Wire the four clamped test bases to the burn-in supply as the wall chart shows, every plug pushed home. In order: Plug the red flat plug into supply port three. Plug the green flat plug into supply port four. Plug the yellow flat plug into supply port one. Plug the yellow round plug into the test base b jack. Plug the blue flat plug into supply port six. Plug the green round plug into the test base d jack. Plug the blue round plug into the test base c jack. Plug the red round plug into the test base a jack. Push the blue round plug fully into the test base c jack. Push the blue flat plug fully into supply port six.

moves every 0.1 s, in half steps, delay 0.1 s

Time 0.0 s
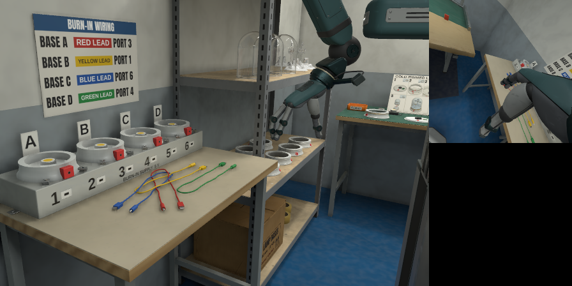C515 R554548462500600500402500479096t515488623i521606624m504606625e540417463

hold
Rm500498500
Ri498500500m500481499
Ri496500500m500456485
Ri495500500m501446462
Rm502461457
Ri498500500m502484470
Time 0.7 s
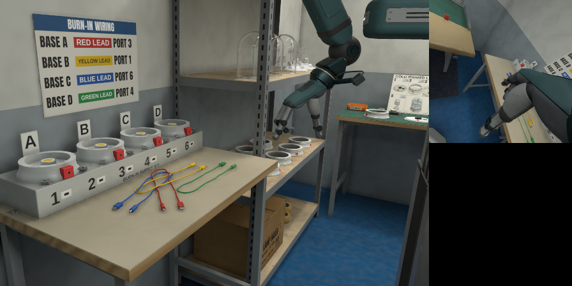C515 R554548462500600500402500479080t515488623i517606624m505560608e540417463

Rm501496488
Rm500499494
Rt500501500i500499500m500500496
R496498504t500512501i500489501m500500497
R496498507501500499500t500513501i500487501
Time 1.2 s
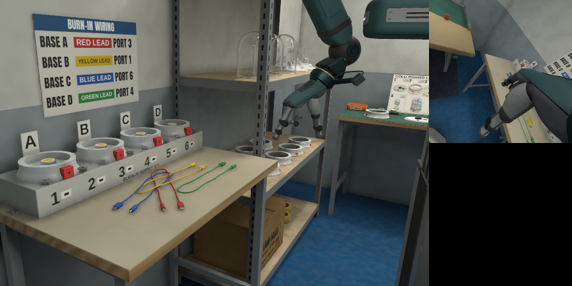C515 R554548462500600500402500479070t515489623i516603624m506544575e540417463

Rt500513499i500486495
R499500501500500500500t500511493i500486487
Rt500513485i500487484
Rt501510485i501490489
Rt501511489i501490495
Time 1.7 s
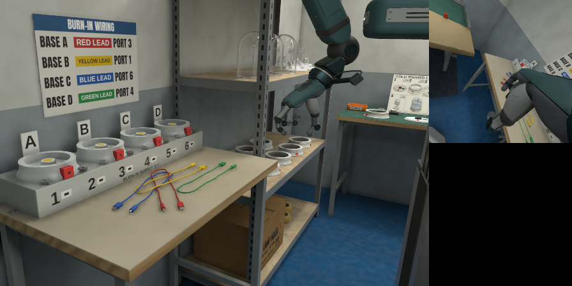C515 R553548463501600500402501479033t516513614i516578610m506544575e540416464

R498498504t500504497i500501500
R491494511503502500500t500510497i501494497m500500497
R491494511t500504499i500497499m500500499
Rm500500501
R500500503t501500500i500500501
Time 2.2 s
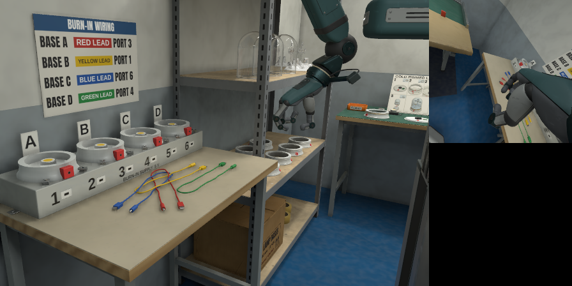C515 R552547465500600501402501480019t516523606i517570607m506544573e540415466

Ri500497500m500500501
Rt501508498i502490497m500500497
Rt500501500i500501500m500500499
R497498506501500499500m500500501
Rt500496501
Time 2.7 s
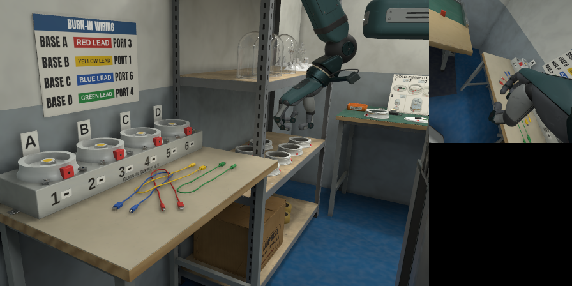C515 R552547465501600502402501480014t517527606i518567607m506544573e540415466

Rm500500501
Rt500499500
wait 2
R484494529507504499500
R466488560513506496500
R453484584516508493500
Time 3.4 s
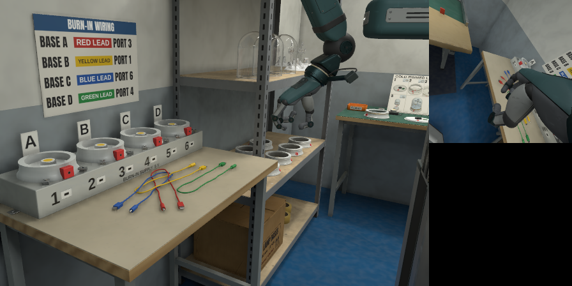C515 R550546468501600504402502481018t517524606i517570607m506544574e541412470

R445480599517508492500
R441478606517508489500
R441474609514508486500
R442466608513508488500
R444458606509506489500
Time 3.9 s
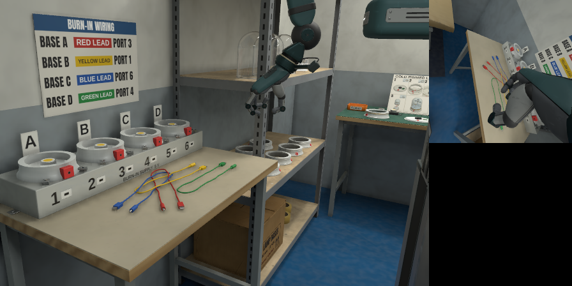C515 R536541493511598518401513489018t517524606i517570607m506544574e548398492

R447448603509506489500
R448440599506506489500
R451432594504504490500
R454426591503504492500
R455424590502504490500
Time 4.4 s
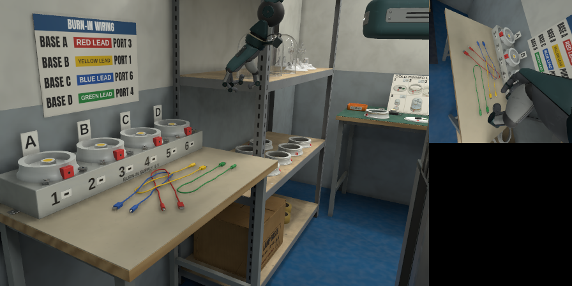C515 R521526519522595523403524495018t517524606i517570607m506544574e561384504

R455424590502504490500
R454424588500504492500
R454424588500504492500
R455424589500504492500
R456424587499504493500
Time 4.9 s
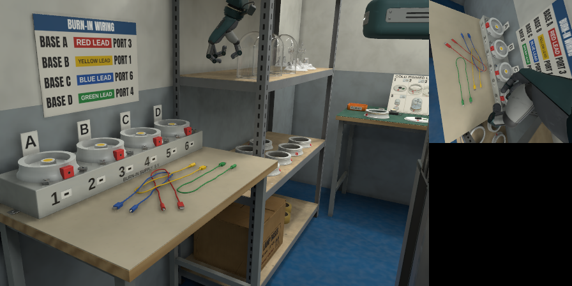C515 R509505543531592523405532499018t517524606i517570607m506544574e569379508

R456424587497502491500
R457426585497502491500
R466442569497502494500
R478462546
R490480524500500500500
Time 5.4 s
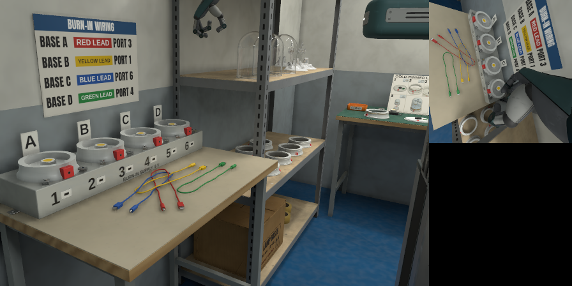C515 R498486564538590520408539501018t517524606i517570607m506544574e568383515

R498494507500500500500
hold
hold
hold
R500502500
R500510500e500510500
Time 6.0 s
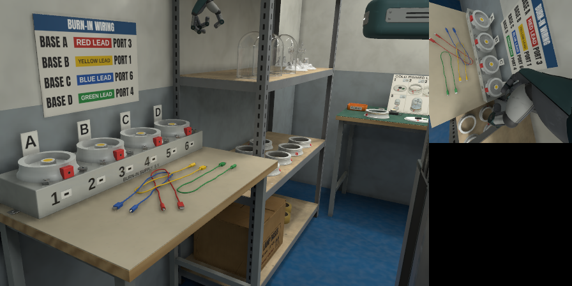C515 R496484567539590520408539501018t517524606i517570607m506544574e568384516

R500518500e500520500
R500526500e500528500
R500532500e500534500
R500540500e500540500
R500546500e499544501
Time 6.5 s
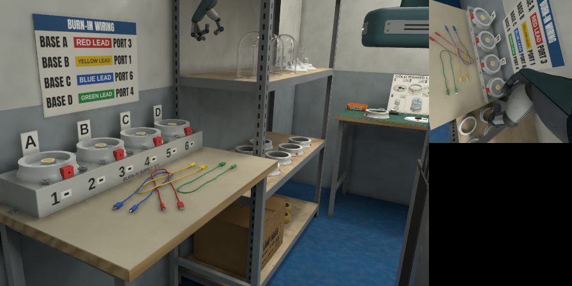C515 R496491567539590520408539501018t517524606i517570607m506544574e568390516

R500552500e497546503
R500548500e499544501
R500544500e500542500
R500540500e500542500
R500540500e500542500
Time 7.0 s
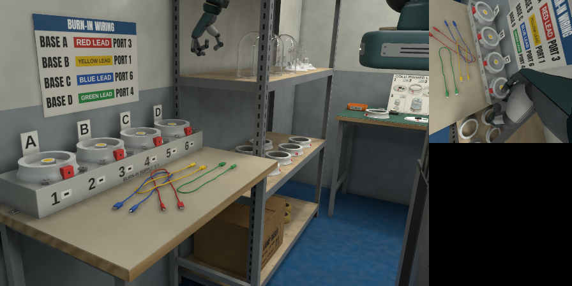C515 R496502567539590520408539501018t517524606i517570607m506544574e567402516

R500542500e500542500
R501544501e500542500
R501540501e500542500
R500540500e500542500
R500540500e500542500
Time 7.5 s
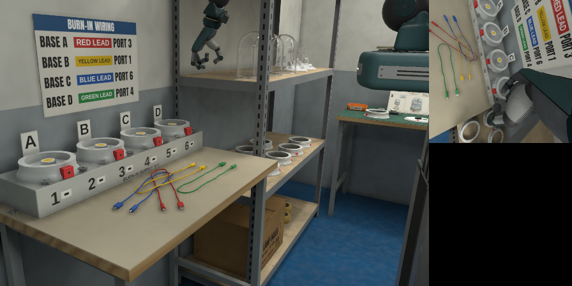C515 R496514567539590520408539501018t517524606i517570607m506544574e567413516

R500544500e500542500
R500542500e500542500
R500544500e500542500
R500540500e500542500
R500540500e500542500
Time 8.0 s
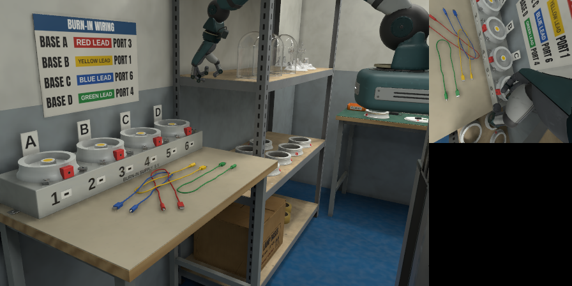C515 R496527567539590520408539501018t517524606i517570607m506544574e567425516

R500542500e500542500
R500540500e500542500
R500542500e500542500
R500540500e500542500
R500542500e500542500
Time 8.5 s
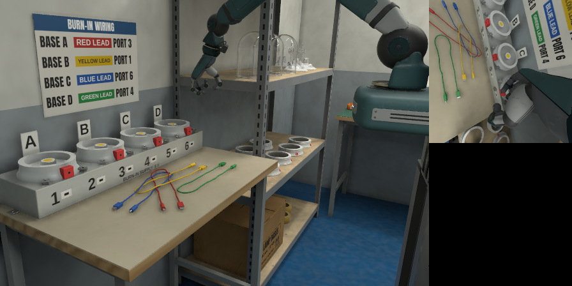C515 R496538567539590520408539501018t517524606i517570607m506544574e567436516

R500542500e500542500
R500542500e500542500
R500542500e500542500
R500542500e500542500
R500540500e500540500
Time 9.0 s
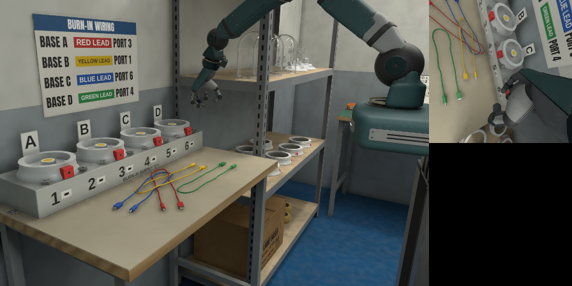C515 R496549567539590520408539501018t517524606i517570607m506544574e567448516

R500540500e500540500
R500540500e500540500
R500540500e500540500
R500538500e500540500
R500536500e501538499
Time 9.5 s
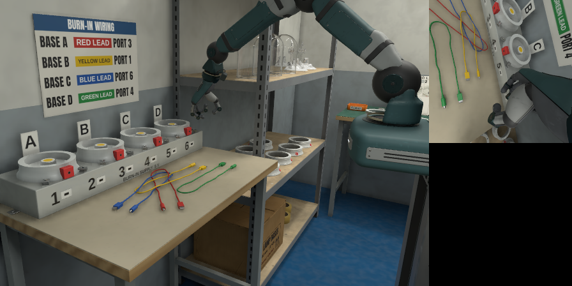C515 R496559567539590520408539501018t517524606i517570607m506544574e567459516

R500532500e503536497
R500524500e504532499
R501518501e501522499
R501510501e500510500
hold
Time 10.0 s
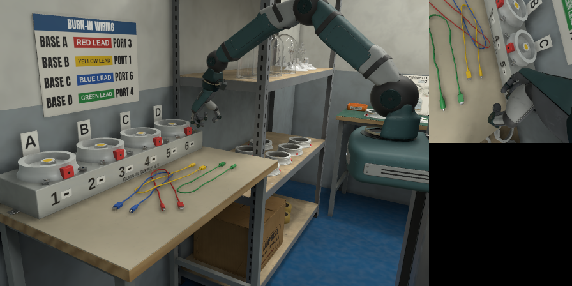C515 R496567567538590520408539501018t517524606i517570607m506544574e568467516

hold
hold
R531500498504504507500
R565500499510510516500
R593498499516512523500
R605500500519514526500
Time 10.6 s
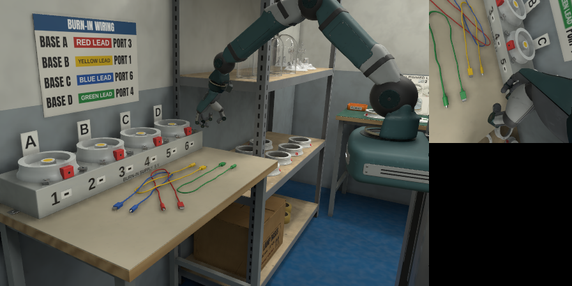C515 R503567567534591522406534506018t517524606i517570607m506544574e573462514

R610500500519516526500
R615500501521516525500
R615502501523516525500
R610504500524516522500
R589502501518514516500
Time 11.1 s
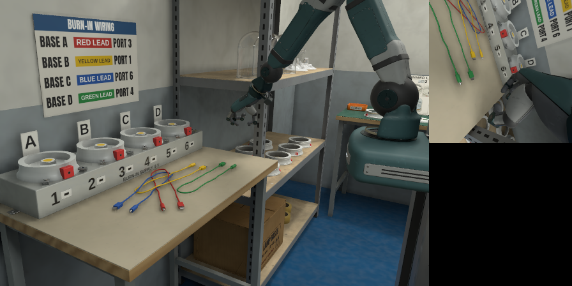C515 R531567567515592536403507524018t517524606i517570607m506544574e593448506

R562502504512510510500
R532502505507504504500
R513502505
R503500503501500499500
hold
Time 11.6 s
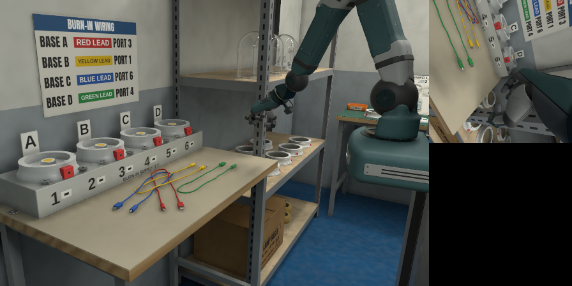C515 R545567567510589545405495531018t517524606i517570607m506544574e599446504

R501500501
B500500503
B500500507
B500500512
B500500518
B500500523
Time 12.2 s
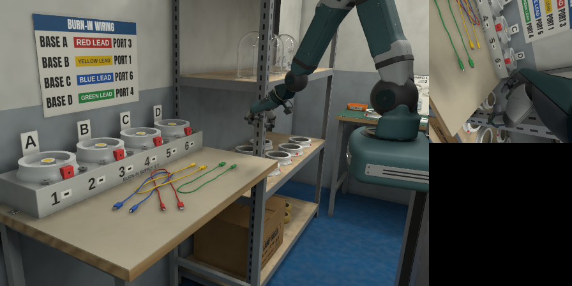C515 R544567567509589545405495529018t517524606i517570607m506544574e599446503

R499500499 B500500528
B500500532
R500500500500500500500 B500500537
R500500500 B500500542
B500500546
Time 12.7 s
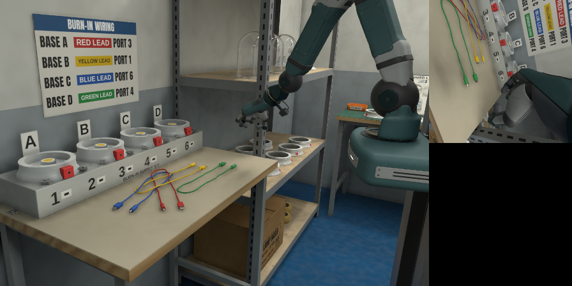C515 R535567557505589546402495520018t517524606i517570607m506544574e596446499

B500500551
B500500555
R499500498 B500500558
B500500562
B500500566
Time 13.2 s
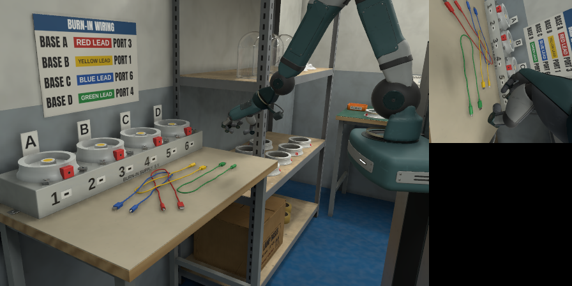C515 R520567534495589546400495498018t517524606i517570607m506544574e592446491

B500500569
B500500572
B500500575
B500500577
B500500579
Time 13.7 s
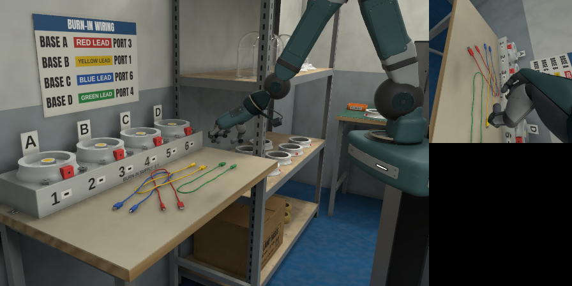C515 R508567502483589543404495472018t517524606i517570607m506544574e589446480

B500500581
B500500583
R500500498 B500500584
B500500586
B500500587
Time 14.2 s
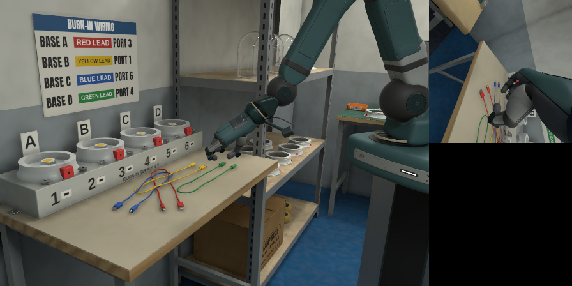C515 R506567463471589536417495444018t517524606i517570607m506544574e590446466

B500500588
B500500587
B500500587
B500500587
B500500586
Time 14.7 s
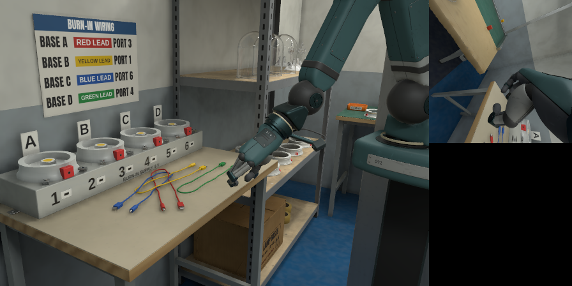C515 R517567422461589524439495421018t517524606i517570607m506544574e596446452

B500500584
B500500583
B500500582
B500500580
B500500578
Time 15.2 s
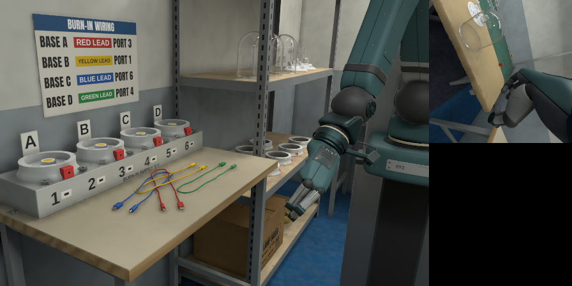C515 R540567388455589511467495406018t517524606i517570607m506544574e605446442

R500500500 B500500575
B500500572
B500500569
B500500565
B500500562
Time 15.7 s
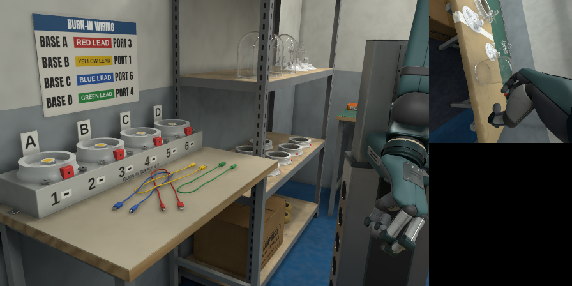C515 R565567367454589499492495400018t517524606i517570607m506544574e615446435

R500500500 B500500559
B500500555
B500500550
B500500546
R500500500 B500500542
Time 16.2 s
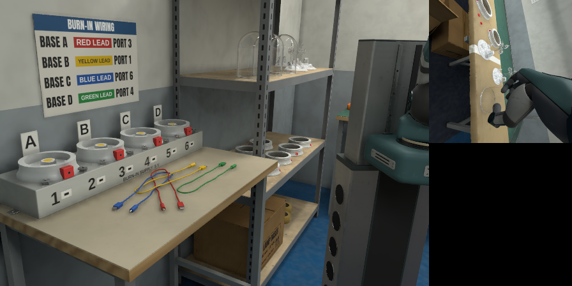C515 R592567354455589488516495401018t517524606i517570607m506544574e624446432

B500500537
B500500532
B500500527
R500500500 B500500523
B500500518
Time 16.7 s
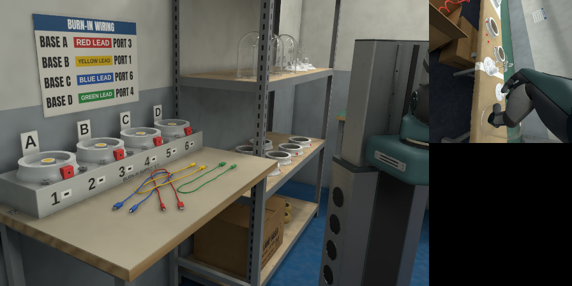C515 R609567350457589482529495405018t517524606i517570607m506544574e630446431

R498500500 B500500512
B500500507
B499500501
B494500493
B486500482
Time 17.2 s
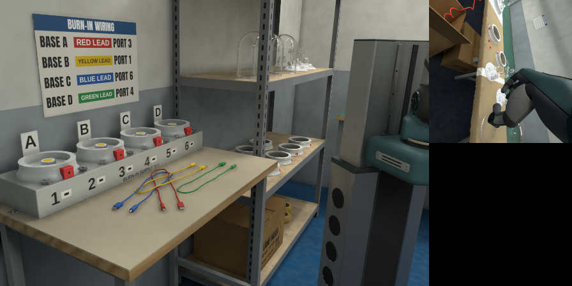C515 R614567349458589481533495406018t517524606i517570607m506544574e632446431

B477501470
R498498502 B469501459
R498498502 B461502450
R498498502 B455502442
B450503435
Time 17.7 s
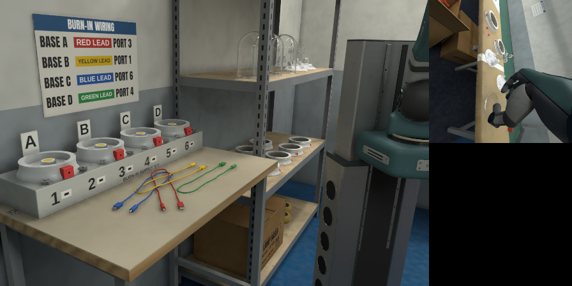C515 R596567365456589486521495402018t517524606i517570607m506544574e624446445

B445504428
B441504425
R499500503 B439504424
B438505421
B439505422
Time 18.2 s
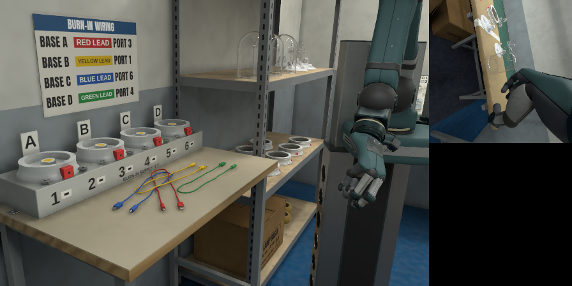C515 R563567410454589498494495400018t517524606i517570607m506544574e612446479

B441504426
B444504431
B448504434
R500500500 B454503442
B461502452
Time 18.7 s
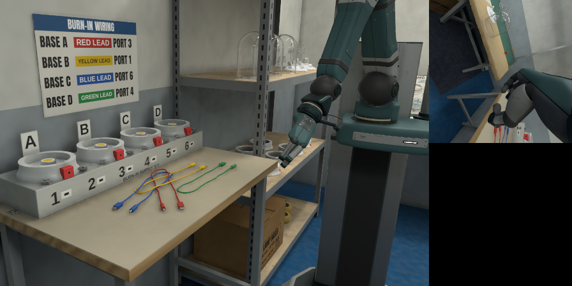C515 R544567463455589511467495406018t517524606i517570607m506544574e610446516

R500500497500500500500 B468502460
B476501469
R498500499 B485501482
B494501492
R500502497
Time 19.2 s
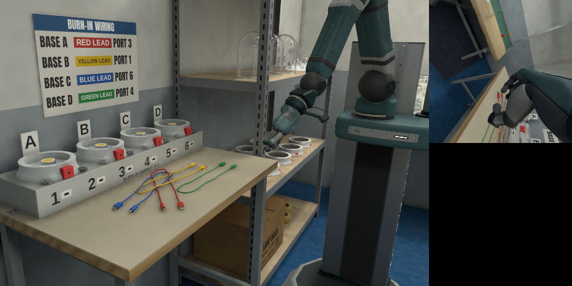C515 R541567490457589517454495411018t517524606i517570607m506544574e613446534

hold
R500500500
hold
hold
hold
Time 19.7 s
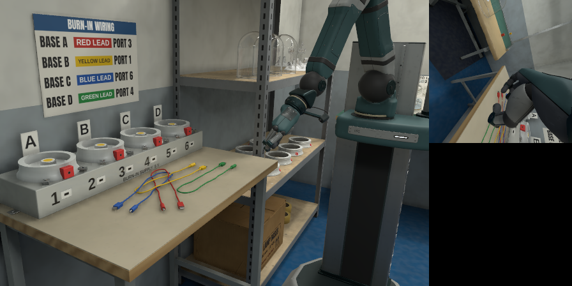C515 R541567491457589517454495411018t517524606i517570607m506544574e613446534

hold
hold
R470510493500504497500 B500500500
R439520485498510493500
R414528478496514492500
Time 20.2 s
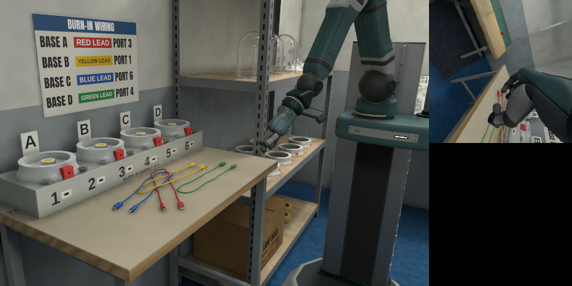C515 R536569490459589518452495413018t517524606i517570607m506544574e611447533

R402530474496514492500
R397532474494516491500
R395534474494516491500
R393534473494516491500
R392532474494516491500
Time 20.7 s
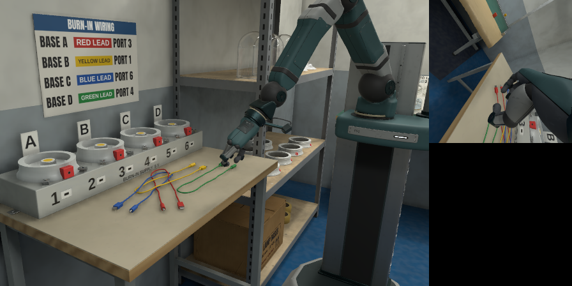C515 R510578483470593520439497421018t517524606i517570607m506544574e592459525

R395532474494516491500
R395534474493516492500
R395534474493516492500
R398532474493516492500
R418524479495512494500
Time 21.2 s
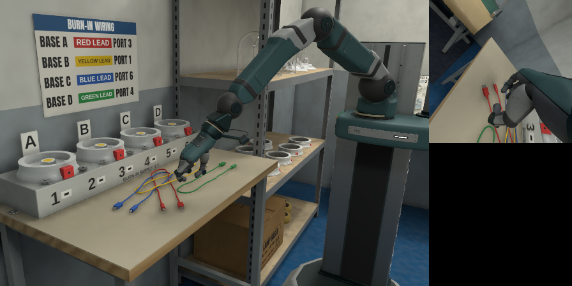C515 R482587476483597518428500431018t517524606i517570607m506544574e574479520

R444516485495508496500
R472508494
R491502498499502502500
hold
hold
hold
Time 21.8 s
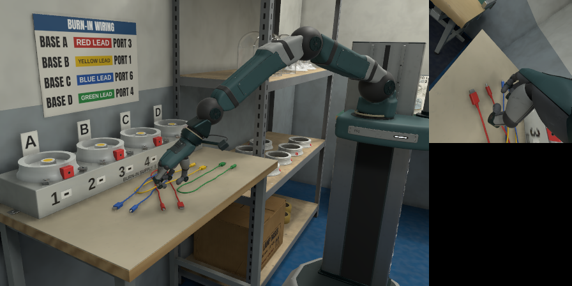C515 R472590474486598517424500435018t517524606i517570607m506544574e567492518

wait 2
R511518496500500500500t500502500i500498500
R523536492498500499500t500509498i501492498m500500498
R524542491t500503499i500497499m500500499
R522540491t501510497i502491497m500500498
R512536494t500499500i500498500m500500501
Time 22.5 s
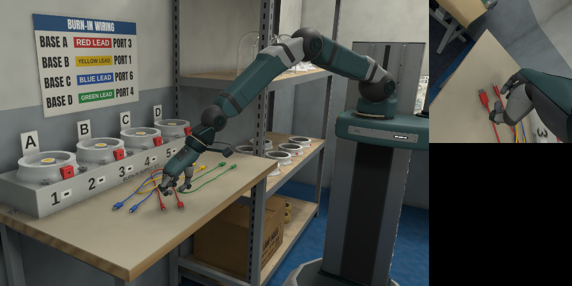C515 R475595472487598516424500435011t517529605i518566606m506544573e567493517

R505528496500500500500t500506498i501492497m500500499
R501518498t500495502i499504502m500500502
R500512500
R500508500t500495502
Rt500496502
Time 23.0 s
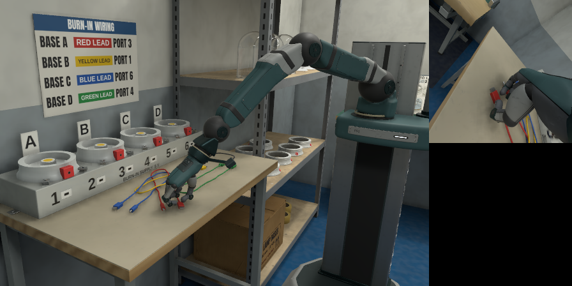C515 R477602471487598515424500435006t517532604i518562606m506543574e566497516

R502506501500500500500t500496503
hold
Rt500496503
Rt500496503
Rt500496504
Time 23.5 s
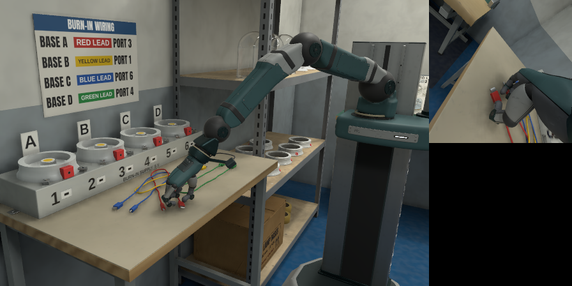C515 R477602471486598515424500435010t518529605i518566607m506543575e566497515

R499510502
Rt500496504
R500514503t499496503
R500516503t499496504
R500502500
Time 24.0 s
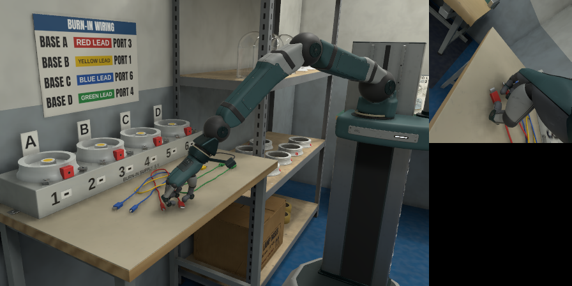C515 R477602471486598515424500435011t518528606i518566607m506543575e566497515

hold
Rt500496503
hold
hold
Rt500499501
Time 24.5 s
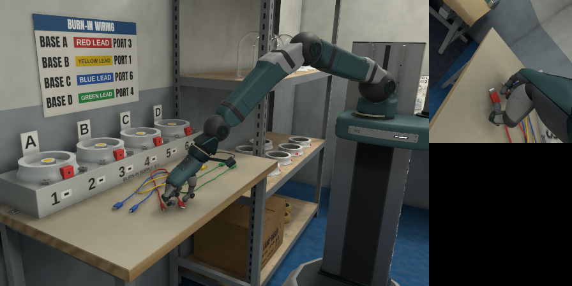C515 R477602471487598515424500435014t517526608i518566607m506543575e566496516

hold
R502506501t500506499i500496501
R502504501t501507499
Rt501505499i501495500
Rt501503499i501494500
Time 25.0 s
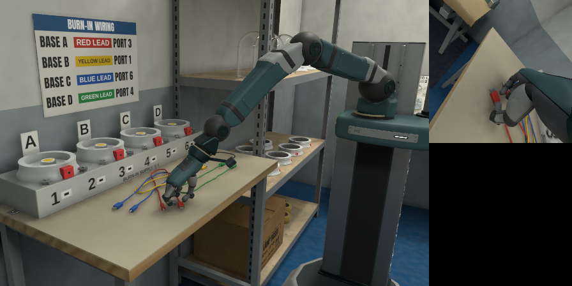C515 R477602471487598515424500435009t517529607i518563608m506543575e566496516

Ri501495500
Rt500502500i500495500
Rt500503500i500500499
Rt500504500
Rt500504500
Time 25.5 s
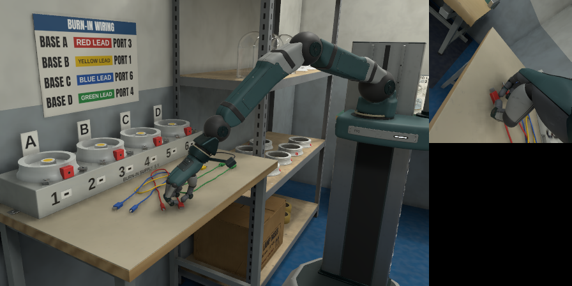C515 R477602471487598515424500435002t517533606i518558609m506543575e566496516

hold
Rt501502501
R500502500t501502501
Rt500502501
hold
Rt500502500
Rt500502500
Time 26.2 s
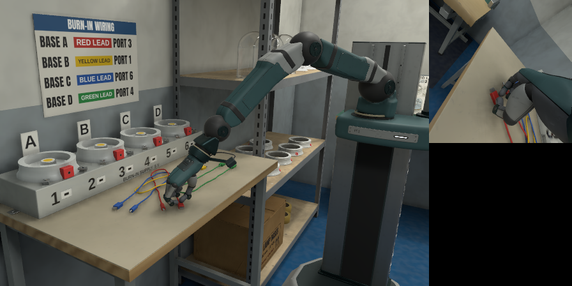C515 R477602471487598515424500435000t517540606i518559608m506543575e566496516

Rt500502501
Rt500502501
Rt501498501
Rt500499500i500497499m500500499
Rt501502498i501495498m500500497
Rt501504498i501494498
Rm500500497
Rm500500497
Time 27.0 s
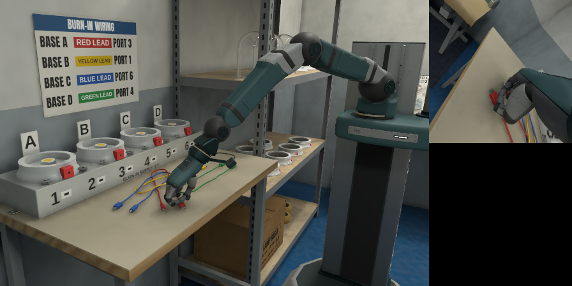C515 R477602471487598515424500435000t518543604i519555607m506543572e566496516

Rt500503499i500497498m500500497
Rm500500497
Ri501496498m500500497
Rt500501500i500498499m500500499
Rt500493503i499505500m500500502
Rt499483502i498512501
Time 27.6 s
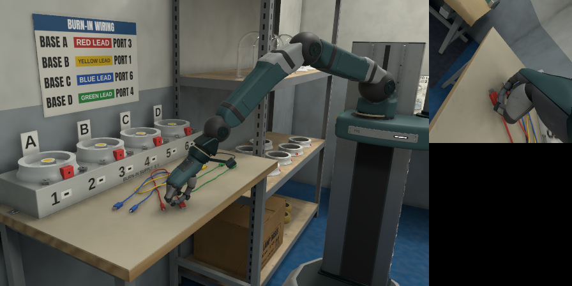C515 R477602471487598515424500435000t518544604i519555607m506544567e566496516

Rt499482503i498514501m500498504
Rt500484502m500499504
Rt500487502m500501504
Rt500490500
hold
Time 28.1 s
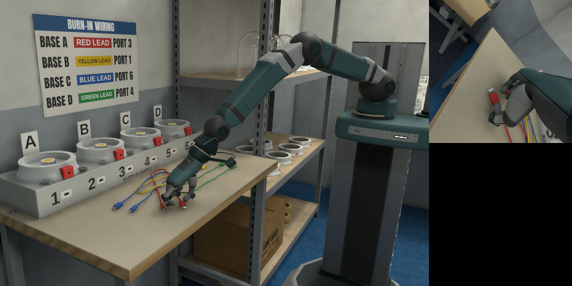C515 R477602471487598515424500435018t517524607i517570608m506543573e566496516

Rt500500499m500500501
Rt500504500
Rt500505500
hold
Rt500502500
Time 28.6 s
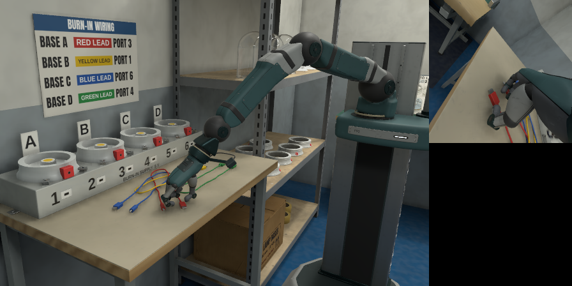C515 R477602471487598515424500435020t517522606i517570608m506543574e566496516

R500492500
R500482500
R497468500
R492456504
R484454508502500501500
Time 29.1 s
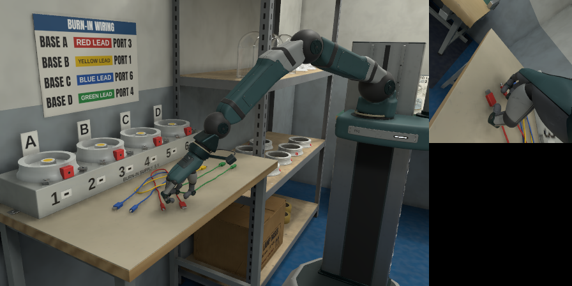C515 R477599471486598515424500435018t517524606i517570608m506543574e567494516

R476462512
R479476512502500501500
R488488506
hold
hold
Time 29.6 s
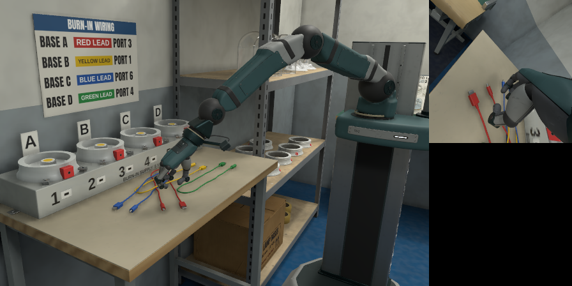C515 R473590474486598516424500435018t517524606i517570608m506543574e567491518

hold
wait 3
R514518498t500501499i500498499
R526536495500500497500t500508498i501492497m500500498
R528544493t500502500i500498500m500500499
R524542495498500499500t501508498i501492498m500500498
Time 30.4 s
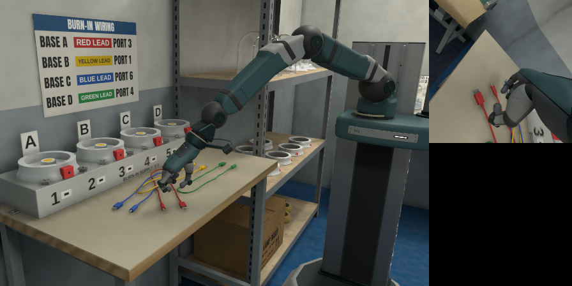C515 R475594473486598516424500435014t517526606i517567607m506543574e568492517

R514534498t501500501i500501501m500500501
R506526499t501504499i501495499m499500500
R501520498t500497502i499503502m500500502
R501514498m500500501
hold
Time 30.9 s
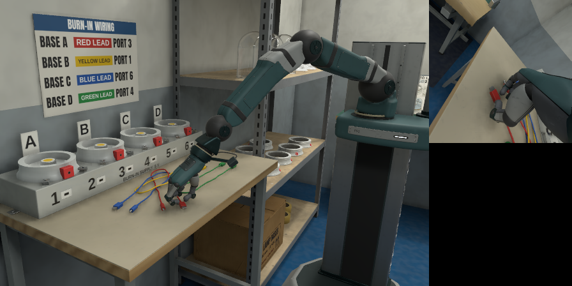C515 R478602473487598515424500435007t518531605i518562606m506543573e567495516

R500508500t500496502
hold
hold
Rt500496503
hold
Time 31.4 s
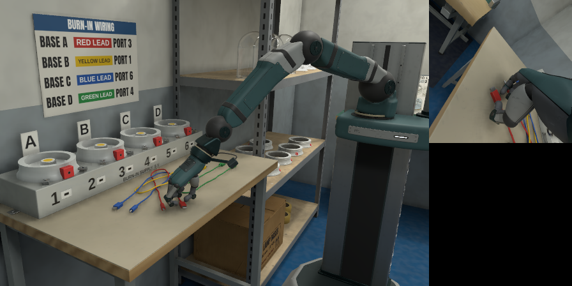C515 R478603472487598515424500435010t517529605i517566608m506543574e567495516

hold
R499510502t500497503
R499512502
R499514502
R498502499t500498504
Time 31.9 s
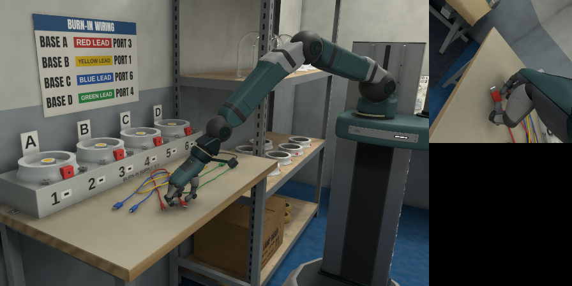C515 R479602472487598515424500435012t517527606i517566608m506543574e567495516

hold
hold
R499506502t500500501
Rt500502499
R500498500t500502498
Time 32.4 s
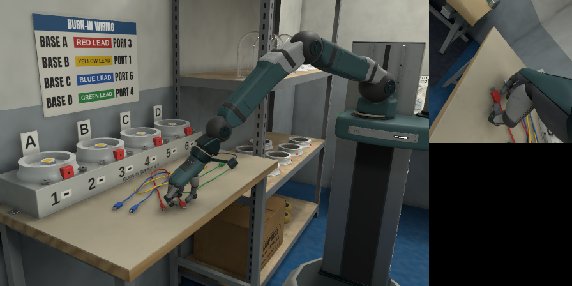C515 R478603472487598516424500435014t517525609i517566608m506543574e567495516

Rt500506498i501495500
hold
Ri500495500
Ri500495500
Rt500498499i500499499
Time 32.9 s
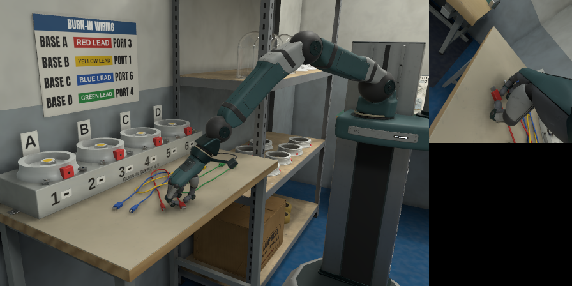C515 R478603472487598515424500435007t517531607i518561608m506543574e567495516

R500502500t500500498i500498498m500500499
R500504503t501503498i501497498m500500497
R499504502t501506498i501494498
R500504500m500500497
Rm500500497
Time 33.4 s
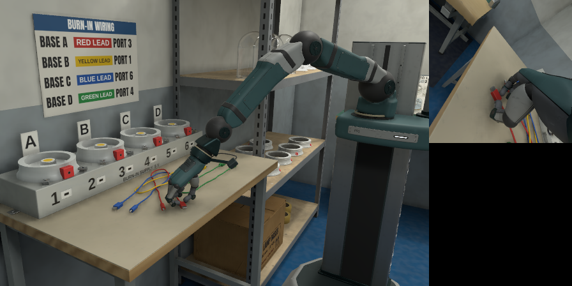C515 R478603473487598515424500435005t518531606i518560607m506543572e566495516

Ri501494497m500500497
Rm500500497
Rm500500497
hold
Rm500500497
Rt500505497i501493496
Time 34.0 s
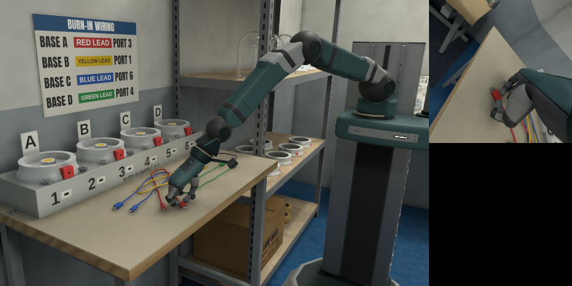C515 R478603473487598515424500435005t518532606i518560608m506543566e567495516

R500502500t501506497i502491496m500501498
R500500500500502497500
R500494503494512491500m500501499
R502488507489524484500t501507496
R501482508486534479500
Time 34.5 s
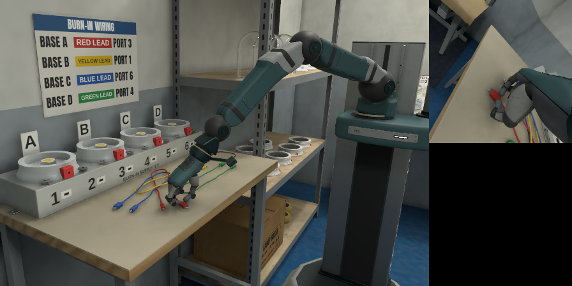C515 R479602473492599513420502440005t518532607i519558608m506545563e566495516

R503484510484538475500t500505496i500493496
R503488510484540475500t500502498i500496498
R502492511485542476500t500501498
R503496512486542475500
R504496511488542476500
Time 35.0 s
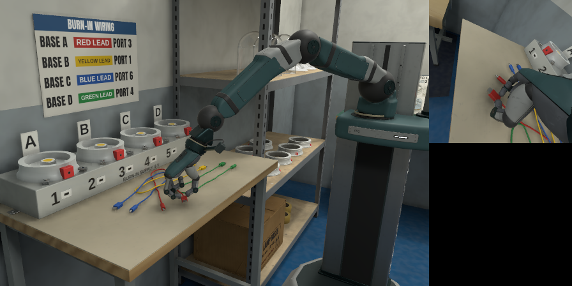C515 R480599475516599497405515471005t518532606i518559608m506545563e566495518

R504498511488542479500
R506498512488544479500
R506500512491544478500
R504498511491544478500
R506500512493546480500
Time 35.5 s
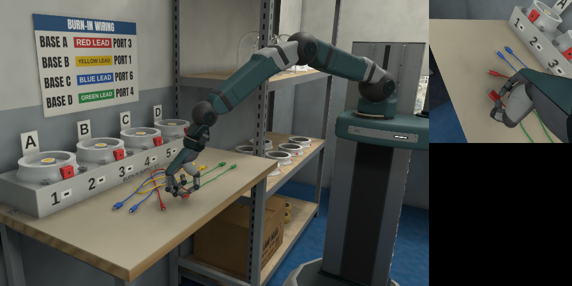C515 R483598477531592477406534508005t518532606i518559608m506545563e565496519

R507500510494546481500
R507498510494546481500
R507498510496546482500
R507500510498546483500
R510500510498546483500
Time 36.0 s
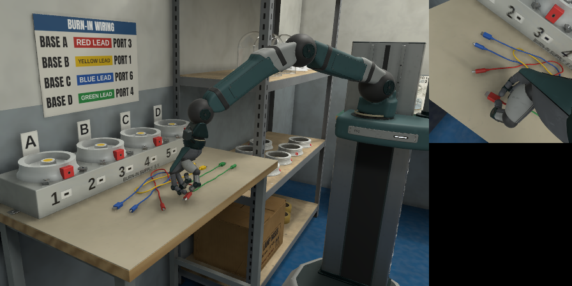C515 R485598479532585458425550544005t518532606i518559608m506545563e564497520

R510500510500546483500
R508502509500546483500
R508502509502548484500
R510502510502548484500
R511502508505546484500
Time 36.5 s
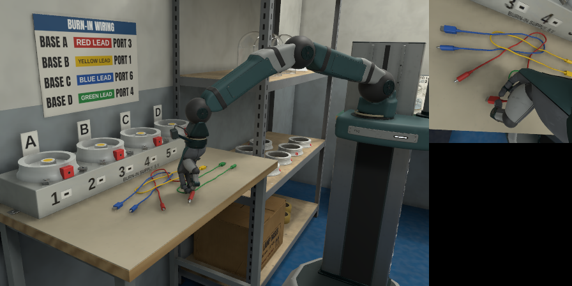C515 R487598481523580445460560570005t518532606i518558608m506545563e563499521

R510502507506546485500t500503499i501495498
R510502507506548485500t500503499
R511502506508548486500t500504499i500497499
R509500504507538490500t500503502i500498502m500499511
R506500502504518495500t500503502i500498502
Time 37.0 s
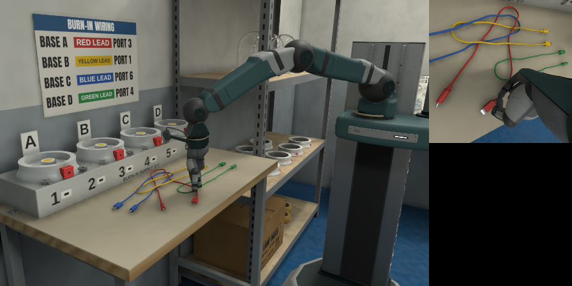C515 R489598483508581442502558582000t518536604i519553606m506544563e562502520

Rt500503501
R500500500t499504500
R500500500500500500500t499504500i500499500
R500496500t500490500i499513500
R500488500t499485500i498518499
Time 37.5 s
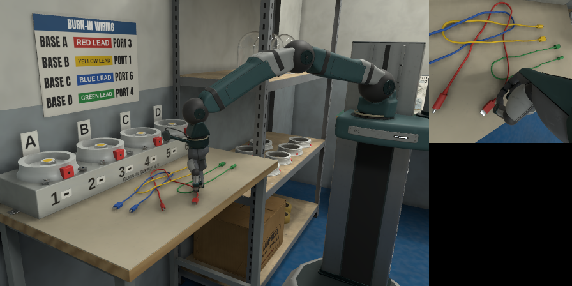C515 R489598483507582443506557582000t517540607i519553608m506544574e563502520

R500482500t500486500
R503476500t500492500i499507500
R505468496
R512456491
R518448489
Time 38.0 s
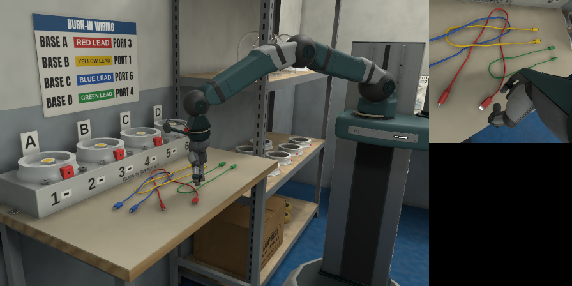C515 R490592483507582443506557582018t517524606i517570608m506544574e564498520

R524438485
R521440486
R517452488
R510472493
R505488496
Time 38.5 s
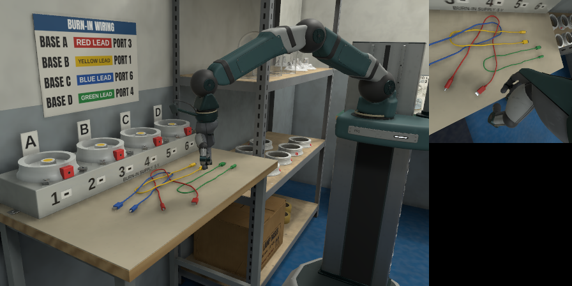C515 R495578479506582443506557582018t517524606i517570608m506544574e569487519

hold
R500500500500500500500
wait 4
R495504504496484505500
R491510506493466510500
R490512507492452514500
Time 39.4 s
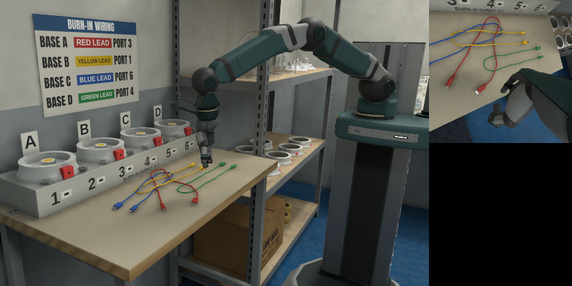C515 R495577479507582443505557582018t517524606i517570608m506544574e570485520

R487514508492444517500
R487514508494442518500
R487514508496440519500
R487510508498440523500
R488510506500442523500
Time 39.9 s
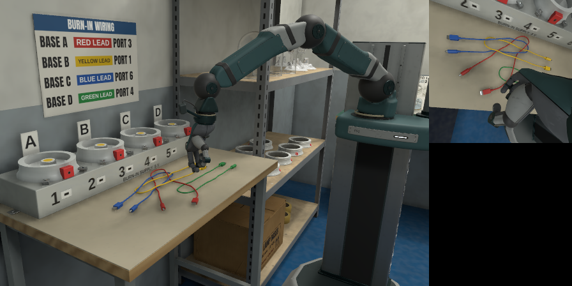C515 R492581481525580446454559566018t517524606i517570608m506544574e570484522

R488510506503442522500
R488510506505442524500
R489512504506442525500
R491514506508444526500
R491520506511444526500
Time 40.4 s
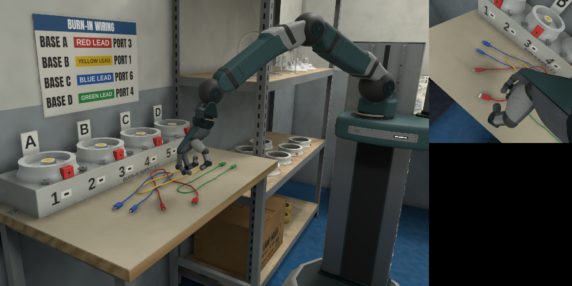C515 R489584483532588465415543530018t517524606i517570608m506544574e570482524

R492522504511446526500
R495520504510458520500
R496514502508472516500
R499508502504486508500
R500502500
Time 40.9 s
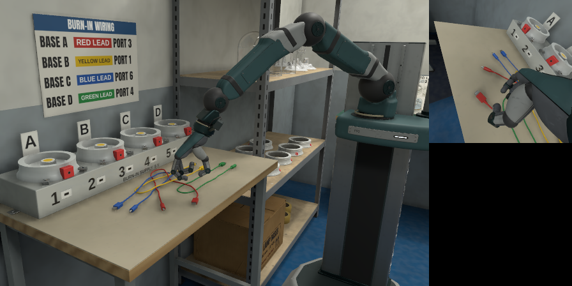C515 R487589485524596486403523493018t517524606i517570608m506544574e570482524

hold
R500500500500500500500
hold
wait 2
R503508492496500509500t500502499i500498499
R506520485491500518500t500509498i501491497m500500498
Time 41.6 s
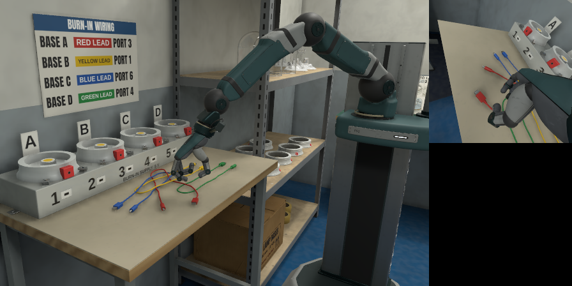C515 R487590485523597487403522492018t517524606i517570608m506544574e570482524

R508530479486500525500t500503499i500497499m499500500
R508536476485500526500t501510497i502492497m500500498
R507534480489500522500t500499500i500499500m500500501
R507530488492500514500t500505498i501493498m500500499
R504524495t500495503i499504503m500500502
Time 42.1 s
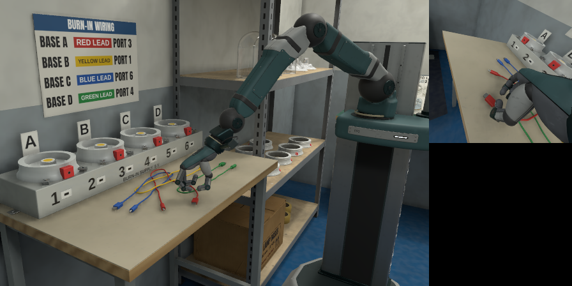C515 R488598480503597477400500490006t518532604i518562605m506544573e570483522

R501522498t500496502
R500518500
R500512500
hold
R500502500
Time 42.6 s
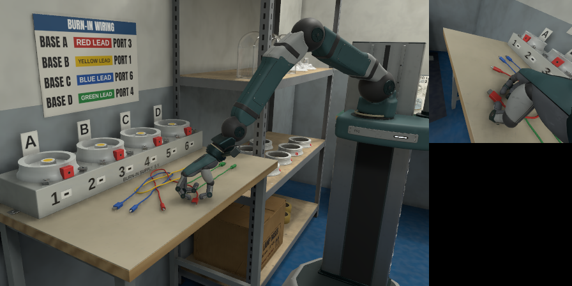C515 R488603479501597476400499490011t518528606i518565608m506544574e569486521

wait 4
R500502500
R500504500
R500504500
hold
R502502501
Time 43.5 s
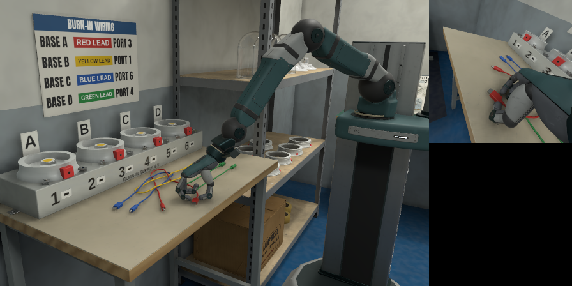C515 R488604479501597476400499490012t518528606i518565608m506544574e569487521

R502504501
R500504500
hold
hold
Rt500505500i500495500
hold
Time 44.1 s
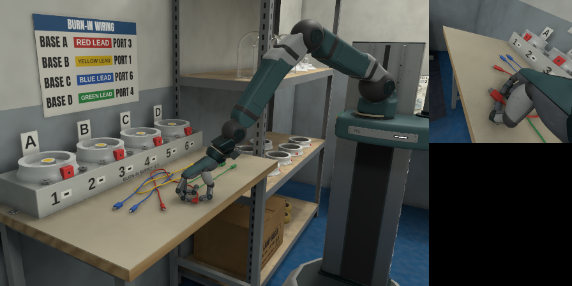C515 R488604479501597476400499490012t518528606i518565608m506544574e568487521

Ri501495500
Rt500502500i501495500
Rt500498500i500498499
R500502500t500501499i500497498m500500498
R500504500t501504498i501496497m500500497
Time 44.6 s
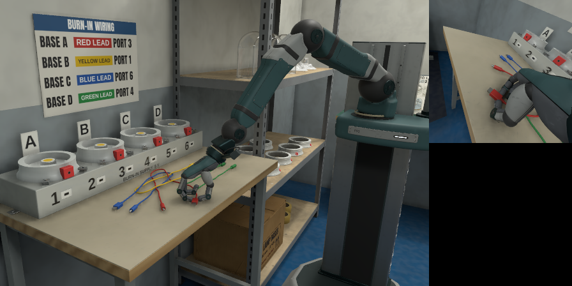C515 R488604479501597476400499490005t518532607i518560609m506544574e568487521

R500504500m500500497
R498504499t500505498i501494498m500500497
Rm500500497
Rm500500497
R500504500m500500497
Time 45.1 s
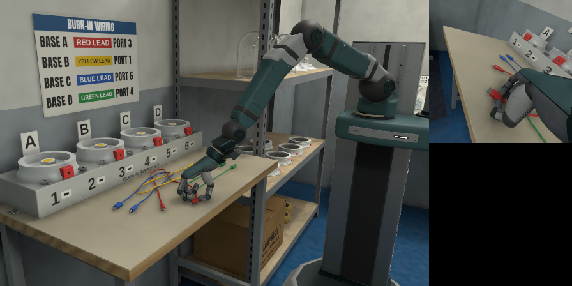C515 R488605479501597476400499490004t518532606i518559608m506544570e568488521

Rm500500497
hold
Rm500500497
Rt500506497i501493496
R500502500t501507497i502491496m500501498
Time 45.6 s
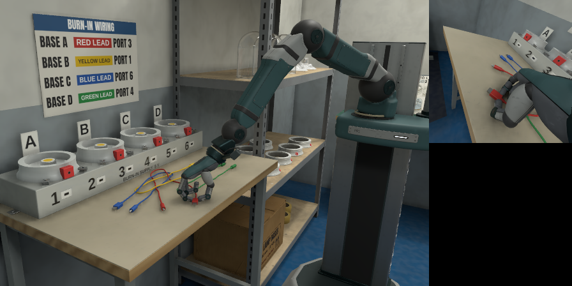C515 R488604479501597476400499490004t518533606i518560608m506544565e568487521

R501498498498502499500
R502490497493510492500m500501499
R506484492488518486500t501508496
R510484490484528481500
R511486488481534476500
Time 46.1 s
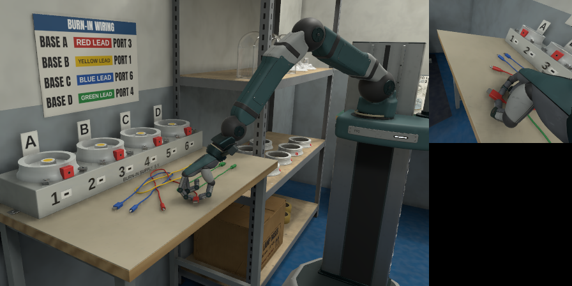C515 R490602478505595470400506500004t518533606i519559608m506545563e569486521

R512490487481538476500
R512492487481538476500
R514494488484540475500
R514496488484540475500
R515496486485540476500
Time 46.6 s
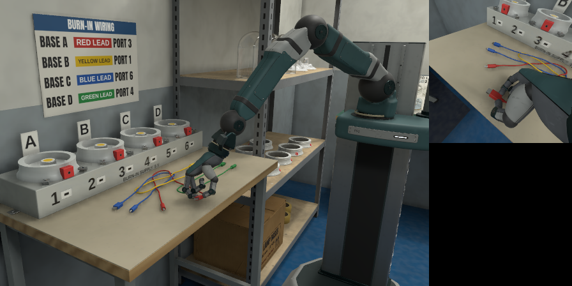C515 R493600474512586450410531532004t518533606i519559609m506545563e571484519

R515496486486542475500
R514496491489542474500
R513498492492540474500
R514498495495540474500
R515500496499542472500
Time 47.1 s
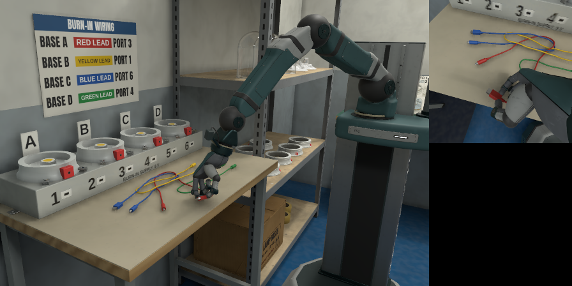C515 R497598471509578438435552556004t518533606i519559609m506545563e572484518

R514500498501540471500
R513500500504540471500
R514500501506540472500
R514500501510540473500
R513500502512540474500
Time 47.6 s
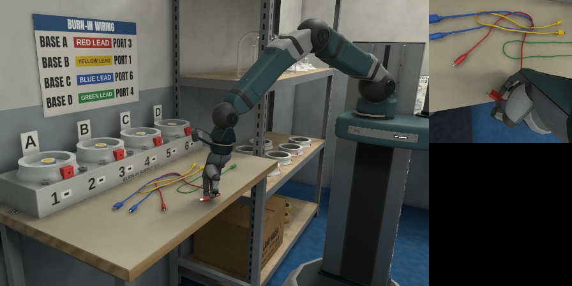C515 R501599470504578437481562576004t518533606i519559609m506545563e571487515

R512500501514540475500
R513500502515540476500
R512500504517542478500t501509496i501490495
R509502504520542480500
R507502508520542483500
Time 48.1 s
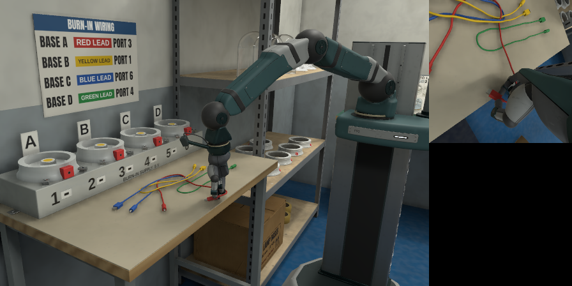C515 R504599471500584446521552583004t517533606i519559609m506545563e569495512

R505502514518542489500
R500500520518544493500
R490500530517546498500
R480504537513544502500
R467504541508532503500
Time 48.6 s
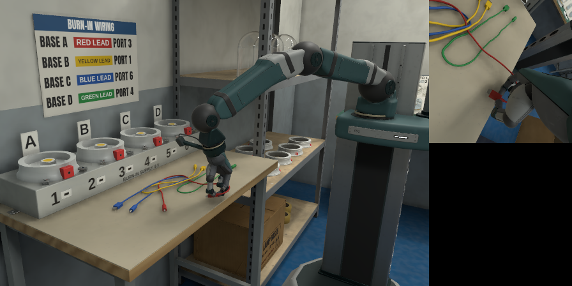C515 R503599478488593465561535571004t517533606i520559609m506545563e566503511

R460504540504518501500
R463508533500510500500
R473510522
R484508511
R492508504500502500500
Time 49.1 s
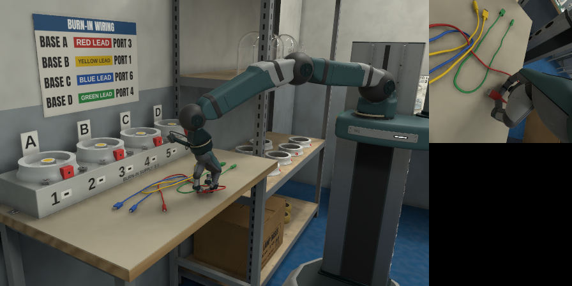C515 R494601487483593469570534562004t517533606i520559609m506545563e562511516

hold
R500502500
hold
hold
Rt501508496i500491495
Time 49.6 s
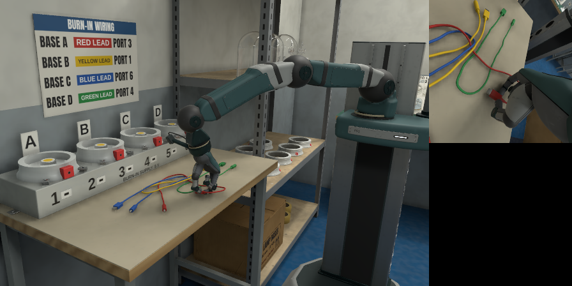C515 R493602487482593469571534562004t517533606i520559609m506545563e561513516

Rt501503498i500496498
Rt500499500i501500500
Rt500497501i501503500
Rt500495501i500505500
Rt499490500i499512499m500499504
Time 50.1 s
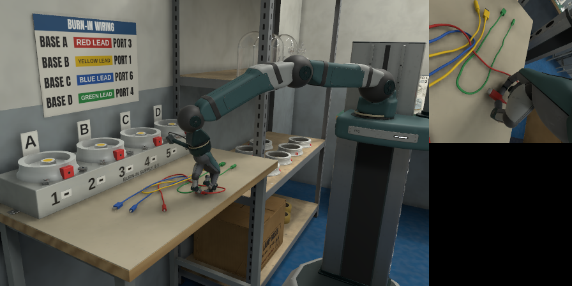C515 R493602487482593469571534562007t517531607i520561609m506545563e561513516

Rt499493499i498512499m500500506
Rt500497499i498510498m500500506
Ri498506499m500500506
Ri498503500m500499505
Ri498501500m500499504
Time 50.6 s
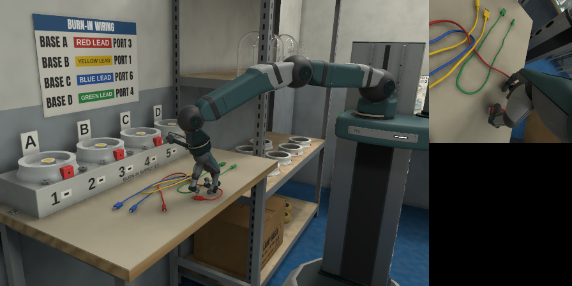C515 R493602487483594469571534562020t517524606i517573606m506544570e561513516

Ri498499501
Ri499499501
Ri499498501
R498496499i499498501
R498484499i499497500
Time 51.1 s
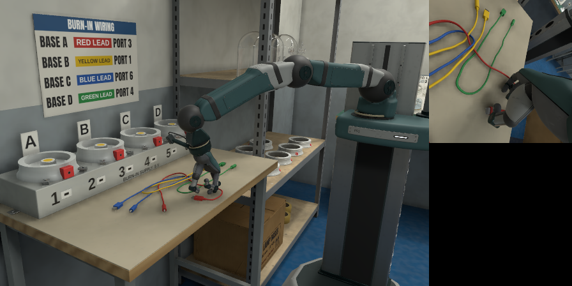C515 R494602487483594469571534562019t517524606i517573608m506543574e561513516

R499468502499496502500i500498500
R500460503495488504500
R499460502488476506500i500499500
R496466502483460510500
R495472504479446512500
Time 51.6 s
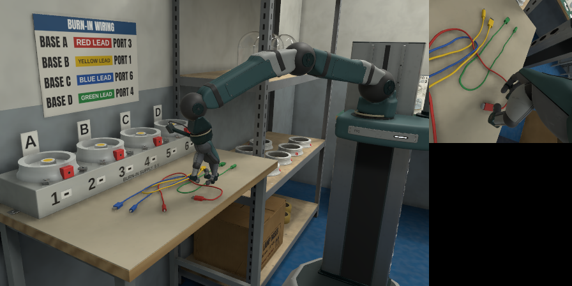C515 R493593487484591461561540569018t517524606i517570608m506543574e563504518

R495478504479438514500
R496482502481436516500
R496484499484434518500
R496486499488434519500
R496490499490436520500
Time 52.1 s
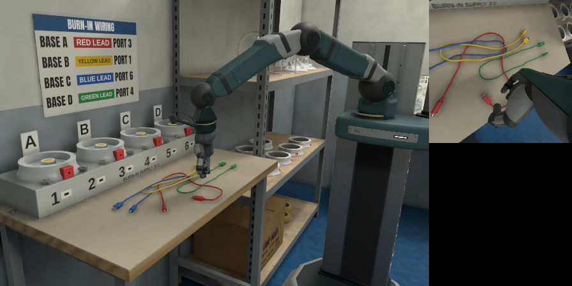C515 R492588486501581442507558581018t517524606i517570608m506543574e567489522

R494492498492436521500
R494494498496434522500
R494494498498434523500
R494494495501436526500
R495494494504436525500
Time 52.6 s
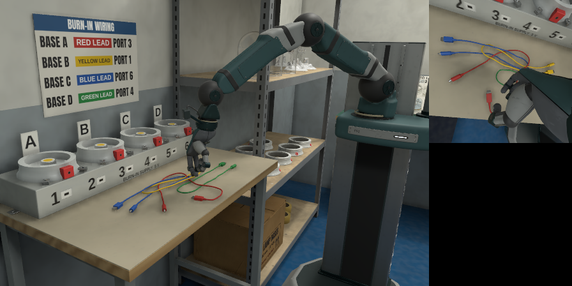C515 R492586486521581445449557564018t517524606i517570608m506543574e569482525

R496498495505436526500
R498498493507436528500
R498496493511438528500
R500498493513438530500
R500498493515440531500
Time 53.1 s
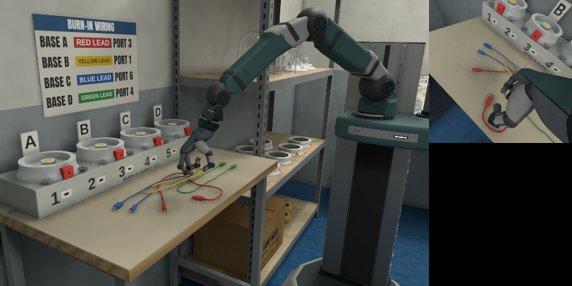C515 R491585485526590466409535524018t517524606i517570608m506543574e572478525

R500498493517440530500
R500500493519442532500
R502500491521442533500
R503500492522444534500
R505502494525446534500
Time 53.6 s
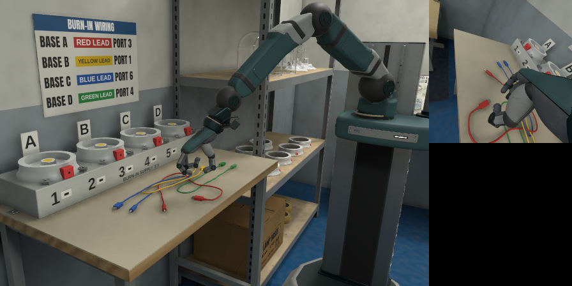C515 R490585484509599494404507473018t517524606i517570608m506543574e575475525

R505504494527446535500
R503504492528448536500
R505506494530450537500
R506508495530452540500
R506510495532454541500
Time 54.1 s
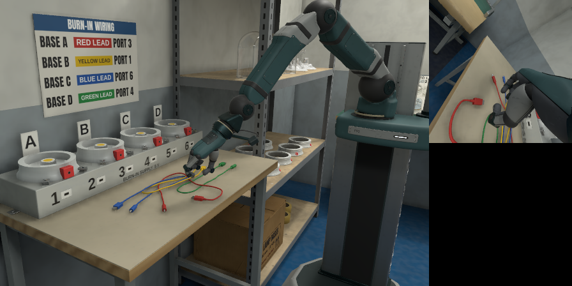C515 R490586484472595516429491430018t517524606i517570608m506543574e577473523

R505512496535456541500
R505514496536458542500
R504514495533462539500
R502512497527472530500
R503508500519482522500
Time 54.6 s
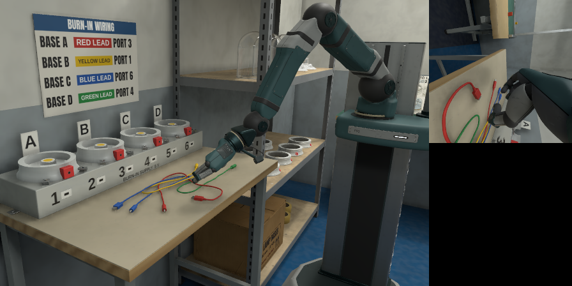C515 R490589483433570523464496407018t517524606i517570608m506543574e576476520

R502502501509492512500
hold
hold
hold
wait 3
R498522499501500498500
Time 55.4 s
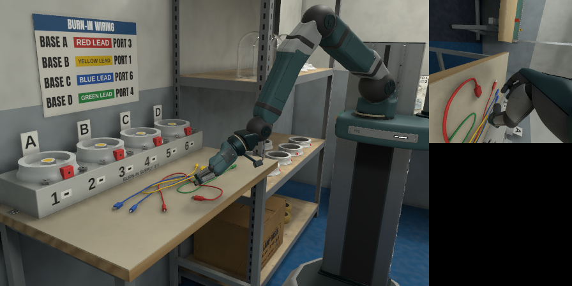C515 R490589483427564523469499405018t517524606i517570608m506543574e576477519

R497542498
R495546496
R498538496
R501532498
R501526498500500500500
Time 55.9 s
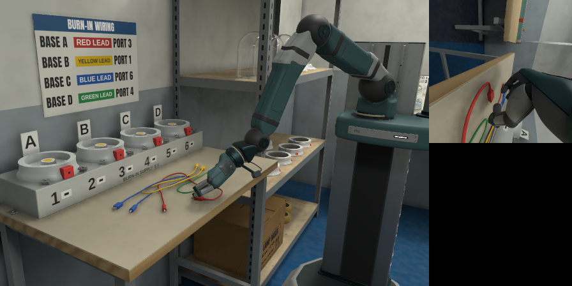C515 R489598482427564524469500405018t517524606i517570608m506543574e572484517

R500520500
R500512500
hold
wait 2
R501500498t501505500i501495500
R501502498
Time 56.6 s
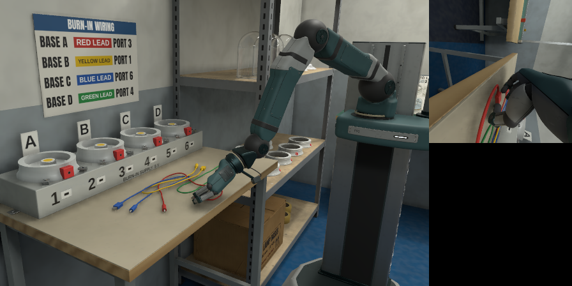C515 R489602482427564524469500405018t517524606i517570608m506543574e570487516

R500504500
R500504500i500498500
R500504500t500498500i500498499
Rt500504498i501492497m500500498
R502504501t501511496i502487494m500500497
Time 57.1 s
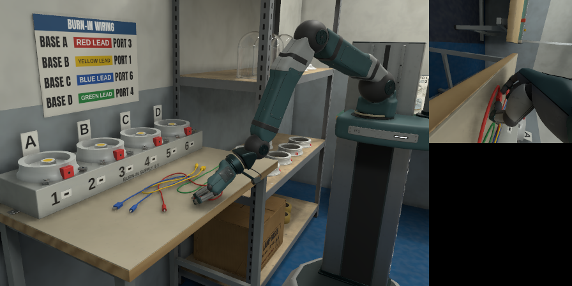C515 R489603482427564524469500405011t517528606i518565608m506543574e570488516

R502504501t502514495i503487494m500500497
Rt501510497i501491497m500500497
Rt501505498i501494498m500500497
R498500499t501500500i500498500m500500497
Rt500496501i499501501m500500497
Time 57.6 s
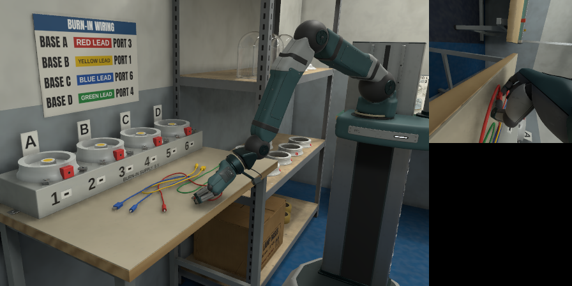C515 R489603482427564523469500405004t517532605i518560607m506543569e570488516

hold
Rm500500501
Rt500500501i499504500m500500504
Rm500500505
hold
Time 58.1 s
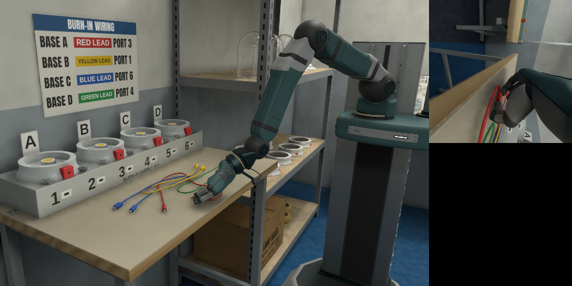C515 R489603482427564524469500405008t517529606i518561607m506543568e570488516

R500502500t501502499i501495499
Rt501504499i501493499m500500499
Rt501506498i501492498m500500497
R500500500m500500497
Rm500500497
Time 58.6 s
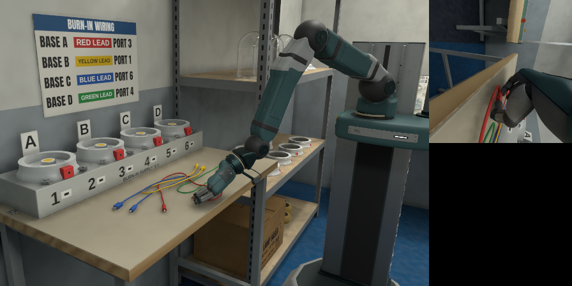C515 R489603482427564524469500405005t517531606i518559607m507543570e570488516

R499502502m500500497
Rt501503499i501496499m500500497
Rt501503498i501495498m500500497
Rt501504498
Rm500501498
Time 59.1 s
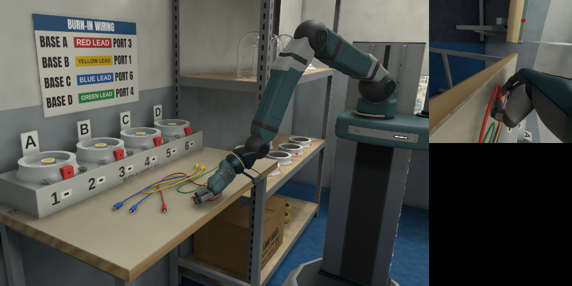C515 R489603482427564524469500405004t517533606i518560607m507543565e570488516

hold
Ri501494497m500501499
Rm500501499
Rt501507497i502491496
R497500500t502512494i503487493m500500501
R497498500m500500501
R502500501t501514493i500486492
R506500502m500500499
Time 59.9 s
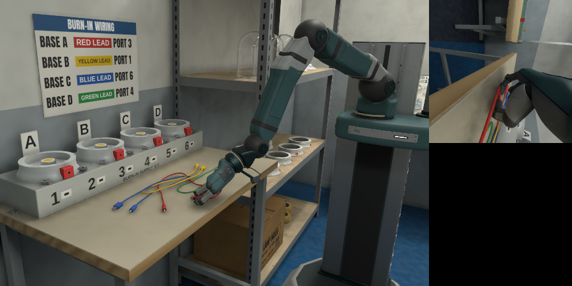C515 R488601482427564523469499405004t518533606i524558608m507545564e570487516

R504486501
R494472505t503512494
R480466513501504498500t503508496i500490494
R459470525500508497500t502505497i499492496
R439482539498512499500t502506497
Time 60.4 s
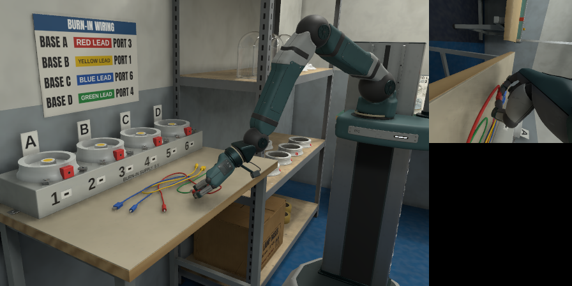C515 R488598483427564524469500405004t517533607i521559608m507545563e572484518

R424492548500514500500
R421498553501514498500
R429498549500512497500t501508496i502491495
R445498537498510499500t500509495i502490494
R466498522t500511494i502488493
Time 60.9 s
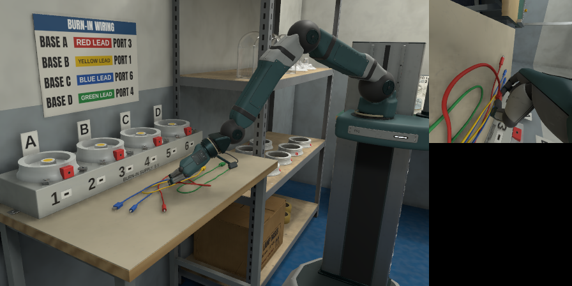C515 R469595496432566532457501410005t519532607i518559608m507545563e566488525

R484500511t500510495i502489494
Rt500506497i502492496
R500500500500500500500
hold
hold
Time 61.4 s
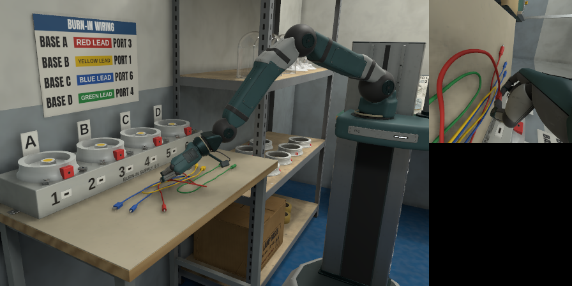C515 R464594499433566534455500411005t518532607i519559608m507545563e565490526

hold
hold
R483500510502502501500
R466498519503502502500
R450500527505502504500
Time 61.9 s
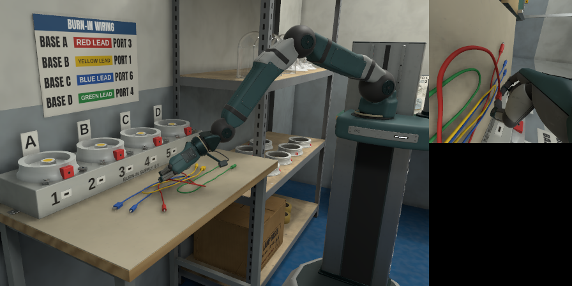C515 R461594500433566535455501411005t518532607i519559608m507545563e564491526

R442500531505504504500
R439498535506504502500t500507497i501491495
R439498535506502502500t500508496i501490494
R442498531505502504500t500510495i501489493
R450500527505502504500t500511494i502488492
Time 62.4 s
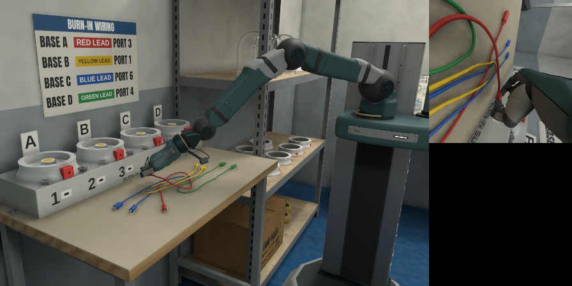C515 R446594509433562540452505412005t518532607i518559608m507545563e559500530

R464500521t501513494i503486492
R475500514502502501500t501512494i503487492
R483498510t500510495i502488493
R488500506t500506497i501492496
hold
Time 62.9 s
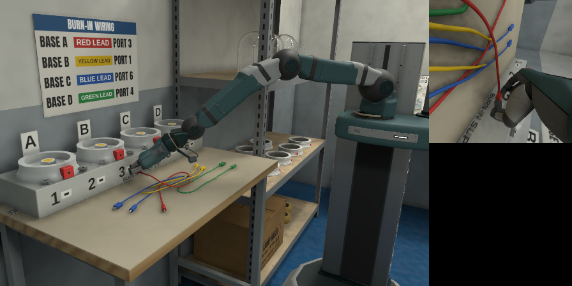C515 R437594514433560543450506413005t518532607i518559608m507545563e557509533

hold
hold
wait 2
R498500503503500500500
R495500504
R492500504501500498500
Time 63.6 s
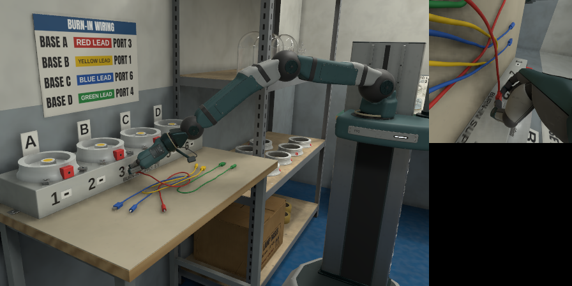C515 R436594514432560543451507413005t518532607i518559608m507545563e557510533

R492500504
R494498505502500501500
R492498504
R492500504t499507496i502491494
R491500506t499509496i502489494
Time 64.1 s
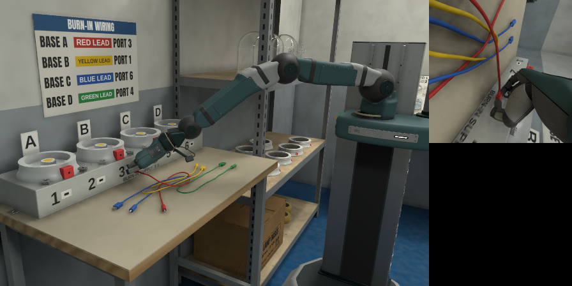C515 R435594515433560544451507413005t519532607i518559608m507545563e556512533

Rt499510495i502488493
Rt499512494i503487493
Rt499514493i503486492
Ri502485491
R497502500t500517491i500483489
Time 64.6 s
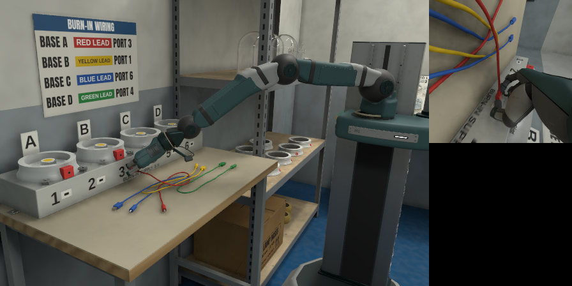C515 R434594515433560544450507414005t518532607i521559608m507545563e556512534

R493500502t502519489i503481487
R492500504t502520488i504480486
R489500504
R489502504500500500500
hold
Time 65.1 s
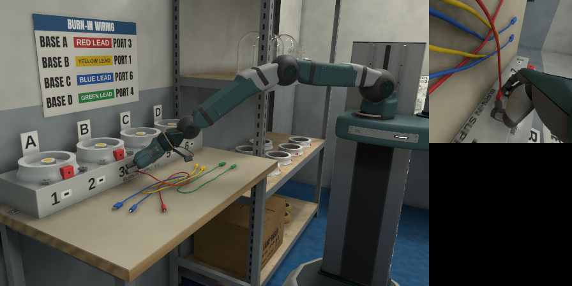C515 R434594515433560544450508414005t518532607i519559608m507545563e556513534

hold
R489502504
R488502506
R487502508498502499500
R488502506
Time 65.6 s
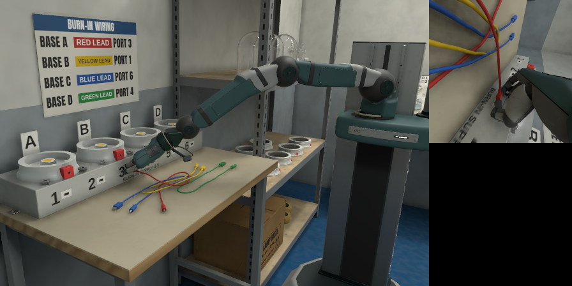C515 R433594516433560544450508414005t518532607i519559607m507545563e556514534

R487502508
R484502511502500501500t503521487i504480488
R483502510
R482502511
R480502513500502500500
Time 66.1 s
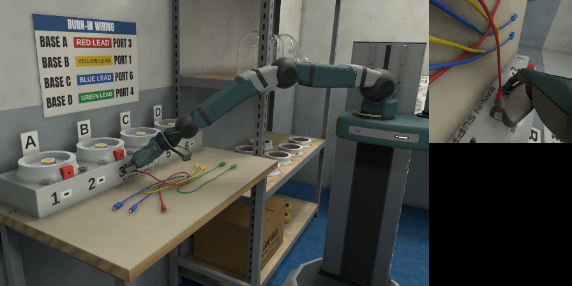C515 R432594516433559544450508414005t520532606i518559607m507545563e555515534

R480502513
R480504513
hold
hold
R484504511t499516492i503485492
R487504510t499506498i501494498
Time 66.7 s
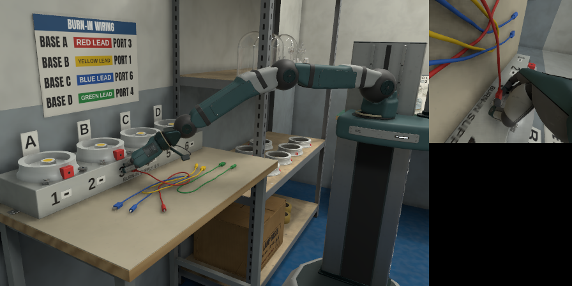C515 R432594517433559545450509414005t522532606i518559607m507545563e555517534

R490504507t500499500i500501500
R492504507t500496500i499503500
R494502505t500494500i499505501
R496502505t497493502i498509503m500499505
Rt496497501i498511504m500499506
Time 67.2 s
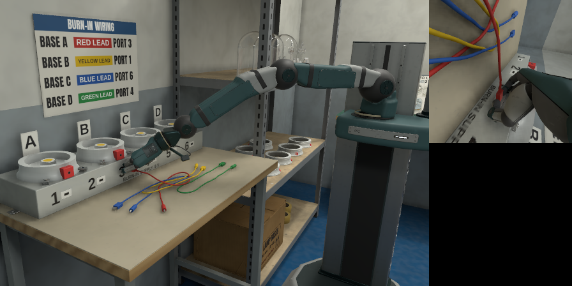C515 R431594517433559545450508414009t522529606i519560604m507545563e555516534

R496500502t495499500i498511504m500500506
Ri498509504m500500506
R493498502500500500500t496499500i499507503m500500505
Ri499506503
R494498505t497500500m500500502
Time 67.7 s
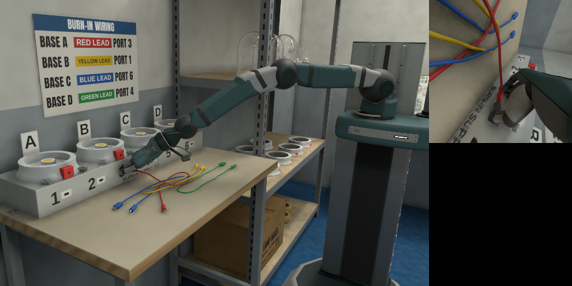C515 R432594517433560545450508414015t518526606i517569607m507544572e555516534

R504490501t498500500i499503501
R514482491497500500500t499499500i499501500
R528478479496498499500t501498500i500499499
R539476474497498498500
R543476475497498498500i500499500
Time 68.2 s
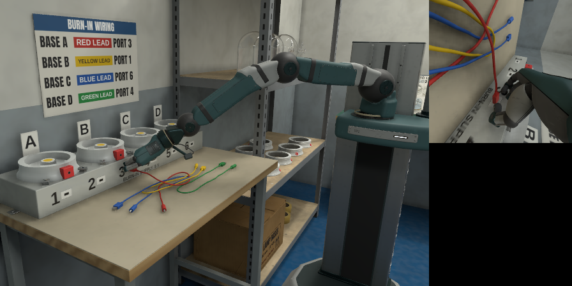C515 R435591515433560543450507413018t516525606i517571608m507544574e556509533

R544478478497498498500
R546480482492500497500
R552484494489506494500
R571488518480514487500
R592490541472526481500
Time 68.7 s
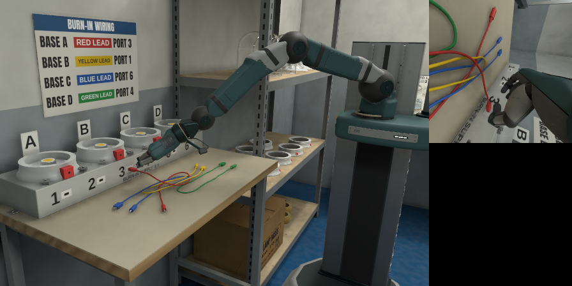C515 R448586509435564540450503413018t517524606i517570608m507544574e562494532

R597492560467532478500
R593496572468538476500
R585498583468542476500
R578498593467544478500
R574498598468546479500
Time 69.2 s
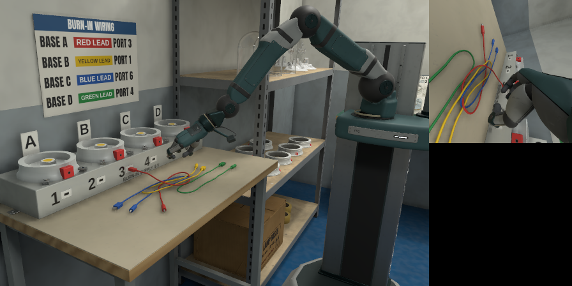C515 R473585525460585534426492433018t517524606i517570608m507544574e571475539

R573500599470548480500
R575504601472550481500
R579508599472550481500
R581516595473550482500
R580522590476548485500
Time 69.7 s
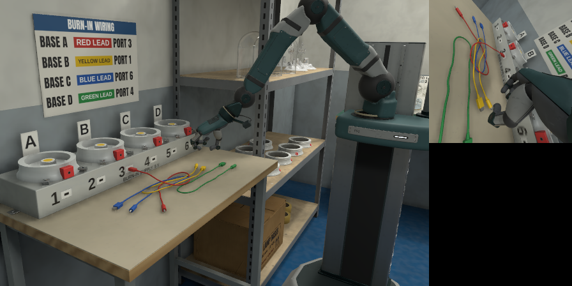C515 R495586549487597519404493474018t517524606i517570608m507544574e579464550

R563520572481538488500
R543514552489526492500
R523510530495514494500
hold
hold
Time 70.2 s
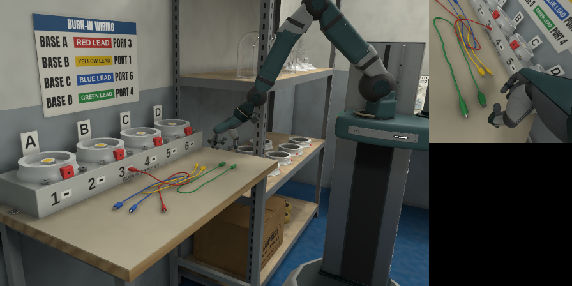C515 R510590563500600506400500504018t517524606i517570608m507544574e583461557

R500500503500500500500
hold
hold
hold
R498514493
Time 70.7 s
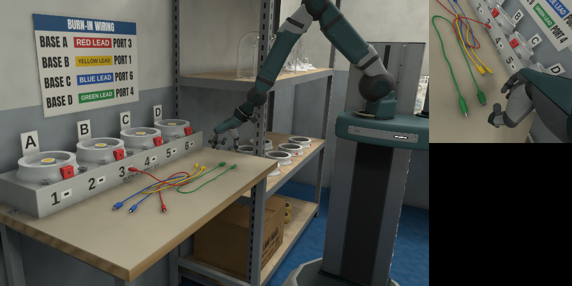C515 R510590564501600506400500505018t517524606i517570608m507544574e583461558

R495528484
R493538480497498500500
R496540479
R498532486
R498522493
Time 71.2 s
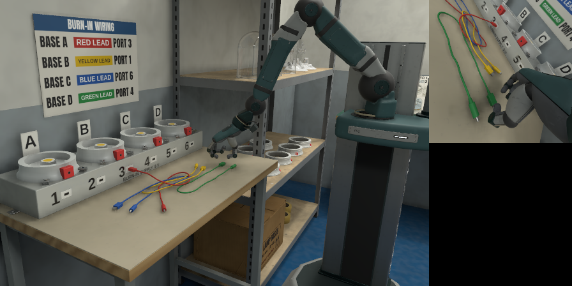C515 R509599560501600504400500504018t517524606i517570608m507544574e577466557

R500520497
R500518497
R500514500
R500510500
hold
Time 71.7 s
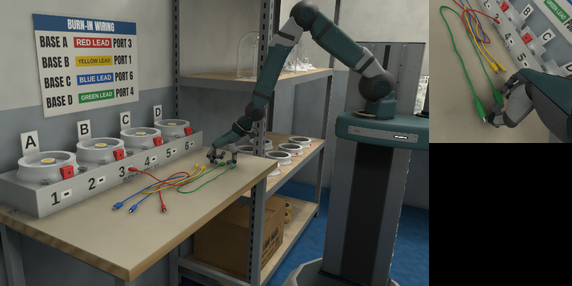C515 R509603559500600504400500504018t517524606i517570608m507544574e574470557

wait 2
Rt500505500i500495500
hold
Ri500495500
Ri500496500
R500500500502498501500t500501500
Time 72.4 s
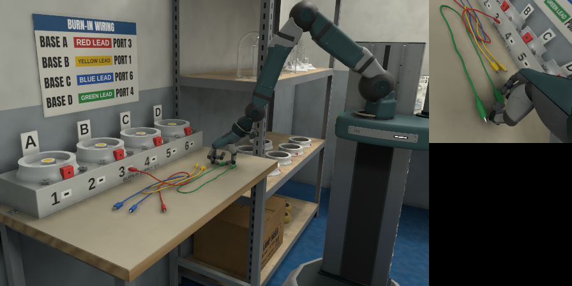C515 R509604559500600504400500504011t517528606i517565608m507544574e573471557

Rt500502500i500498500
R500500500506492499500t500499500
R498500499512484501500t501506497i502492496m500500498
R500500497516478502500t502513494i503486492m500500497
R500500497520472503500t502515493i503486492m500500497
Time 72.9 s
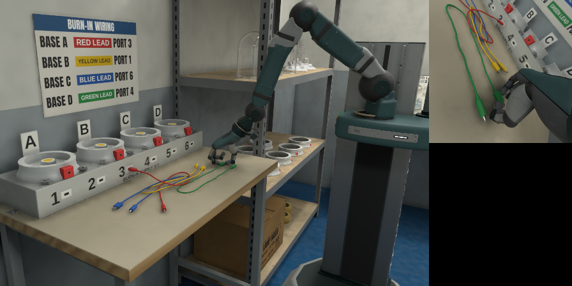C515 R509604560500600508400500499009t517529606i518563608m507544574e573471556

R500498497523470502500t501510496i501491496m500500497
R501500498524470505500i500491497m500500497
R501500498524470505500t501505498i499493498m500500497
R500500500522472507500t501503498i500495498m500500497
R500500500523472510500t500501499i500497498m500500497
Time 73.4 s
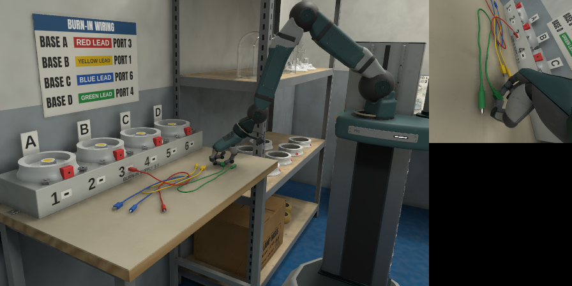C515 R509603560492596526404499473004t518533606i519560608m507544569e573471555

R501500498524472511500t499500499i500498499m500500497
R501502498525474514500t499499499
R501502498525476514500t499499500i500499500m500500501
R501500498525476516500t499499500m500500502
R501500498527476518500m500500503
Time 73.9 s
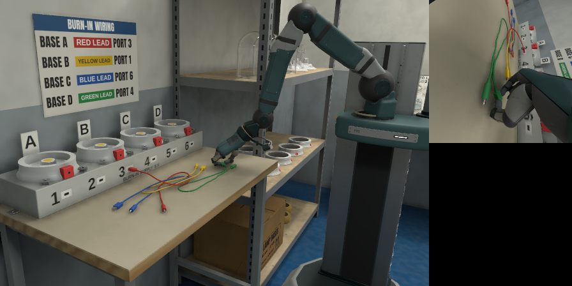C515 R508603560474586543414499449005t518532606i518560608m507544565e572472554

R500500500526480519500m500500503
R500500500523482520500t500499500i500500499m500500503
R501500498520486517500m500500503
R501500498513490512500
R500500500508496506500t500502500i500498500
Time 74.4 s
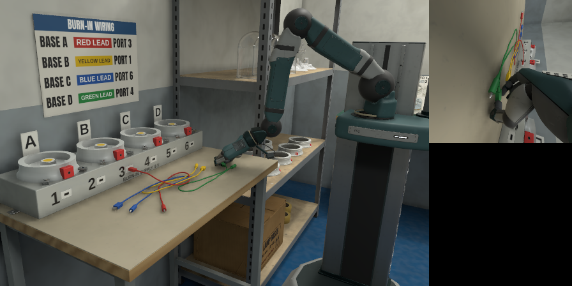C515 R507602560450567554426499433007t518530606i518561607m507544570e568477553

R500500500t500503499i500497499m500500499
R500500500500500500500t500502499m500500498
Rm500500498
hold
hold
Rt500501500i500499500
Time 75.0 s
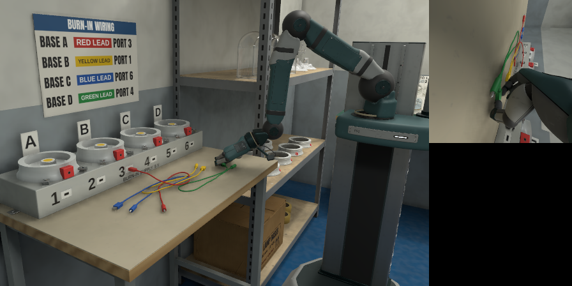C515 R507602560447564555428500431006t518531606i518560607m507544569e567478553

R500502500t500499500i500501500
R500504500t500497501i500502500
R500504500t500497500
R501504498
R501504498502498501500t500499500
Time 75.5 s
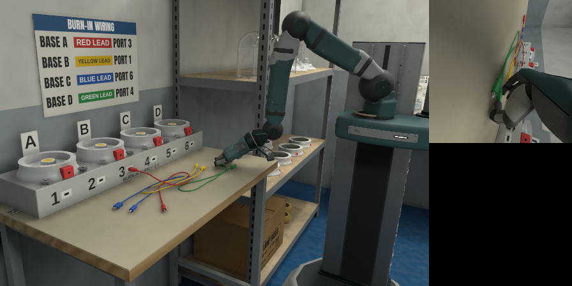C515 R507603560447564555428500431009t517529606i518562608m507544569e567479553

R501506498
R500500500500500500500
Ri500501500
Rt501500500
hold
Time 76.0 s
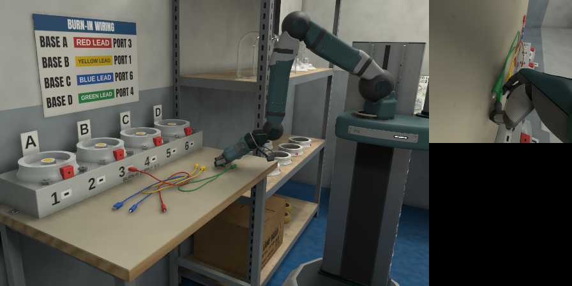C515 R507603560447564555428500431010t517529606i518563607m507544569e567479553

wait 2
Rt501501501i500499501m500500503
Rt500505500i500496500m499500506
Ri500495500
Rt501500500i500499500
Rt501501499i501498499m500500499
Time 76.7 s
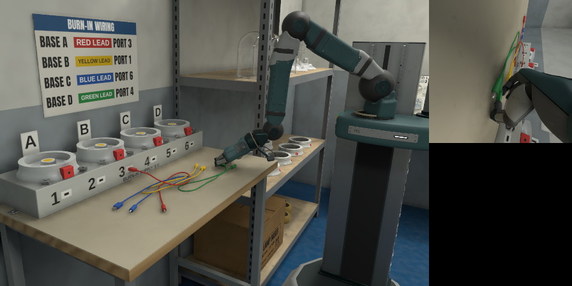C515 R507603560447564555428500431007t517531607i518561608m506543574e567479553

Rt501504498i501496498m500500497
Rt501505498i501495497
Rm500500497
Rt501506498i501494498m500500497
Rt501504499i500497500m500500497
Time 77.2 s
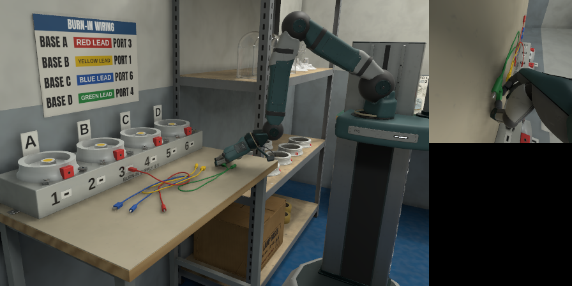C515 R507603560447564555428500431005t517532606i519560607m506543571e567479553

Rt501504498i500496499m500500497
Rt501505498m500500497
Rt501506497i501494497m500500497
Rt502510495i502490495
R500498500t502513493i503487493m500501498
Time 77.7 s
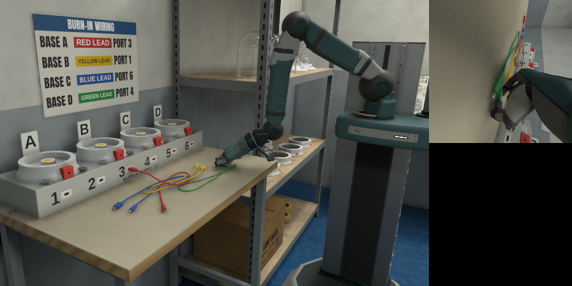C515 R507603560447564555428500431005t517532606i518560607m506544566e567479553

R500496500t502514493
R498494499t502512494i501490495m500501498
R501486498
R498474499t502509496i499493497
R493460492500498500500t501507496i499495498
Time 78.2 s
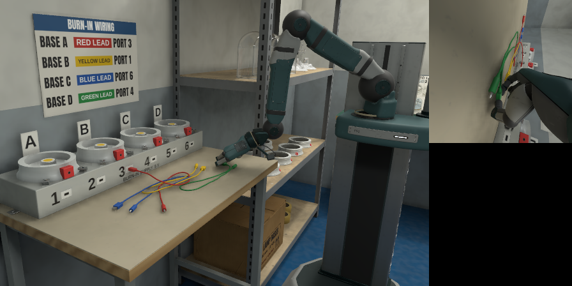C515 R507601560447564555428500431004t517533607i520559607m506545563e568477553

R485450484500496500500
R470452463498492499500t501507496
R453460443498490499500
R441474431498488499500
R438488426498486499500
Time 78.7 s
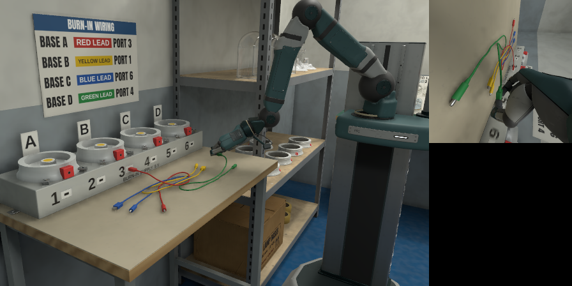C515 R500590553444564552432500427004t517533607i518559607m506545563e575469549

R437496423500486500500i501494498
R440494423500486500500t501509495i501492497
R451494436500490500500t502510494i502491496
R465494454500492500500t502512493i502490495
R481496471
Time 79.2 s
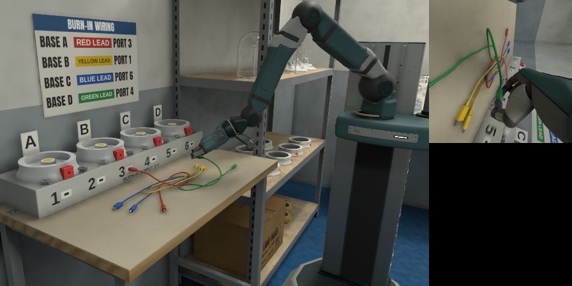C515 R484588534439565545440500420004t518533607i518559607m506545563e572472541

Rt501507496i500494498
hold
R501500498i501495498
hold
B493500499
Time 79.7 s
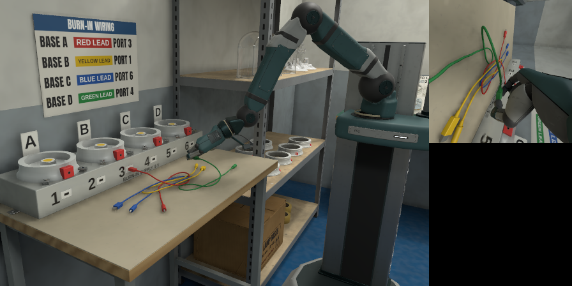C515 R482587531438565544442500419004t518533607i518559608m506545563e572473540

B479500497
B463500495
B453500494
B450500494
B454500494
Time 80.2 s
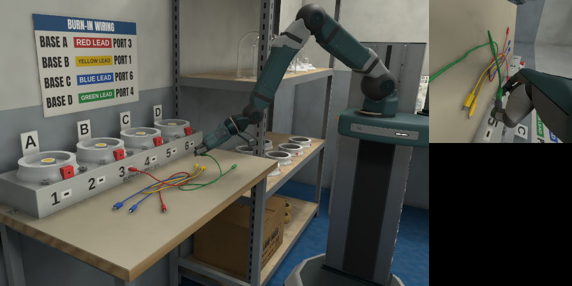C515 R489587544439565545441500419004t518533607i518559607m506545563e579473552

B464500495
B480500497
hold
hold
hold
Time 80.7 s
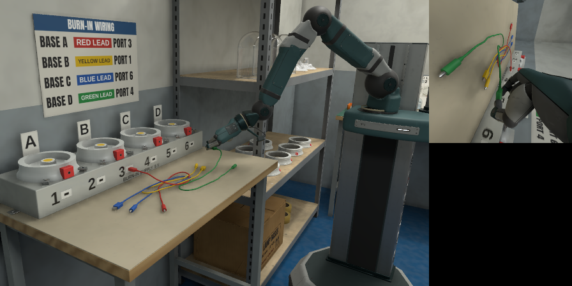C515 R497587560439565546440500420005t518533607i518559607m506545563e587473566

hold
hold
hold
hold
hold
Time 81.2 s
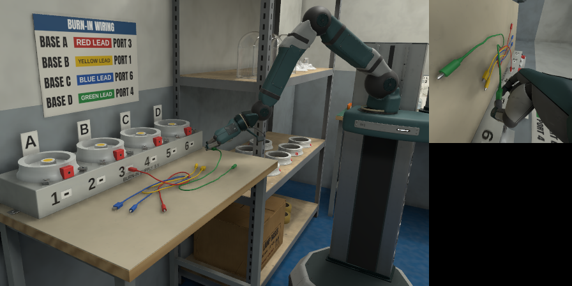C515 R497587559439565546440500420005t518533607i518559607m506545563e587473566

R476494488503498500500
R451486475504494501500
R434482465507492500500
R423478460507490500500
R418476457509490501500t501508495i501494498
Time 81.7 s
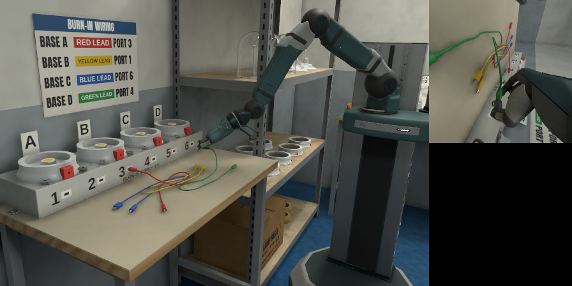C515 R488585555437563545443503418005t518533607i518559607m506545563e585476564

R421478456509490501500t501509494i501493497
R437482465507492500500t501511494i501491497
R457486474504494501500t502512493i502490496
R479492485t502513492i502489495
Ri502490495
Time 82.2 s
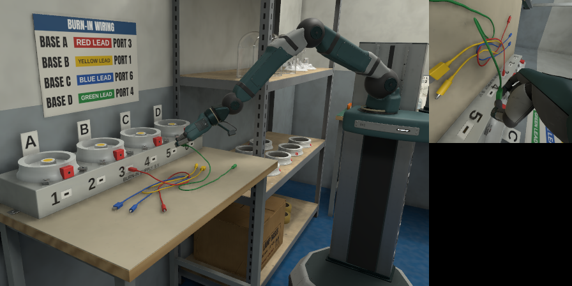C515 R469580546434560545450509414004t518533607i518559608m506545563e581484561

Rt501508495i501494498
Rt501507496i501495499
Ri501495498
hold
hold
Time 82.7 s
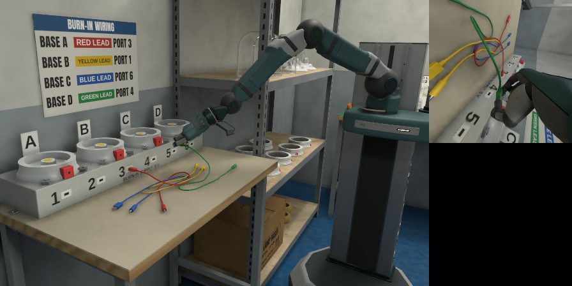C515 R468579545433560544450508414004t518533607i519559608m506545563e581484561

R485514494
R470530486500498500500
R459542481502498501500i500494498
R453546479t501508495
R451548480500498503500
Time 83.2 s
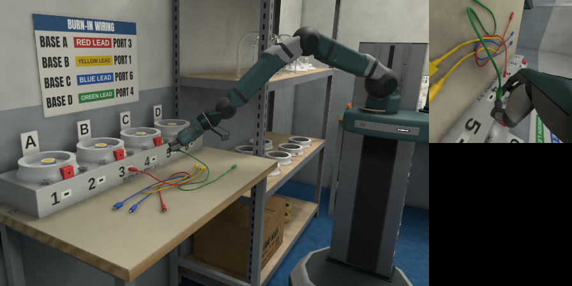C515 R463585543433560544451509413004t518533607i518559608m506545563e577492560

R452544481t501509495i501493497
R463528491t501511494i501491496
R474512502502500501500t502512493i502490495
R482502504t502511494i502491496
R488500504t501507496i501495498
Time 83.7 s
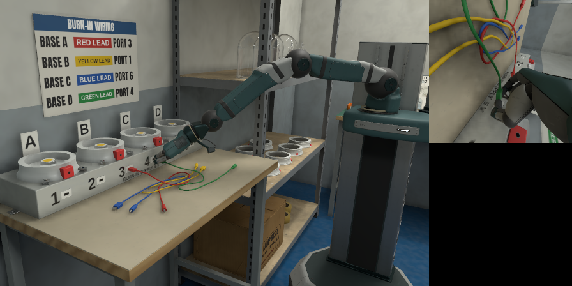C515 R452594540432559544451509413004t518533607i518559608m506545563e572510558

hold
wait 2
R500500500
hold
hold
R498500503
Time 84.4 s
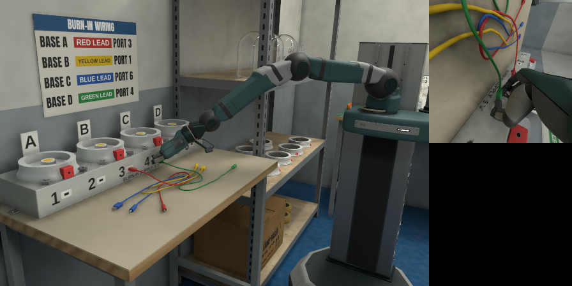C515 R450594541432559544451509413004t518533607i518559608m506545563e571511559

R495502504
R494502505501500498500
R494500505
R492498504502500501500
R492500504
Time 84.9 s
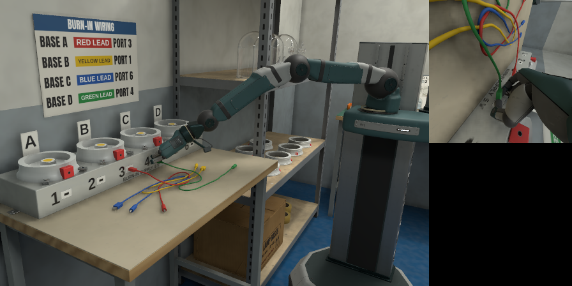C515 R448594542433559545451510413004t518533606i518559608m506545563e571513559

R492500504
R491500506i501494498
Rt500509495i501493497
Rt500510495i501491496
Rt500511494i502490495
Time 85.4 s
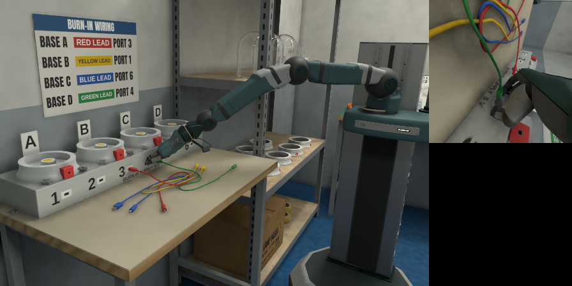C515 R447594542432558545451510413004t519534605i518559608m506545563e571515559

Rt500512494i502489495
Rt501516491i503485492
R495500504t501519489i504482490
R491500506
R490500507i504482489
R489500509500502500500
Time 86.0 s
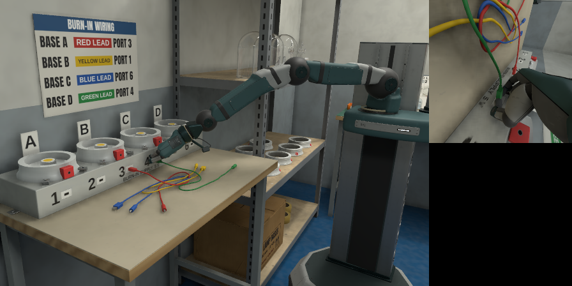C515 R447594543432558545451510413003t519534605i518559608m506545563e571515559

hold
hold
hold
R491502506t501519489
R490502507
R487500511
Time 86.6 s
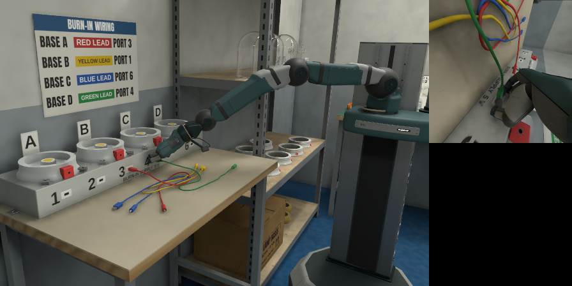C515 R447594543433558545451510414003t519534605i518558606m506545563e570516560

R485500511i503483491
R482500514500502503500i504483490
R480500515
R477500518
R496504502500500500500 B500500500
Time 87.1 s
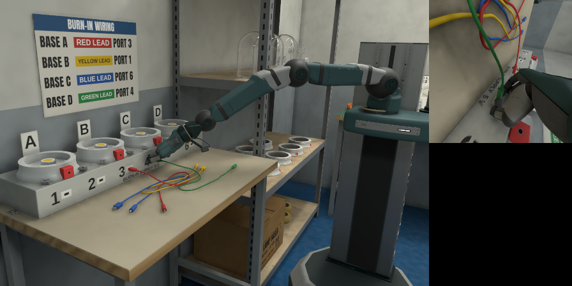C515 R446594543432557546451511413002t520534605i519558605m506545563e570517560

R498502503
hold
hold
R495502504
hold
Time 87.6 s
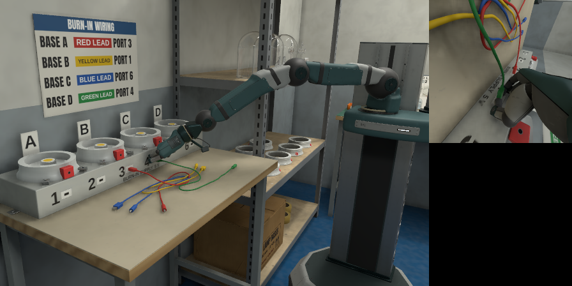C515 R447594543432557546451511413002t520534605i519558606m506545563e570516560

hold
R500502503
R506502499497500500500
R513502495t501517491i504484491
R523500492498500499500t501514493i503486493
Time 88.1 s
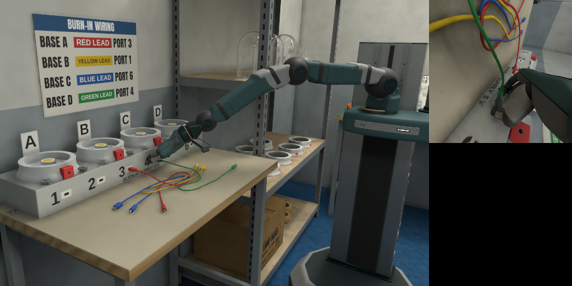C515 R447594543432557545451509413002t518534606i518559607m506545563e571515560

R530500489497500498500t502516491i504484490
R531500490496502499500t501515492i503485491
R547502492491502499500t501511494i502488493m500501499
R570502491487506498500t501508496i502491495
R573506493487506498500t501509496i502490495
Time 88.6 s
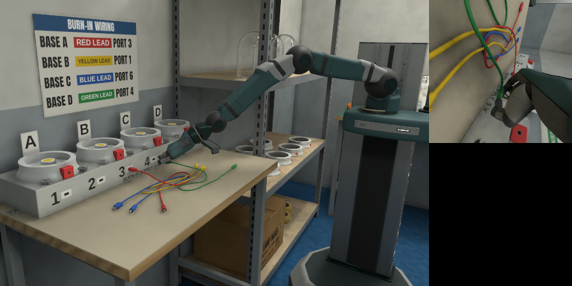C515 R458594540433561543450505414003t518534606i518559607m506545562e573506558

R558512494490504497500t501511494i502488493
R536518498492504497500t501514493i503486492
R517520500t501513494i503487493
R507522500t501508496i502491495
R502522501
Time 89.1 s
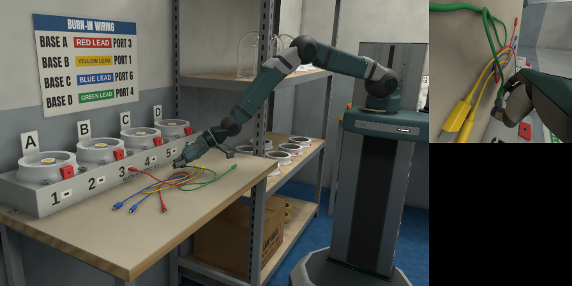C515 R469599539435565540447500415004t518534606i519559607m506546562e575497557

R500518500
R500514500
R500508500
Rt500510496i501490496m500499501
hold
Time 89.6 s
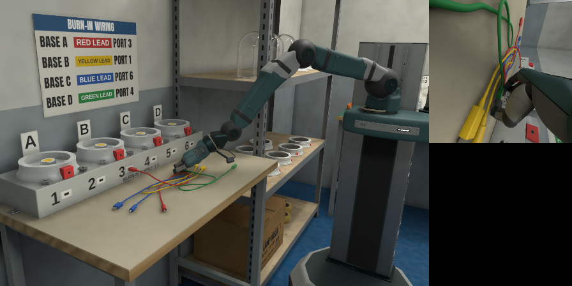C515 R469602539435565540447500415004t519534606i519559607m506546562e574501557

hold
hold
hold
hold
hold
R501500498
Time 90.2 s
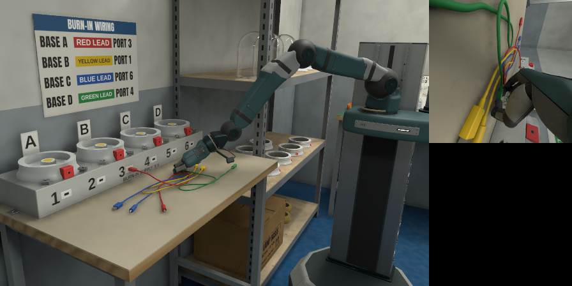C515 R469602539435565540447500415003t518533606i518559608m506545563e574501557

hold
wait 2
Rt501508496i502492496m500500501
Rt500501499i500500498m500499505
Rt500493500i499509499m500500506
Rt499493499i498511500m500499508
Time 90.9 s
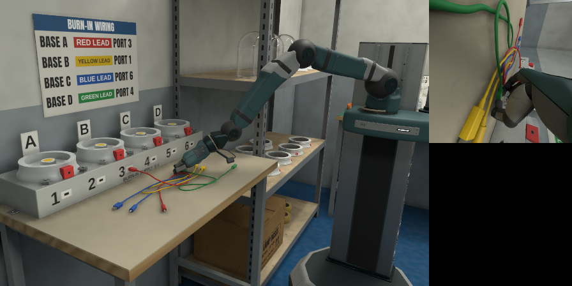C515 R469602539435565540447500415004t517533606i518559608m506545564e574501557

Rt500491500i499510500m500499507
Rt500495500i500504500
Rm500500502
hold
hold
R500486500t500501500
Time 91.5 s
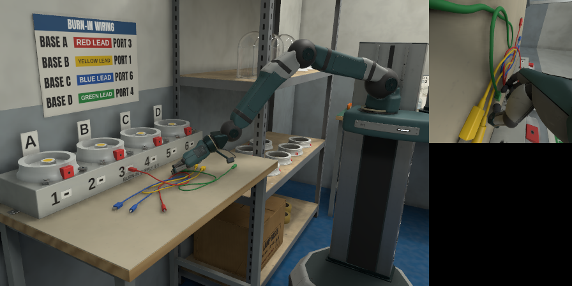C515 R469602539435565540447500415019t517523606i517571607m506543574e574501557

R501472498
R501460498
R503454500502500501500
R501450498
R501454498500500500500
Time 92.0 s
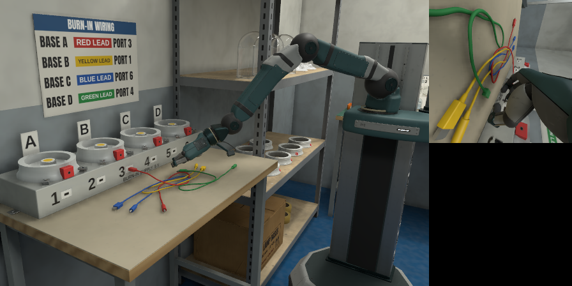C515 R469595538435564540448500415018t517524606i517570607m506543574e576494557

R500474500
hold
R499500502
hold
hold
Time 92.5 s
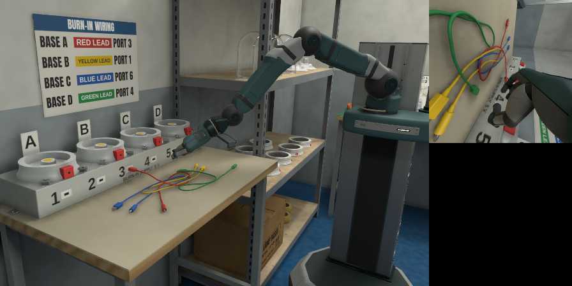C515 R470588538435564540448500415018t517524606i517570607m506543574e578490558

hold
hold
R508502499
R516504499502498501500
R513502499
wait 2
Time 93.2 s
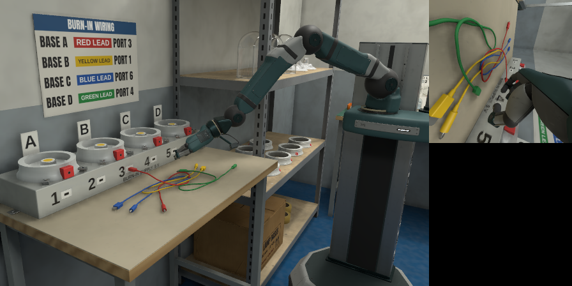C515 R472589538434564540448500414018t517524606i517570607m506543574e579489558

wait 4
R502522501
R502542501
R500546500500500497500
R500540500
R500532500
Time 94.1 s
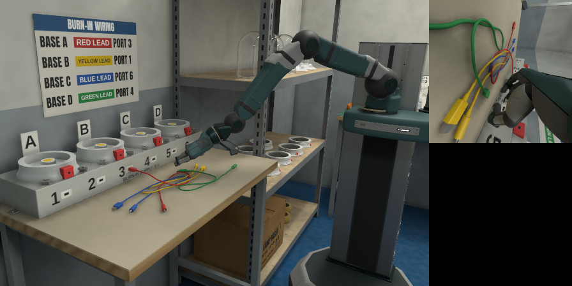C515 R472596538435564540448501414018t517524606i517570607m506543574e577494557

R500526500
R500518500
R501512498
hold
hold
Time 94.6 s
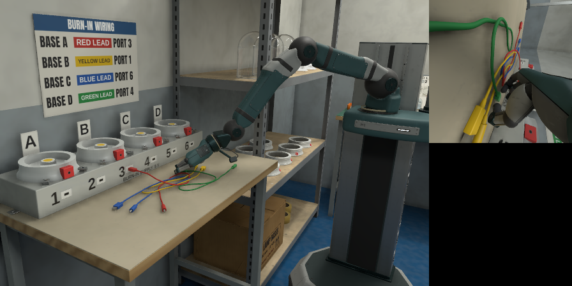C515 R472602538435564540448501414018t517524606i517570607m506543574e575499557

hold
Rt500504500i500495500
R502502501
R502504501499500502500t500504500i500495500
R499504502
R499504502t500502500
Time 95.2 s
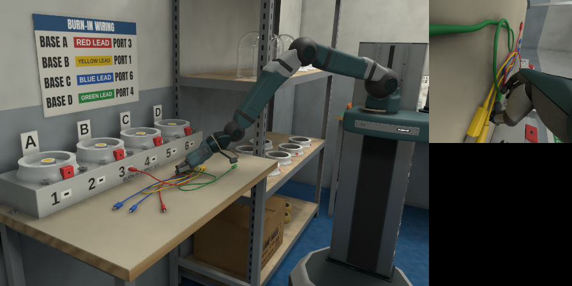C515 R472603538435564540448500414012t517528606i517566608m506543574e575499557

R500504500t500502499i501495498m500500499
R500506500t501509496i502488494m500500497
Rt502516492i504482490m500500497
R500500500t501511496i502487495m500500497
R502498501t501506498i501492497m500500497
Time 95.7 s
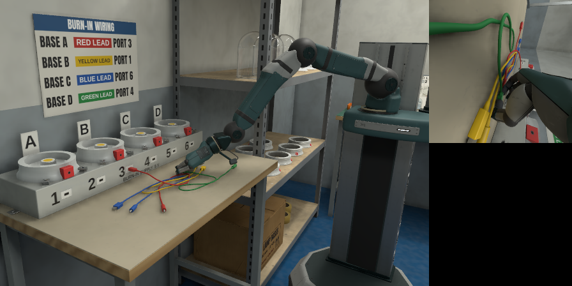C515 R472603538434564540448499415004t517533604i518561606m506543571e575500557

Rt501503499i501494498m500500497
Rt500504499i501493498m500500497
Rt500505499m500500497
hold
R499502502t500504499i501494498m500500497
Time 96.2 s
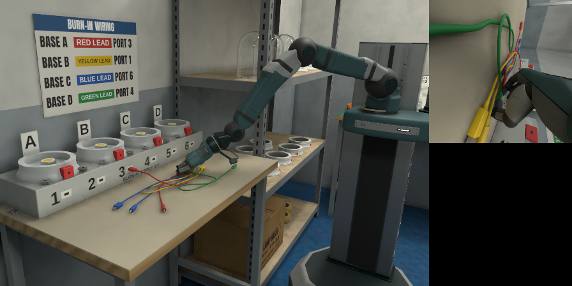C515 R472603538434564540448500415004t518533606i518560608m506543567e575499557

hold
R500502503i501493497m500501498
Rt500505498
Rt501505498m500501499
Rm500501499
hold
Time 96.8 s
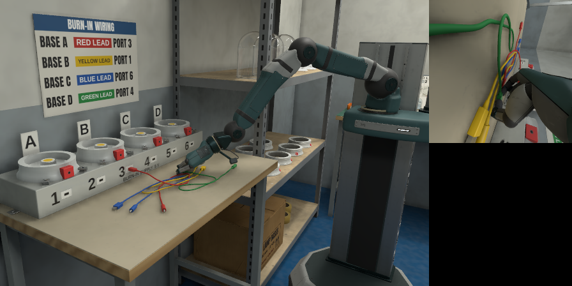C515 R472603538434564540448500415004t518533606i518560608m506544563e575499557

Rt501506497i502491496
R500500500t501511495i502487494m500500501
R500498500t501513494i503485492
R499496502t501514493
R499492502t501511495i503488493m500500499
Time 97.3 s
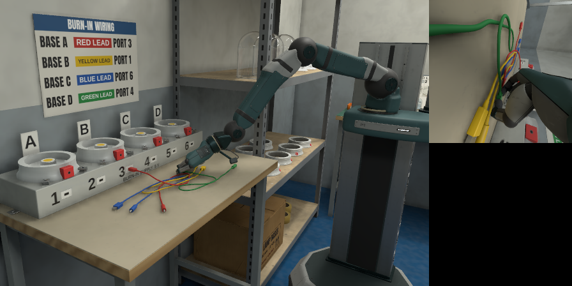C515 R472603538434564540448500415004t518533606i518559609m506545563e575499557

R500482500t501507497i502492496
R498470499
R492456497
R485446494503498500500
R469432488506496499500
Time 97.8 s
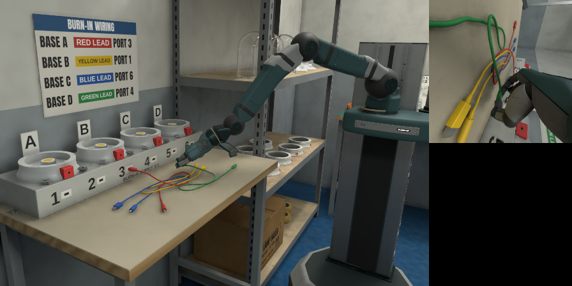C515 R471595538434564540448500414004t518533606i519559609m506545562e576495557

R458426483508494499500
R461438482507494500500
R472458488504496501500t501508497i501490495
R485478494t501510496i501489494
Rt501507497i501492496
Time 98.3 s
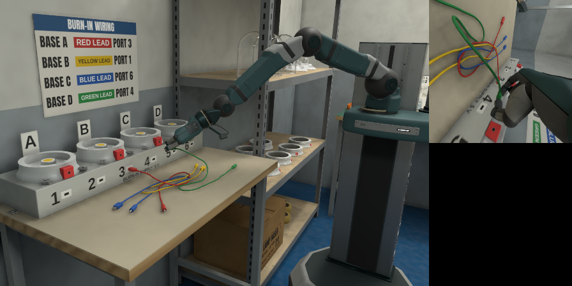C515 R463580535433562540452505412004t518533606i519559609m506545562e578491557

R500500500500500500500t500507497
hold
hold
hold
hold
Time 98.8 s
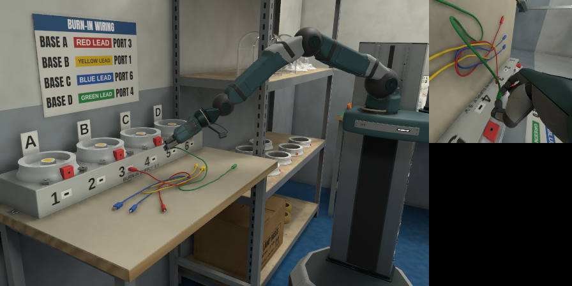C515 R462579534433562540452505412004t517533606i519559609m506545562e578491557

R495514504
R488532506502500501500
R481548509503500502500
R479552512502500504500
R478548514502500504500
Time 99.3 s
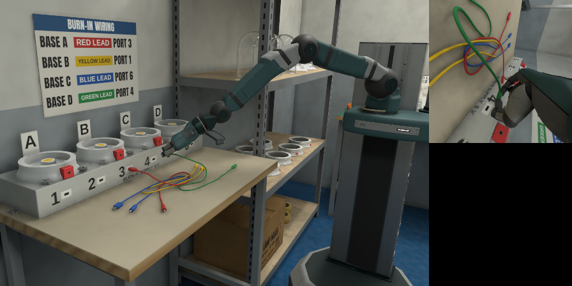C515 R459587536432561541452506413004t517533606i519559609m506545562e576497557

R479538512
R480522511502500501500
R483508510502500501500
R487502508
R491500506t501507497
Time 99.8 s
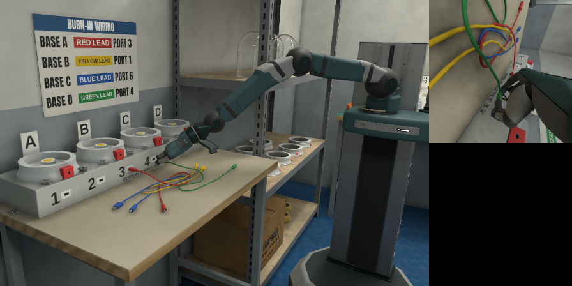C515 R454594539432559543451507413004t517533606i519559609m506545562e572507558

hold
R499500502500500500500
hold
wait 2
R497500500
R494500501
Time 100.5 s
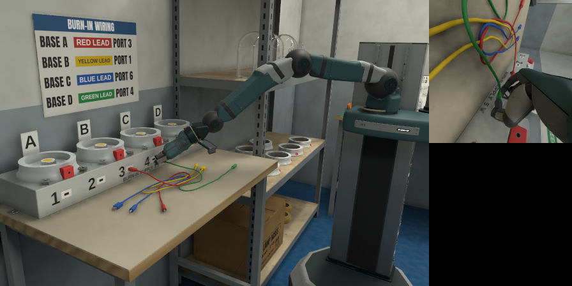C515 R452594540432559543451507413004t518533606i519559609m506545562e572509558

R493500503
R492500504
R492500504502500501500
R492500504
R492500504
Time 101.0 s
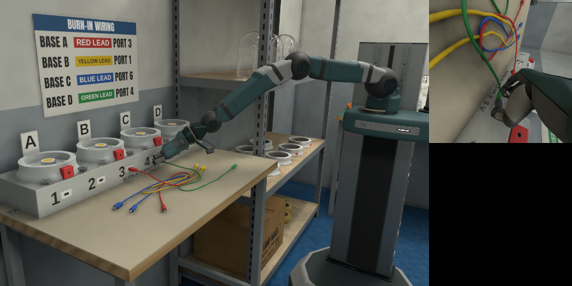C515 R451594541432558544451507413004t518533606i519559609m506545562e571511558

R492500504t501508496i501491495
R492500504t500509496i501490495
Rt500511495i501489494
Rt500512494i502487493
Rt500514493i503486492
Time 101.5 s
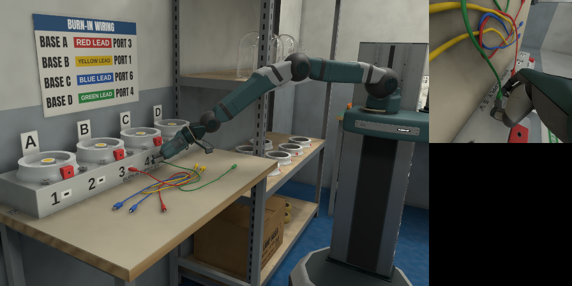C515 R450594541431558544451508413004t519533606i518559609m506545562e571512559

Rt501517491i504483490
R492500504t501520488i504480487
R491500506t501521488
R490500507500502500500
R489500509
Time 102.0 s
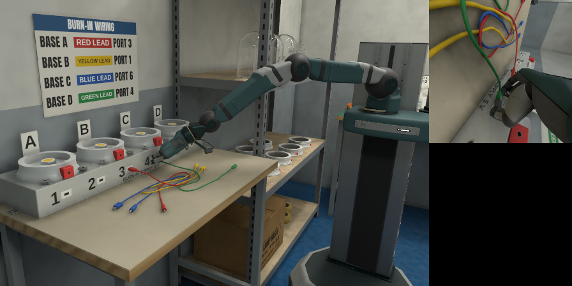C515 R450594541431558544451508413004t519533606i518559609m506545562e571512559

hold
R490502507
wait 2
R489502509t500521487
R486502510i504479486
R485502511t501521488
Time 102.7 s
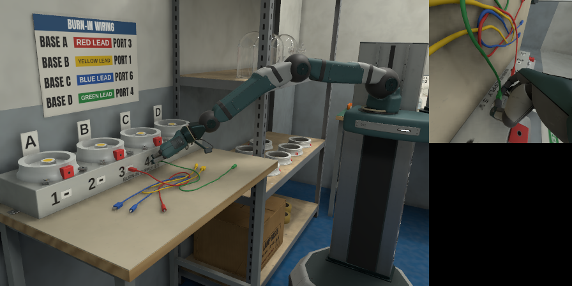C515 R449594541432558544450508414004t520533606i519559608m506545562e571513559

R484502513
R486502512
R484502513499502502500
R482502514
R481502516500502500500
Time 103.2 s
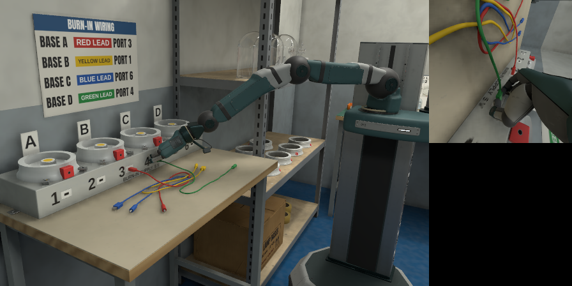C515 R448594542432558545450508414004t521533606i518559608m506545562e571515559

R481502516
R480502518
R480502518
hold
hold
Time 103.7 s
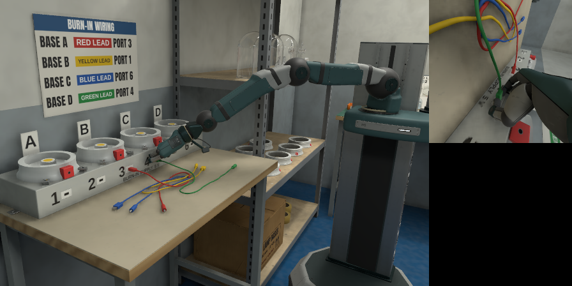C515 R447594543432558545450508414005t522533606i518559607m506545562e571516560

R484502516
hold
Rt499512495i502489495
R488502514t500500501i500499500
R489502512t500498500i500502500
R493502510t500495501i499504501
R496502509t499493501i499508502m500499503
R497500508t496494501i498509503m500499506
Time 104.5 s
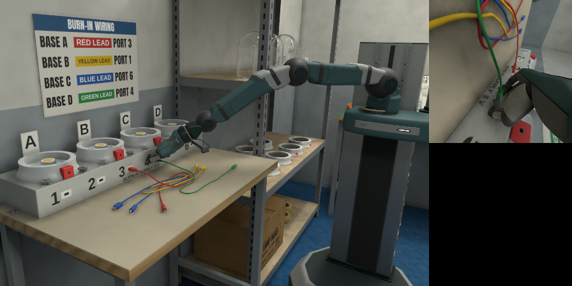C515 R446594543432557545450508414008t522530606i519560605m506545562e570516560

R497500505t495496501i498510504
R496500502t494497500i498509504m500500506
Rt494498499i498508503m500500506
Ri499506503m500500505
Rt499502499i500499500
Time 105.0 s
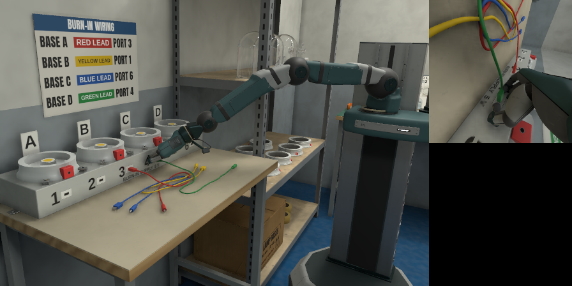C515 R447594543432558545450508414017t518524606i517569607m506544571e571515560

R500494500500500500500t499502500i500499500
R510486493t500501500
R527480482497498500500t500499501i500501500
R540474475496498499500
R545474471497498498500
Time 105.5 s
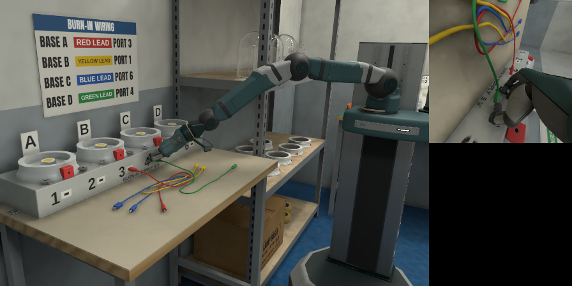C515 R450592541431558544450507413016t516525606i517569607m506544574e572510559

R548476470497498498500t500499500
R555478478497498498500
R565476487497498498500
R577476498
R586476510498500499500
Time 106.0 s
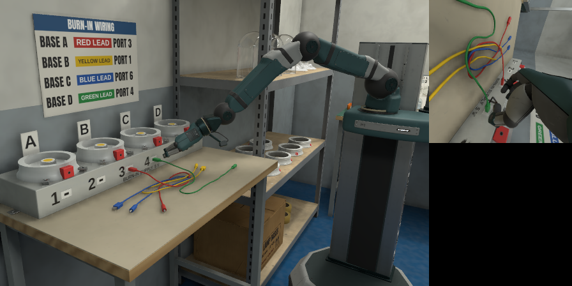C515 R462586535431560541453505412018t517524606i517570607m506544574e577492556

R582480516
R562486517
R536492511
hold
R502500504
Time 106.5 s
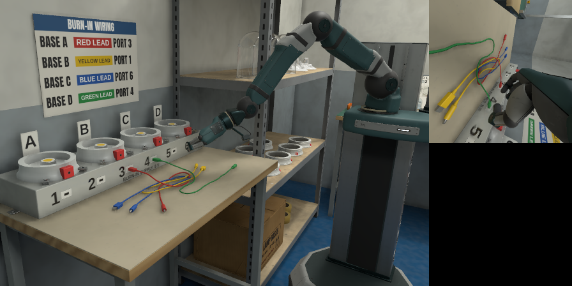C515 R482580537431561539453504412018t517524606i517570607m506544574e586478557

hold
hold
R500500500500500500500
hold
B505500500
B515500500
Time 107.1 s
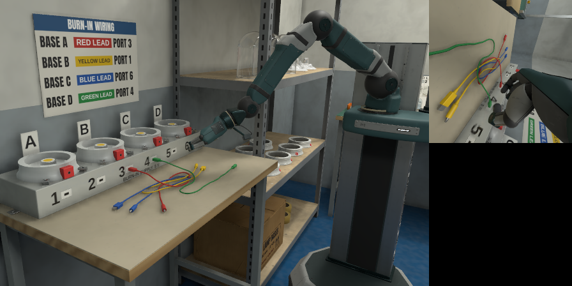C515 R483580537431561539453504412018t517524606i517570607m506544574e586477558

B526500501
B536500501
B545500502
B553500502
B558500502
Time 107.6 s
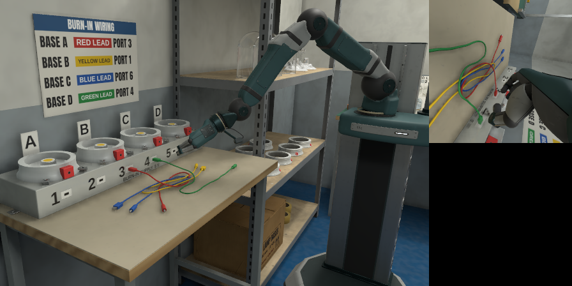C515 R475580524431561539453504412018t517524606i517570607m506544574e577477545

B563500502
B566500502
B568500502
B568500502
B565500502
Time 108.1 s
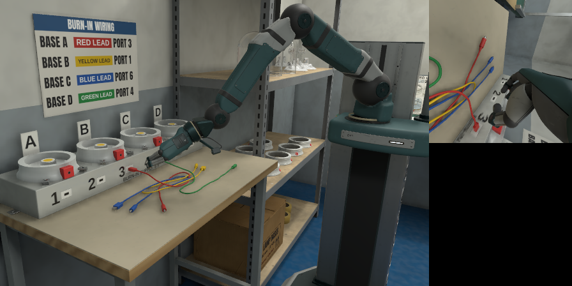C515 R456580494431561539454504411018t517524606i517570607m506544574e559477515

B561500501
B555500501
B548500501
B540500501
B530500501
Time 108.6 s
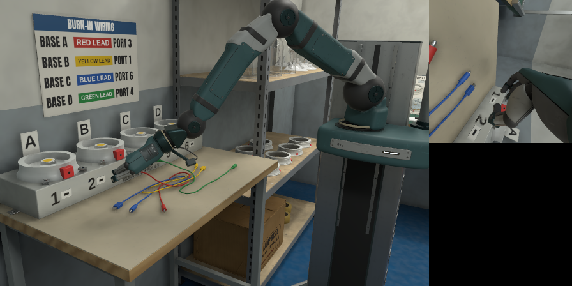C515 R438581465431561539454504411018t517524606i517570607m506544574e542477488

B520500501
hold
hold
hold
hold
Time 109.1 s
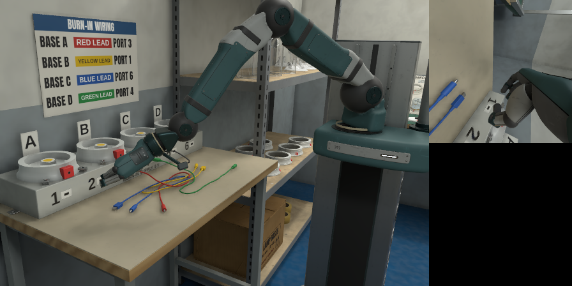C515 R435581458430561538455504411018t517524606i517570607m506544574e537477480

hold
R501504508489510492500
R503506517474522481500
R502508521463532476500
R502508524460538473500
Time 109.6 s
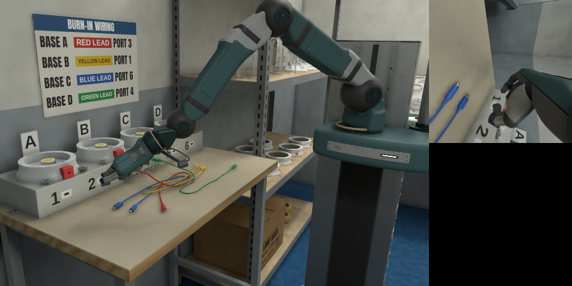C515 R436582461441571537445498417018t517524606i517570607m506544574e537477481

R504506525459542472500
R505506526460544470500
R505506526459546472500
R506510529460548473500
R502518531462548474500
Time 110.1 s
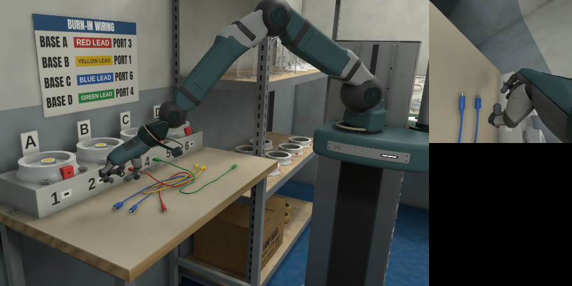C515 R438585466472593524417489445018t517524606i517570607m506544574e537476485

R499524532466548475500
R497524528474540481500
R496518519482528487500
R497510510492514494500
hold
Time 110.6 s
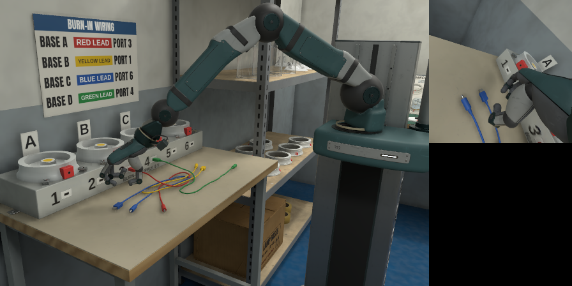C515 R439591473497600502401497484018t517524606i517570607m506544574e534480489

R500500503500500500500
hold
hold
hold
hold
R498508493493510500500t500502500i500498500
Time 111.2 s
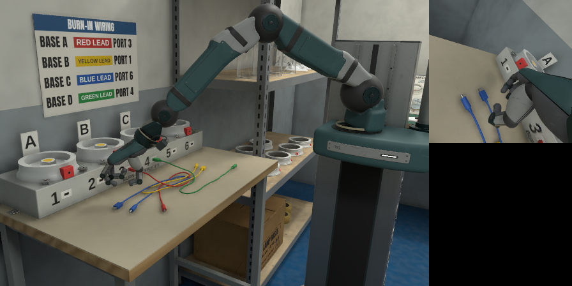C515 R439591473497600502401498484018t517524606i517570607m506544574e533481489

R492520487484520498500t501509497i501492497m500500498
R491534481477526498500t500503499i500497499m500500501
R491540481477528498500t501509497i501491497m500500498
R493532485481522499500t500499501i500499501m500500501
R498526493490512500500t501506499i501493498m500500498
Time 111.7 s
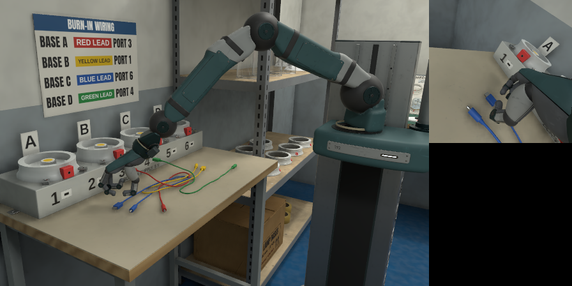C515 R437597469498599487400498502008t517530605i518564606m506544573e531486488

R500522497t500496502i499505502m500500502
R498520499i499505502
R500516500500500500500
R502512501
hold
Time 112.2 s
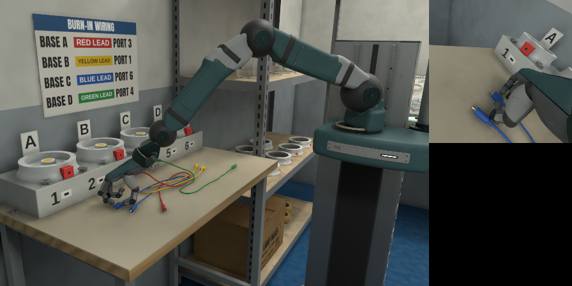C515 R436603468497598483400499508011t517529606i517566607m506544574e529490488

R500502500t500499500
hold
hold
hold
hold
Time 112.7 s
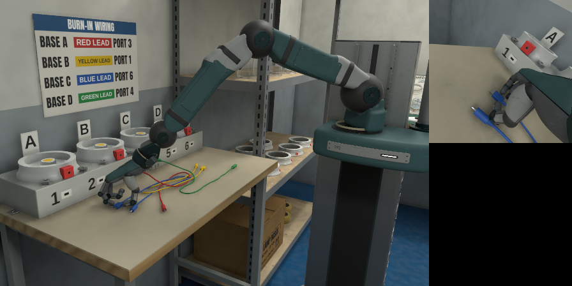C515 R436604468497598483400499508012t517528606i517566608m506544574e528491488

hold
R500502500
R500504500
R500504500
R502504501
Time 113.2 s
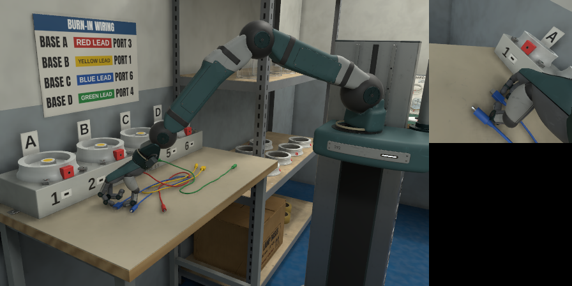C515 R436604468497598483400499508012t517528606i517566608m506544574e528491488

R502504501
hold
R500506500
Rt499499501
R500500500
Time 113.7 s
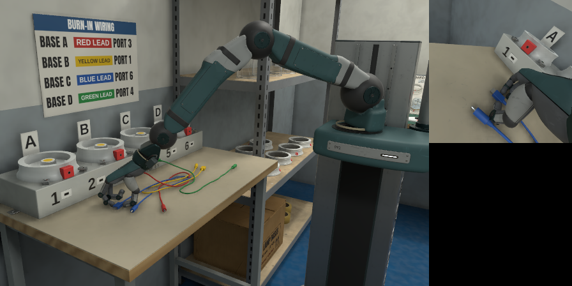C515 R437605468497598483400499508012t518528606i517566608m506544574e528491488

hold
hold
Rt500500501
hold
hold
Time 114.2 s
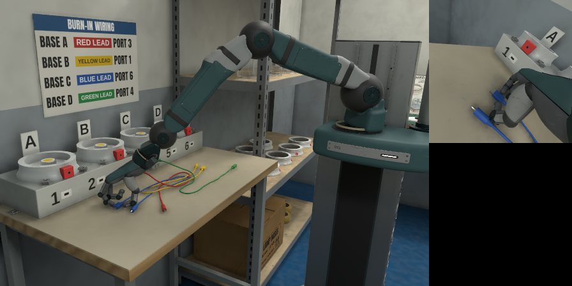C515 R436604468497598483400499508012t517528606i517566608m506544574e528491488

hold
R501502498t500505500i501495500
hold
Ri500495500
Ri500495500
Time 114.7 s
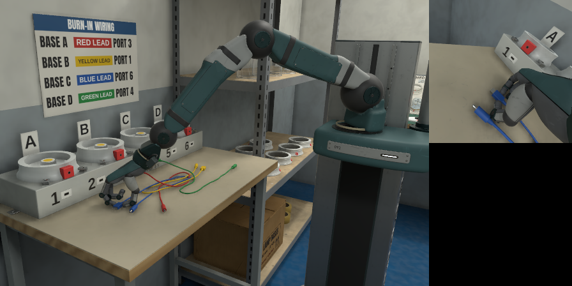C515 R437604468498598483400499508007t517531607i518562608m506544574e528491488

Rt500498500i500499500
Rt500500499i500498499m500500499
Rt500503498i501496497m500500497
Rt500504498
Rt501505498i501495498m500500497
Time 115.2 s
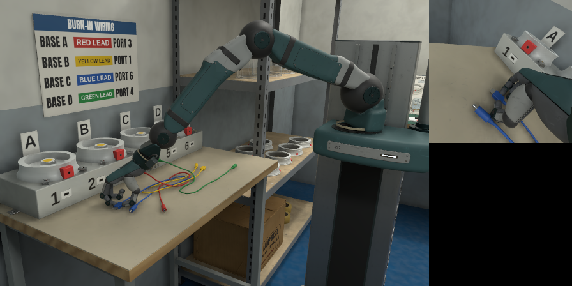C515 R437605468498598483400499508005t517532606i518560607m506544572e528491488

R498502499t501505498m500500497
R498504499i501494498m500500497
Rm500500497
Rm500500497
hold
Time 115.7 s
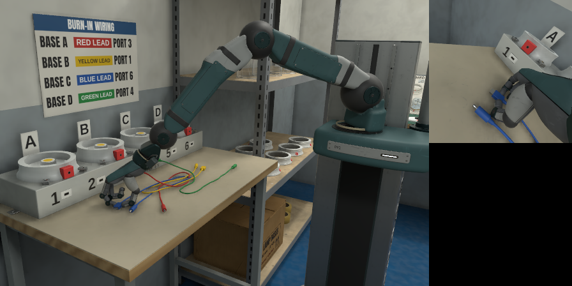C515 R437605468497598483400499508004t518533606i518560608m506544568e528491488

Rm500500497
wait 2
R500502500t501505498i501493497m500501498
R500498497498502499500t501507497i501492496
R499490494494510495500
R498484489487516491500t501506497
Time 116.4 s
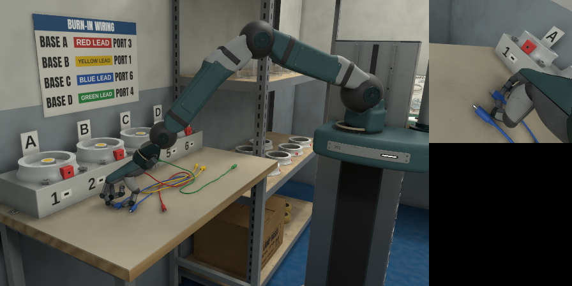C515 R437604468498598482400499508005t517533606i518560608m506545563e528491488

R499482482479526487500t501503499i501495498
R501486476476534485500t501502499i501496498
R502492474475538484500
R502496474476538482500t500503498i501495498
R501496476476540482500t500504498i501494497
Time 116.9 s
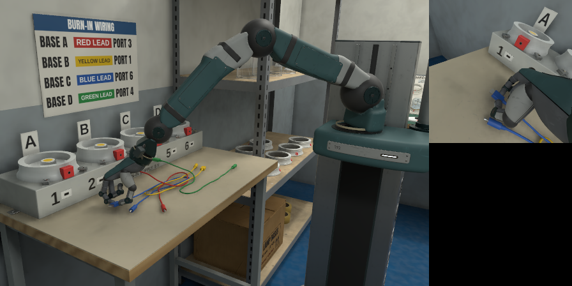C515 R437601463502594466405512529005t518533606i518560608m506545563e529490486

R499496474476540482500t500502499i500496498
R497498470479540482500t501503499i501495498
R492498467480540480500
R477498463484536481500t501504498
R464498461487532481500i501494497
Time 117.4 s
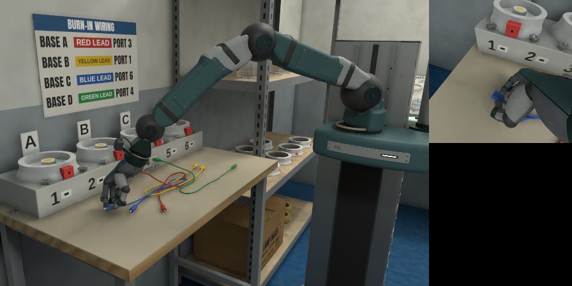C515 R436600453500583445429539558005t518533606i519560608m506545563e528493483

R466504465492524484500t501505497i501493496
R475506474495516489500t501506497i501492496
R483506485498510493500t501507496
R490506493
Rt500506497i501493496
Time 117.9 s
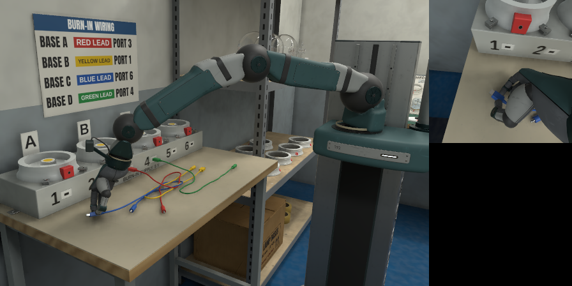C515 R429600446499579439448552568005t518533606i518560608m506545563e525506479

Rt501503498i501495497
hold
Rt501502499i501496498
Ri500497498
Rt500501500i500499500
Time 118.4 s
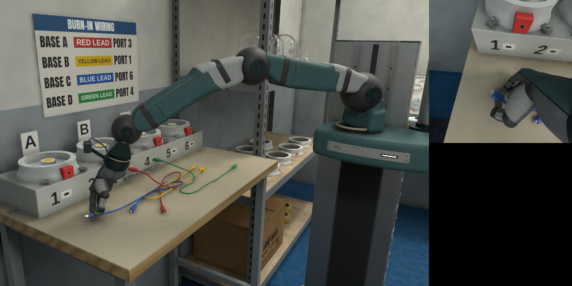C515 R428601445499579439448552568005t518533606i518560608m506545563e524507479

Rt500499500i500501500
Rt500496501i500503500
Rt500494501i500505500
Rt499492499i499511500m500499505
Ri498512500m500498507
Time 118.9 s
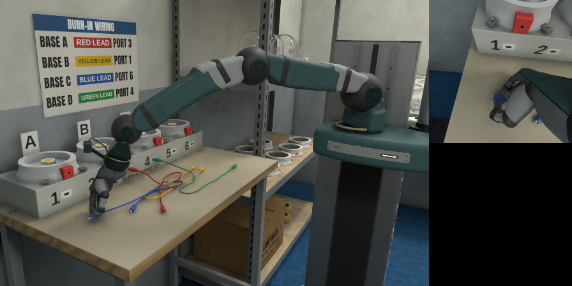C515 R428601445499579439448552568008t518530607i518561607m506545563e524507479

Rt499498499i498512500m500498507
Ri498510501m500500506
Rm500501504
Ri498507502m500501503
hold
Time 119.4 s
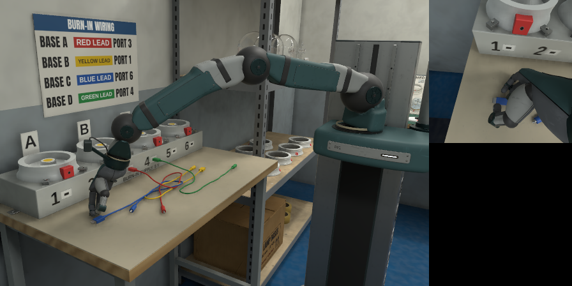C515 R428600445499579439447552568018t517524606i517570606m506543572e525507479

Ri498506502
R501506498i498506502
R502492497500502497500
R503476500i498505502
R512462511502496501500i499501501
R523456529505488506500i500496499
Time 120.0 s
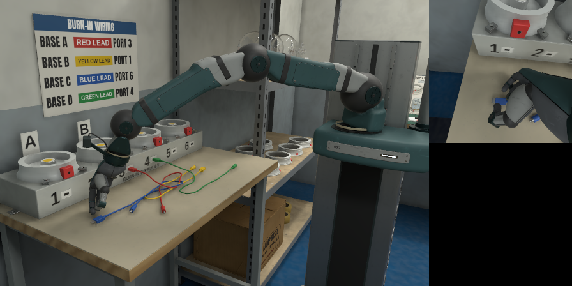C515 R428597446499579439448552568021t517524606i516576609m506544574e525505479

R539460561510476510500i501495499
R553466586515466513500
R564470599519462514500i500498499
R565476600522460514500i500499500
R566486603525460513500i500499500
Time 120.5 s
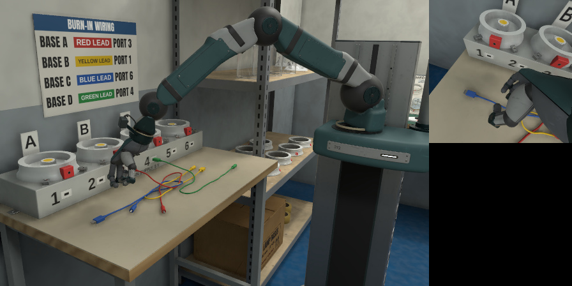C515 R442587466504587450426536556018t517524606i517571608m506544574e532483488

R566492603527462515500
R566496603528462513500
R566498603531464512500
R566500603532464511500
R567500601535464510500
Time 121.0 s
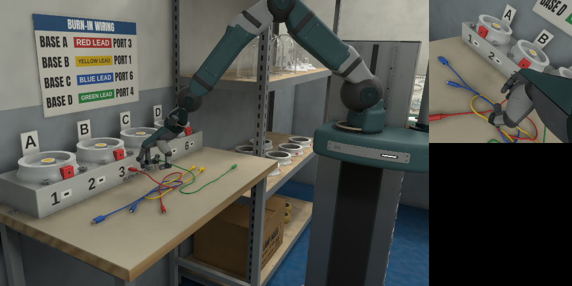C515 R458586492505596473408515535018t517524606i517570608m506544574e543467499

R569500603536466509500
R567502604538468508500
R567506604541468505500
R569512603543468502500
R569518603544470500500
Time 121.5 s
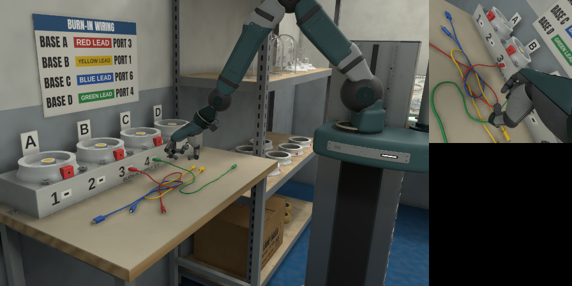C515 R478587523499599513400498504018t517524606i517570608m506544574e552460509

R565520600544474500500
R554518582536480499500
R537512557527486497500
R519506531514492498500
R507502515506498499500
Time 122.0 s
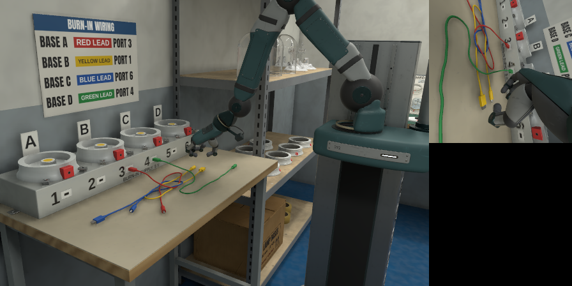C515 R490590543494591541401500484018t517524606i517570608m506544574e554460518

hold
hold
hold
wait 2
R498520499502498501500t500501500i500498499
R497540498t501506499i501493498m500500498
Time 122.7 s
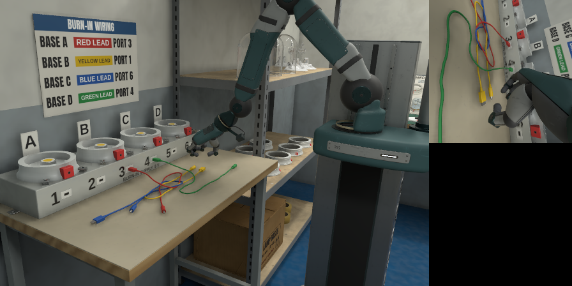C515 R491591545493590543401501483018t517524606i517570608m506544574e554460519

R494542498502498501500t500503499i500497499m499500500
R496536499502498501500t501507498i501494498m500500498
R500528497t500498501i499503501m500500501
R501524498
R500518500m500500502
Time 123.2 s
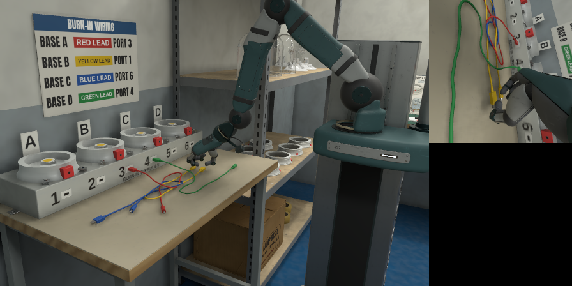C515 R490600545492589544402500482009t517530605i518564606m506543572e547467521

R500512500
hold
hold
hold
hold
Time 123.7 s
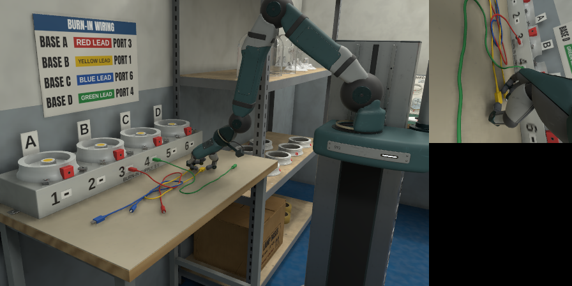C515 R491603545492589544402500482015t517526606i517568607m506543574e545470522

hold
Ri500499501
R499502502
hold
hold
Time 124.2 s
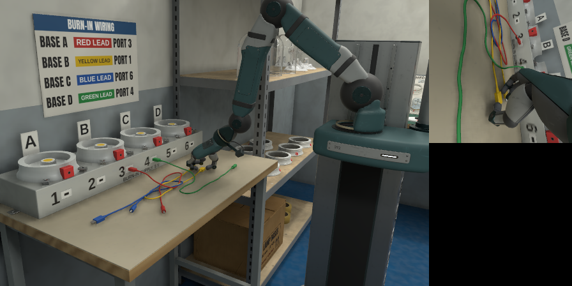C515 R490603545492589544402500482015t517526606i517568608m506543574e545470522

hold
R500502503500500500500t501505500i501494500
hold
Rt500504500
Rt500501500i500499499
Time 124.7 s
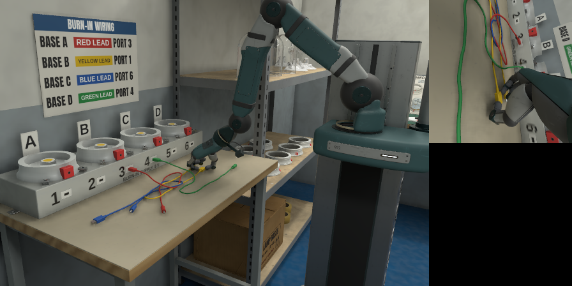C515 R490603545492589545402500482009t518529606i518563608m506543574e545470522

R500500500502498501500t500504497i501493496m500500498
Rt501511494i503487492m500500497
R500500500506494502500t501514493i503485492m500500497
R502500501512490501500t501510496i501491496m500500497
R502500501518484503500t501509497i499491497m500500497
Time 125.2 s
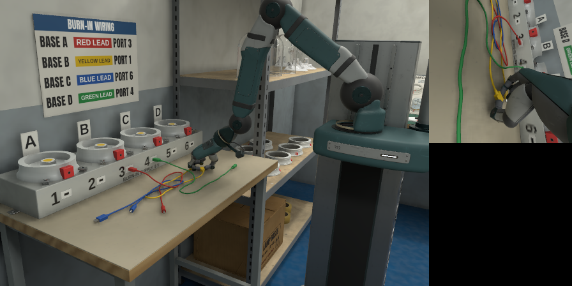C515 R490603545490588547402500480004t517532605i520559606m506543572e544470522

R500500500522482507500t501505498i499493498m500500497
R501502498524482508500t501503498i501495498m500500497
R501502498524482508500t501502498i501497498m500500497
R501500498526482509500t500500499i501497499m500500497
R501502498525484511500t499499499i500498499m500501498
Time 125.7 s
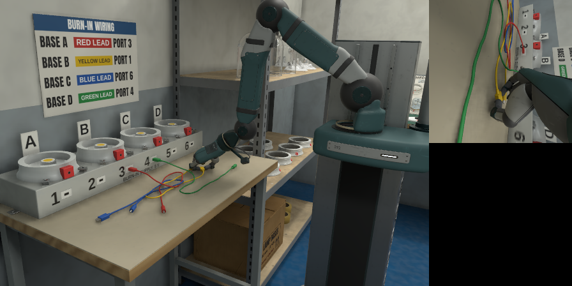C515 R490603545477576560407500464004t519533606i518560607m506544567e542473522

R500502500520488510500i500498500m500501500
R500500500514492508500t499499500i500499500m500500502
R500500500508496503500m500500504
Rt500499500
R500500500m500500503
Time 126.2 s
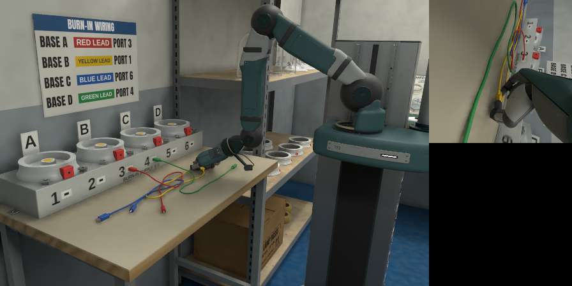C515 R489602546466564569410500456006t518531606i518560608m506544567e539478522

Rm500500503
Rm500500502
R501500498i500499500m500500499
R501500496t500499500i500501500
R501502496499500502500t500498500i500502500
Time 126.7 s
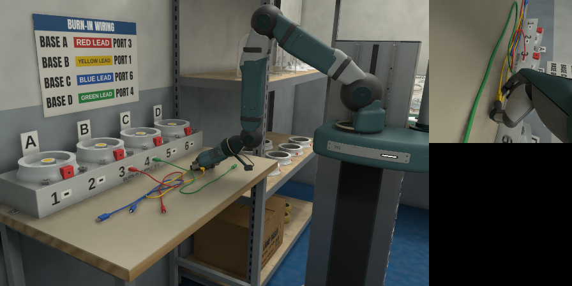C515 R490603546466564569410500455007t518530606i518560608m506544570e539478522

Ri500502500
R502502497
hold
R501504496i500501500
R501504496
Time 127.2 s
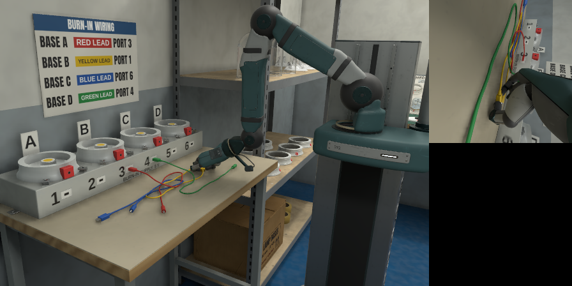C515 R490603545465564568410499455010t518528606i518562608m506544569e538478522

R500500500
hold
Ri499501500
hold
Ri500501500
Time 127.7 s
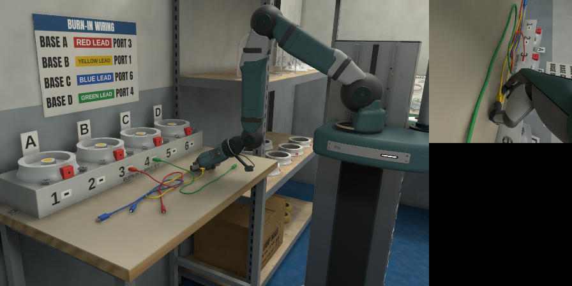C515 R490603545465564568411499455010t518528606i518563608m506544569e538478522

Rt500499500
Rt500503501i501496500m500500505
R499502502t500504501i500495500
Rt500504500i500495500
Rt500501499i500499499
R500502500t501502498i501498498m500500499
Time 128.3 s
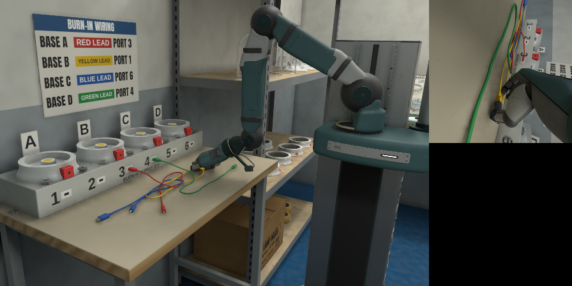C515 R490603545465564568411499455007t517530607i518560608m506544574e538478522

Rt501505498i501496497m500500497
hold
R500502500t501505498i501494498m500500497
Rm500500497
Rm500500497
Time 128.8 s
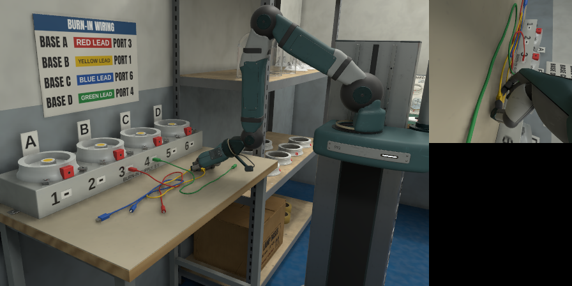C515 R490603545466564568410500455005t517532606i519560607m506544571e538478522

Rm500500497
hold
Rm500500497
hold
Rm500500497
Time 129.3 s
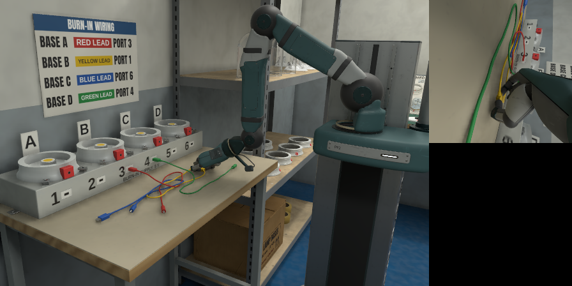C515 R490603545466564568410500455004t517532606i519560607m507544566e538478522

Rt501505498m500501498
Rt502509495i502490495m500501499
R497500500t502512493i502487493
R497496500t502513493
R499494502t502514493i502486494
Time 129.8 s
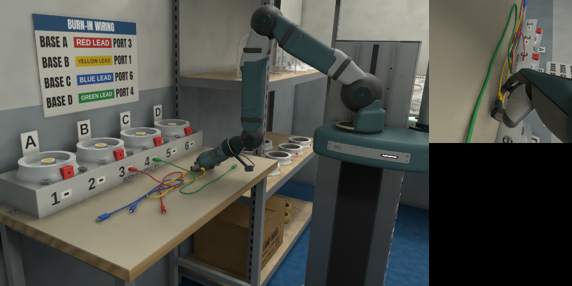C515 R490603545466564568410500455005t517533606i519559607m507545563e538478522

R500486500t501511494i502489495m500500499
R500474500t501507496i501493497
R492464491500498500500t501506496i501494497
R479458477498494499500
R462462457497490500500
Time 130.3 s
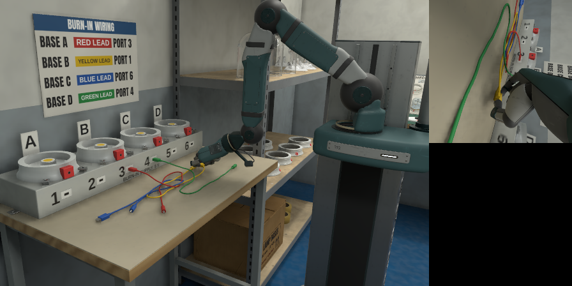C515 R489599545465564568411500455005t518532607i518559608m507545563e541473520

R448468439499484502500
R440474429500482500500
R441478425498482499500
R442482420497482500500i501493497
R446486415497482500500i501494498
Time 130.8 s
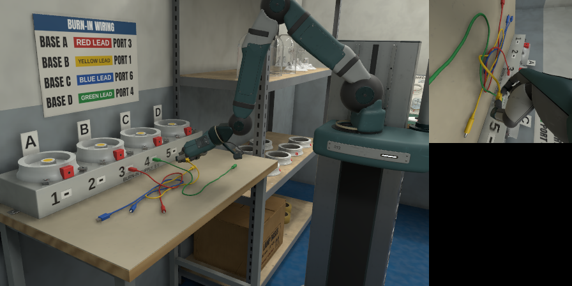C515 R476589529457565562418499443005t518532607i518559608m507545563e544467510

R448488415500482500500
R450488413500482500500
R451490412500482500500
R452490410500482500500
R452490413500482500500t501507496i502492497
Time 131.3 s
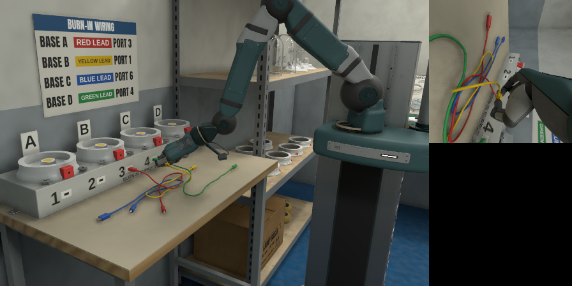C515 R461586507447566554428499430005t518533607i518559608m507545563e542468500

R452490413502482501500t501509495i502491496
R447490417503482500500t501510494i502489494
R440488419503484500500t501512493i501488493
R432486427504486501500t501513492i502487492
R426488436506486502500t501514492
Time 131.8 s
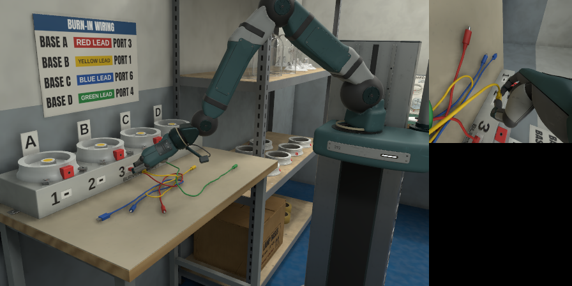C515 R446583485439564547440501420004t518533607i518559608m507545563e540471491

R421488442506488502500
R420488446507488500500
R435490457506490502500
R453492466504494501500
R475494479502496501500
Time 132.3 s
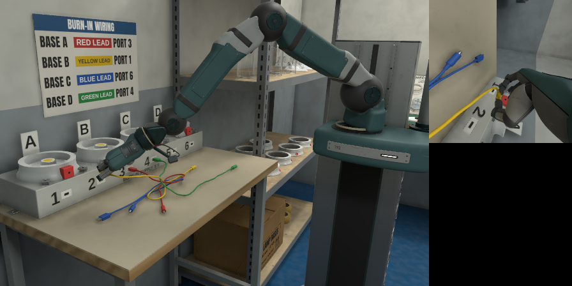C515 R426580470434561544449506414004t517533606i523559608m507545563e534481485

Rt503512493i498488493
hold
R500500500t503507496i499492496
Rt502506496i500493497
hold
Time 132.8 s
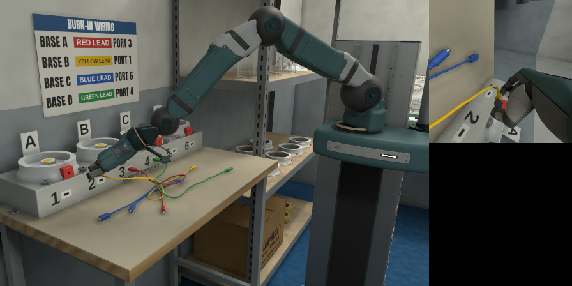C515 R423579468433560543450507414004t518533607i519559608m507545563e533483484

hold
Ri501494497
R500500500
R490510493
R479526485501498498500
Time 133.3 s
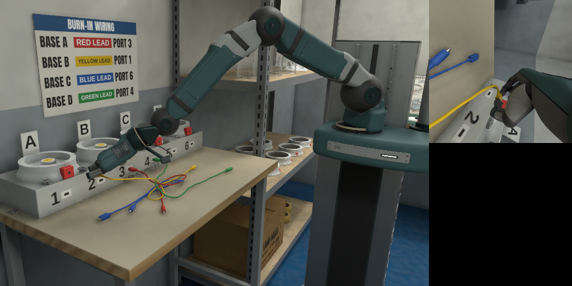C515 R423579468433560543450507414004t519533607i518559608m507545563e533483484

R469540478
R463548473500498497500i501493497
R460548473500498497500t500508495i501491496
R460544473502498497500t500510494i502490495
R467530484t500511493i502489494
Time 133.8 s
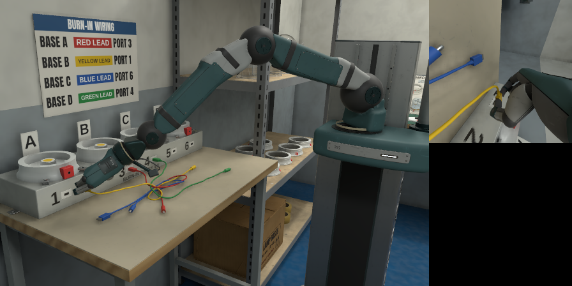C515 R414590462434562542452508413004t519533607i518559608m507545563e527496481

R475514497t501512493i503487494
R482504504t501514492i503486492
R486502505t501512493i501487493
R493500502i499488493
Rt502508495i501492495
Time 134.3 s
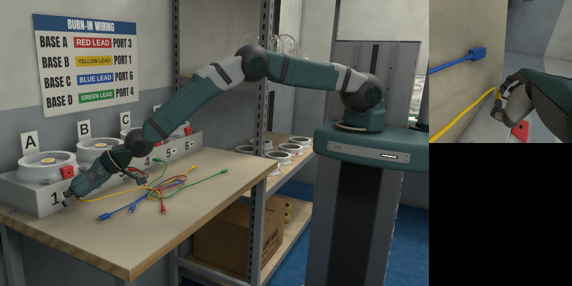C515 R408594461434562543452510413004t518533606i521559608m507545563e524506481

Rt500506496i501494497
Rt500506496
hold
hold
R498500503502500501500
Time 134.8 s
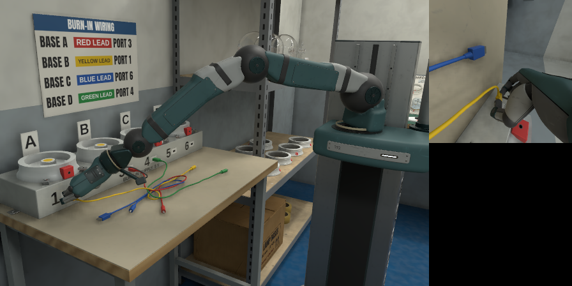C515 R407594461434562543452510413004t518533607i518559608m507545563e524506481

R494500505
R494500505
R494500505501500498500
R492500504
R492500504
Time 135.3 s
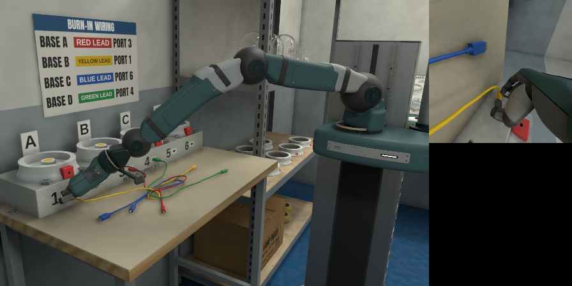C515 R406594462434562544452511413004t519533606i518559608m507545563e524507481

R491498506t500507496i502492496
R488498506502500501500t500509495i502491495
Rt499510495i502489495
Rt499512494i502488494
Rt499513493i502487494
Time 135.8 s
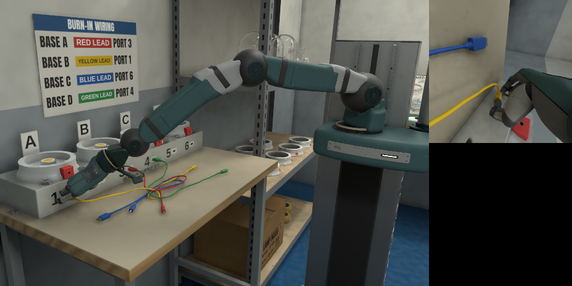C515 R405594463434561544452512413004t520533606i519559608m507545563e524509482

Rt499514492i502487493
hold
Rt500518489i502483489
R492502501500502500500t500519488i500482488
R488500503
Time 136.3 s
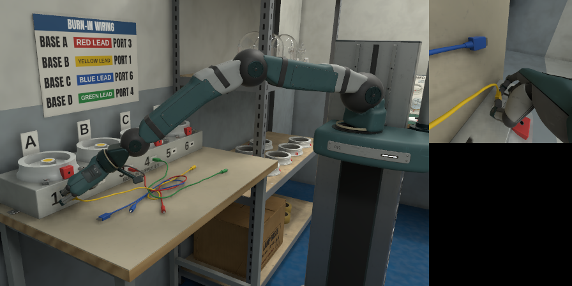C515 R405594463434561544452511413004t519533606i519559608m507545563e523509482

R488498506499502502500
R486500505
hold
R489500505
hold
hold
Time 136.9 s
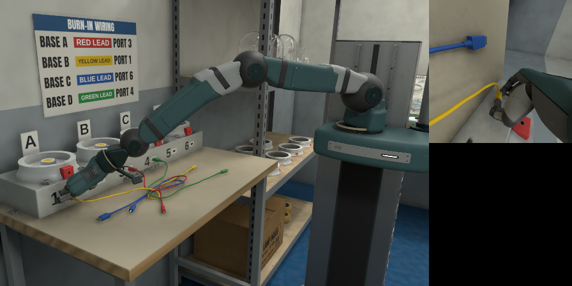C515 R404594463434561544452511413004t520533606i518559608m507545563e523510482

Rt499520488i504481488
R485500507t499520487
R482498507500502500500
R481498509t500520488i504481487
R481498509
R483498510
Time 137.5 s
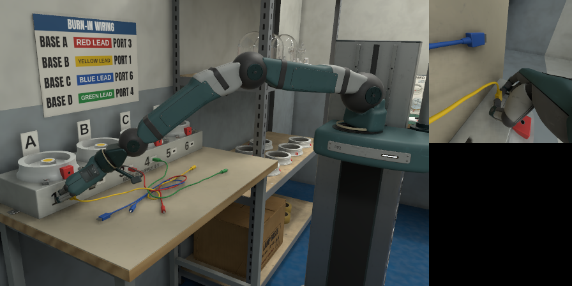C515 R404594464435561544451511413004t521533606i519559608m507545563e523511482

R483498510
R482498511
R482498511
R483500510
R486500509502500501500
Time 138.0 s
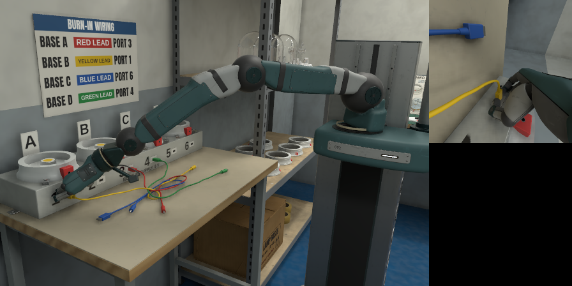C515 R401594465435561545451511414004t522532607i519558607m507545563e523513483

hold
R486500509500502500500
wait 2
R490500507t499512494i502489494
R494500505t500501500i500499500
Rt500498500i500502500
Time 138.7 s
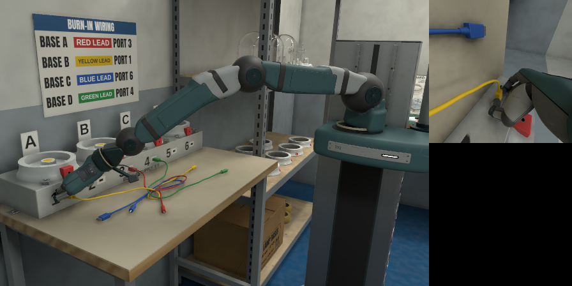C515 R401594465434561545451511413004t522532607i519558607m507545563e523513482

R494500505t500496500i500504500
Rt500496500
hold
Ri499504502
R498498503i499505502
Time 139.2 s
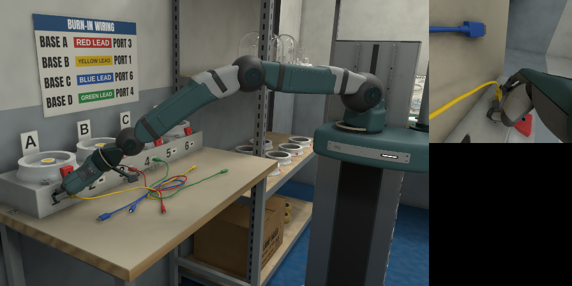C515 R401594465434561545451511413009t523528607i519559605m507545563e523513483

R500498503t499499500i498505503
R503500500498500499500t500501500i499505503
R506500499t500501500
R508500499
R510500497t498501500m500499504
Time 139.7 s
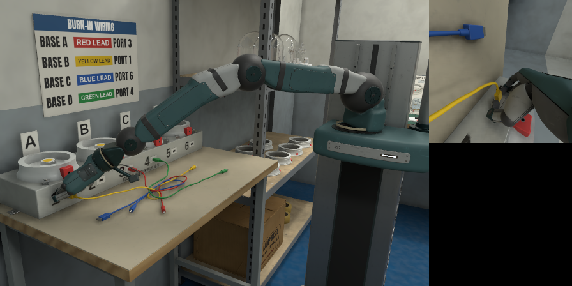C515 R402594465435561545451511413012t522528607i518565608m507545563e523511482

R510500497t497501499i500499499m500498507
R507498498t497501499m500499508
R504500498t498500500m500500506
hold
Rt499500500
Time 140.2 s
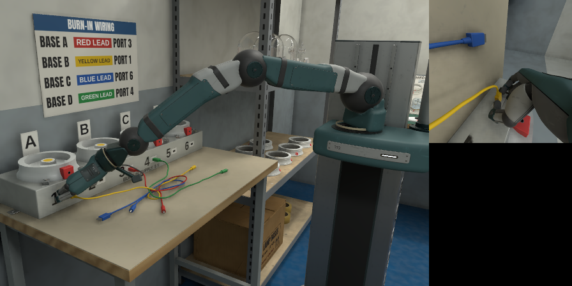C515 R404594464435561544451511413010t519529606i518564608m507543570e523509482

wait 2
Rt499505500i500495500m500500502
hold
Rt499500500i500495500
Ri501495500
R500500500t500505497i501495497m500500499
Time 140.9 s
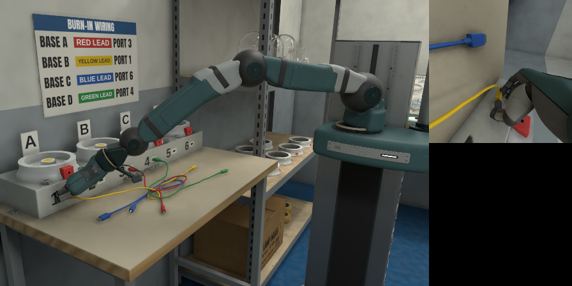C515 R404594464435562544451511413005t518532607i518561608m507543574e523509482

Rt501514493i502490493m500500497
Rt503521489i504484489
Ri504482488m500500497
Rt503521489i505480487m500500497
Rm500500497
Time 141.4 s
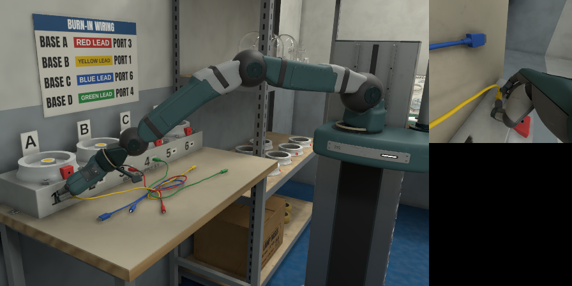C515 R404594464435561544452511413004t518533606i518560608m507543571e523509482

Rm500500497
hold
Rm500500497
hold
Ri505480486m500500497
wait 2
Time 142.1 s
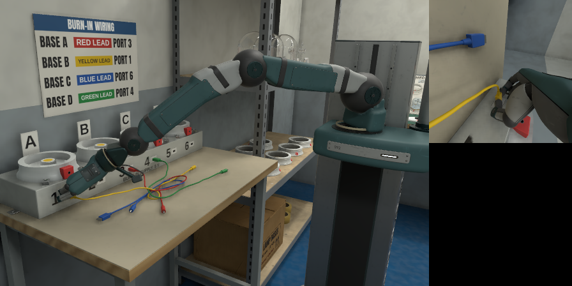C515 R404594464435561544452511413004t518533606i518560609m507543564e523509482

R499500502m500501499
R498500503
R495502504
R494502505
R491500506500500503500
R490502507
R488502509
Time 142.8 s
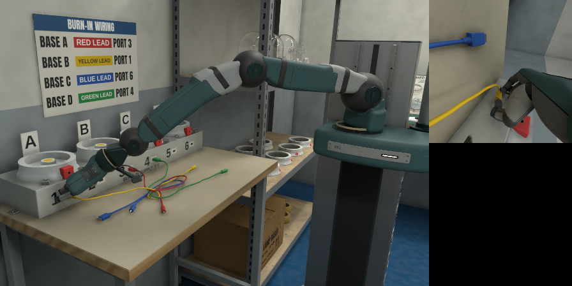C515 R404594464434561544452511413004t518533606i518560608m507544563e523510482

R488502509
R486502512500502500500
R483502513
hold
R487502511
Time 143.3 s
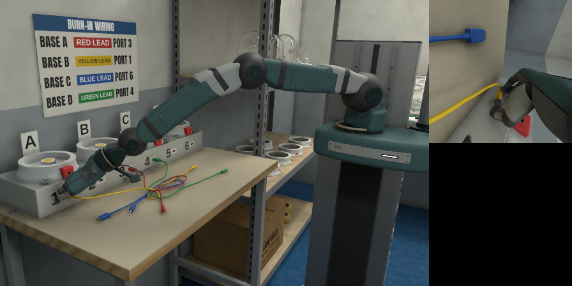C515 R403594464434561545451511413004t520533606i518559607m507544563e523511482

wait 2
R490502510t500513494i503487494
R493502510t500502499i500497499
R495504506t500498500i499501500
R502504501500500500500t500495502i497503500
Rt499492502i498506500m500500502
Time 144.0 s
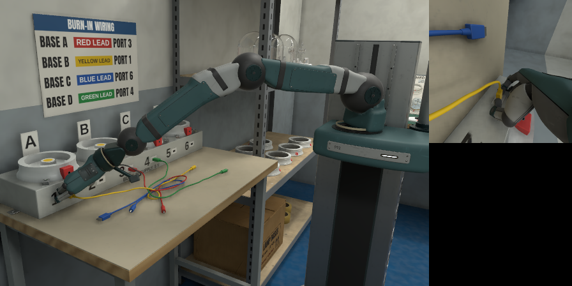C515 R402594466434561545451511414005t520533606i519561608m507544563e523511483

R504500498t498495501i498506500m500499506
R504500495t498498499i498505499m500498507
Rt498500499i499502500m500499507
Rm500500505
Ri500499500
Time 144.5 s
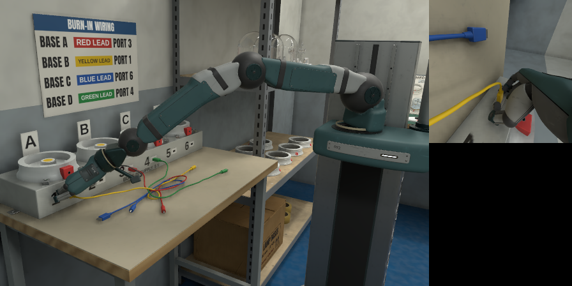C515 R403594465434561545451511413014t518527606i517569607m507543570e523510482

R501498498t500497500i500501500m499501502
R509492494500500500500t500497500
R522484487498498499500
R534478478i500501500
R539476474497498498500
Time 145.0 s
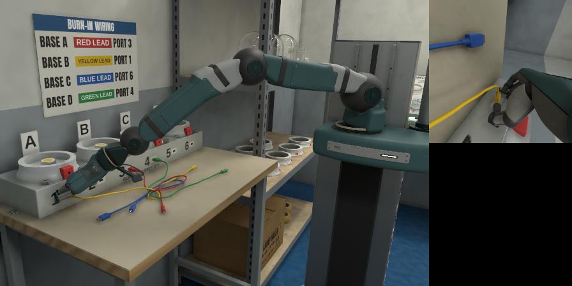C515 R405593463434561544452510413018t517524606i517569608m506544574e524507482

R543476472496498499500
R545478476496498499500
R551482488494502495500
R556484504490506493500
R572488533483516490500
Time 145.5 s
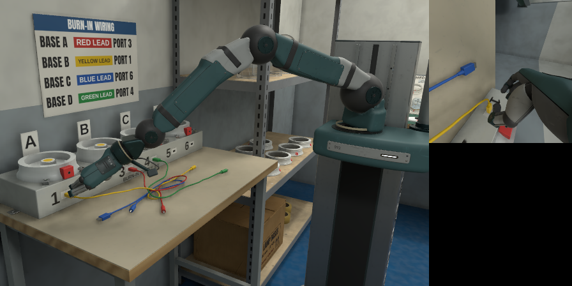C515 R417587457434564540453507412018t517524606i517570608m506544574e529493479

R587492561476526485500
R591496579475532484500
R588498590475534484500
R577498598476536485500
R568498607479538485500
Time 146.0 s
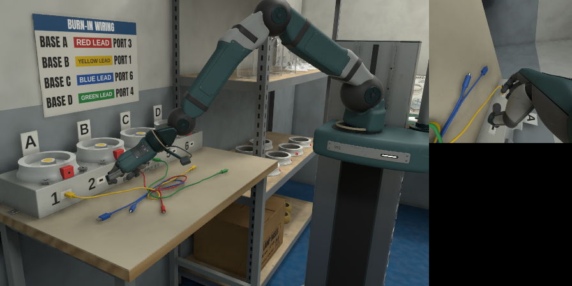C515 R438585470449577539437498422018t517524606i517570608m506544574e538475486

R563500613479538485500
R559500615481540486500
R558498617481542489500
R560498618481542489500
R558500620483542490500
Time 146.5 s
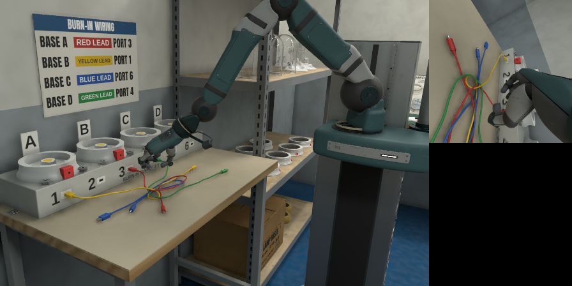C515 R458585500475590535412493453018t517524606i517570608m506544574e545465499

R557502621483544490500
R557506621483544490500
R556510620483544493500
R556518623485544494500
R551520619488542493500
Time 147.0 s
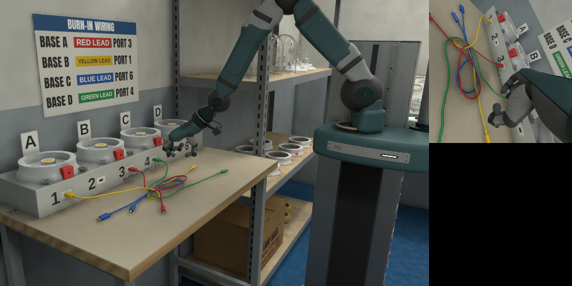C515 R473586527493596526401496488018t517524606i517570608m506544574e551461512

R541516597489534495500
R530512571492524497500
R516506542497514498500
hold
R502500507
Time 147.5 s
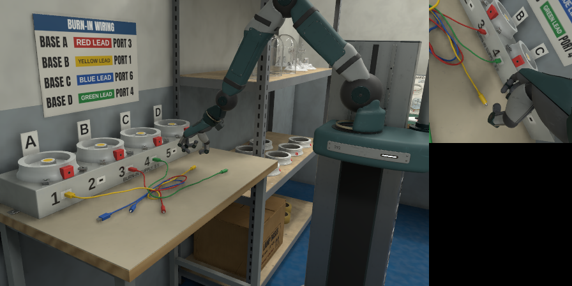C515 R484590550504599516402501519018t517524606i517570608m506544574e553462522

hold
hold
hold
hold
R498516493499500502500
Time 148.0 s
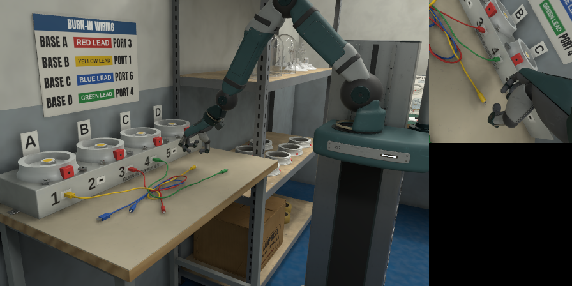C515 R484590551504599516402501520018t517524606i517570608m506544574e553462522

R493530485
R492540484497500500500
R492540484
R495532489499500502500
R498524493
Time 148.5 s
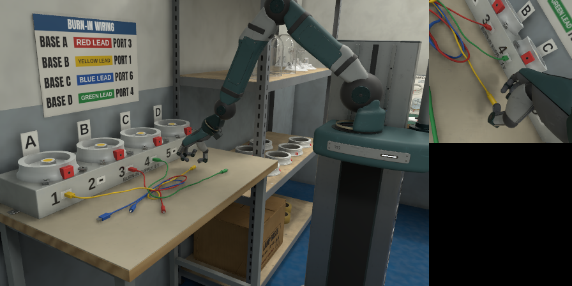C515 R483598548503599514402501519018t517524606i517570608m506544574e548467523

R500520497
R500518500
R500514500
R500510500
hold
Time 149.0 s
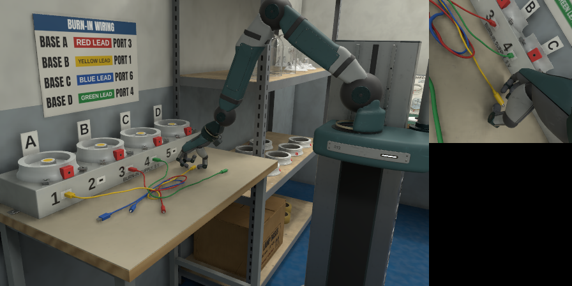C515 R482604547503599514402500519018t517524606i517570608m506544574e545471524

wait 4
R501498498
hold
hold
hold
Rt500505500i500495500
hold
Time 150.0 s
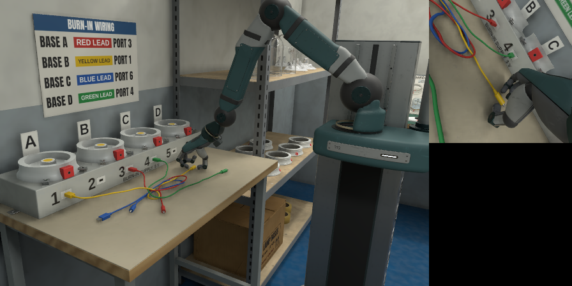C515 R483604547503599514402500519018t517524606i517570608m506544574e544471524

Ri501495500
Rt500502500i501495500
R500500500500498500500i501495500
R500500500503498500500t500502500
R500500500506494499500t500503500
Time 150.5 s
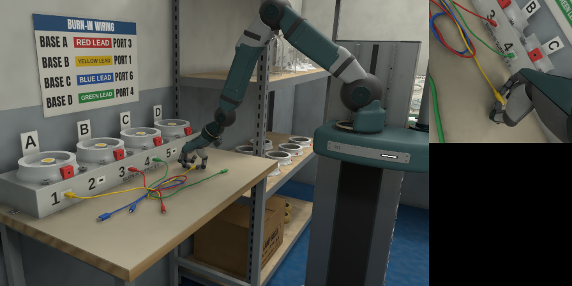C515 R483604547503599514402500519009t517529606i518563608m506544574e544471524

R500500500508488499500t500501500
R500500497513484499500t500503498i500496498m500500499
R500502497516480499500t500502500i499500500m500500501
R500502500518478499500t500503499i500497499m501500500
R500500500518476499500t500500501i500501501m500500501
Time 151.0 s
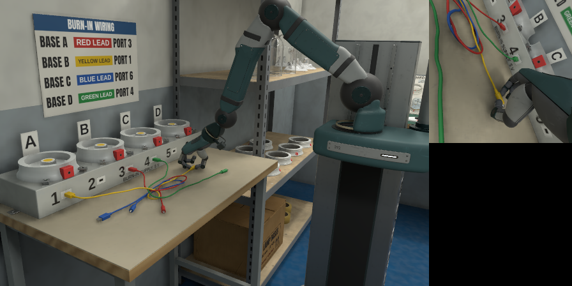C515 R482604547501597526400499505004t517533606i518560607m506543574e544471523

R498498499520478500500i500501500
R498500499519480501500
R500500500514484501500
R500500500510488500500
R500500500506494502500
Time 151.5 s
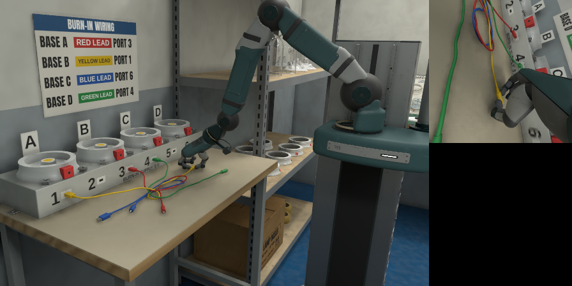C515 R482603548495591540401500487005t517533607i518561608m506543574e543472523

R501500498502498501500
hold
hold
Rt500498500i499502500
R500500500
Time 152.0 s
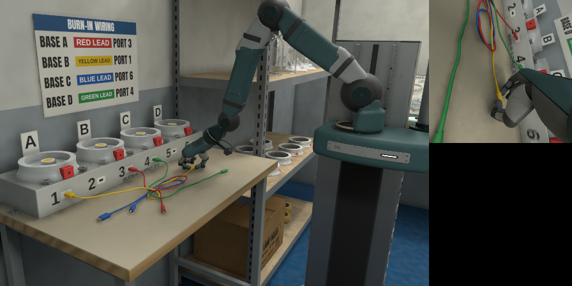C515 R482604548494591542401500485005t517533607i518561608m506543574e543472522

R501502498t500499500
R500502497
R500504497
R500504497
R500500500
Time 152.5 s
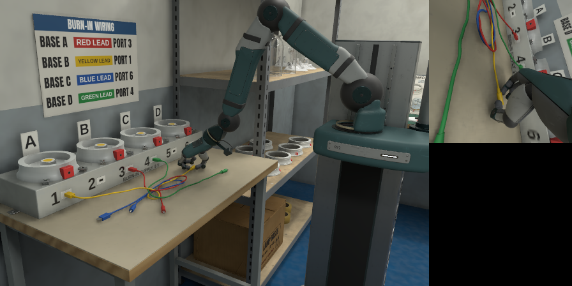C515 R482604547493591542401500485007t517531606i518563607m506543574e543472522

Rt501500500i500500501
hold
hold
hold
hold
Rt500505500i501495500
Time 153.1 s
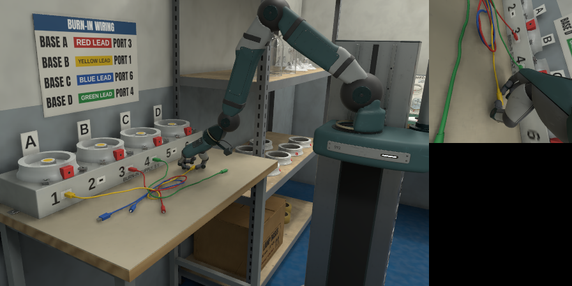C515 R482604547493591542401500485007t518531606i518563608m506543574e543472522

hold
Ri501495500
Rt500499499i500499499
R502504501t500501498i500497498m500500498
Rt500504497i500496497m500500497
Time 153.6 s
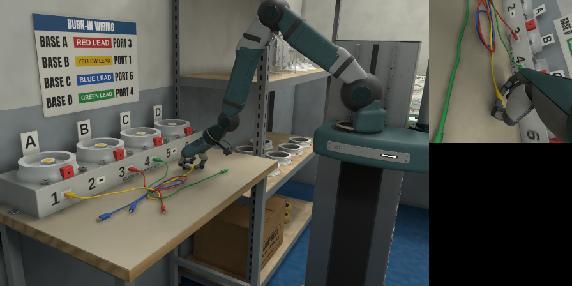C515 R482603547493591542401500485002t518534607i519560608m506543574e543472522

Rm500500497
R500500500i500496499m500500497
R500500500t500502500i500499501m500500497
Rt500501500m500500497
R500502500m500500497
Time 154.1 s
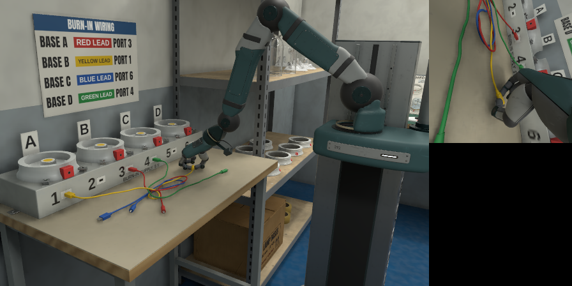C515 R482604547494591542401500485001t518535606i518558607m506544570e543472522

Rt500502499i500498500m500500497
Rt501503498
Ri501497499m500501498
Rt501504498m500501498
Rt501505498m500501498
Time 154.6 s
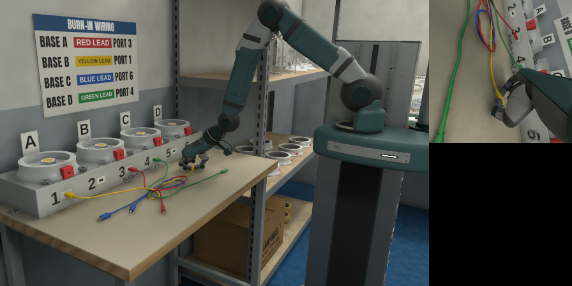C515 R482604547493591542401500485002t518535606i519558607m506544565e543472522

Ri500497499
Rt500506498i500496499m500500499
hold
hold
hold
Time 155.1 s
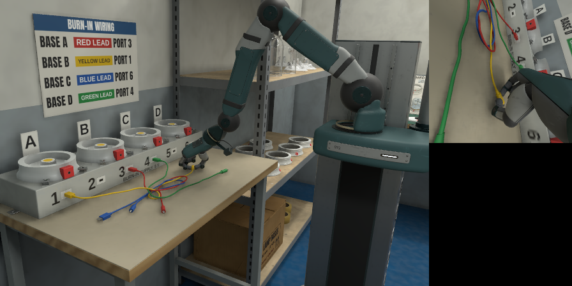C515 R482604547493591541401500485001t518535606i518558607m506545563e543472522

hold
Rt501507496i501494497
R499500502t502513493i502488494m500500501
R499496502t503519488i504483490
R500492500t502517489i503485491m501500500
R500482500t501513492i502489494m500501498
R500468497501498498500t500508496i501492497m500501498
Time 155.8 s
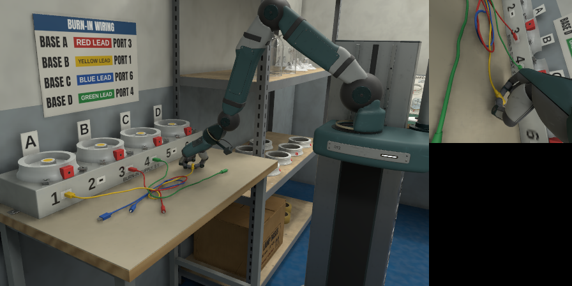C515 R482603547494591542401500485000t518536606i519557607m506545564e543472522

R496456485504492495500
R489450467504484491500t501508496
R480454443507472483500
R472462427510464480500
R465474422511460478500
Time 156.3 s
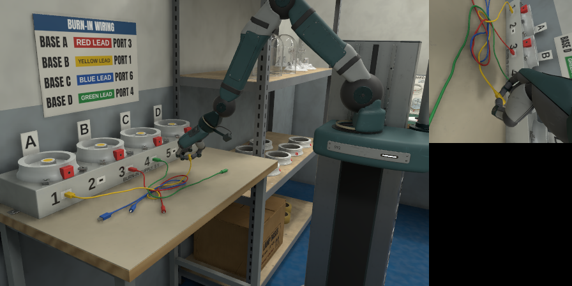C515 R479591539495589545405510469000t518536606i518557608m506546562e549464516

R462486423511458478500m500500501
R460496423513458479500
R460500423513458479500t501511494i502491495
R460500423511458481500t502512493i503489494
R457498426511460481500t502514491i503487492
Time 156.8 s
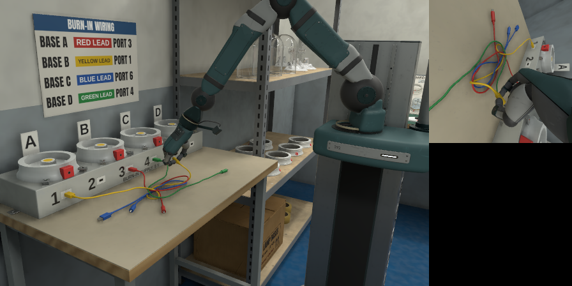C515 R469588519493584553428532438000t517536606i519557608m506546563e547464506

R453496428511458481500t503516490i501485490
R451492434510460483500t504517490i500484489
R461494449509468487500t504518489i503483488
R473494463506478492500t504518489
R485496479504488495500
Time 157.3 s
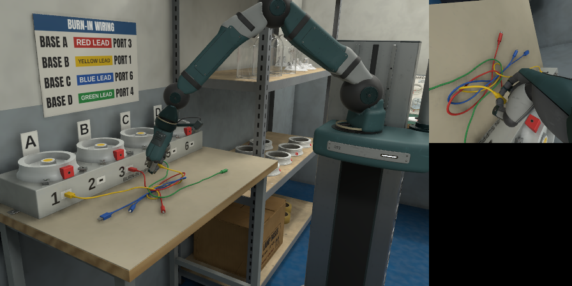C515 R458587504486581557457547423000t517537605i519557608m506546563e540471498

hold
Rt504516490i503484489
Rt503512493i501488492m500500499
Rt503508496i501492495m500500498
Rm500500499
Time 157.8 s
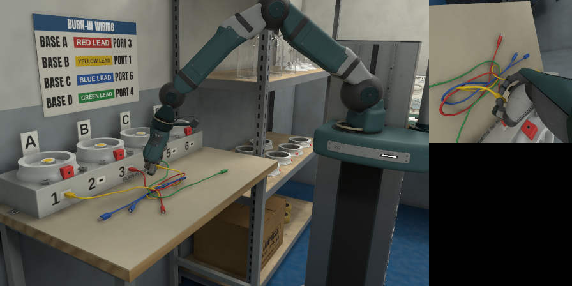C515 R456586502485580558462549422000t517537605i524556608m506546562e539472497

Rt503507497
Rm500500501
hold
hold
hold
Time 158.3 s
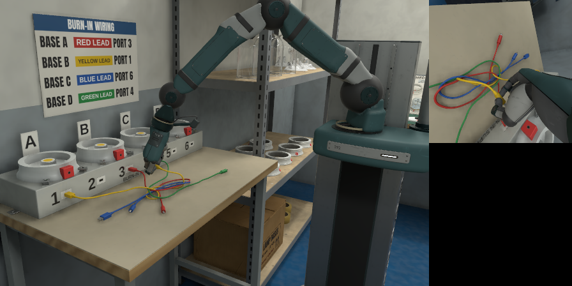C515 R456586502485580558462549422000t519536606i518557608m506546562e539472497

R513500519499504494500
R524500538499508487500
R527500547499510484500
R525502543499510484500
R517502527500506490500
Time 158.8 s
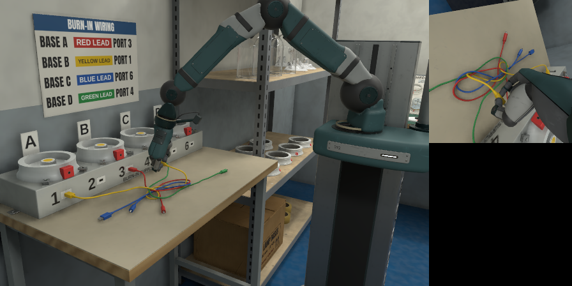C515 R461587509495581558462552424000t519536606i518557608m506546562e539472500

hold
hold
hold
hold
B503500500
B513500500
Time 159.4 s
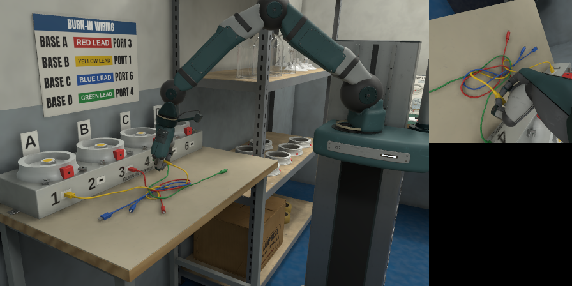C515 R463587512499581558462554424000t519536606i518557608m506546562e539472502

B528500500
B542500500
B550500500
B551500500
B544500500
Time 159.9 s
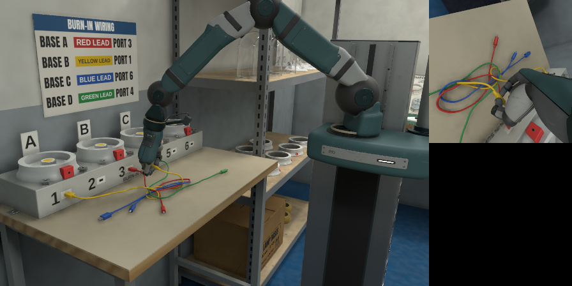C515 R454587498499581558462554424000t519536606i518557608m506546562e530472488

R500498503 B531500500
B514500500
hold
hold
B500500500
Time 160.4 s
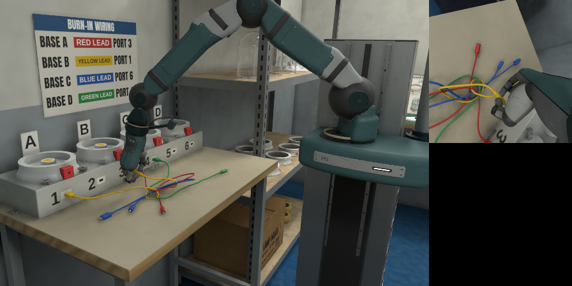C515 R446587487499581558462554424000t519536606i518557608m506546562e523472476

E489499
E463498
E429497
E397496
E377495
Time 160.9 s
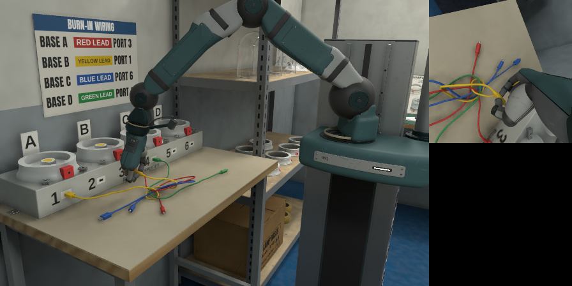C515 R446587486499581558462554424000t519536606i518557608m506546562e523472476

E373495
E386495
E414496
hold
hold
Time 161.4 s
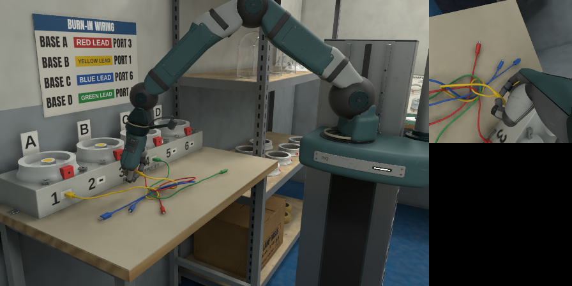C515 R446587486499581558462554424000t519536606i518557608m506546562e523472476

hold
hold
hold
hold
hold
Rt500508496
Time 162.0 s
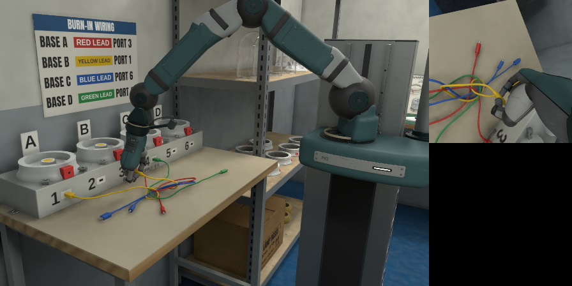C515 R446587486499581558462554424000t519536606i518557608m506546562e523472476

hold
hold
hold
hold
hold
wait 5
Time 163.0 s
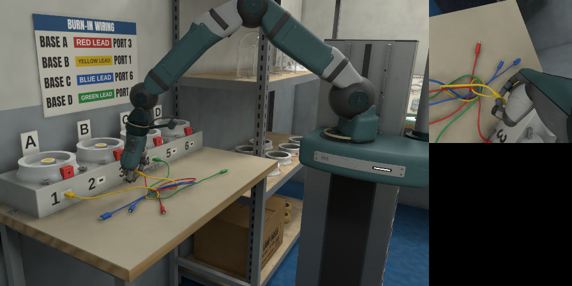C515 R446587486499581558462554424000t518536606i518557608m506546562e523472476

hold
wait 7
R512490520498504492500
R524478538499508486500
R530474547499510484500t501509495i502491495
R527476544499510484500t501511494i502490494
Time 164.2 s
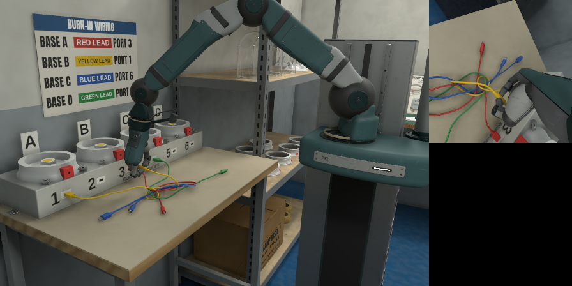C515 R450584492506581558463556426000t518536606i518557608m506546562e524471478

R517486527t501513493i502488493
R506494509499502496500t501515491i503486491
Rt501514492
Rt502509495i500490494m500500499
Rt502507496i501492495
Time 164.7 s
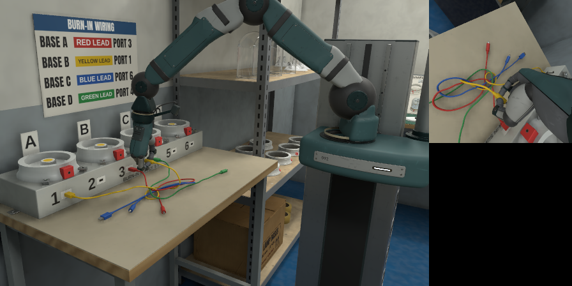C515 R453581496513581557464557427000t517537606i519557608m506546562e525470481

hold
Rm500500501
hold
hold
hold
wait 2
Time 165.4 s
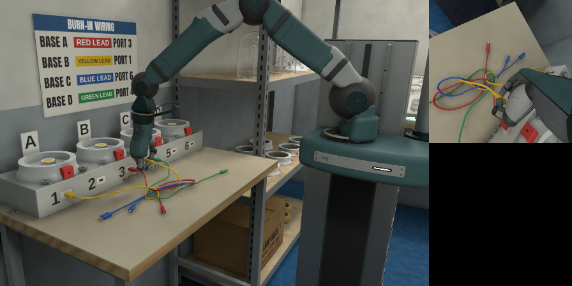C515 R453581496513581557464557427000t518536606i518557608m506546563e525470481

hold
hold
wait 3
R483500509499506496500
R465500521498510492500
R450504528498514490500
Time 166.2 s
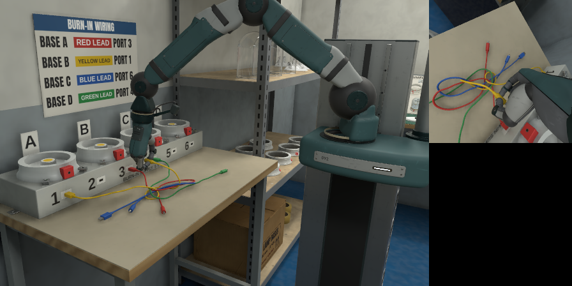C515 R453581496514581557464558427000t518536605i518557608m506546563e524471481

R443502531498516490500t502509495i502491494
R447502531498516490500t502512494i502489493
R454502527498512492500t502513493i503487492
R467500519499506496500t502515492i503486491
R478500512t503517490i504484489
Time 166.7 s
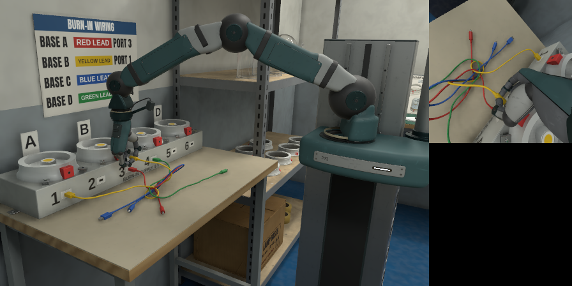C515 R439581505530580552459560431000t518536605i518557607m506546563e513489486

R485500509t502516491i503485490
R489500506t502512494i503488493m500500499
R494500503t501508496i501492495
Rt501507497
hold
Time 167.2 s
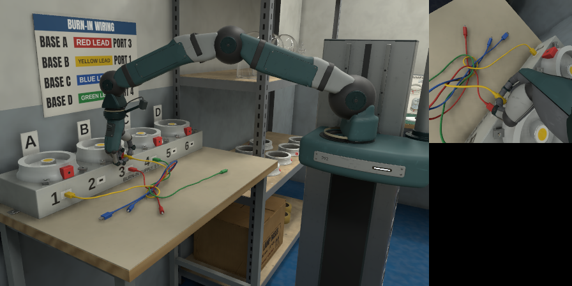C515 R435582507531580552459560431000t518537606i518557607m506546562e511495487

Rm500500501
hold
hold
hold
R496498501
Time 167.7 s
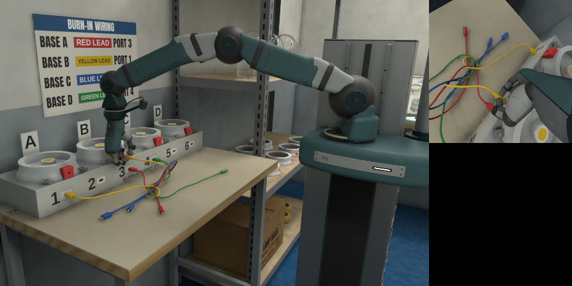C515 R435582507530580552459560431000t518536606i518557607m506546563e511494487

R494498503
R493498503
R493500503
R493500505
R493500505
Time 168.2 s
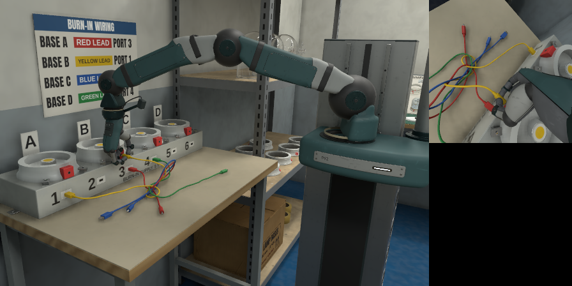C515 R434581507530580552459560431000t518536606i518557607m506546563e510497487

R493500503
R493498503t501509495i502491494
Rt501511494i502489493
R497500505t501513493i503487492
Rt501515492i503485491
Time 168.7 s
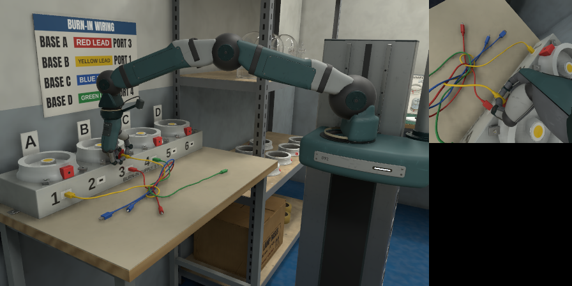C515 R432581508531580552459560431000t519536606i518557607m506546563e509499488

R496498503t502517490i504484489
Rt502518489i504483488
Ri504482487
R493498505
R491498506
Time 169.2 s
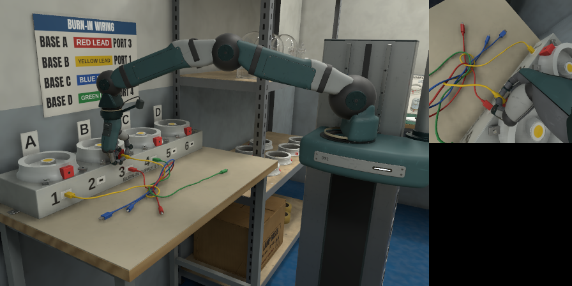C515 R432581508531580552459560431000t519537606i518557608m506546563e509499488

R489496506t501518488
R487496509
R486496511
R484496513
R484498513
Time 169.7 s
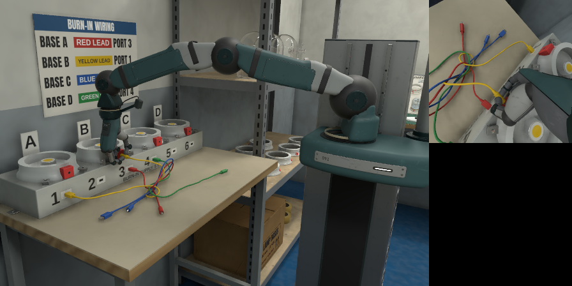C515 R431581508530580552460560431000t521537606i519557608m506546562e508502488

R484498513
R487498515
hold
hold
hold
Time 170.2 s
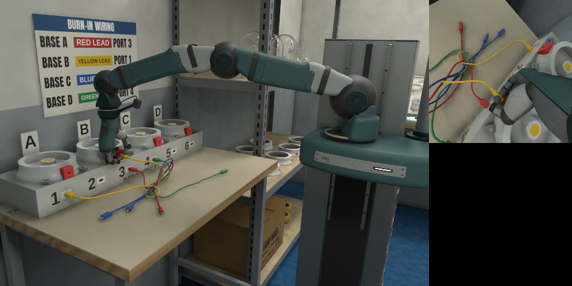C515 R430581509530580552460560431000t524537606i519557608m506546562e508505488

R494496511
R498496511
R500496508
R503498507
hold
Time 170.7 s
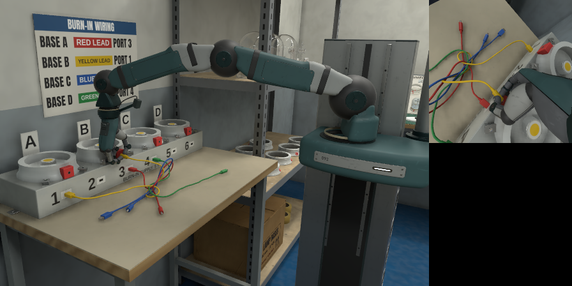C515 R430581509530580552460560431000t524538606i519557608m506546562e508503488

hold
hold
R502498510
R502498512
R503498516
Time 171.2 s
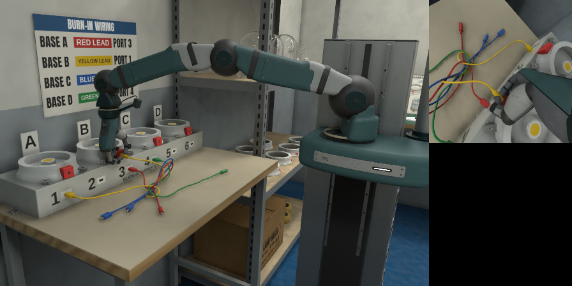C515 R430581509531580552460560431000t523538606i518557608m506546562e508503488

R503498518500502502500
R503498518
R500498520
R498498521
R496498523
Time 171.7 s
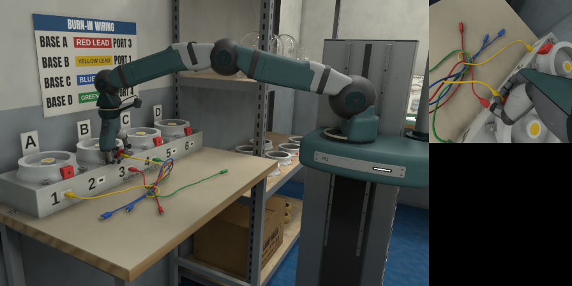C515 R430581509530580552460560431000t523538606i518558608m506547562e508503488

R494500523
R494500523
R499502504500500500500 B500500500
hold
hold
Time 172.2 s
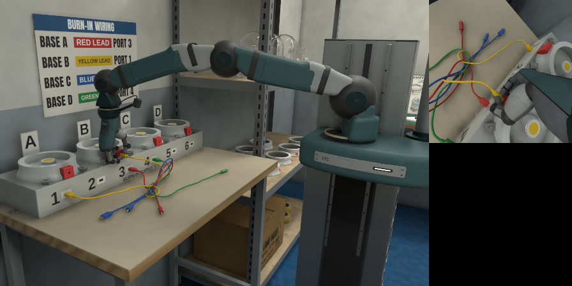C515 R430581510529580553460560431000t522538606i518558609m506547561e508503488

hold
R503502504
hold
hold
R506502501t499514491i503485490m500499501
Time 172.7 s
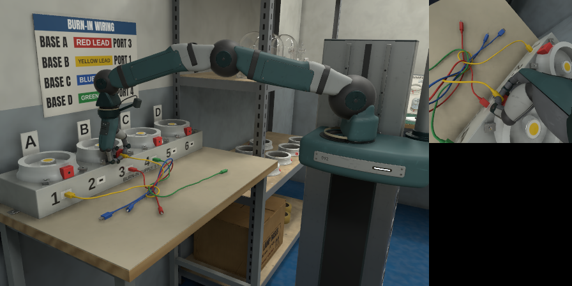C515 R430581509530580552460560431000t522538606i518558609m506547561e508503488

R510502498t499505497i501494497m500500501
R510502498t501499500i500501500
Rt501497500i499503500
R507502503t501495501i499505500
Rt499492501i499507499m500497504
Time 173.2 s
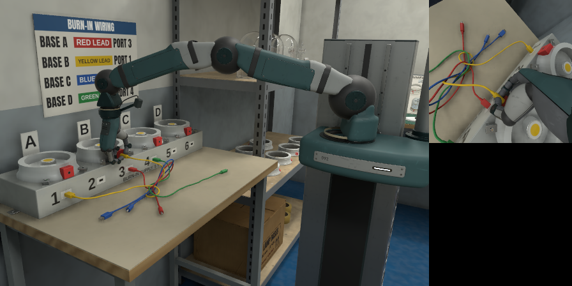C515 R431581509530580552460560431002t522536606i518559609m506547562e509501488

Rt497494501i499505499m500495508
Rt497498499i500502499m500498509
R507506503m500500512
R509510502500502498500t498500499m500501512
R509512502t499500500m499501512
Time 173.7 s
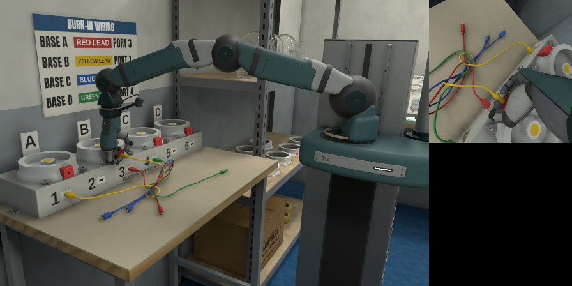C515 R431580508529580552460560431010t519529606i518565608m507543568e509500488

R505510505500504500500m499502509
R502502502500502500500m500501505
R502500500m500502502
Ri500499500m500502501
Rm500502500
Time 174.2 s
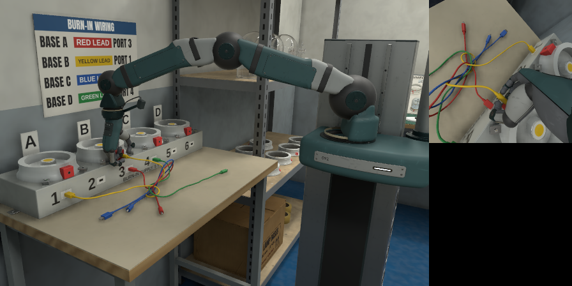C515 R433582509530580552459560431010t518529606i518565608m506544581e510498488

Rt500505500i501495500m500499496
Rm500499495
Ri500495500m500499495
Ri500495500
Rt500501500i500495500
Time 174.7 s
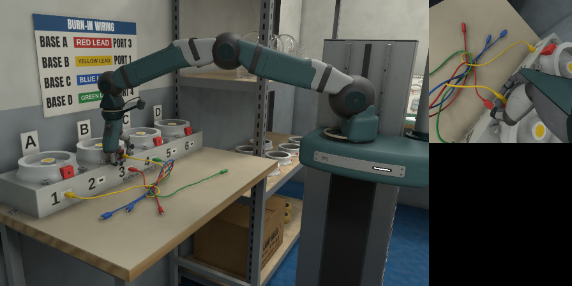C515 R433582509530580552459560431004t518533606i519561608m506544576e510498488

Ri500501500
Rt500504497i501495497m500500499
Rt502512493i503488492m500500497
Rt502518488i504481487
Rt502516490i502484489m500500497
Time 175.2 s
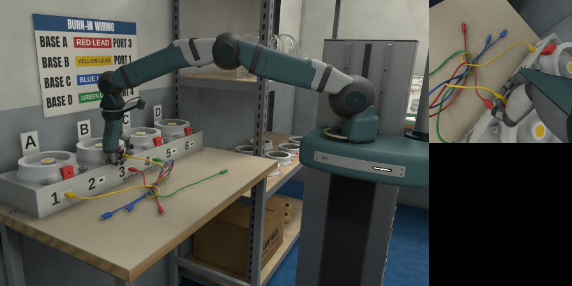C515 R433582509530580552459560431000t518536605i520557607m506544573e510498488

Rt502516491i500485491m500500497
Rt502512494i502488494m500500497
Rt502510496i502490496m500500497
Rt501507496i501492496m500500497
Rm500500497
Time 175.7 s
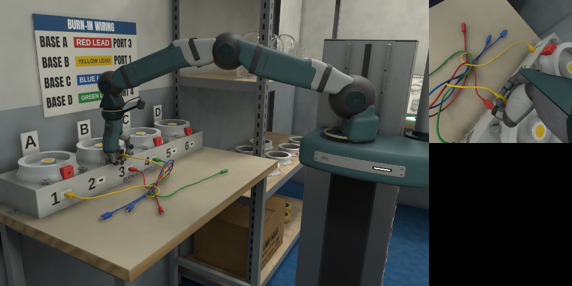C515 R433582509530580552459560431000t518536605i519556607m506544568e510498488

R500500500t501508496i500491495m500500497
R496498501m500500497
R494498503
R493498503t502510495i502490494m500501498
R493498503t502512494i503488493
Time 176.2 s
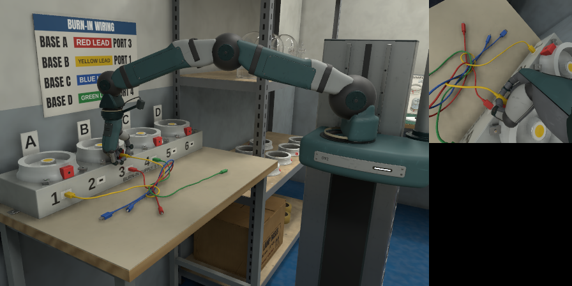C515 R433582509530580552460560431000t518535606i519556607m506544564e509499488

R491498506t501515492i503486491
R489498506t501516491i503485490
R489498506t502518490i504483489
R487498509t502519489i504482488
R485498509t501519489
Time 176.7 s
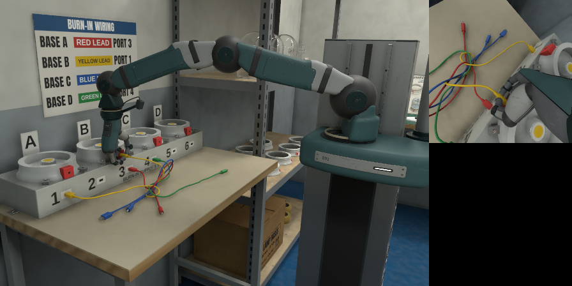C515 R432582509530580552460560431000t519536605i519556607m506545562e509501488

R486498511
R486500513
R486500513500504500500
R498502502500500500500
hold
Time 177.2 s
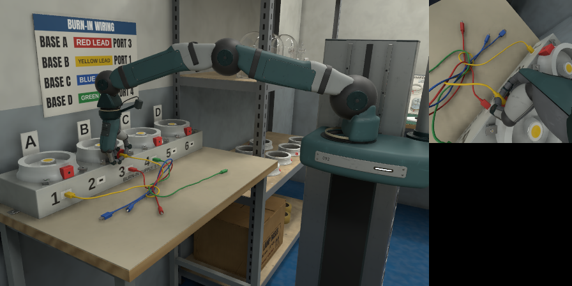C515 R431582509529580553460560431000t521536606i519555607m506546561e508503488

hold
hold
R498502502
hold
Rt500510494i502490494
R500502502t501500500i500499500m500500501
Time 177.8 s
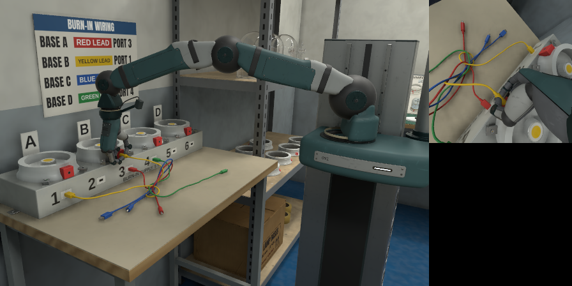C515 R431582509529580553460560430000t521536606i519555608m506546561e509501488

R502502500t500498500i500502500m500501500
R506502499t500496501i500504500m500501500
R506502499t499492500i499511499m500498503
R506500497t497490501i498511500m500499506
Rt497496500i499507500m500498508
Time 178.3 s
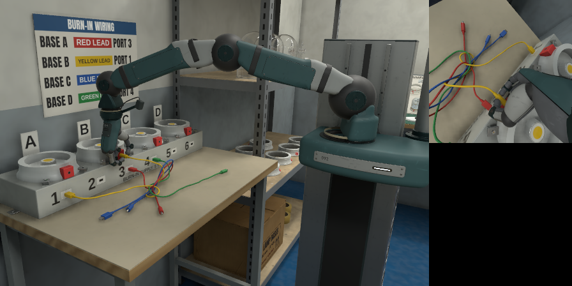C515 R432582508529580552460560431009t521530607i518561608m506546562e509499488

Rm500498508
Rt499502499m500500505
Rm500500504
hold
R501494496t499498500i499502500
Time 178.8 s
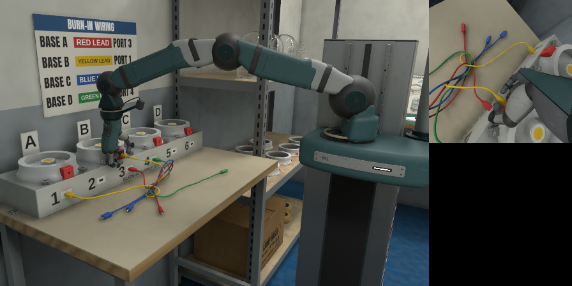C515 R432582508529580552460560431015t518526606i517568608m506544573e509499488

R500482488
R502470477500498500500i500501500
R510464469
R522466465500502502500
R529472462500506502500
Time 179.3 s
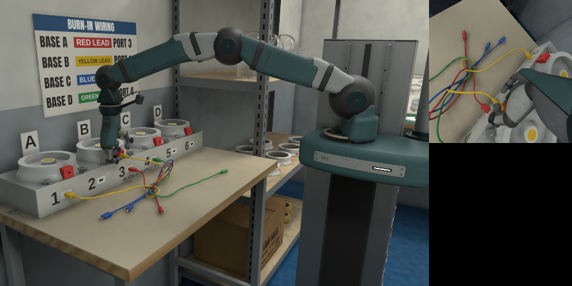C515 R433577504529580553461560430017t517524606i517570608m506543574e511494485

R536484456500520508500
R543498447499540518500
R544506445497552527500
R537512448493558530500
R524518455490562531500
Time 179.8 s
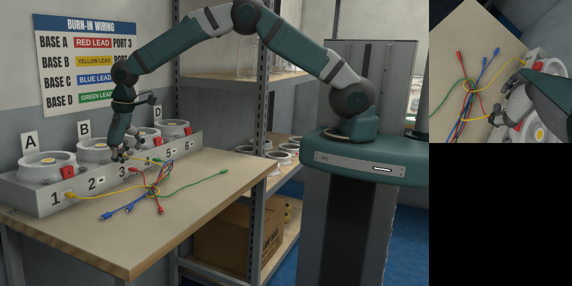C515 R443574491531584544436553444017t517524606i517570608m506543574e521474480

R511520463486562531500
R504518469482560532500
R499518472478558533500
R493518473474556534500
R491520475472556532500
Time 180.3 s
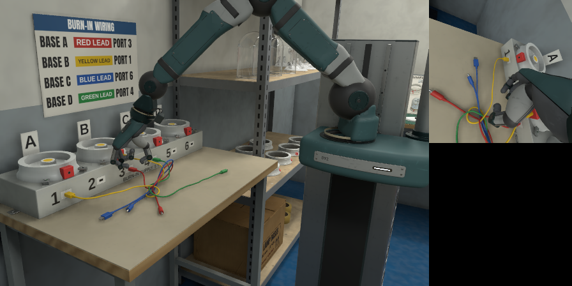C515 R446579480521597514404523485017t517524606i517570608m506543574e529465477

R492520477468554533500
R492522479466552533500
R492522479462548534500
R492524479457546533500
R494526477455544533500
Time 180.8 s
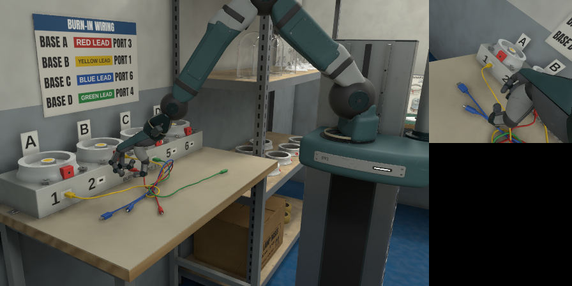C515 R442585473490597480405496531017t517524606i517570608m506543574e529465476

R495526476451540534500
R498522478457534529500
R497518484465524521500
R498512490478514512500
R499504496491506506500
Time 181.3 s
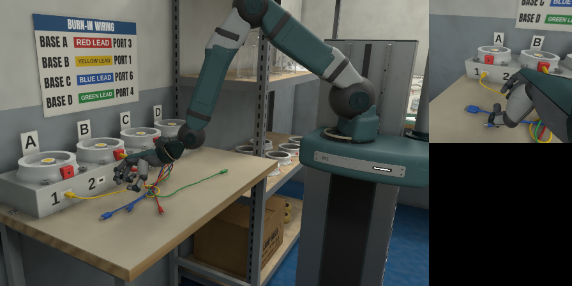C515 R440590466455577454423493563017t517524606i517570608m506543574e522473474

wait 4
R500500500
hold
hold
R494504489505494495500
R487510476513488491500
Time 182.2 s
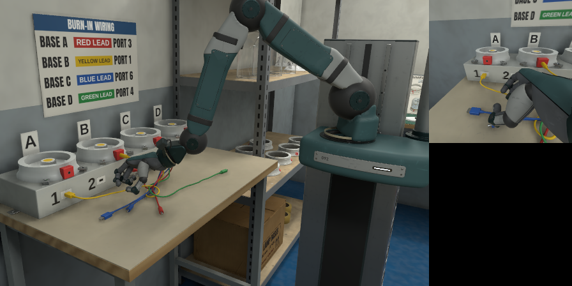C515 R439590466453574452424494565017t517524606i517570608m506543574e521474474

R481514465518482486500
R478516459519478484500
R476516458521476484500
R476516458521476484500
R476516458519476484500
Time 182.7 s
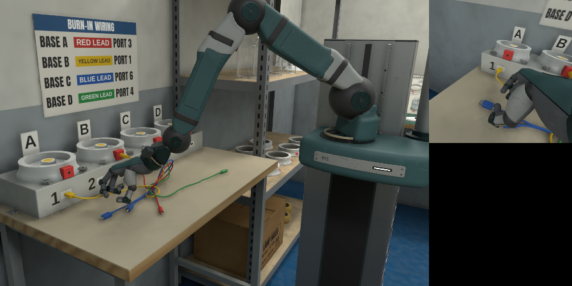C515 R434595456472587458412495548017t517524606i517570608m506543574e520476470

R478518459518476486500
R487520474513484491500
R494520489506492497500
R499522496
R500522498500500500500
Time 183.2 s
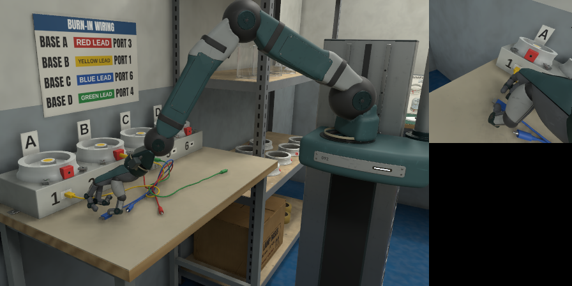C515 R431600450485593466406498534017t517524606i517570608m506543574e517481466

R498518500
R495512505
R493504507500502500500
R493502507
R491500508500502500500
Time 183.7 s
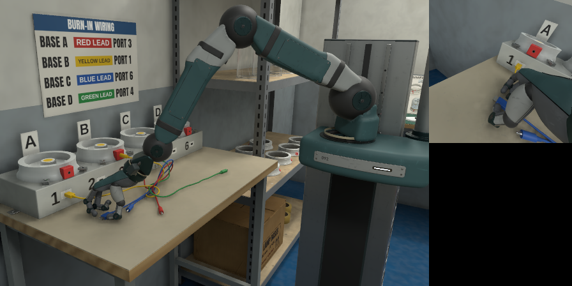C515 R430604450485593466406498535018t517524606i517570608m506543574e515484466

R491500508
R491500506
R491500506500502500500i500501500
R491500506
R491500506
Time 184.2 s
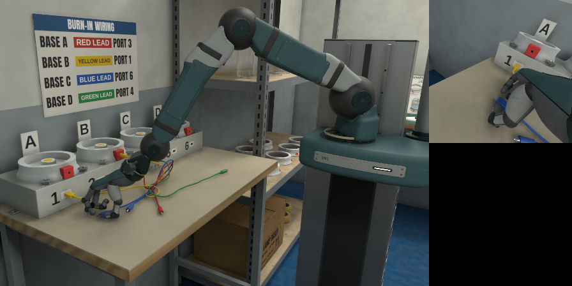C515 R428604452485593466407498536017t517524606i517569608m506543574e514485467

R493500505
R493500503
R494500501500500500500
Ri500502500
hold
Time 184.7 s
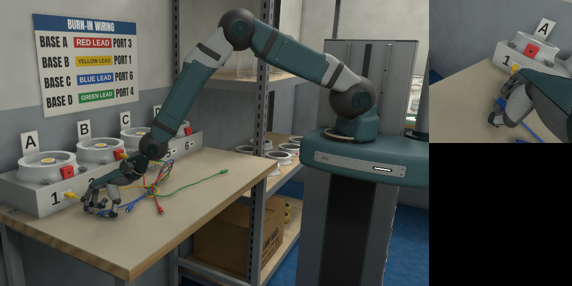C515 R427604453485593466407498537017t517524606i517569608m506543574e514486468

Rt499499500
R498500498500500500500t500504500i501497500
R502494500494506503500t500506498i501495498m500500499
R507488503489512506500t501513496i502489495m500500497
R511482506485516507500t502518493i503484492
R513482506483518507500t501516494i502487494m500500497
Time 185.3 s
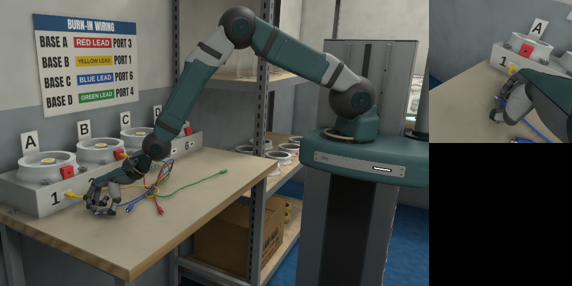C515 R427602454479590462409497542004t518533604i519561604m506543572e514485468

R513492506483516507500t499492502i498508505m500500502
R511504504487512507500t499490503i498510506m500500502
R507512503493508503500t499489503i498511506m500500502
R502516500t500496501i500503501m500500502
R500514498i500499499
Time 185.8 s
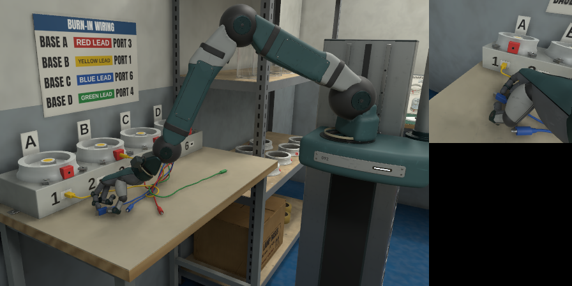C515 R430602455470584455415498553014t517526607i517568609m506543573e515483469

R500512500500500500500t500502500
Rt500501500
R500506498
hold
hold
Rm499501502
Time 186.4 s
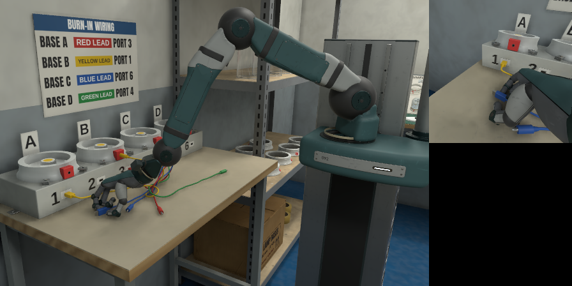C515 R430603455470584455415498553012t517528606i517567608m506543573e514485469

R502504498
R502506498
R500508498
R500510498
Rm500501503
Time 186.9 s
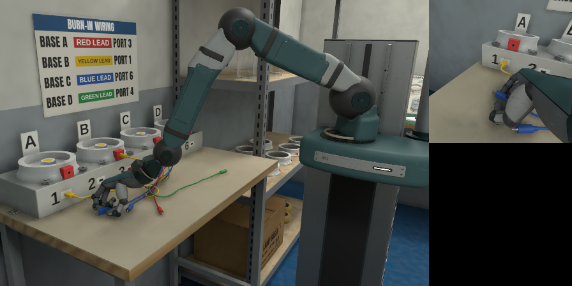C515 R430604455470584455415498553012t517528606i517567608m506543573e514485469

R501510496
R501512496
R500500498m501500504
hold
R497502496
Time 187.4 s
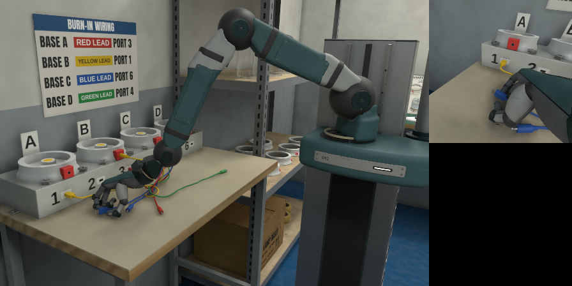C515 R430604456470584455415498553012t518528606i517567608m506544574e514485469

hold
hold
hold
Rm499501502
R501502496t500505500i501495500m499500500
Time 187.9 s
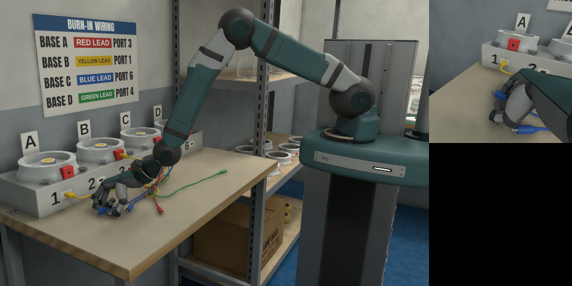C515 R429604455470584455415498553012t518528606i517567608m507543575e514485469

hold
Ri500495500
Ri500495500
Rt500501500i500499500
Rt500502500i500501500
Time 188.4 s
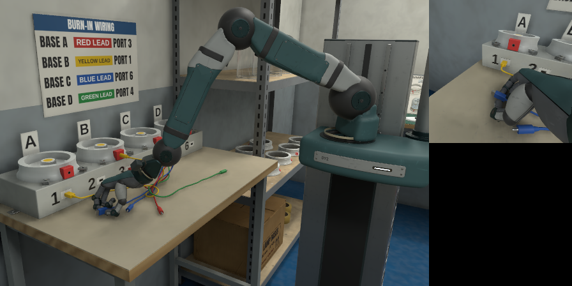C515 R429604455470584454415498553004t518533606i518561608m506543574e514485469

Rt500503500
Rt500503500
Rt500503500
hold
hold
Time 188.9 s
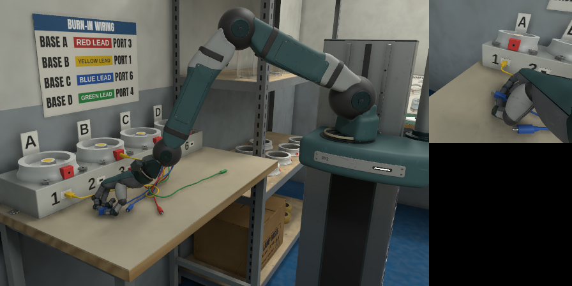C515 R430604455470584454415498553001t518536607i518562608m506543574e514485469

Rt500501500
Rt500501500
Rt500502500
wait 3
Rt500497499i500498499
Rt500499499i500496499m500500499
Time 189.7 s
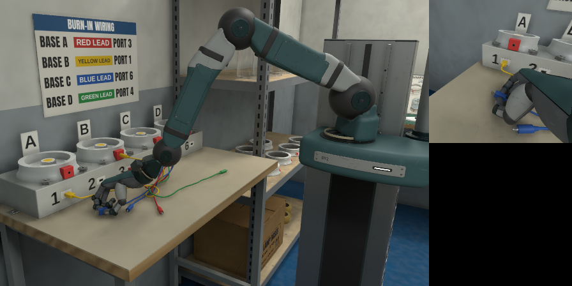C515 R430604455470584454415498553000t518539607i518562608m506543574e514485469

R500502498t501502498i501494498m500500497
Rt501504497i501494497m500500497
Rm500500497
R500500500t500504498m500500497
R500502500i501496498m500500497
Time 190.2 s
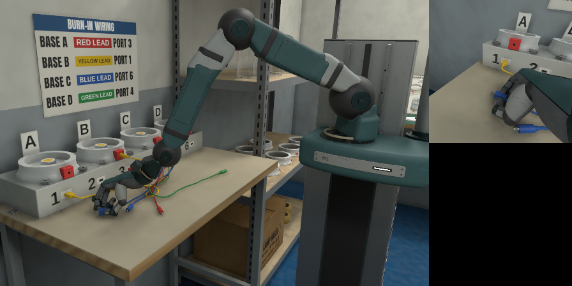C515 R430604455470584454415498553000t518538605i518559607m506543571e514485469

Rm500500497
R500502498m500500497
hold
Rm500500497
hold
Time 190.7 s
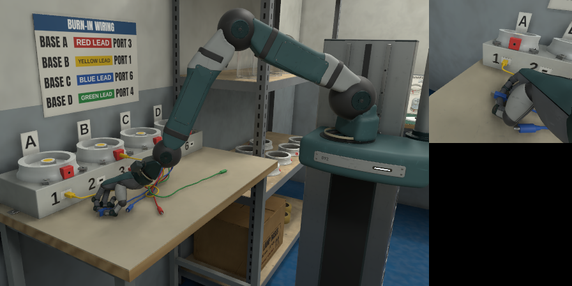C515 R430604454470584454415498553000t518538605i519559607m506543566e514486469

hold
Rm500501499
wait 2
Rt500502499i500498499
Rt500501500i500499500
Rt500498500i500502500
Rt500496500i500504500
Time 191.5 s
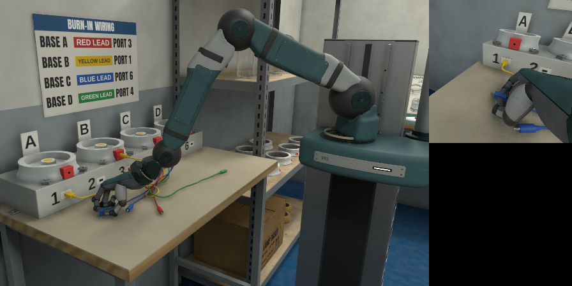C515 R430604454470584454415498553000t518538605i518559607m506544563e514486469

Rt499490500i499508500m500499502
Rt499489500i499511500m500499506
Rt499487502i498511500m500499507
Rt499489502i499506500m500500506
Rt499491501i500500501m500500505
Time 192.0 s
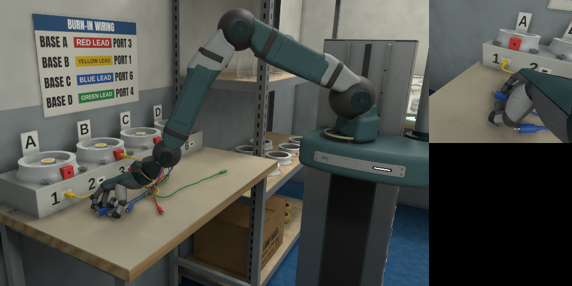C515 R429604454470584454415498553018t518525605i517572607m506543569e514486469

Ri500497501m500500503
Rt498497500i500497500m500501503
Rt500499500m500501504
Rt499502501
Rt500503500m500501502
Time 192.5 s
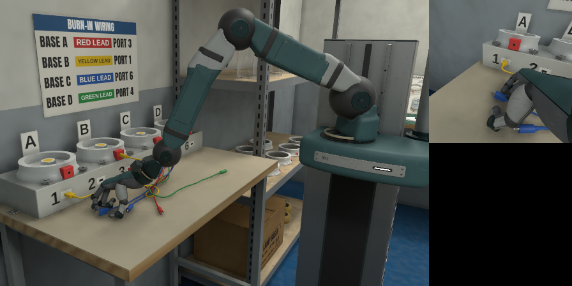C515 R430604455470584454415498553023t517518606i517570608m506543572e514485469

Rt500504500
R498504498t500504500
R498496498t500508498i501492497m499500500
R498484498t501514496i503486495m500500497
R503472506t500499500i500502501m500500501
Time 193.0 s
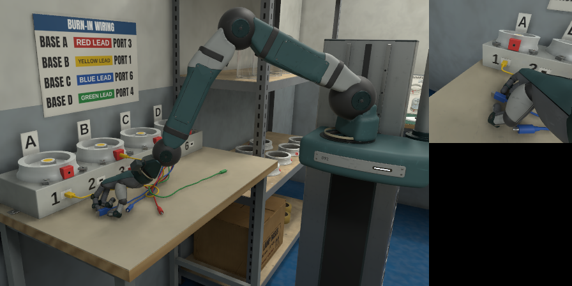C515 R430604455470584454415498553017t517524606i517568607m506544573e514485469

R509462517502500500500t500495502
R517458537506502501500
R530458559508504500500
R530466559508504498500
R523476546506502499500
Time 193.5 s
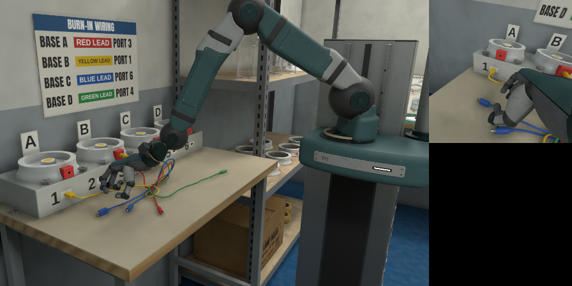C515 R433594463469585458416496554017t517524607i517569608m506544574e520476472

R511488526504502499500
hold
R500498502
hold
hold
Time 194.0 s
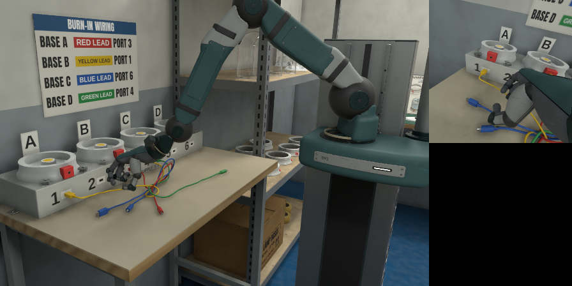C515 R436591469469587461417495555018t517524607i517570608m506544574e523472475

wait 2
R493508485506492497500
R486518470513484491500
R482526457516476489500
R478530451518472486500
R481530455516476489500
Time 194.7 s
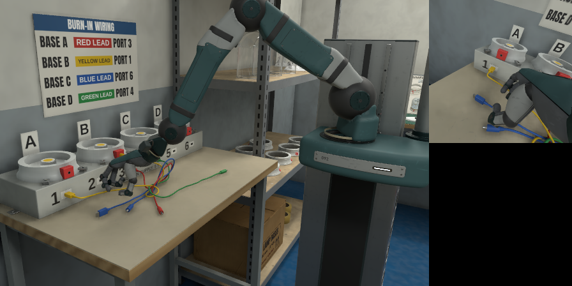C515 R435593465476590464412496548018t517524607i517570608m506544574e520475473

R485528464513480491500
R494526479507488495500
R500522490
R505512495
R509504494
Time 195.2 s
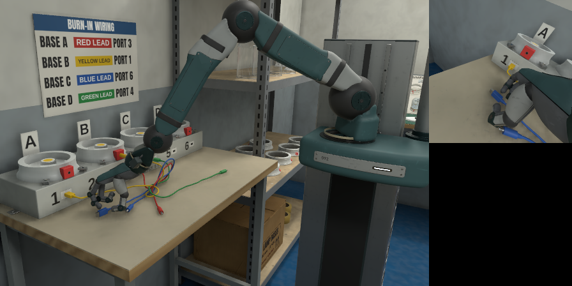C515 R432602456489595471405499531018t517524607i517570608m506544574e516481469

R511500494500498502500
R511500492
R509500492
R509498494
R507498495
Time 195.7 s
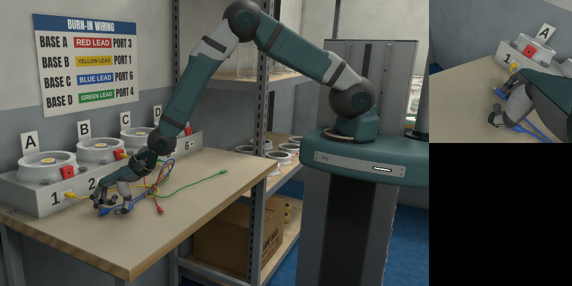C515 R434602454489595471405498530018t517524607i517570608m506544574e517481468

R506500497500498498500
hold
R502502500500500500500
Ri499501500
hold
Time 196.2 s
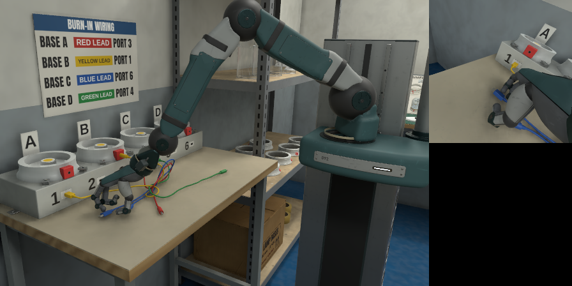C515 R435602454489595471404498530018t517524607i517570607m506544574e517480468

hold
R488502502504496497500
R478504504506494497500
R480508504504496497500
R492510502
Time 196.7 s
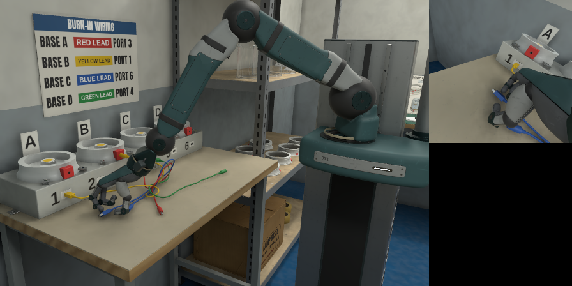C515 R433603454491596473404499527018t517524607i517571607m506544574e516481468

hold
R500502500i500499500
hold
hold
Rt499500500
Rt499502500i500499500
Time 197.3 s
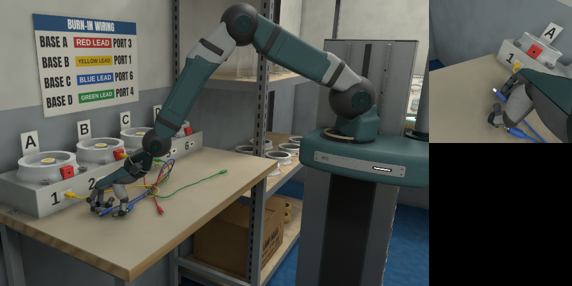C515 R432604455492596474404499527018t517524607i517570607m506544574e515483468

R500502500t500507498i501494498m500500499
R500504500t501513495i502488495m500500497
R500504500t502516494i503486494m500500497
R500504500500498502500t500496502i499504503m500500502
Rt499490503i498509505m500500503
R500502500500500500500t499488504i498511504m500500503
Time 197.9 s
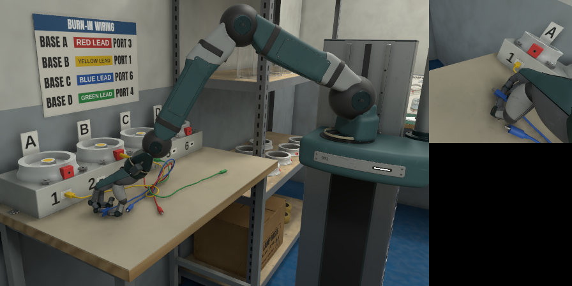C515 R432605455491596474404499527002t518535603i519560605m506544572e515483468

Rt499490503i499505501
Ri499504501
R502502500t499496502i499501501
R502502500t500501500i501496499m500500499
Rt500506498i501492497m500500497
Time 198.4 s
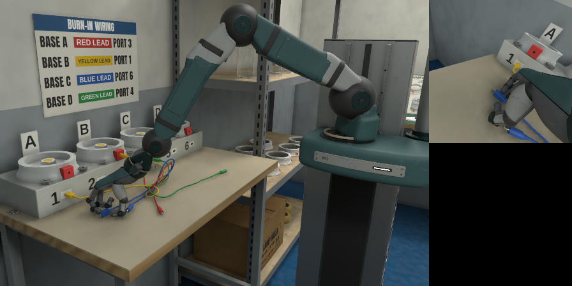C515 R432604455491596474404498527016t517526606i517569608m506544574e515483468

Rt501509497i502490496
Rt500509498m500500497
Rm500500497
Rt500494503i499506503m500500503
Rt500494502i499503503
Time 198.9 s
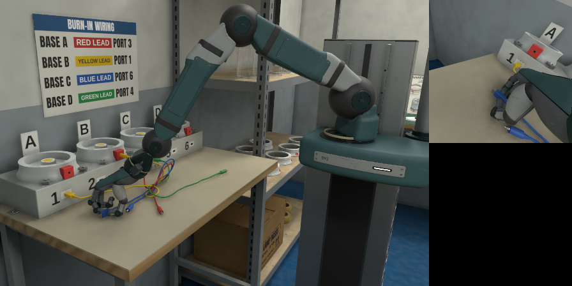C515 R432605455491596474404499527001t518535604i519559604m506544570e515483468

Rt500498501i499499502m500500503
R502502500t500503500i500495499m500500498
Rt500504499i501494498m500500497
Rt500505499i501495498m500500497
Rm500500497
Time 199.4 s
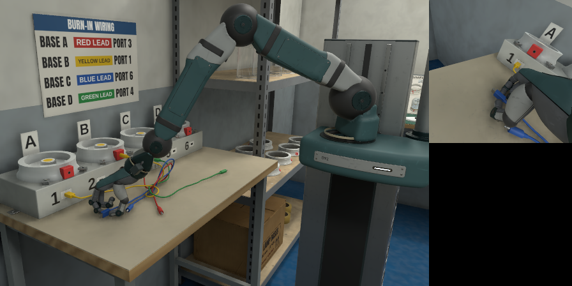C515 R432605455491596474404499527003t518533605i518558606m506543571e515483468

Rt500504499i500497499m500500497
Ri500496499m500500497
R500502500m500500497
Rt500503500m500500497
Rt500501501i500498500
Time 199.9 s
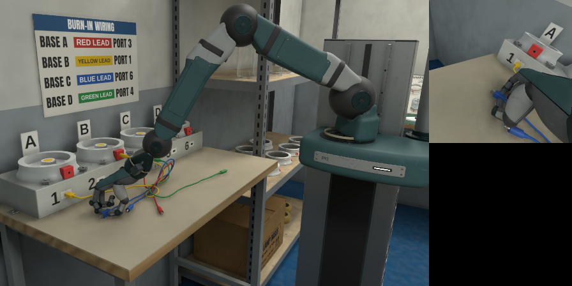C515 R432605455491596474404499527000t518535605i519557607m506543566e515483468

Rt500502500m500501498
Ri500497499
R500504498t500503499i501496498m500501499
Rt500504499
hold
Rt501505499i501495498
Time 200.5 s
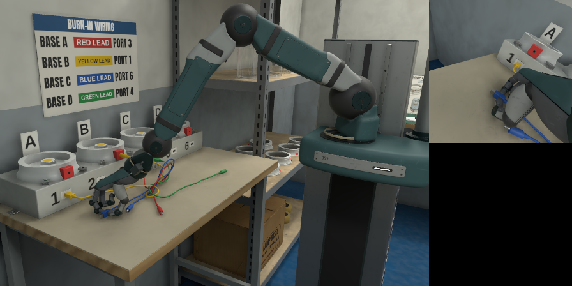C515 R432605455491596474404499527000t518535605i519556607m506545563e515483468

R500502500t501508497i501492496
R500500500t501510496i502490495
R500498498
R501496496
R508488486498500498500t501506497i499493496m500501499
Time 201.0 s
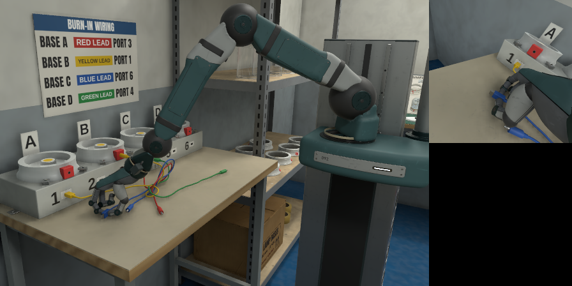C515 R432605455491596474404499527000t518536606i520556608m506545563e515483468

R515478473496500499500t501503499i498495497
R520472464494502499500
R521472459493502497500
R522480455493500495500t501505498
R525490448491502496500
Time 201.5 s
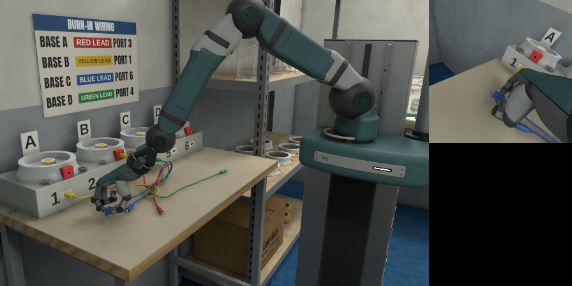C515 R436599447492595470404501527000t518535606i519556608m506546562e519478465

R528498444489502496500
R530500443491502496500
R530500445491500496500
R528500444491500496500
R530500443489502496500
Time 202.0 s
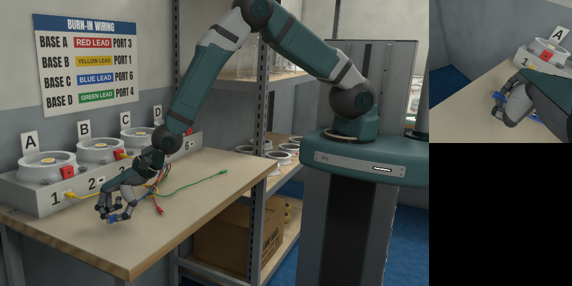C515 R443598434495593463404506528000t518535606i519556608m506546562e522475459

R530500443489502496500
R529500441491500494500
R528500442491500494500
R523500451491502496500
R520500464493500497500
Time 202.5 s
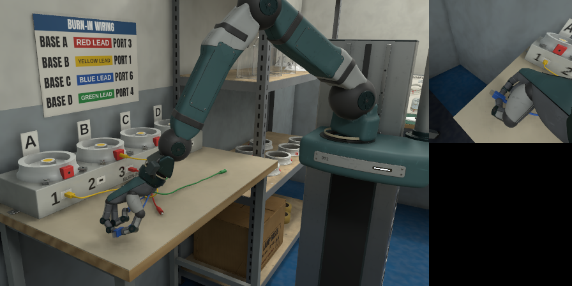C515 R451598418499589454405514529000t518535606i519556608m506546562e525474452

R512500477496500499500
R504500491498500498500
R502500498
hold
hold
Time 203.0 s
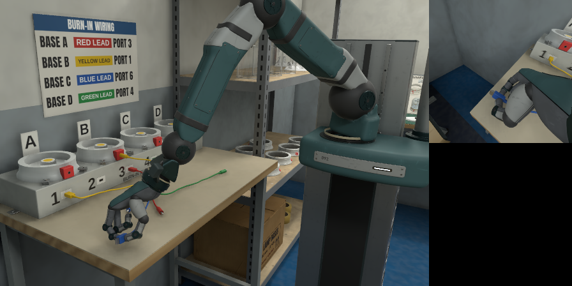C515 R454598413500587451406516529000t518535606i519556608m506546562e526474449

hold
hold
hold
R500500500500500500500
hold
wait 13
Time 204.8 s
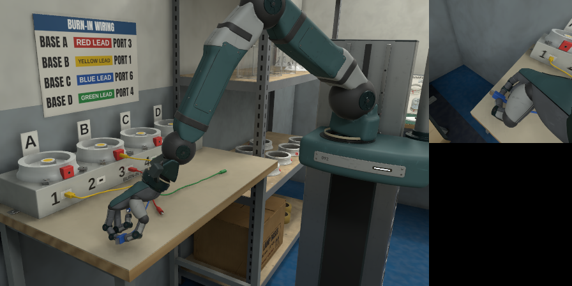C515 R454598412500587451406516529000t518535606i519556608m506546562e526474449

hold
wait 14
Rt501504499
hold
hold
R493500507497510494500
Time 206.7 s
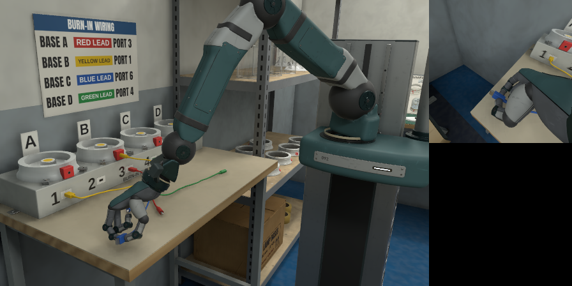C515 R454598412500587451406516529001t518535606i519556608m506546562e526474449

R487500515491520487500
R479500520488530480500t501503499
R476500525485538476500
R475498527485542476500i501496497
R475498529485544476500t500504498i501495496
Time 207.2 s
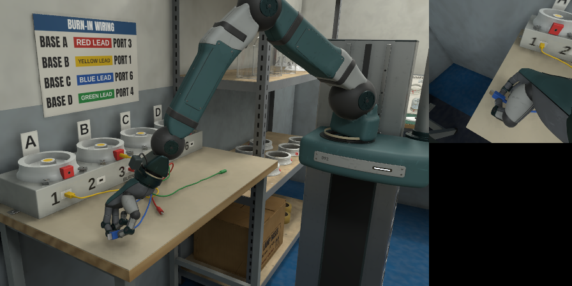C515 R450597417500582443419534549001t518535606i519556608m506546562e524475451

R475500529487546476500t500504499i501495497
R473500530487544476500
R468500537490538481500t501506498i501494496
R462502544494530489500i501493495
R459506551500512500500t501507497i502492495
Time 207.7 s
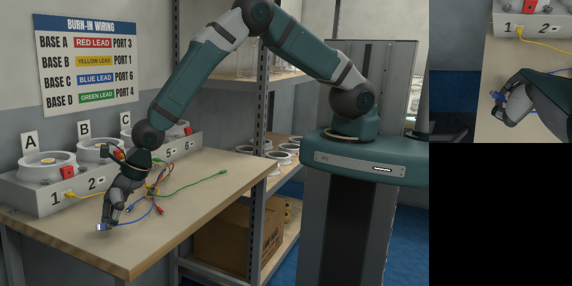C515 R442597425491576436452553569000t518535606i519556607m506546562e521477454

R457508553505494513500t501505498i501494497
R459510551510484519500t501503499i501496498
R462510546510482519500t501504498i501495497
R470512536509486515500t500503499i501496498
R483512526506492511500m500499501
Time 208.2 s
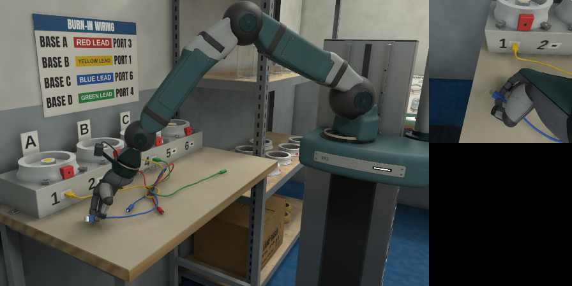C515 R431600437487578439441543568001t519535606i519556608m506546562e517482461

R489508516503496507500i500496497
R494506509503498504500
R497504505
hold
hold
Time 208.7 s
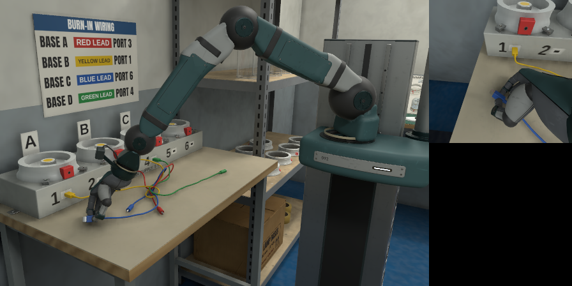C515 R428602440486579440437539567000t518535607i519556607m506545563e515485462

hold
R500500500500500500500t500502499i500497498
Rt500501500i500499500
Rt500498500i500502500
Rt500496502i499504500
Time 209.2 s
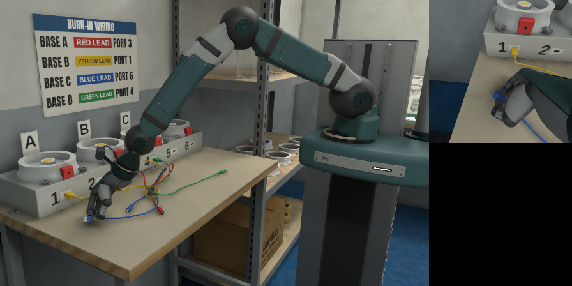C515 R428602440486579440437539567001t518535607i519556608m506545563e515485462

Rt500493500i499508500m500500501
Rt499490500i498512500m500499505
Ri499512500m500500506
Rt499496499i499510500m500500506
Ri499508500m500500506
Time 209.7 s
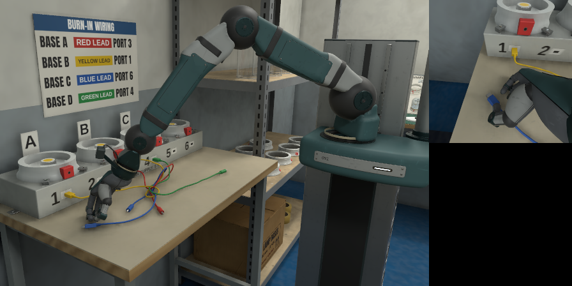C515 R428601440486579440437539567017t517524607i517568607m506544569e515485462

Ri499506501
hold
Ri499504502m500500501
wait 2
R499488496
R503472495
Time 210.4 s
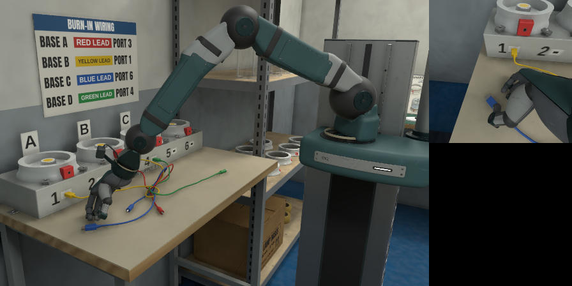C515 R428601441486579441437539567019t517524606i517571607m506544574e515485463

R520458490500498500500i500499500
R542454484500496500500i500496500
R563464478502492500500
R578474473502490500500
R588480471502490498500
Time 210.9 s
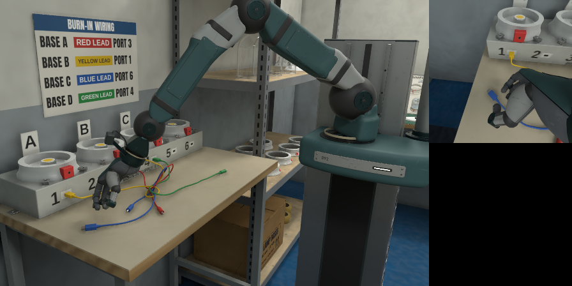C515 R436592438487579440435539565019t517523606i517571608m506544574e522474462

R590480470502490498500
R588480471502488500500
R588480469500488500500
R590482469500488500500
R590482469500488498500
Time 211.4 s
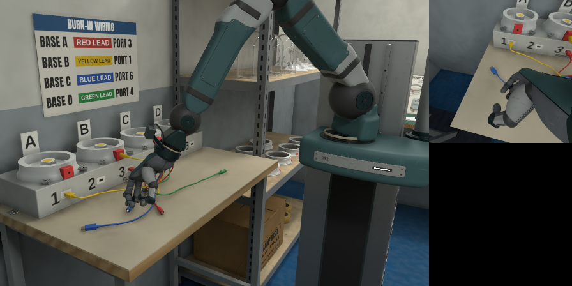C515 R460586431493580440428538559019t517523606i517570608m506544574e534462459

R590480469500488498500
R586480469500488498500
R568486475500492498500
R547490481500494498500
R526496487
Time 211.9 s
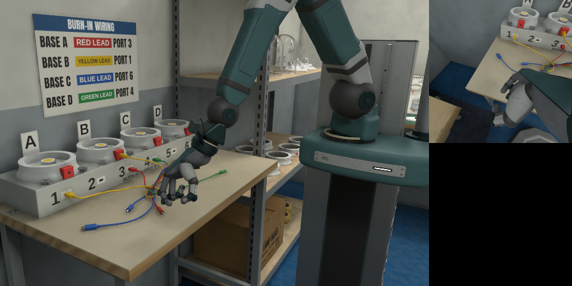C515 R483581425499580440423538552019t517523606i517570608m506544574e547453458

hold
hold
R500500498500500500500
hold
B507500498
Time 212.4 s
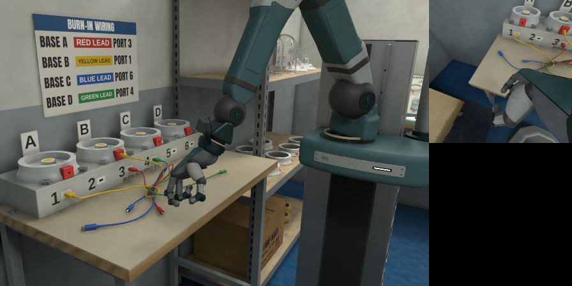C515 R486581423501580440423539550019t517523606i517570608m506544574e549452458

B518500493
B531500489
B542499485
B552499481
B558499479
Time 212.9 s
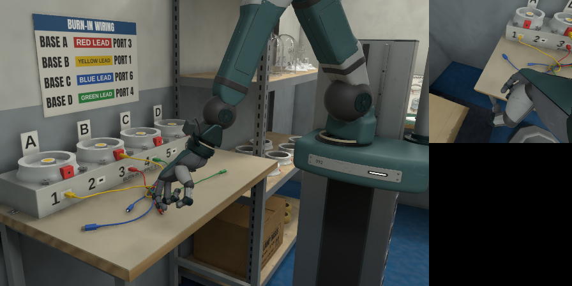C515 R478580416499580439424539552019t517523606i517570608m506544574e542452449

B563499478
B564499477
B563499478
B559499479
B551499481
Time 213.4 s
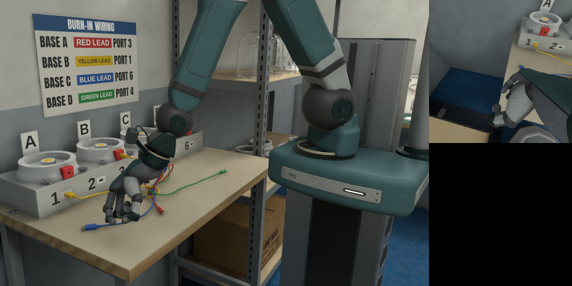C515 R453581399494580440429539559019t517523606i517570608m506544574e520452426

B542499484
B531499489
B519500494
B507500497
B501500491
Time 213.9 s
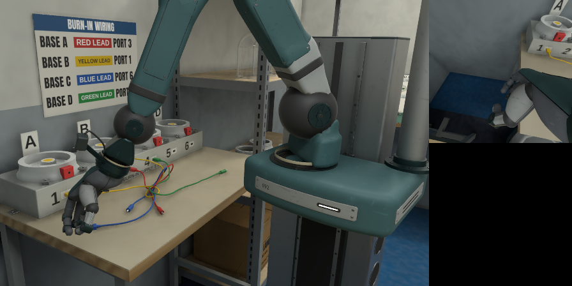C515 R438581389491580440432539562019t517523606i517570608m506544574e506452413

B499500478
B500500463
R498500501 B500500451
B500500441
B500500433
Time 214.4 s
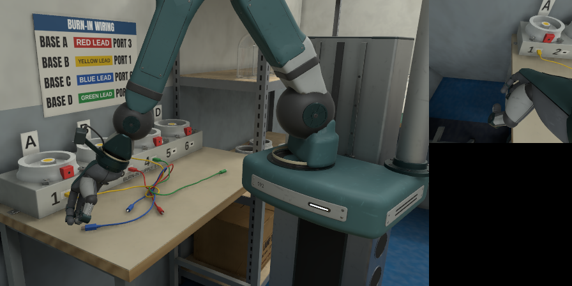C515 R434581402485580442439539569019t517523606i517570608m506544574e504452419

B500500428
B500500425
R501500502 B500500427
B500500430
B500500436
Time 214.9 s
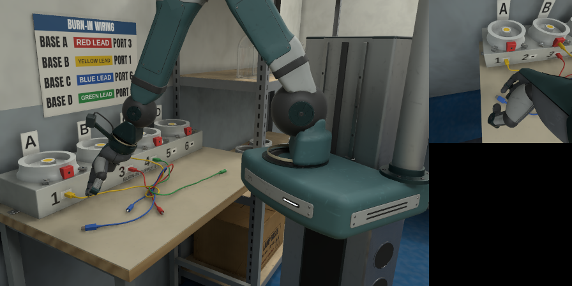C515 R430581436470580448459539583019t517523606i517570608m506544574e502452433

B500500445
R500500500 B500500456
B500500468
B500500482
R498500499
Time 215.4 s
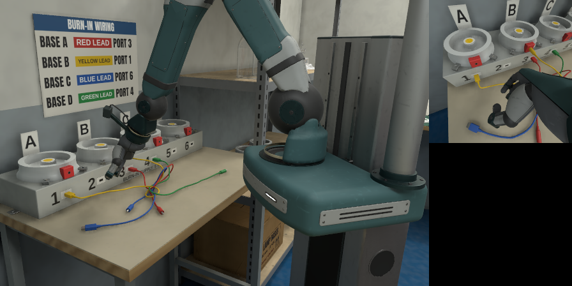C515 R433581460460580454475539589019t517523606i517570608m506544574e503452444

R500500497
hold
hold
hold
R496508489510486507500t500504500i500496499
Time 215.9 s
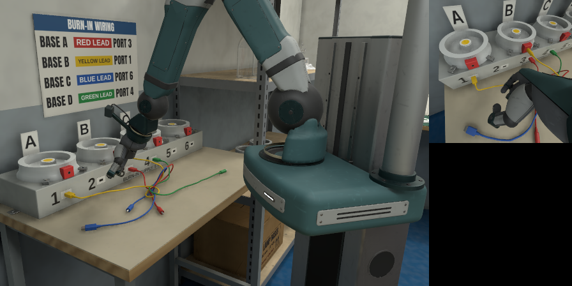C515 R433581461460580455476539589019t517523606i517570608m506544574e503452444

R491516476522470517500
R487522465532460524500
R484526458539454527500t500500499i500498499
R482528454543452530500t500506498i501492497m500500498
R482526454544456531500t500500499i500498500m499500500
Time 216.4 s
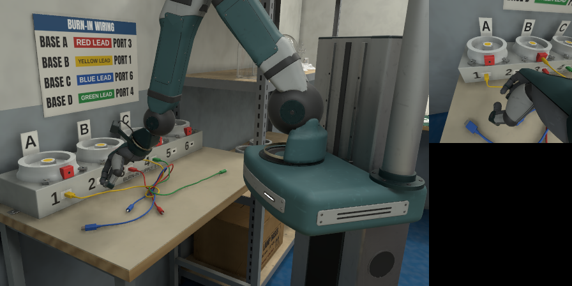C515 R430585455459583461447513584013t517527606i517566607m506544574e496456444

R488522463536466525500t501507498i501493498m500500498
R491516473525478517500t500498502i499504502m500500502
R496508485513488510500t500498502
Rm500500502
R500500497
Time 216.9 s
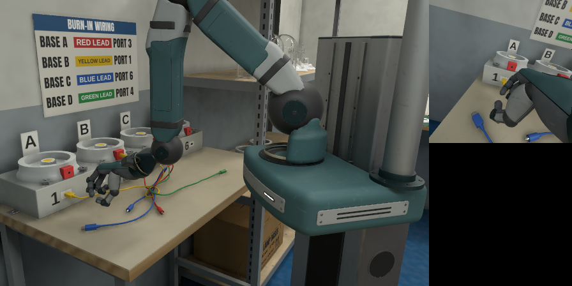C515 R427590447453584474427480566008t517530606i518563607m506544573e484466443

hold
hold
hold
hold
R501510488489504502500
R501520476476510505500
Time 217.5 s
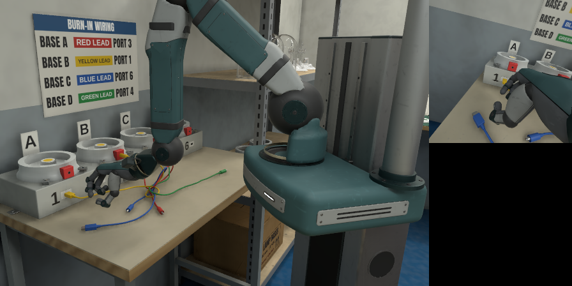C515 R427590447452584473427479566012t517528607i517566608m506544575e483466443

R501530466470512507500
R502534461465514506500
R504534465468512506500
R502530474476510505500
R501526486
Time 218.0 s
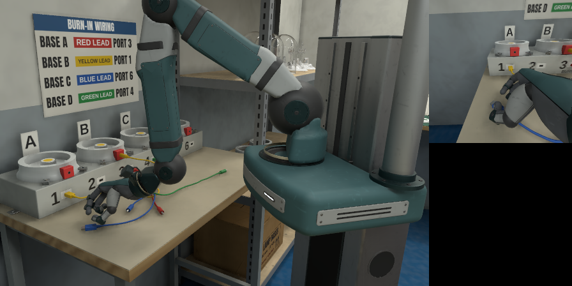C515 R427598437444571457436496577012t517528607i517566608m506544575e475475440

R501522496
R500518500500500500500
R500516500
R500512500
R500508500
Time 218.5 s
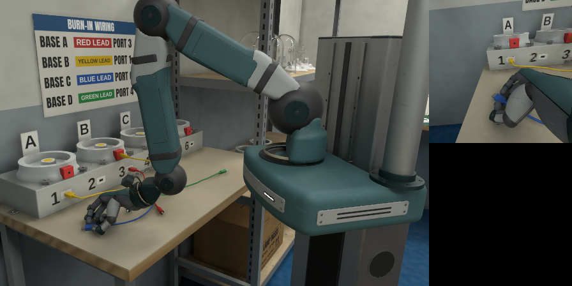C515 R427603436443569456437498578012t517528607i517566608m506544575e471482439

R500504500
hold
hold
R500504500
Rt499499500
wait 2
R500502500t500504501i501495500
hold
Ri501495500
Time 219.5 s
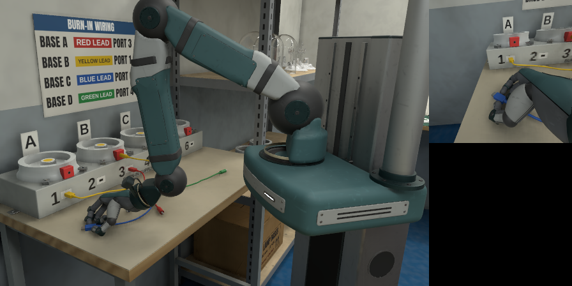C515 R427604436443569456437498578010t518529606i518564608m506544575e470482439

Rt499503500i500495500
Rt499501500i499500500
Rt499500499i500499499m500500499
Rt500502498i501497498m500500497
R499502502t500504498i501495498
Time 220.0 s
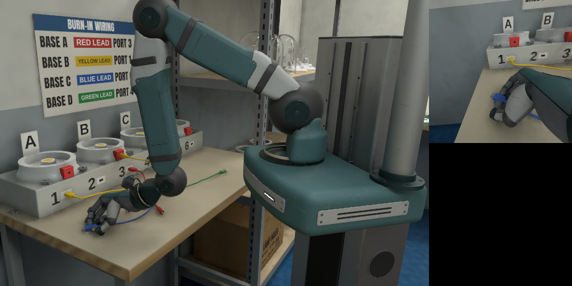C515 R427604436443569456437498578007t518531607i518561608m506544574e470482439

Rm500500497
Rt500505498i501494498m500500497
Rt499505498m500500497
Rm500500497
Rm500500497
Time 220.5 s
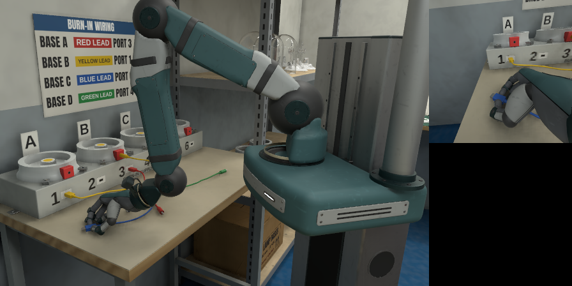C515 R427604436443569456437498578005t519532606i519560608m506544569e470483439

hold
Rt500505498i501493497m500500497
Rt500507497i501491496m500500497
R500500500t501512494i502487493m500501498
R500498500t501514493i503486492m500501498
R500496500i503485491
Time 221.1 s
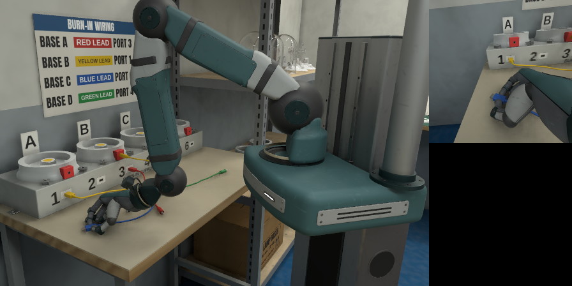C515 R427604436443569456437498578004t518533606i518560608m506544564e470482439

R500490500t501512495i503487493
R501476498498500499500t501507497i502491495
R505462504499502494500t501506498i500492496
R514454518498504483500
R524456531496508475500t501506497i500492496
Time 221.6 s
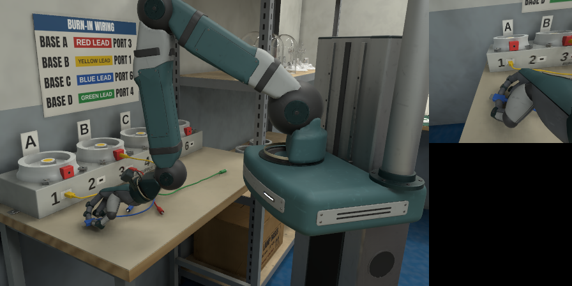C515 R428599436444570456438500578004t518533606i520559609m506545563e474476439

R530460540496510469500i500492495
R534466548494512465500t502508496i501490494
R540468560494516468500t502510495i502489493
R546470575495520471500t501511494i502488492
R549474585495522476500t501513494i502486492
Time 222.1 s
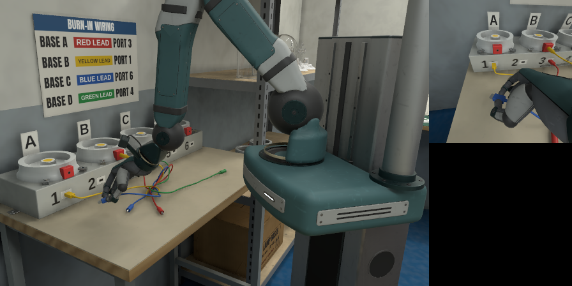C515 R435590446458580457447517583004t518533606i519559609m506545563e494457442

R548478589496524482500t502514493i503485491
R550480593496524482500i503485491
R552482594496524485500
R552486594498524489500
R552490597499524494500
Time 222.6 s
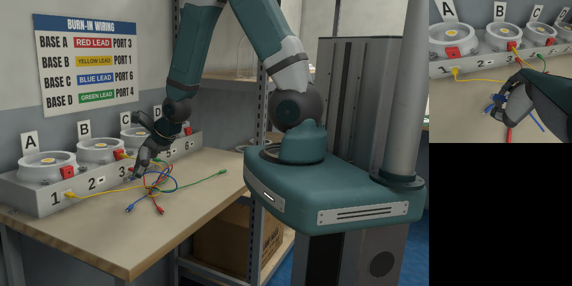C515 R450583470466586461473530591004t518533606i519559609m506545563e509450448

R553496595504524501500
R556502595508524503500
R556504595509524504500
R555506597511524506500
R553508595512524507500
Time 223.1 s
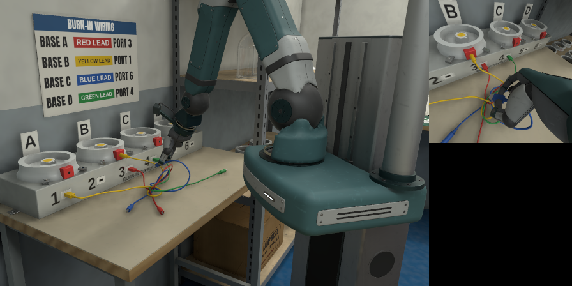C515 R462582492459586471492528596004t518533606i520559609m506545563e515449456

R552512597514524508500
R549516595516524512500
R546518595518524513500
R545520597520524513500
R543522595520522513500
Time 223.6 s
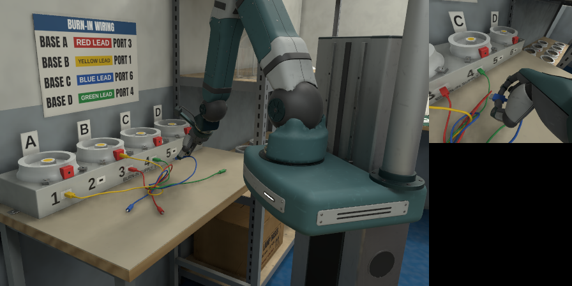C515 R474585519446584493513517598004t518533606i520559609m506545563e517455469

R536520588519520512500
R531516579517516510500
R527514573516514509500
R524514571512512507500
R523512570512512507500t502512494i500487492
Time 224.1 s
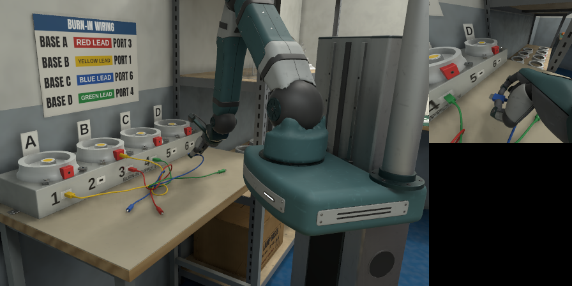C515 R481589540439578513527505596004t518533606i520559609m506545563e518465484

R522510564512510507500t502511495i500488493
R517508550509508504500t502512494
R512506534505506504500t501508496i502492495m500500499
R507502518503504502500t501506497i501493496
R504500505
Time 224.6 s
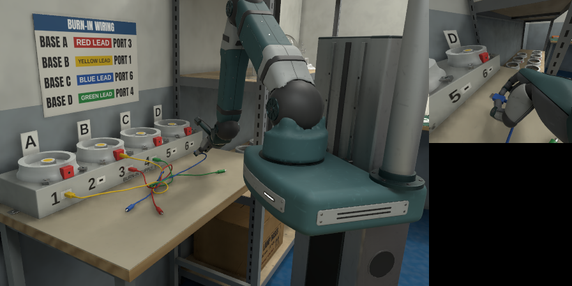C515 R486592557437573526536498593005t519533607i518559609m506545563e520472492

hold
hold
hold
hold
hold
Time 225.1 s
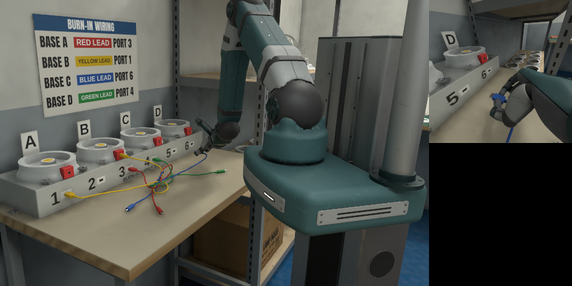C515 R486592558436572527537498593005t519533607i518559609m506545562e520473492

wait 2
R499500502
R501500506
R500502510
R502502511
R502502511502500501500
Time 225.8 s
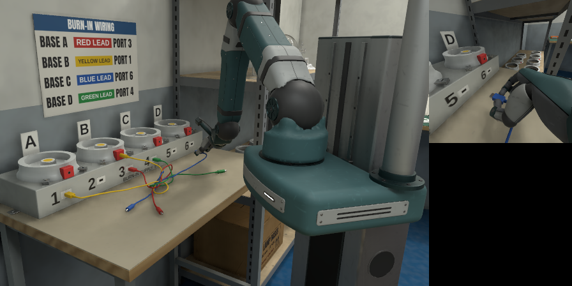C515 R486592558437572527537498593005t519532607i518559609m506545562e520473493

R502500511502502501500
R503500512
R503500512
R502502511
R500502510502500501500
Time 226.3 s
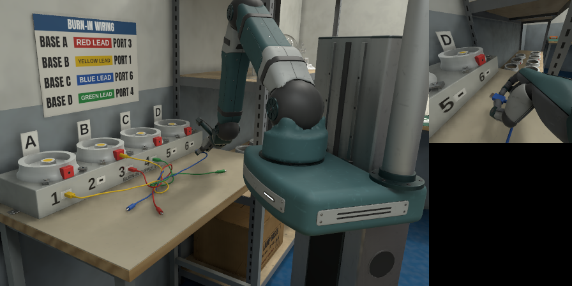C515 R487593562437572529538497592005t520532607i518559609m506545562e521474494

R503502510
R503500510500500500500
R502500511500500500500t499507497m500500501
R502502511
R502502511500502500500
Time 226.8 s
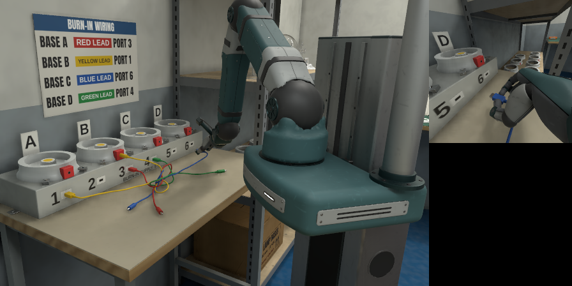C515 R487593565437572530539496592005t519532607i518559609m506545562e521476495

R503500512
R502500511
R502502511502500501500
R502502511
R502502511502500501500
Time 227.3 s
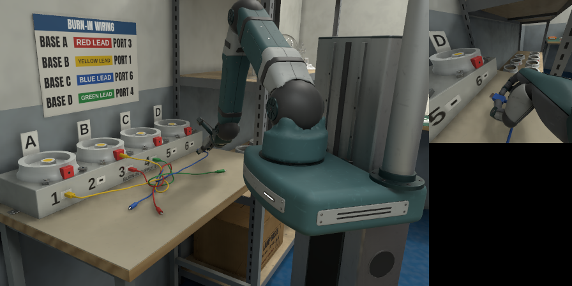C515 R488593568437571530540496592005t519532607i518559609m506545563e521477496

R502500511
R502500511500500500500
R503502510500502500500
R503502510
R502500511
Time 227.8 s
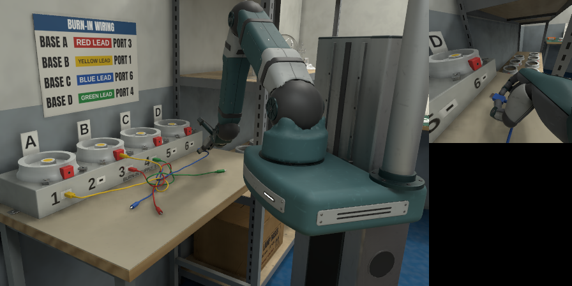C515 R488594571437571532541496591005t519532607i518559609m506545563e522478497

R500500513
R502502511502500501500
R502502511
R502502511500500500500
R502502511500500500500
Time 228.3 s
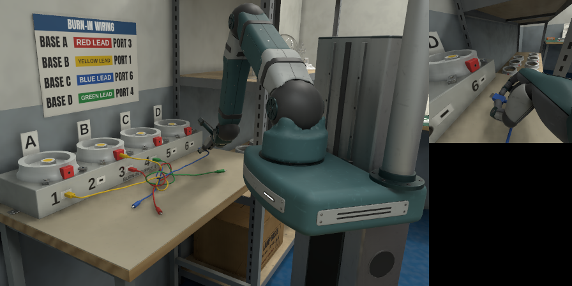C515 R489594574437570533542495591005t519532607i518559609m506545563e522480498

R502502511
R502500511502502501500
R502500511
R502500511
R502502511
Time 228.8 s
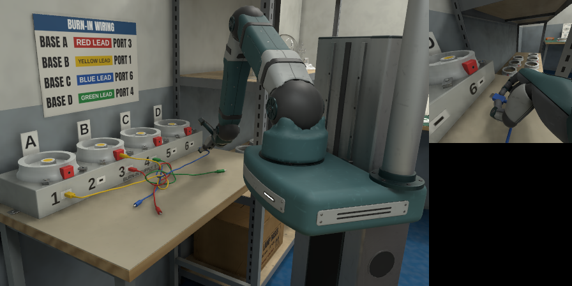C515 R489595577437570534543495590005t519532607i518559609m506545563e522481499

R502502511
R502502511
R502502511502502501500
R502500507
R500500503500500500500t500508496i502492496
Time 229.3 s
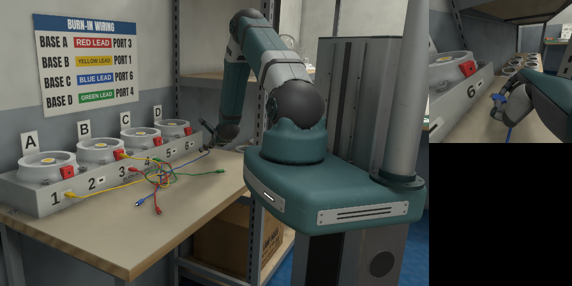C515 R490595580437570535544494590005t519532607i518559609m506545563e523483500

Rt499507496
hold
hold
hold
hold
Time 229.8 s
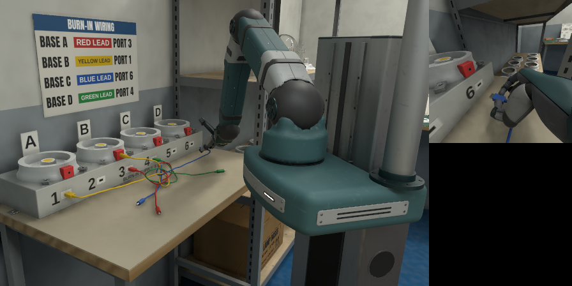C515 R490595581437570535544494590005t518533607i519559609m506545563e523483500

hold
R494498518498500499500
R486498535497500500500
R483498542496500499500
R481500538496500499500t501508496i501491495
R481500528497500500500t501510495i501490494
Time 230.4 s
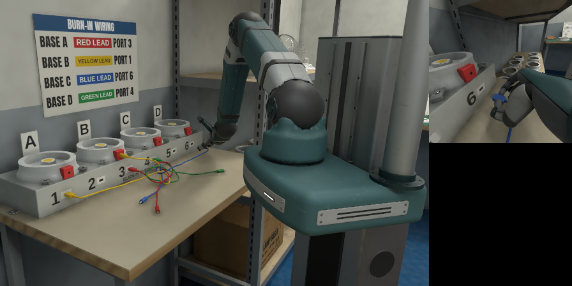C515 R488595587437570534544496590005t518533607i519559609m506545563e522485501

R483498520499500502500t501511494i502489493
R486498512t501513493i503487492
R491500506500498500500t501514493i503486492
R493500502t501514492i501486491
Ri499486491
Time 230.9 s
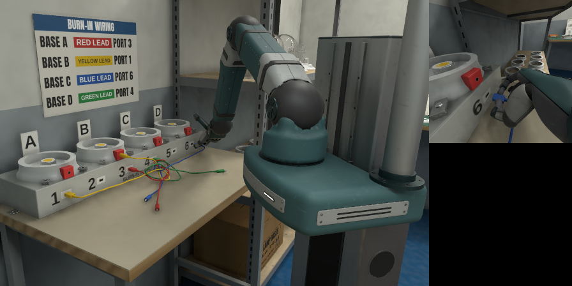C515 R484595591437570532543498590004t518533606i522559609m506545563e521487502

hold
Rt501510495i502489494
Rt501506497i500492496m500500499
hold
hold
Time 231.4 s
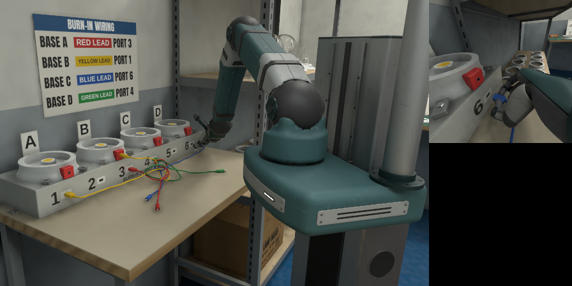C515 R483595591437570532543498590004t518533606i519559609m506545563e521487502

hold
R494500501
R493500502500500503500
R492500504
R492500504
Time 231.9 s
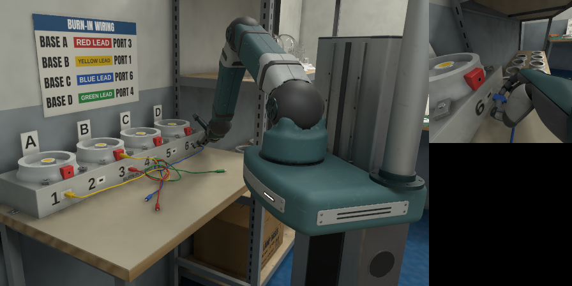C515 R483595592436570532543498590005t518533607i518559609m506545562e520488502

R492500504
R492498504
R492498504t500507496m500500501
R492498504499500502500t501509496i502490495
R492500504t501510495i502489494
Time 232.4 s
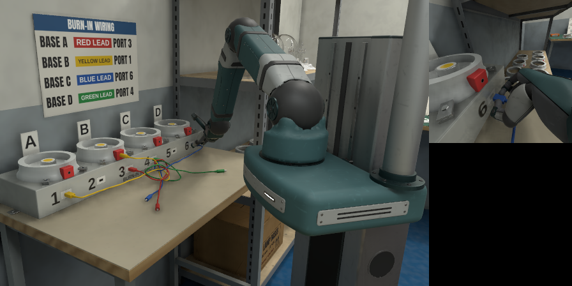C515 R481595593435569532543499590005t518533606i518559609m506545562e520488502

Rt502512494i502488492
Rt502513494i502486492
Rt502514493i502485491
Rt502517491i503483489
R493500502501498498500t502519489i502480487
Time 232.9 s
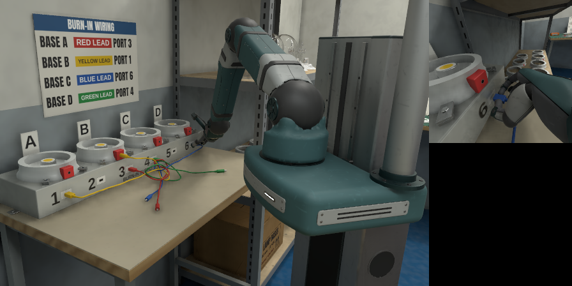C515 R481595593435569532543499590004t518533606i521560609m506545563e520488502

R489500502t503519489i502480486
R489502504
R488502506
hold
R490500503501498498500
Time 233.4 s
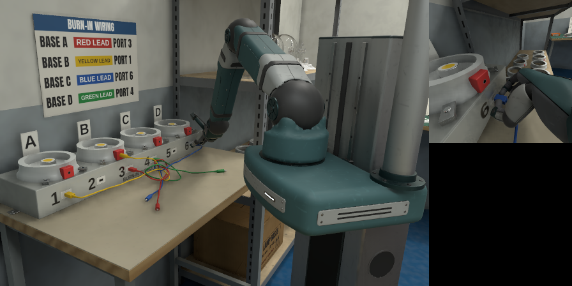C515 R480595593435569532543499590004t518533606i518560608m506545563e519489502

hold
hold
Rt503520488
R488500506
R485500506497498500500
R484500508
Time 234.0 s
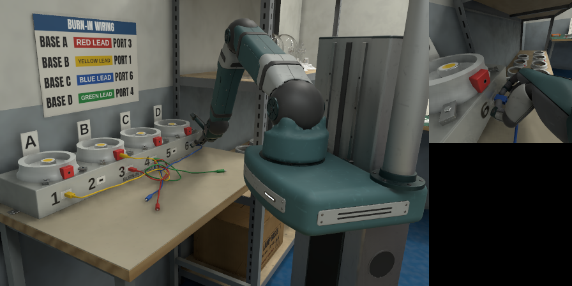C515 R480595593435569531542498591004t518533606i518560608m506545563e519489503

R481500508
R481500508
R484500508
R484500508502498501500
R481500508
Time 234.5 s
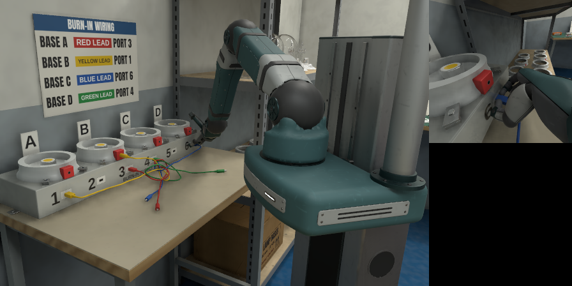C515 R478595594435570530542500591004t518533606i518560608m506545563e519490503

R481500508500498500500
hold
hold
R484500508t501516492i503484491
R488500506t500506497i501494497
R489500504501498498500t500499500i500501500
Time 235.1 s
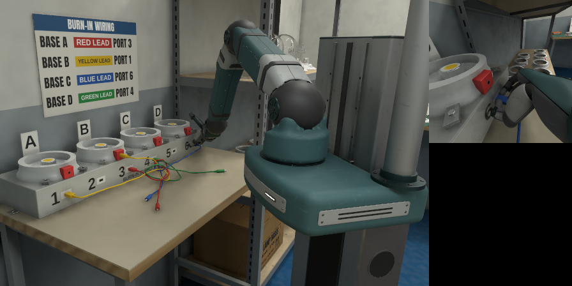C515 R478595594434569531543500591004t518533606i518560608m506545563e519490503

R489500504t500496500i499503500
R493500502t500494501i499505501
R496498502t500492502i499509501m500499505
Rt500497500i499509501m500500506
Rt499499500i499508501m500500505
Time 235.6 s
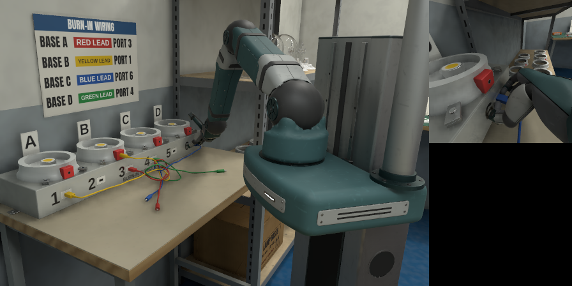C515 R478595594435569531542499591012t518527607i518563607m506545564e518490503

R498502503t499501499i499506501m500500504
Rm500498507
R499502502t500498500i499505501m500499507
R506494495498500499500i499504501m500500507
R518488489500502497500t500498500m499501506
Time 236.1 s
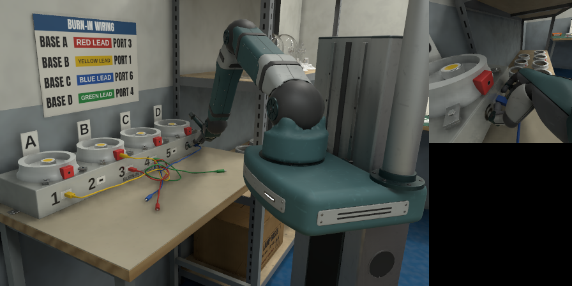C515 R478594594435569531542499591017t517526606i517572607m506543573e519489503

R530482483i500498500m500501503
R538476479501502496500i501496500m500500498
R540476477501502496500
R541478476502502494500m500500497
R542478471501498488500
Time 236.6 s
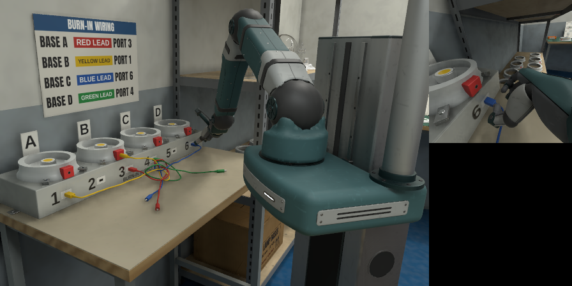C515 R486590591437571532544497590019t517524606i517571608m506544576e523482500

R539480465502492481500
R535486451503480467500
R530490437503470452500
R522492434503462447500
R517496435504458445500
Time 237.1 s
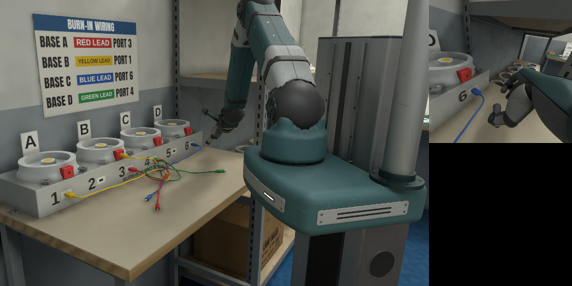C515 R498586578453584528529485594018t517524606i517570608m506544574e527471493

R513498437504458448500
R510498437503456450500
R509498439503456450500
R510500437503454450500
R511504436502454451500
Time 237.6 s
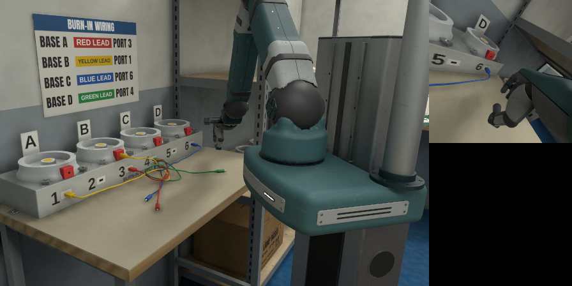C515 R503585562486597521486477596018t517524606i517570608m506544574e528462485

R511508436503454452500
R513516437505452454500
R514520438504454455500
R513520450501462466500
R509514464501474476500
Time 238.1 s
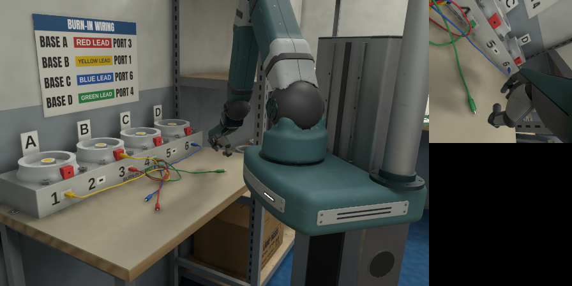C515 R508588544522594528435493576018t517524606i517570608m506544574e528458479

R503508482501486488500
R500502493500496497500
hold
hold
hold
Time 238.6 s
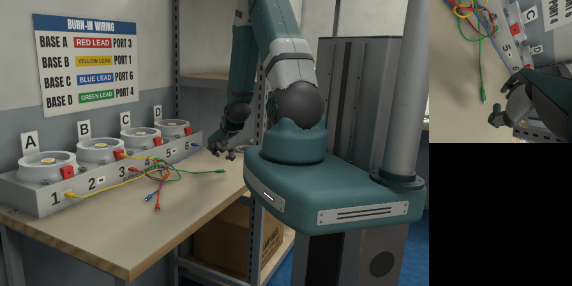C515 R510590539529590531426500567018t517524606i517570608m506544574e527457478

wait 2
R499506502495508506500
R498514503490518513500
R496520505487524518500
R496524505484528521500
R496526505484532521500
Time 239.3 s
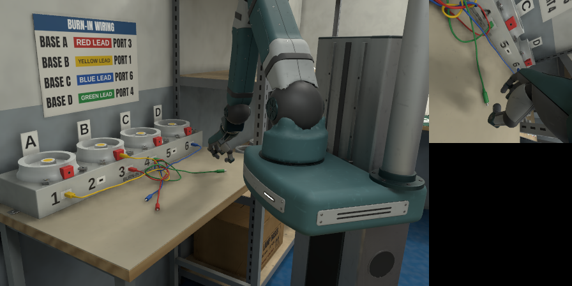C515 R509592539525594524432499574018t517524606i517570608m506544574e527459480

R496530505486530519500
R498526503489522514500
R497524500494512508500
R498520499498504503500
R500520500
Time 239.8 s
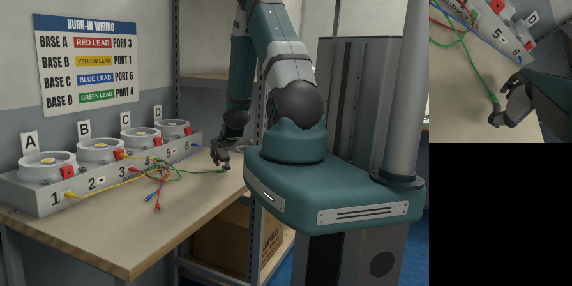C515 R508600539513599507453500588018t517524606i517570608m506544574e526464486

R500516500500500500500
R500510500
R500504500
hold
hold
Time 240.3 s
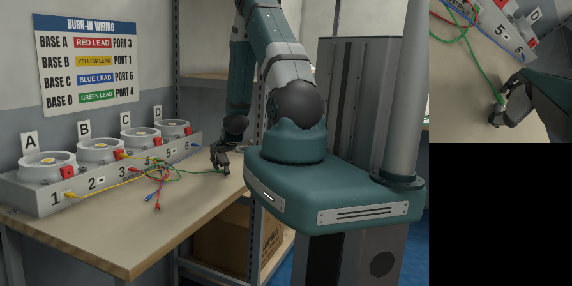C515 R508604539513599507453500588018t517524606i517570608m506544574e525467488

Rt500505500i500495500
Rt500509500
Rt500504500i500495500
Ri501495500
Rt501500500
R500500500501498498500t500501500i500497500
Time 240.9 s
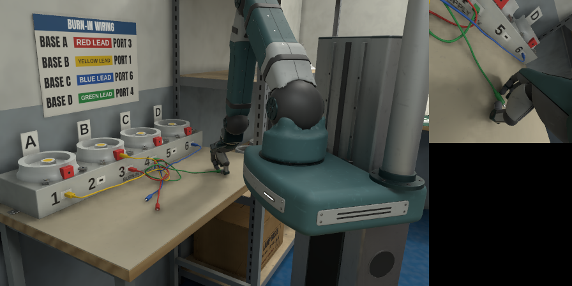C515 R508604539513599507453500588009t517530606i518564608m506544574e525467488

R500500500504494495500t500503500
R498500499505488494500t500501499i500497499
R498500499506482489500t501506497i502493496m500500498
R498500499508478486500t500501499i500498499m500500499
R498500499511478486500t500501500i499502501m500500501
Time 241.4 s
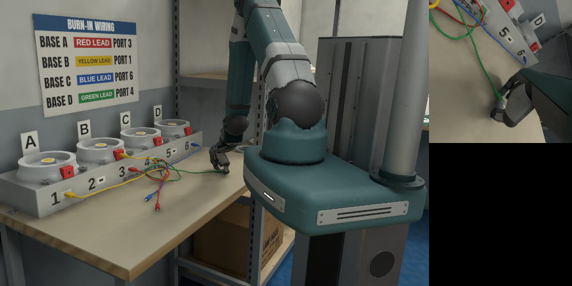C515 R508604540517598511446500584004t518533605i519559607m506544574e525467488

R500500497512478487500t500500501i499504502
R500500500514478485500t500500501
R500500500514478485500i500501500
R500500500511484488500
R500500500508490493500
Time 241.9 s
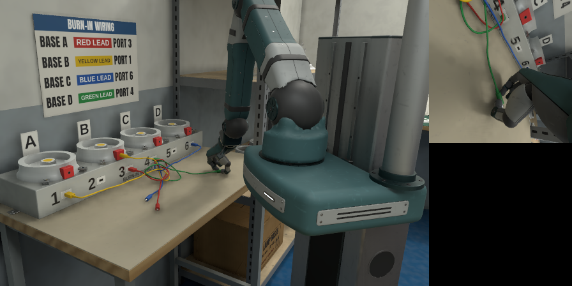C515 R508604540526593527429500571004t518533606i518561608m506544574e523468489

R500500500504494495500
hold
hold
Rt500498500i500501500
R498500499
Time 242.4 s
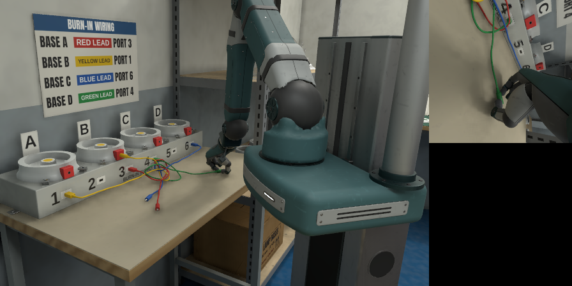C515 R508603540528591532426500567004t518533606i518561608m506544574e523468489

hold
R497502498
R497504498500500500500
hold
R497504498
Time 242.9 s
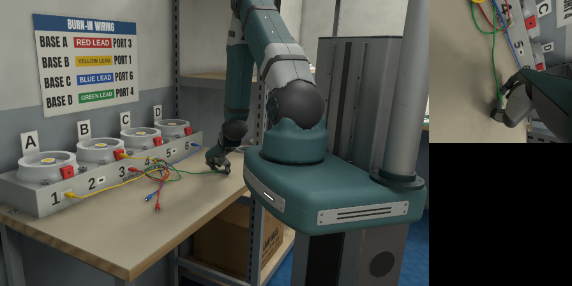C515 R508604540528591532426500567006t518531606i518562607m506544574e523468489

R498504496
R498506496i499501501
R500500500500500500500
hold
R502502501i499501501
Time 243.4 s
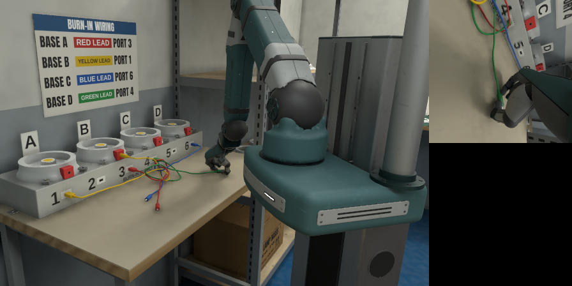C515 R507604540528591532426499567007t517531606i518562608m506544574e522468489

hold
hold
Ri499502501
Rt500505500i500496500
R503502500498500499500
Ri501495500
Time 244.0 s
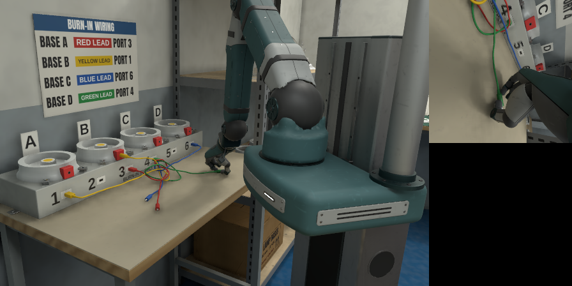C515 R507604540528591532426499567006t518532606i518562608m506544574e522468489

Rt500498500i500499500
Rt500500499i500498499m500500499
Rt501503498i501496498m500500497
Rt501504498i501495498
Rt501505498i501495498m500500497
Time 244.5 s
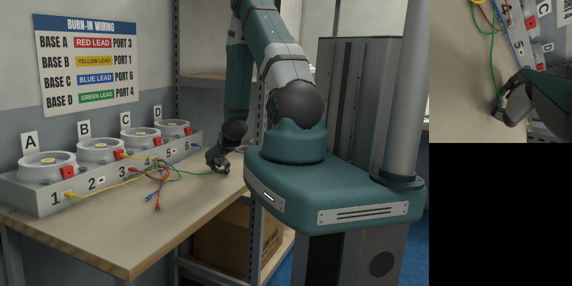C515 R507604540528591531426500567003t518534606i518560607m506544574e523468489

Rt500504498i500497499m500500497
Rt500503499m500500497
Ri500498500m500500497
Rm500500497
R500500500t501507497i501494498m500500497
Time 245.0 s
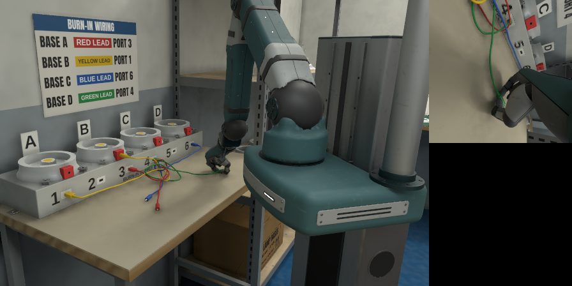C515 R508604540528591531426500567001t518535606i518558607m506544568e523468489

R499498502t501512494i502489495m500501498
R499496502t502514492i503487493m500501498
R500492500t502510494i502491495m500501497
R500482500t501508495i501494496
R500472500501498498500
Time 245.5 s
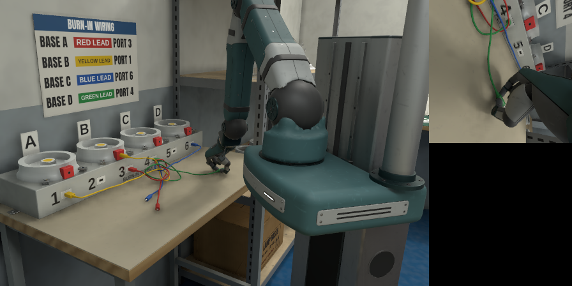C515 R508602540528591531426500567001t518535606i519557607m506545563e523468489

R495464506500490490500i501494497
R492462514502478481500
R488466519502470474500
R487474520502466471500
R486480522500464470500
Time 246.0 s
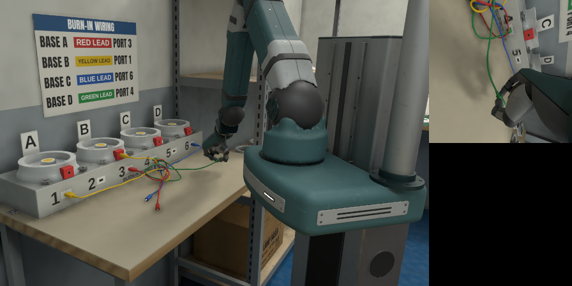C515 R506593543535586538416511553001t518535606i519558607m506545563e524461482

R486482522500464470500
R486484522502462471500t501509495i502493496
R487486520502462471500t501511494i502491495
R489486522501462473500t501509495i501493496
R489484522502462474500
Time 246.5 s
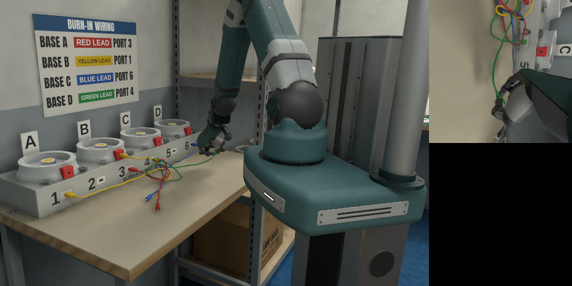C515 R503588549541574553409535521001t518536606i519558607m506545563e523460480

R490484520502462474500t501508496i501493497
R490486520502462474500
R492486521502462474500
R492486521501460476500
R490484520499460474500
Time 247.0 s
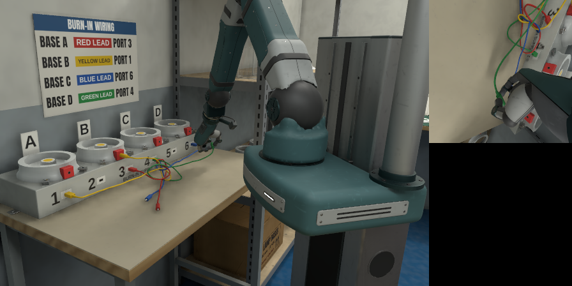C515 R500584555537564567417555493001t518535606i519558607m506545563e522460480

R490484523501460476500
R490484523501460476500
R493486522501460476500
R493484522500460477500
R493484522501460478500
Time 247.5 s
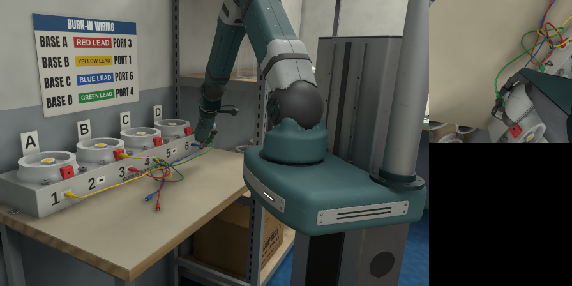C515 R497580562521556580443573463001t518535606i519558607m506545563e522460480

R493484522501458478500
R494484521498458479500
R496486519500466483500
R498492513501478488500
R500496507499488494500
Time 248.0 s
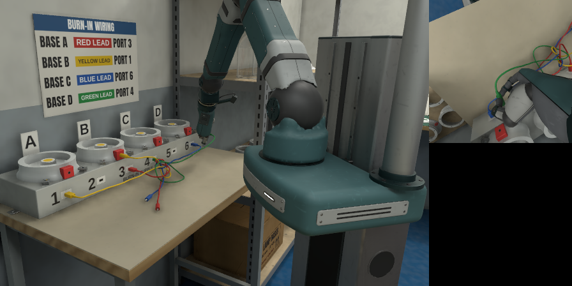C515 R494576568502554584473581448001t518535606i519558607m506545563e522461481

hold
hold
hold
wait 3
R491504518
R484510538503498500500
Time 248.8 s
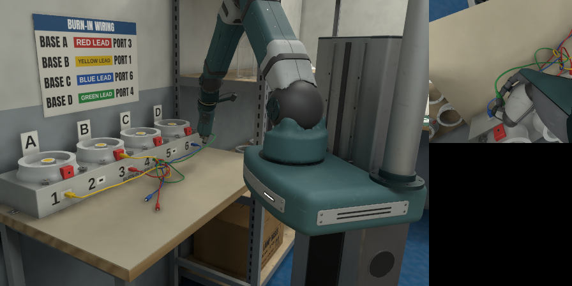C515 R494575569500554584476581447001t518535606i519558607m506545563e522461481

R477516553
R473518562503498500500
R472518564504498501500
R472514557t501509495
R474508538t501511494i501491496
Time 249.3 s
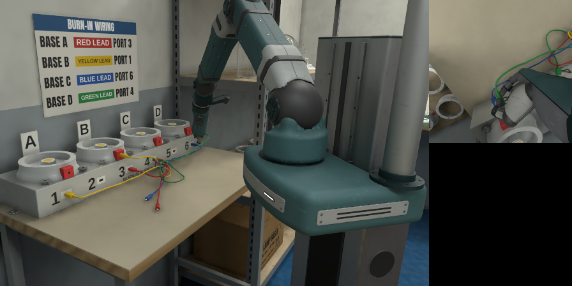C515 R488579583499553585476582448001t518535606i519558607m506545563e518471490

R479504522502500501500t501510494i501492496
R484500511t501508495i501494497
R488500506
hold
R497500500
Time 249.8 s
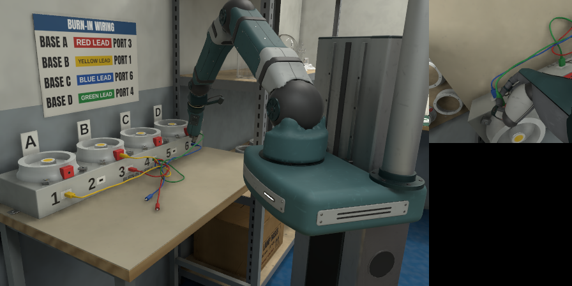C515 R483581589498552585476582449001t518535606i518558607m506545563e515477494

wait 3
R497500500500500500500
R495498504
R492500504
R492500504
R494500505
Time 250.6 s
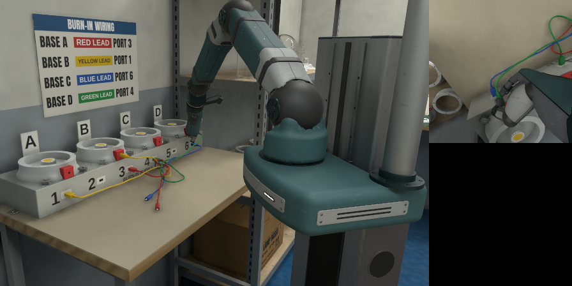C515 R482580589498552585476582449001t518535606i518558607m506545563e515478494

R494500505
R492500504
R492498504
Rt500508496i502492497
Rt500510494i502490495
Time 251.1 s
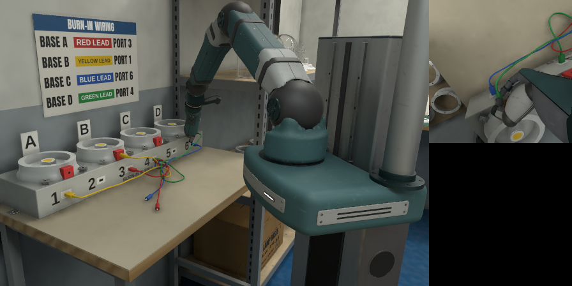C515 R480581591498552585475582449001t519536605i518558607m506545563e514479495

Rt500512494i502489494
Rt500514492i502487492
Rt501517490i503484490
R495498504500500500500t501518489i503483489
R491498506
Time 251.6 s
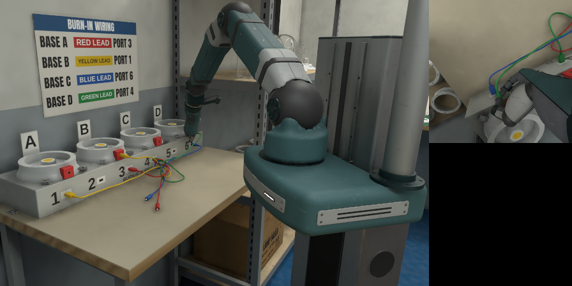C515 R480581591498552585475582449000t519536605i519558607m506545563e514479495

R490496507
R488496509t501518488
R487496508502498501500
R486496509
R484496511502500501500
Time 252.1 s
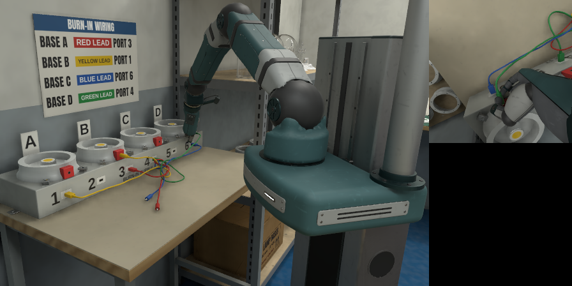C515 R479581591498553585475582448000t521537605i519558607m506545563e514480495

R484494511
hold
hold
R490494507
R494492505
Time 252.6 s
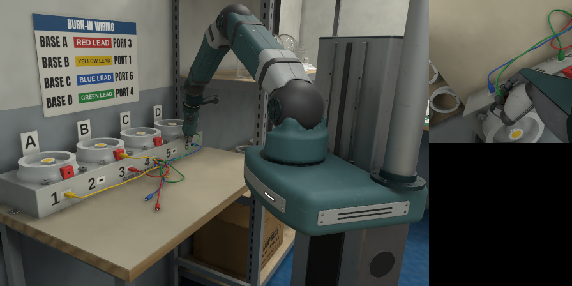C515 R478581592497553585475582449000t523538604i519558607m506545563e513480495

R496492505
R498492503
hold
hold
hold
R495490504
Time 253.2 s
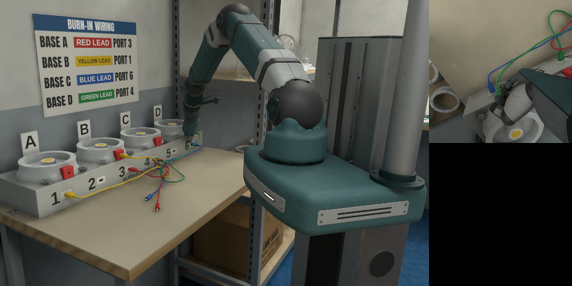C515 R478581591497552585475582449000t523538604i519558608m506545563e513480495

R494488505
R490486507t498516490i504482488
R487486508
R484488511
R482488511
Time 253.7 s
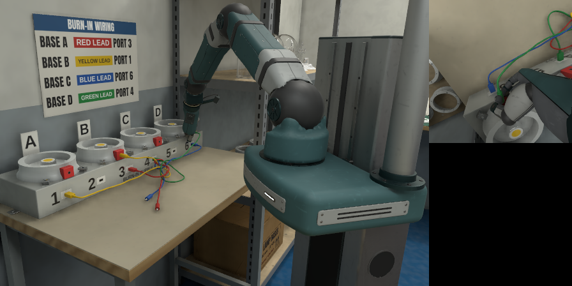C515 R478580592498553585475582448000t522539604i518559608m506545563e513480495

hold
R484488511
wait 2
R488488509
R491486508
R494486508
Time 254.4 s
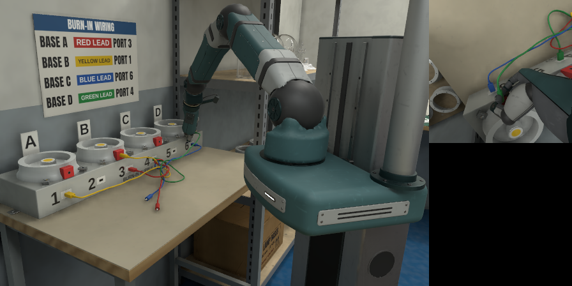C515 R478580592497553585476582448000t523539604i518559608m506545563e513480495

R495486506
hold
R494486505
hold
hold
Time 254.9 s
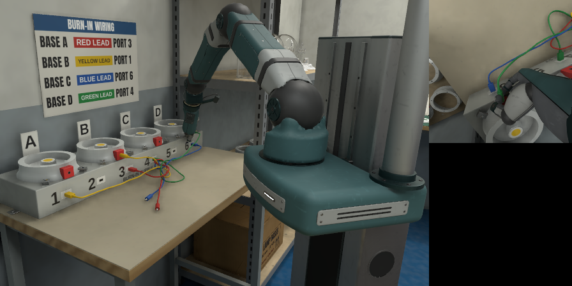C515 R478580592497553585476582448000t522540604i518560608m506545563e514480495

hold
R492484507
R490482510
R487482510503500502500
R483482512
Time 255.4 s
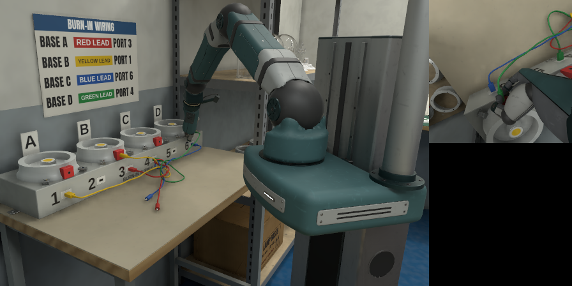C515 R478580592498553585476582448000t522540604i518561608m506545563e514480495

R480482513
R479482514
R480484513
hold
R481482508
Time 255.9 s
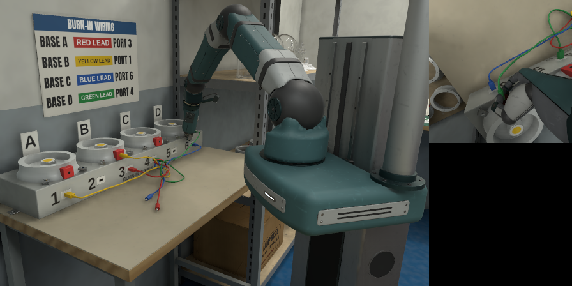C515 R478580593497553585476582448000t522541603i518561609m506545563e513481495

hold
R483482510
hold
R486486509
R491488508503502502500
R493490510
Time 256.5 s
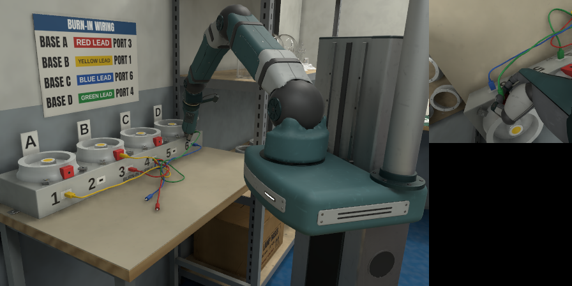C515 R478580593497552585476582448000t522541603i518561609m506545563e513481495

R494490508
hold
hold
R494490508
hold
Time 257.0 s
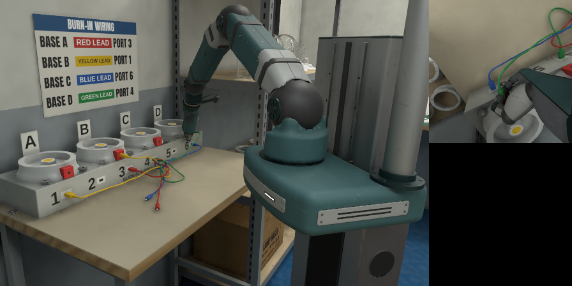C515 R478580593497552585475582449000t522541603i518561608m506545563e513481495

hold
hold
hold
R494492508
R497494508
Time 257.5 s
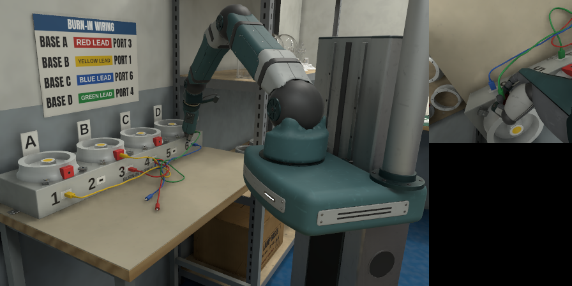C515 R478580593497552585475582449000t521541603i518561608m506545563e513481495

R500494507
R501496506
Rt500512494
R499494502500500500500
hold
hold
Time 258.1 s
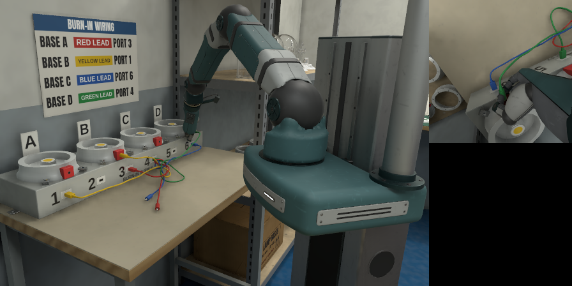C515 R478580594498552586475583449000t520542602i518560608m506545563e514481496

hold
hold
R500500500500500500500
hold
hold
Rt501513493i503484490
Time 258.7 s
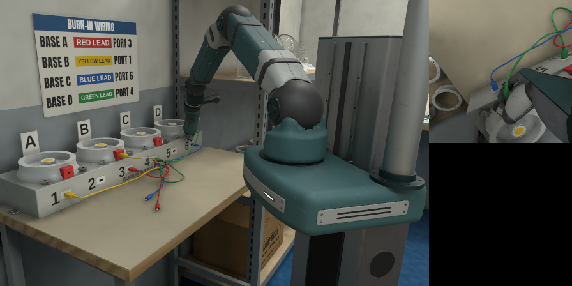C515 R479580594498552586475583449000t519543602i519553605m506545562e514481496

Rt501514492
hold
R500500500t501515490i503484489
hold
Rt501514490i503485489
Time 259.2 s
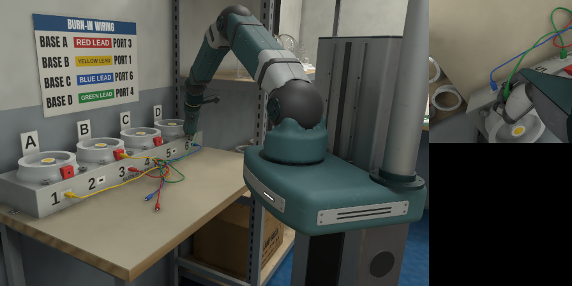C515 R479580594498552586475583449000t519543603i520552606m506545562e514481496

hold
Rt502513489i504486489
Rt501511491i503489491m500500501
Rt500500497i502499496m500500502
Rt498487501i499512501m500500506
Rt498483503i498518503m500499511
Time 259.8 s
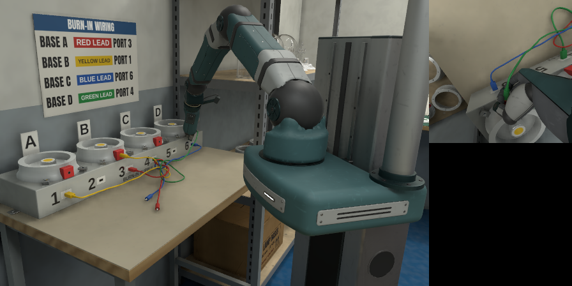C515 R479580594498552586475583449000t519543603i520552605m506545563e514481496

Rt499485504m500499510
Rm500499507
Rt500498501i499501500m499500504
Rt500501500i500498500
Ri500497499m499500500
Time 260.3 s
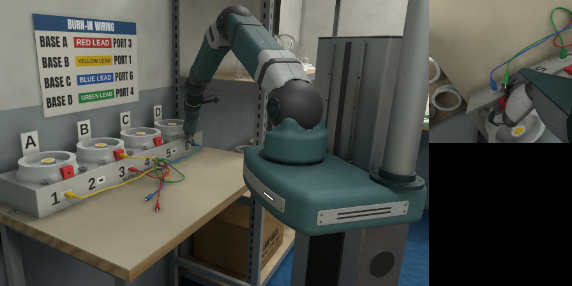C515 R479580594498552586475583449016t518526606i518570608m506544575e514481496

Rm500500499
Ri500498500m501500498
Rt500501500
hold
hold
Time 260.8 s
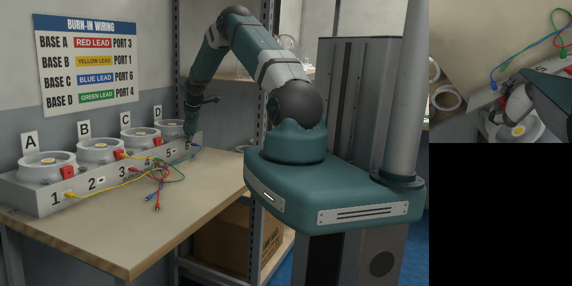C515 R479580594498552586475583449013t518527606i518567608m506544574e514481496

Ri500499500
Rt500501501
hold
hold
hold
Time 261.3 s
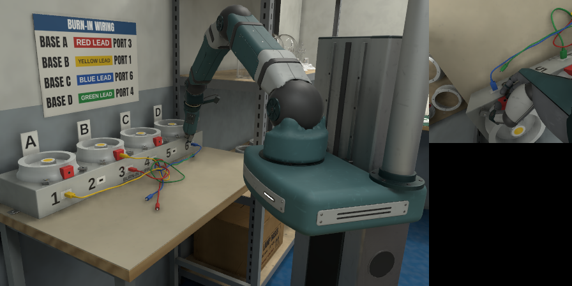C515 R479580594498552586475583449011t518528607i518566608m507544574e514481496

R513496492t499495500i499504500
R529492485500502500500
R552494481502506501500
R570498480500508500500
R584500481500512500500
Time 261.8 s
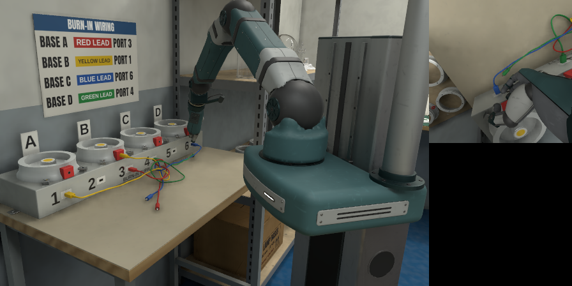C515 R485579591499551586474583451018t517524607i517569608m507544574e517477494

R593500483500516500500
R598500484500516500500
R598500484500516500500
R598500484498516499500
R595500484498516499500
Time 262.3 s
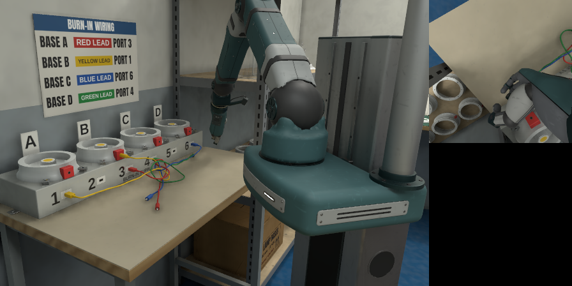C515 R509579586511551586468583455018t517524607i517570608m507544574e527469491

R577500488500514500500
R554500491500510500500
R529502495
hold
hold
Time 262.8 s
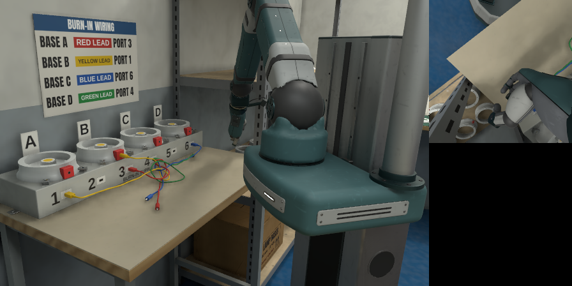C515 R527579583519551584464583458018t517524607i517570608m507544574e534466490

R502498501
hold
B496500505
R500500500 B488500514
B479500525
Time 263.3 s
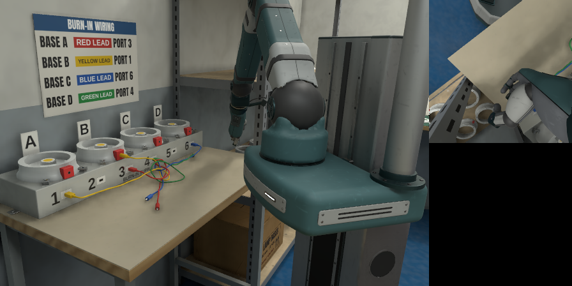C515 R526579583519551584464583457018t517524607i517570608m507544574e534466490

B470499535
R500500500 B463499545
R498500499 B456498552
B450497559
R499500501 B443497566
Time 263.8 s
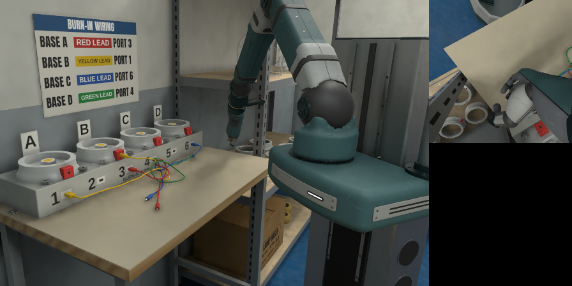C515 R521579582505551586471583452018t517524607i517570608m507544574e542466492

B439496571
B436495576
R499500498 B434495578
B432495578
B432495579
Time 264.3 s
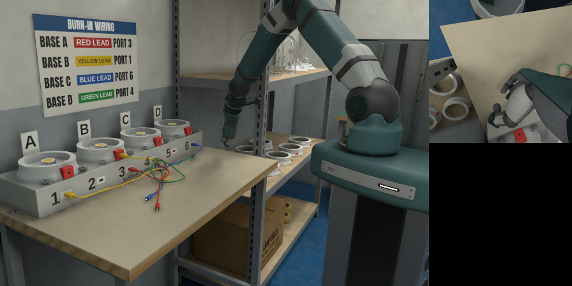C515 R512579580481551584486583446018t517524607i517570608m507544574e557466499

B433495579
B435495576
B438496572
B442496566
B448497561
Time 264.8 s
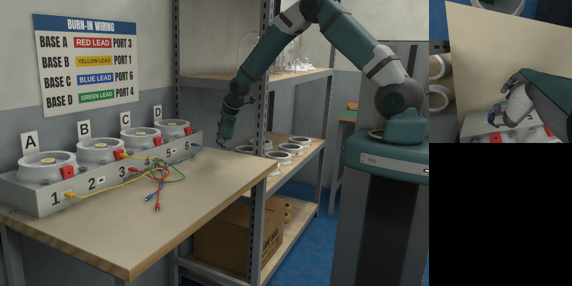C515 R505579576460551576500583444018t517524607i517570608m507544574e571466510

B454497553
R500500500 B462498545
B469498536
B477499526
R498500500 B486499515
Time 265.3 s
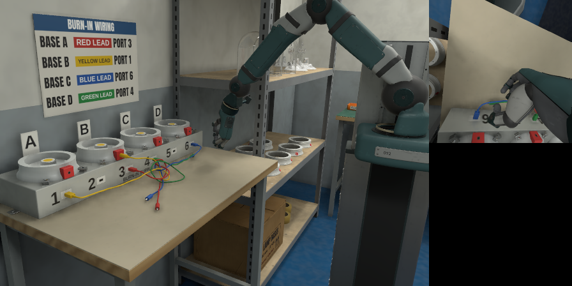C515 R500579572446551567511583445018t517524607i517570608m507544574e578466520

R500500502 B495499506
hold
hold
hold
hold
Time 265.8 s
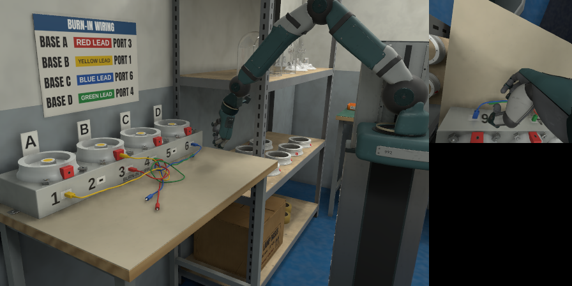C515 R500579572444551565512583446018t517524607i517570608m507544574e579466522

R498502496496516508500t501505500i501495500 B500500500
R498506494490532516500
R496508494484544522500
R496510492480552526500t500501499i500498499
R494510492478554528500t500506497i501492496m500500498
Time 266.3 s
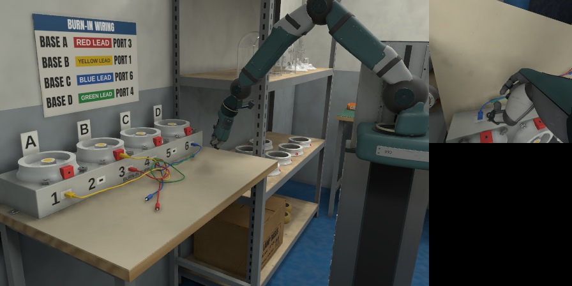C515 R500581571456551574487578438011t518528607i518565608m507544574e578467522

R494508492478552530500t499499499i500498499m499500500
R494508492476552532500t500499501i500502501m500500501
R494508494474552532500
R490508496474550532500
R488506498472548532500
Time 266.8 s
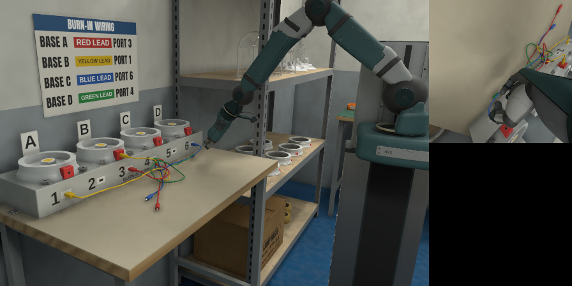C515 R499583570479560578437552443010t517529607i518564608m506544574e577468522

R482506502472548534500
R472508510470548534500
R456508520470546534500
R446506525470542534500
R452506523476534528500
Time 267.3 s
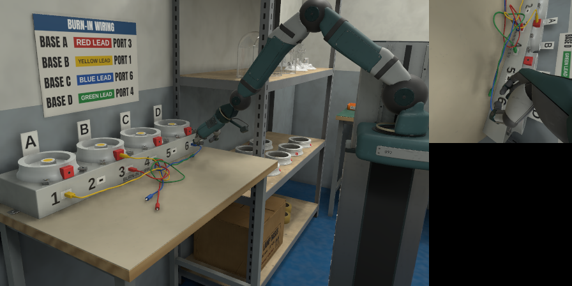C515 R491586573490575565406515469010t518529607i518564608m507544574e574472524

R464504518482524520500
R480502508492512512500
R494500502
hold
hold
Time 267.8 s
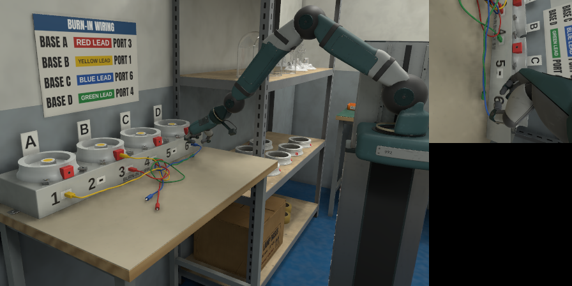C515 R485587576489581558402500483010t518529607i518564608m507544574e571477526

hold
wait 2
R492508504496502498500t500502499i500498499
R484518508494504498500t500506498i500495498m500500498
R478526512492506498500t500503499i500498499m500500499
R474528514492506498500t501506498i501495498m500500498
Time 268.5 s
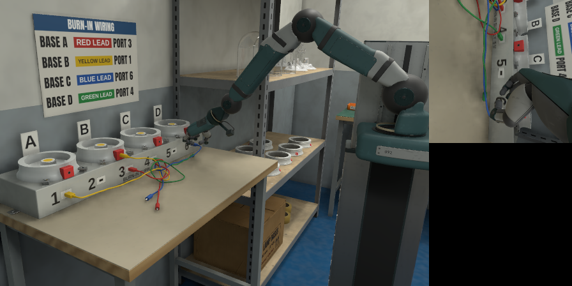C515 R483589577491582556401500484007t518531606i518562607m507544574e570479527

R482528510494504498500t500498501i500502501m500500501
R490526504
R498522500i499503502
R500522500
R502522500
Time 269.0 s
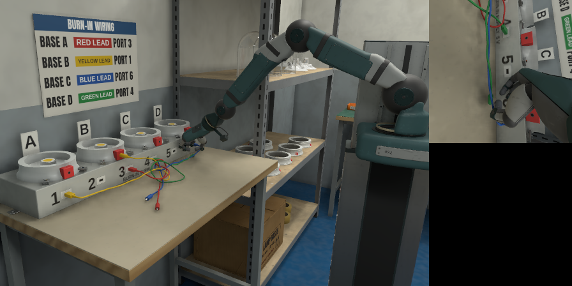C515 R480596579494585553401501487007t518531606i518563607m507544574e566487529

R504518500
R504516500500502500500
R504516500
R502512500
R500508498500500500500
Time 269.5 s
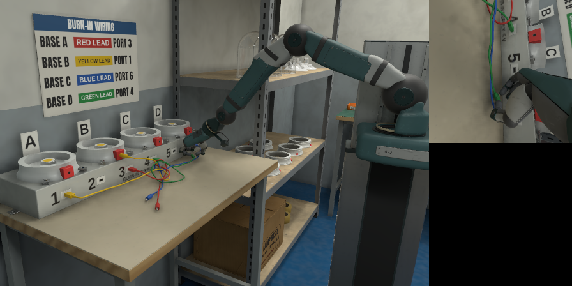C515 R480601579494585553401501487007t517531606i518563608m507544574e565490530

Rt502500501
hold
hold
Rt502500500
hold
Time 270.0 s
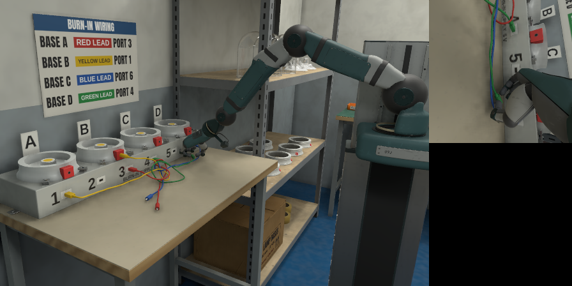C515 R480602579494585552401501487007t517531607i518563608m507544574e564490530

hold
hold
R500502502502500502500
R500504502504498504500
R500506502
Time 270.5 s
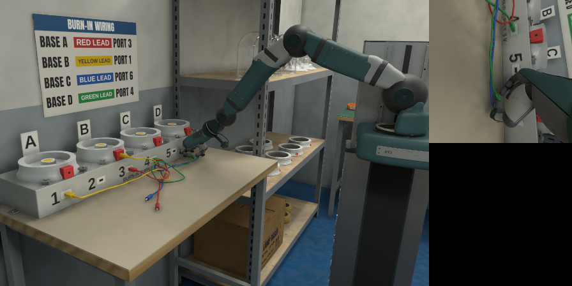C515 R480602579493584553401500487007t518531607i518563608m507544574e564491530

R500506502504498502500
R500506502504498504500
R500506500
R500504500502500502500
R500504500
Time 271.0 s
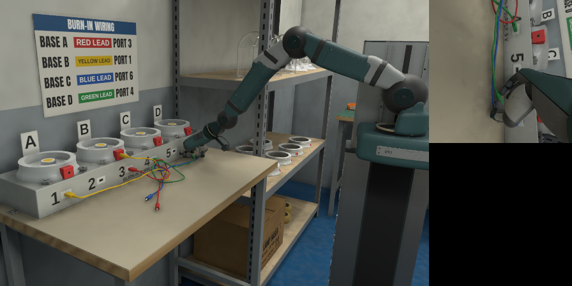C515 R480603579490583556401498486007t518531606i518563608m507544574e564492530

hold
hold
Rt501505500i501495500
Rt500505500
Ri501495500
Ri500495500
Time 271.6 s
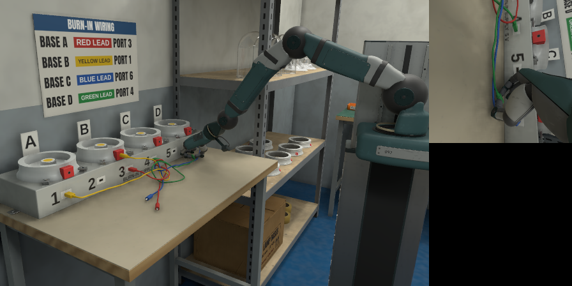C515 R480603580490582556401498486002t517534606i519559608m507544574e564492530

Rt501499499i500498499
Rt501502498i501496497m500500498
Rt501505497i501493496m500500497
Ri501494497m500500497
R500502500m500500497
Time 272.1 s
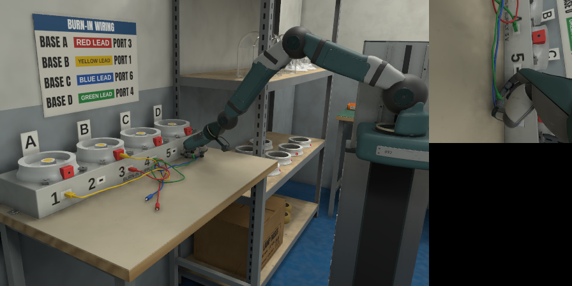C515 R480603580490582556401498486001t517534606i518557608m507544572e564492530

Rm500500497
Rt501505498m500500497
R500504502m500500497
hold
Rm500500497
hold
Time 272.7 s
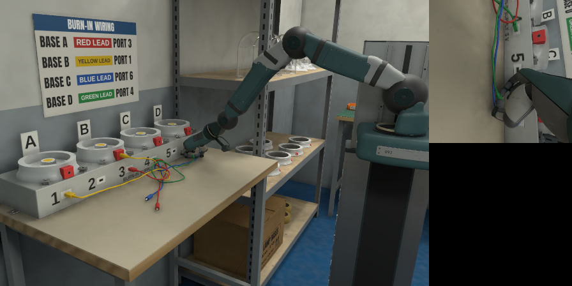C515 R480603580490582556401498486001t517534606i518557608m507544566e564492531

Rm500500497
hold
R500502500t502510495i502490494m500501500
R500500500t503517491i504484490
R500498500t503519489i504482488m500501500
R500496500
R500490500t503516491i504484490m500500499
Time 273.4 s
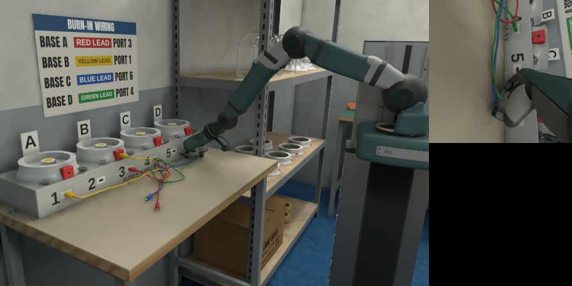C515 R480603580490582556401498486001t517535606i518557608m507545564e564492530

R500484500t502512494i502488493m500501498
R500474500t502509496i502490495
R502460502502498498500m500500499
R508454502506492492500t501510495
R516458502512484482500
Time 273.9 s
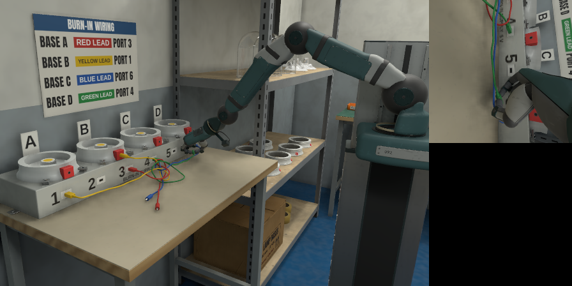C515 R480597580490582556401498485002t517534606i519557609m507546562e566487530

R524468502516476474500
R526476504518474472500
R528482506518472472500i502489493m500500501
R530488506516472472500t502510495i502490494
R530492506516470472500
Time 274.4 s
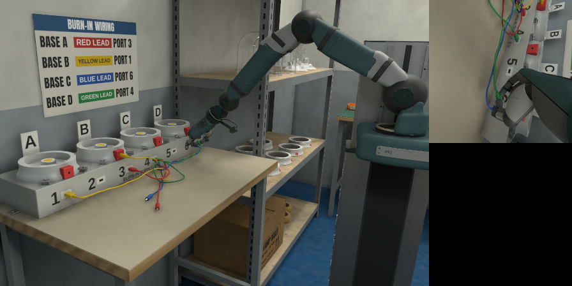C515 R486589581494575566409523466002t517534606i518557609m507545562e570480528

R530494506516470474500
R530496506514470474500
R530496506514468474500
R530496506512468474500
R532496506512468474500
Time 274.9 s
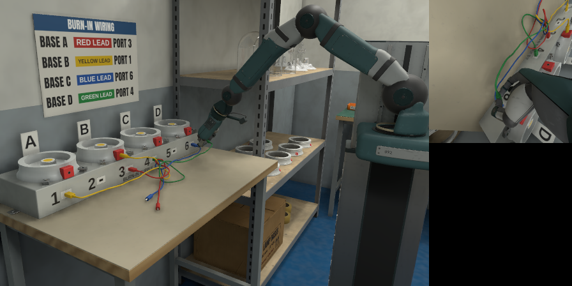C515 R494587582490566575430549448002t518534606i519557609m507545563e573476528

R532496506510466474500
R530498506510466476500
R526498506508470480500
R522496506506478484500
R514498504502486490500
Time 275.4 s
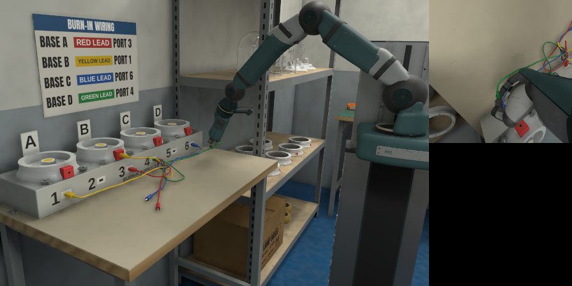C515 R501586584481561577462567437002t518535606i519557609m507545563e575474529

R506500502
hold
R500500502500500500500
hold
hold
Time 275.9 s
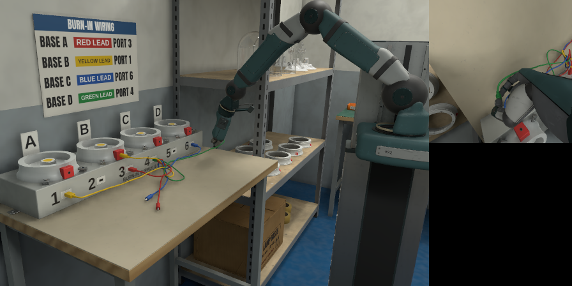C515 R503586584479561576469570435002t518535606i519557609m507545563e576473529

hold
hold
R482494502502498502500
R462488504504496504500
R446484505504494506500
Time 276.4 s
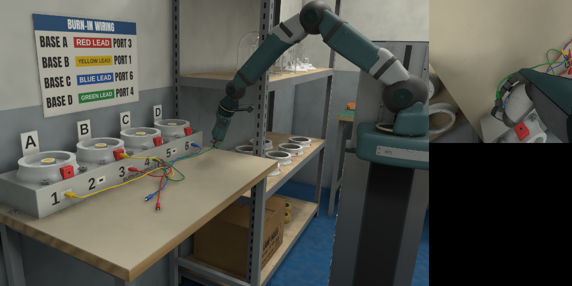C515 R503586584479561576469570435002t518535606i519557609m507545563e575474529

R438482507506492506500
R440482507506492506500
R444484507504494506500t501511494i502489493
R460492508t501510495i501490494
R472496510502498502500t501511495i499489493
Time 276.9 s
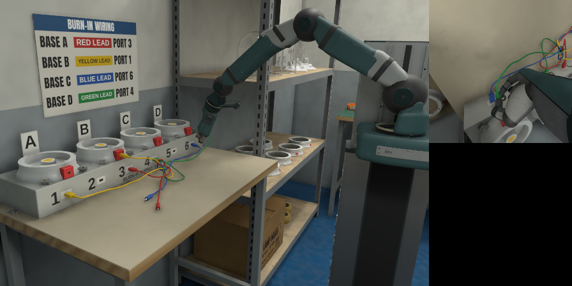C515 R486581587471556577469571437001t518535606i521556609m507545563e571479529

R482498508t501510496i498490494
R490498506
R496500502
hold
hold
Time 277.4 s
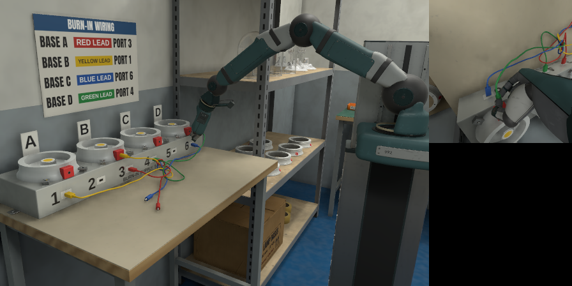C515 R482580589470555577469571437001t517535607i518557609m507545563e569483530

hold
hold
hold
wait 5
R496500504
R494500506
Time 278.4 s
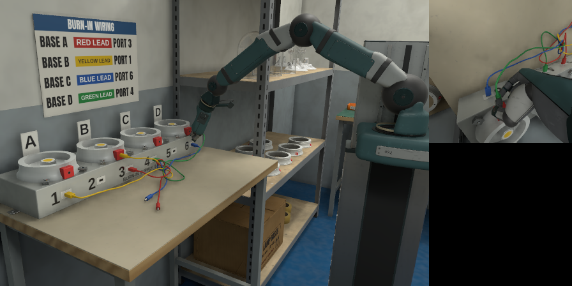C515 R482580589470555578469571437001t518535607i518557609m507545563e569483529

R494502506
R494500504
R492500504
R492500504
R492500504
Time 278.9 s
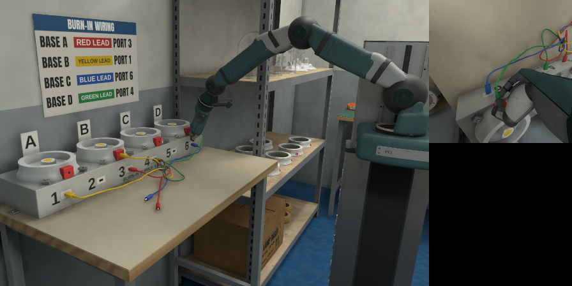C515 R480580590470555578469571437001t518535607i518557609m507545563e568485530

R494500504t501508496i501493496
R496500502t501510494i502491495
Rt502512493i502488493
Rt502515491i501487491
Rt503516490i503485490
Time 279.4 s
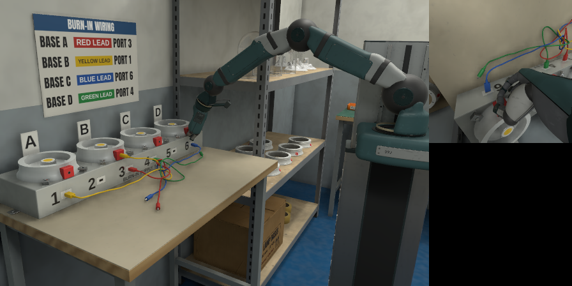C515 R478581591470555578469571437000t517541605i520550606m507545563e567486531

R506498496t503511497i502490497m500499501
R514498492t501494509i498510511m500499505
R522496488t499473516i496530516m499500507
R526496484t498464514i496537513m499499509
R530496484498504500500i498528506m500499507
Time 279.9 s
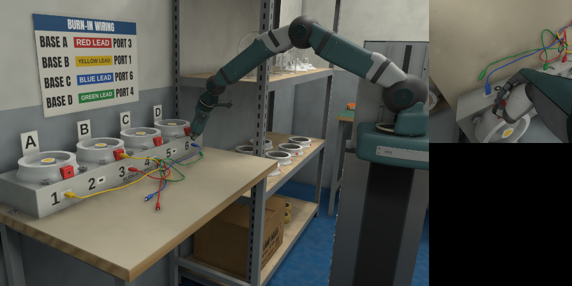C515 R481580589470555578469571437006t517533615i517562618m507544567e568483530

R530496484496508502500t499485502
R532494484494512504500
R536492482492518506500t500498500
R538492484490522508500t500501500i500499500
R538492484490522508500t500501500
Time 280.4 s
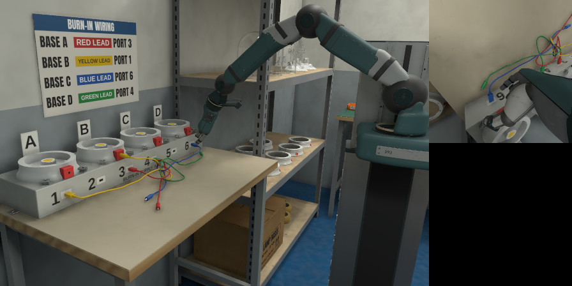C515 R490579585475558578461567437048t515503623i515590624m507543574e573475527

R536490484490522508500
R536490484490524508500
R534496486488524508500
R530504488490522508500
R518514494492516506500
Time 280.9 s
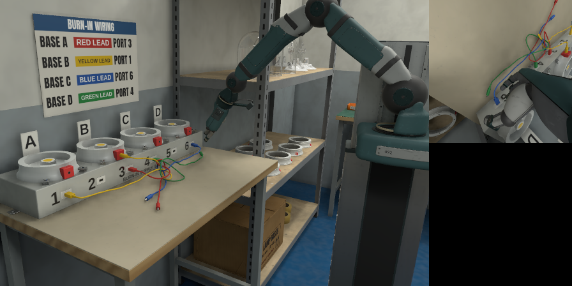C515 R499577581486563577444559441047t515504623i515589624m507543574e579468525

R504522500
R496524504
R494516504500500500500
R496508502
hold
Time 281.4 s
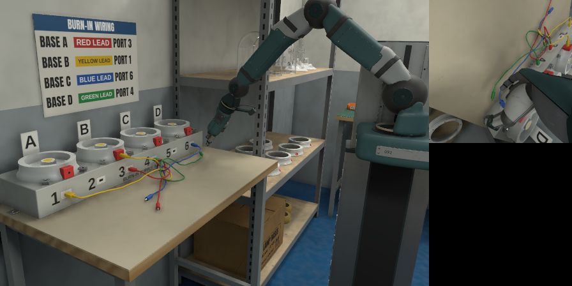C515 R502582580491566575437554445047t516504623i515589624m507543574e578469526

R500500500
hold
hold
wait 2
R498514502504500506500
R498528504508500512500
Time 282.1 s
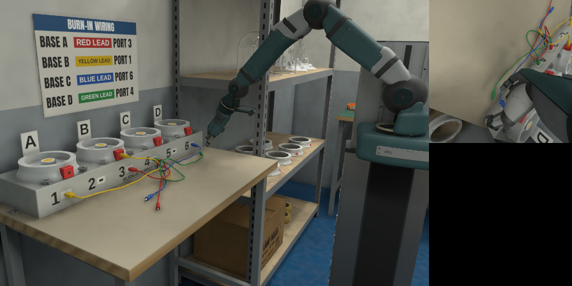C515 R502582580490565575437554445047t516504623i515589624m507543574e577470526

R496540506510500516500
R494544506512500518500
R490534506508500514500
R488520508504500506500
R484512510
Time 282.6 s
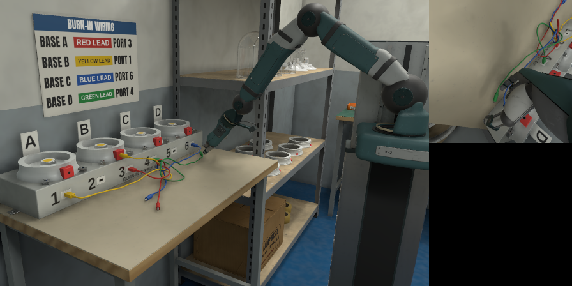C515 R499592582483558580430550449047t516504623i515589624m507543574e574475529

R484510510
R484508508
R486508508
R486506508
R490508506
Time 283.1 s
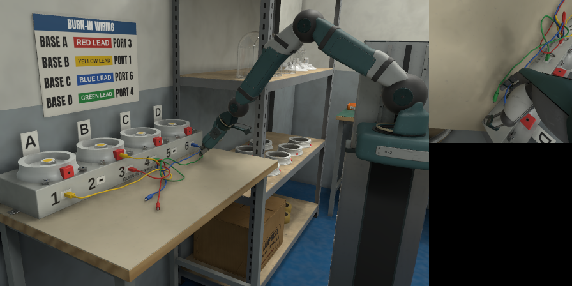C515 R495594585483557580430550449047t516504623i515589624m507543574e571479530

R498506502
R506502496
R514500492
R522500488
R526500488
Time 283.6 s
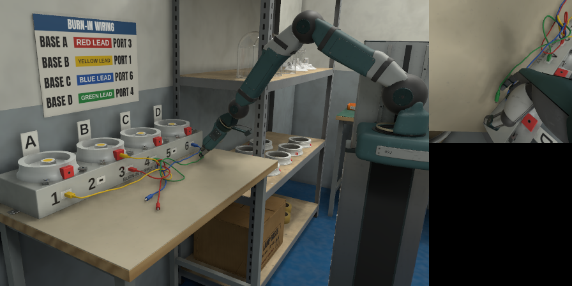C515 R496595585482557580430550449047t516504623i515589624m507543574e571480530

R526500488
R526500488
R526500488
R526500488500500500500
R526500488
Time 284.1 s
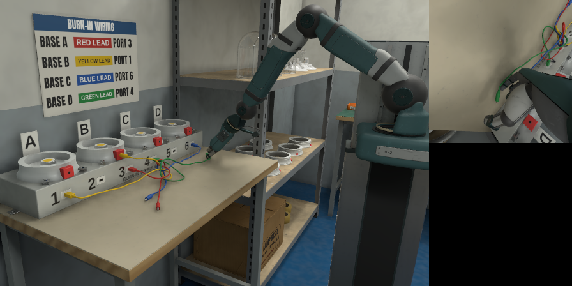C515 R504595581483557580430550449047t516504623i515589624m507543574e573476529

R526500488
R526500488500500500500
R526500488
R526500488
R520500490
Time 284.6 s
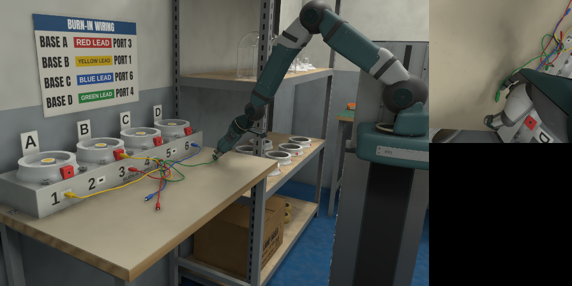C515 R510595578483557580429550450047t516504623i515589624m507543574e576473528

R514500494500500500500
hold
hold
R502500500
hold
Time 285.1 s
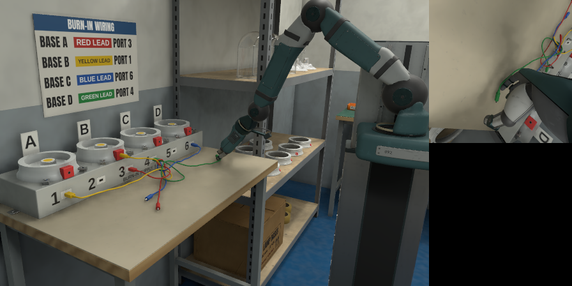C515 R513595577483557581429550450047t516504623i515589624m507543574e577472528

hold
hold
R494488504t500505495i500492488
R488474506t501510487i501489483
R488462506494508504500t500510485i501491486
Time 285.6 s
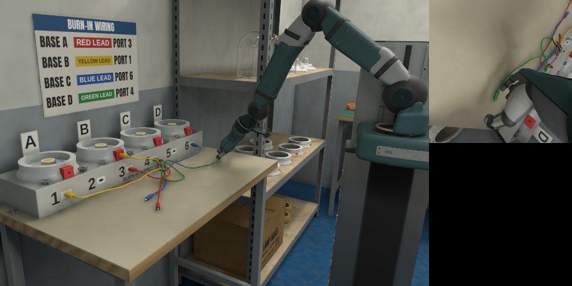C515 R512593577483557581429550450040t516508620i515582618m507543574e577471528

R490456506488518510500t500510489i501491494
R488464508478532518500t501510495i501497499
R486478508470544524500t501506498i501495500
R484490510468548526500t500502498i501494498m500500499
R486496510468548528500t500499500i500497500m499500500
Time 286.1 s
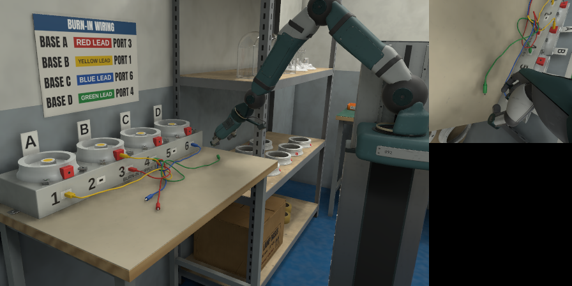C515 R509586579494569572412530464020t517522607i517571608m507543574e580467526

R486506510468548528500t500501500
R488514508468546528500t500501500i500499500
R490518508474536522500t500502500i500501500
R494518504482524516500m501500500
R496510502492512508500
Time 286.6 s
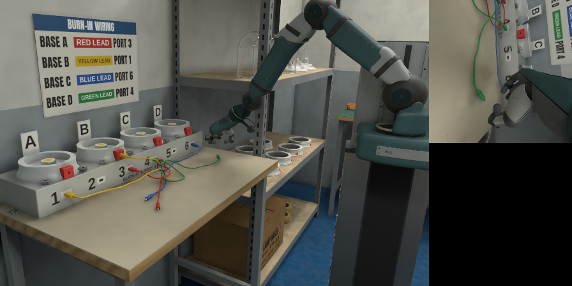C515 R507588580501585552400504495018t517523606i517569607m506543574e579470529

hold
R500500500500500500500
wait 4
R498520500
R498542500500500502500
R496546502
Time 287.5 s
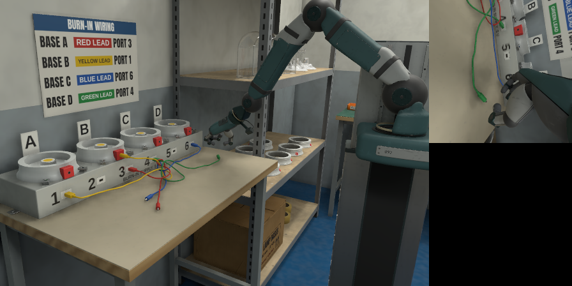C515 R506590580501587549400500500018t517524607i517570608m507543574e577472530

R498540502
R500532500
R500524500
R500518500
R500512498
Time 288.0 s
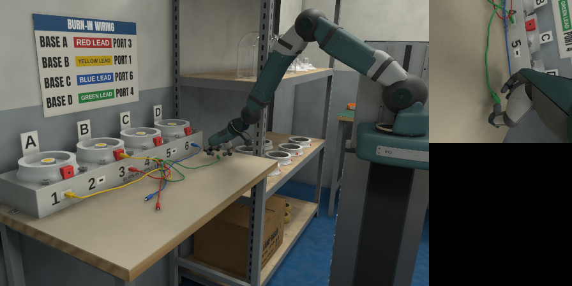C515 R505601581500587549400500501018t517524607i517570608m507543574e573479533

R500506498
R500502500
hold
hold
Rt501505500i501495500
R500502500
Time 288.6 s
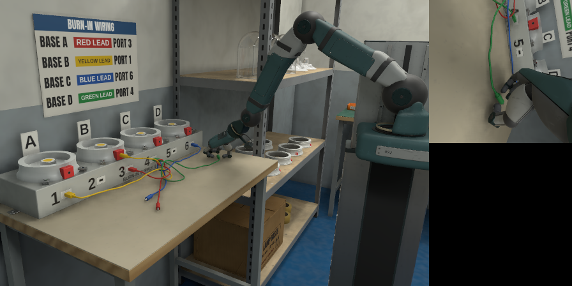C515 R505603581500587549400500501018t517524607i517570608m507543574e573480533

Ri501495500
R500504500i500496500
R502504500t500501500
R502506500t500502500
R502506500t500502499i500496499
R500500500t501510495i502489495m500500498
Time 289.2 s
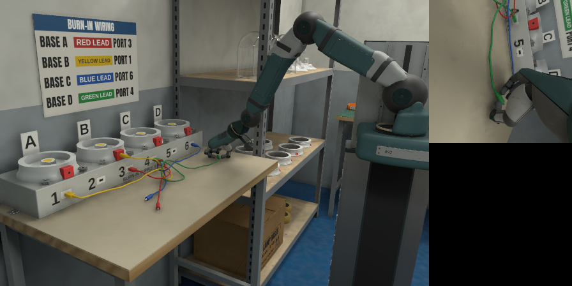C515 R505604581500587549400500501009t517530606i518564607m507543574e572481533

Rt502516492i503483491m500500497
Rt502516492i503486492m500500497
Rt502515493i501485492m500500497
Rm500500497
Rt502516491i502484491m500500497
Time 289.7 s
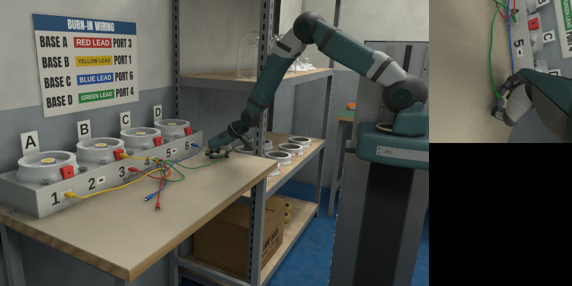C515 R505604581500587549400500501001t518535605i520558606m507543570e572481533

R502502500t502514492i501486492m500500497
Rt502510494i501490494m500500497
Rt501505497i500493497m500500497
Rt501502498i499496498m500500497
R502504502m500500497
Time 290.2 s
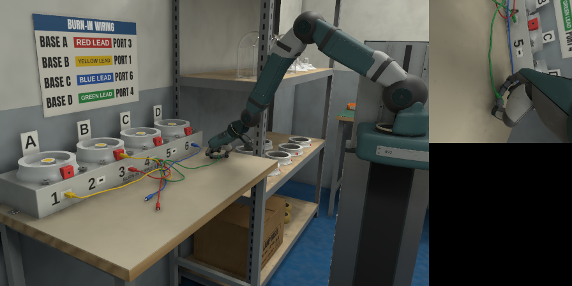C515 R505603581500587549400500501000t518535606i520558607m507543566e572480533

Rm500501498
hold
R500504502
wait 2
R500502500t501505498i501494497m500501501
R500500500t501511495i502489494m500500502
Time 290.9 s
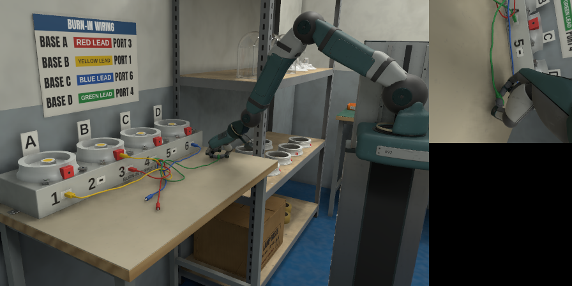C515 R505604581500587549400500501001t518535605i519558607m507544562e572481533

R500496502t502516491i503484490
R500490502t502517491m499500500
R498476500502496496500t501515492i502485491m500501499
R496462500506490490500t501511495i502489494m500501498
R490462500510480484500t500508496i501491495
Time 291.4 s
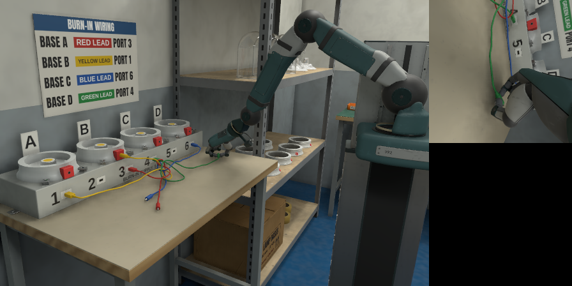C515 R505601581501587549400501500001t518535606i519557607m506545563e573479533

R486468502514472478500
R484474502514468474500t501508496
R484478502514468474500
R484480502514468476500
R484480502514466476500t501510495
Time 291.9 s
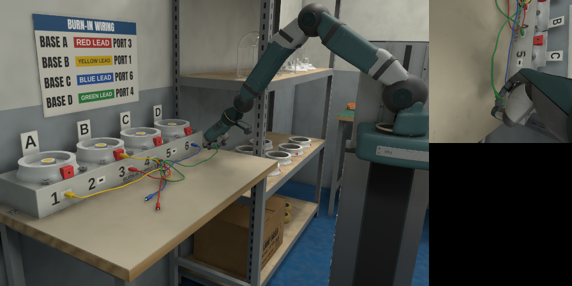C515 R502593582504580560405522476002t518535606i518557608m506545562e575475530

R486482502512466476500i502491494
R486482502512466476500t501509496i502491495
R486484502512464478500
R486484502512464478500
R488486502510464478500
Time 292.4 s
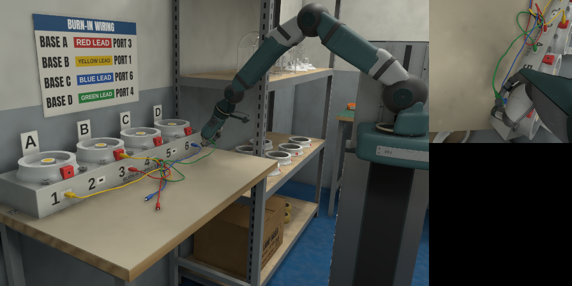C515 R498587582499571570425546452002t519535606i519557608m506545562e574475529

R486486504510464478500t500508496
R484484504510464480500
R482484506508464480500
R480486510506468482500
R474488514506474486500
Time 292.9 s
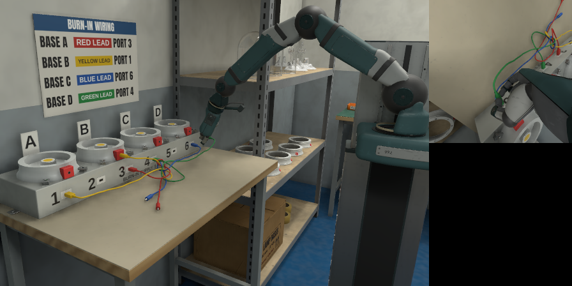C515 R493583583487566574455563437002t519535606i519557608m506545562e572477528

R472492516504484494500t500510495m500500501
R472496516t500509496
R476496514500500500500
R484498510
R492498506
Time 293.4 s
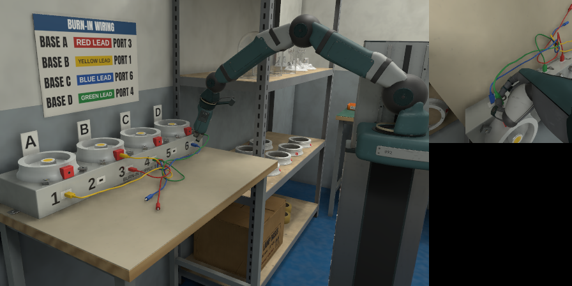C515 R486581587482565574468567433002t519535606i519557608m506545563e568484530

hold
hold
hold
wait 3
R494498500494506496500
R486496502490512492500
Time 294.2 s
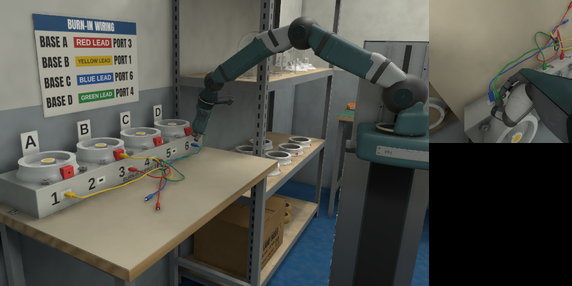C515 R485581588482565574468567433002t519535607i519557608m506545563e568485530

R482498504490512492500
R484500506492510494500
R490498506496506496500
R494498504
hold
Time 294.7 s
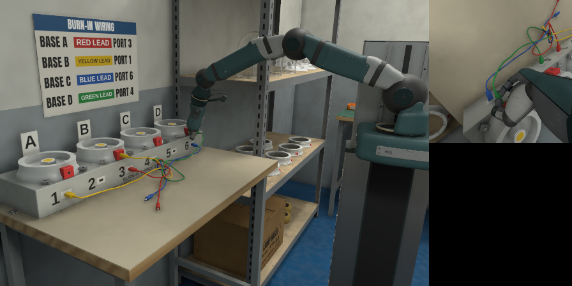C515 R481581589492571570465564432002t519535607i519557608m506545563e564493532

hold
hold
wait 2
R498500502
R496500502
R494500502
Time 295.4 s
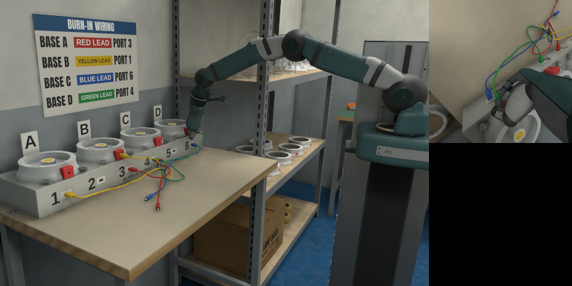C515 R481580589493571570465564432002t519535607i519557608m506545563e564494532

R494500502
R494500504
R494500504
Rt500510494i502489493
R496500502500500500500t500512493i502488492
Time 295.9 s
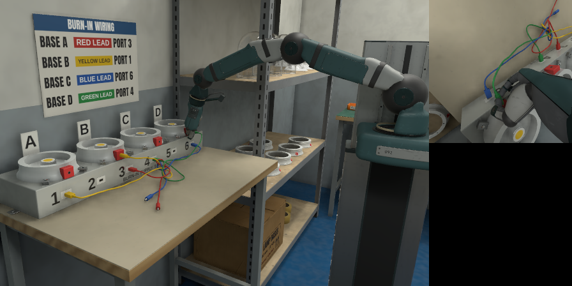C515 R479580590493571570465564432002t519535607i520557608m506545563e563496533

Rt500515491i501487491
Rt500517490i500486490
Rt501519489i503484489
Rt501520487i504483488
hold
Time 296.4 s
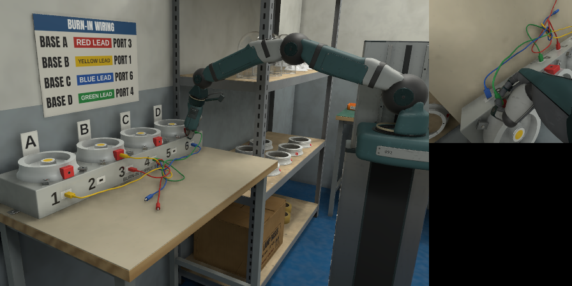C515 R479581590493571570465564432002t519534607i519556607m506545563e563497533

hold
R496498504
R494498504
R494498504
R492498506
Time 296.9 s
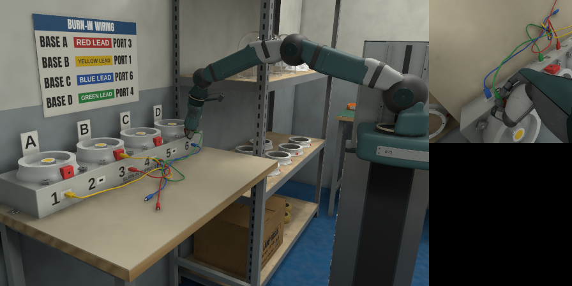C515 R479581590493571570466564431002t519534607i519556607m506545563e563497533

hold
R492498506
hold
hold
Ri504484490
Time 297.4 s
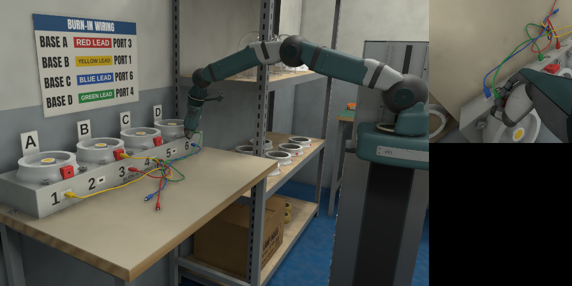C515 R479581590493571570466564431002t520534607i519556606m506545563e563498533

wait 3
R490498508
R488498508
R488498508
R488498510
R486498510
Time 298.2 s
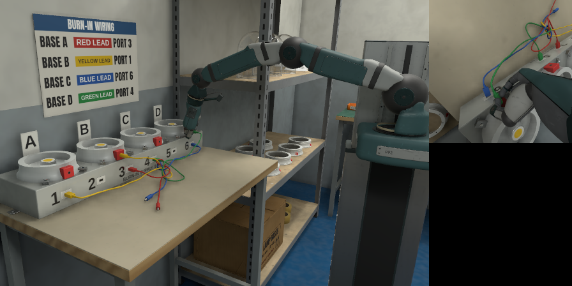C515 R478580591493571570466564431002t521534607i519556606m506545563e562500533

R490498508
hold
Rt498520486
hold
hold
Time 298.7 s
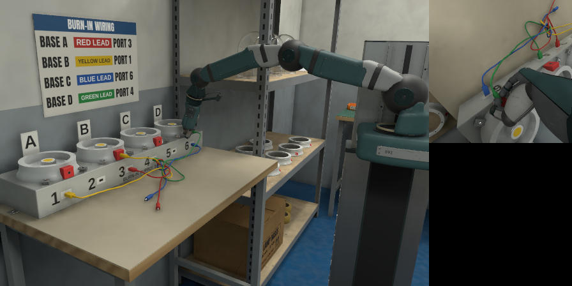C515 R477580591493571570466564431002t521534607i519556606m506545563e562502533

R496500506t498513492i502490495
R498500504t499502499i500498499
R500500502t500498500i500501500
R502500502t500496500i499504500
R504500500t500492500i499509500m500499502
R504498498t498492501i499510501m500499505
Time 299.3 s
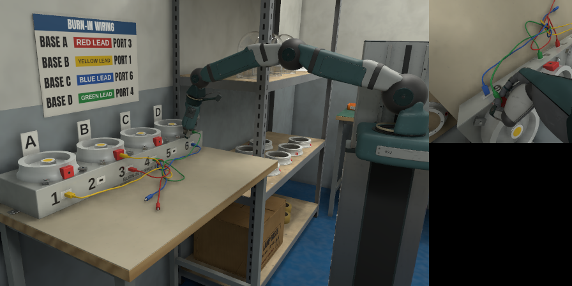C515 R477580591493571570465564432004t521533607i519558606m506545563e562501533

Rt497496500m500500506
Rm500500506
Rt498500499m500500505
Rm500499504
R502498498t499498500i499502501m500499503
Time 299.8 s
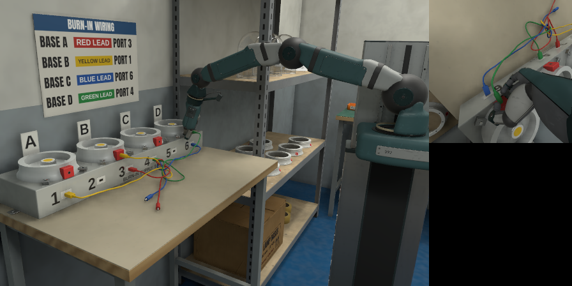C515 R477580591493571570465564432015t518526607i518568607m506544571e562500533

R506490486
R512480472
R522472462498500500500i500501500
R530468456
R537470454
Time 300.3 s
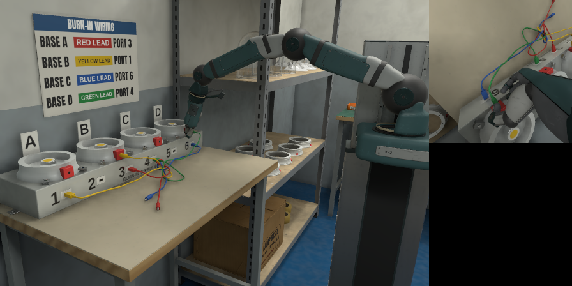C515 R479577587492571570465564431017t517524607i517569608m506543574e564491531

R539476450498498500500
R539484434500494498500
R539490416500490498500
R537494402500486498500
R535498400500486498500
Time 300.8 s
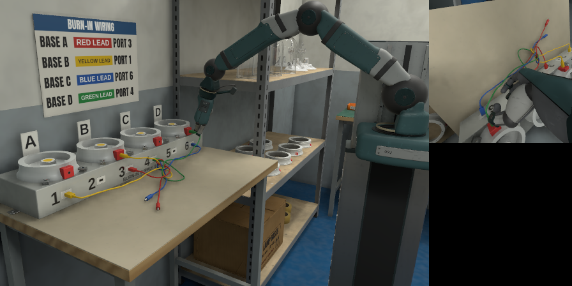C515 R490571570489571569469564429017t517524607i517570608m506543574e572472522

R535500400500486500500
R533500398500486500500
R533500398498486498500
R533500402498486498500
R527500420498488498500
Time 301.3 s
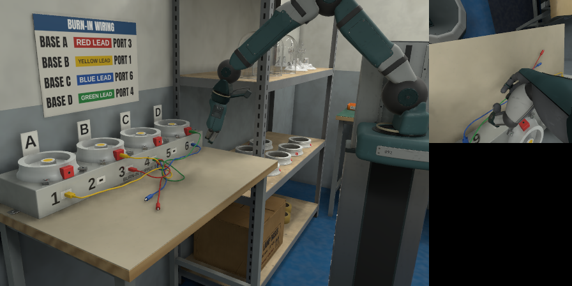C515 R500571543480571567479563426017t517524607i517570608m506543574e580460509

R517500444498492500500
R508500470
R500500490500498500500
hold
R500500498
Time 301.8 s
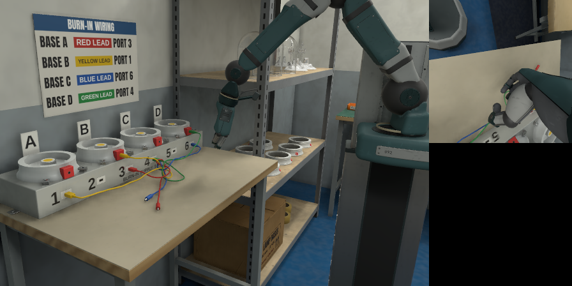C515 R504571531475572565484563424017t517524607i517570608m506543574e584457504

hold
B502500495
B507500485
B512500473
R498500500 B516499463
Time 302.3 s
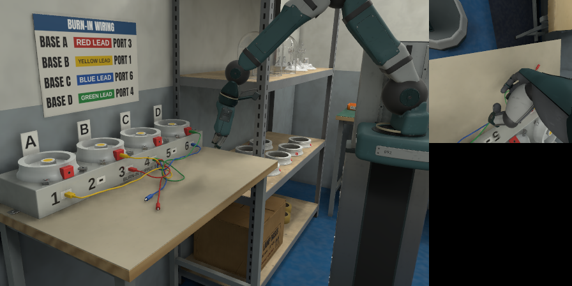C515 R504571532476572565482563424017t517524607i517570608m506543574e583457504

B520499453
R500500502 B524499445
B527498438
B530498431
R500500502500502500500 B532498427
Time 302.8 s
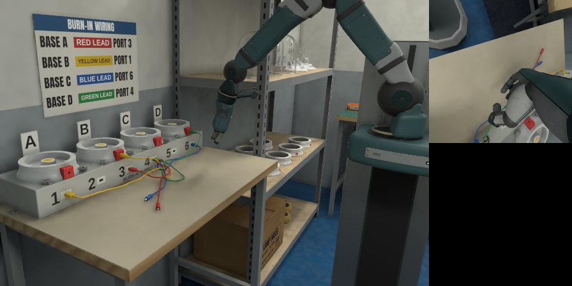C515 R505571544487572568471563428017t517524607i517570608m506543574e579457504

B534498424
B535497421
B534497421
B534497423
B533498426
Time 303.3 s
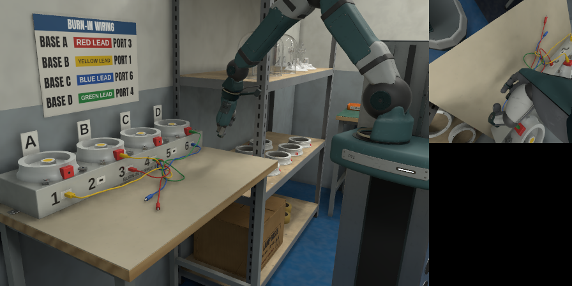C515 R513571565508572569451563440017t517524607i517570608m506543574e571457506

B531498430
B529498434
B526498441
B522499450
B518499460
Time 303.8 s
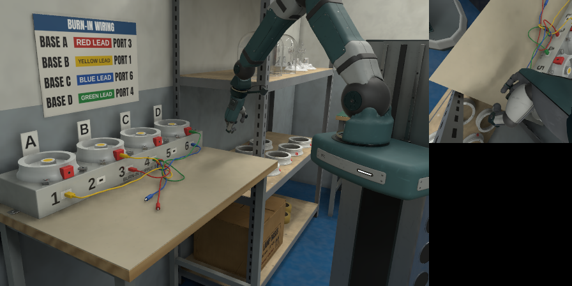C515 R524571581526572565437563455017t517524607i517570608m506543574e565457508

R500500500 B513499469
B509499478
B504499489
R499500499500498500500
hold
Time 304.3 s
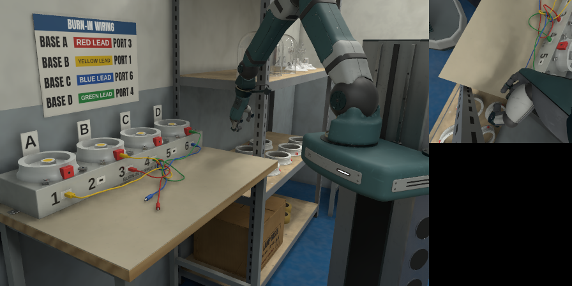C515 R531571588533572561432563463017t517524607i517570608m506543574e563457510

hold
R480506472500512506500 B500500500
R460510443501524514500
R444514418500532521500
R435516405499538526500
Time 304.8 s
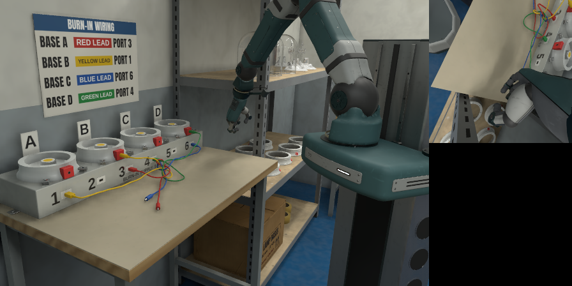C515 R528572584534573559428561467017t517524607i517570608m506543574e562456507

R431518399496540529500
R428518397492540530500
R427518395489540530500
R427516395488538532500
R427516395485538535500
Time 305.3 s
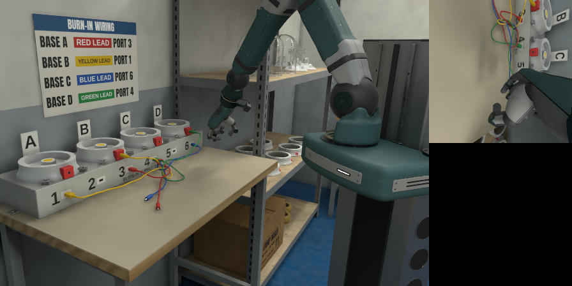C515 R509577555532585542407537497017t517524607i517570608m506543574e557452497

R428518394482538535500
R430520395478536534500
R430520395477534533500
R430518395474534533500
R431518394471532533500
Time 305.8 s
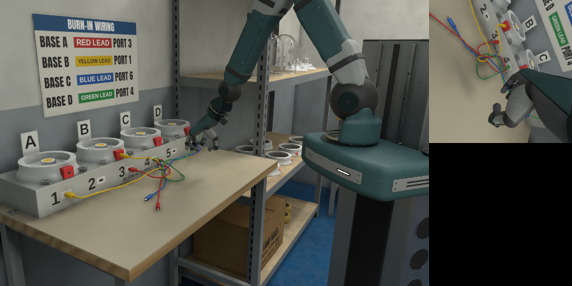C515 R491582528514597518404509527017t517524607i517570608m506543574e550452490

R431522394468532533500
R433524395465530531500
R433524395462530531500
R434522399461528529500
R447518418467520522500
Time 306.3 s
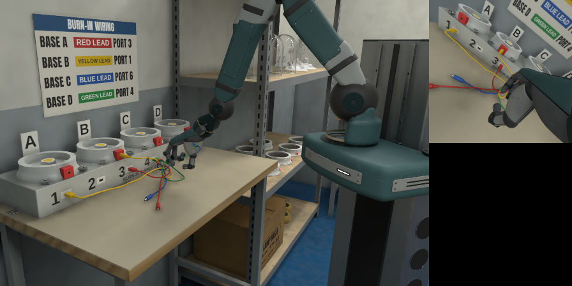C515 R474587503490599490414496551017t517524607i517570608m506543574e539458483

R464514441477514514500
R481506467486508509500
R493502486
hold
hold
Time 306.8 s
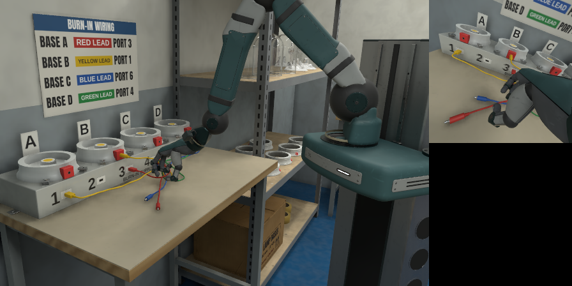C515 R464591487472592472423496564017t517524607i517570608m506543574e532462479

hold
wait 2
R488512492
R475524483497498500500
R463534475494498500500
R460538473494498500500
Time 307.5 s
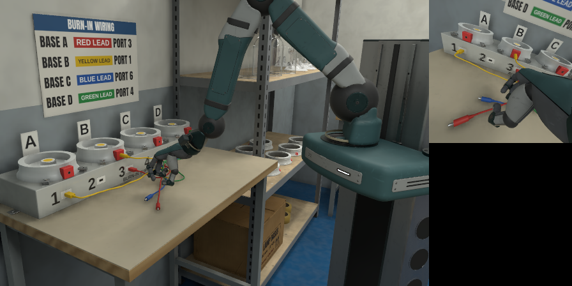C515 R460594484473592470423497563017t517524607i517570608m506543574e529465478

R472534480
R485526490499500501500
R496522496
R500520500
R500516500
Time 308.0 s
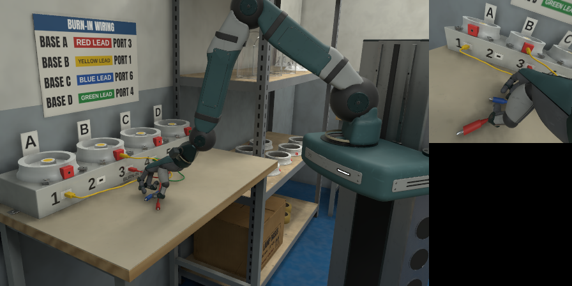C515 R455602481472591468422499563017t517524607i517570608m506543574e522472477

R500512500
R500506500500500500500
hold
Rt500499500
hold
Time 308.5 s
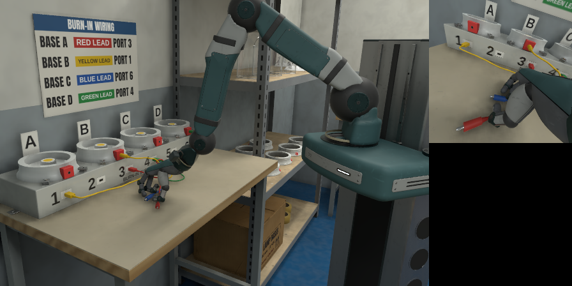C515 R455604481472591468422498563017t517524607i517570608m506543574e520474477

Rt500499500
Rt501505500i501495500
R500502500
R500504500i500495500
R499506501i500496500
R499506501
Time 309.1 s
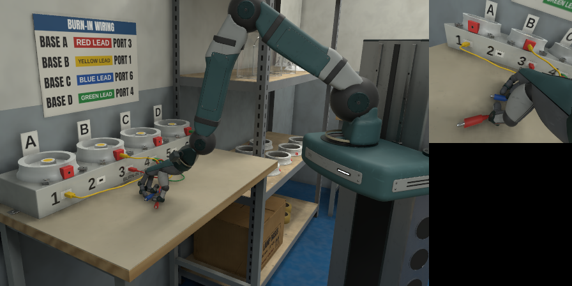C515 R455604480473591468422499563013t517527606i518565608m506543574e520475477

R499500501t500503500
hold
Rt500501499i501497499m500500499
Rt500501499m500500497
Ri500497499m500500497
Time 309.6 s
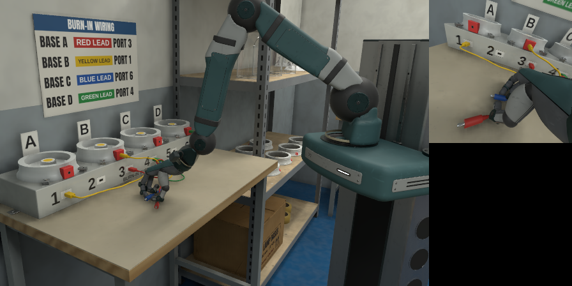C515 R455604480473591468422499563009t518529606i518562608m506543574e520474477

Rt500502500m500500497
Rt500502501i500498501m500500503
Rt499505501i500496501
Rt500505500i501496500
Rt500505500i501495500
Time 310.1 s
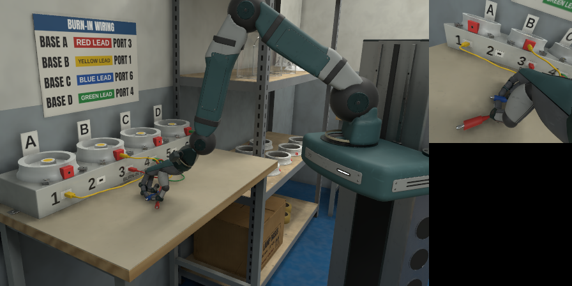C515 R455604481472591468422498563005t518531607i518559608m507543572e520475477

Rt500501499i500498499
Rt500504498i500496498m500500498
Rt500507496i501494496m500500497
R500502500t500506497i501495497m500500497
Rt500503499i501497499m500500497
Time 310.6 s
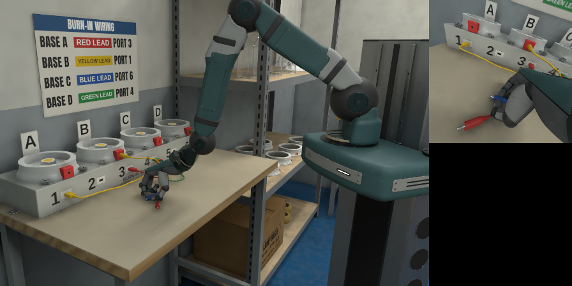C515 R455604481472591468422498563002t518533607i519556608m507543573e520475477

Rt500503499m500500497
Rm500500497
Rt500504498i500496498m500500497
Rt500506497i501494497
R499500499t501511494i502490494m500501498
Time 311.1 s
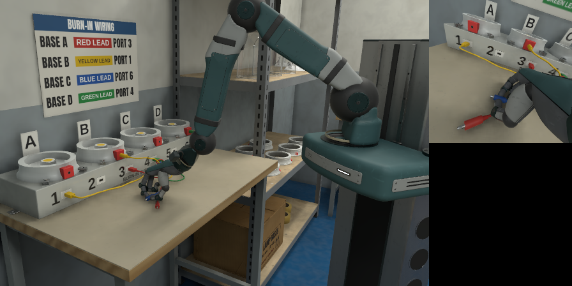C515 R455604481472591468422498563001t518534607i519556608m507544568e520475477

R499498499t501516491i503485491
R499494501t501518490i502484490m500501498
R500490503497502500500t501514493i501488493m500500497
R503476505494508500500t500510495i501491495m500500497
R506462511490512499500
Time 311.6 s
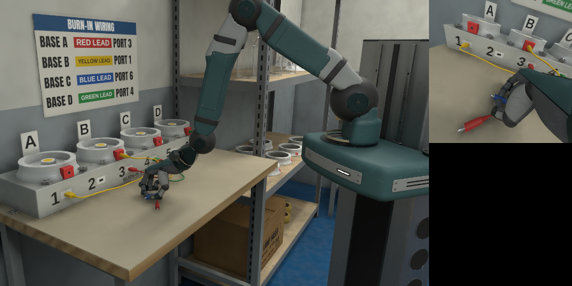C515 R455603481472591468422499563001t518534607i519555608m507545565e521474477

R510452522484520497500t501510495
R513450530480528496500
R514450539478532494500
R515450543477534493500
R516456546477536493500t500511494i502490494
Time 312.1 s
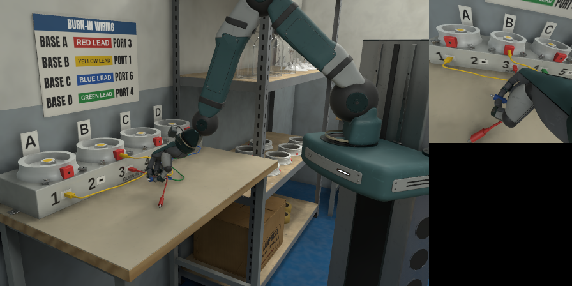C515 R457591487467586460438512577001t518534607i519555608m507545563e530464479

R514466547477536496500i502490495
R513474552477538496500t500510495
R513482554478538494500
R513486554480538496500
R513488554480538496500t501511494i502490494
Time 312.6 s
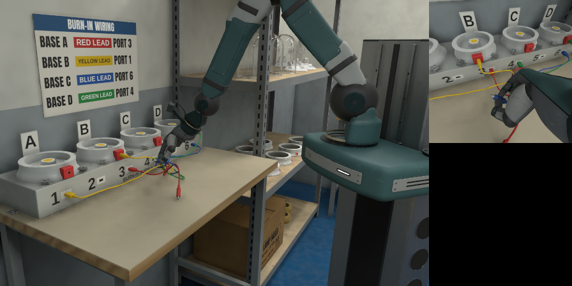C515 R461582499456578456468532589001t518534607i519555608m507545563e538458482

R512488556480538496500t501510494
R513490557481538497500t501511494
R512494559481538497500t501513493i503488492
R508496558483536495500t501515492i503486491
R506502556484534497500t501513493i503488492
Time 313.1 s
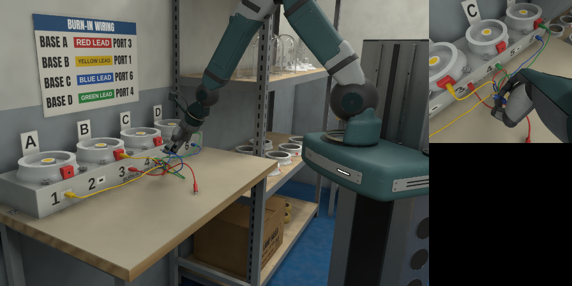C515 R463579512444572460499548588000t518534607i519555608m507545563e542457487

R505504555486534498500t501515492i503486491
R505506555486532498500t501517490i503485489
R502508555489530498500t501519489i504483488
R501510554489530498500t502520487i504481486
R502510552489530498500
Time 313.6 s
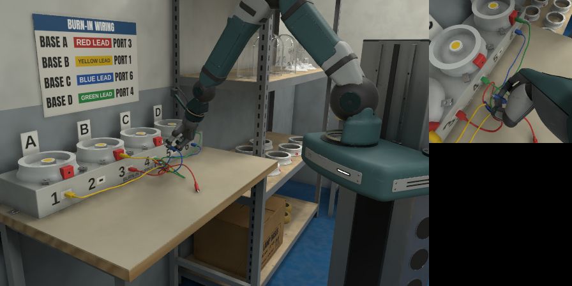C515 R463580528434568470529561574000t518535607i519555608m507545563e541459493

R501506541491524498500
R500504530496516499500
R502502515
R502500507500502500500t500516491i503484489m500501500
Rt499512493i502488492m500501499
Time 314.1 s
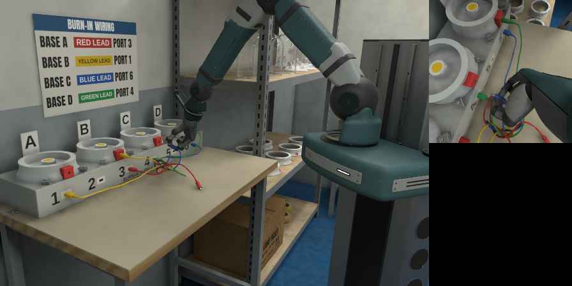C515 R463582538430567477542565563000t519535606i519555608m507545563e539462497

Rt499509495i502490494
hold
hold
hold
hold
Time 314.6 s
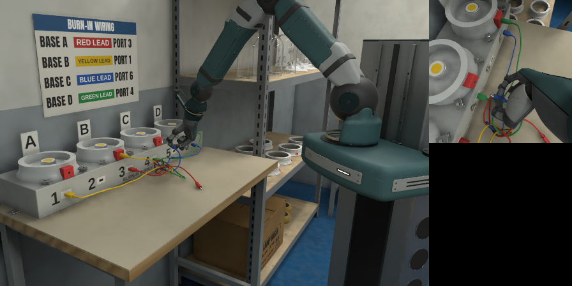C515 R463582538429567478542565563001t517534607i523554608m507546562e539462497

hold
hold
hold
Rt502510495m500500501
hold
hold
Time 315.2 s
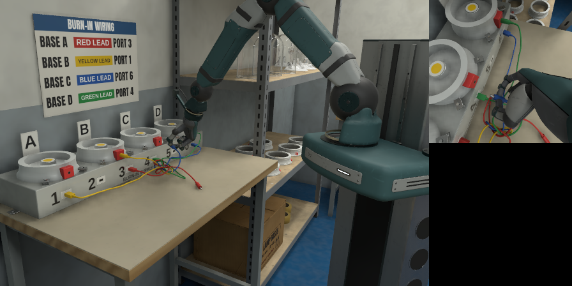C515 R463582538429567478542565563001t517534607i523554608m507546562e539462497

hold
hold
hold
Rt503510495
hold
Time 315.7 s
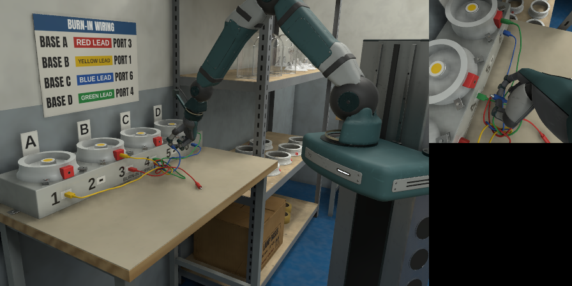C515 R463582538429567478542565563001t517534607i523554608m507546563e539462497

hold
hold
hold
hold
hold
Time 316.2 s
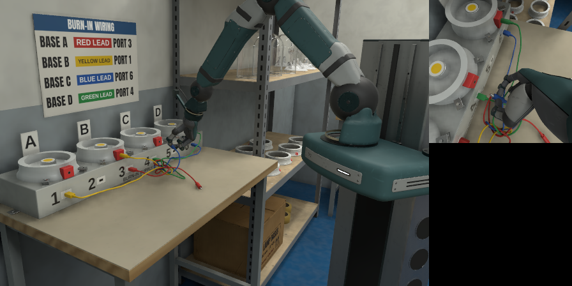C515 R463582538430567478542565563001t518534607i523554608m507546563e539462497

hold
hold
hold
hold
Rt503510495
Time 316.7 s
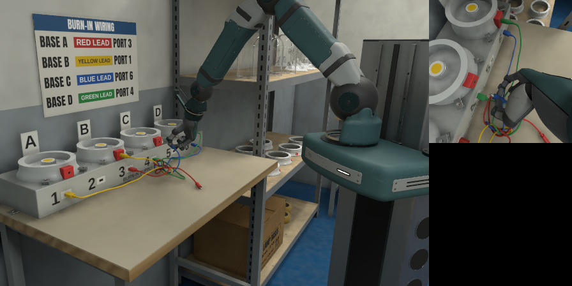C515 R463582538429567478542565563001t519534607i523554608m507546563e539462497

hold
hold
hold
hold
hold
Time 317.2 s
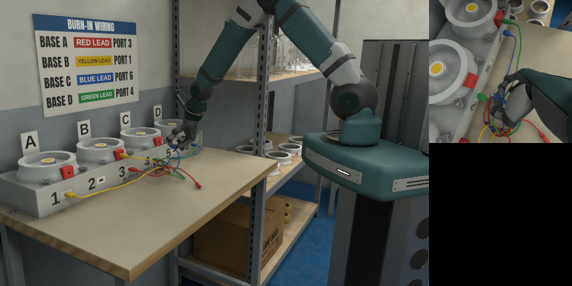C515 R463582538430567478542565563001t520534607i523554608m507546563e539462497

hold
hold
hold
hold
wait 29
R498500509506496505500
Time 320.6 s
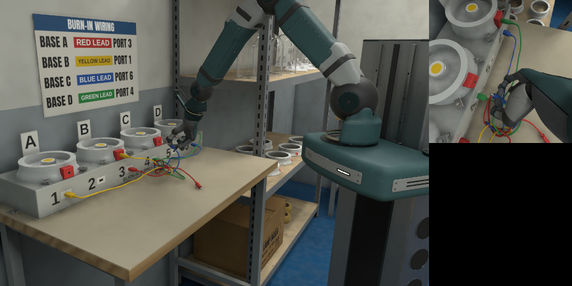C515 R463582538430567478542565563001t520534607i523554608m507546563e539462497

R494500519513490509500
R492502525516488512500
R486502528518488513500
R484500524513492509500
R484498518507496504500
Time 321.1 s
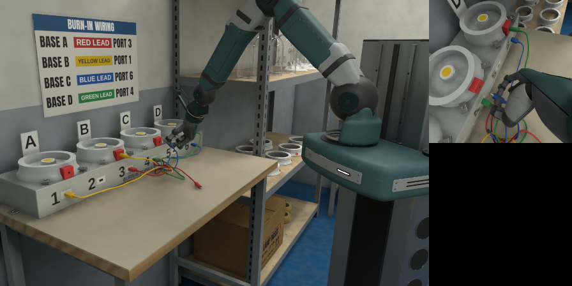C515 R462582542427564479533561572001t520534607i523554608m507546563e539464499

R487500512
R491500508
R495500503
hold
hold
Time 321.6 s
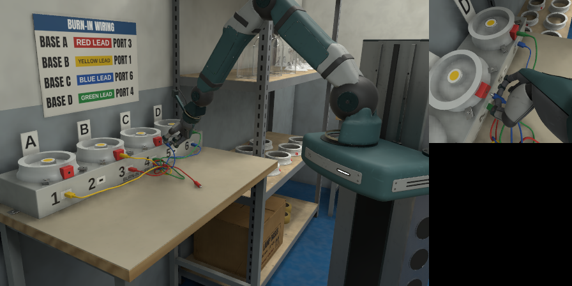C515 R458582546425563480529559576001t520534607i523554608m507546563e537466500

hold
hold
hold
hold
hold
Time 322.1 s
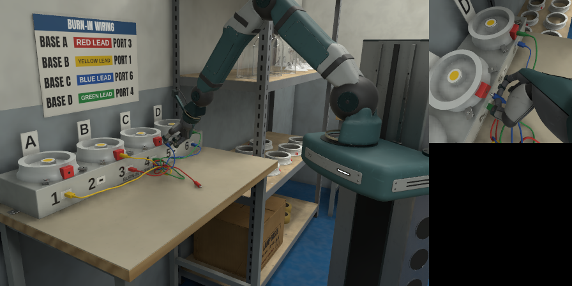C515 R458582546425563480529559575001t520534607i523554608m507546563e537466500

hold
hold
hold
hold
hold
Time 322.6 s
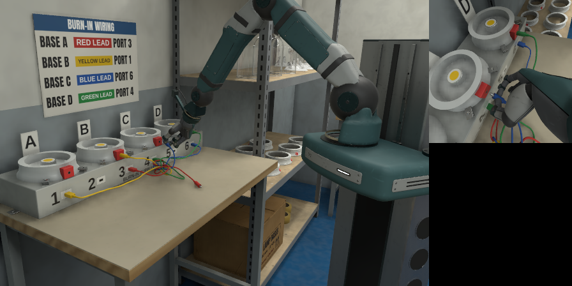C515 R458582546425563480529559575001t520534607i523554608m507546563e537466500

hold
hold
R500500500500500500500
hold
hold
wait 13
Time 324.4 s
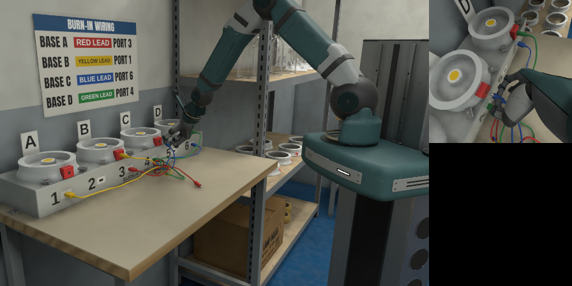C515 R458582546425563480529559575001t520534607i523554608m507546563e537466500

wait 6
Ri498490493
hold
hold
hold
hold
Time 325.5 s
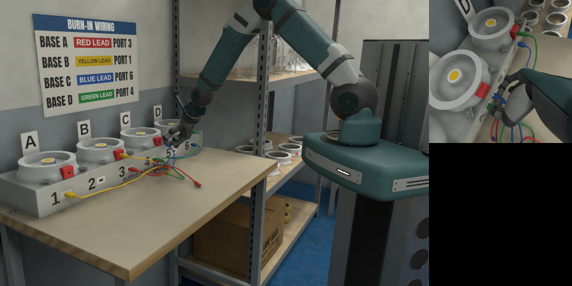C515 R458582546425563480529559575001t520534607i522555608m507546563e537466500

hold
hold
hold
hold
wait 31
R500500500497500495500
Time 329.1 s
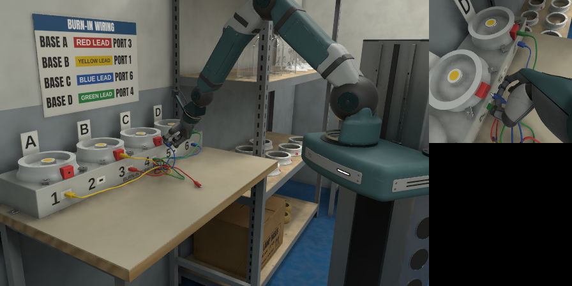C515 R458582546425563480529559575001t520534607i522555608m507546563e537466500

R500498500492498488500
R500498500487498481500
R499498501486496477500
R499498501486496477500
R499500501486498477500t502510496
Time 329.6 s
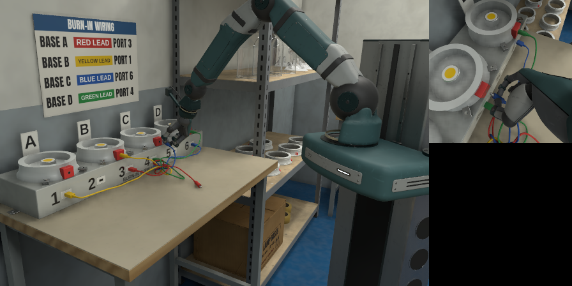C515 R458582545436571472537561571001t520534607i522555608m507546563e536467501

R500500500486498477500
R500498500486496477500t502511495i499489492
R500500500489496482500t502510496
R499500501492498488500t501510496i500490493
Ri501491494
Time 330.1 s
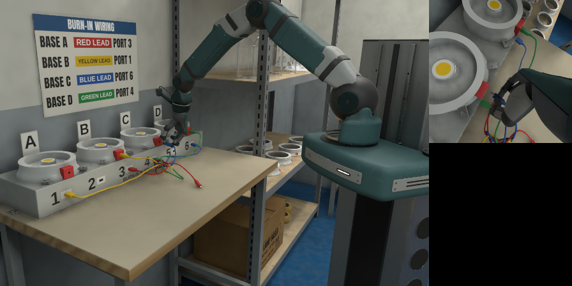C515 R459582545451578462547561564001t521534607i519555608m507546563e533472503

R500498500
Rt500509496
hold
hold
R499500501501496501500
R499500501504494504500
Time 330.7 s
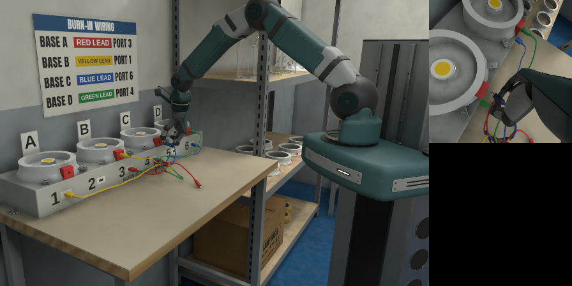C515 R459582545452578461547561564001t521534607i519555608m507546563e532473504

R499500501506492508500
R499500501509490511500
R497498503509490511500
R499500501509490508500
R499500501509488508500
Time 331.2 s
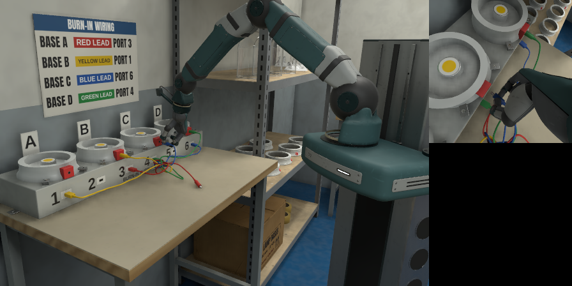C515 R458582546450577462538560571001t521534607i519555608m507546563e534471503

R497500503510490509500
R499500501509492508500
R499500501506494505500
hold
Rt499509496i502490494
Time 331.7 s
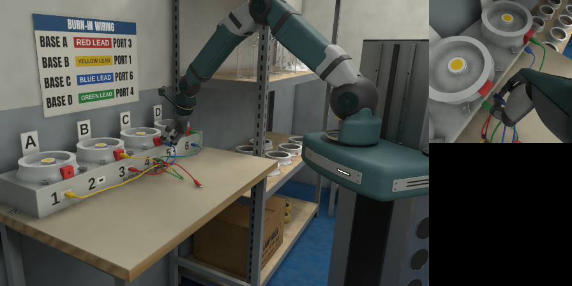C515 R457582546447577463527556578001t521534607i519555608m507546563e535469502

hold
hold
hold
R499498501
R495498503
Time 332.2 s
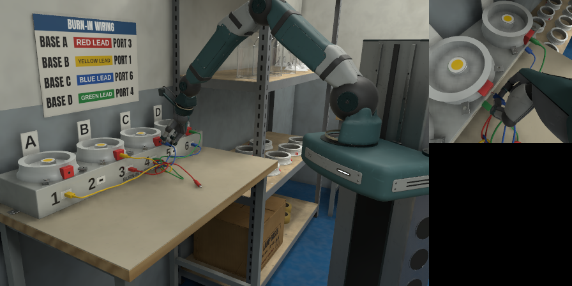C515 R457582546447577463527556578001t520534607i519555608m507546563e535469502

R495500503
R495502503
R495500503
R493498505
Rt499510495i502489492
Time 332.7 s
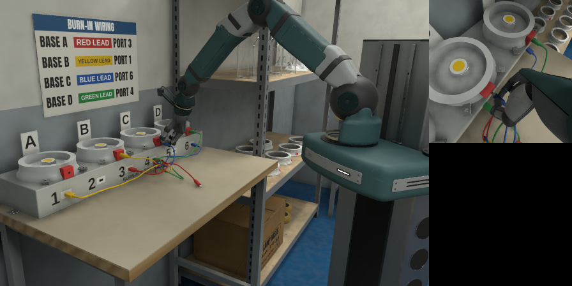C515 R456582547448577463527556578001t520534607i519555608m507546563e534470503

Rt499512494i503487491
Rt500514493i503485489
Rt501515492i502483487
Rt502517490i504482486
Rt502519489i505480485
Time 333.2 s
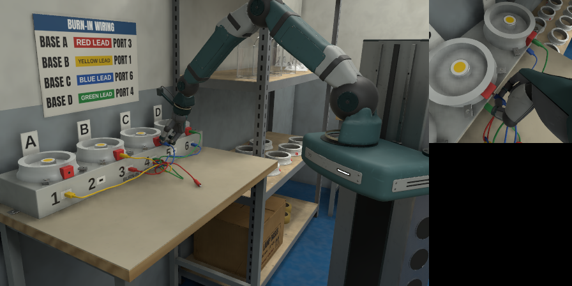C515 R456582547447577463527556578000t519535607i519555609m507546563e534470503

hold
Ri505480484
hold
hold
R496498502500498500500
R493496502
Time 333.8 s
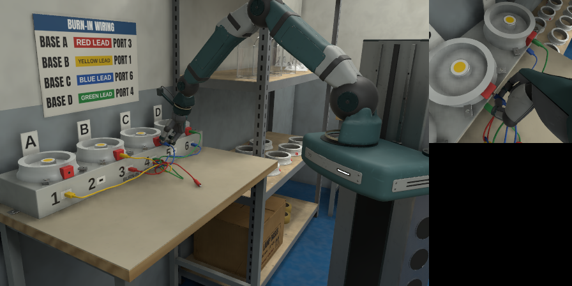C515 R456582547447577463527556578000t519535607i519555609m507546563e534470503

R490494502501498501500
R489492504
hold
hold
hold
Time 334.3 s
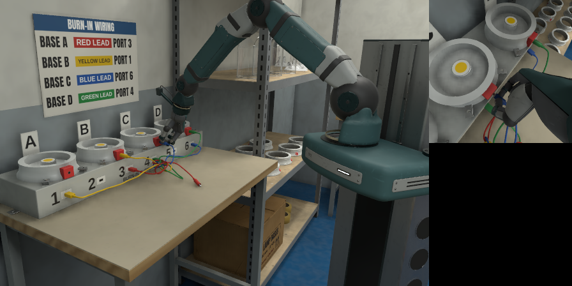C515 R455582548448577463527556578000t518536607i518556609m507546563e534471503

hold
hold
R490494502
R489494504
R488494505
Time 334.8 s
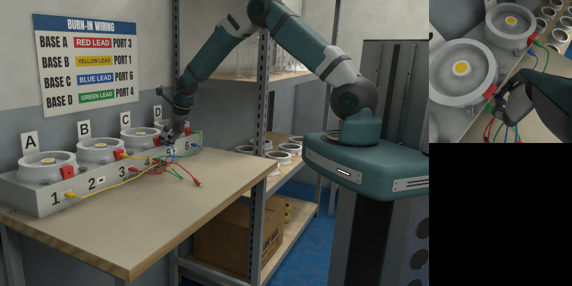C515 R455582548448577463527556578000t518536607i518556609m507546563e534471503

R485494505
hold
Rt503519488i505481486
hold
hold
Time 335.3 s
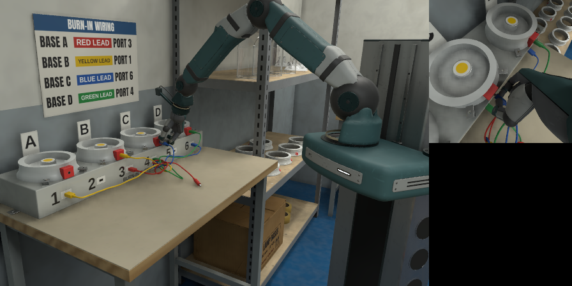C515 R455582548448577463527556578000t517536607i518556609m507546563e533471503

R486496507
R485496508
R486498509
R485498511503500503500
hold
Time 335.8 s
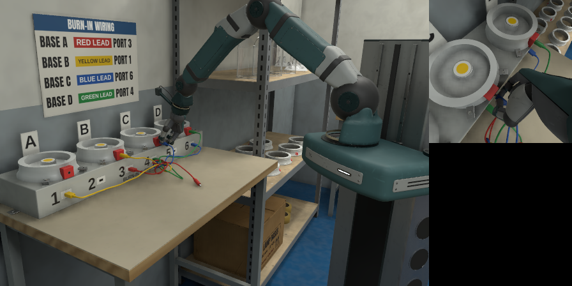C515 R454582548448577463527556578000t516536606i518556609m507546563e533472503

hold
hold
R486496507
hold
hold
R486494507
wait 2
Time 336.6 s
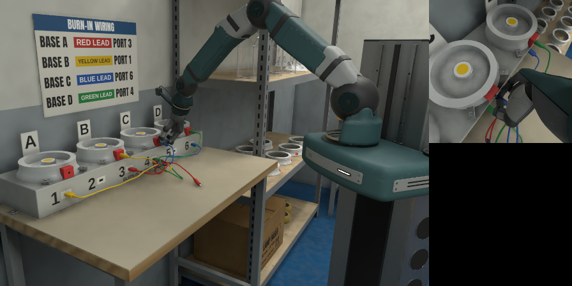C515 R454582548447577464527556579000t515536606i518556609m507546563e533472503

hold
R486494507
R485494505
hold
R485494502
hold
R485494502500498500500
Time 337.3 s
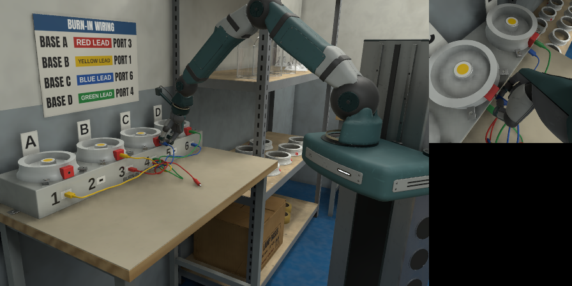C515 R454582548447576464527556578000t515536606i518556609m507546563e533471503

hold
R486494504502498501500
hold
hold
R486494504500498497500
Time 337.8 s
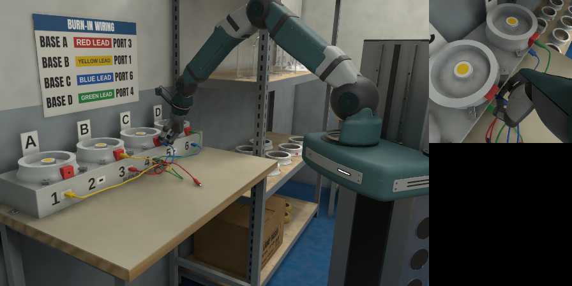C515 R454582548447576464527556578000t515536606i518556609m507546563e533471503

R486492504497498495500
R486492504495498493500
R486492504495498493500
R486494504495498493500
R489496504495498493500
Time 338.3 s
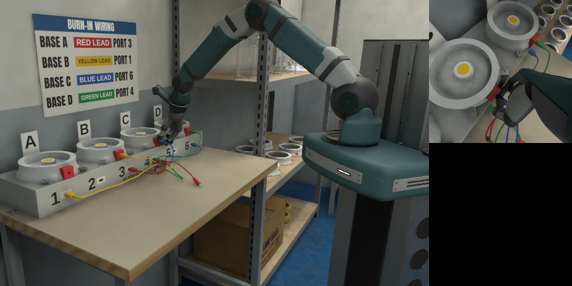C515 R453581548451578461530557576000t516536606i518556609m507546563e532473504

R492494501495498493500
R492494501495498493500
R492494501495498493500
R493494502495500493500
hold
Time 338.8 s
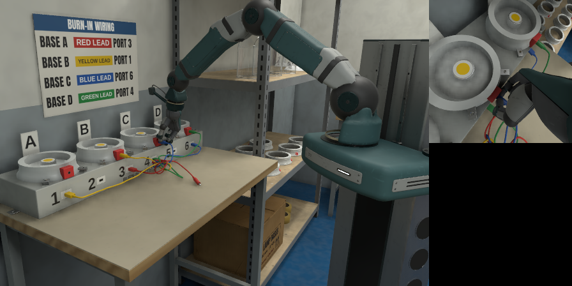C515 R453581548457579457534559573000t516536606i518556609m507546563e531476505

hold
hold
R494496500t502510495i502489494
R497498500t500501500i500499500
R499500499t500498500i500502500
R501500499t500496500i500503500
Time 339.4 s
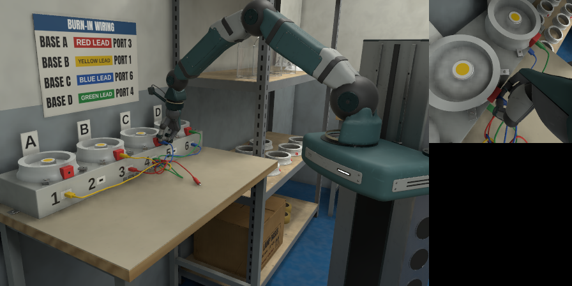C515 R453581548457579456535559573001t516536607i518558610m507546563e530476505

R503502497t500490500i499511499m500499503
R504500498t500489501i498512498m500498507
Rt501495500i499507499m500498507
R501500499i500501500m500499507
Ri500498500
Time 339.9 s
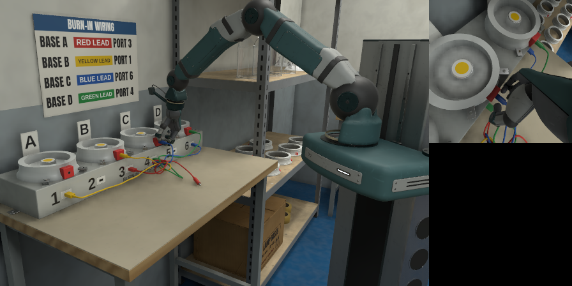C515 R454581548458579456535559573016t516526607i517569608m507543570e531476505

Rm500500503
R501498501t500498500i500502500
R509488505
R520478507t500498500
R533470505
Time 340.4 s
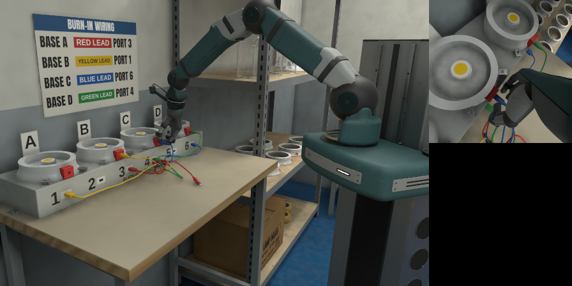C515 R455579548458579456535559573017t517525606i517570608m507543574e531475505

R538466502499500499500m500500501
R542470495500498497500
R546476484501494499500
R556482467506480502500
R565486451512464505500
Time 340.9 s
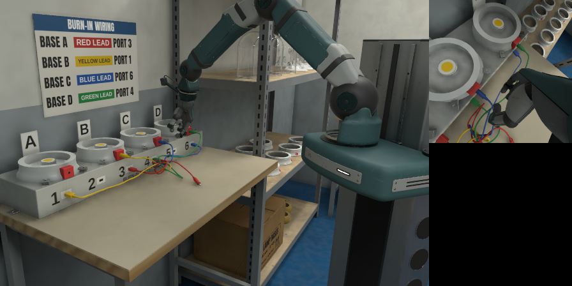C515 R467572546459580456532558575018t517524606i517570608m507543574e539466502

R559494442517448505500
R547500440520438504500
R533502444521436503500
R527502449523436501500
R520502451524436503500
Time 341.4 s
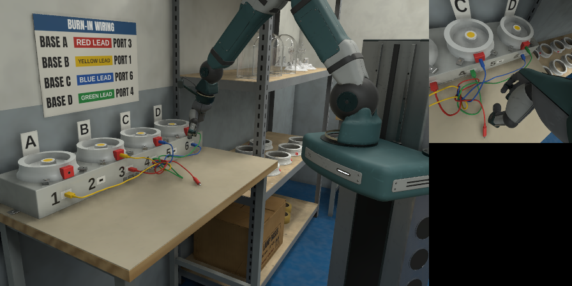C515 R480571533477586454492545589018t517524606i517570608m507543574e550454493

R518502449527438503500
R524502446527438503500
R528502444528442501500
R524502455523454501500
R516500466516468500500
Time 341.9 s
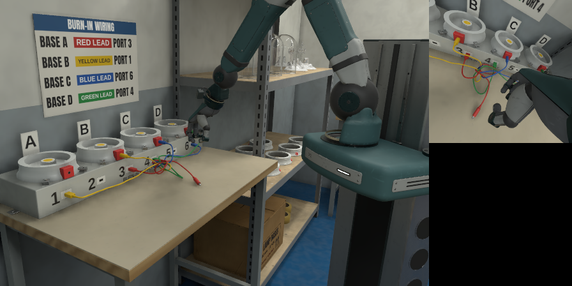C515 R488572519499596473438520575018t517524606i517570608m507543574e556448485

R507500480508484499500
hold
hold
hold
R500500500500500500500
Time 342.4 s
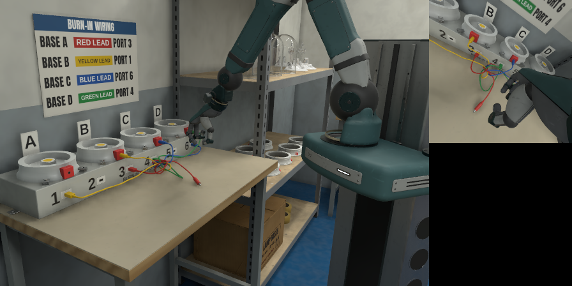C515 R490572516501598478430516569018t517524606i517570608m507543574e558447483

R500500500
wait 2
R497508497508484499500
R497516495518468500500
R497522492527456500500
R495524490534448501500
R496526489537446501500
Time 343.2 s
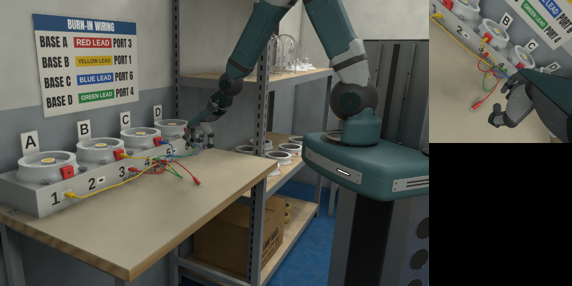C515 R489576515505600495414507551018t517524606i517570608m507543574e556448483

R495528488538446499500
R496530489540448500500
R498530487543448500500
R498530487544450499500
R498530487541454499500
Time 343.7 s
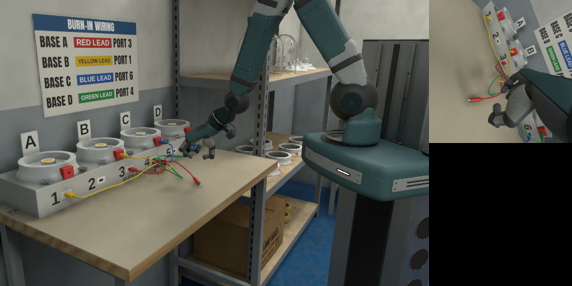C515 R488584514498594534400497504018t517524606i517570608m507543574e549452484

R498524490535464499500
R500516494524476500500
R501508496513488501500
hold
hold
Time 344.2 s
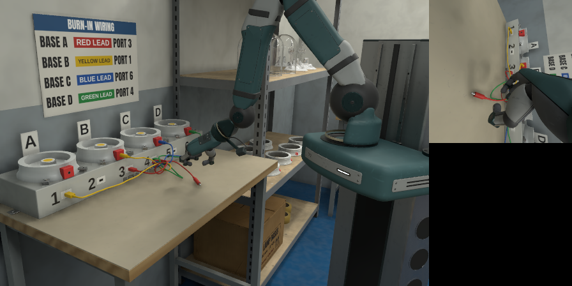C515 R488588513488584553402500479018t517524606i517570608m507543574e541456486

hold
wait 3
R497518503
R496538504500500497500
R495550506
R496550504
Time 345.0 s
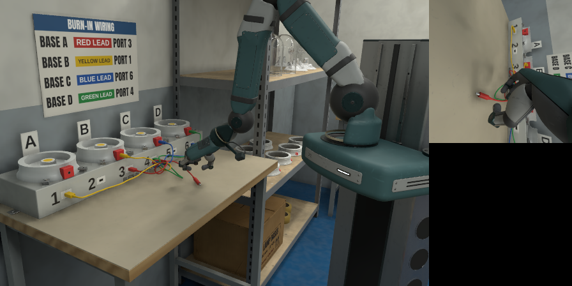C515 R487593514489584553402501479018t517524606i517570608m507543574e538459487

R499540501
R500528500
R500518500
R500512500
hold
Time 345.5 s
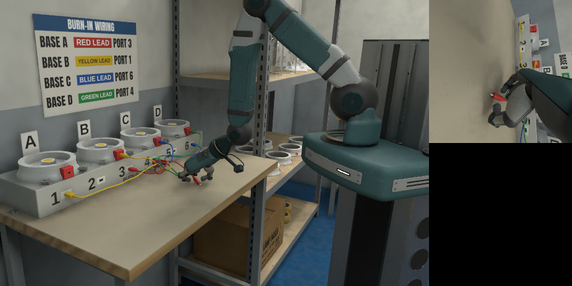C515 R487602514489584553402501479018t517524606i517570608m507543574e530468491

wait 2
R501500499
R503502497
R505502497
R504502498
R501502499
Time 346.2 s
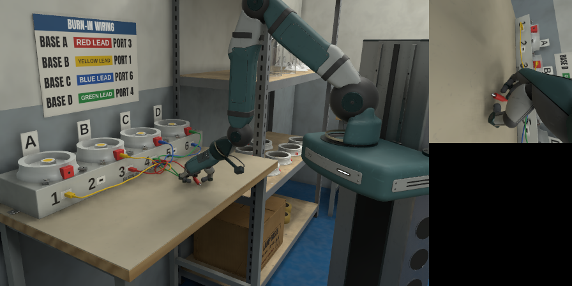C515 R487602514489584553402501479018t517524606i517570608m507543574e529468491

hold
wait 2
Rt501505500i501495500
hold
Ri500495500
Rt500502500i500495500
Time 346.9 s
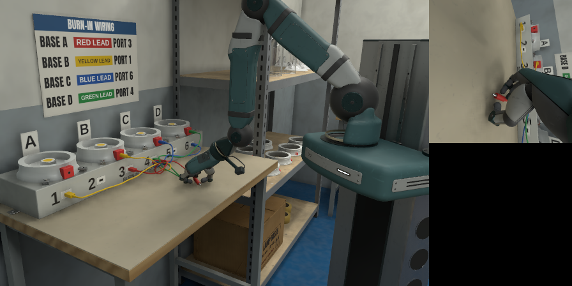C515 R487603514489584553402501479013t518527607i518567608m507543574e529469491

Ri501495500
Rt500502500i501494500
Rt500503500i501495500
Rt500504500i500495500
Rt500504500i500494500
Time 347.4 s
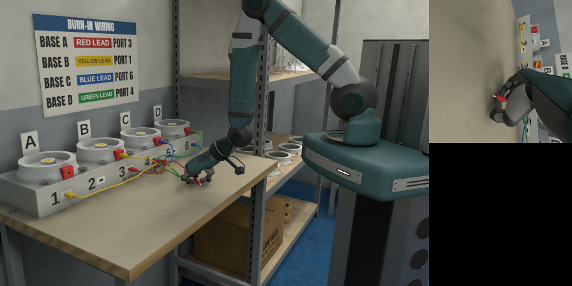C515 R487603514489584553402501479005t518531607i519559608m507543574e529469491

Rt500500499i500498499
Rt501502498i501496497m500500498
Rt501506496i502494495m500500497
Rm500500497
Rt500507497i501493496m500500497
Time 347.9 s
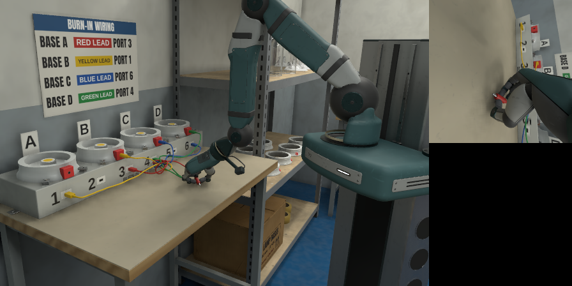C515 R487603514489584553402501479002t518533606i519556608m507543573e529469491

Rt500506498m500500497
Rm500500497
Rm500500497
Rt500505498i501494498
Rt500502499i500498499m500500501
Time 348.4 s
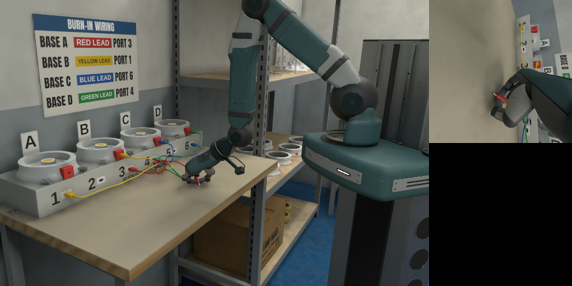C515 R487603514489584553402501479001t518534606i519556608m507543568e529469491

Rt500499500i500501500
Rt500496501i500503499
Rt500495501i500503499
hold
Rt500500499i499502500m500500501
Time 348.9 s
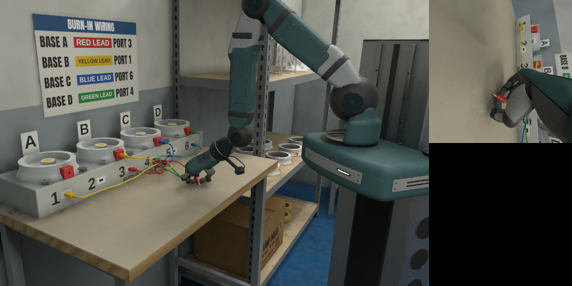C515 R487603514489584553402501479006t518530607i518559607m507543569e529469491

Rt500502499i500502500m500500503
Ri500502500m500500504
Rm500500502
Rm499500502
hold
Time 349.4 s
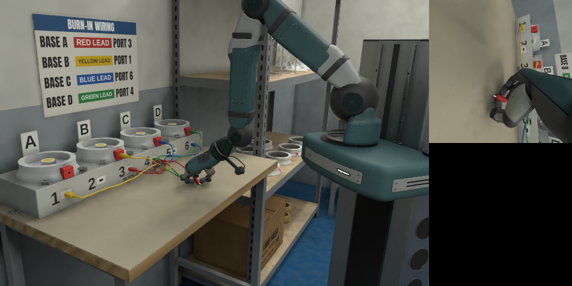C515 R487603514489584553402501479007t518531606i518562607m507543572e529469491

Rm500500502
R497498503
R496498504
R498498506
R498496506
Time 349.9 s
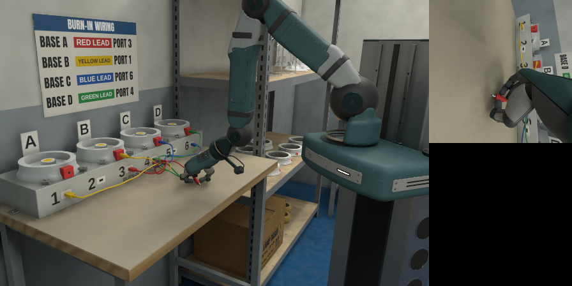C515 R487602514489584553402501479007t518531606i518563608m506543574e529468491

hold
R499500501500500500500
hold
hold
Rt500505500i500495500
hold
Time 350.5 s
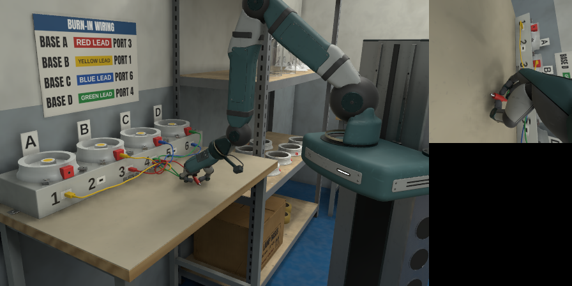C515 R486602515489584554402501479007t518531606i518563608m506543574e530468491

Ri501495500
Rt500499499i500499499
Rt500502498i500497498m500501498
Rt501505497i501495497m500500497
Ri501495497m500500497
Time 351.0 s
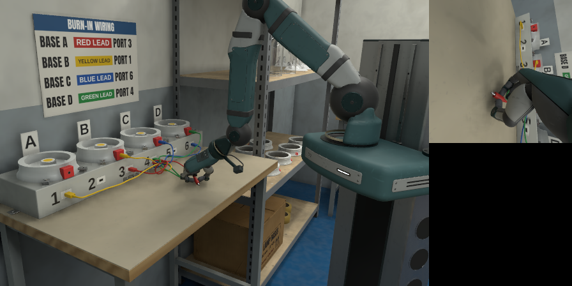C515 R486602515489584554402501479002t518534606i518559607m507543574e530468491

Rt500506498i501494497m500500497
Rt500506498m500500497
Rm500500497
Ri501493497m500500497
R501498499499502501500t501507497m500500497
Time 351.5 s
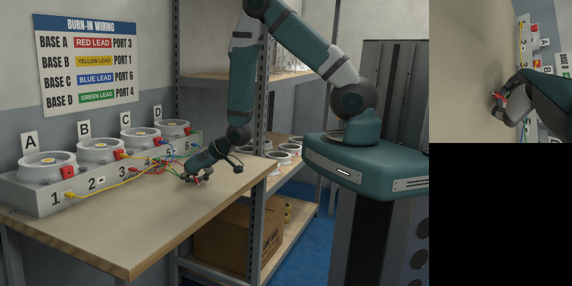C515 R486602515489584554402501479000t518536605i518558607m507543569e530468491

R502496494494504500500t501508497i501492496m500500497
R504494490489508498500t501508496i502491495m500500497
R505492486486510498500m500501498
R506492478484510500500m500501498
R505494470482510500500
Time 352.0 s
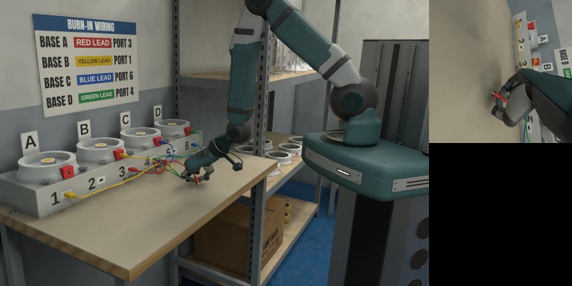C515 R487601513492587548401500484000t518536605i519558608m507544564e531466490

R502496464480512498500
R502496462480510498500
R502496459483508498500
R500498457483508498500
R496500459484508500500
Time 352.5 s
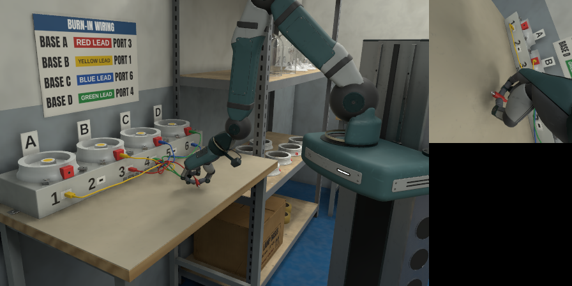C515 R488600503497594533400499494000t518536605i519558608m507545563e533463485

R493500459486506498500
R493498459487504499500
R492498458489502501500
R490500457490500499500
R489502458490500499500
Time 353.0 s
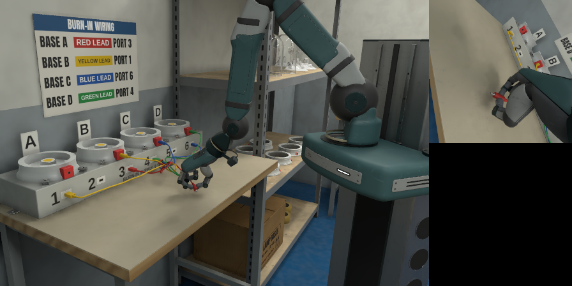C515 R487600492499598521400499499000t517536605i519558608m507545563e533461480

R492502461492502501500
R494500468493500499500
R497500476496500499500
Rt504507497
R501502496
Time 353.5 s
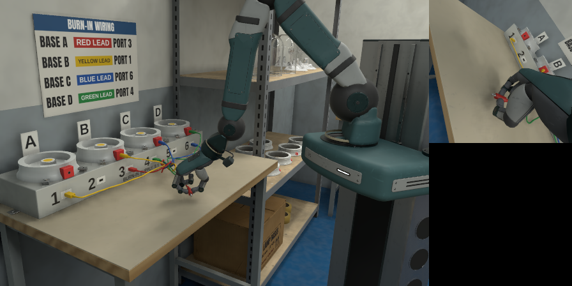C515 R484600483500599515400500500000t516537605i519558607m507545563e532461476

hold
hold
hold
hold
hold
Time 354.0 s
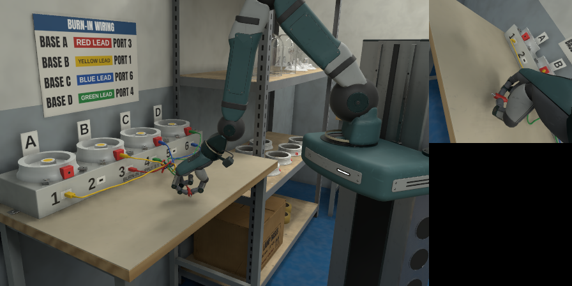C515 R484600482500599514400500500000t517537605i519557607m507545563e532461476

hold
hold
hold
hold
hold
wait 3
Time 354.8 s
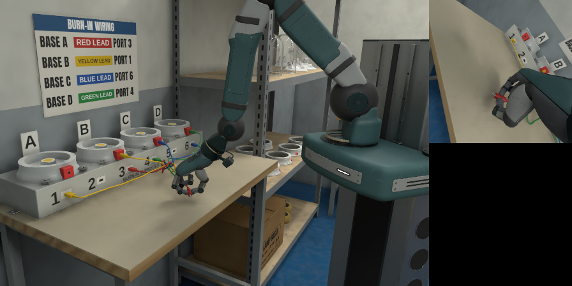C515 R484600482500599514400500500000t517536605i519557607m507545563e532461475

hold
hold
hold
hold
Rt504507497
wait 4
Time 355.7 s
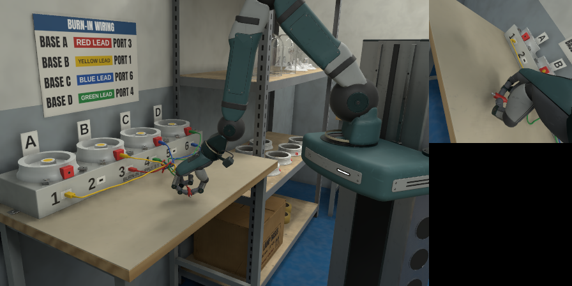C515 R484600482500599514400500500000t518536605i519557607m507545563e532461475

hold
hold
hold
hold
hold
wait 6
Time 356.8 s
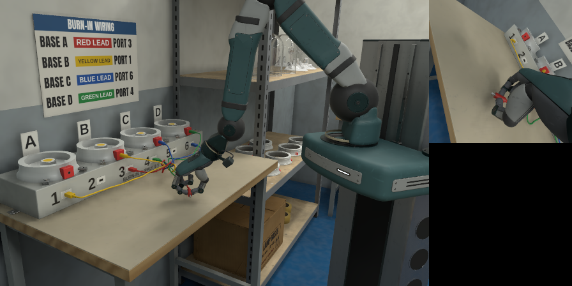C515 R484600482500599514400500500000t518536605i519557607m507545563e532461475

hold
hold
hold
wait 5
R499502507496508502500
R495502512490518502500
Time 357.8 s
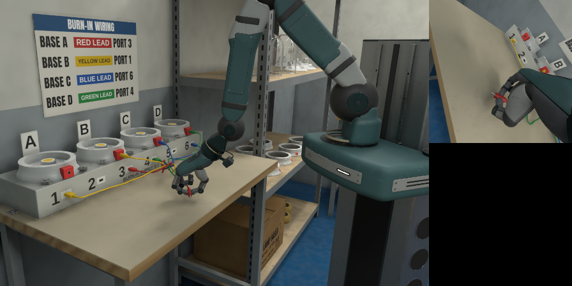C515 R484600482500599513400500500000t518536605i519557607m507545563e532461475

R493502517487524502500
R493502520485528502500
R493502520483530507500
R494500519484528510500
R495500514484528510500
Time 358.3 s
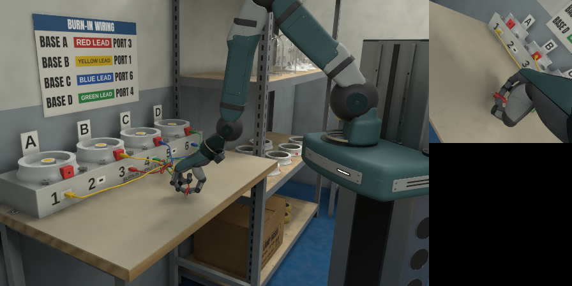C515 R482600486498600499403498524000t519536606i519557607m507545563e531462478

R497500513482528511500
R497500513484528512500
R498500511484526512500
R499500510484526512500
R499502510482526514500
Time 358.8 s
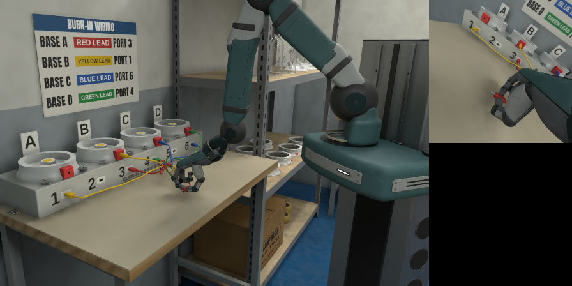C515 R481600488487598487412494546000t519536606i519557607m507545563e530464481

R499502510482526514500
R499502510482526514500
R499500510481526515500
R499502510480526514500
R499502510480524514500
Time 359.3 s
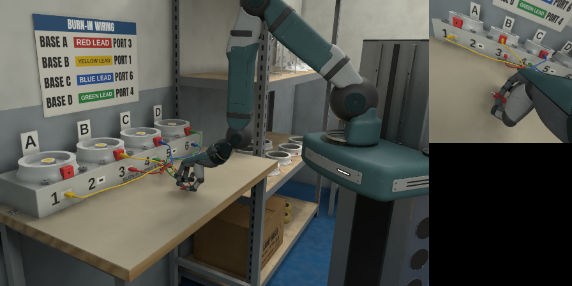C515 R480600490468591474428494569000t519536606i519557607m507545563e527467484

R499502507482522514500
R500502506485518511500
R500500506489512509500
R500500503495506506500
hold
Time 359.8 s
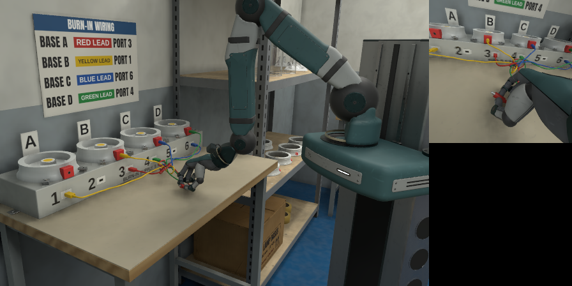C515 R479600492454583469441498580000t519536606i519557607m507545563e525471486

R500500500500500500500
hold
hold
R501500496505494494500
R502498489512486489500t502513494i502487492
R505496483515478486500t503517491i503483489
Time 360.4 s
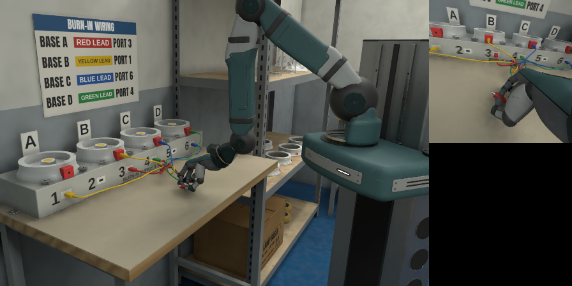C515 R479600491455584469440498580000t519536606i519557607m507545563e525471486

R507496480517474483500t503518490
R506498478519472482500i503483488
R506498478517472483500
R507498477517472483500
R507498477517470483500
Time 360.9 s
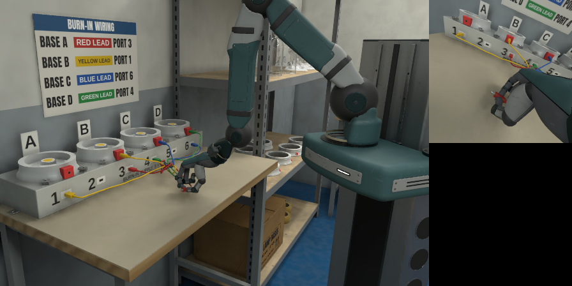C515 R481600487475594475422496563000t520537605i519557607m507545563e529466482

R507498474516470485500
R508498473516470485500
R510498471515470484500
R511498467513470485500
R512498465512470486500
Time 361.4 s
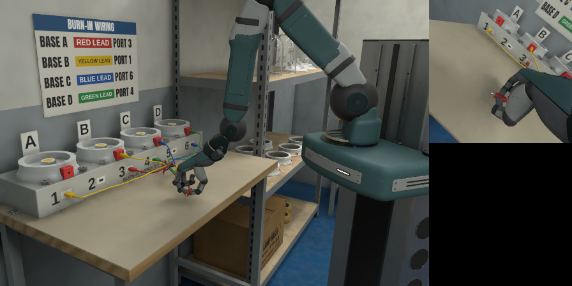C515 R484600480497599487406501535000t519537605i519557607m507545563e532462477

R513500464512470486500
R513500464511474488500
R513500464506476490500
R512500465505482491500
R509500468502486494500
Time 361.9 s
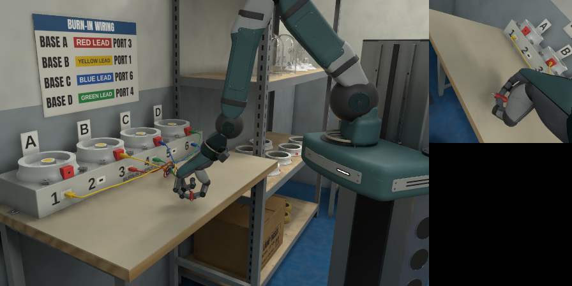C515 R487599471509600498401510511000t518537606i519557607m507545563e534459471

R508500467501488496500
R508500467501490496500
R508500470500492494500
R508502470498492496500
R506502476500494497500
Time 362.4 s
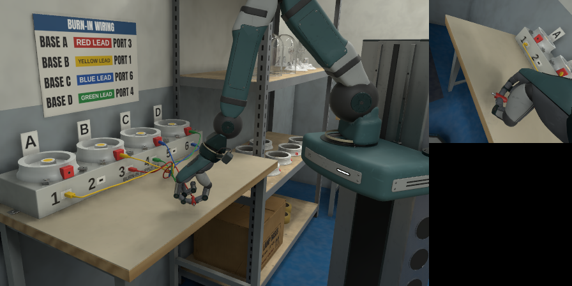C515 R489598464514599500401514502000t518537606i519557607m507545563e535458467

R505502483500496497500
R504500490500498500500
hold
hold
hold
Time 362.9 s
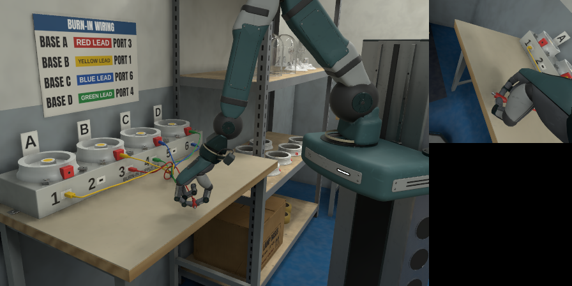C515 R490598460515599500401515498000t519537606i519557607m507545563e535458465

hold
hold
hold
hold
hold
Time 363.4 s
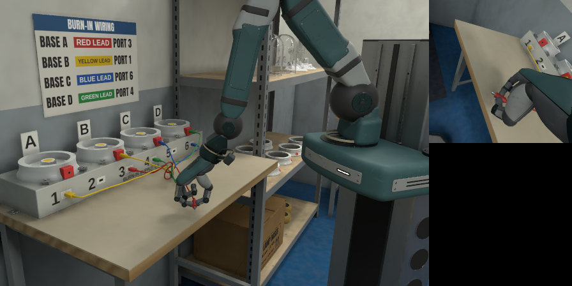C515 R490598460515599500401515498000t519537606i519557607m507545563e535458465

hold
hold
hold
hold
hold
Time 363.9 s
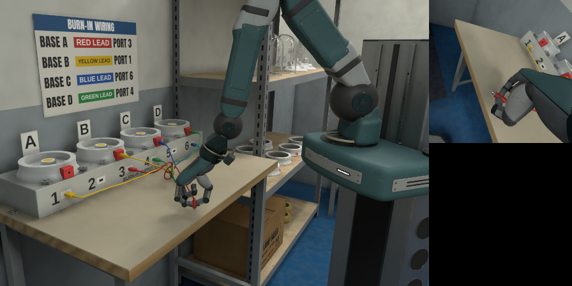C515 R490598460515599500401515498000t520537606i519557607m507545563e535458465

hold
hold
hold
hold
hold
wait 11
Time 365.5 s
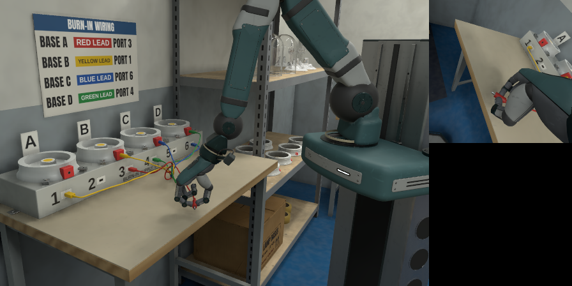C515 R490599460515599500401515498000t520537606i519557607m507545563e535458465

hold
hold
Rt501517491i504482488
hold
hold
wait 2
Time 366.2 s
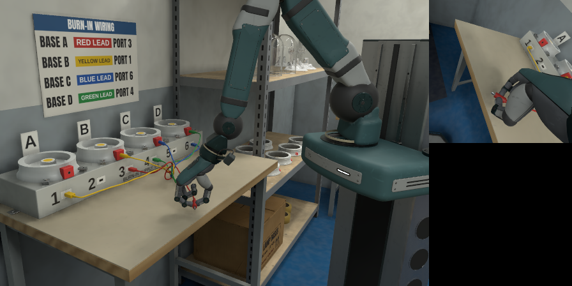C515 R490599460515599500401515498000t519537606i519557607m507545563e535458465

hold
hold
hold
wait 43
R502502491500498500500
R503502481500496500500
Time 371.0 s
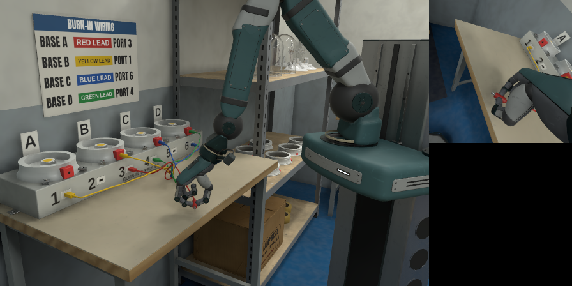C515 R490599460515599500401515498000t519537606i519557607m507545563e535458465

R503502479500494500500
R504502477500494500500
R504502477499494501500
R504502477499494501500
R506502476500494500500
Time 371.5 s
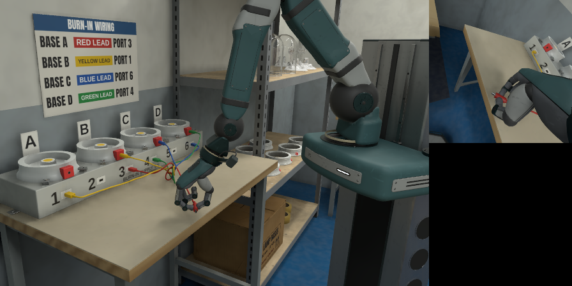C515 R490599455515599501401515493000t518537606i518557607m507545563e535458462

R506502478500494500500
R505502486
hold
hold
hold
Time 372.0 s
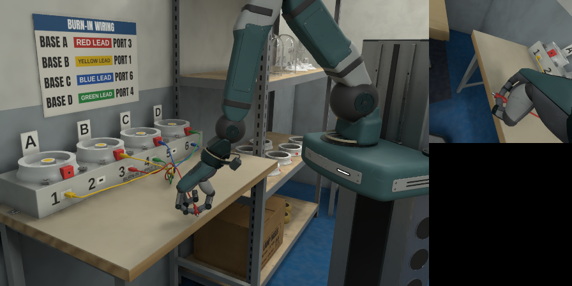C515 R491599451515599502402515489000t518537606i518557607m507545563e536458460

hold
hold
hold
hold
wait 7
R499500492500498500500
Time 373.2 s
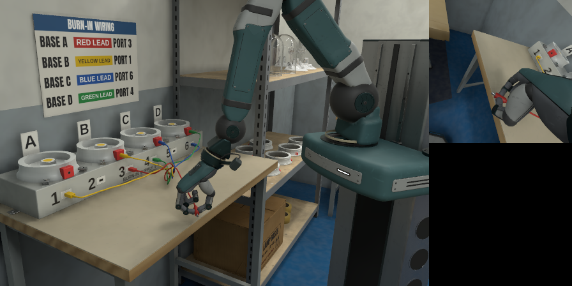C515 R491599451515599502402515488000t518537606i519557607m507545563e536458460

R499500480500496500500
R500500476500494500500
R500502476500494500500
R500502476500494500500
R500500473500494500500
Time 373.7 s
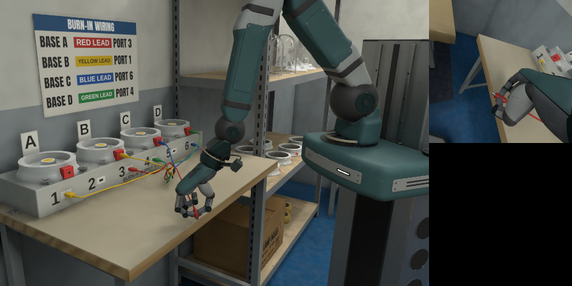C515 R491599446515599503402515484000t518537606i519557607m507545563e536458457

R500500473500494500500
R500500476500496500500
R499500486500498500500
R500500494
hold
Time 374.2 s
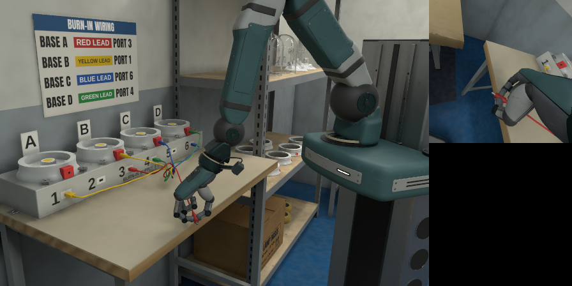C515 R491599441515599503403515479000t519537606i519557607m507545563e536458454

hold
hold
R494502492497502503500
R488502484495504503500
R485500481495504503500
R483500480495506503500
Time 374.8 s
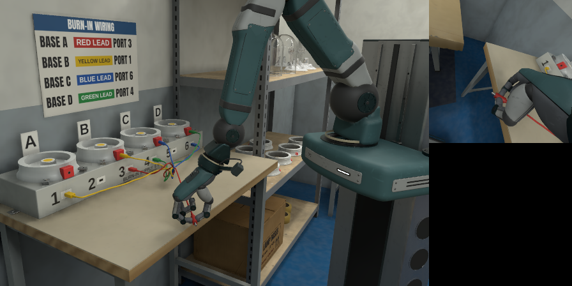C515 R490599439514599501403514480000t519537606i519557607m507545563e535459453

R483500480493506505500
R484500478493506505500
R486500480495504503500
R486500480495504503500
R489500488
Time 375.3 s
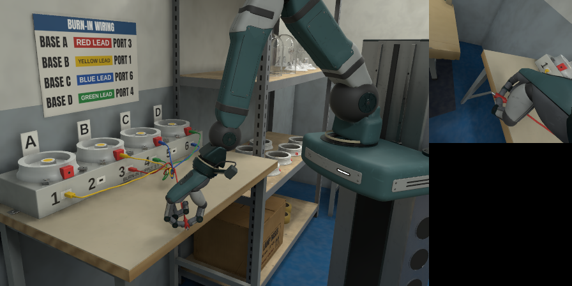C515 R486599433511599496402510483000t519537606i519557607m507545563e534460451

R496500496
hold
hold
hold
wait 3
R488500495497504500500
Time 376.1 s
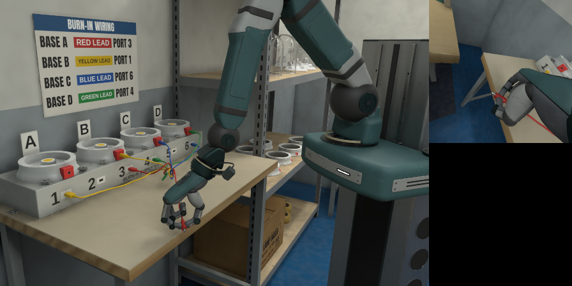C515 R485599432510599494402509484000t519537606i519557607m507545563e534461450

R478500491494506500500
R474500487494506500500
R474500487496506499500
R472498489494506500500
R472498489496506502500
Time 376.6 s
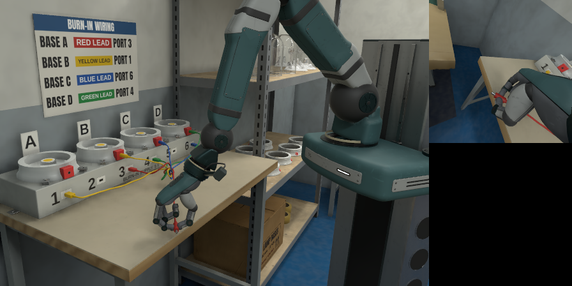C515 R480599429511599491401509488000t519537606i519557607m507545563e532462450

R474498487494506500500
R474500487494506500500
R474500487494506500500
R475498489494506500500
R484498494
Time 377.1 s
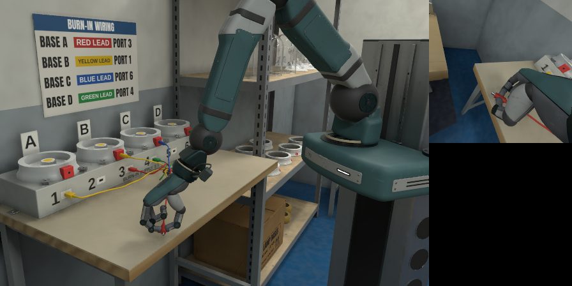C515 R474599426510599487401509492000t519537606i519557607m507545563e530464449

R493500496
hold
hold
R492498506496510499500
R484494512490520496500
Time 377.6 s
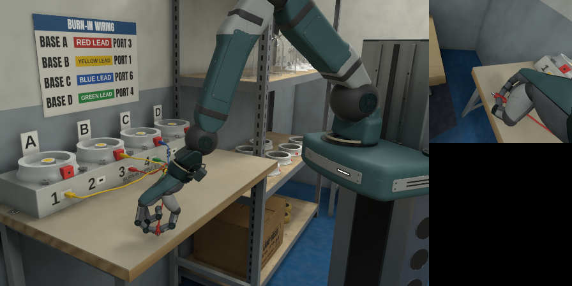C515 R471598425509598485401509494000t519537606i519557607m507545563e530465448

R476492519487528497500
R473492522486532495500
R472492523484532494500t501517489
R472492523484532497500
R473490524484534497500
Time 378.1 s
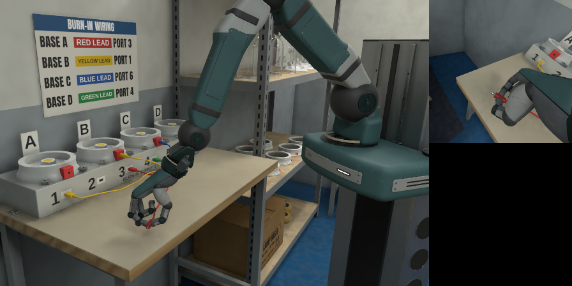C515 R465596428508595471402514517000t519537606i519557607m507545563e529465451

R473490524483534495500
R472490523483534495500
R473492522484532497500
R474492523484532497500
R475492523484532497500
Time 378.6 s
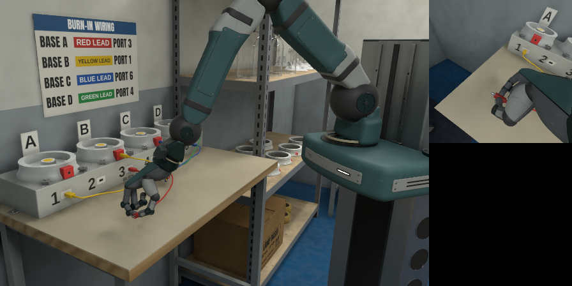C515 R458594433500590455413522543000t519537606i519557607m507545563e528465455

R473490522484532497500
R473492522483532495500
R475492523483534495500
R475492523483534495500
R474492520486532495500
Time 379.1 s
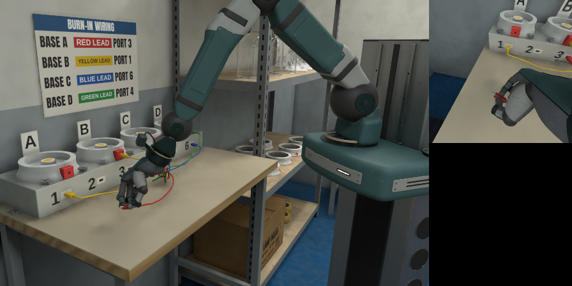C515 R451591438489583445428532562000t519537606i519557607m507545563e526466458

R474494520484532494500
R476494521484532494500
R476494519484532494500
R476494519485532492500
R476494519485532492500
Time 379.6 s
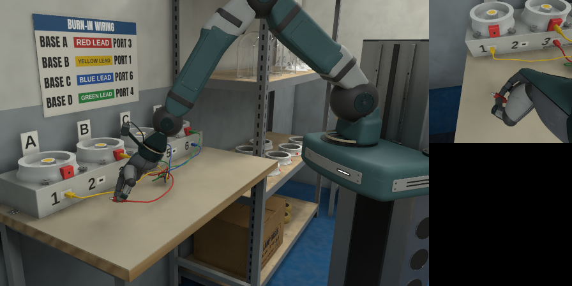C515 R443589443474574438455548575000t519537606i519557607m507545563e525468460

R476494519485534492500
R476494519485534492500
R474494517487534491500
R474494517487532491500
R474494517488532492500
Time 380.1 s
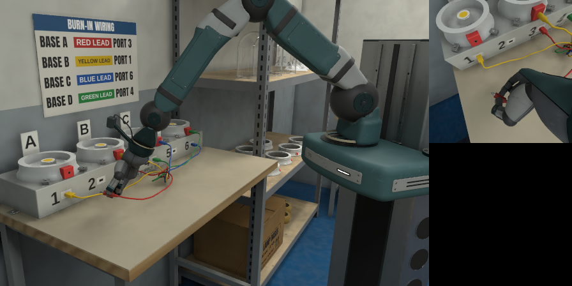C515 R436587447461568438480560578000t519537606i519557607m507545563e523470461

R475494516487534494500
R475494516487534494500
R475494516488534492500
R475494516488534492500
R477494514488532492500
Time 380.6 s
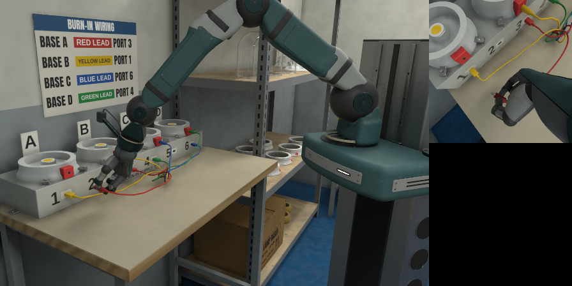C515 R428585452446564445511570570000t519537606i519557607m507545563e521473462

R481496513493526493500
R486496509496518496500
R493498505497510497500
hold
hold
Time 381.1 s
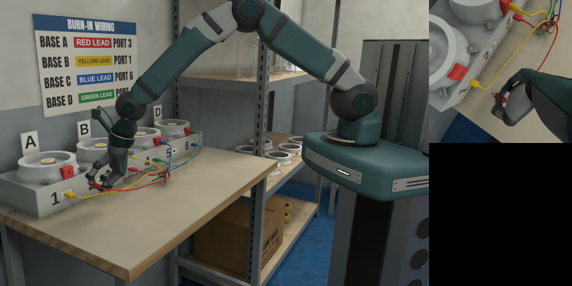C515 R424584455439563453529574561000t519537606i519557607m507545563e519475463

hold
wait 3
R489494506501500496500
R475488513501500490500
R467486519501500487500
R463484521502500486500
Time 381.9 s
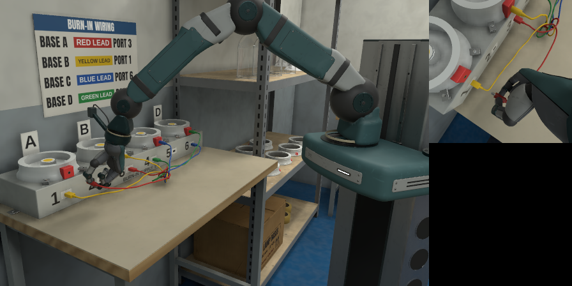C515 R422584456440565453531573561000t519537606i519557607m507545563e517477463

R467486519501500490500
R473492516501500493500
R478498513
R479500511
R484500510
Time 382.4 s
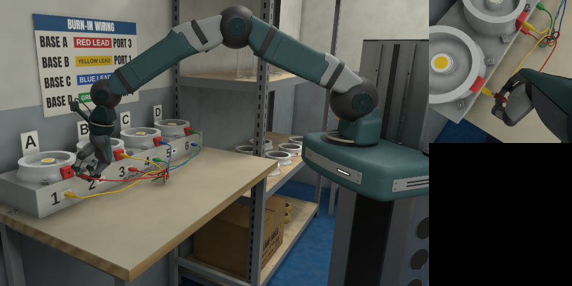C515 R413581461447571453538569562000t519537606i519557607m507545563e512485465

R489498506
hold
R499500501
hold
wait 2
R496500502
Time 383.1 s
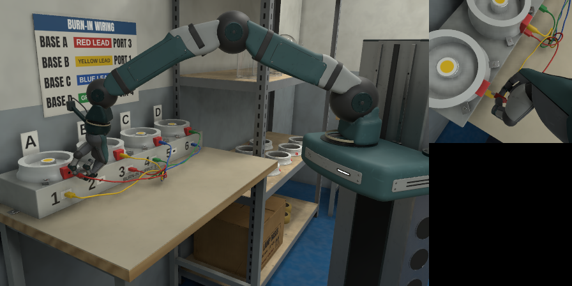C515 R411581462447571454538569562000t519537606i519557607m507545563e511487466

R490500505
R489502506
R490502505
R492500506
R493500505
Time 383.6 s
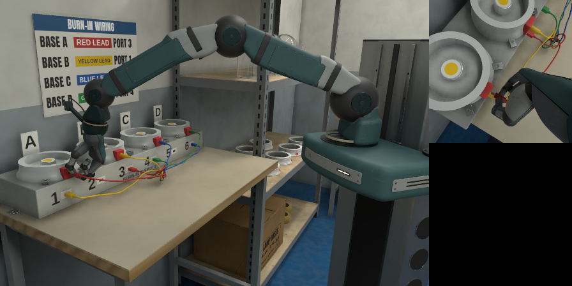C515 R409581463447571454538569562000t519537606i519557607m507545563e510490466

R492500503
R492498503
hold
R495498503
hold
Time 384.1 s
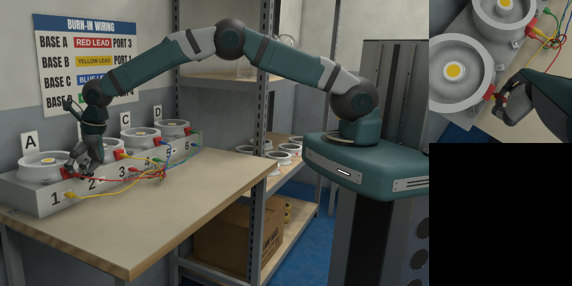C515 R408581464447571454538569562000t518537606i519557607m507545563e509491467

hold
hold
R493500502
R492500503
R492500503500500500500
R492498503
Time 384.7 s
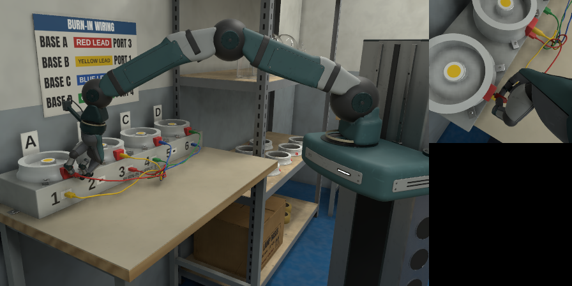C515 R407581465447571454538569562000t518537606i519557607m507545563e509492467

hold
hold
hold
R492498503
R489498504
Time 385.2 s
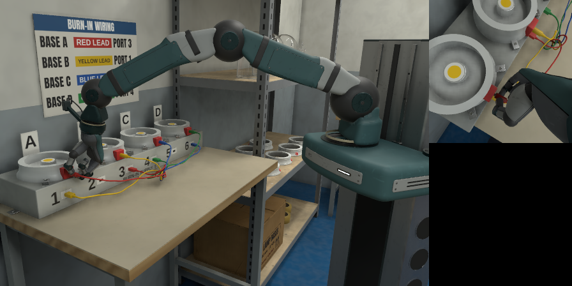C515 R407581465447571454538569562000t517537606i519557607m507545563e509492467

R489498504
R489498504
R488498505
R486498504
R486498504
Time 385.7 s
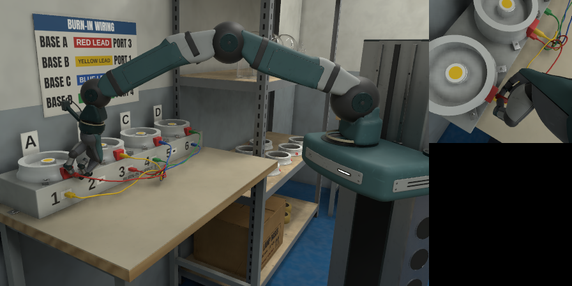C515 R406581465447571454538569562000t515537605i518557607m507545563e508493467

R489498504
hold
hold
R494498500t504513494i503486491
R497498500t501504498i501495497
R499498499t500499500i500501500
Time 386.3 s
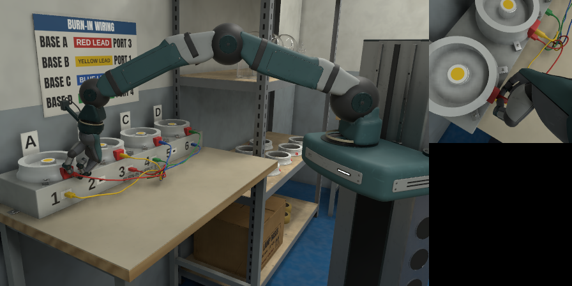C515 R405581466447571454538569562000t516537605i519557607m507545563e508494467

R500500497t500496501i500503500
R501500496t500495501i500504500
R504500495t501492499i499509500m500499505
Rt501493500i499509500m500498507
Ri499505500m500499507
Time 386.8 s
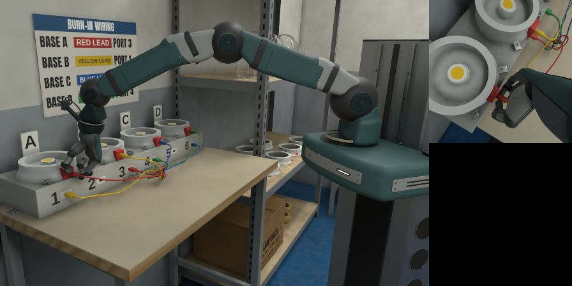C515 R406581465447571454538569562007t516531606i518563608m507544564e509493467

Rt501498501i500501500m500500506
Ri500499500
R501498501m500501503
R509492505
R520482510
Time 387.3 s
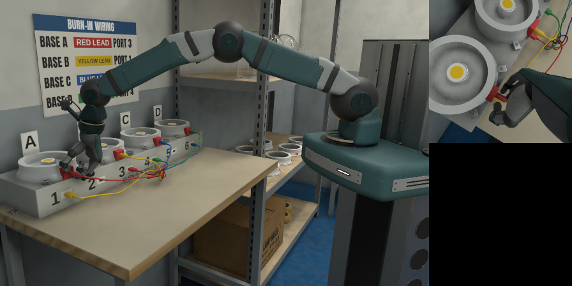C515 R406581465447571454538569562014t517527606i517568608m507543573e509493467

R533474508
R540470503
R542470497
R544472496
R551474505500500497500
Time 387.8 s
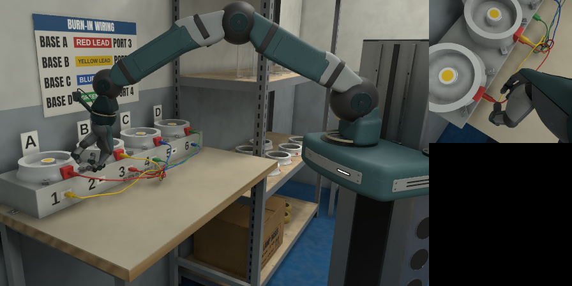C515 R415574466446571454538569562014t517527607i517568608m507544574e515480468

R559478520
R568486541501498496500
R572492558502498494500
R567498572502498494500
R558500583503498497500
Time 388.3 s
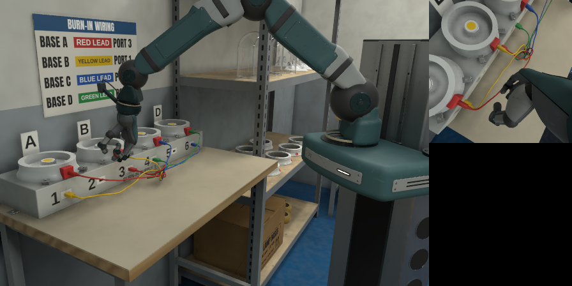C515 R431570474448572455539567563014t517527607i517568608m507544574e526467471

R549502589503498497500
R543502594503500497500
R540504594503500497500
R540502594503500497500
R541502595503500497500
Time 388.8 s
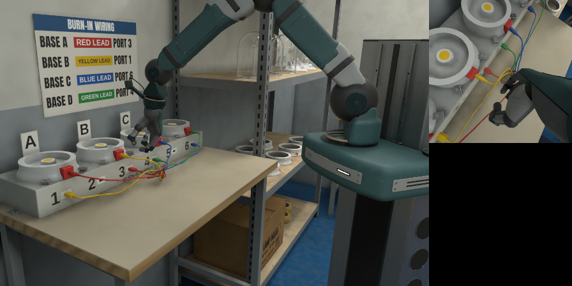C515 R445570498450575456540565565014t517527607i517568608m507544574e532462480

R540504591503500497500
R531504573
R522502551501500499500
R512500526
R505500510
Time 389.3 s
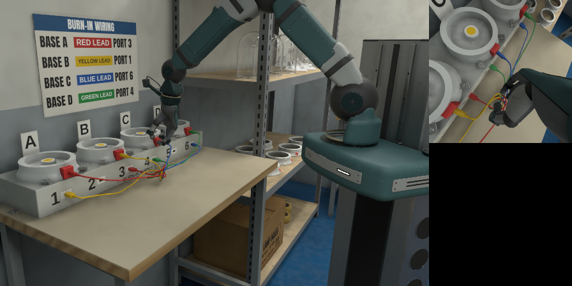C515 R454571518452577458541562567014t517527607i517568608m507544574e535462489

hold
hold
hold
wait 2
R507500522501504501500
R517500547502508504500
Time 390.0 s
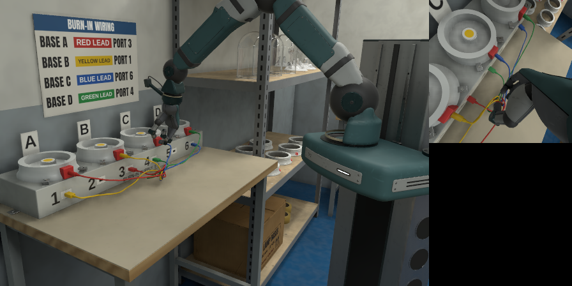C515 R454571520452577458541562567014t517527607i517568608m507544574e536462490

R527502566503510505500
R529502576503512505500
R532502582503512505500
R531504580505512507500
R517512566503512505500
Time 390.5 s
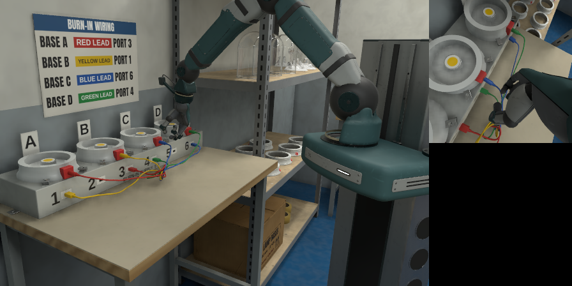C515 R461572539444576466545562564014t517527607i517568608m507544574e539462496

R499522547502508504500
R484528524
R478528504500502503500
R477524496
R483518495
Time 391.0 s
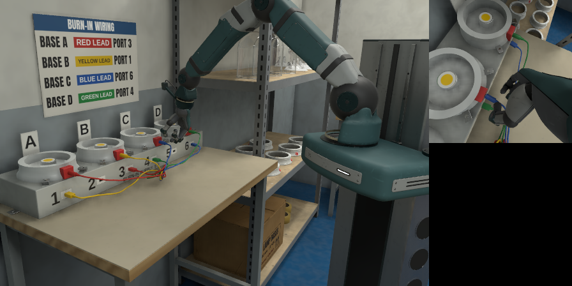C515 R459578547441575470547562563014t517527607i517568608m507544574e537467501

R484514497
R487514497
R487512497
R491508498
R496504499
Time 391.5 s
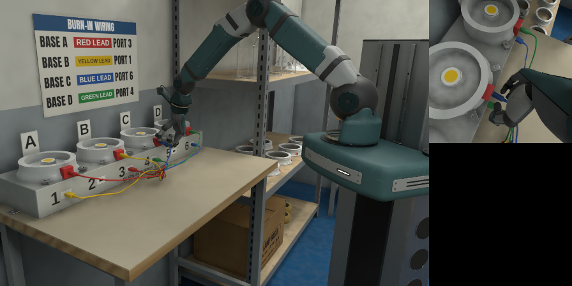C515 R455581546440574470546563562014t517527607i517568608m507544574e533471502

R499500499500500500500
hold
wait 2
Rt500505500i500495500
hold
Ri501495500
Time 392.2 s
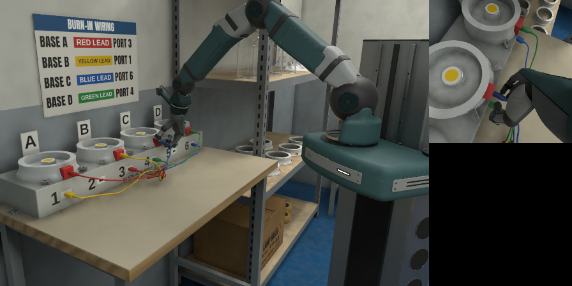C515 R454582546440574470546563562011t517529607i517565608m507544574e533471502

Ri501495500
Ri501495500
Rt500502500i500495500
Rt501503500i500500499
Rt501504500
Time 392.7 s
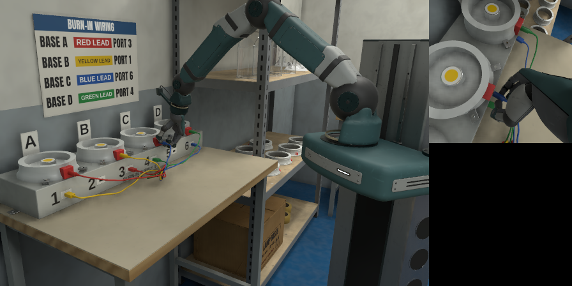C515 R454582546440574470546563562004t517533607i518559608m507544574e533471502

Rt500504500i500501500
hold
Rt500499499i500498499
Rt501501498i501496498m500500498
Rt501503497i501494497m500500497
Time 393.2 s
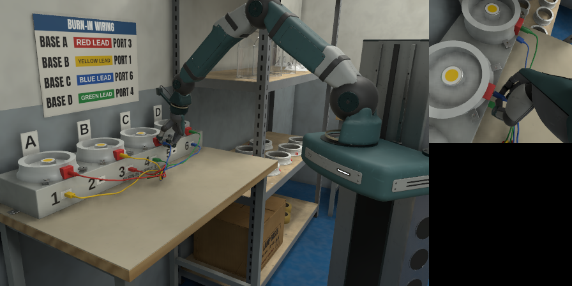C515 R454582546440574470546563562002t518535607i518560608m507544574e533471502

Rm500500497
Rt500504498m500500497
Ri501495498m500500497
Rm500500497
Rm500500497
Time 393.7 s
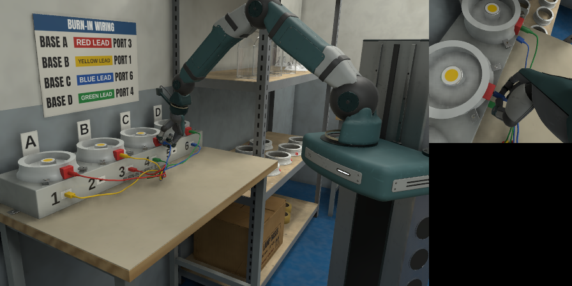C515 R454582546440574470546563562000t518536605i519558607m507544569e533471502

Rm500500497
Rt501509496i502491495m500500497
Rt502515492i503485491
Rt502517490i503483489m500501498
Rt502517490i503483489
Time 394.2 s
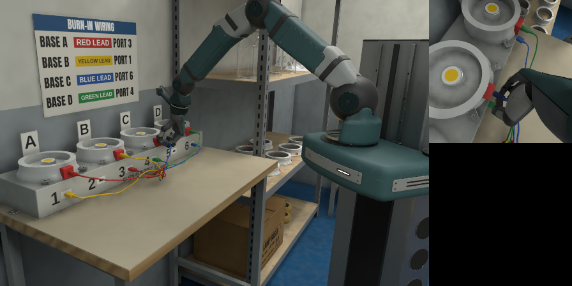C515 R454582546440574470546563562000t518537605i519558607m507544565e533471502

hold
Rm500500499
hold
R501500501500498500500
R500498503501496499500
R497498503500496497500
R497498503500496497500
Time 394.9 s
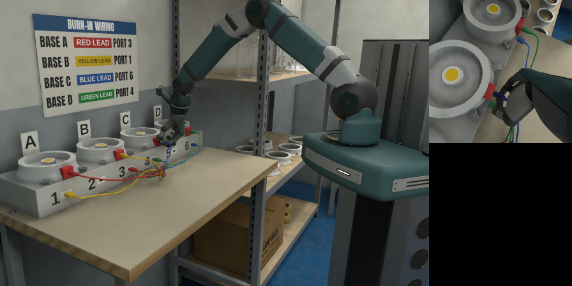C515 R454582546441575469546562563000t518537605i519558607m507545563e533471502

R496498504501496499500
R496498504501496499500
R495498503501496499500
R493498505501496499500
R493498505501494499500
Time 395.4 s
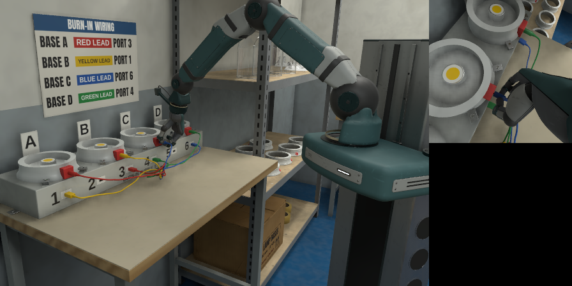C515 R454582546444576467545562565000t517538605i519558607m507545563e532472503

R492498506500494497500
hold
R493498505501496499500
R493498505
hold
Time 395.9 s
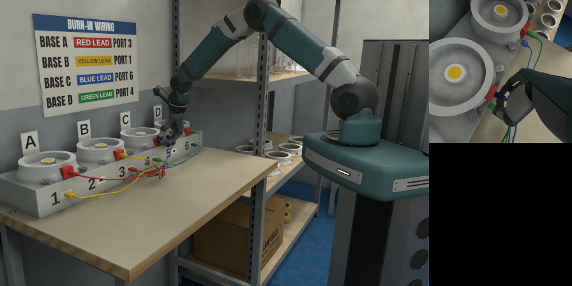C515 R454582547447577464543561566000t517538605i519558607m507545563e532473504

R493498505500498500500
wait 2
R495498503t502509496i502491495
R496498502t500501500i500499500
R497498500t500498500i500502500
Rt500496501i499503499
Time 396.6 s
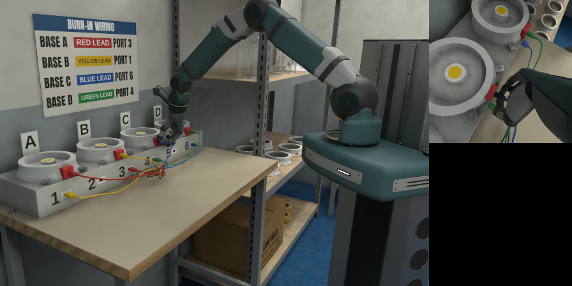C515 R454582547447577464543561567000t516537606i519559608m507545563e532473504

R501500499t500492500i499508499m500499503
R504500498t501490501i499508500m500499506
Rt501494500i499505501m500500506
R501500499m499500506
Rm499500505
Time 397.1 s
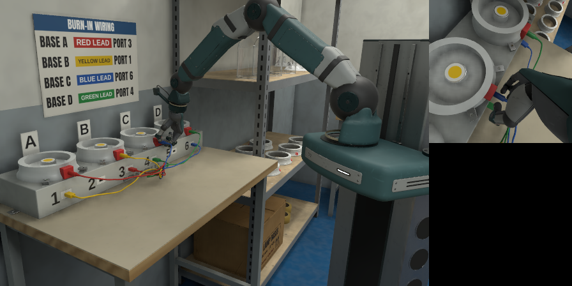C515 R454581547447577464543561567014t517527606i517568607m507544569e532473503

Rm500500504
R503498500
R511492502m500500501
R520482504
R527474505500502500500
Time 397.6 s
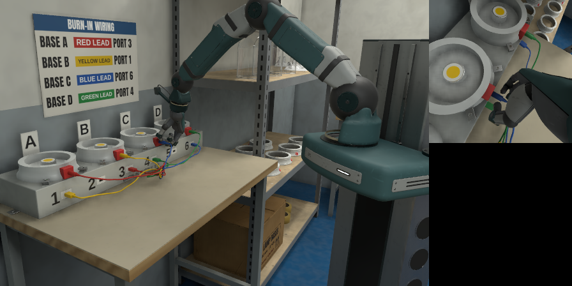C515 R456580547447577464543561567014t517527606i517568608m506544574e533472503

R534470504
R536466502
R536468502500498497500
R536478516500496497500
R539490534500496494500
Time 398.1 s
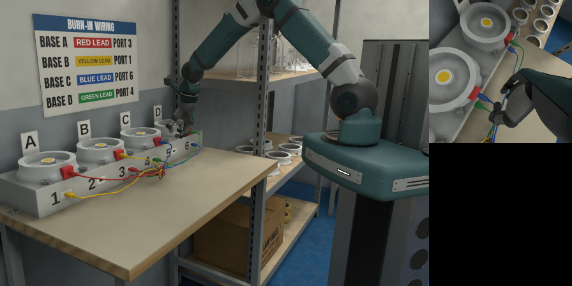C515 R465572548448577464543560567014t517527606i517568608m506544574e540464501

R536502550498494493500
R533508556498494493500
R526508547500494494500
R518506531500496497500
R510502516
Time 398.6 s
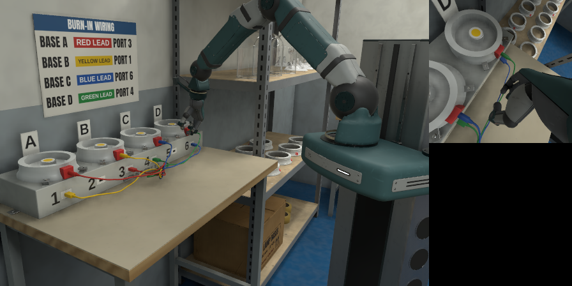C515 R474573560454580461543558569014t517527606i517568608m506544574e542466507

hold
hold
hold
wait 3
R517502499507500507500t500501500i500498500
R538504496515500513500t500505499i501495498m500500498
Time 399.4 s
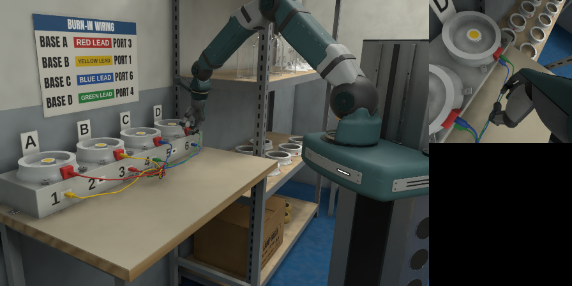C515 R475573561453580462542558569014t517527606i517568608m506544574e543467508

R556502494522500520500t500502499i500498499m500499500
R563504495527500524500t500500501i500500501m500500501
R565508499528500522500t500498501
R561510506530502521500
R551516518531502522500
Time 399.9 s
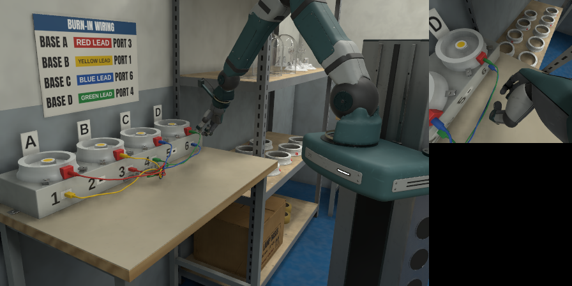C515 R489575561439576480532548582012t517528606i517566608m506544574e553457503

R541522529532502521500
R532528542532502518500
R527532551534502516500
R523534555534504516500
R520536555532504515500
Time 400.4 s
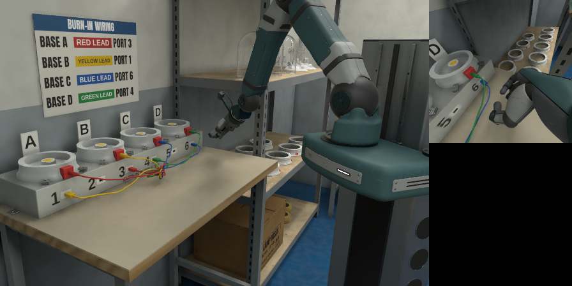C515 R498581572426567503527526593012t517528606i517566608m506544574e554460510

R507534549526504513500
R494530543518502510500
R482524535
R475522528503500503500
R477516520
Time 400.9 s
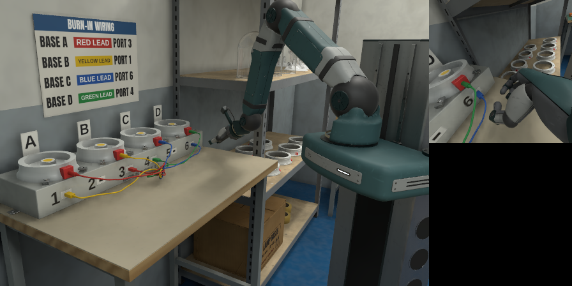C515 R497589583421559515527513595012t517528606i517566608m506544574e550473522

R485510514
R493504507499500501500
hold
R500500500500500500500
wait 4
R490504502
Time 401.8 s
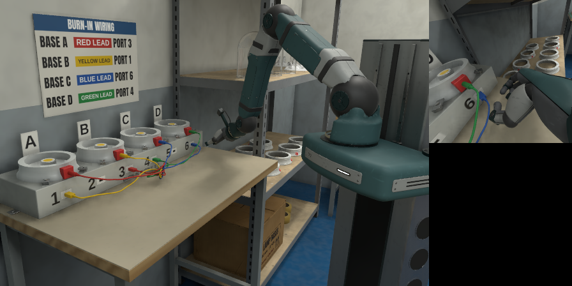C515 R494591586420558515527513595012t517528606i517566608m506544574e548477524

R478508507499498501500
R469510510499498504500
R465510512
R465510512499498504500
R468510512
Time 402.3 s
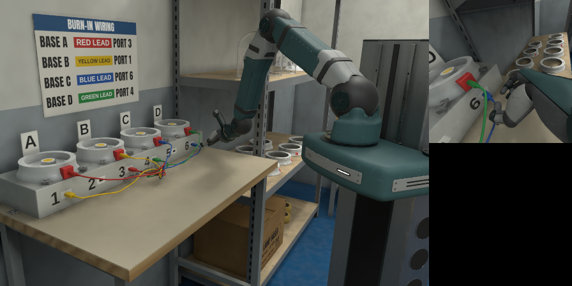C515 R488593588419557513526514596012t517528606i517566608m506544574e545481524

R476508509499498501500
R483506507
R486504507
R488506505499500501500
R490504505
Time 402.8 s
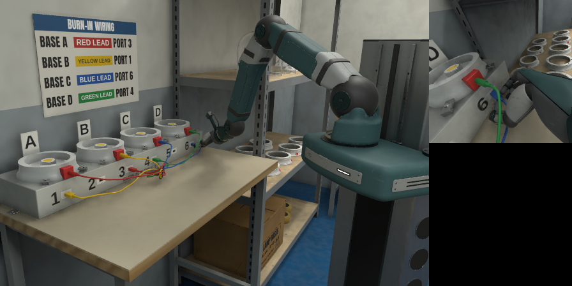C515 R481595590418556512524515596012t517528606i517566608m506544574e542485525

R493502505
R496500502
hold
R500500500
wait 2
R500498500t500505500i500494500
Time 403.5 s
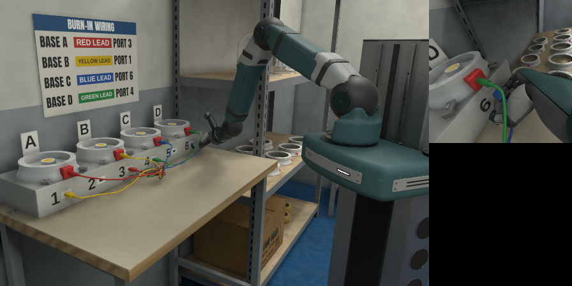C515 R479596591418555511524516596012t517528606i517566608m506544574e541486525

hold
R499498501i500499499
R497498500t500499499i501497498
Rt500503497i501493496m500500498
Rt501507496i502489495m500500497
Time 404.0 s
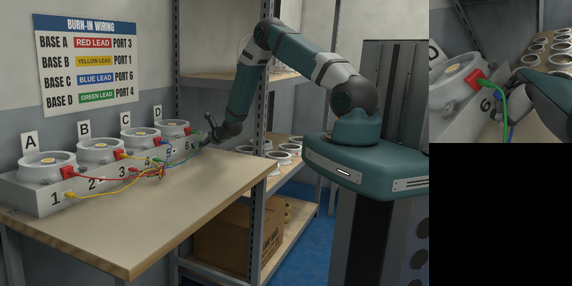C515 R479596591418555511524516596008t517531607i517564609m506544574e541486525

Rt501508497i502489495m500500497
Rt501508497i502489495m500500497
Ri502489495m500500497
Rm500500497
Rt500509496i502487494m500500497
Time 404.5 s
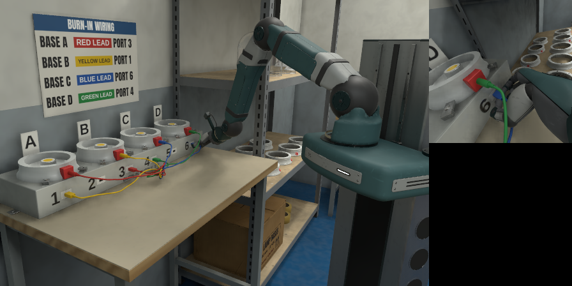C515 R479596591418555511524516596006t518533605i518563608m506544569e541486526

Rt501514493i503483490m500500497
R500498500t501515493i504482490m500500497
Rm500500497
R494490500m500500497
Rt501514493i504483490m500501498
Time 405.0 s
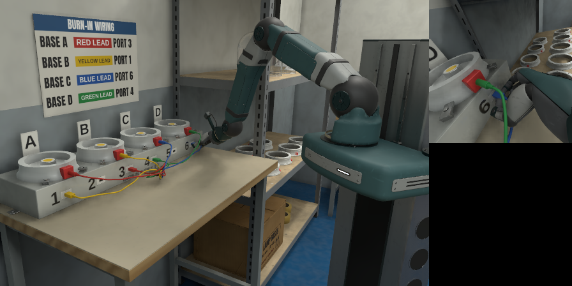C515 R480596592418555512524516596004t518534605i518561608m506544565e542486526

R497498503
R495496503
R495496503
R495496503
R493496505
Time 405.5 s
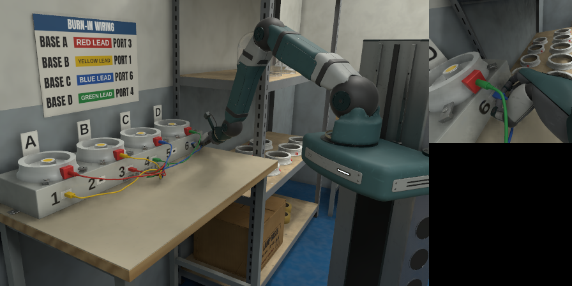C515 R479596592418556512524516596004t518534605i518560607m506545563e541486526

hold
hold
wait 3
R493496502t502517491i504482490
R492496503t502518490
hold
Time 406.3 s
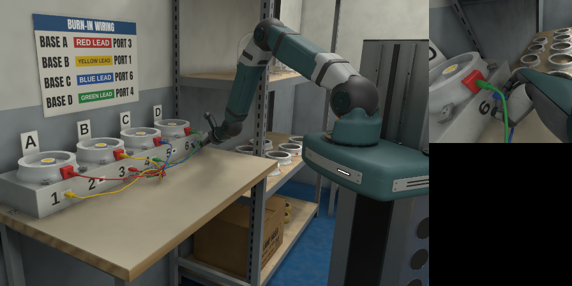C515 R479596592418556512525516596004t518534606i518560607m506545563e541486526

R489494504
hold
hold
R490494505
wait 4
R493494502t502516492i504484491m500499501
Rt501508496i502492496m500499505
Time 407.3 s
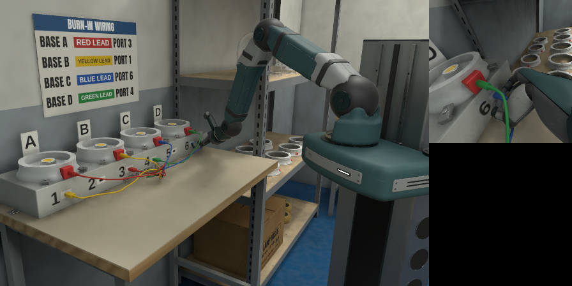C515 R479596593418555512525517596004t518534606i518560607m506545563e541487526

R494494500t500497501i500503500m500498508
R497494500t499494501i499507501m500501508
R497496500t499493500i499506500m500500510
R500498500i499505500
Rt500499500i500501500m500499506
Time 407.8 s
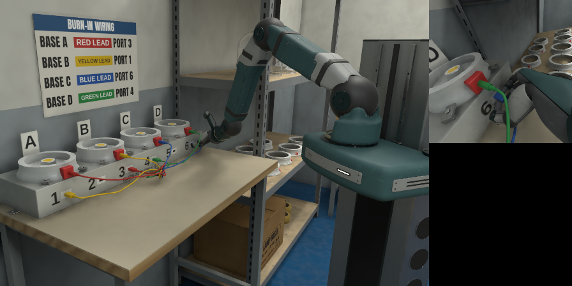C515 R479595592417555512524516596014t517527606i517567608m506544573e541486526

hold
Ri500499500
Rm500500501
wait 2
Rm500500499
hold
R505498497m500500499
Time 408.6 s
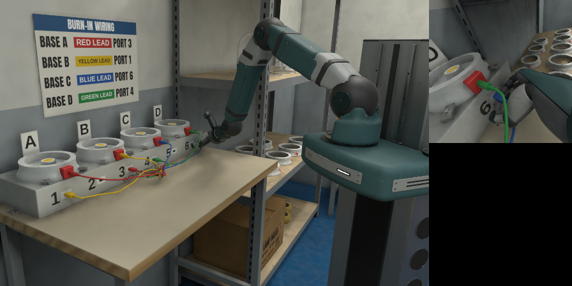C515 R479595592418555512524516596013t517527607i517567608m506543576e542486526

R511496494m500500499
R515494492501500499500m500500499
R517492493m500500499
R522492490501502499500
R528492487
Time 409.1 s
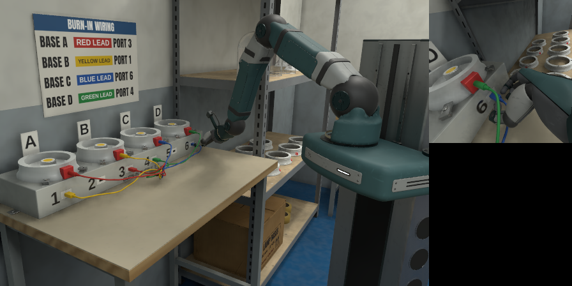C515 R483594591418556512525515596013t517527607i517567608m506543575e543484525

R534488485501502499500
R539486483503502497500
R541486480501502496500
R541484478501502496500
R542478470
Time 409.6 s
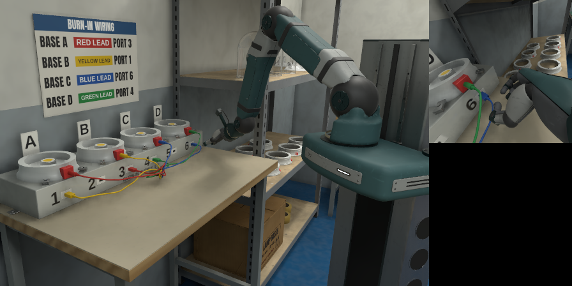C515 R493591586420558515527513595013t517527607i517567608m506543575e547478524

R540472463498500496500
R524466455488498492500
R505464449478498489500
R490464445469496486500
R481466446466496484500
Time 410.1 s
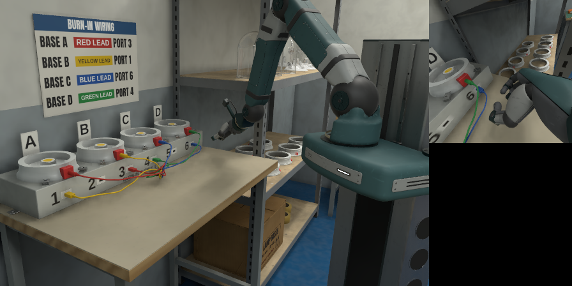C515 R500583575424564508528521594013t517527607i517567608m506543575e553466516

R477466448466496484500
R474468451469496483500
R479474460475498486500
R485482471482498490500
R489490485490498494500
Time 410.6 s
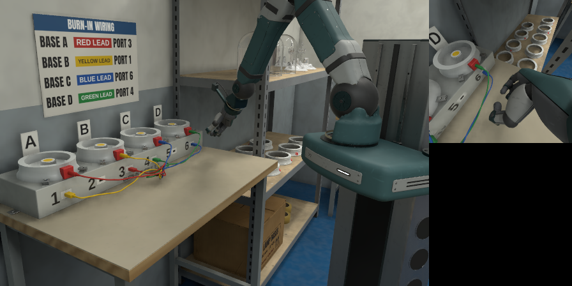C515 R496576562433573489530540587013t517527607i517567608m506543575e557455503

hold
hold
hold
hold
R507510514509502505500t500502499i500498499
R513520530519502512500t501506498i501494498m500500497
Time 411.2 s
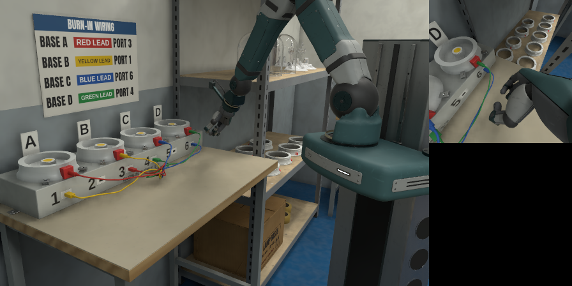C515 R494575560435574485530543585013t517527607i517567608m506543575e557454502

R518528543526502515500t500503499i500498499m500500499
R521532548531502517500t501506498i501495498m500500498
R523534552535504518500t500498501i500502501m500500502
R520534555534504516500
R506538556528504514500
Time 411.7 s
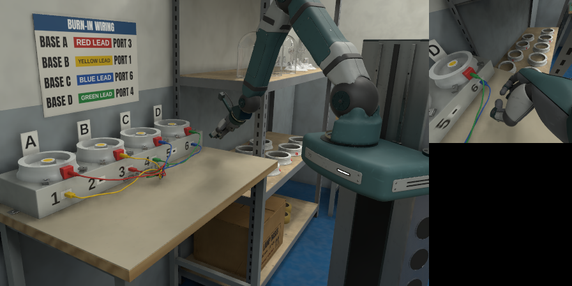C515 R498582572425566504527525593005t518533605i518562606m506543573e554462512

R489538555522502511500
R470534546512500508500
R460528537503500505500
R458520527499500504500
R460516521499498504500
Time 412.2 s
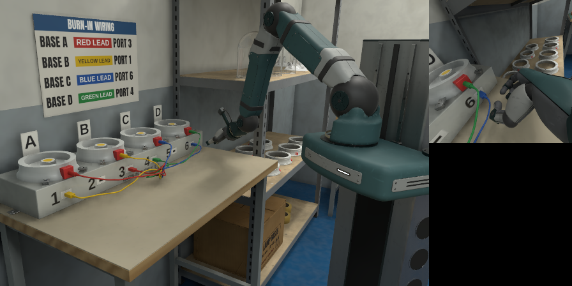C515 R493591585420558514527513596010t518529606i518565607m506543575e547477523

R463514518497498503500
R464512514497498503500
R471508512
R481506510
R485504508499500501500
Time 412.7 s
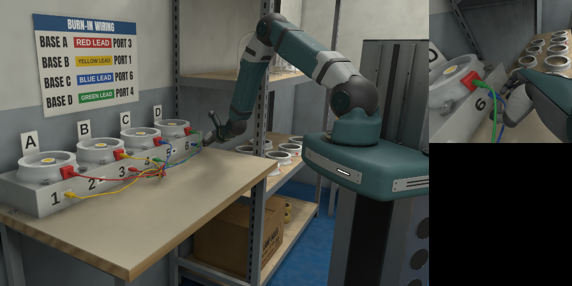C515 R483594590418556512525515596010t518529606i518565607m506543575e543483525

R486506507
R489506506
R493504505
hold
hold
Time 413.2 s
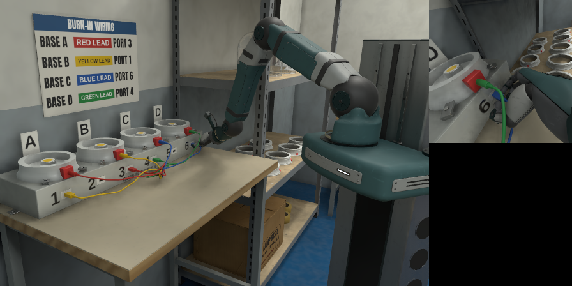C515 R480596591418556512524516596010t518529606i518565607m506543575e542486526

hold
Rt500505500i500495500
hold
R500498500i499500500
R500500500500500500500t500505497i501494496m500500498
Rt502512493i503487492m500500497
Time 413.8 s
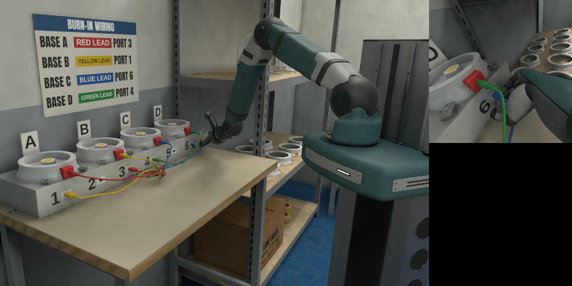C515 R480595592418556512524516596007t517532607i517564608m506543575e542486526

Rt502517490i504481489m500500497
R499498499i504482490m500500497
R499498499t502517491m500500497
Rt502517491m500500497
Rt502517491i504482491m500500497
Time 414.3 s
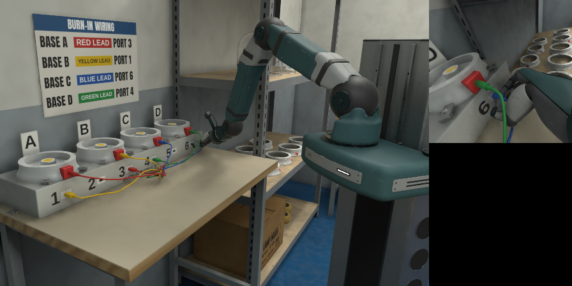C515 R480595592418555512525516596005t518534605i518562607m506545570e542486526

R496498499
R494500500t502517491i504482490m500500497
hold
R492500501
R490500502i504481489m500500497
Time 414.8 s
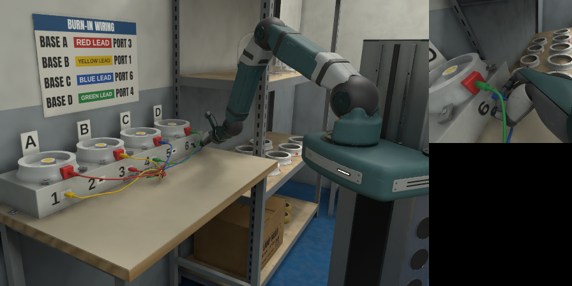C515 R480595592418555512525516596005t518534605i518562607m506546568e542486526

R487498502
R487498502
R485498502
R485498502
R485498502
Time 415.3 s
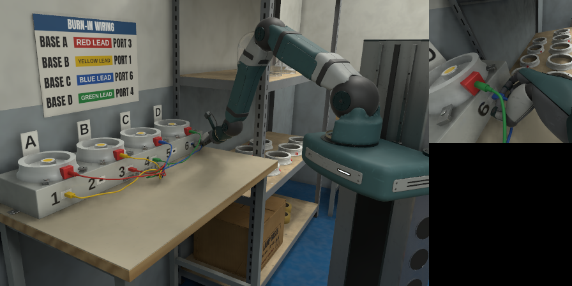C515 R480596593418555512525517595005t518534605i518561607m506546566e542486526

R483498504
hold
hold
Rt502518490i504483491m500500498
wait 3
R484496500
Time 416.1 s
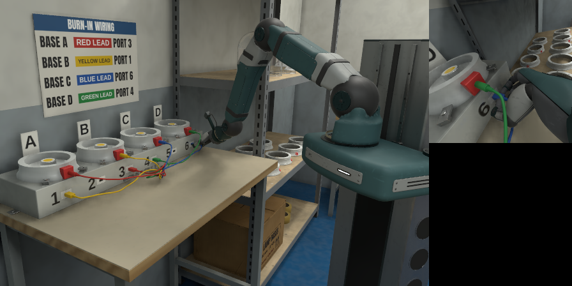C515 R480596593418555512525517595005t518534605i518561606m506547564e542486526

hold
R483498498
hold
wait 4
R486496498t502515492i503484492m500499498
R487496499t502513494i503486494
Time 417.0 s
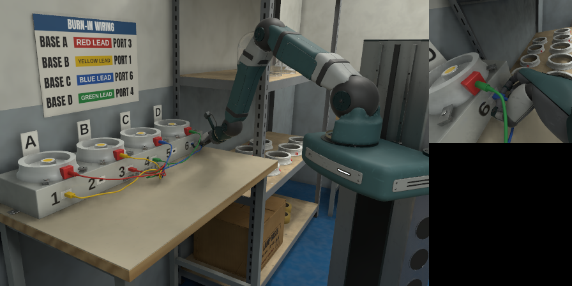C515 R480596593418555512525517595005t518534605i518562607m506546564e542486526

Rt501512495i502487495
Rt502511495i500488494
Rt502510495i501489495
R489500498i501489495
Rt502509496
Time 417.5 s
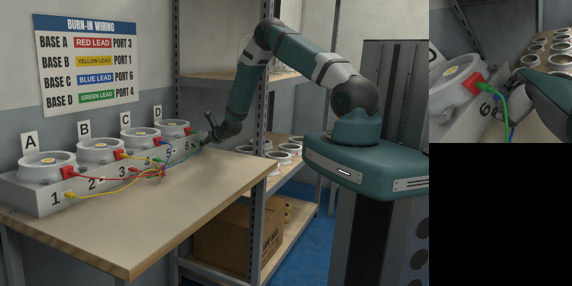C515 R479595593418555512525517595005t517534605i519562607m506546562e542486526

Ri501490496
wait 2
R491500498t502507497i502491497m500499501
R494500498t502503499i501495499m500499505
R496500499t501498501i499500500m500500508
R497500500t500496501i499502500m500499510
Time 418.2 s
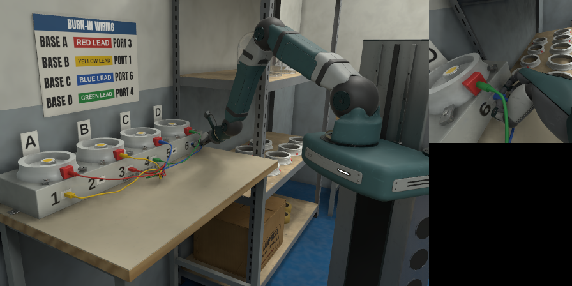C515 R479595593418555512525516596005t517533606i518562608m506545564e542486526

R499500499t501496501m500499509
R501500499
R503502497t500499500m500500505
R503502497t500501499
R501500499500500500500
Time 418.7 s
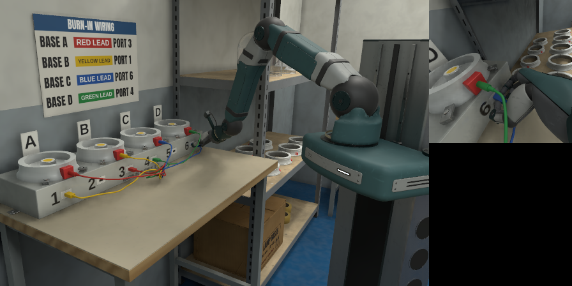C515 R480595592418556512525516596010t518529607i518565608m506543575e542486526

Rt500501500
hold
Rm499500500
Rm500500499
hold
Rm500500498
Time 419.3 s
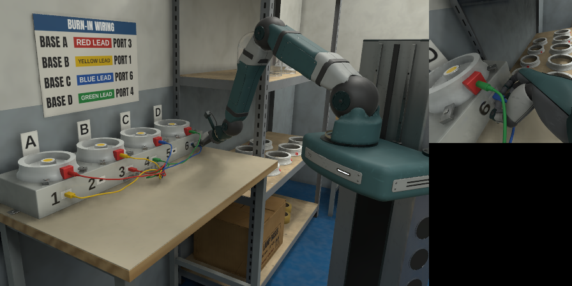C515 R480595592418556512525516596009t518530607i518565608m506544577e542486526

hold
hold
hold
R503500500m500499499
hold
R501500501
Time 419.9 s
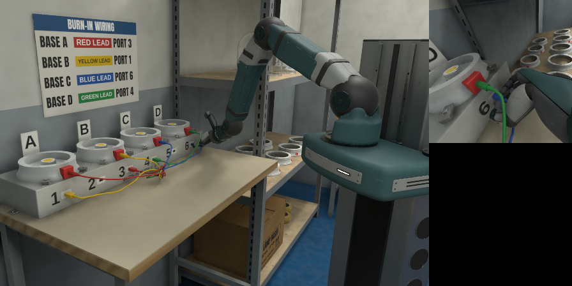C515 R480595592418556512525516596009t518530607i518564608m506543574e542486526

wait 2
R505498497
R510496495t500500499
R514492493501500499500m500501501
R516490490
R522492487
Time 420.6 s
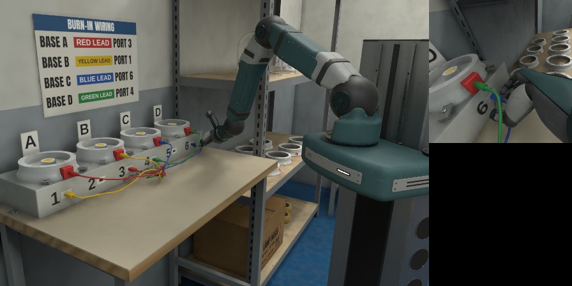C515 R482594592418556512525515596009t518530606i518565608m506543574e543484525

R526492488501502499500
R532490485
R538488481503502497500
R541486478t500500501
R542484476501502496500
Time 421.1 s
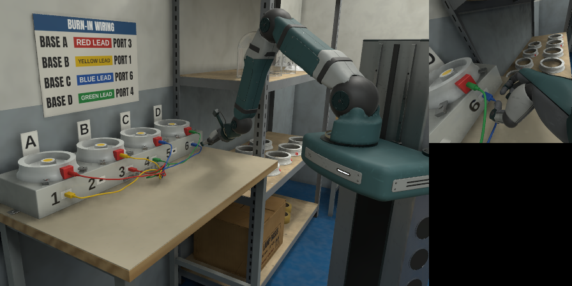C515 R489592588419557514526514595010t518530606i518565608m506544575e546479524

R541478472
R537472464498500496500
R521468455488498492500
R505464449477498487500
R488464447469496486500
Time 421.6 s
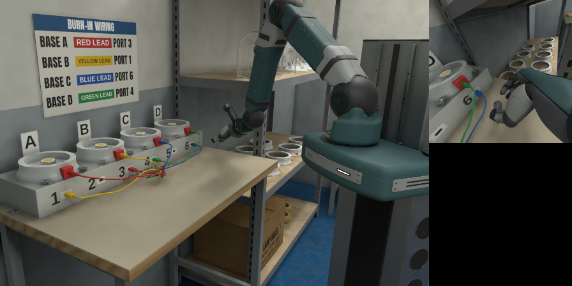C515 R500585579422561513528515595010t518530607i518565608m506544575e552469519

R480468447468496485500
R477468450466496484500
R477468450469496484500
R480474459475498486500
R485482471482498490500
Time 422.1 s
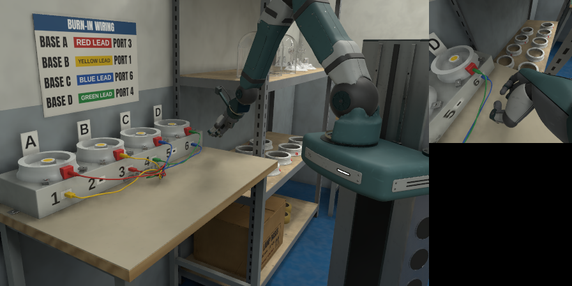C515 R497577564431572492529537588010t518530607i518565608m506544575e556456505

R489490485490498494500
hold
hold
hold
hold
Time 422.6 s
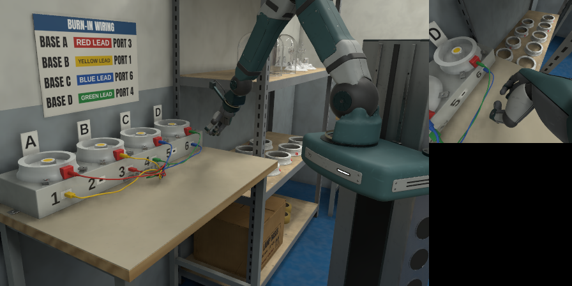C515 R495575560435574486530543585010t518530607i518565608m506544575e557454501

hold
R519486490t499494500i499506500
R540470479501502499500t498486501i498515501
R555458468
R563454462503500497500t499491501
R567452460503500497500
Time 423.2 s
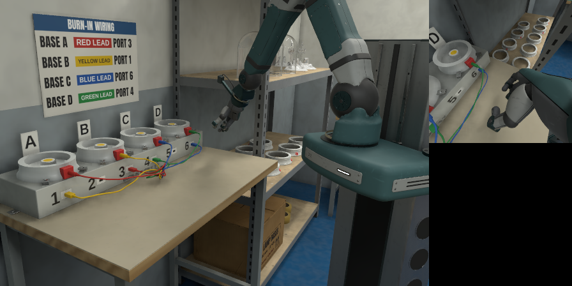C515 R502569556435575487531542585027t516518608i516577609m506544575e563449496

R568450459501500496500
R568448459501500496500
R566450462501502496500
R551462470501500496500
R536474481
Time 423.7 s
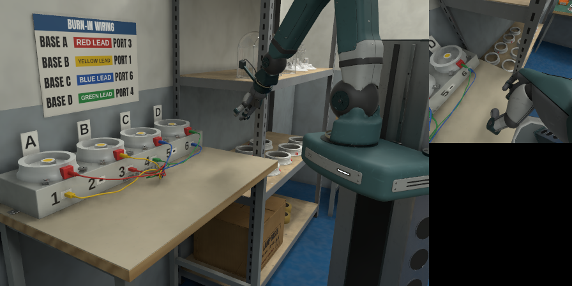C515 R520556546437577489533539586032t516515608i516579609m506544575e580441476

R518488492500500497500
R505496497
hold
hold
hold
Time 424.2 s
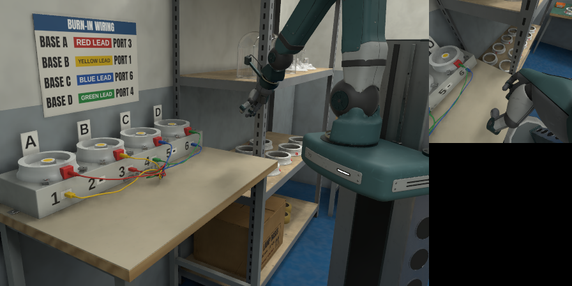C515 R525552543438578490534538586032t516515608i516579609m506544575e585440469

hold
hold
hold
hold
hold
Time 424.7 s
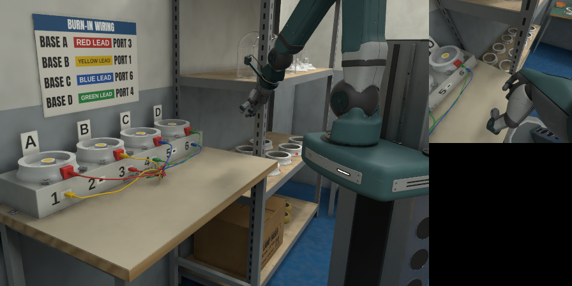C515 R525552543438578490534538586032t516515608i516579609m506544575e585440469

done
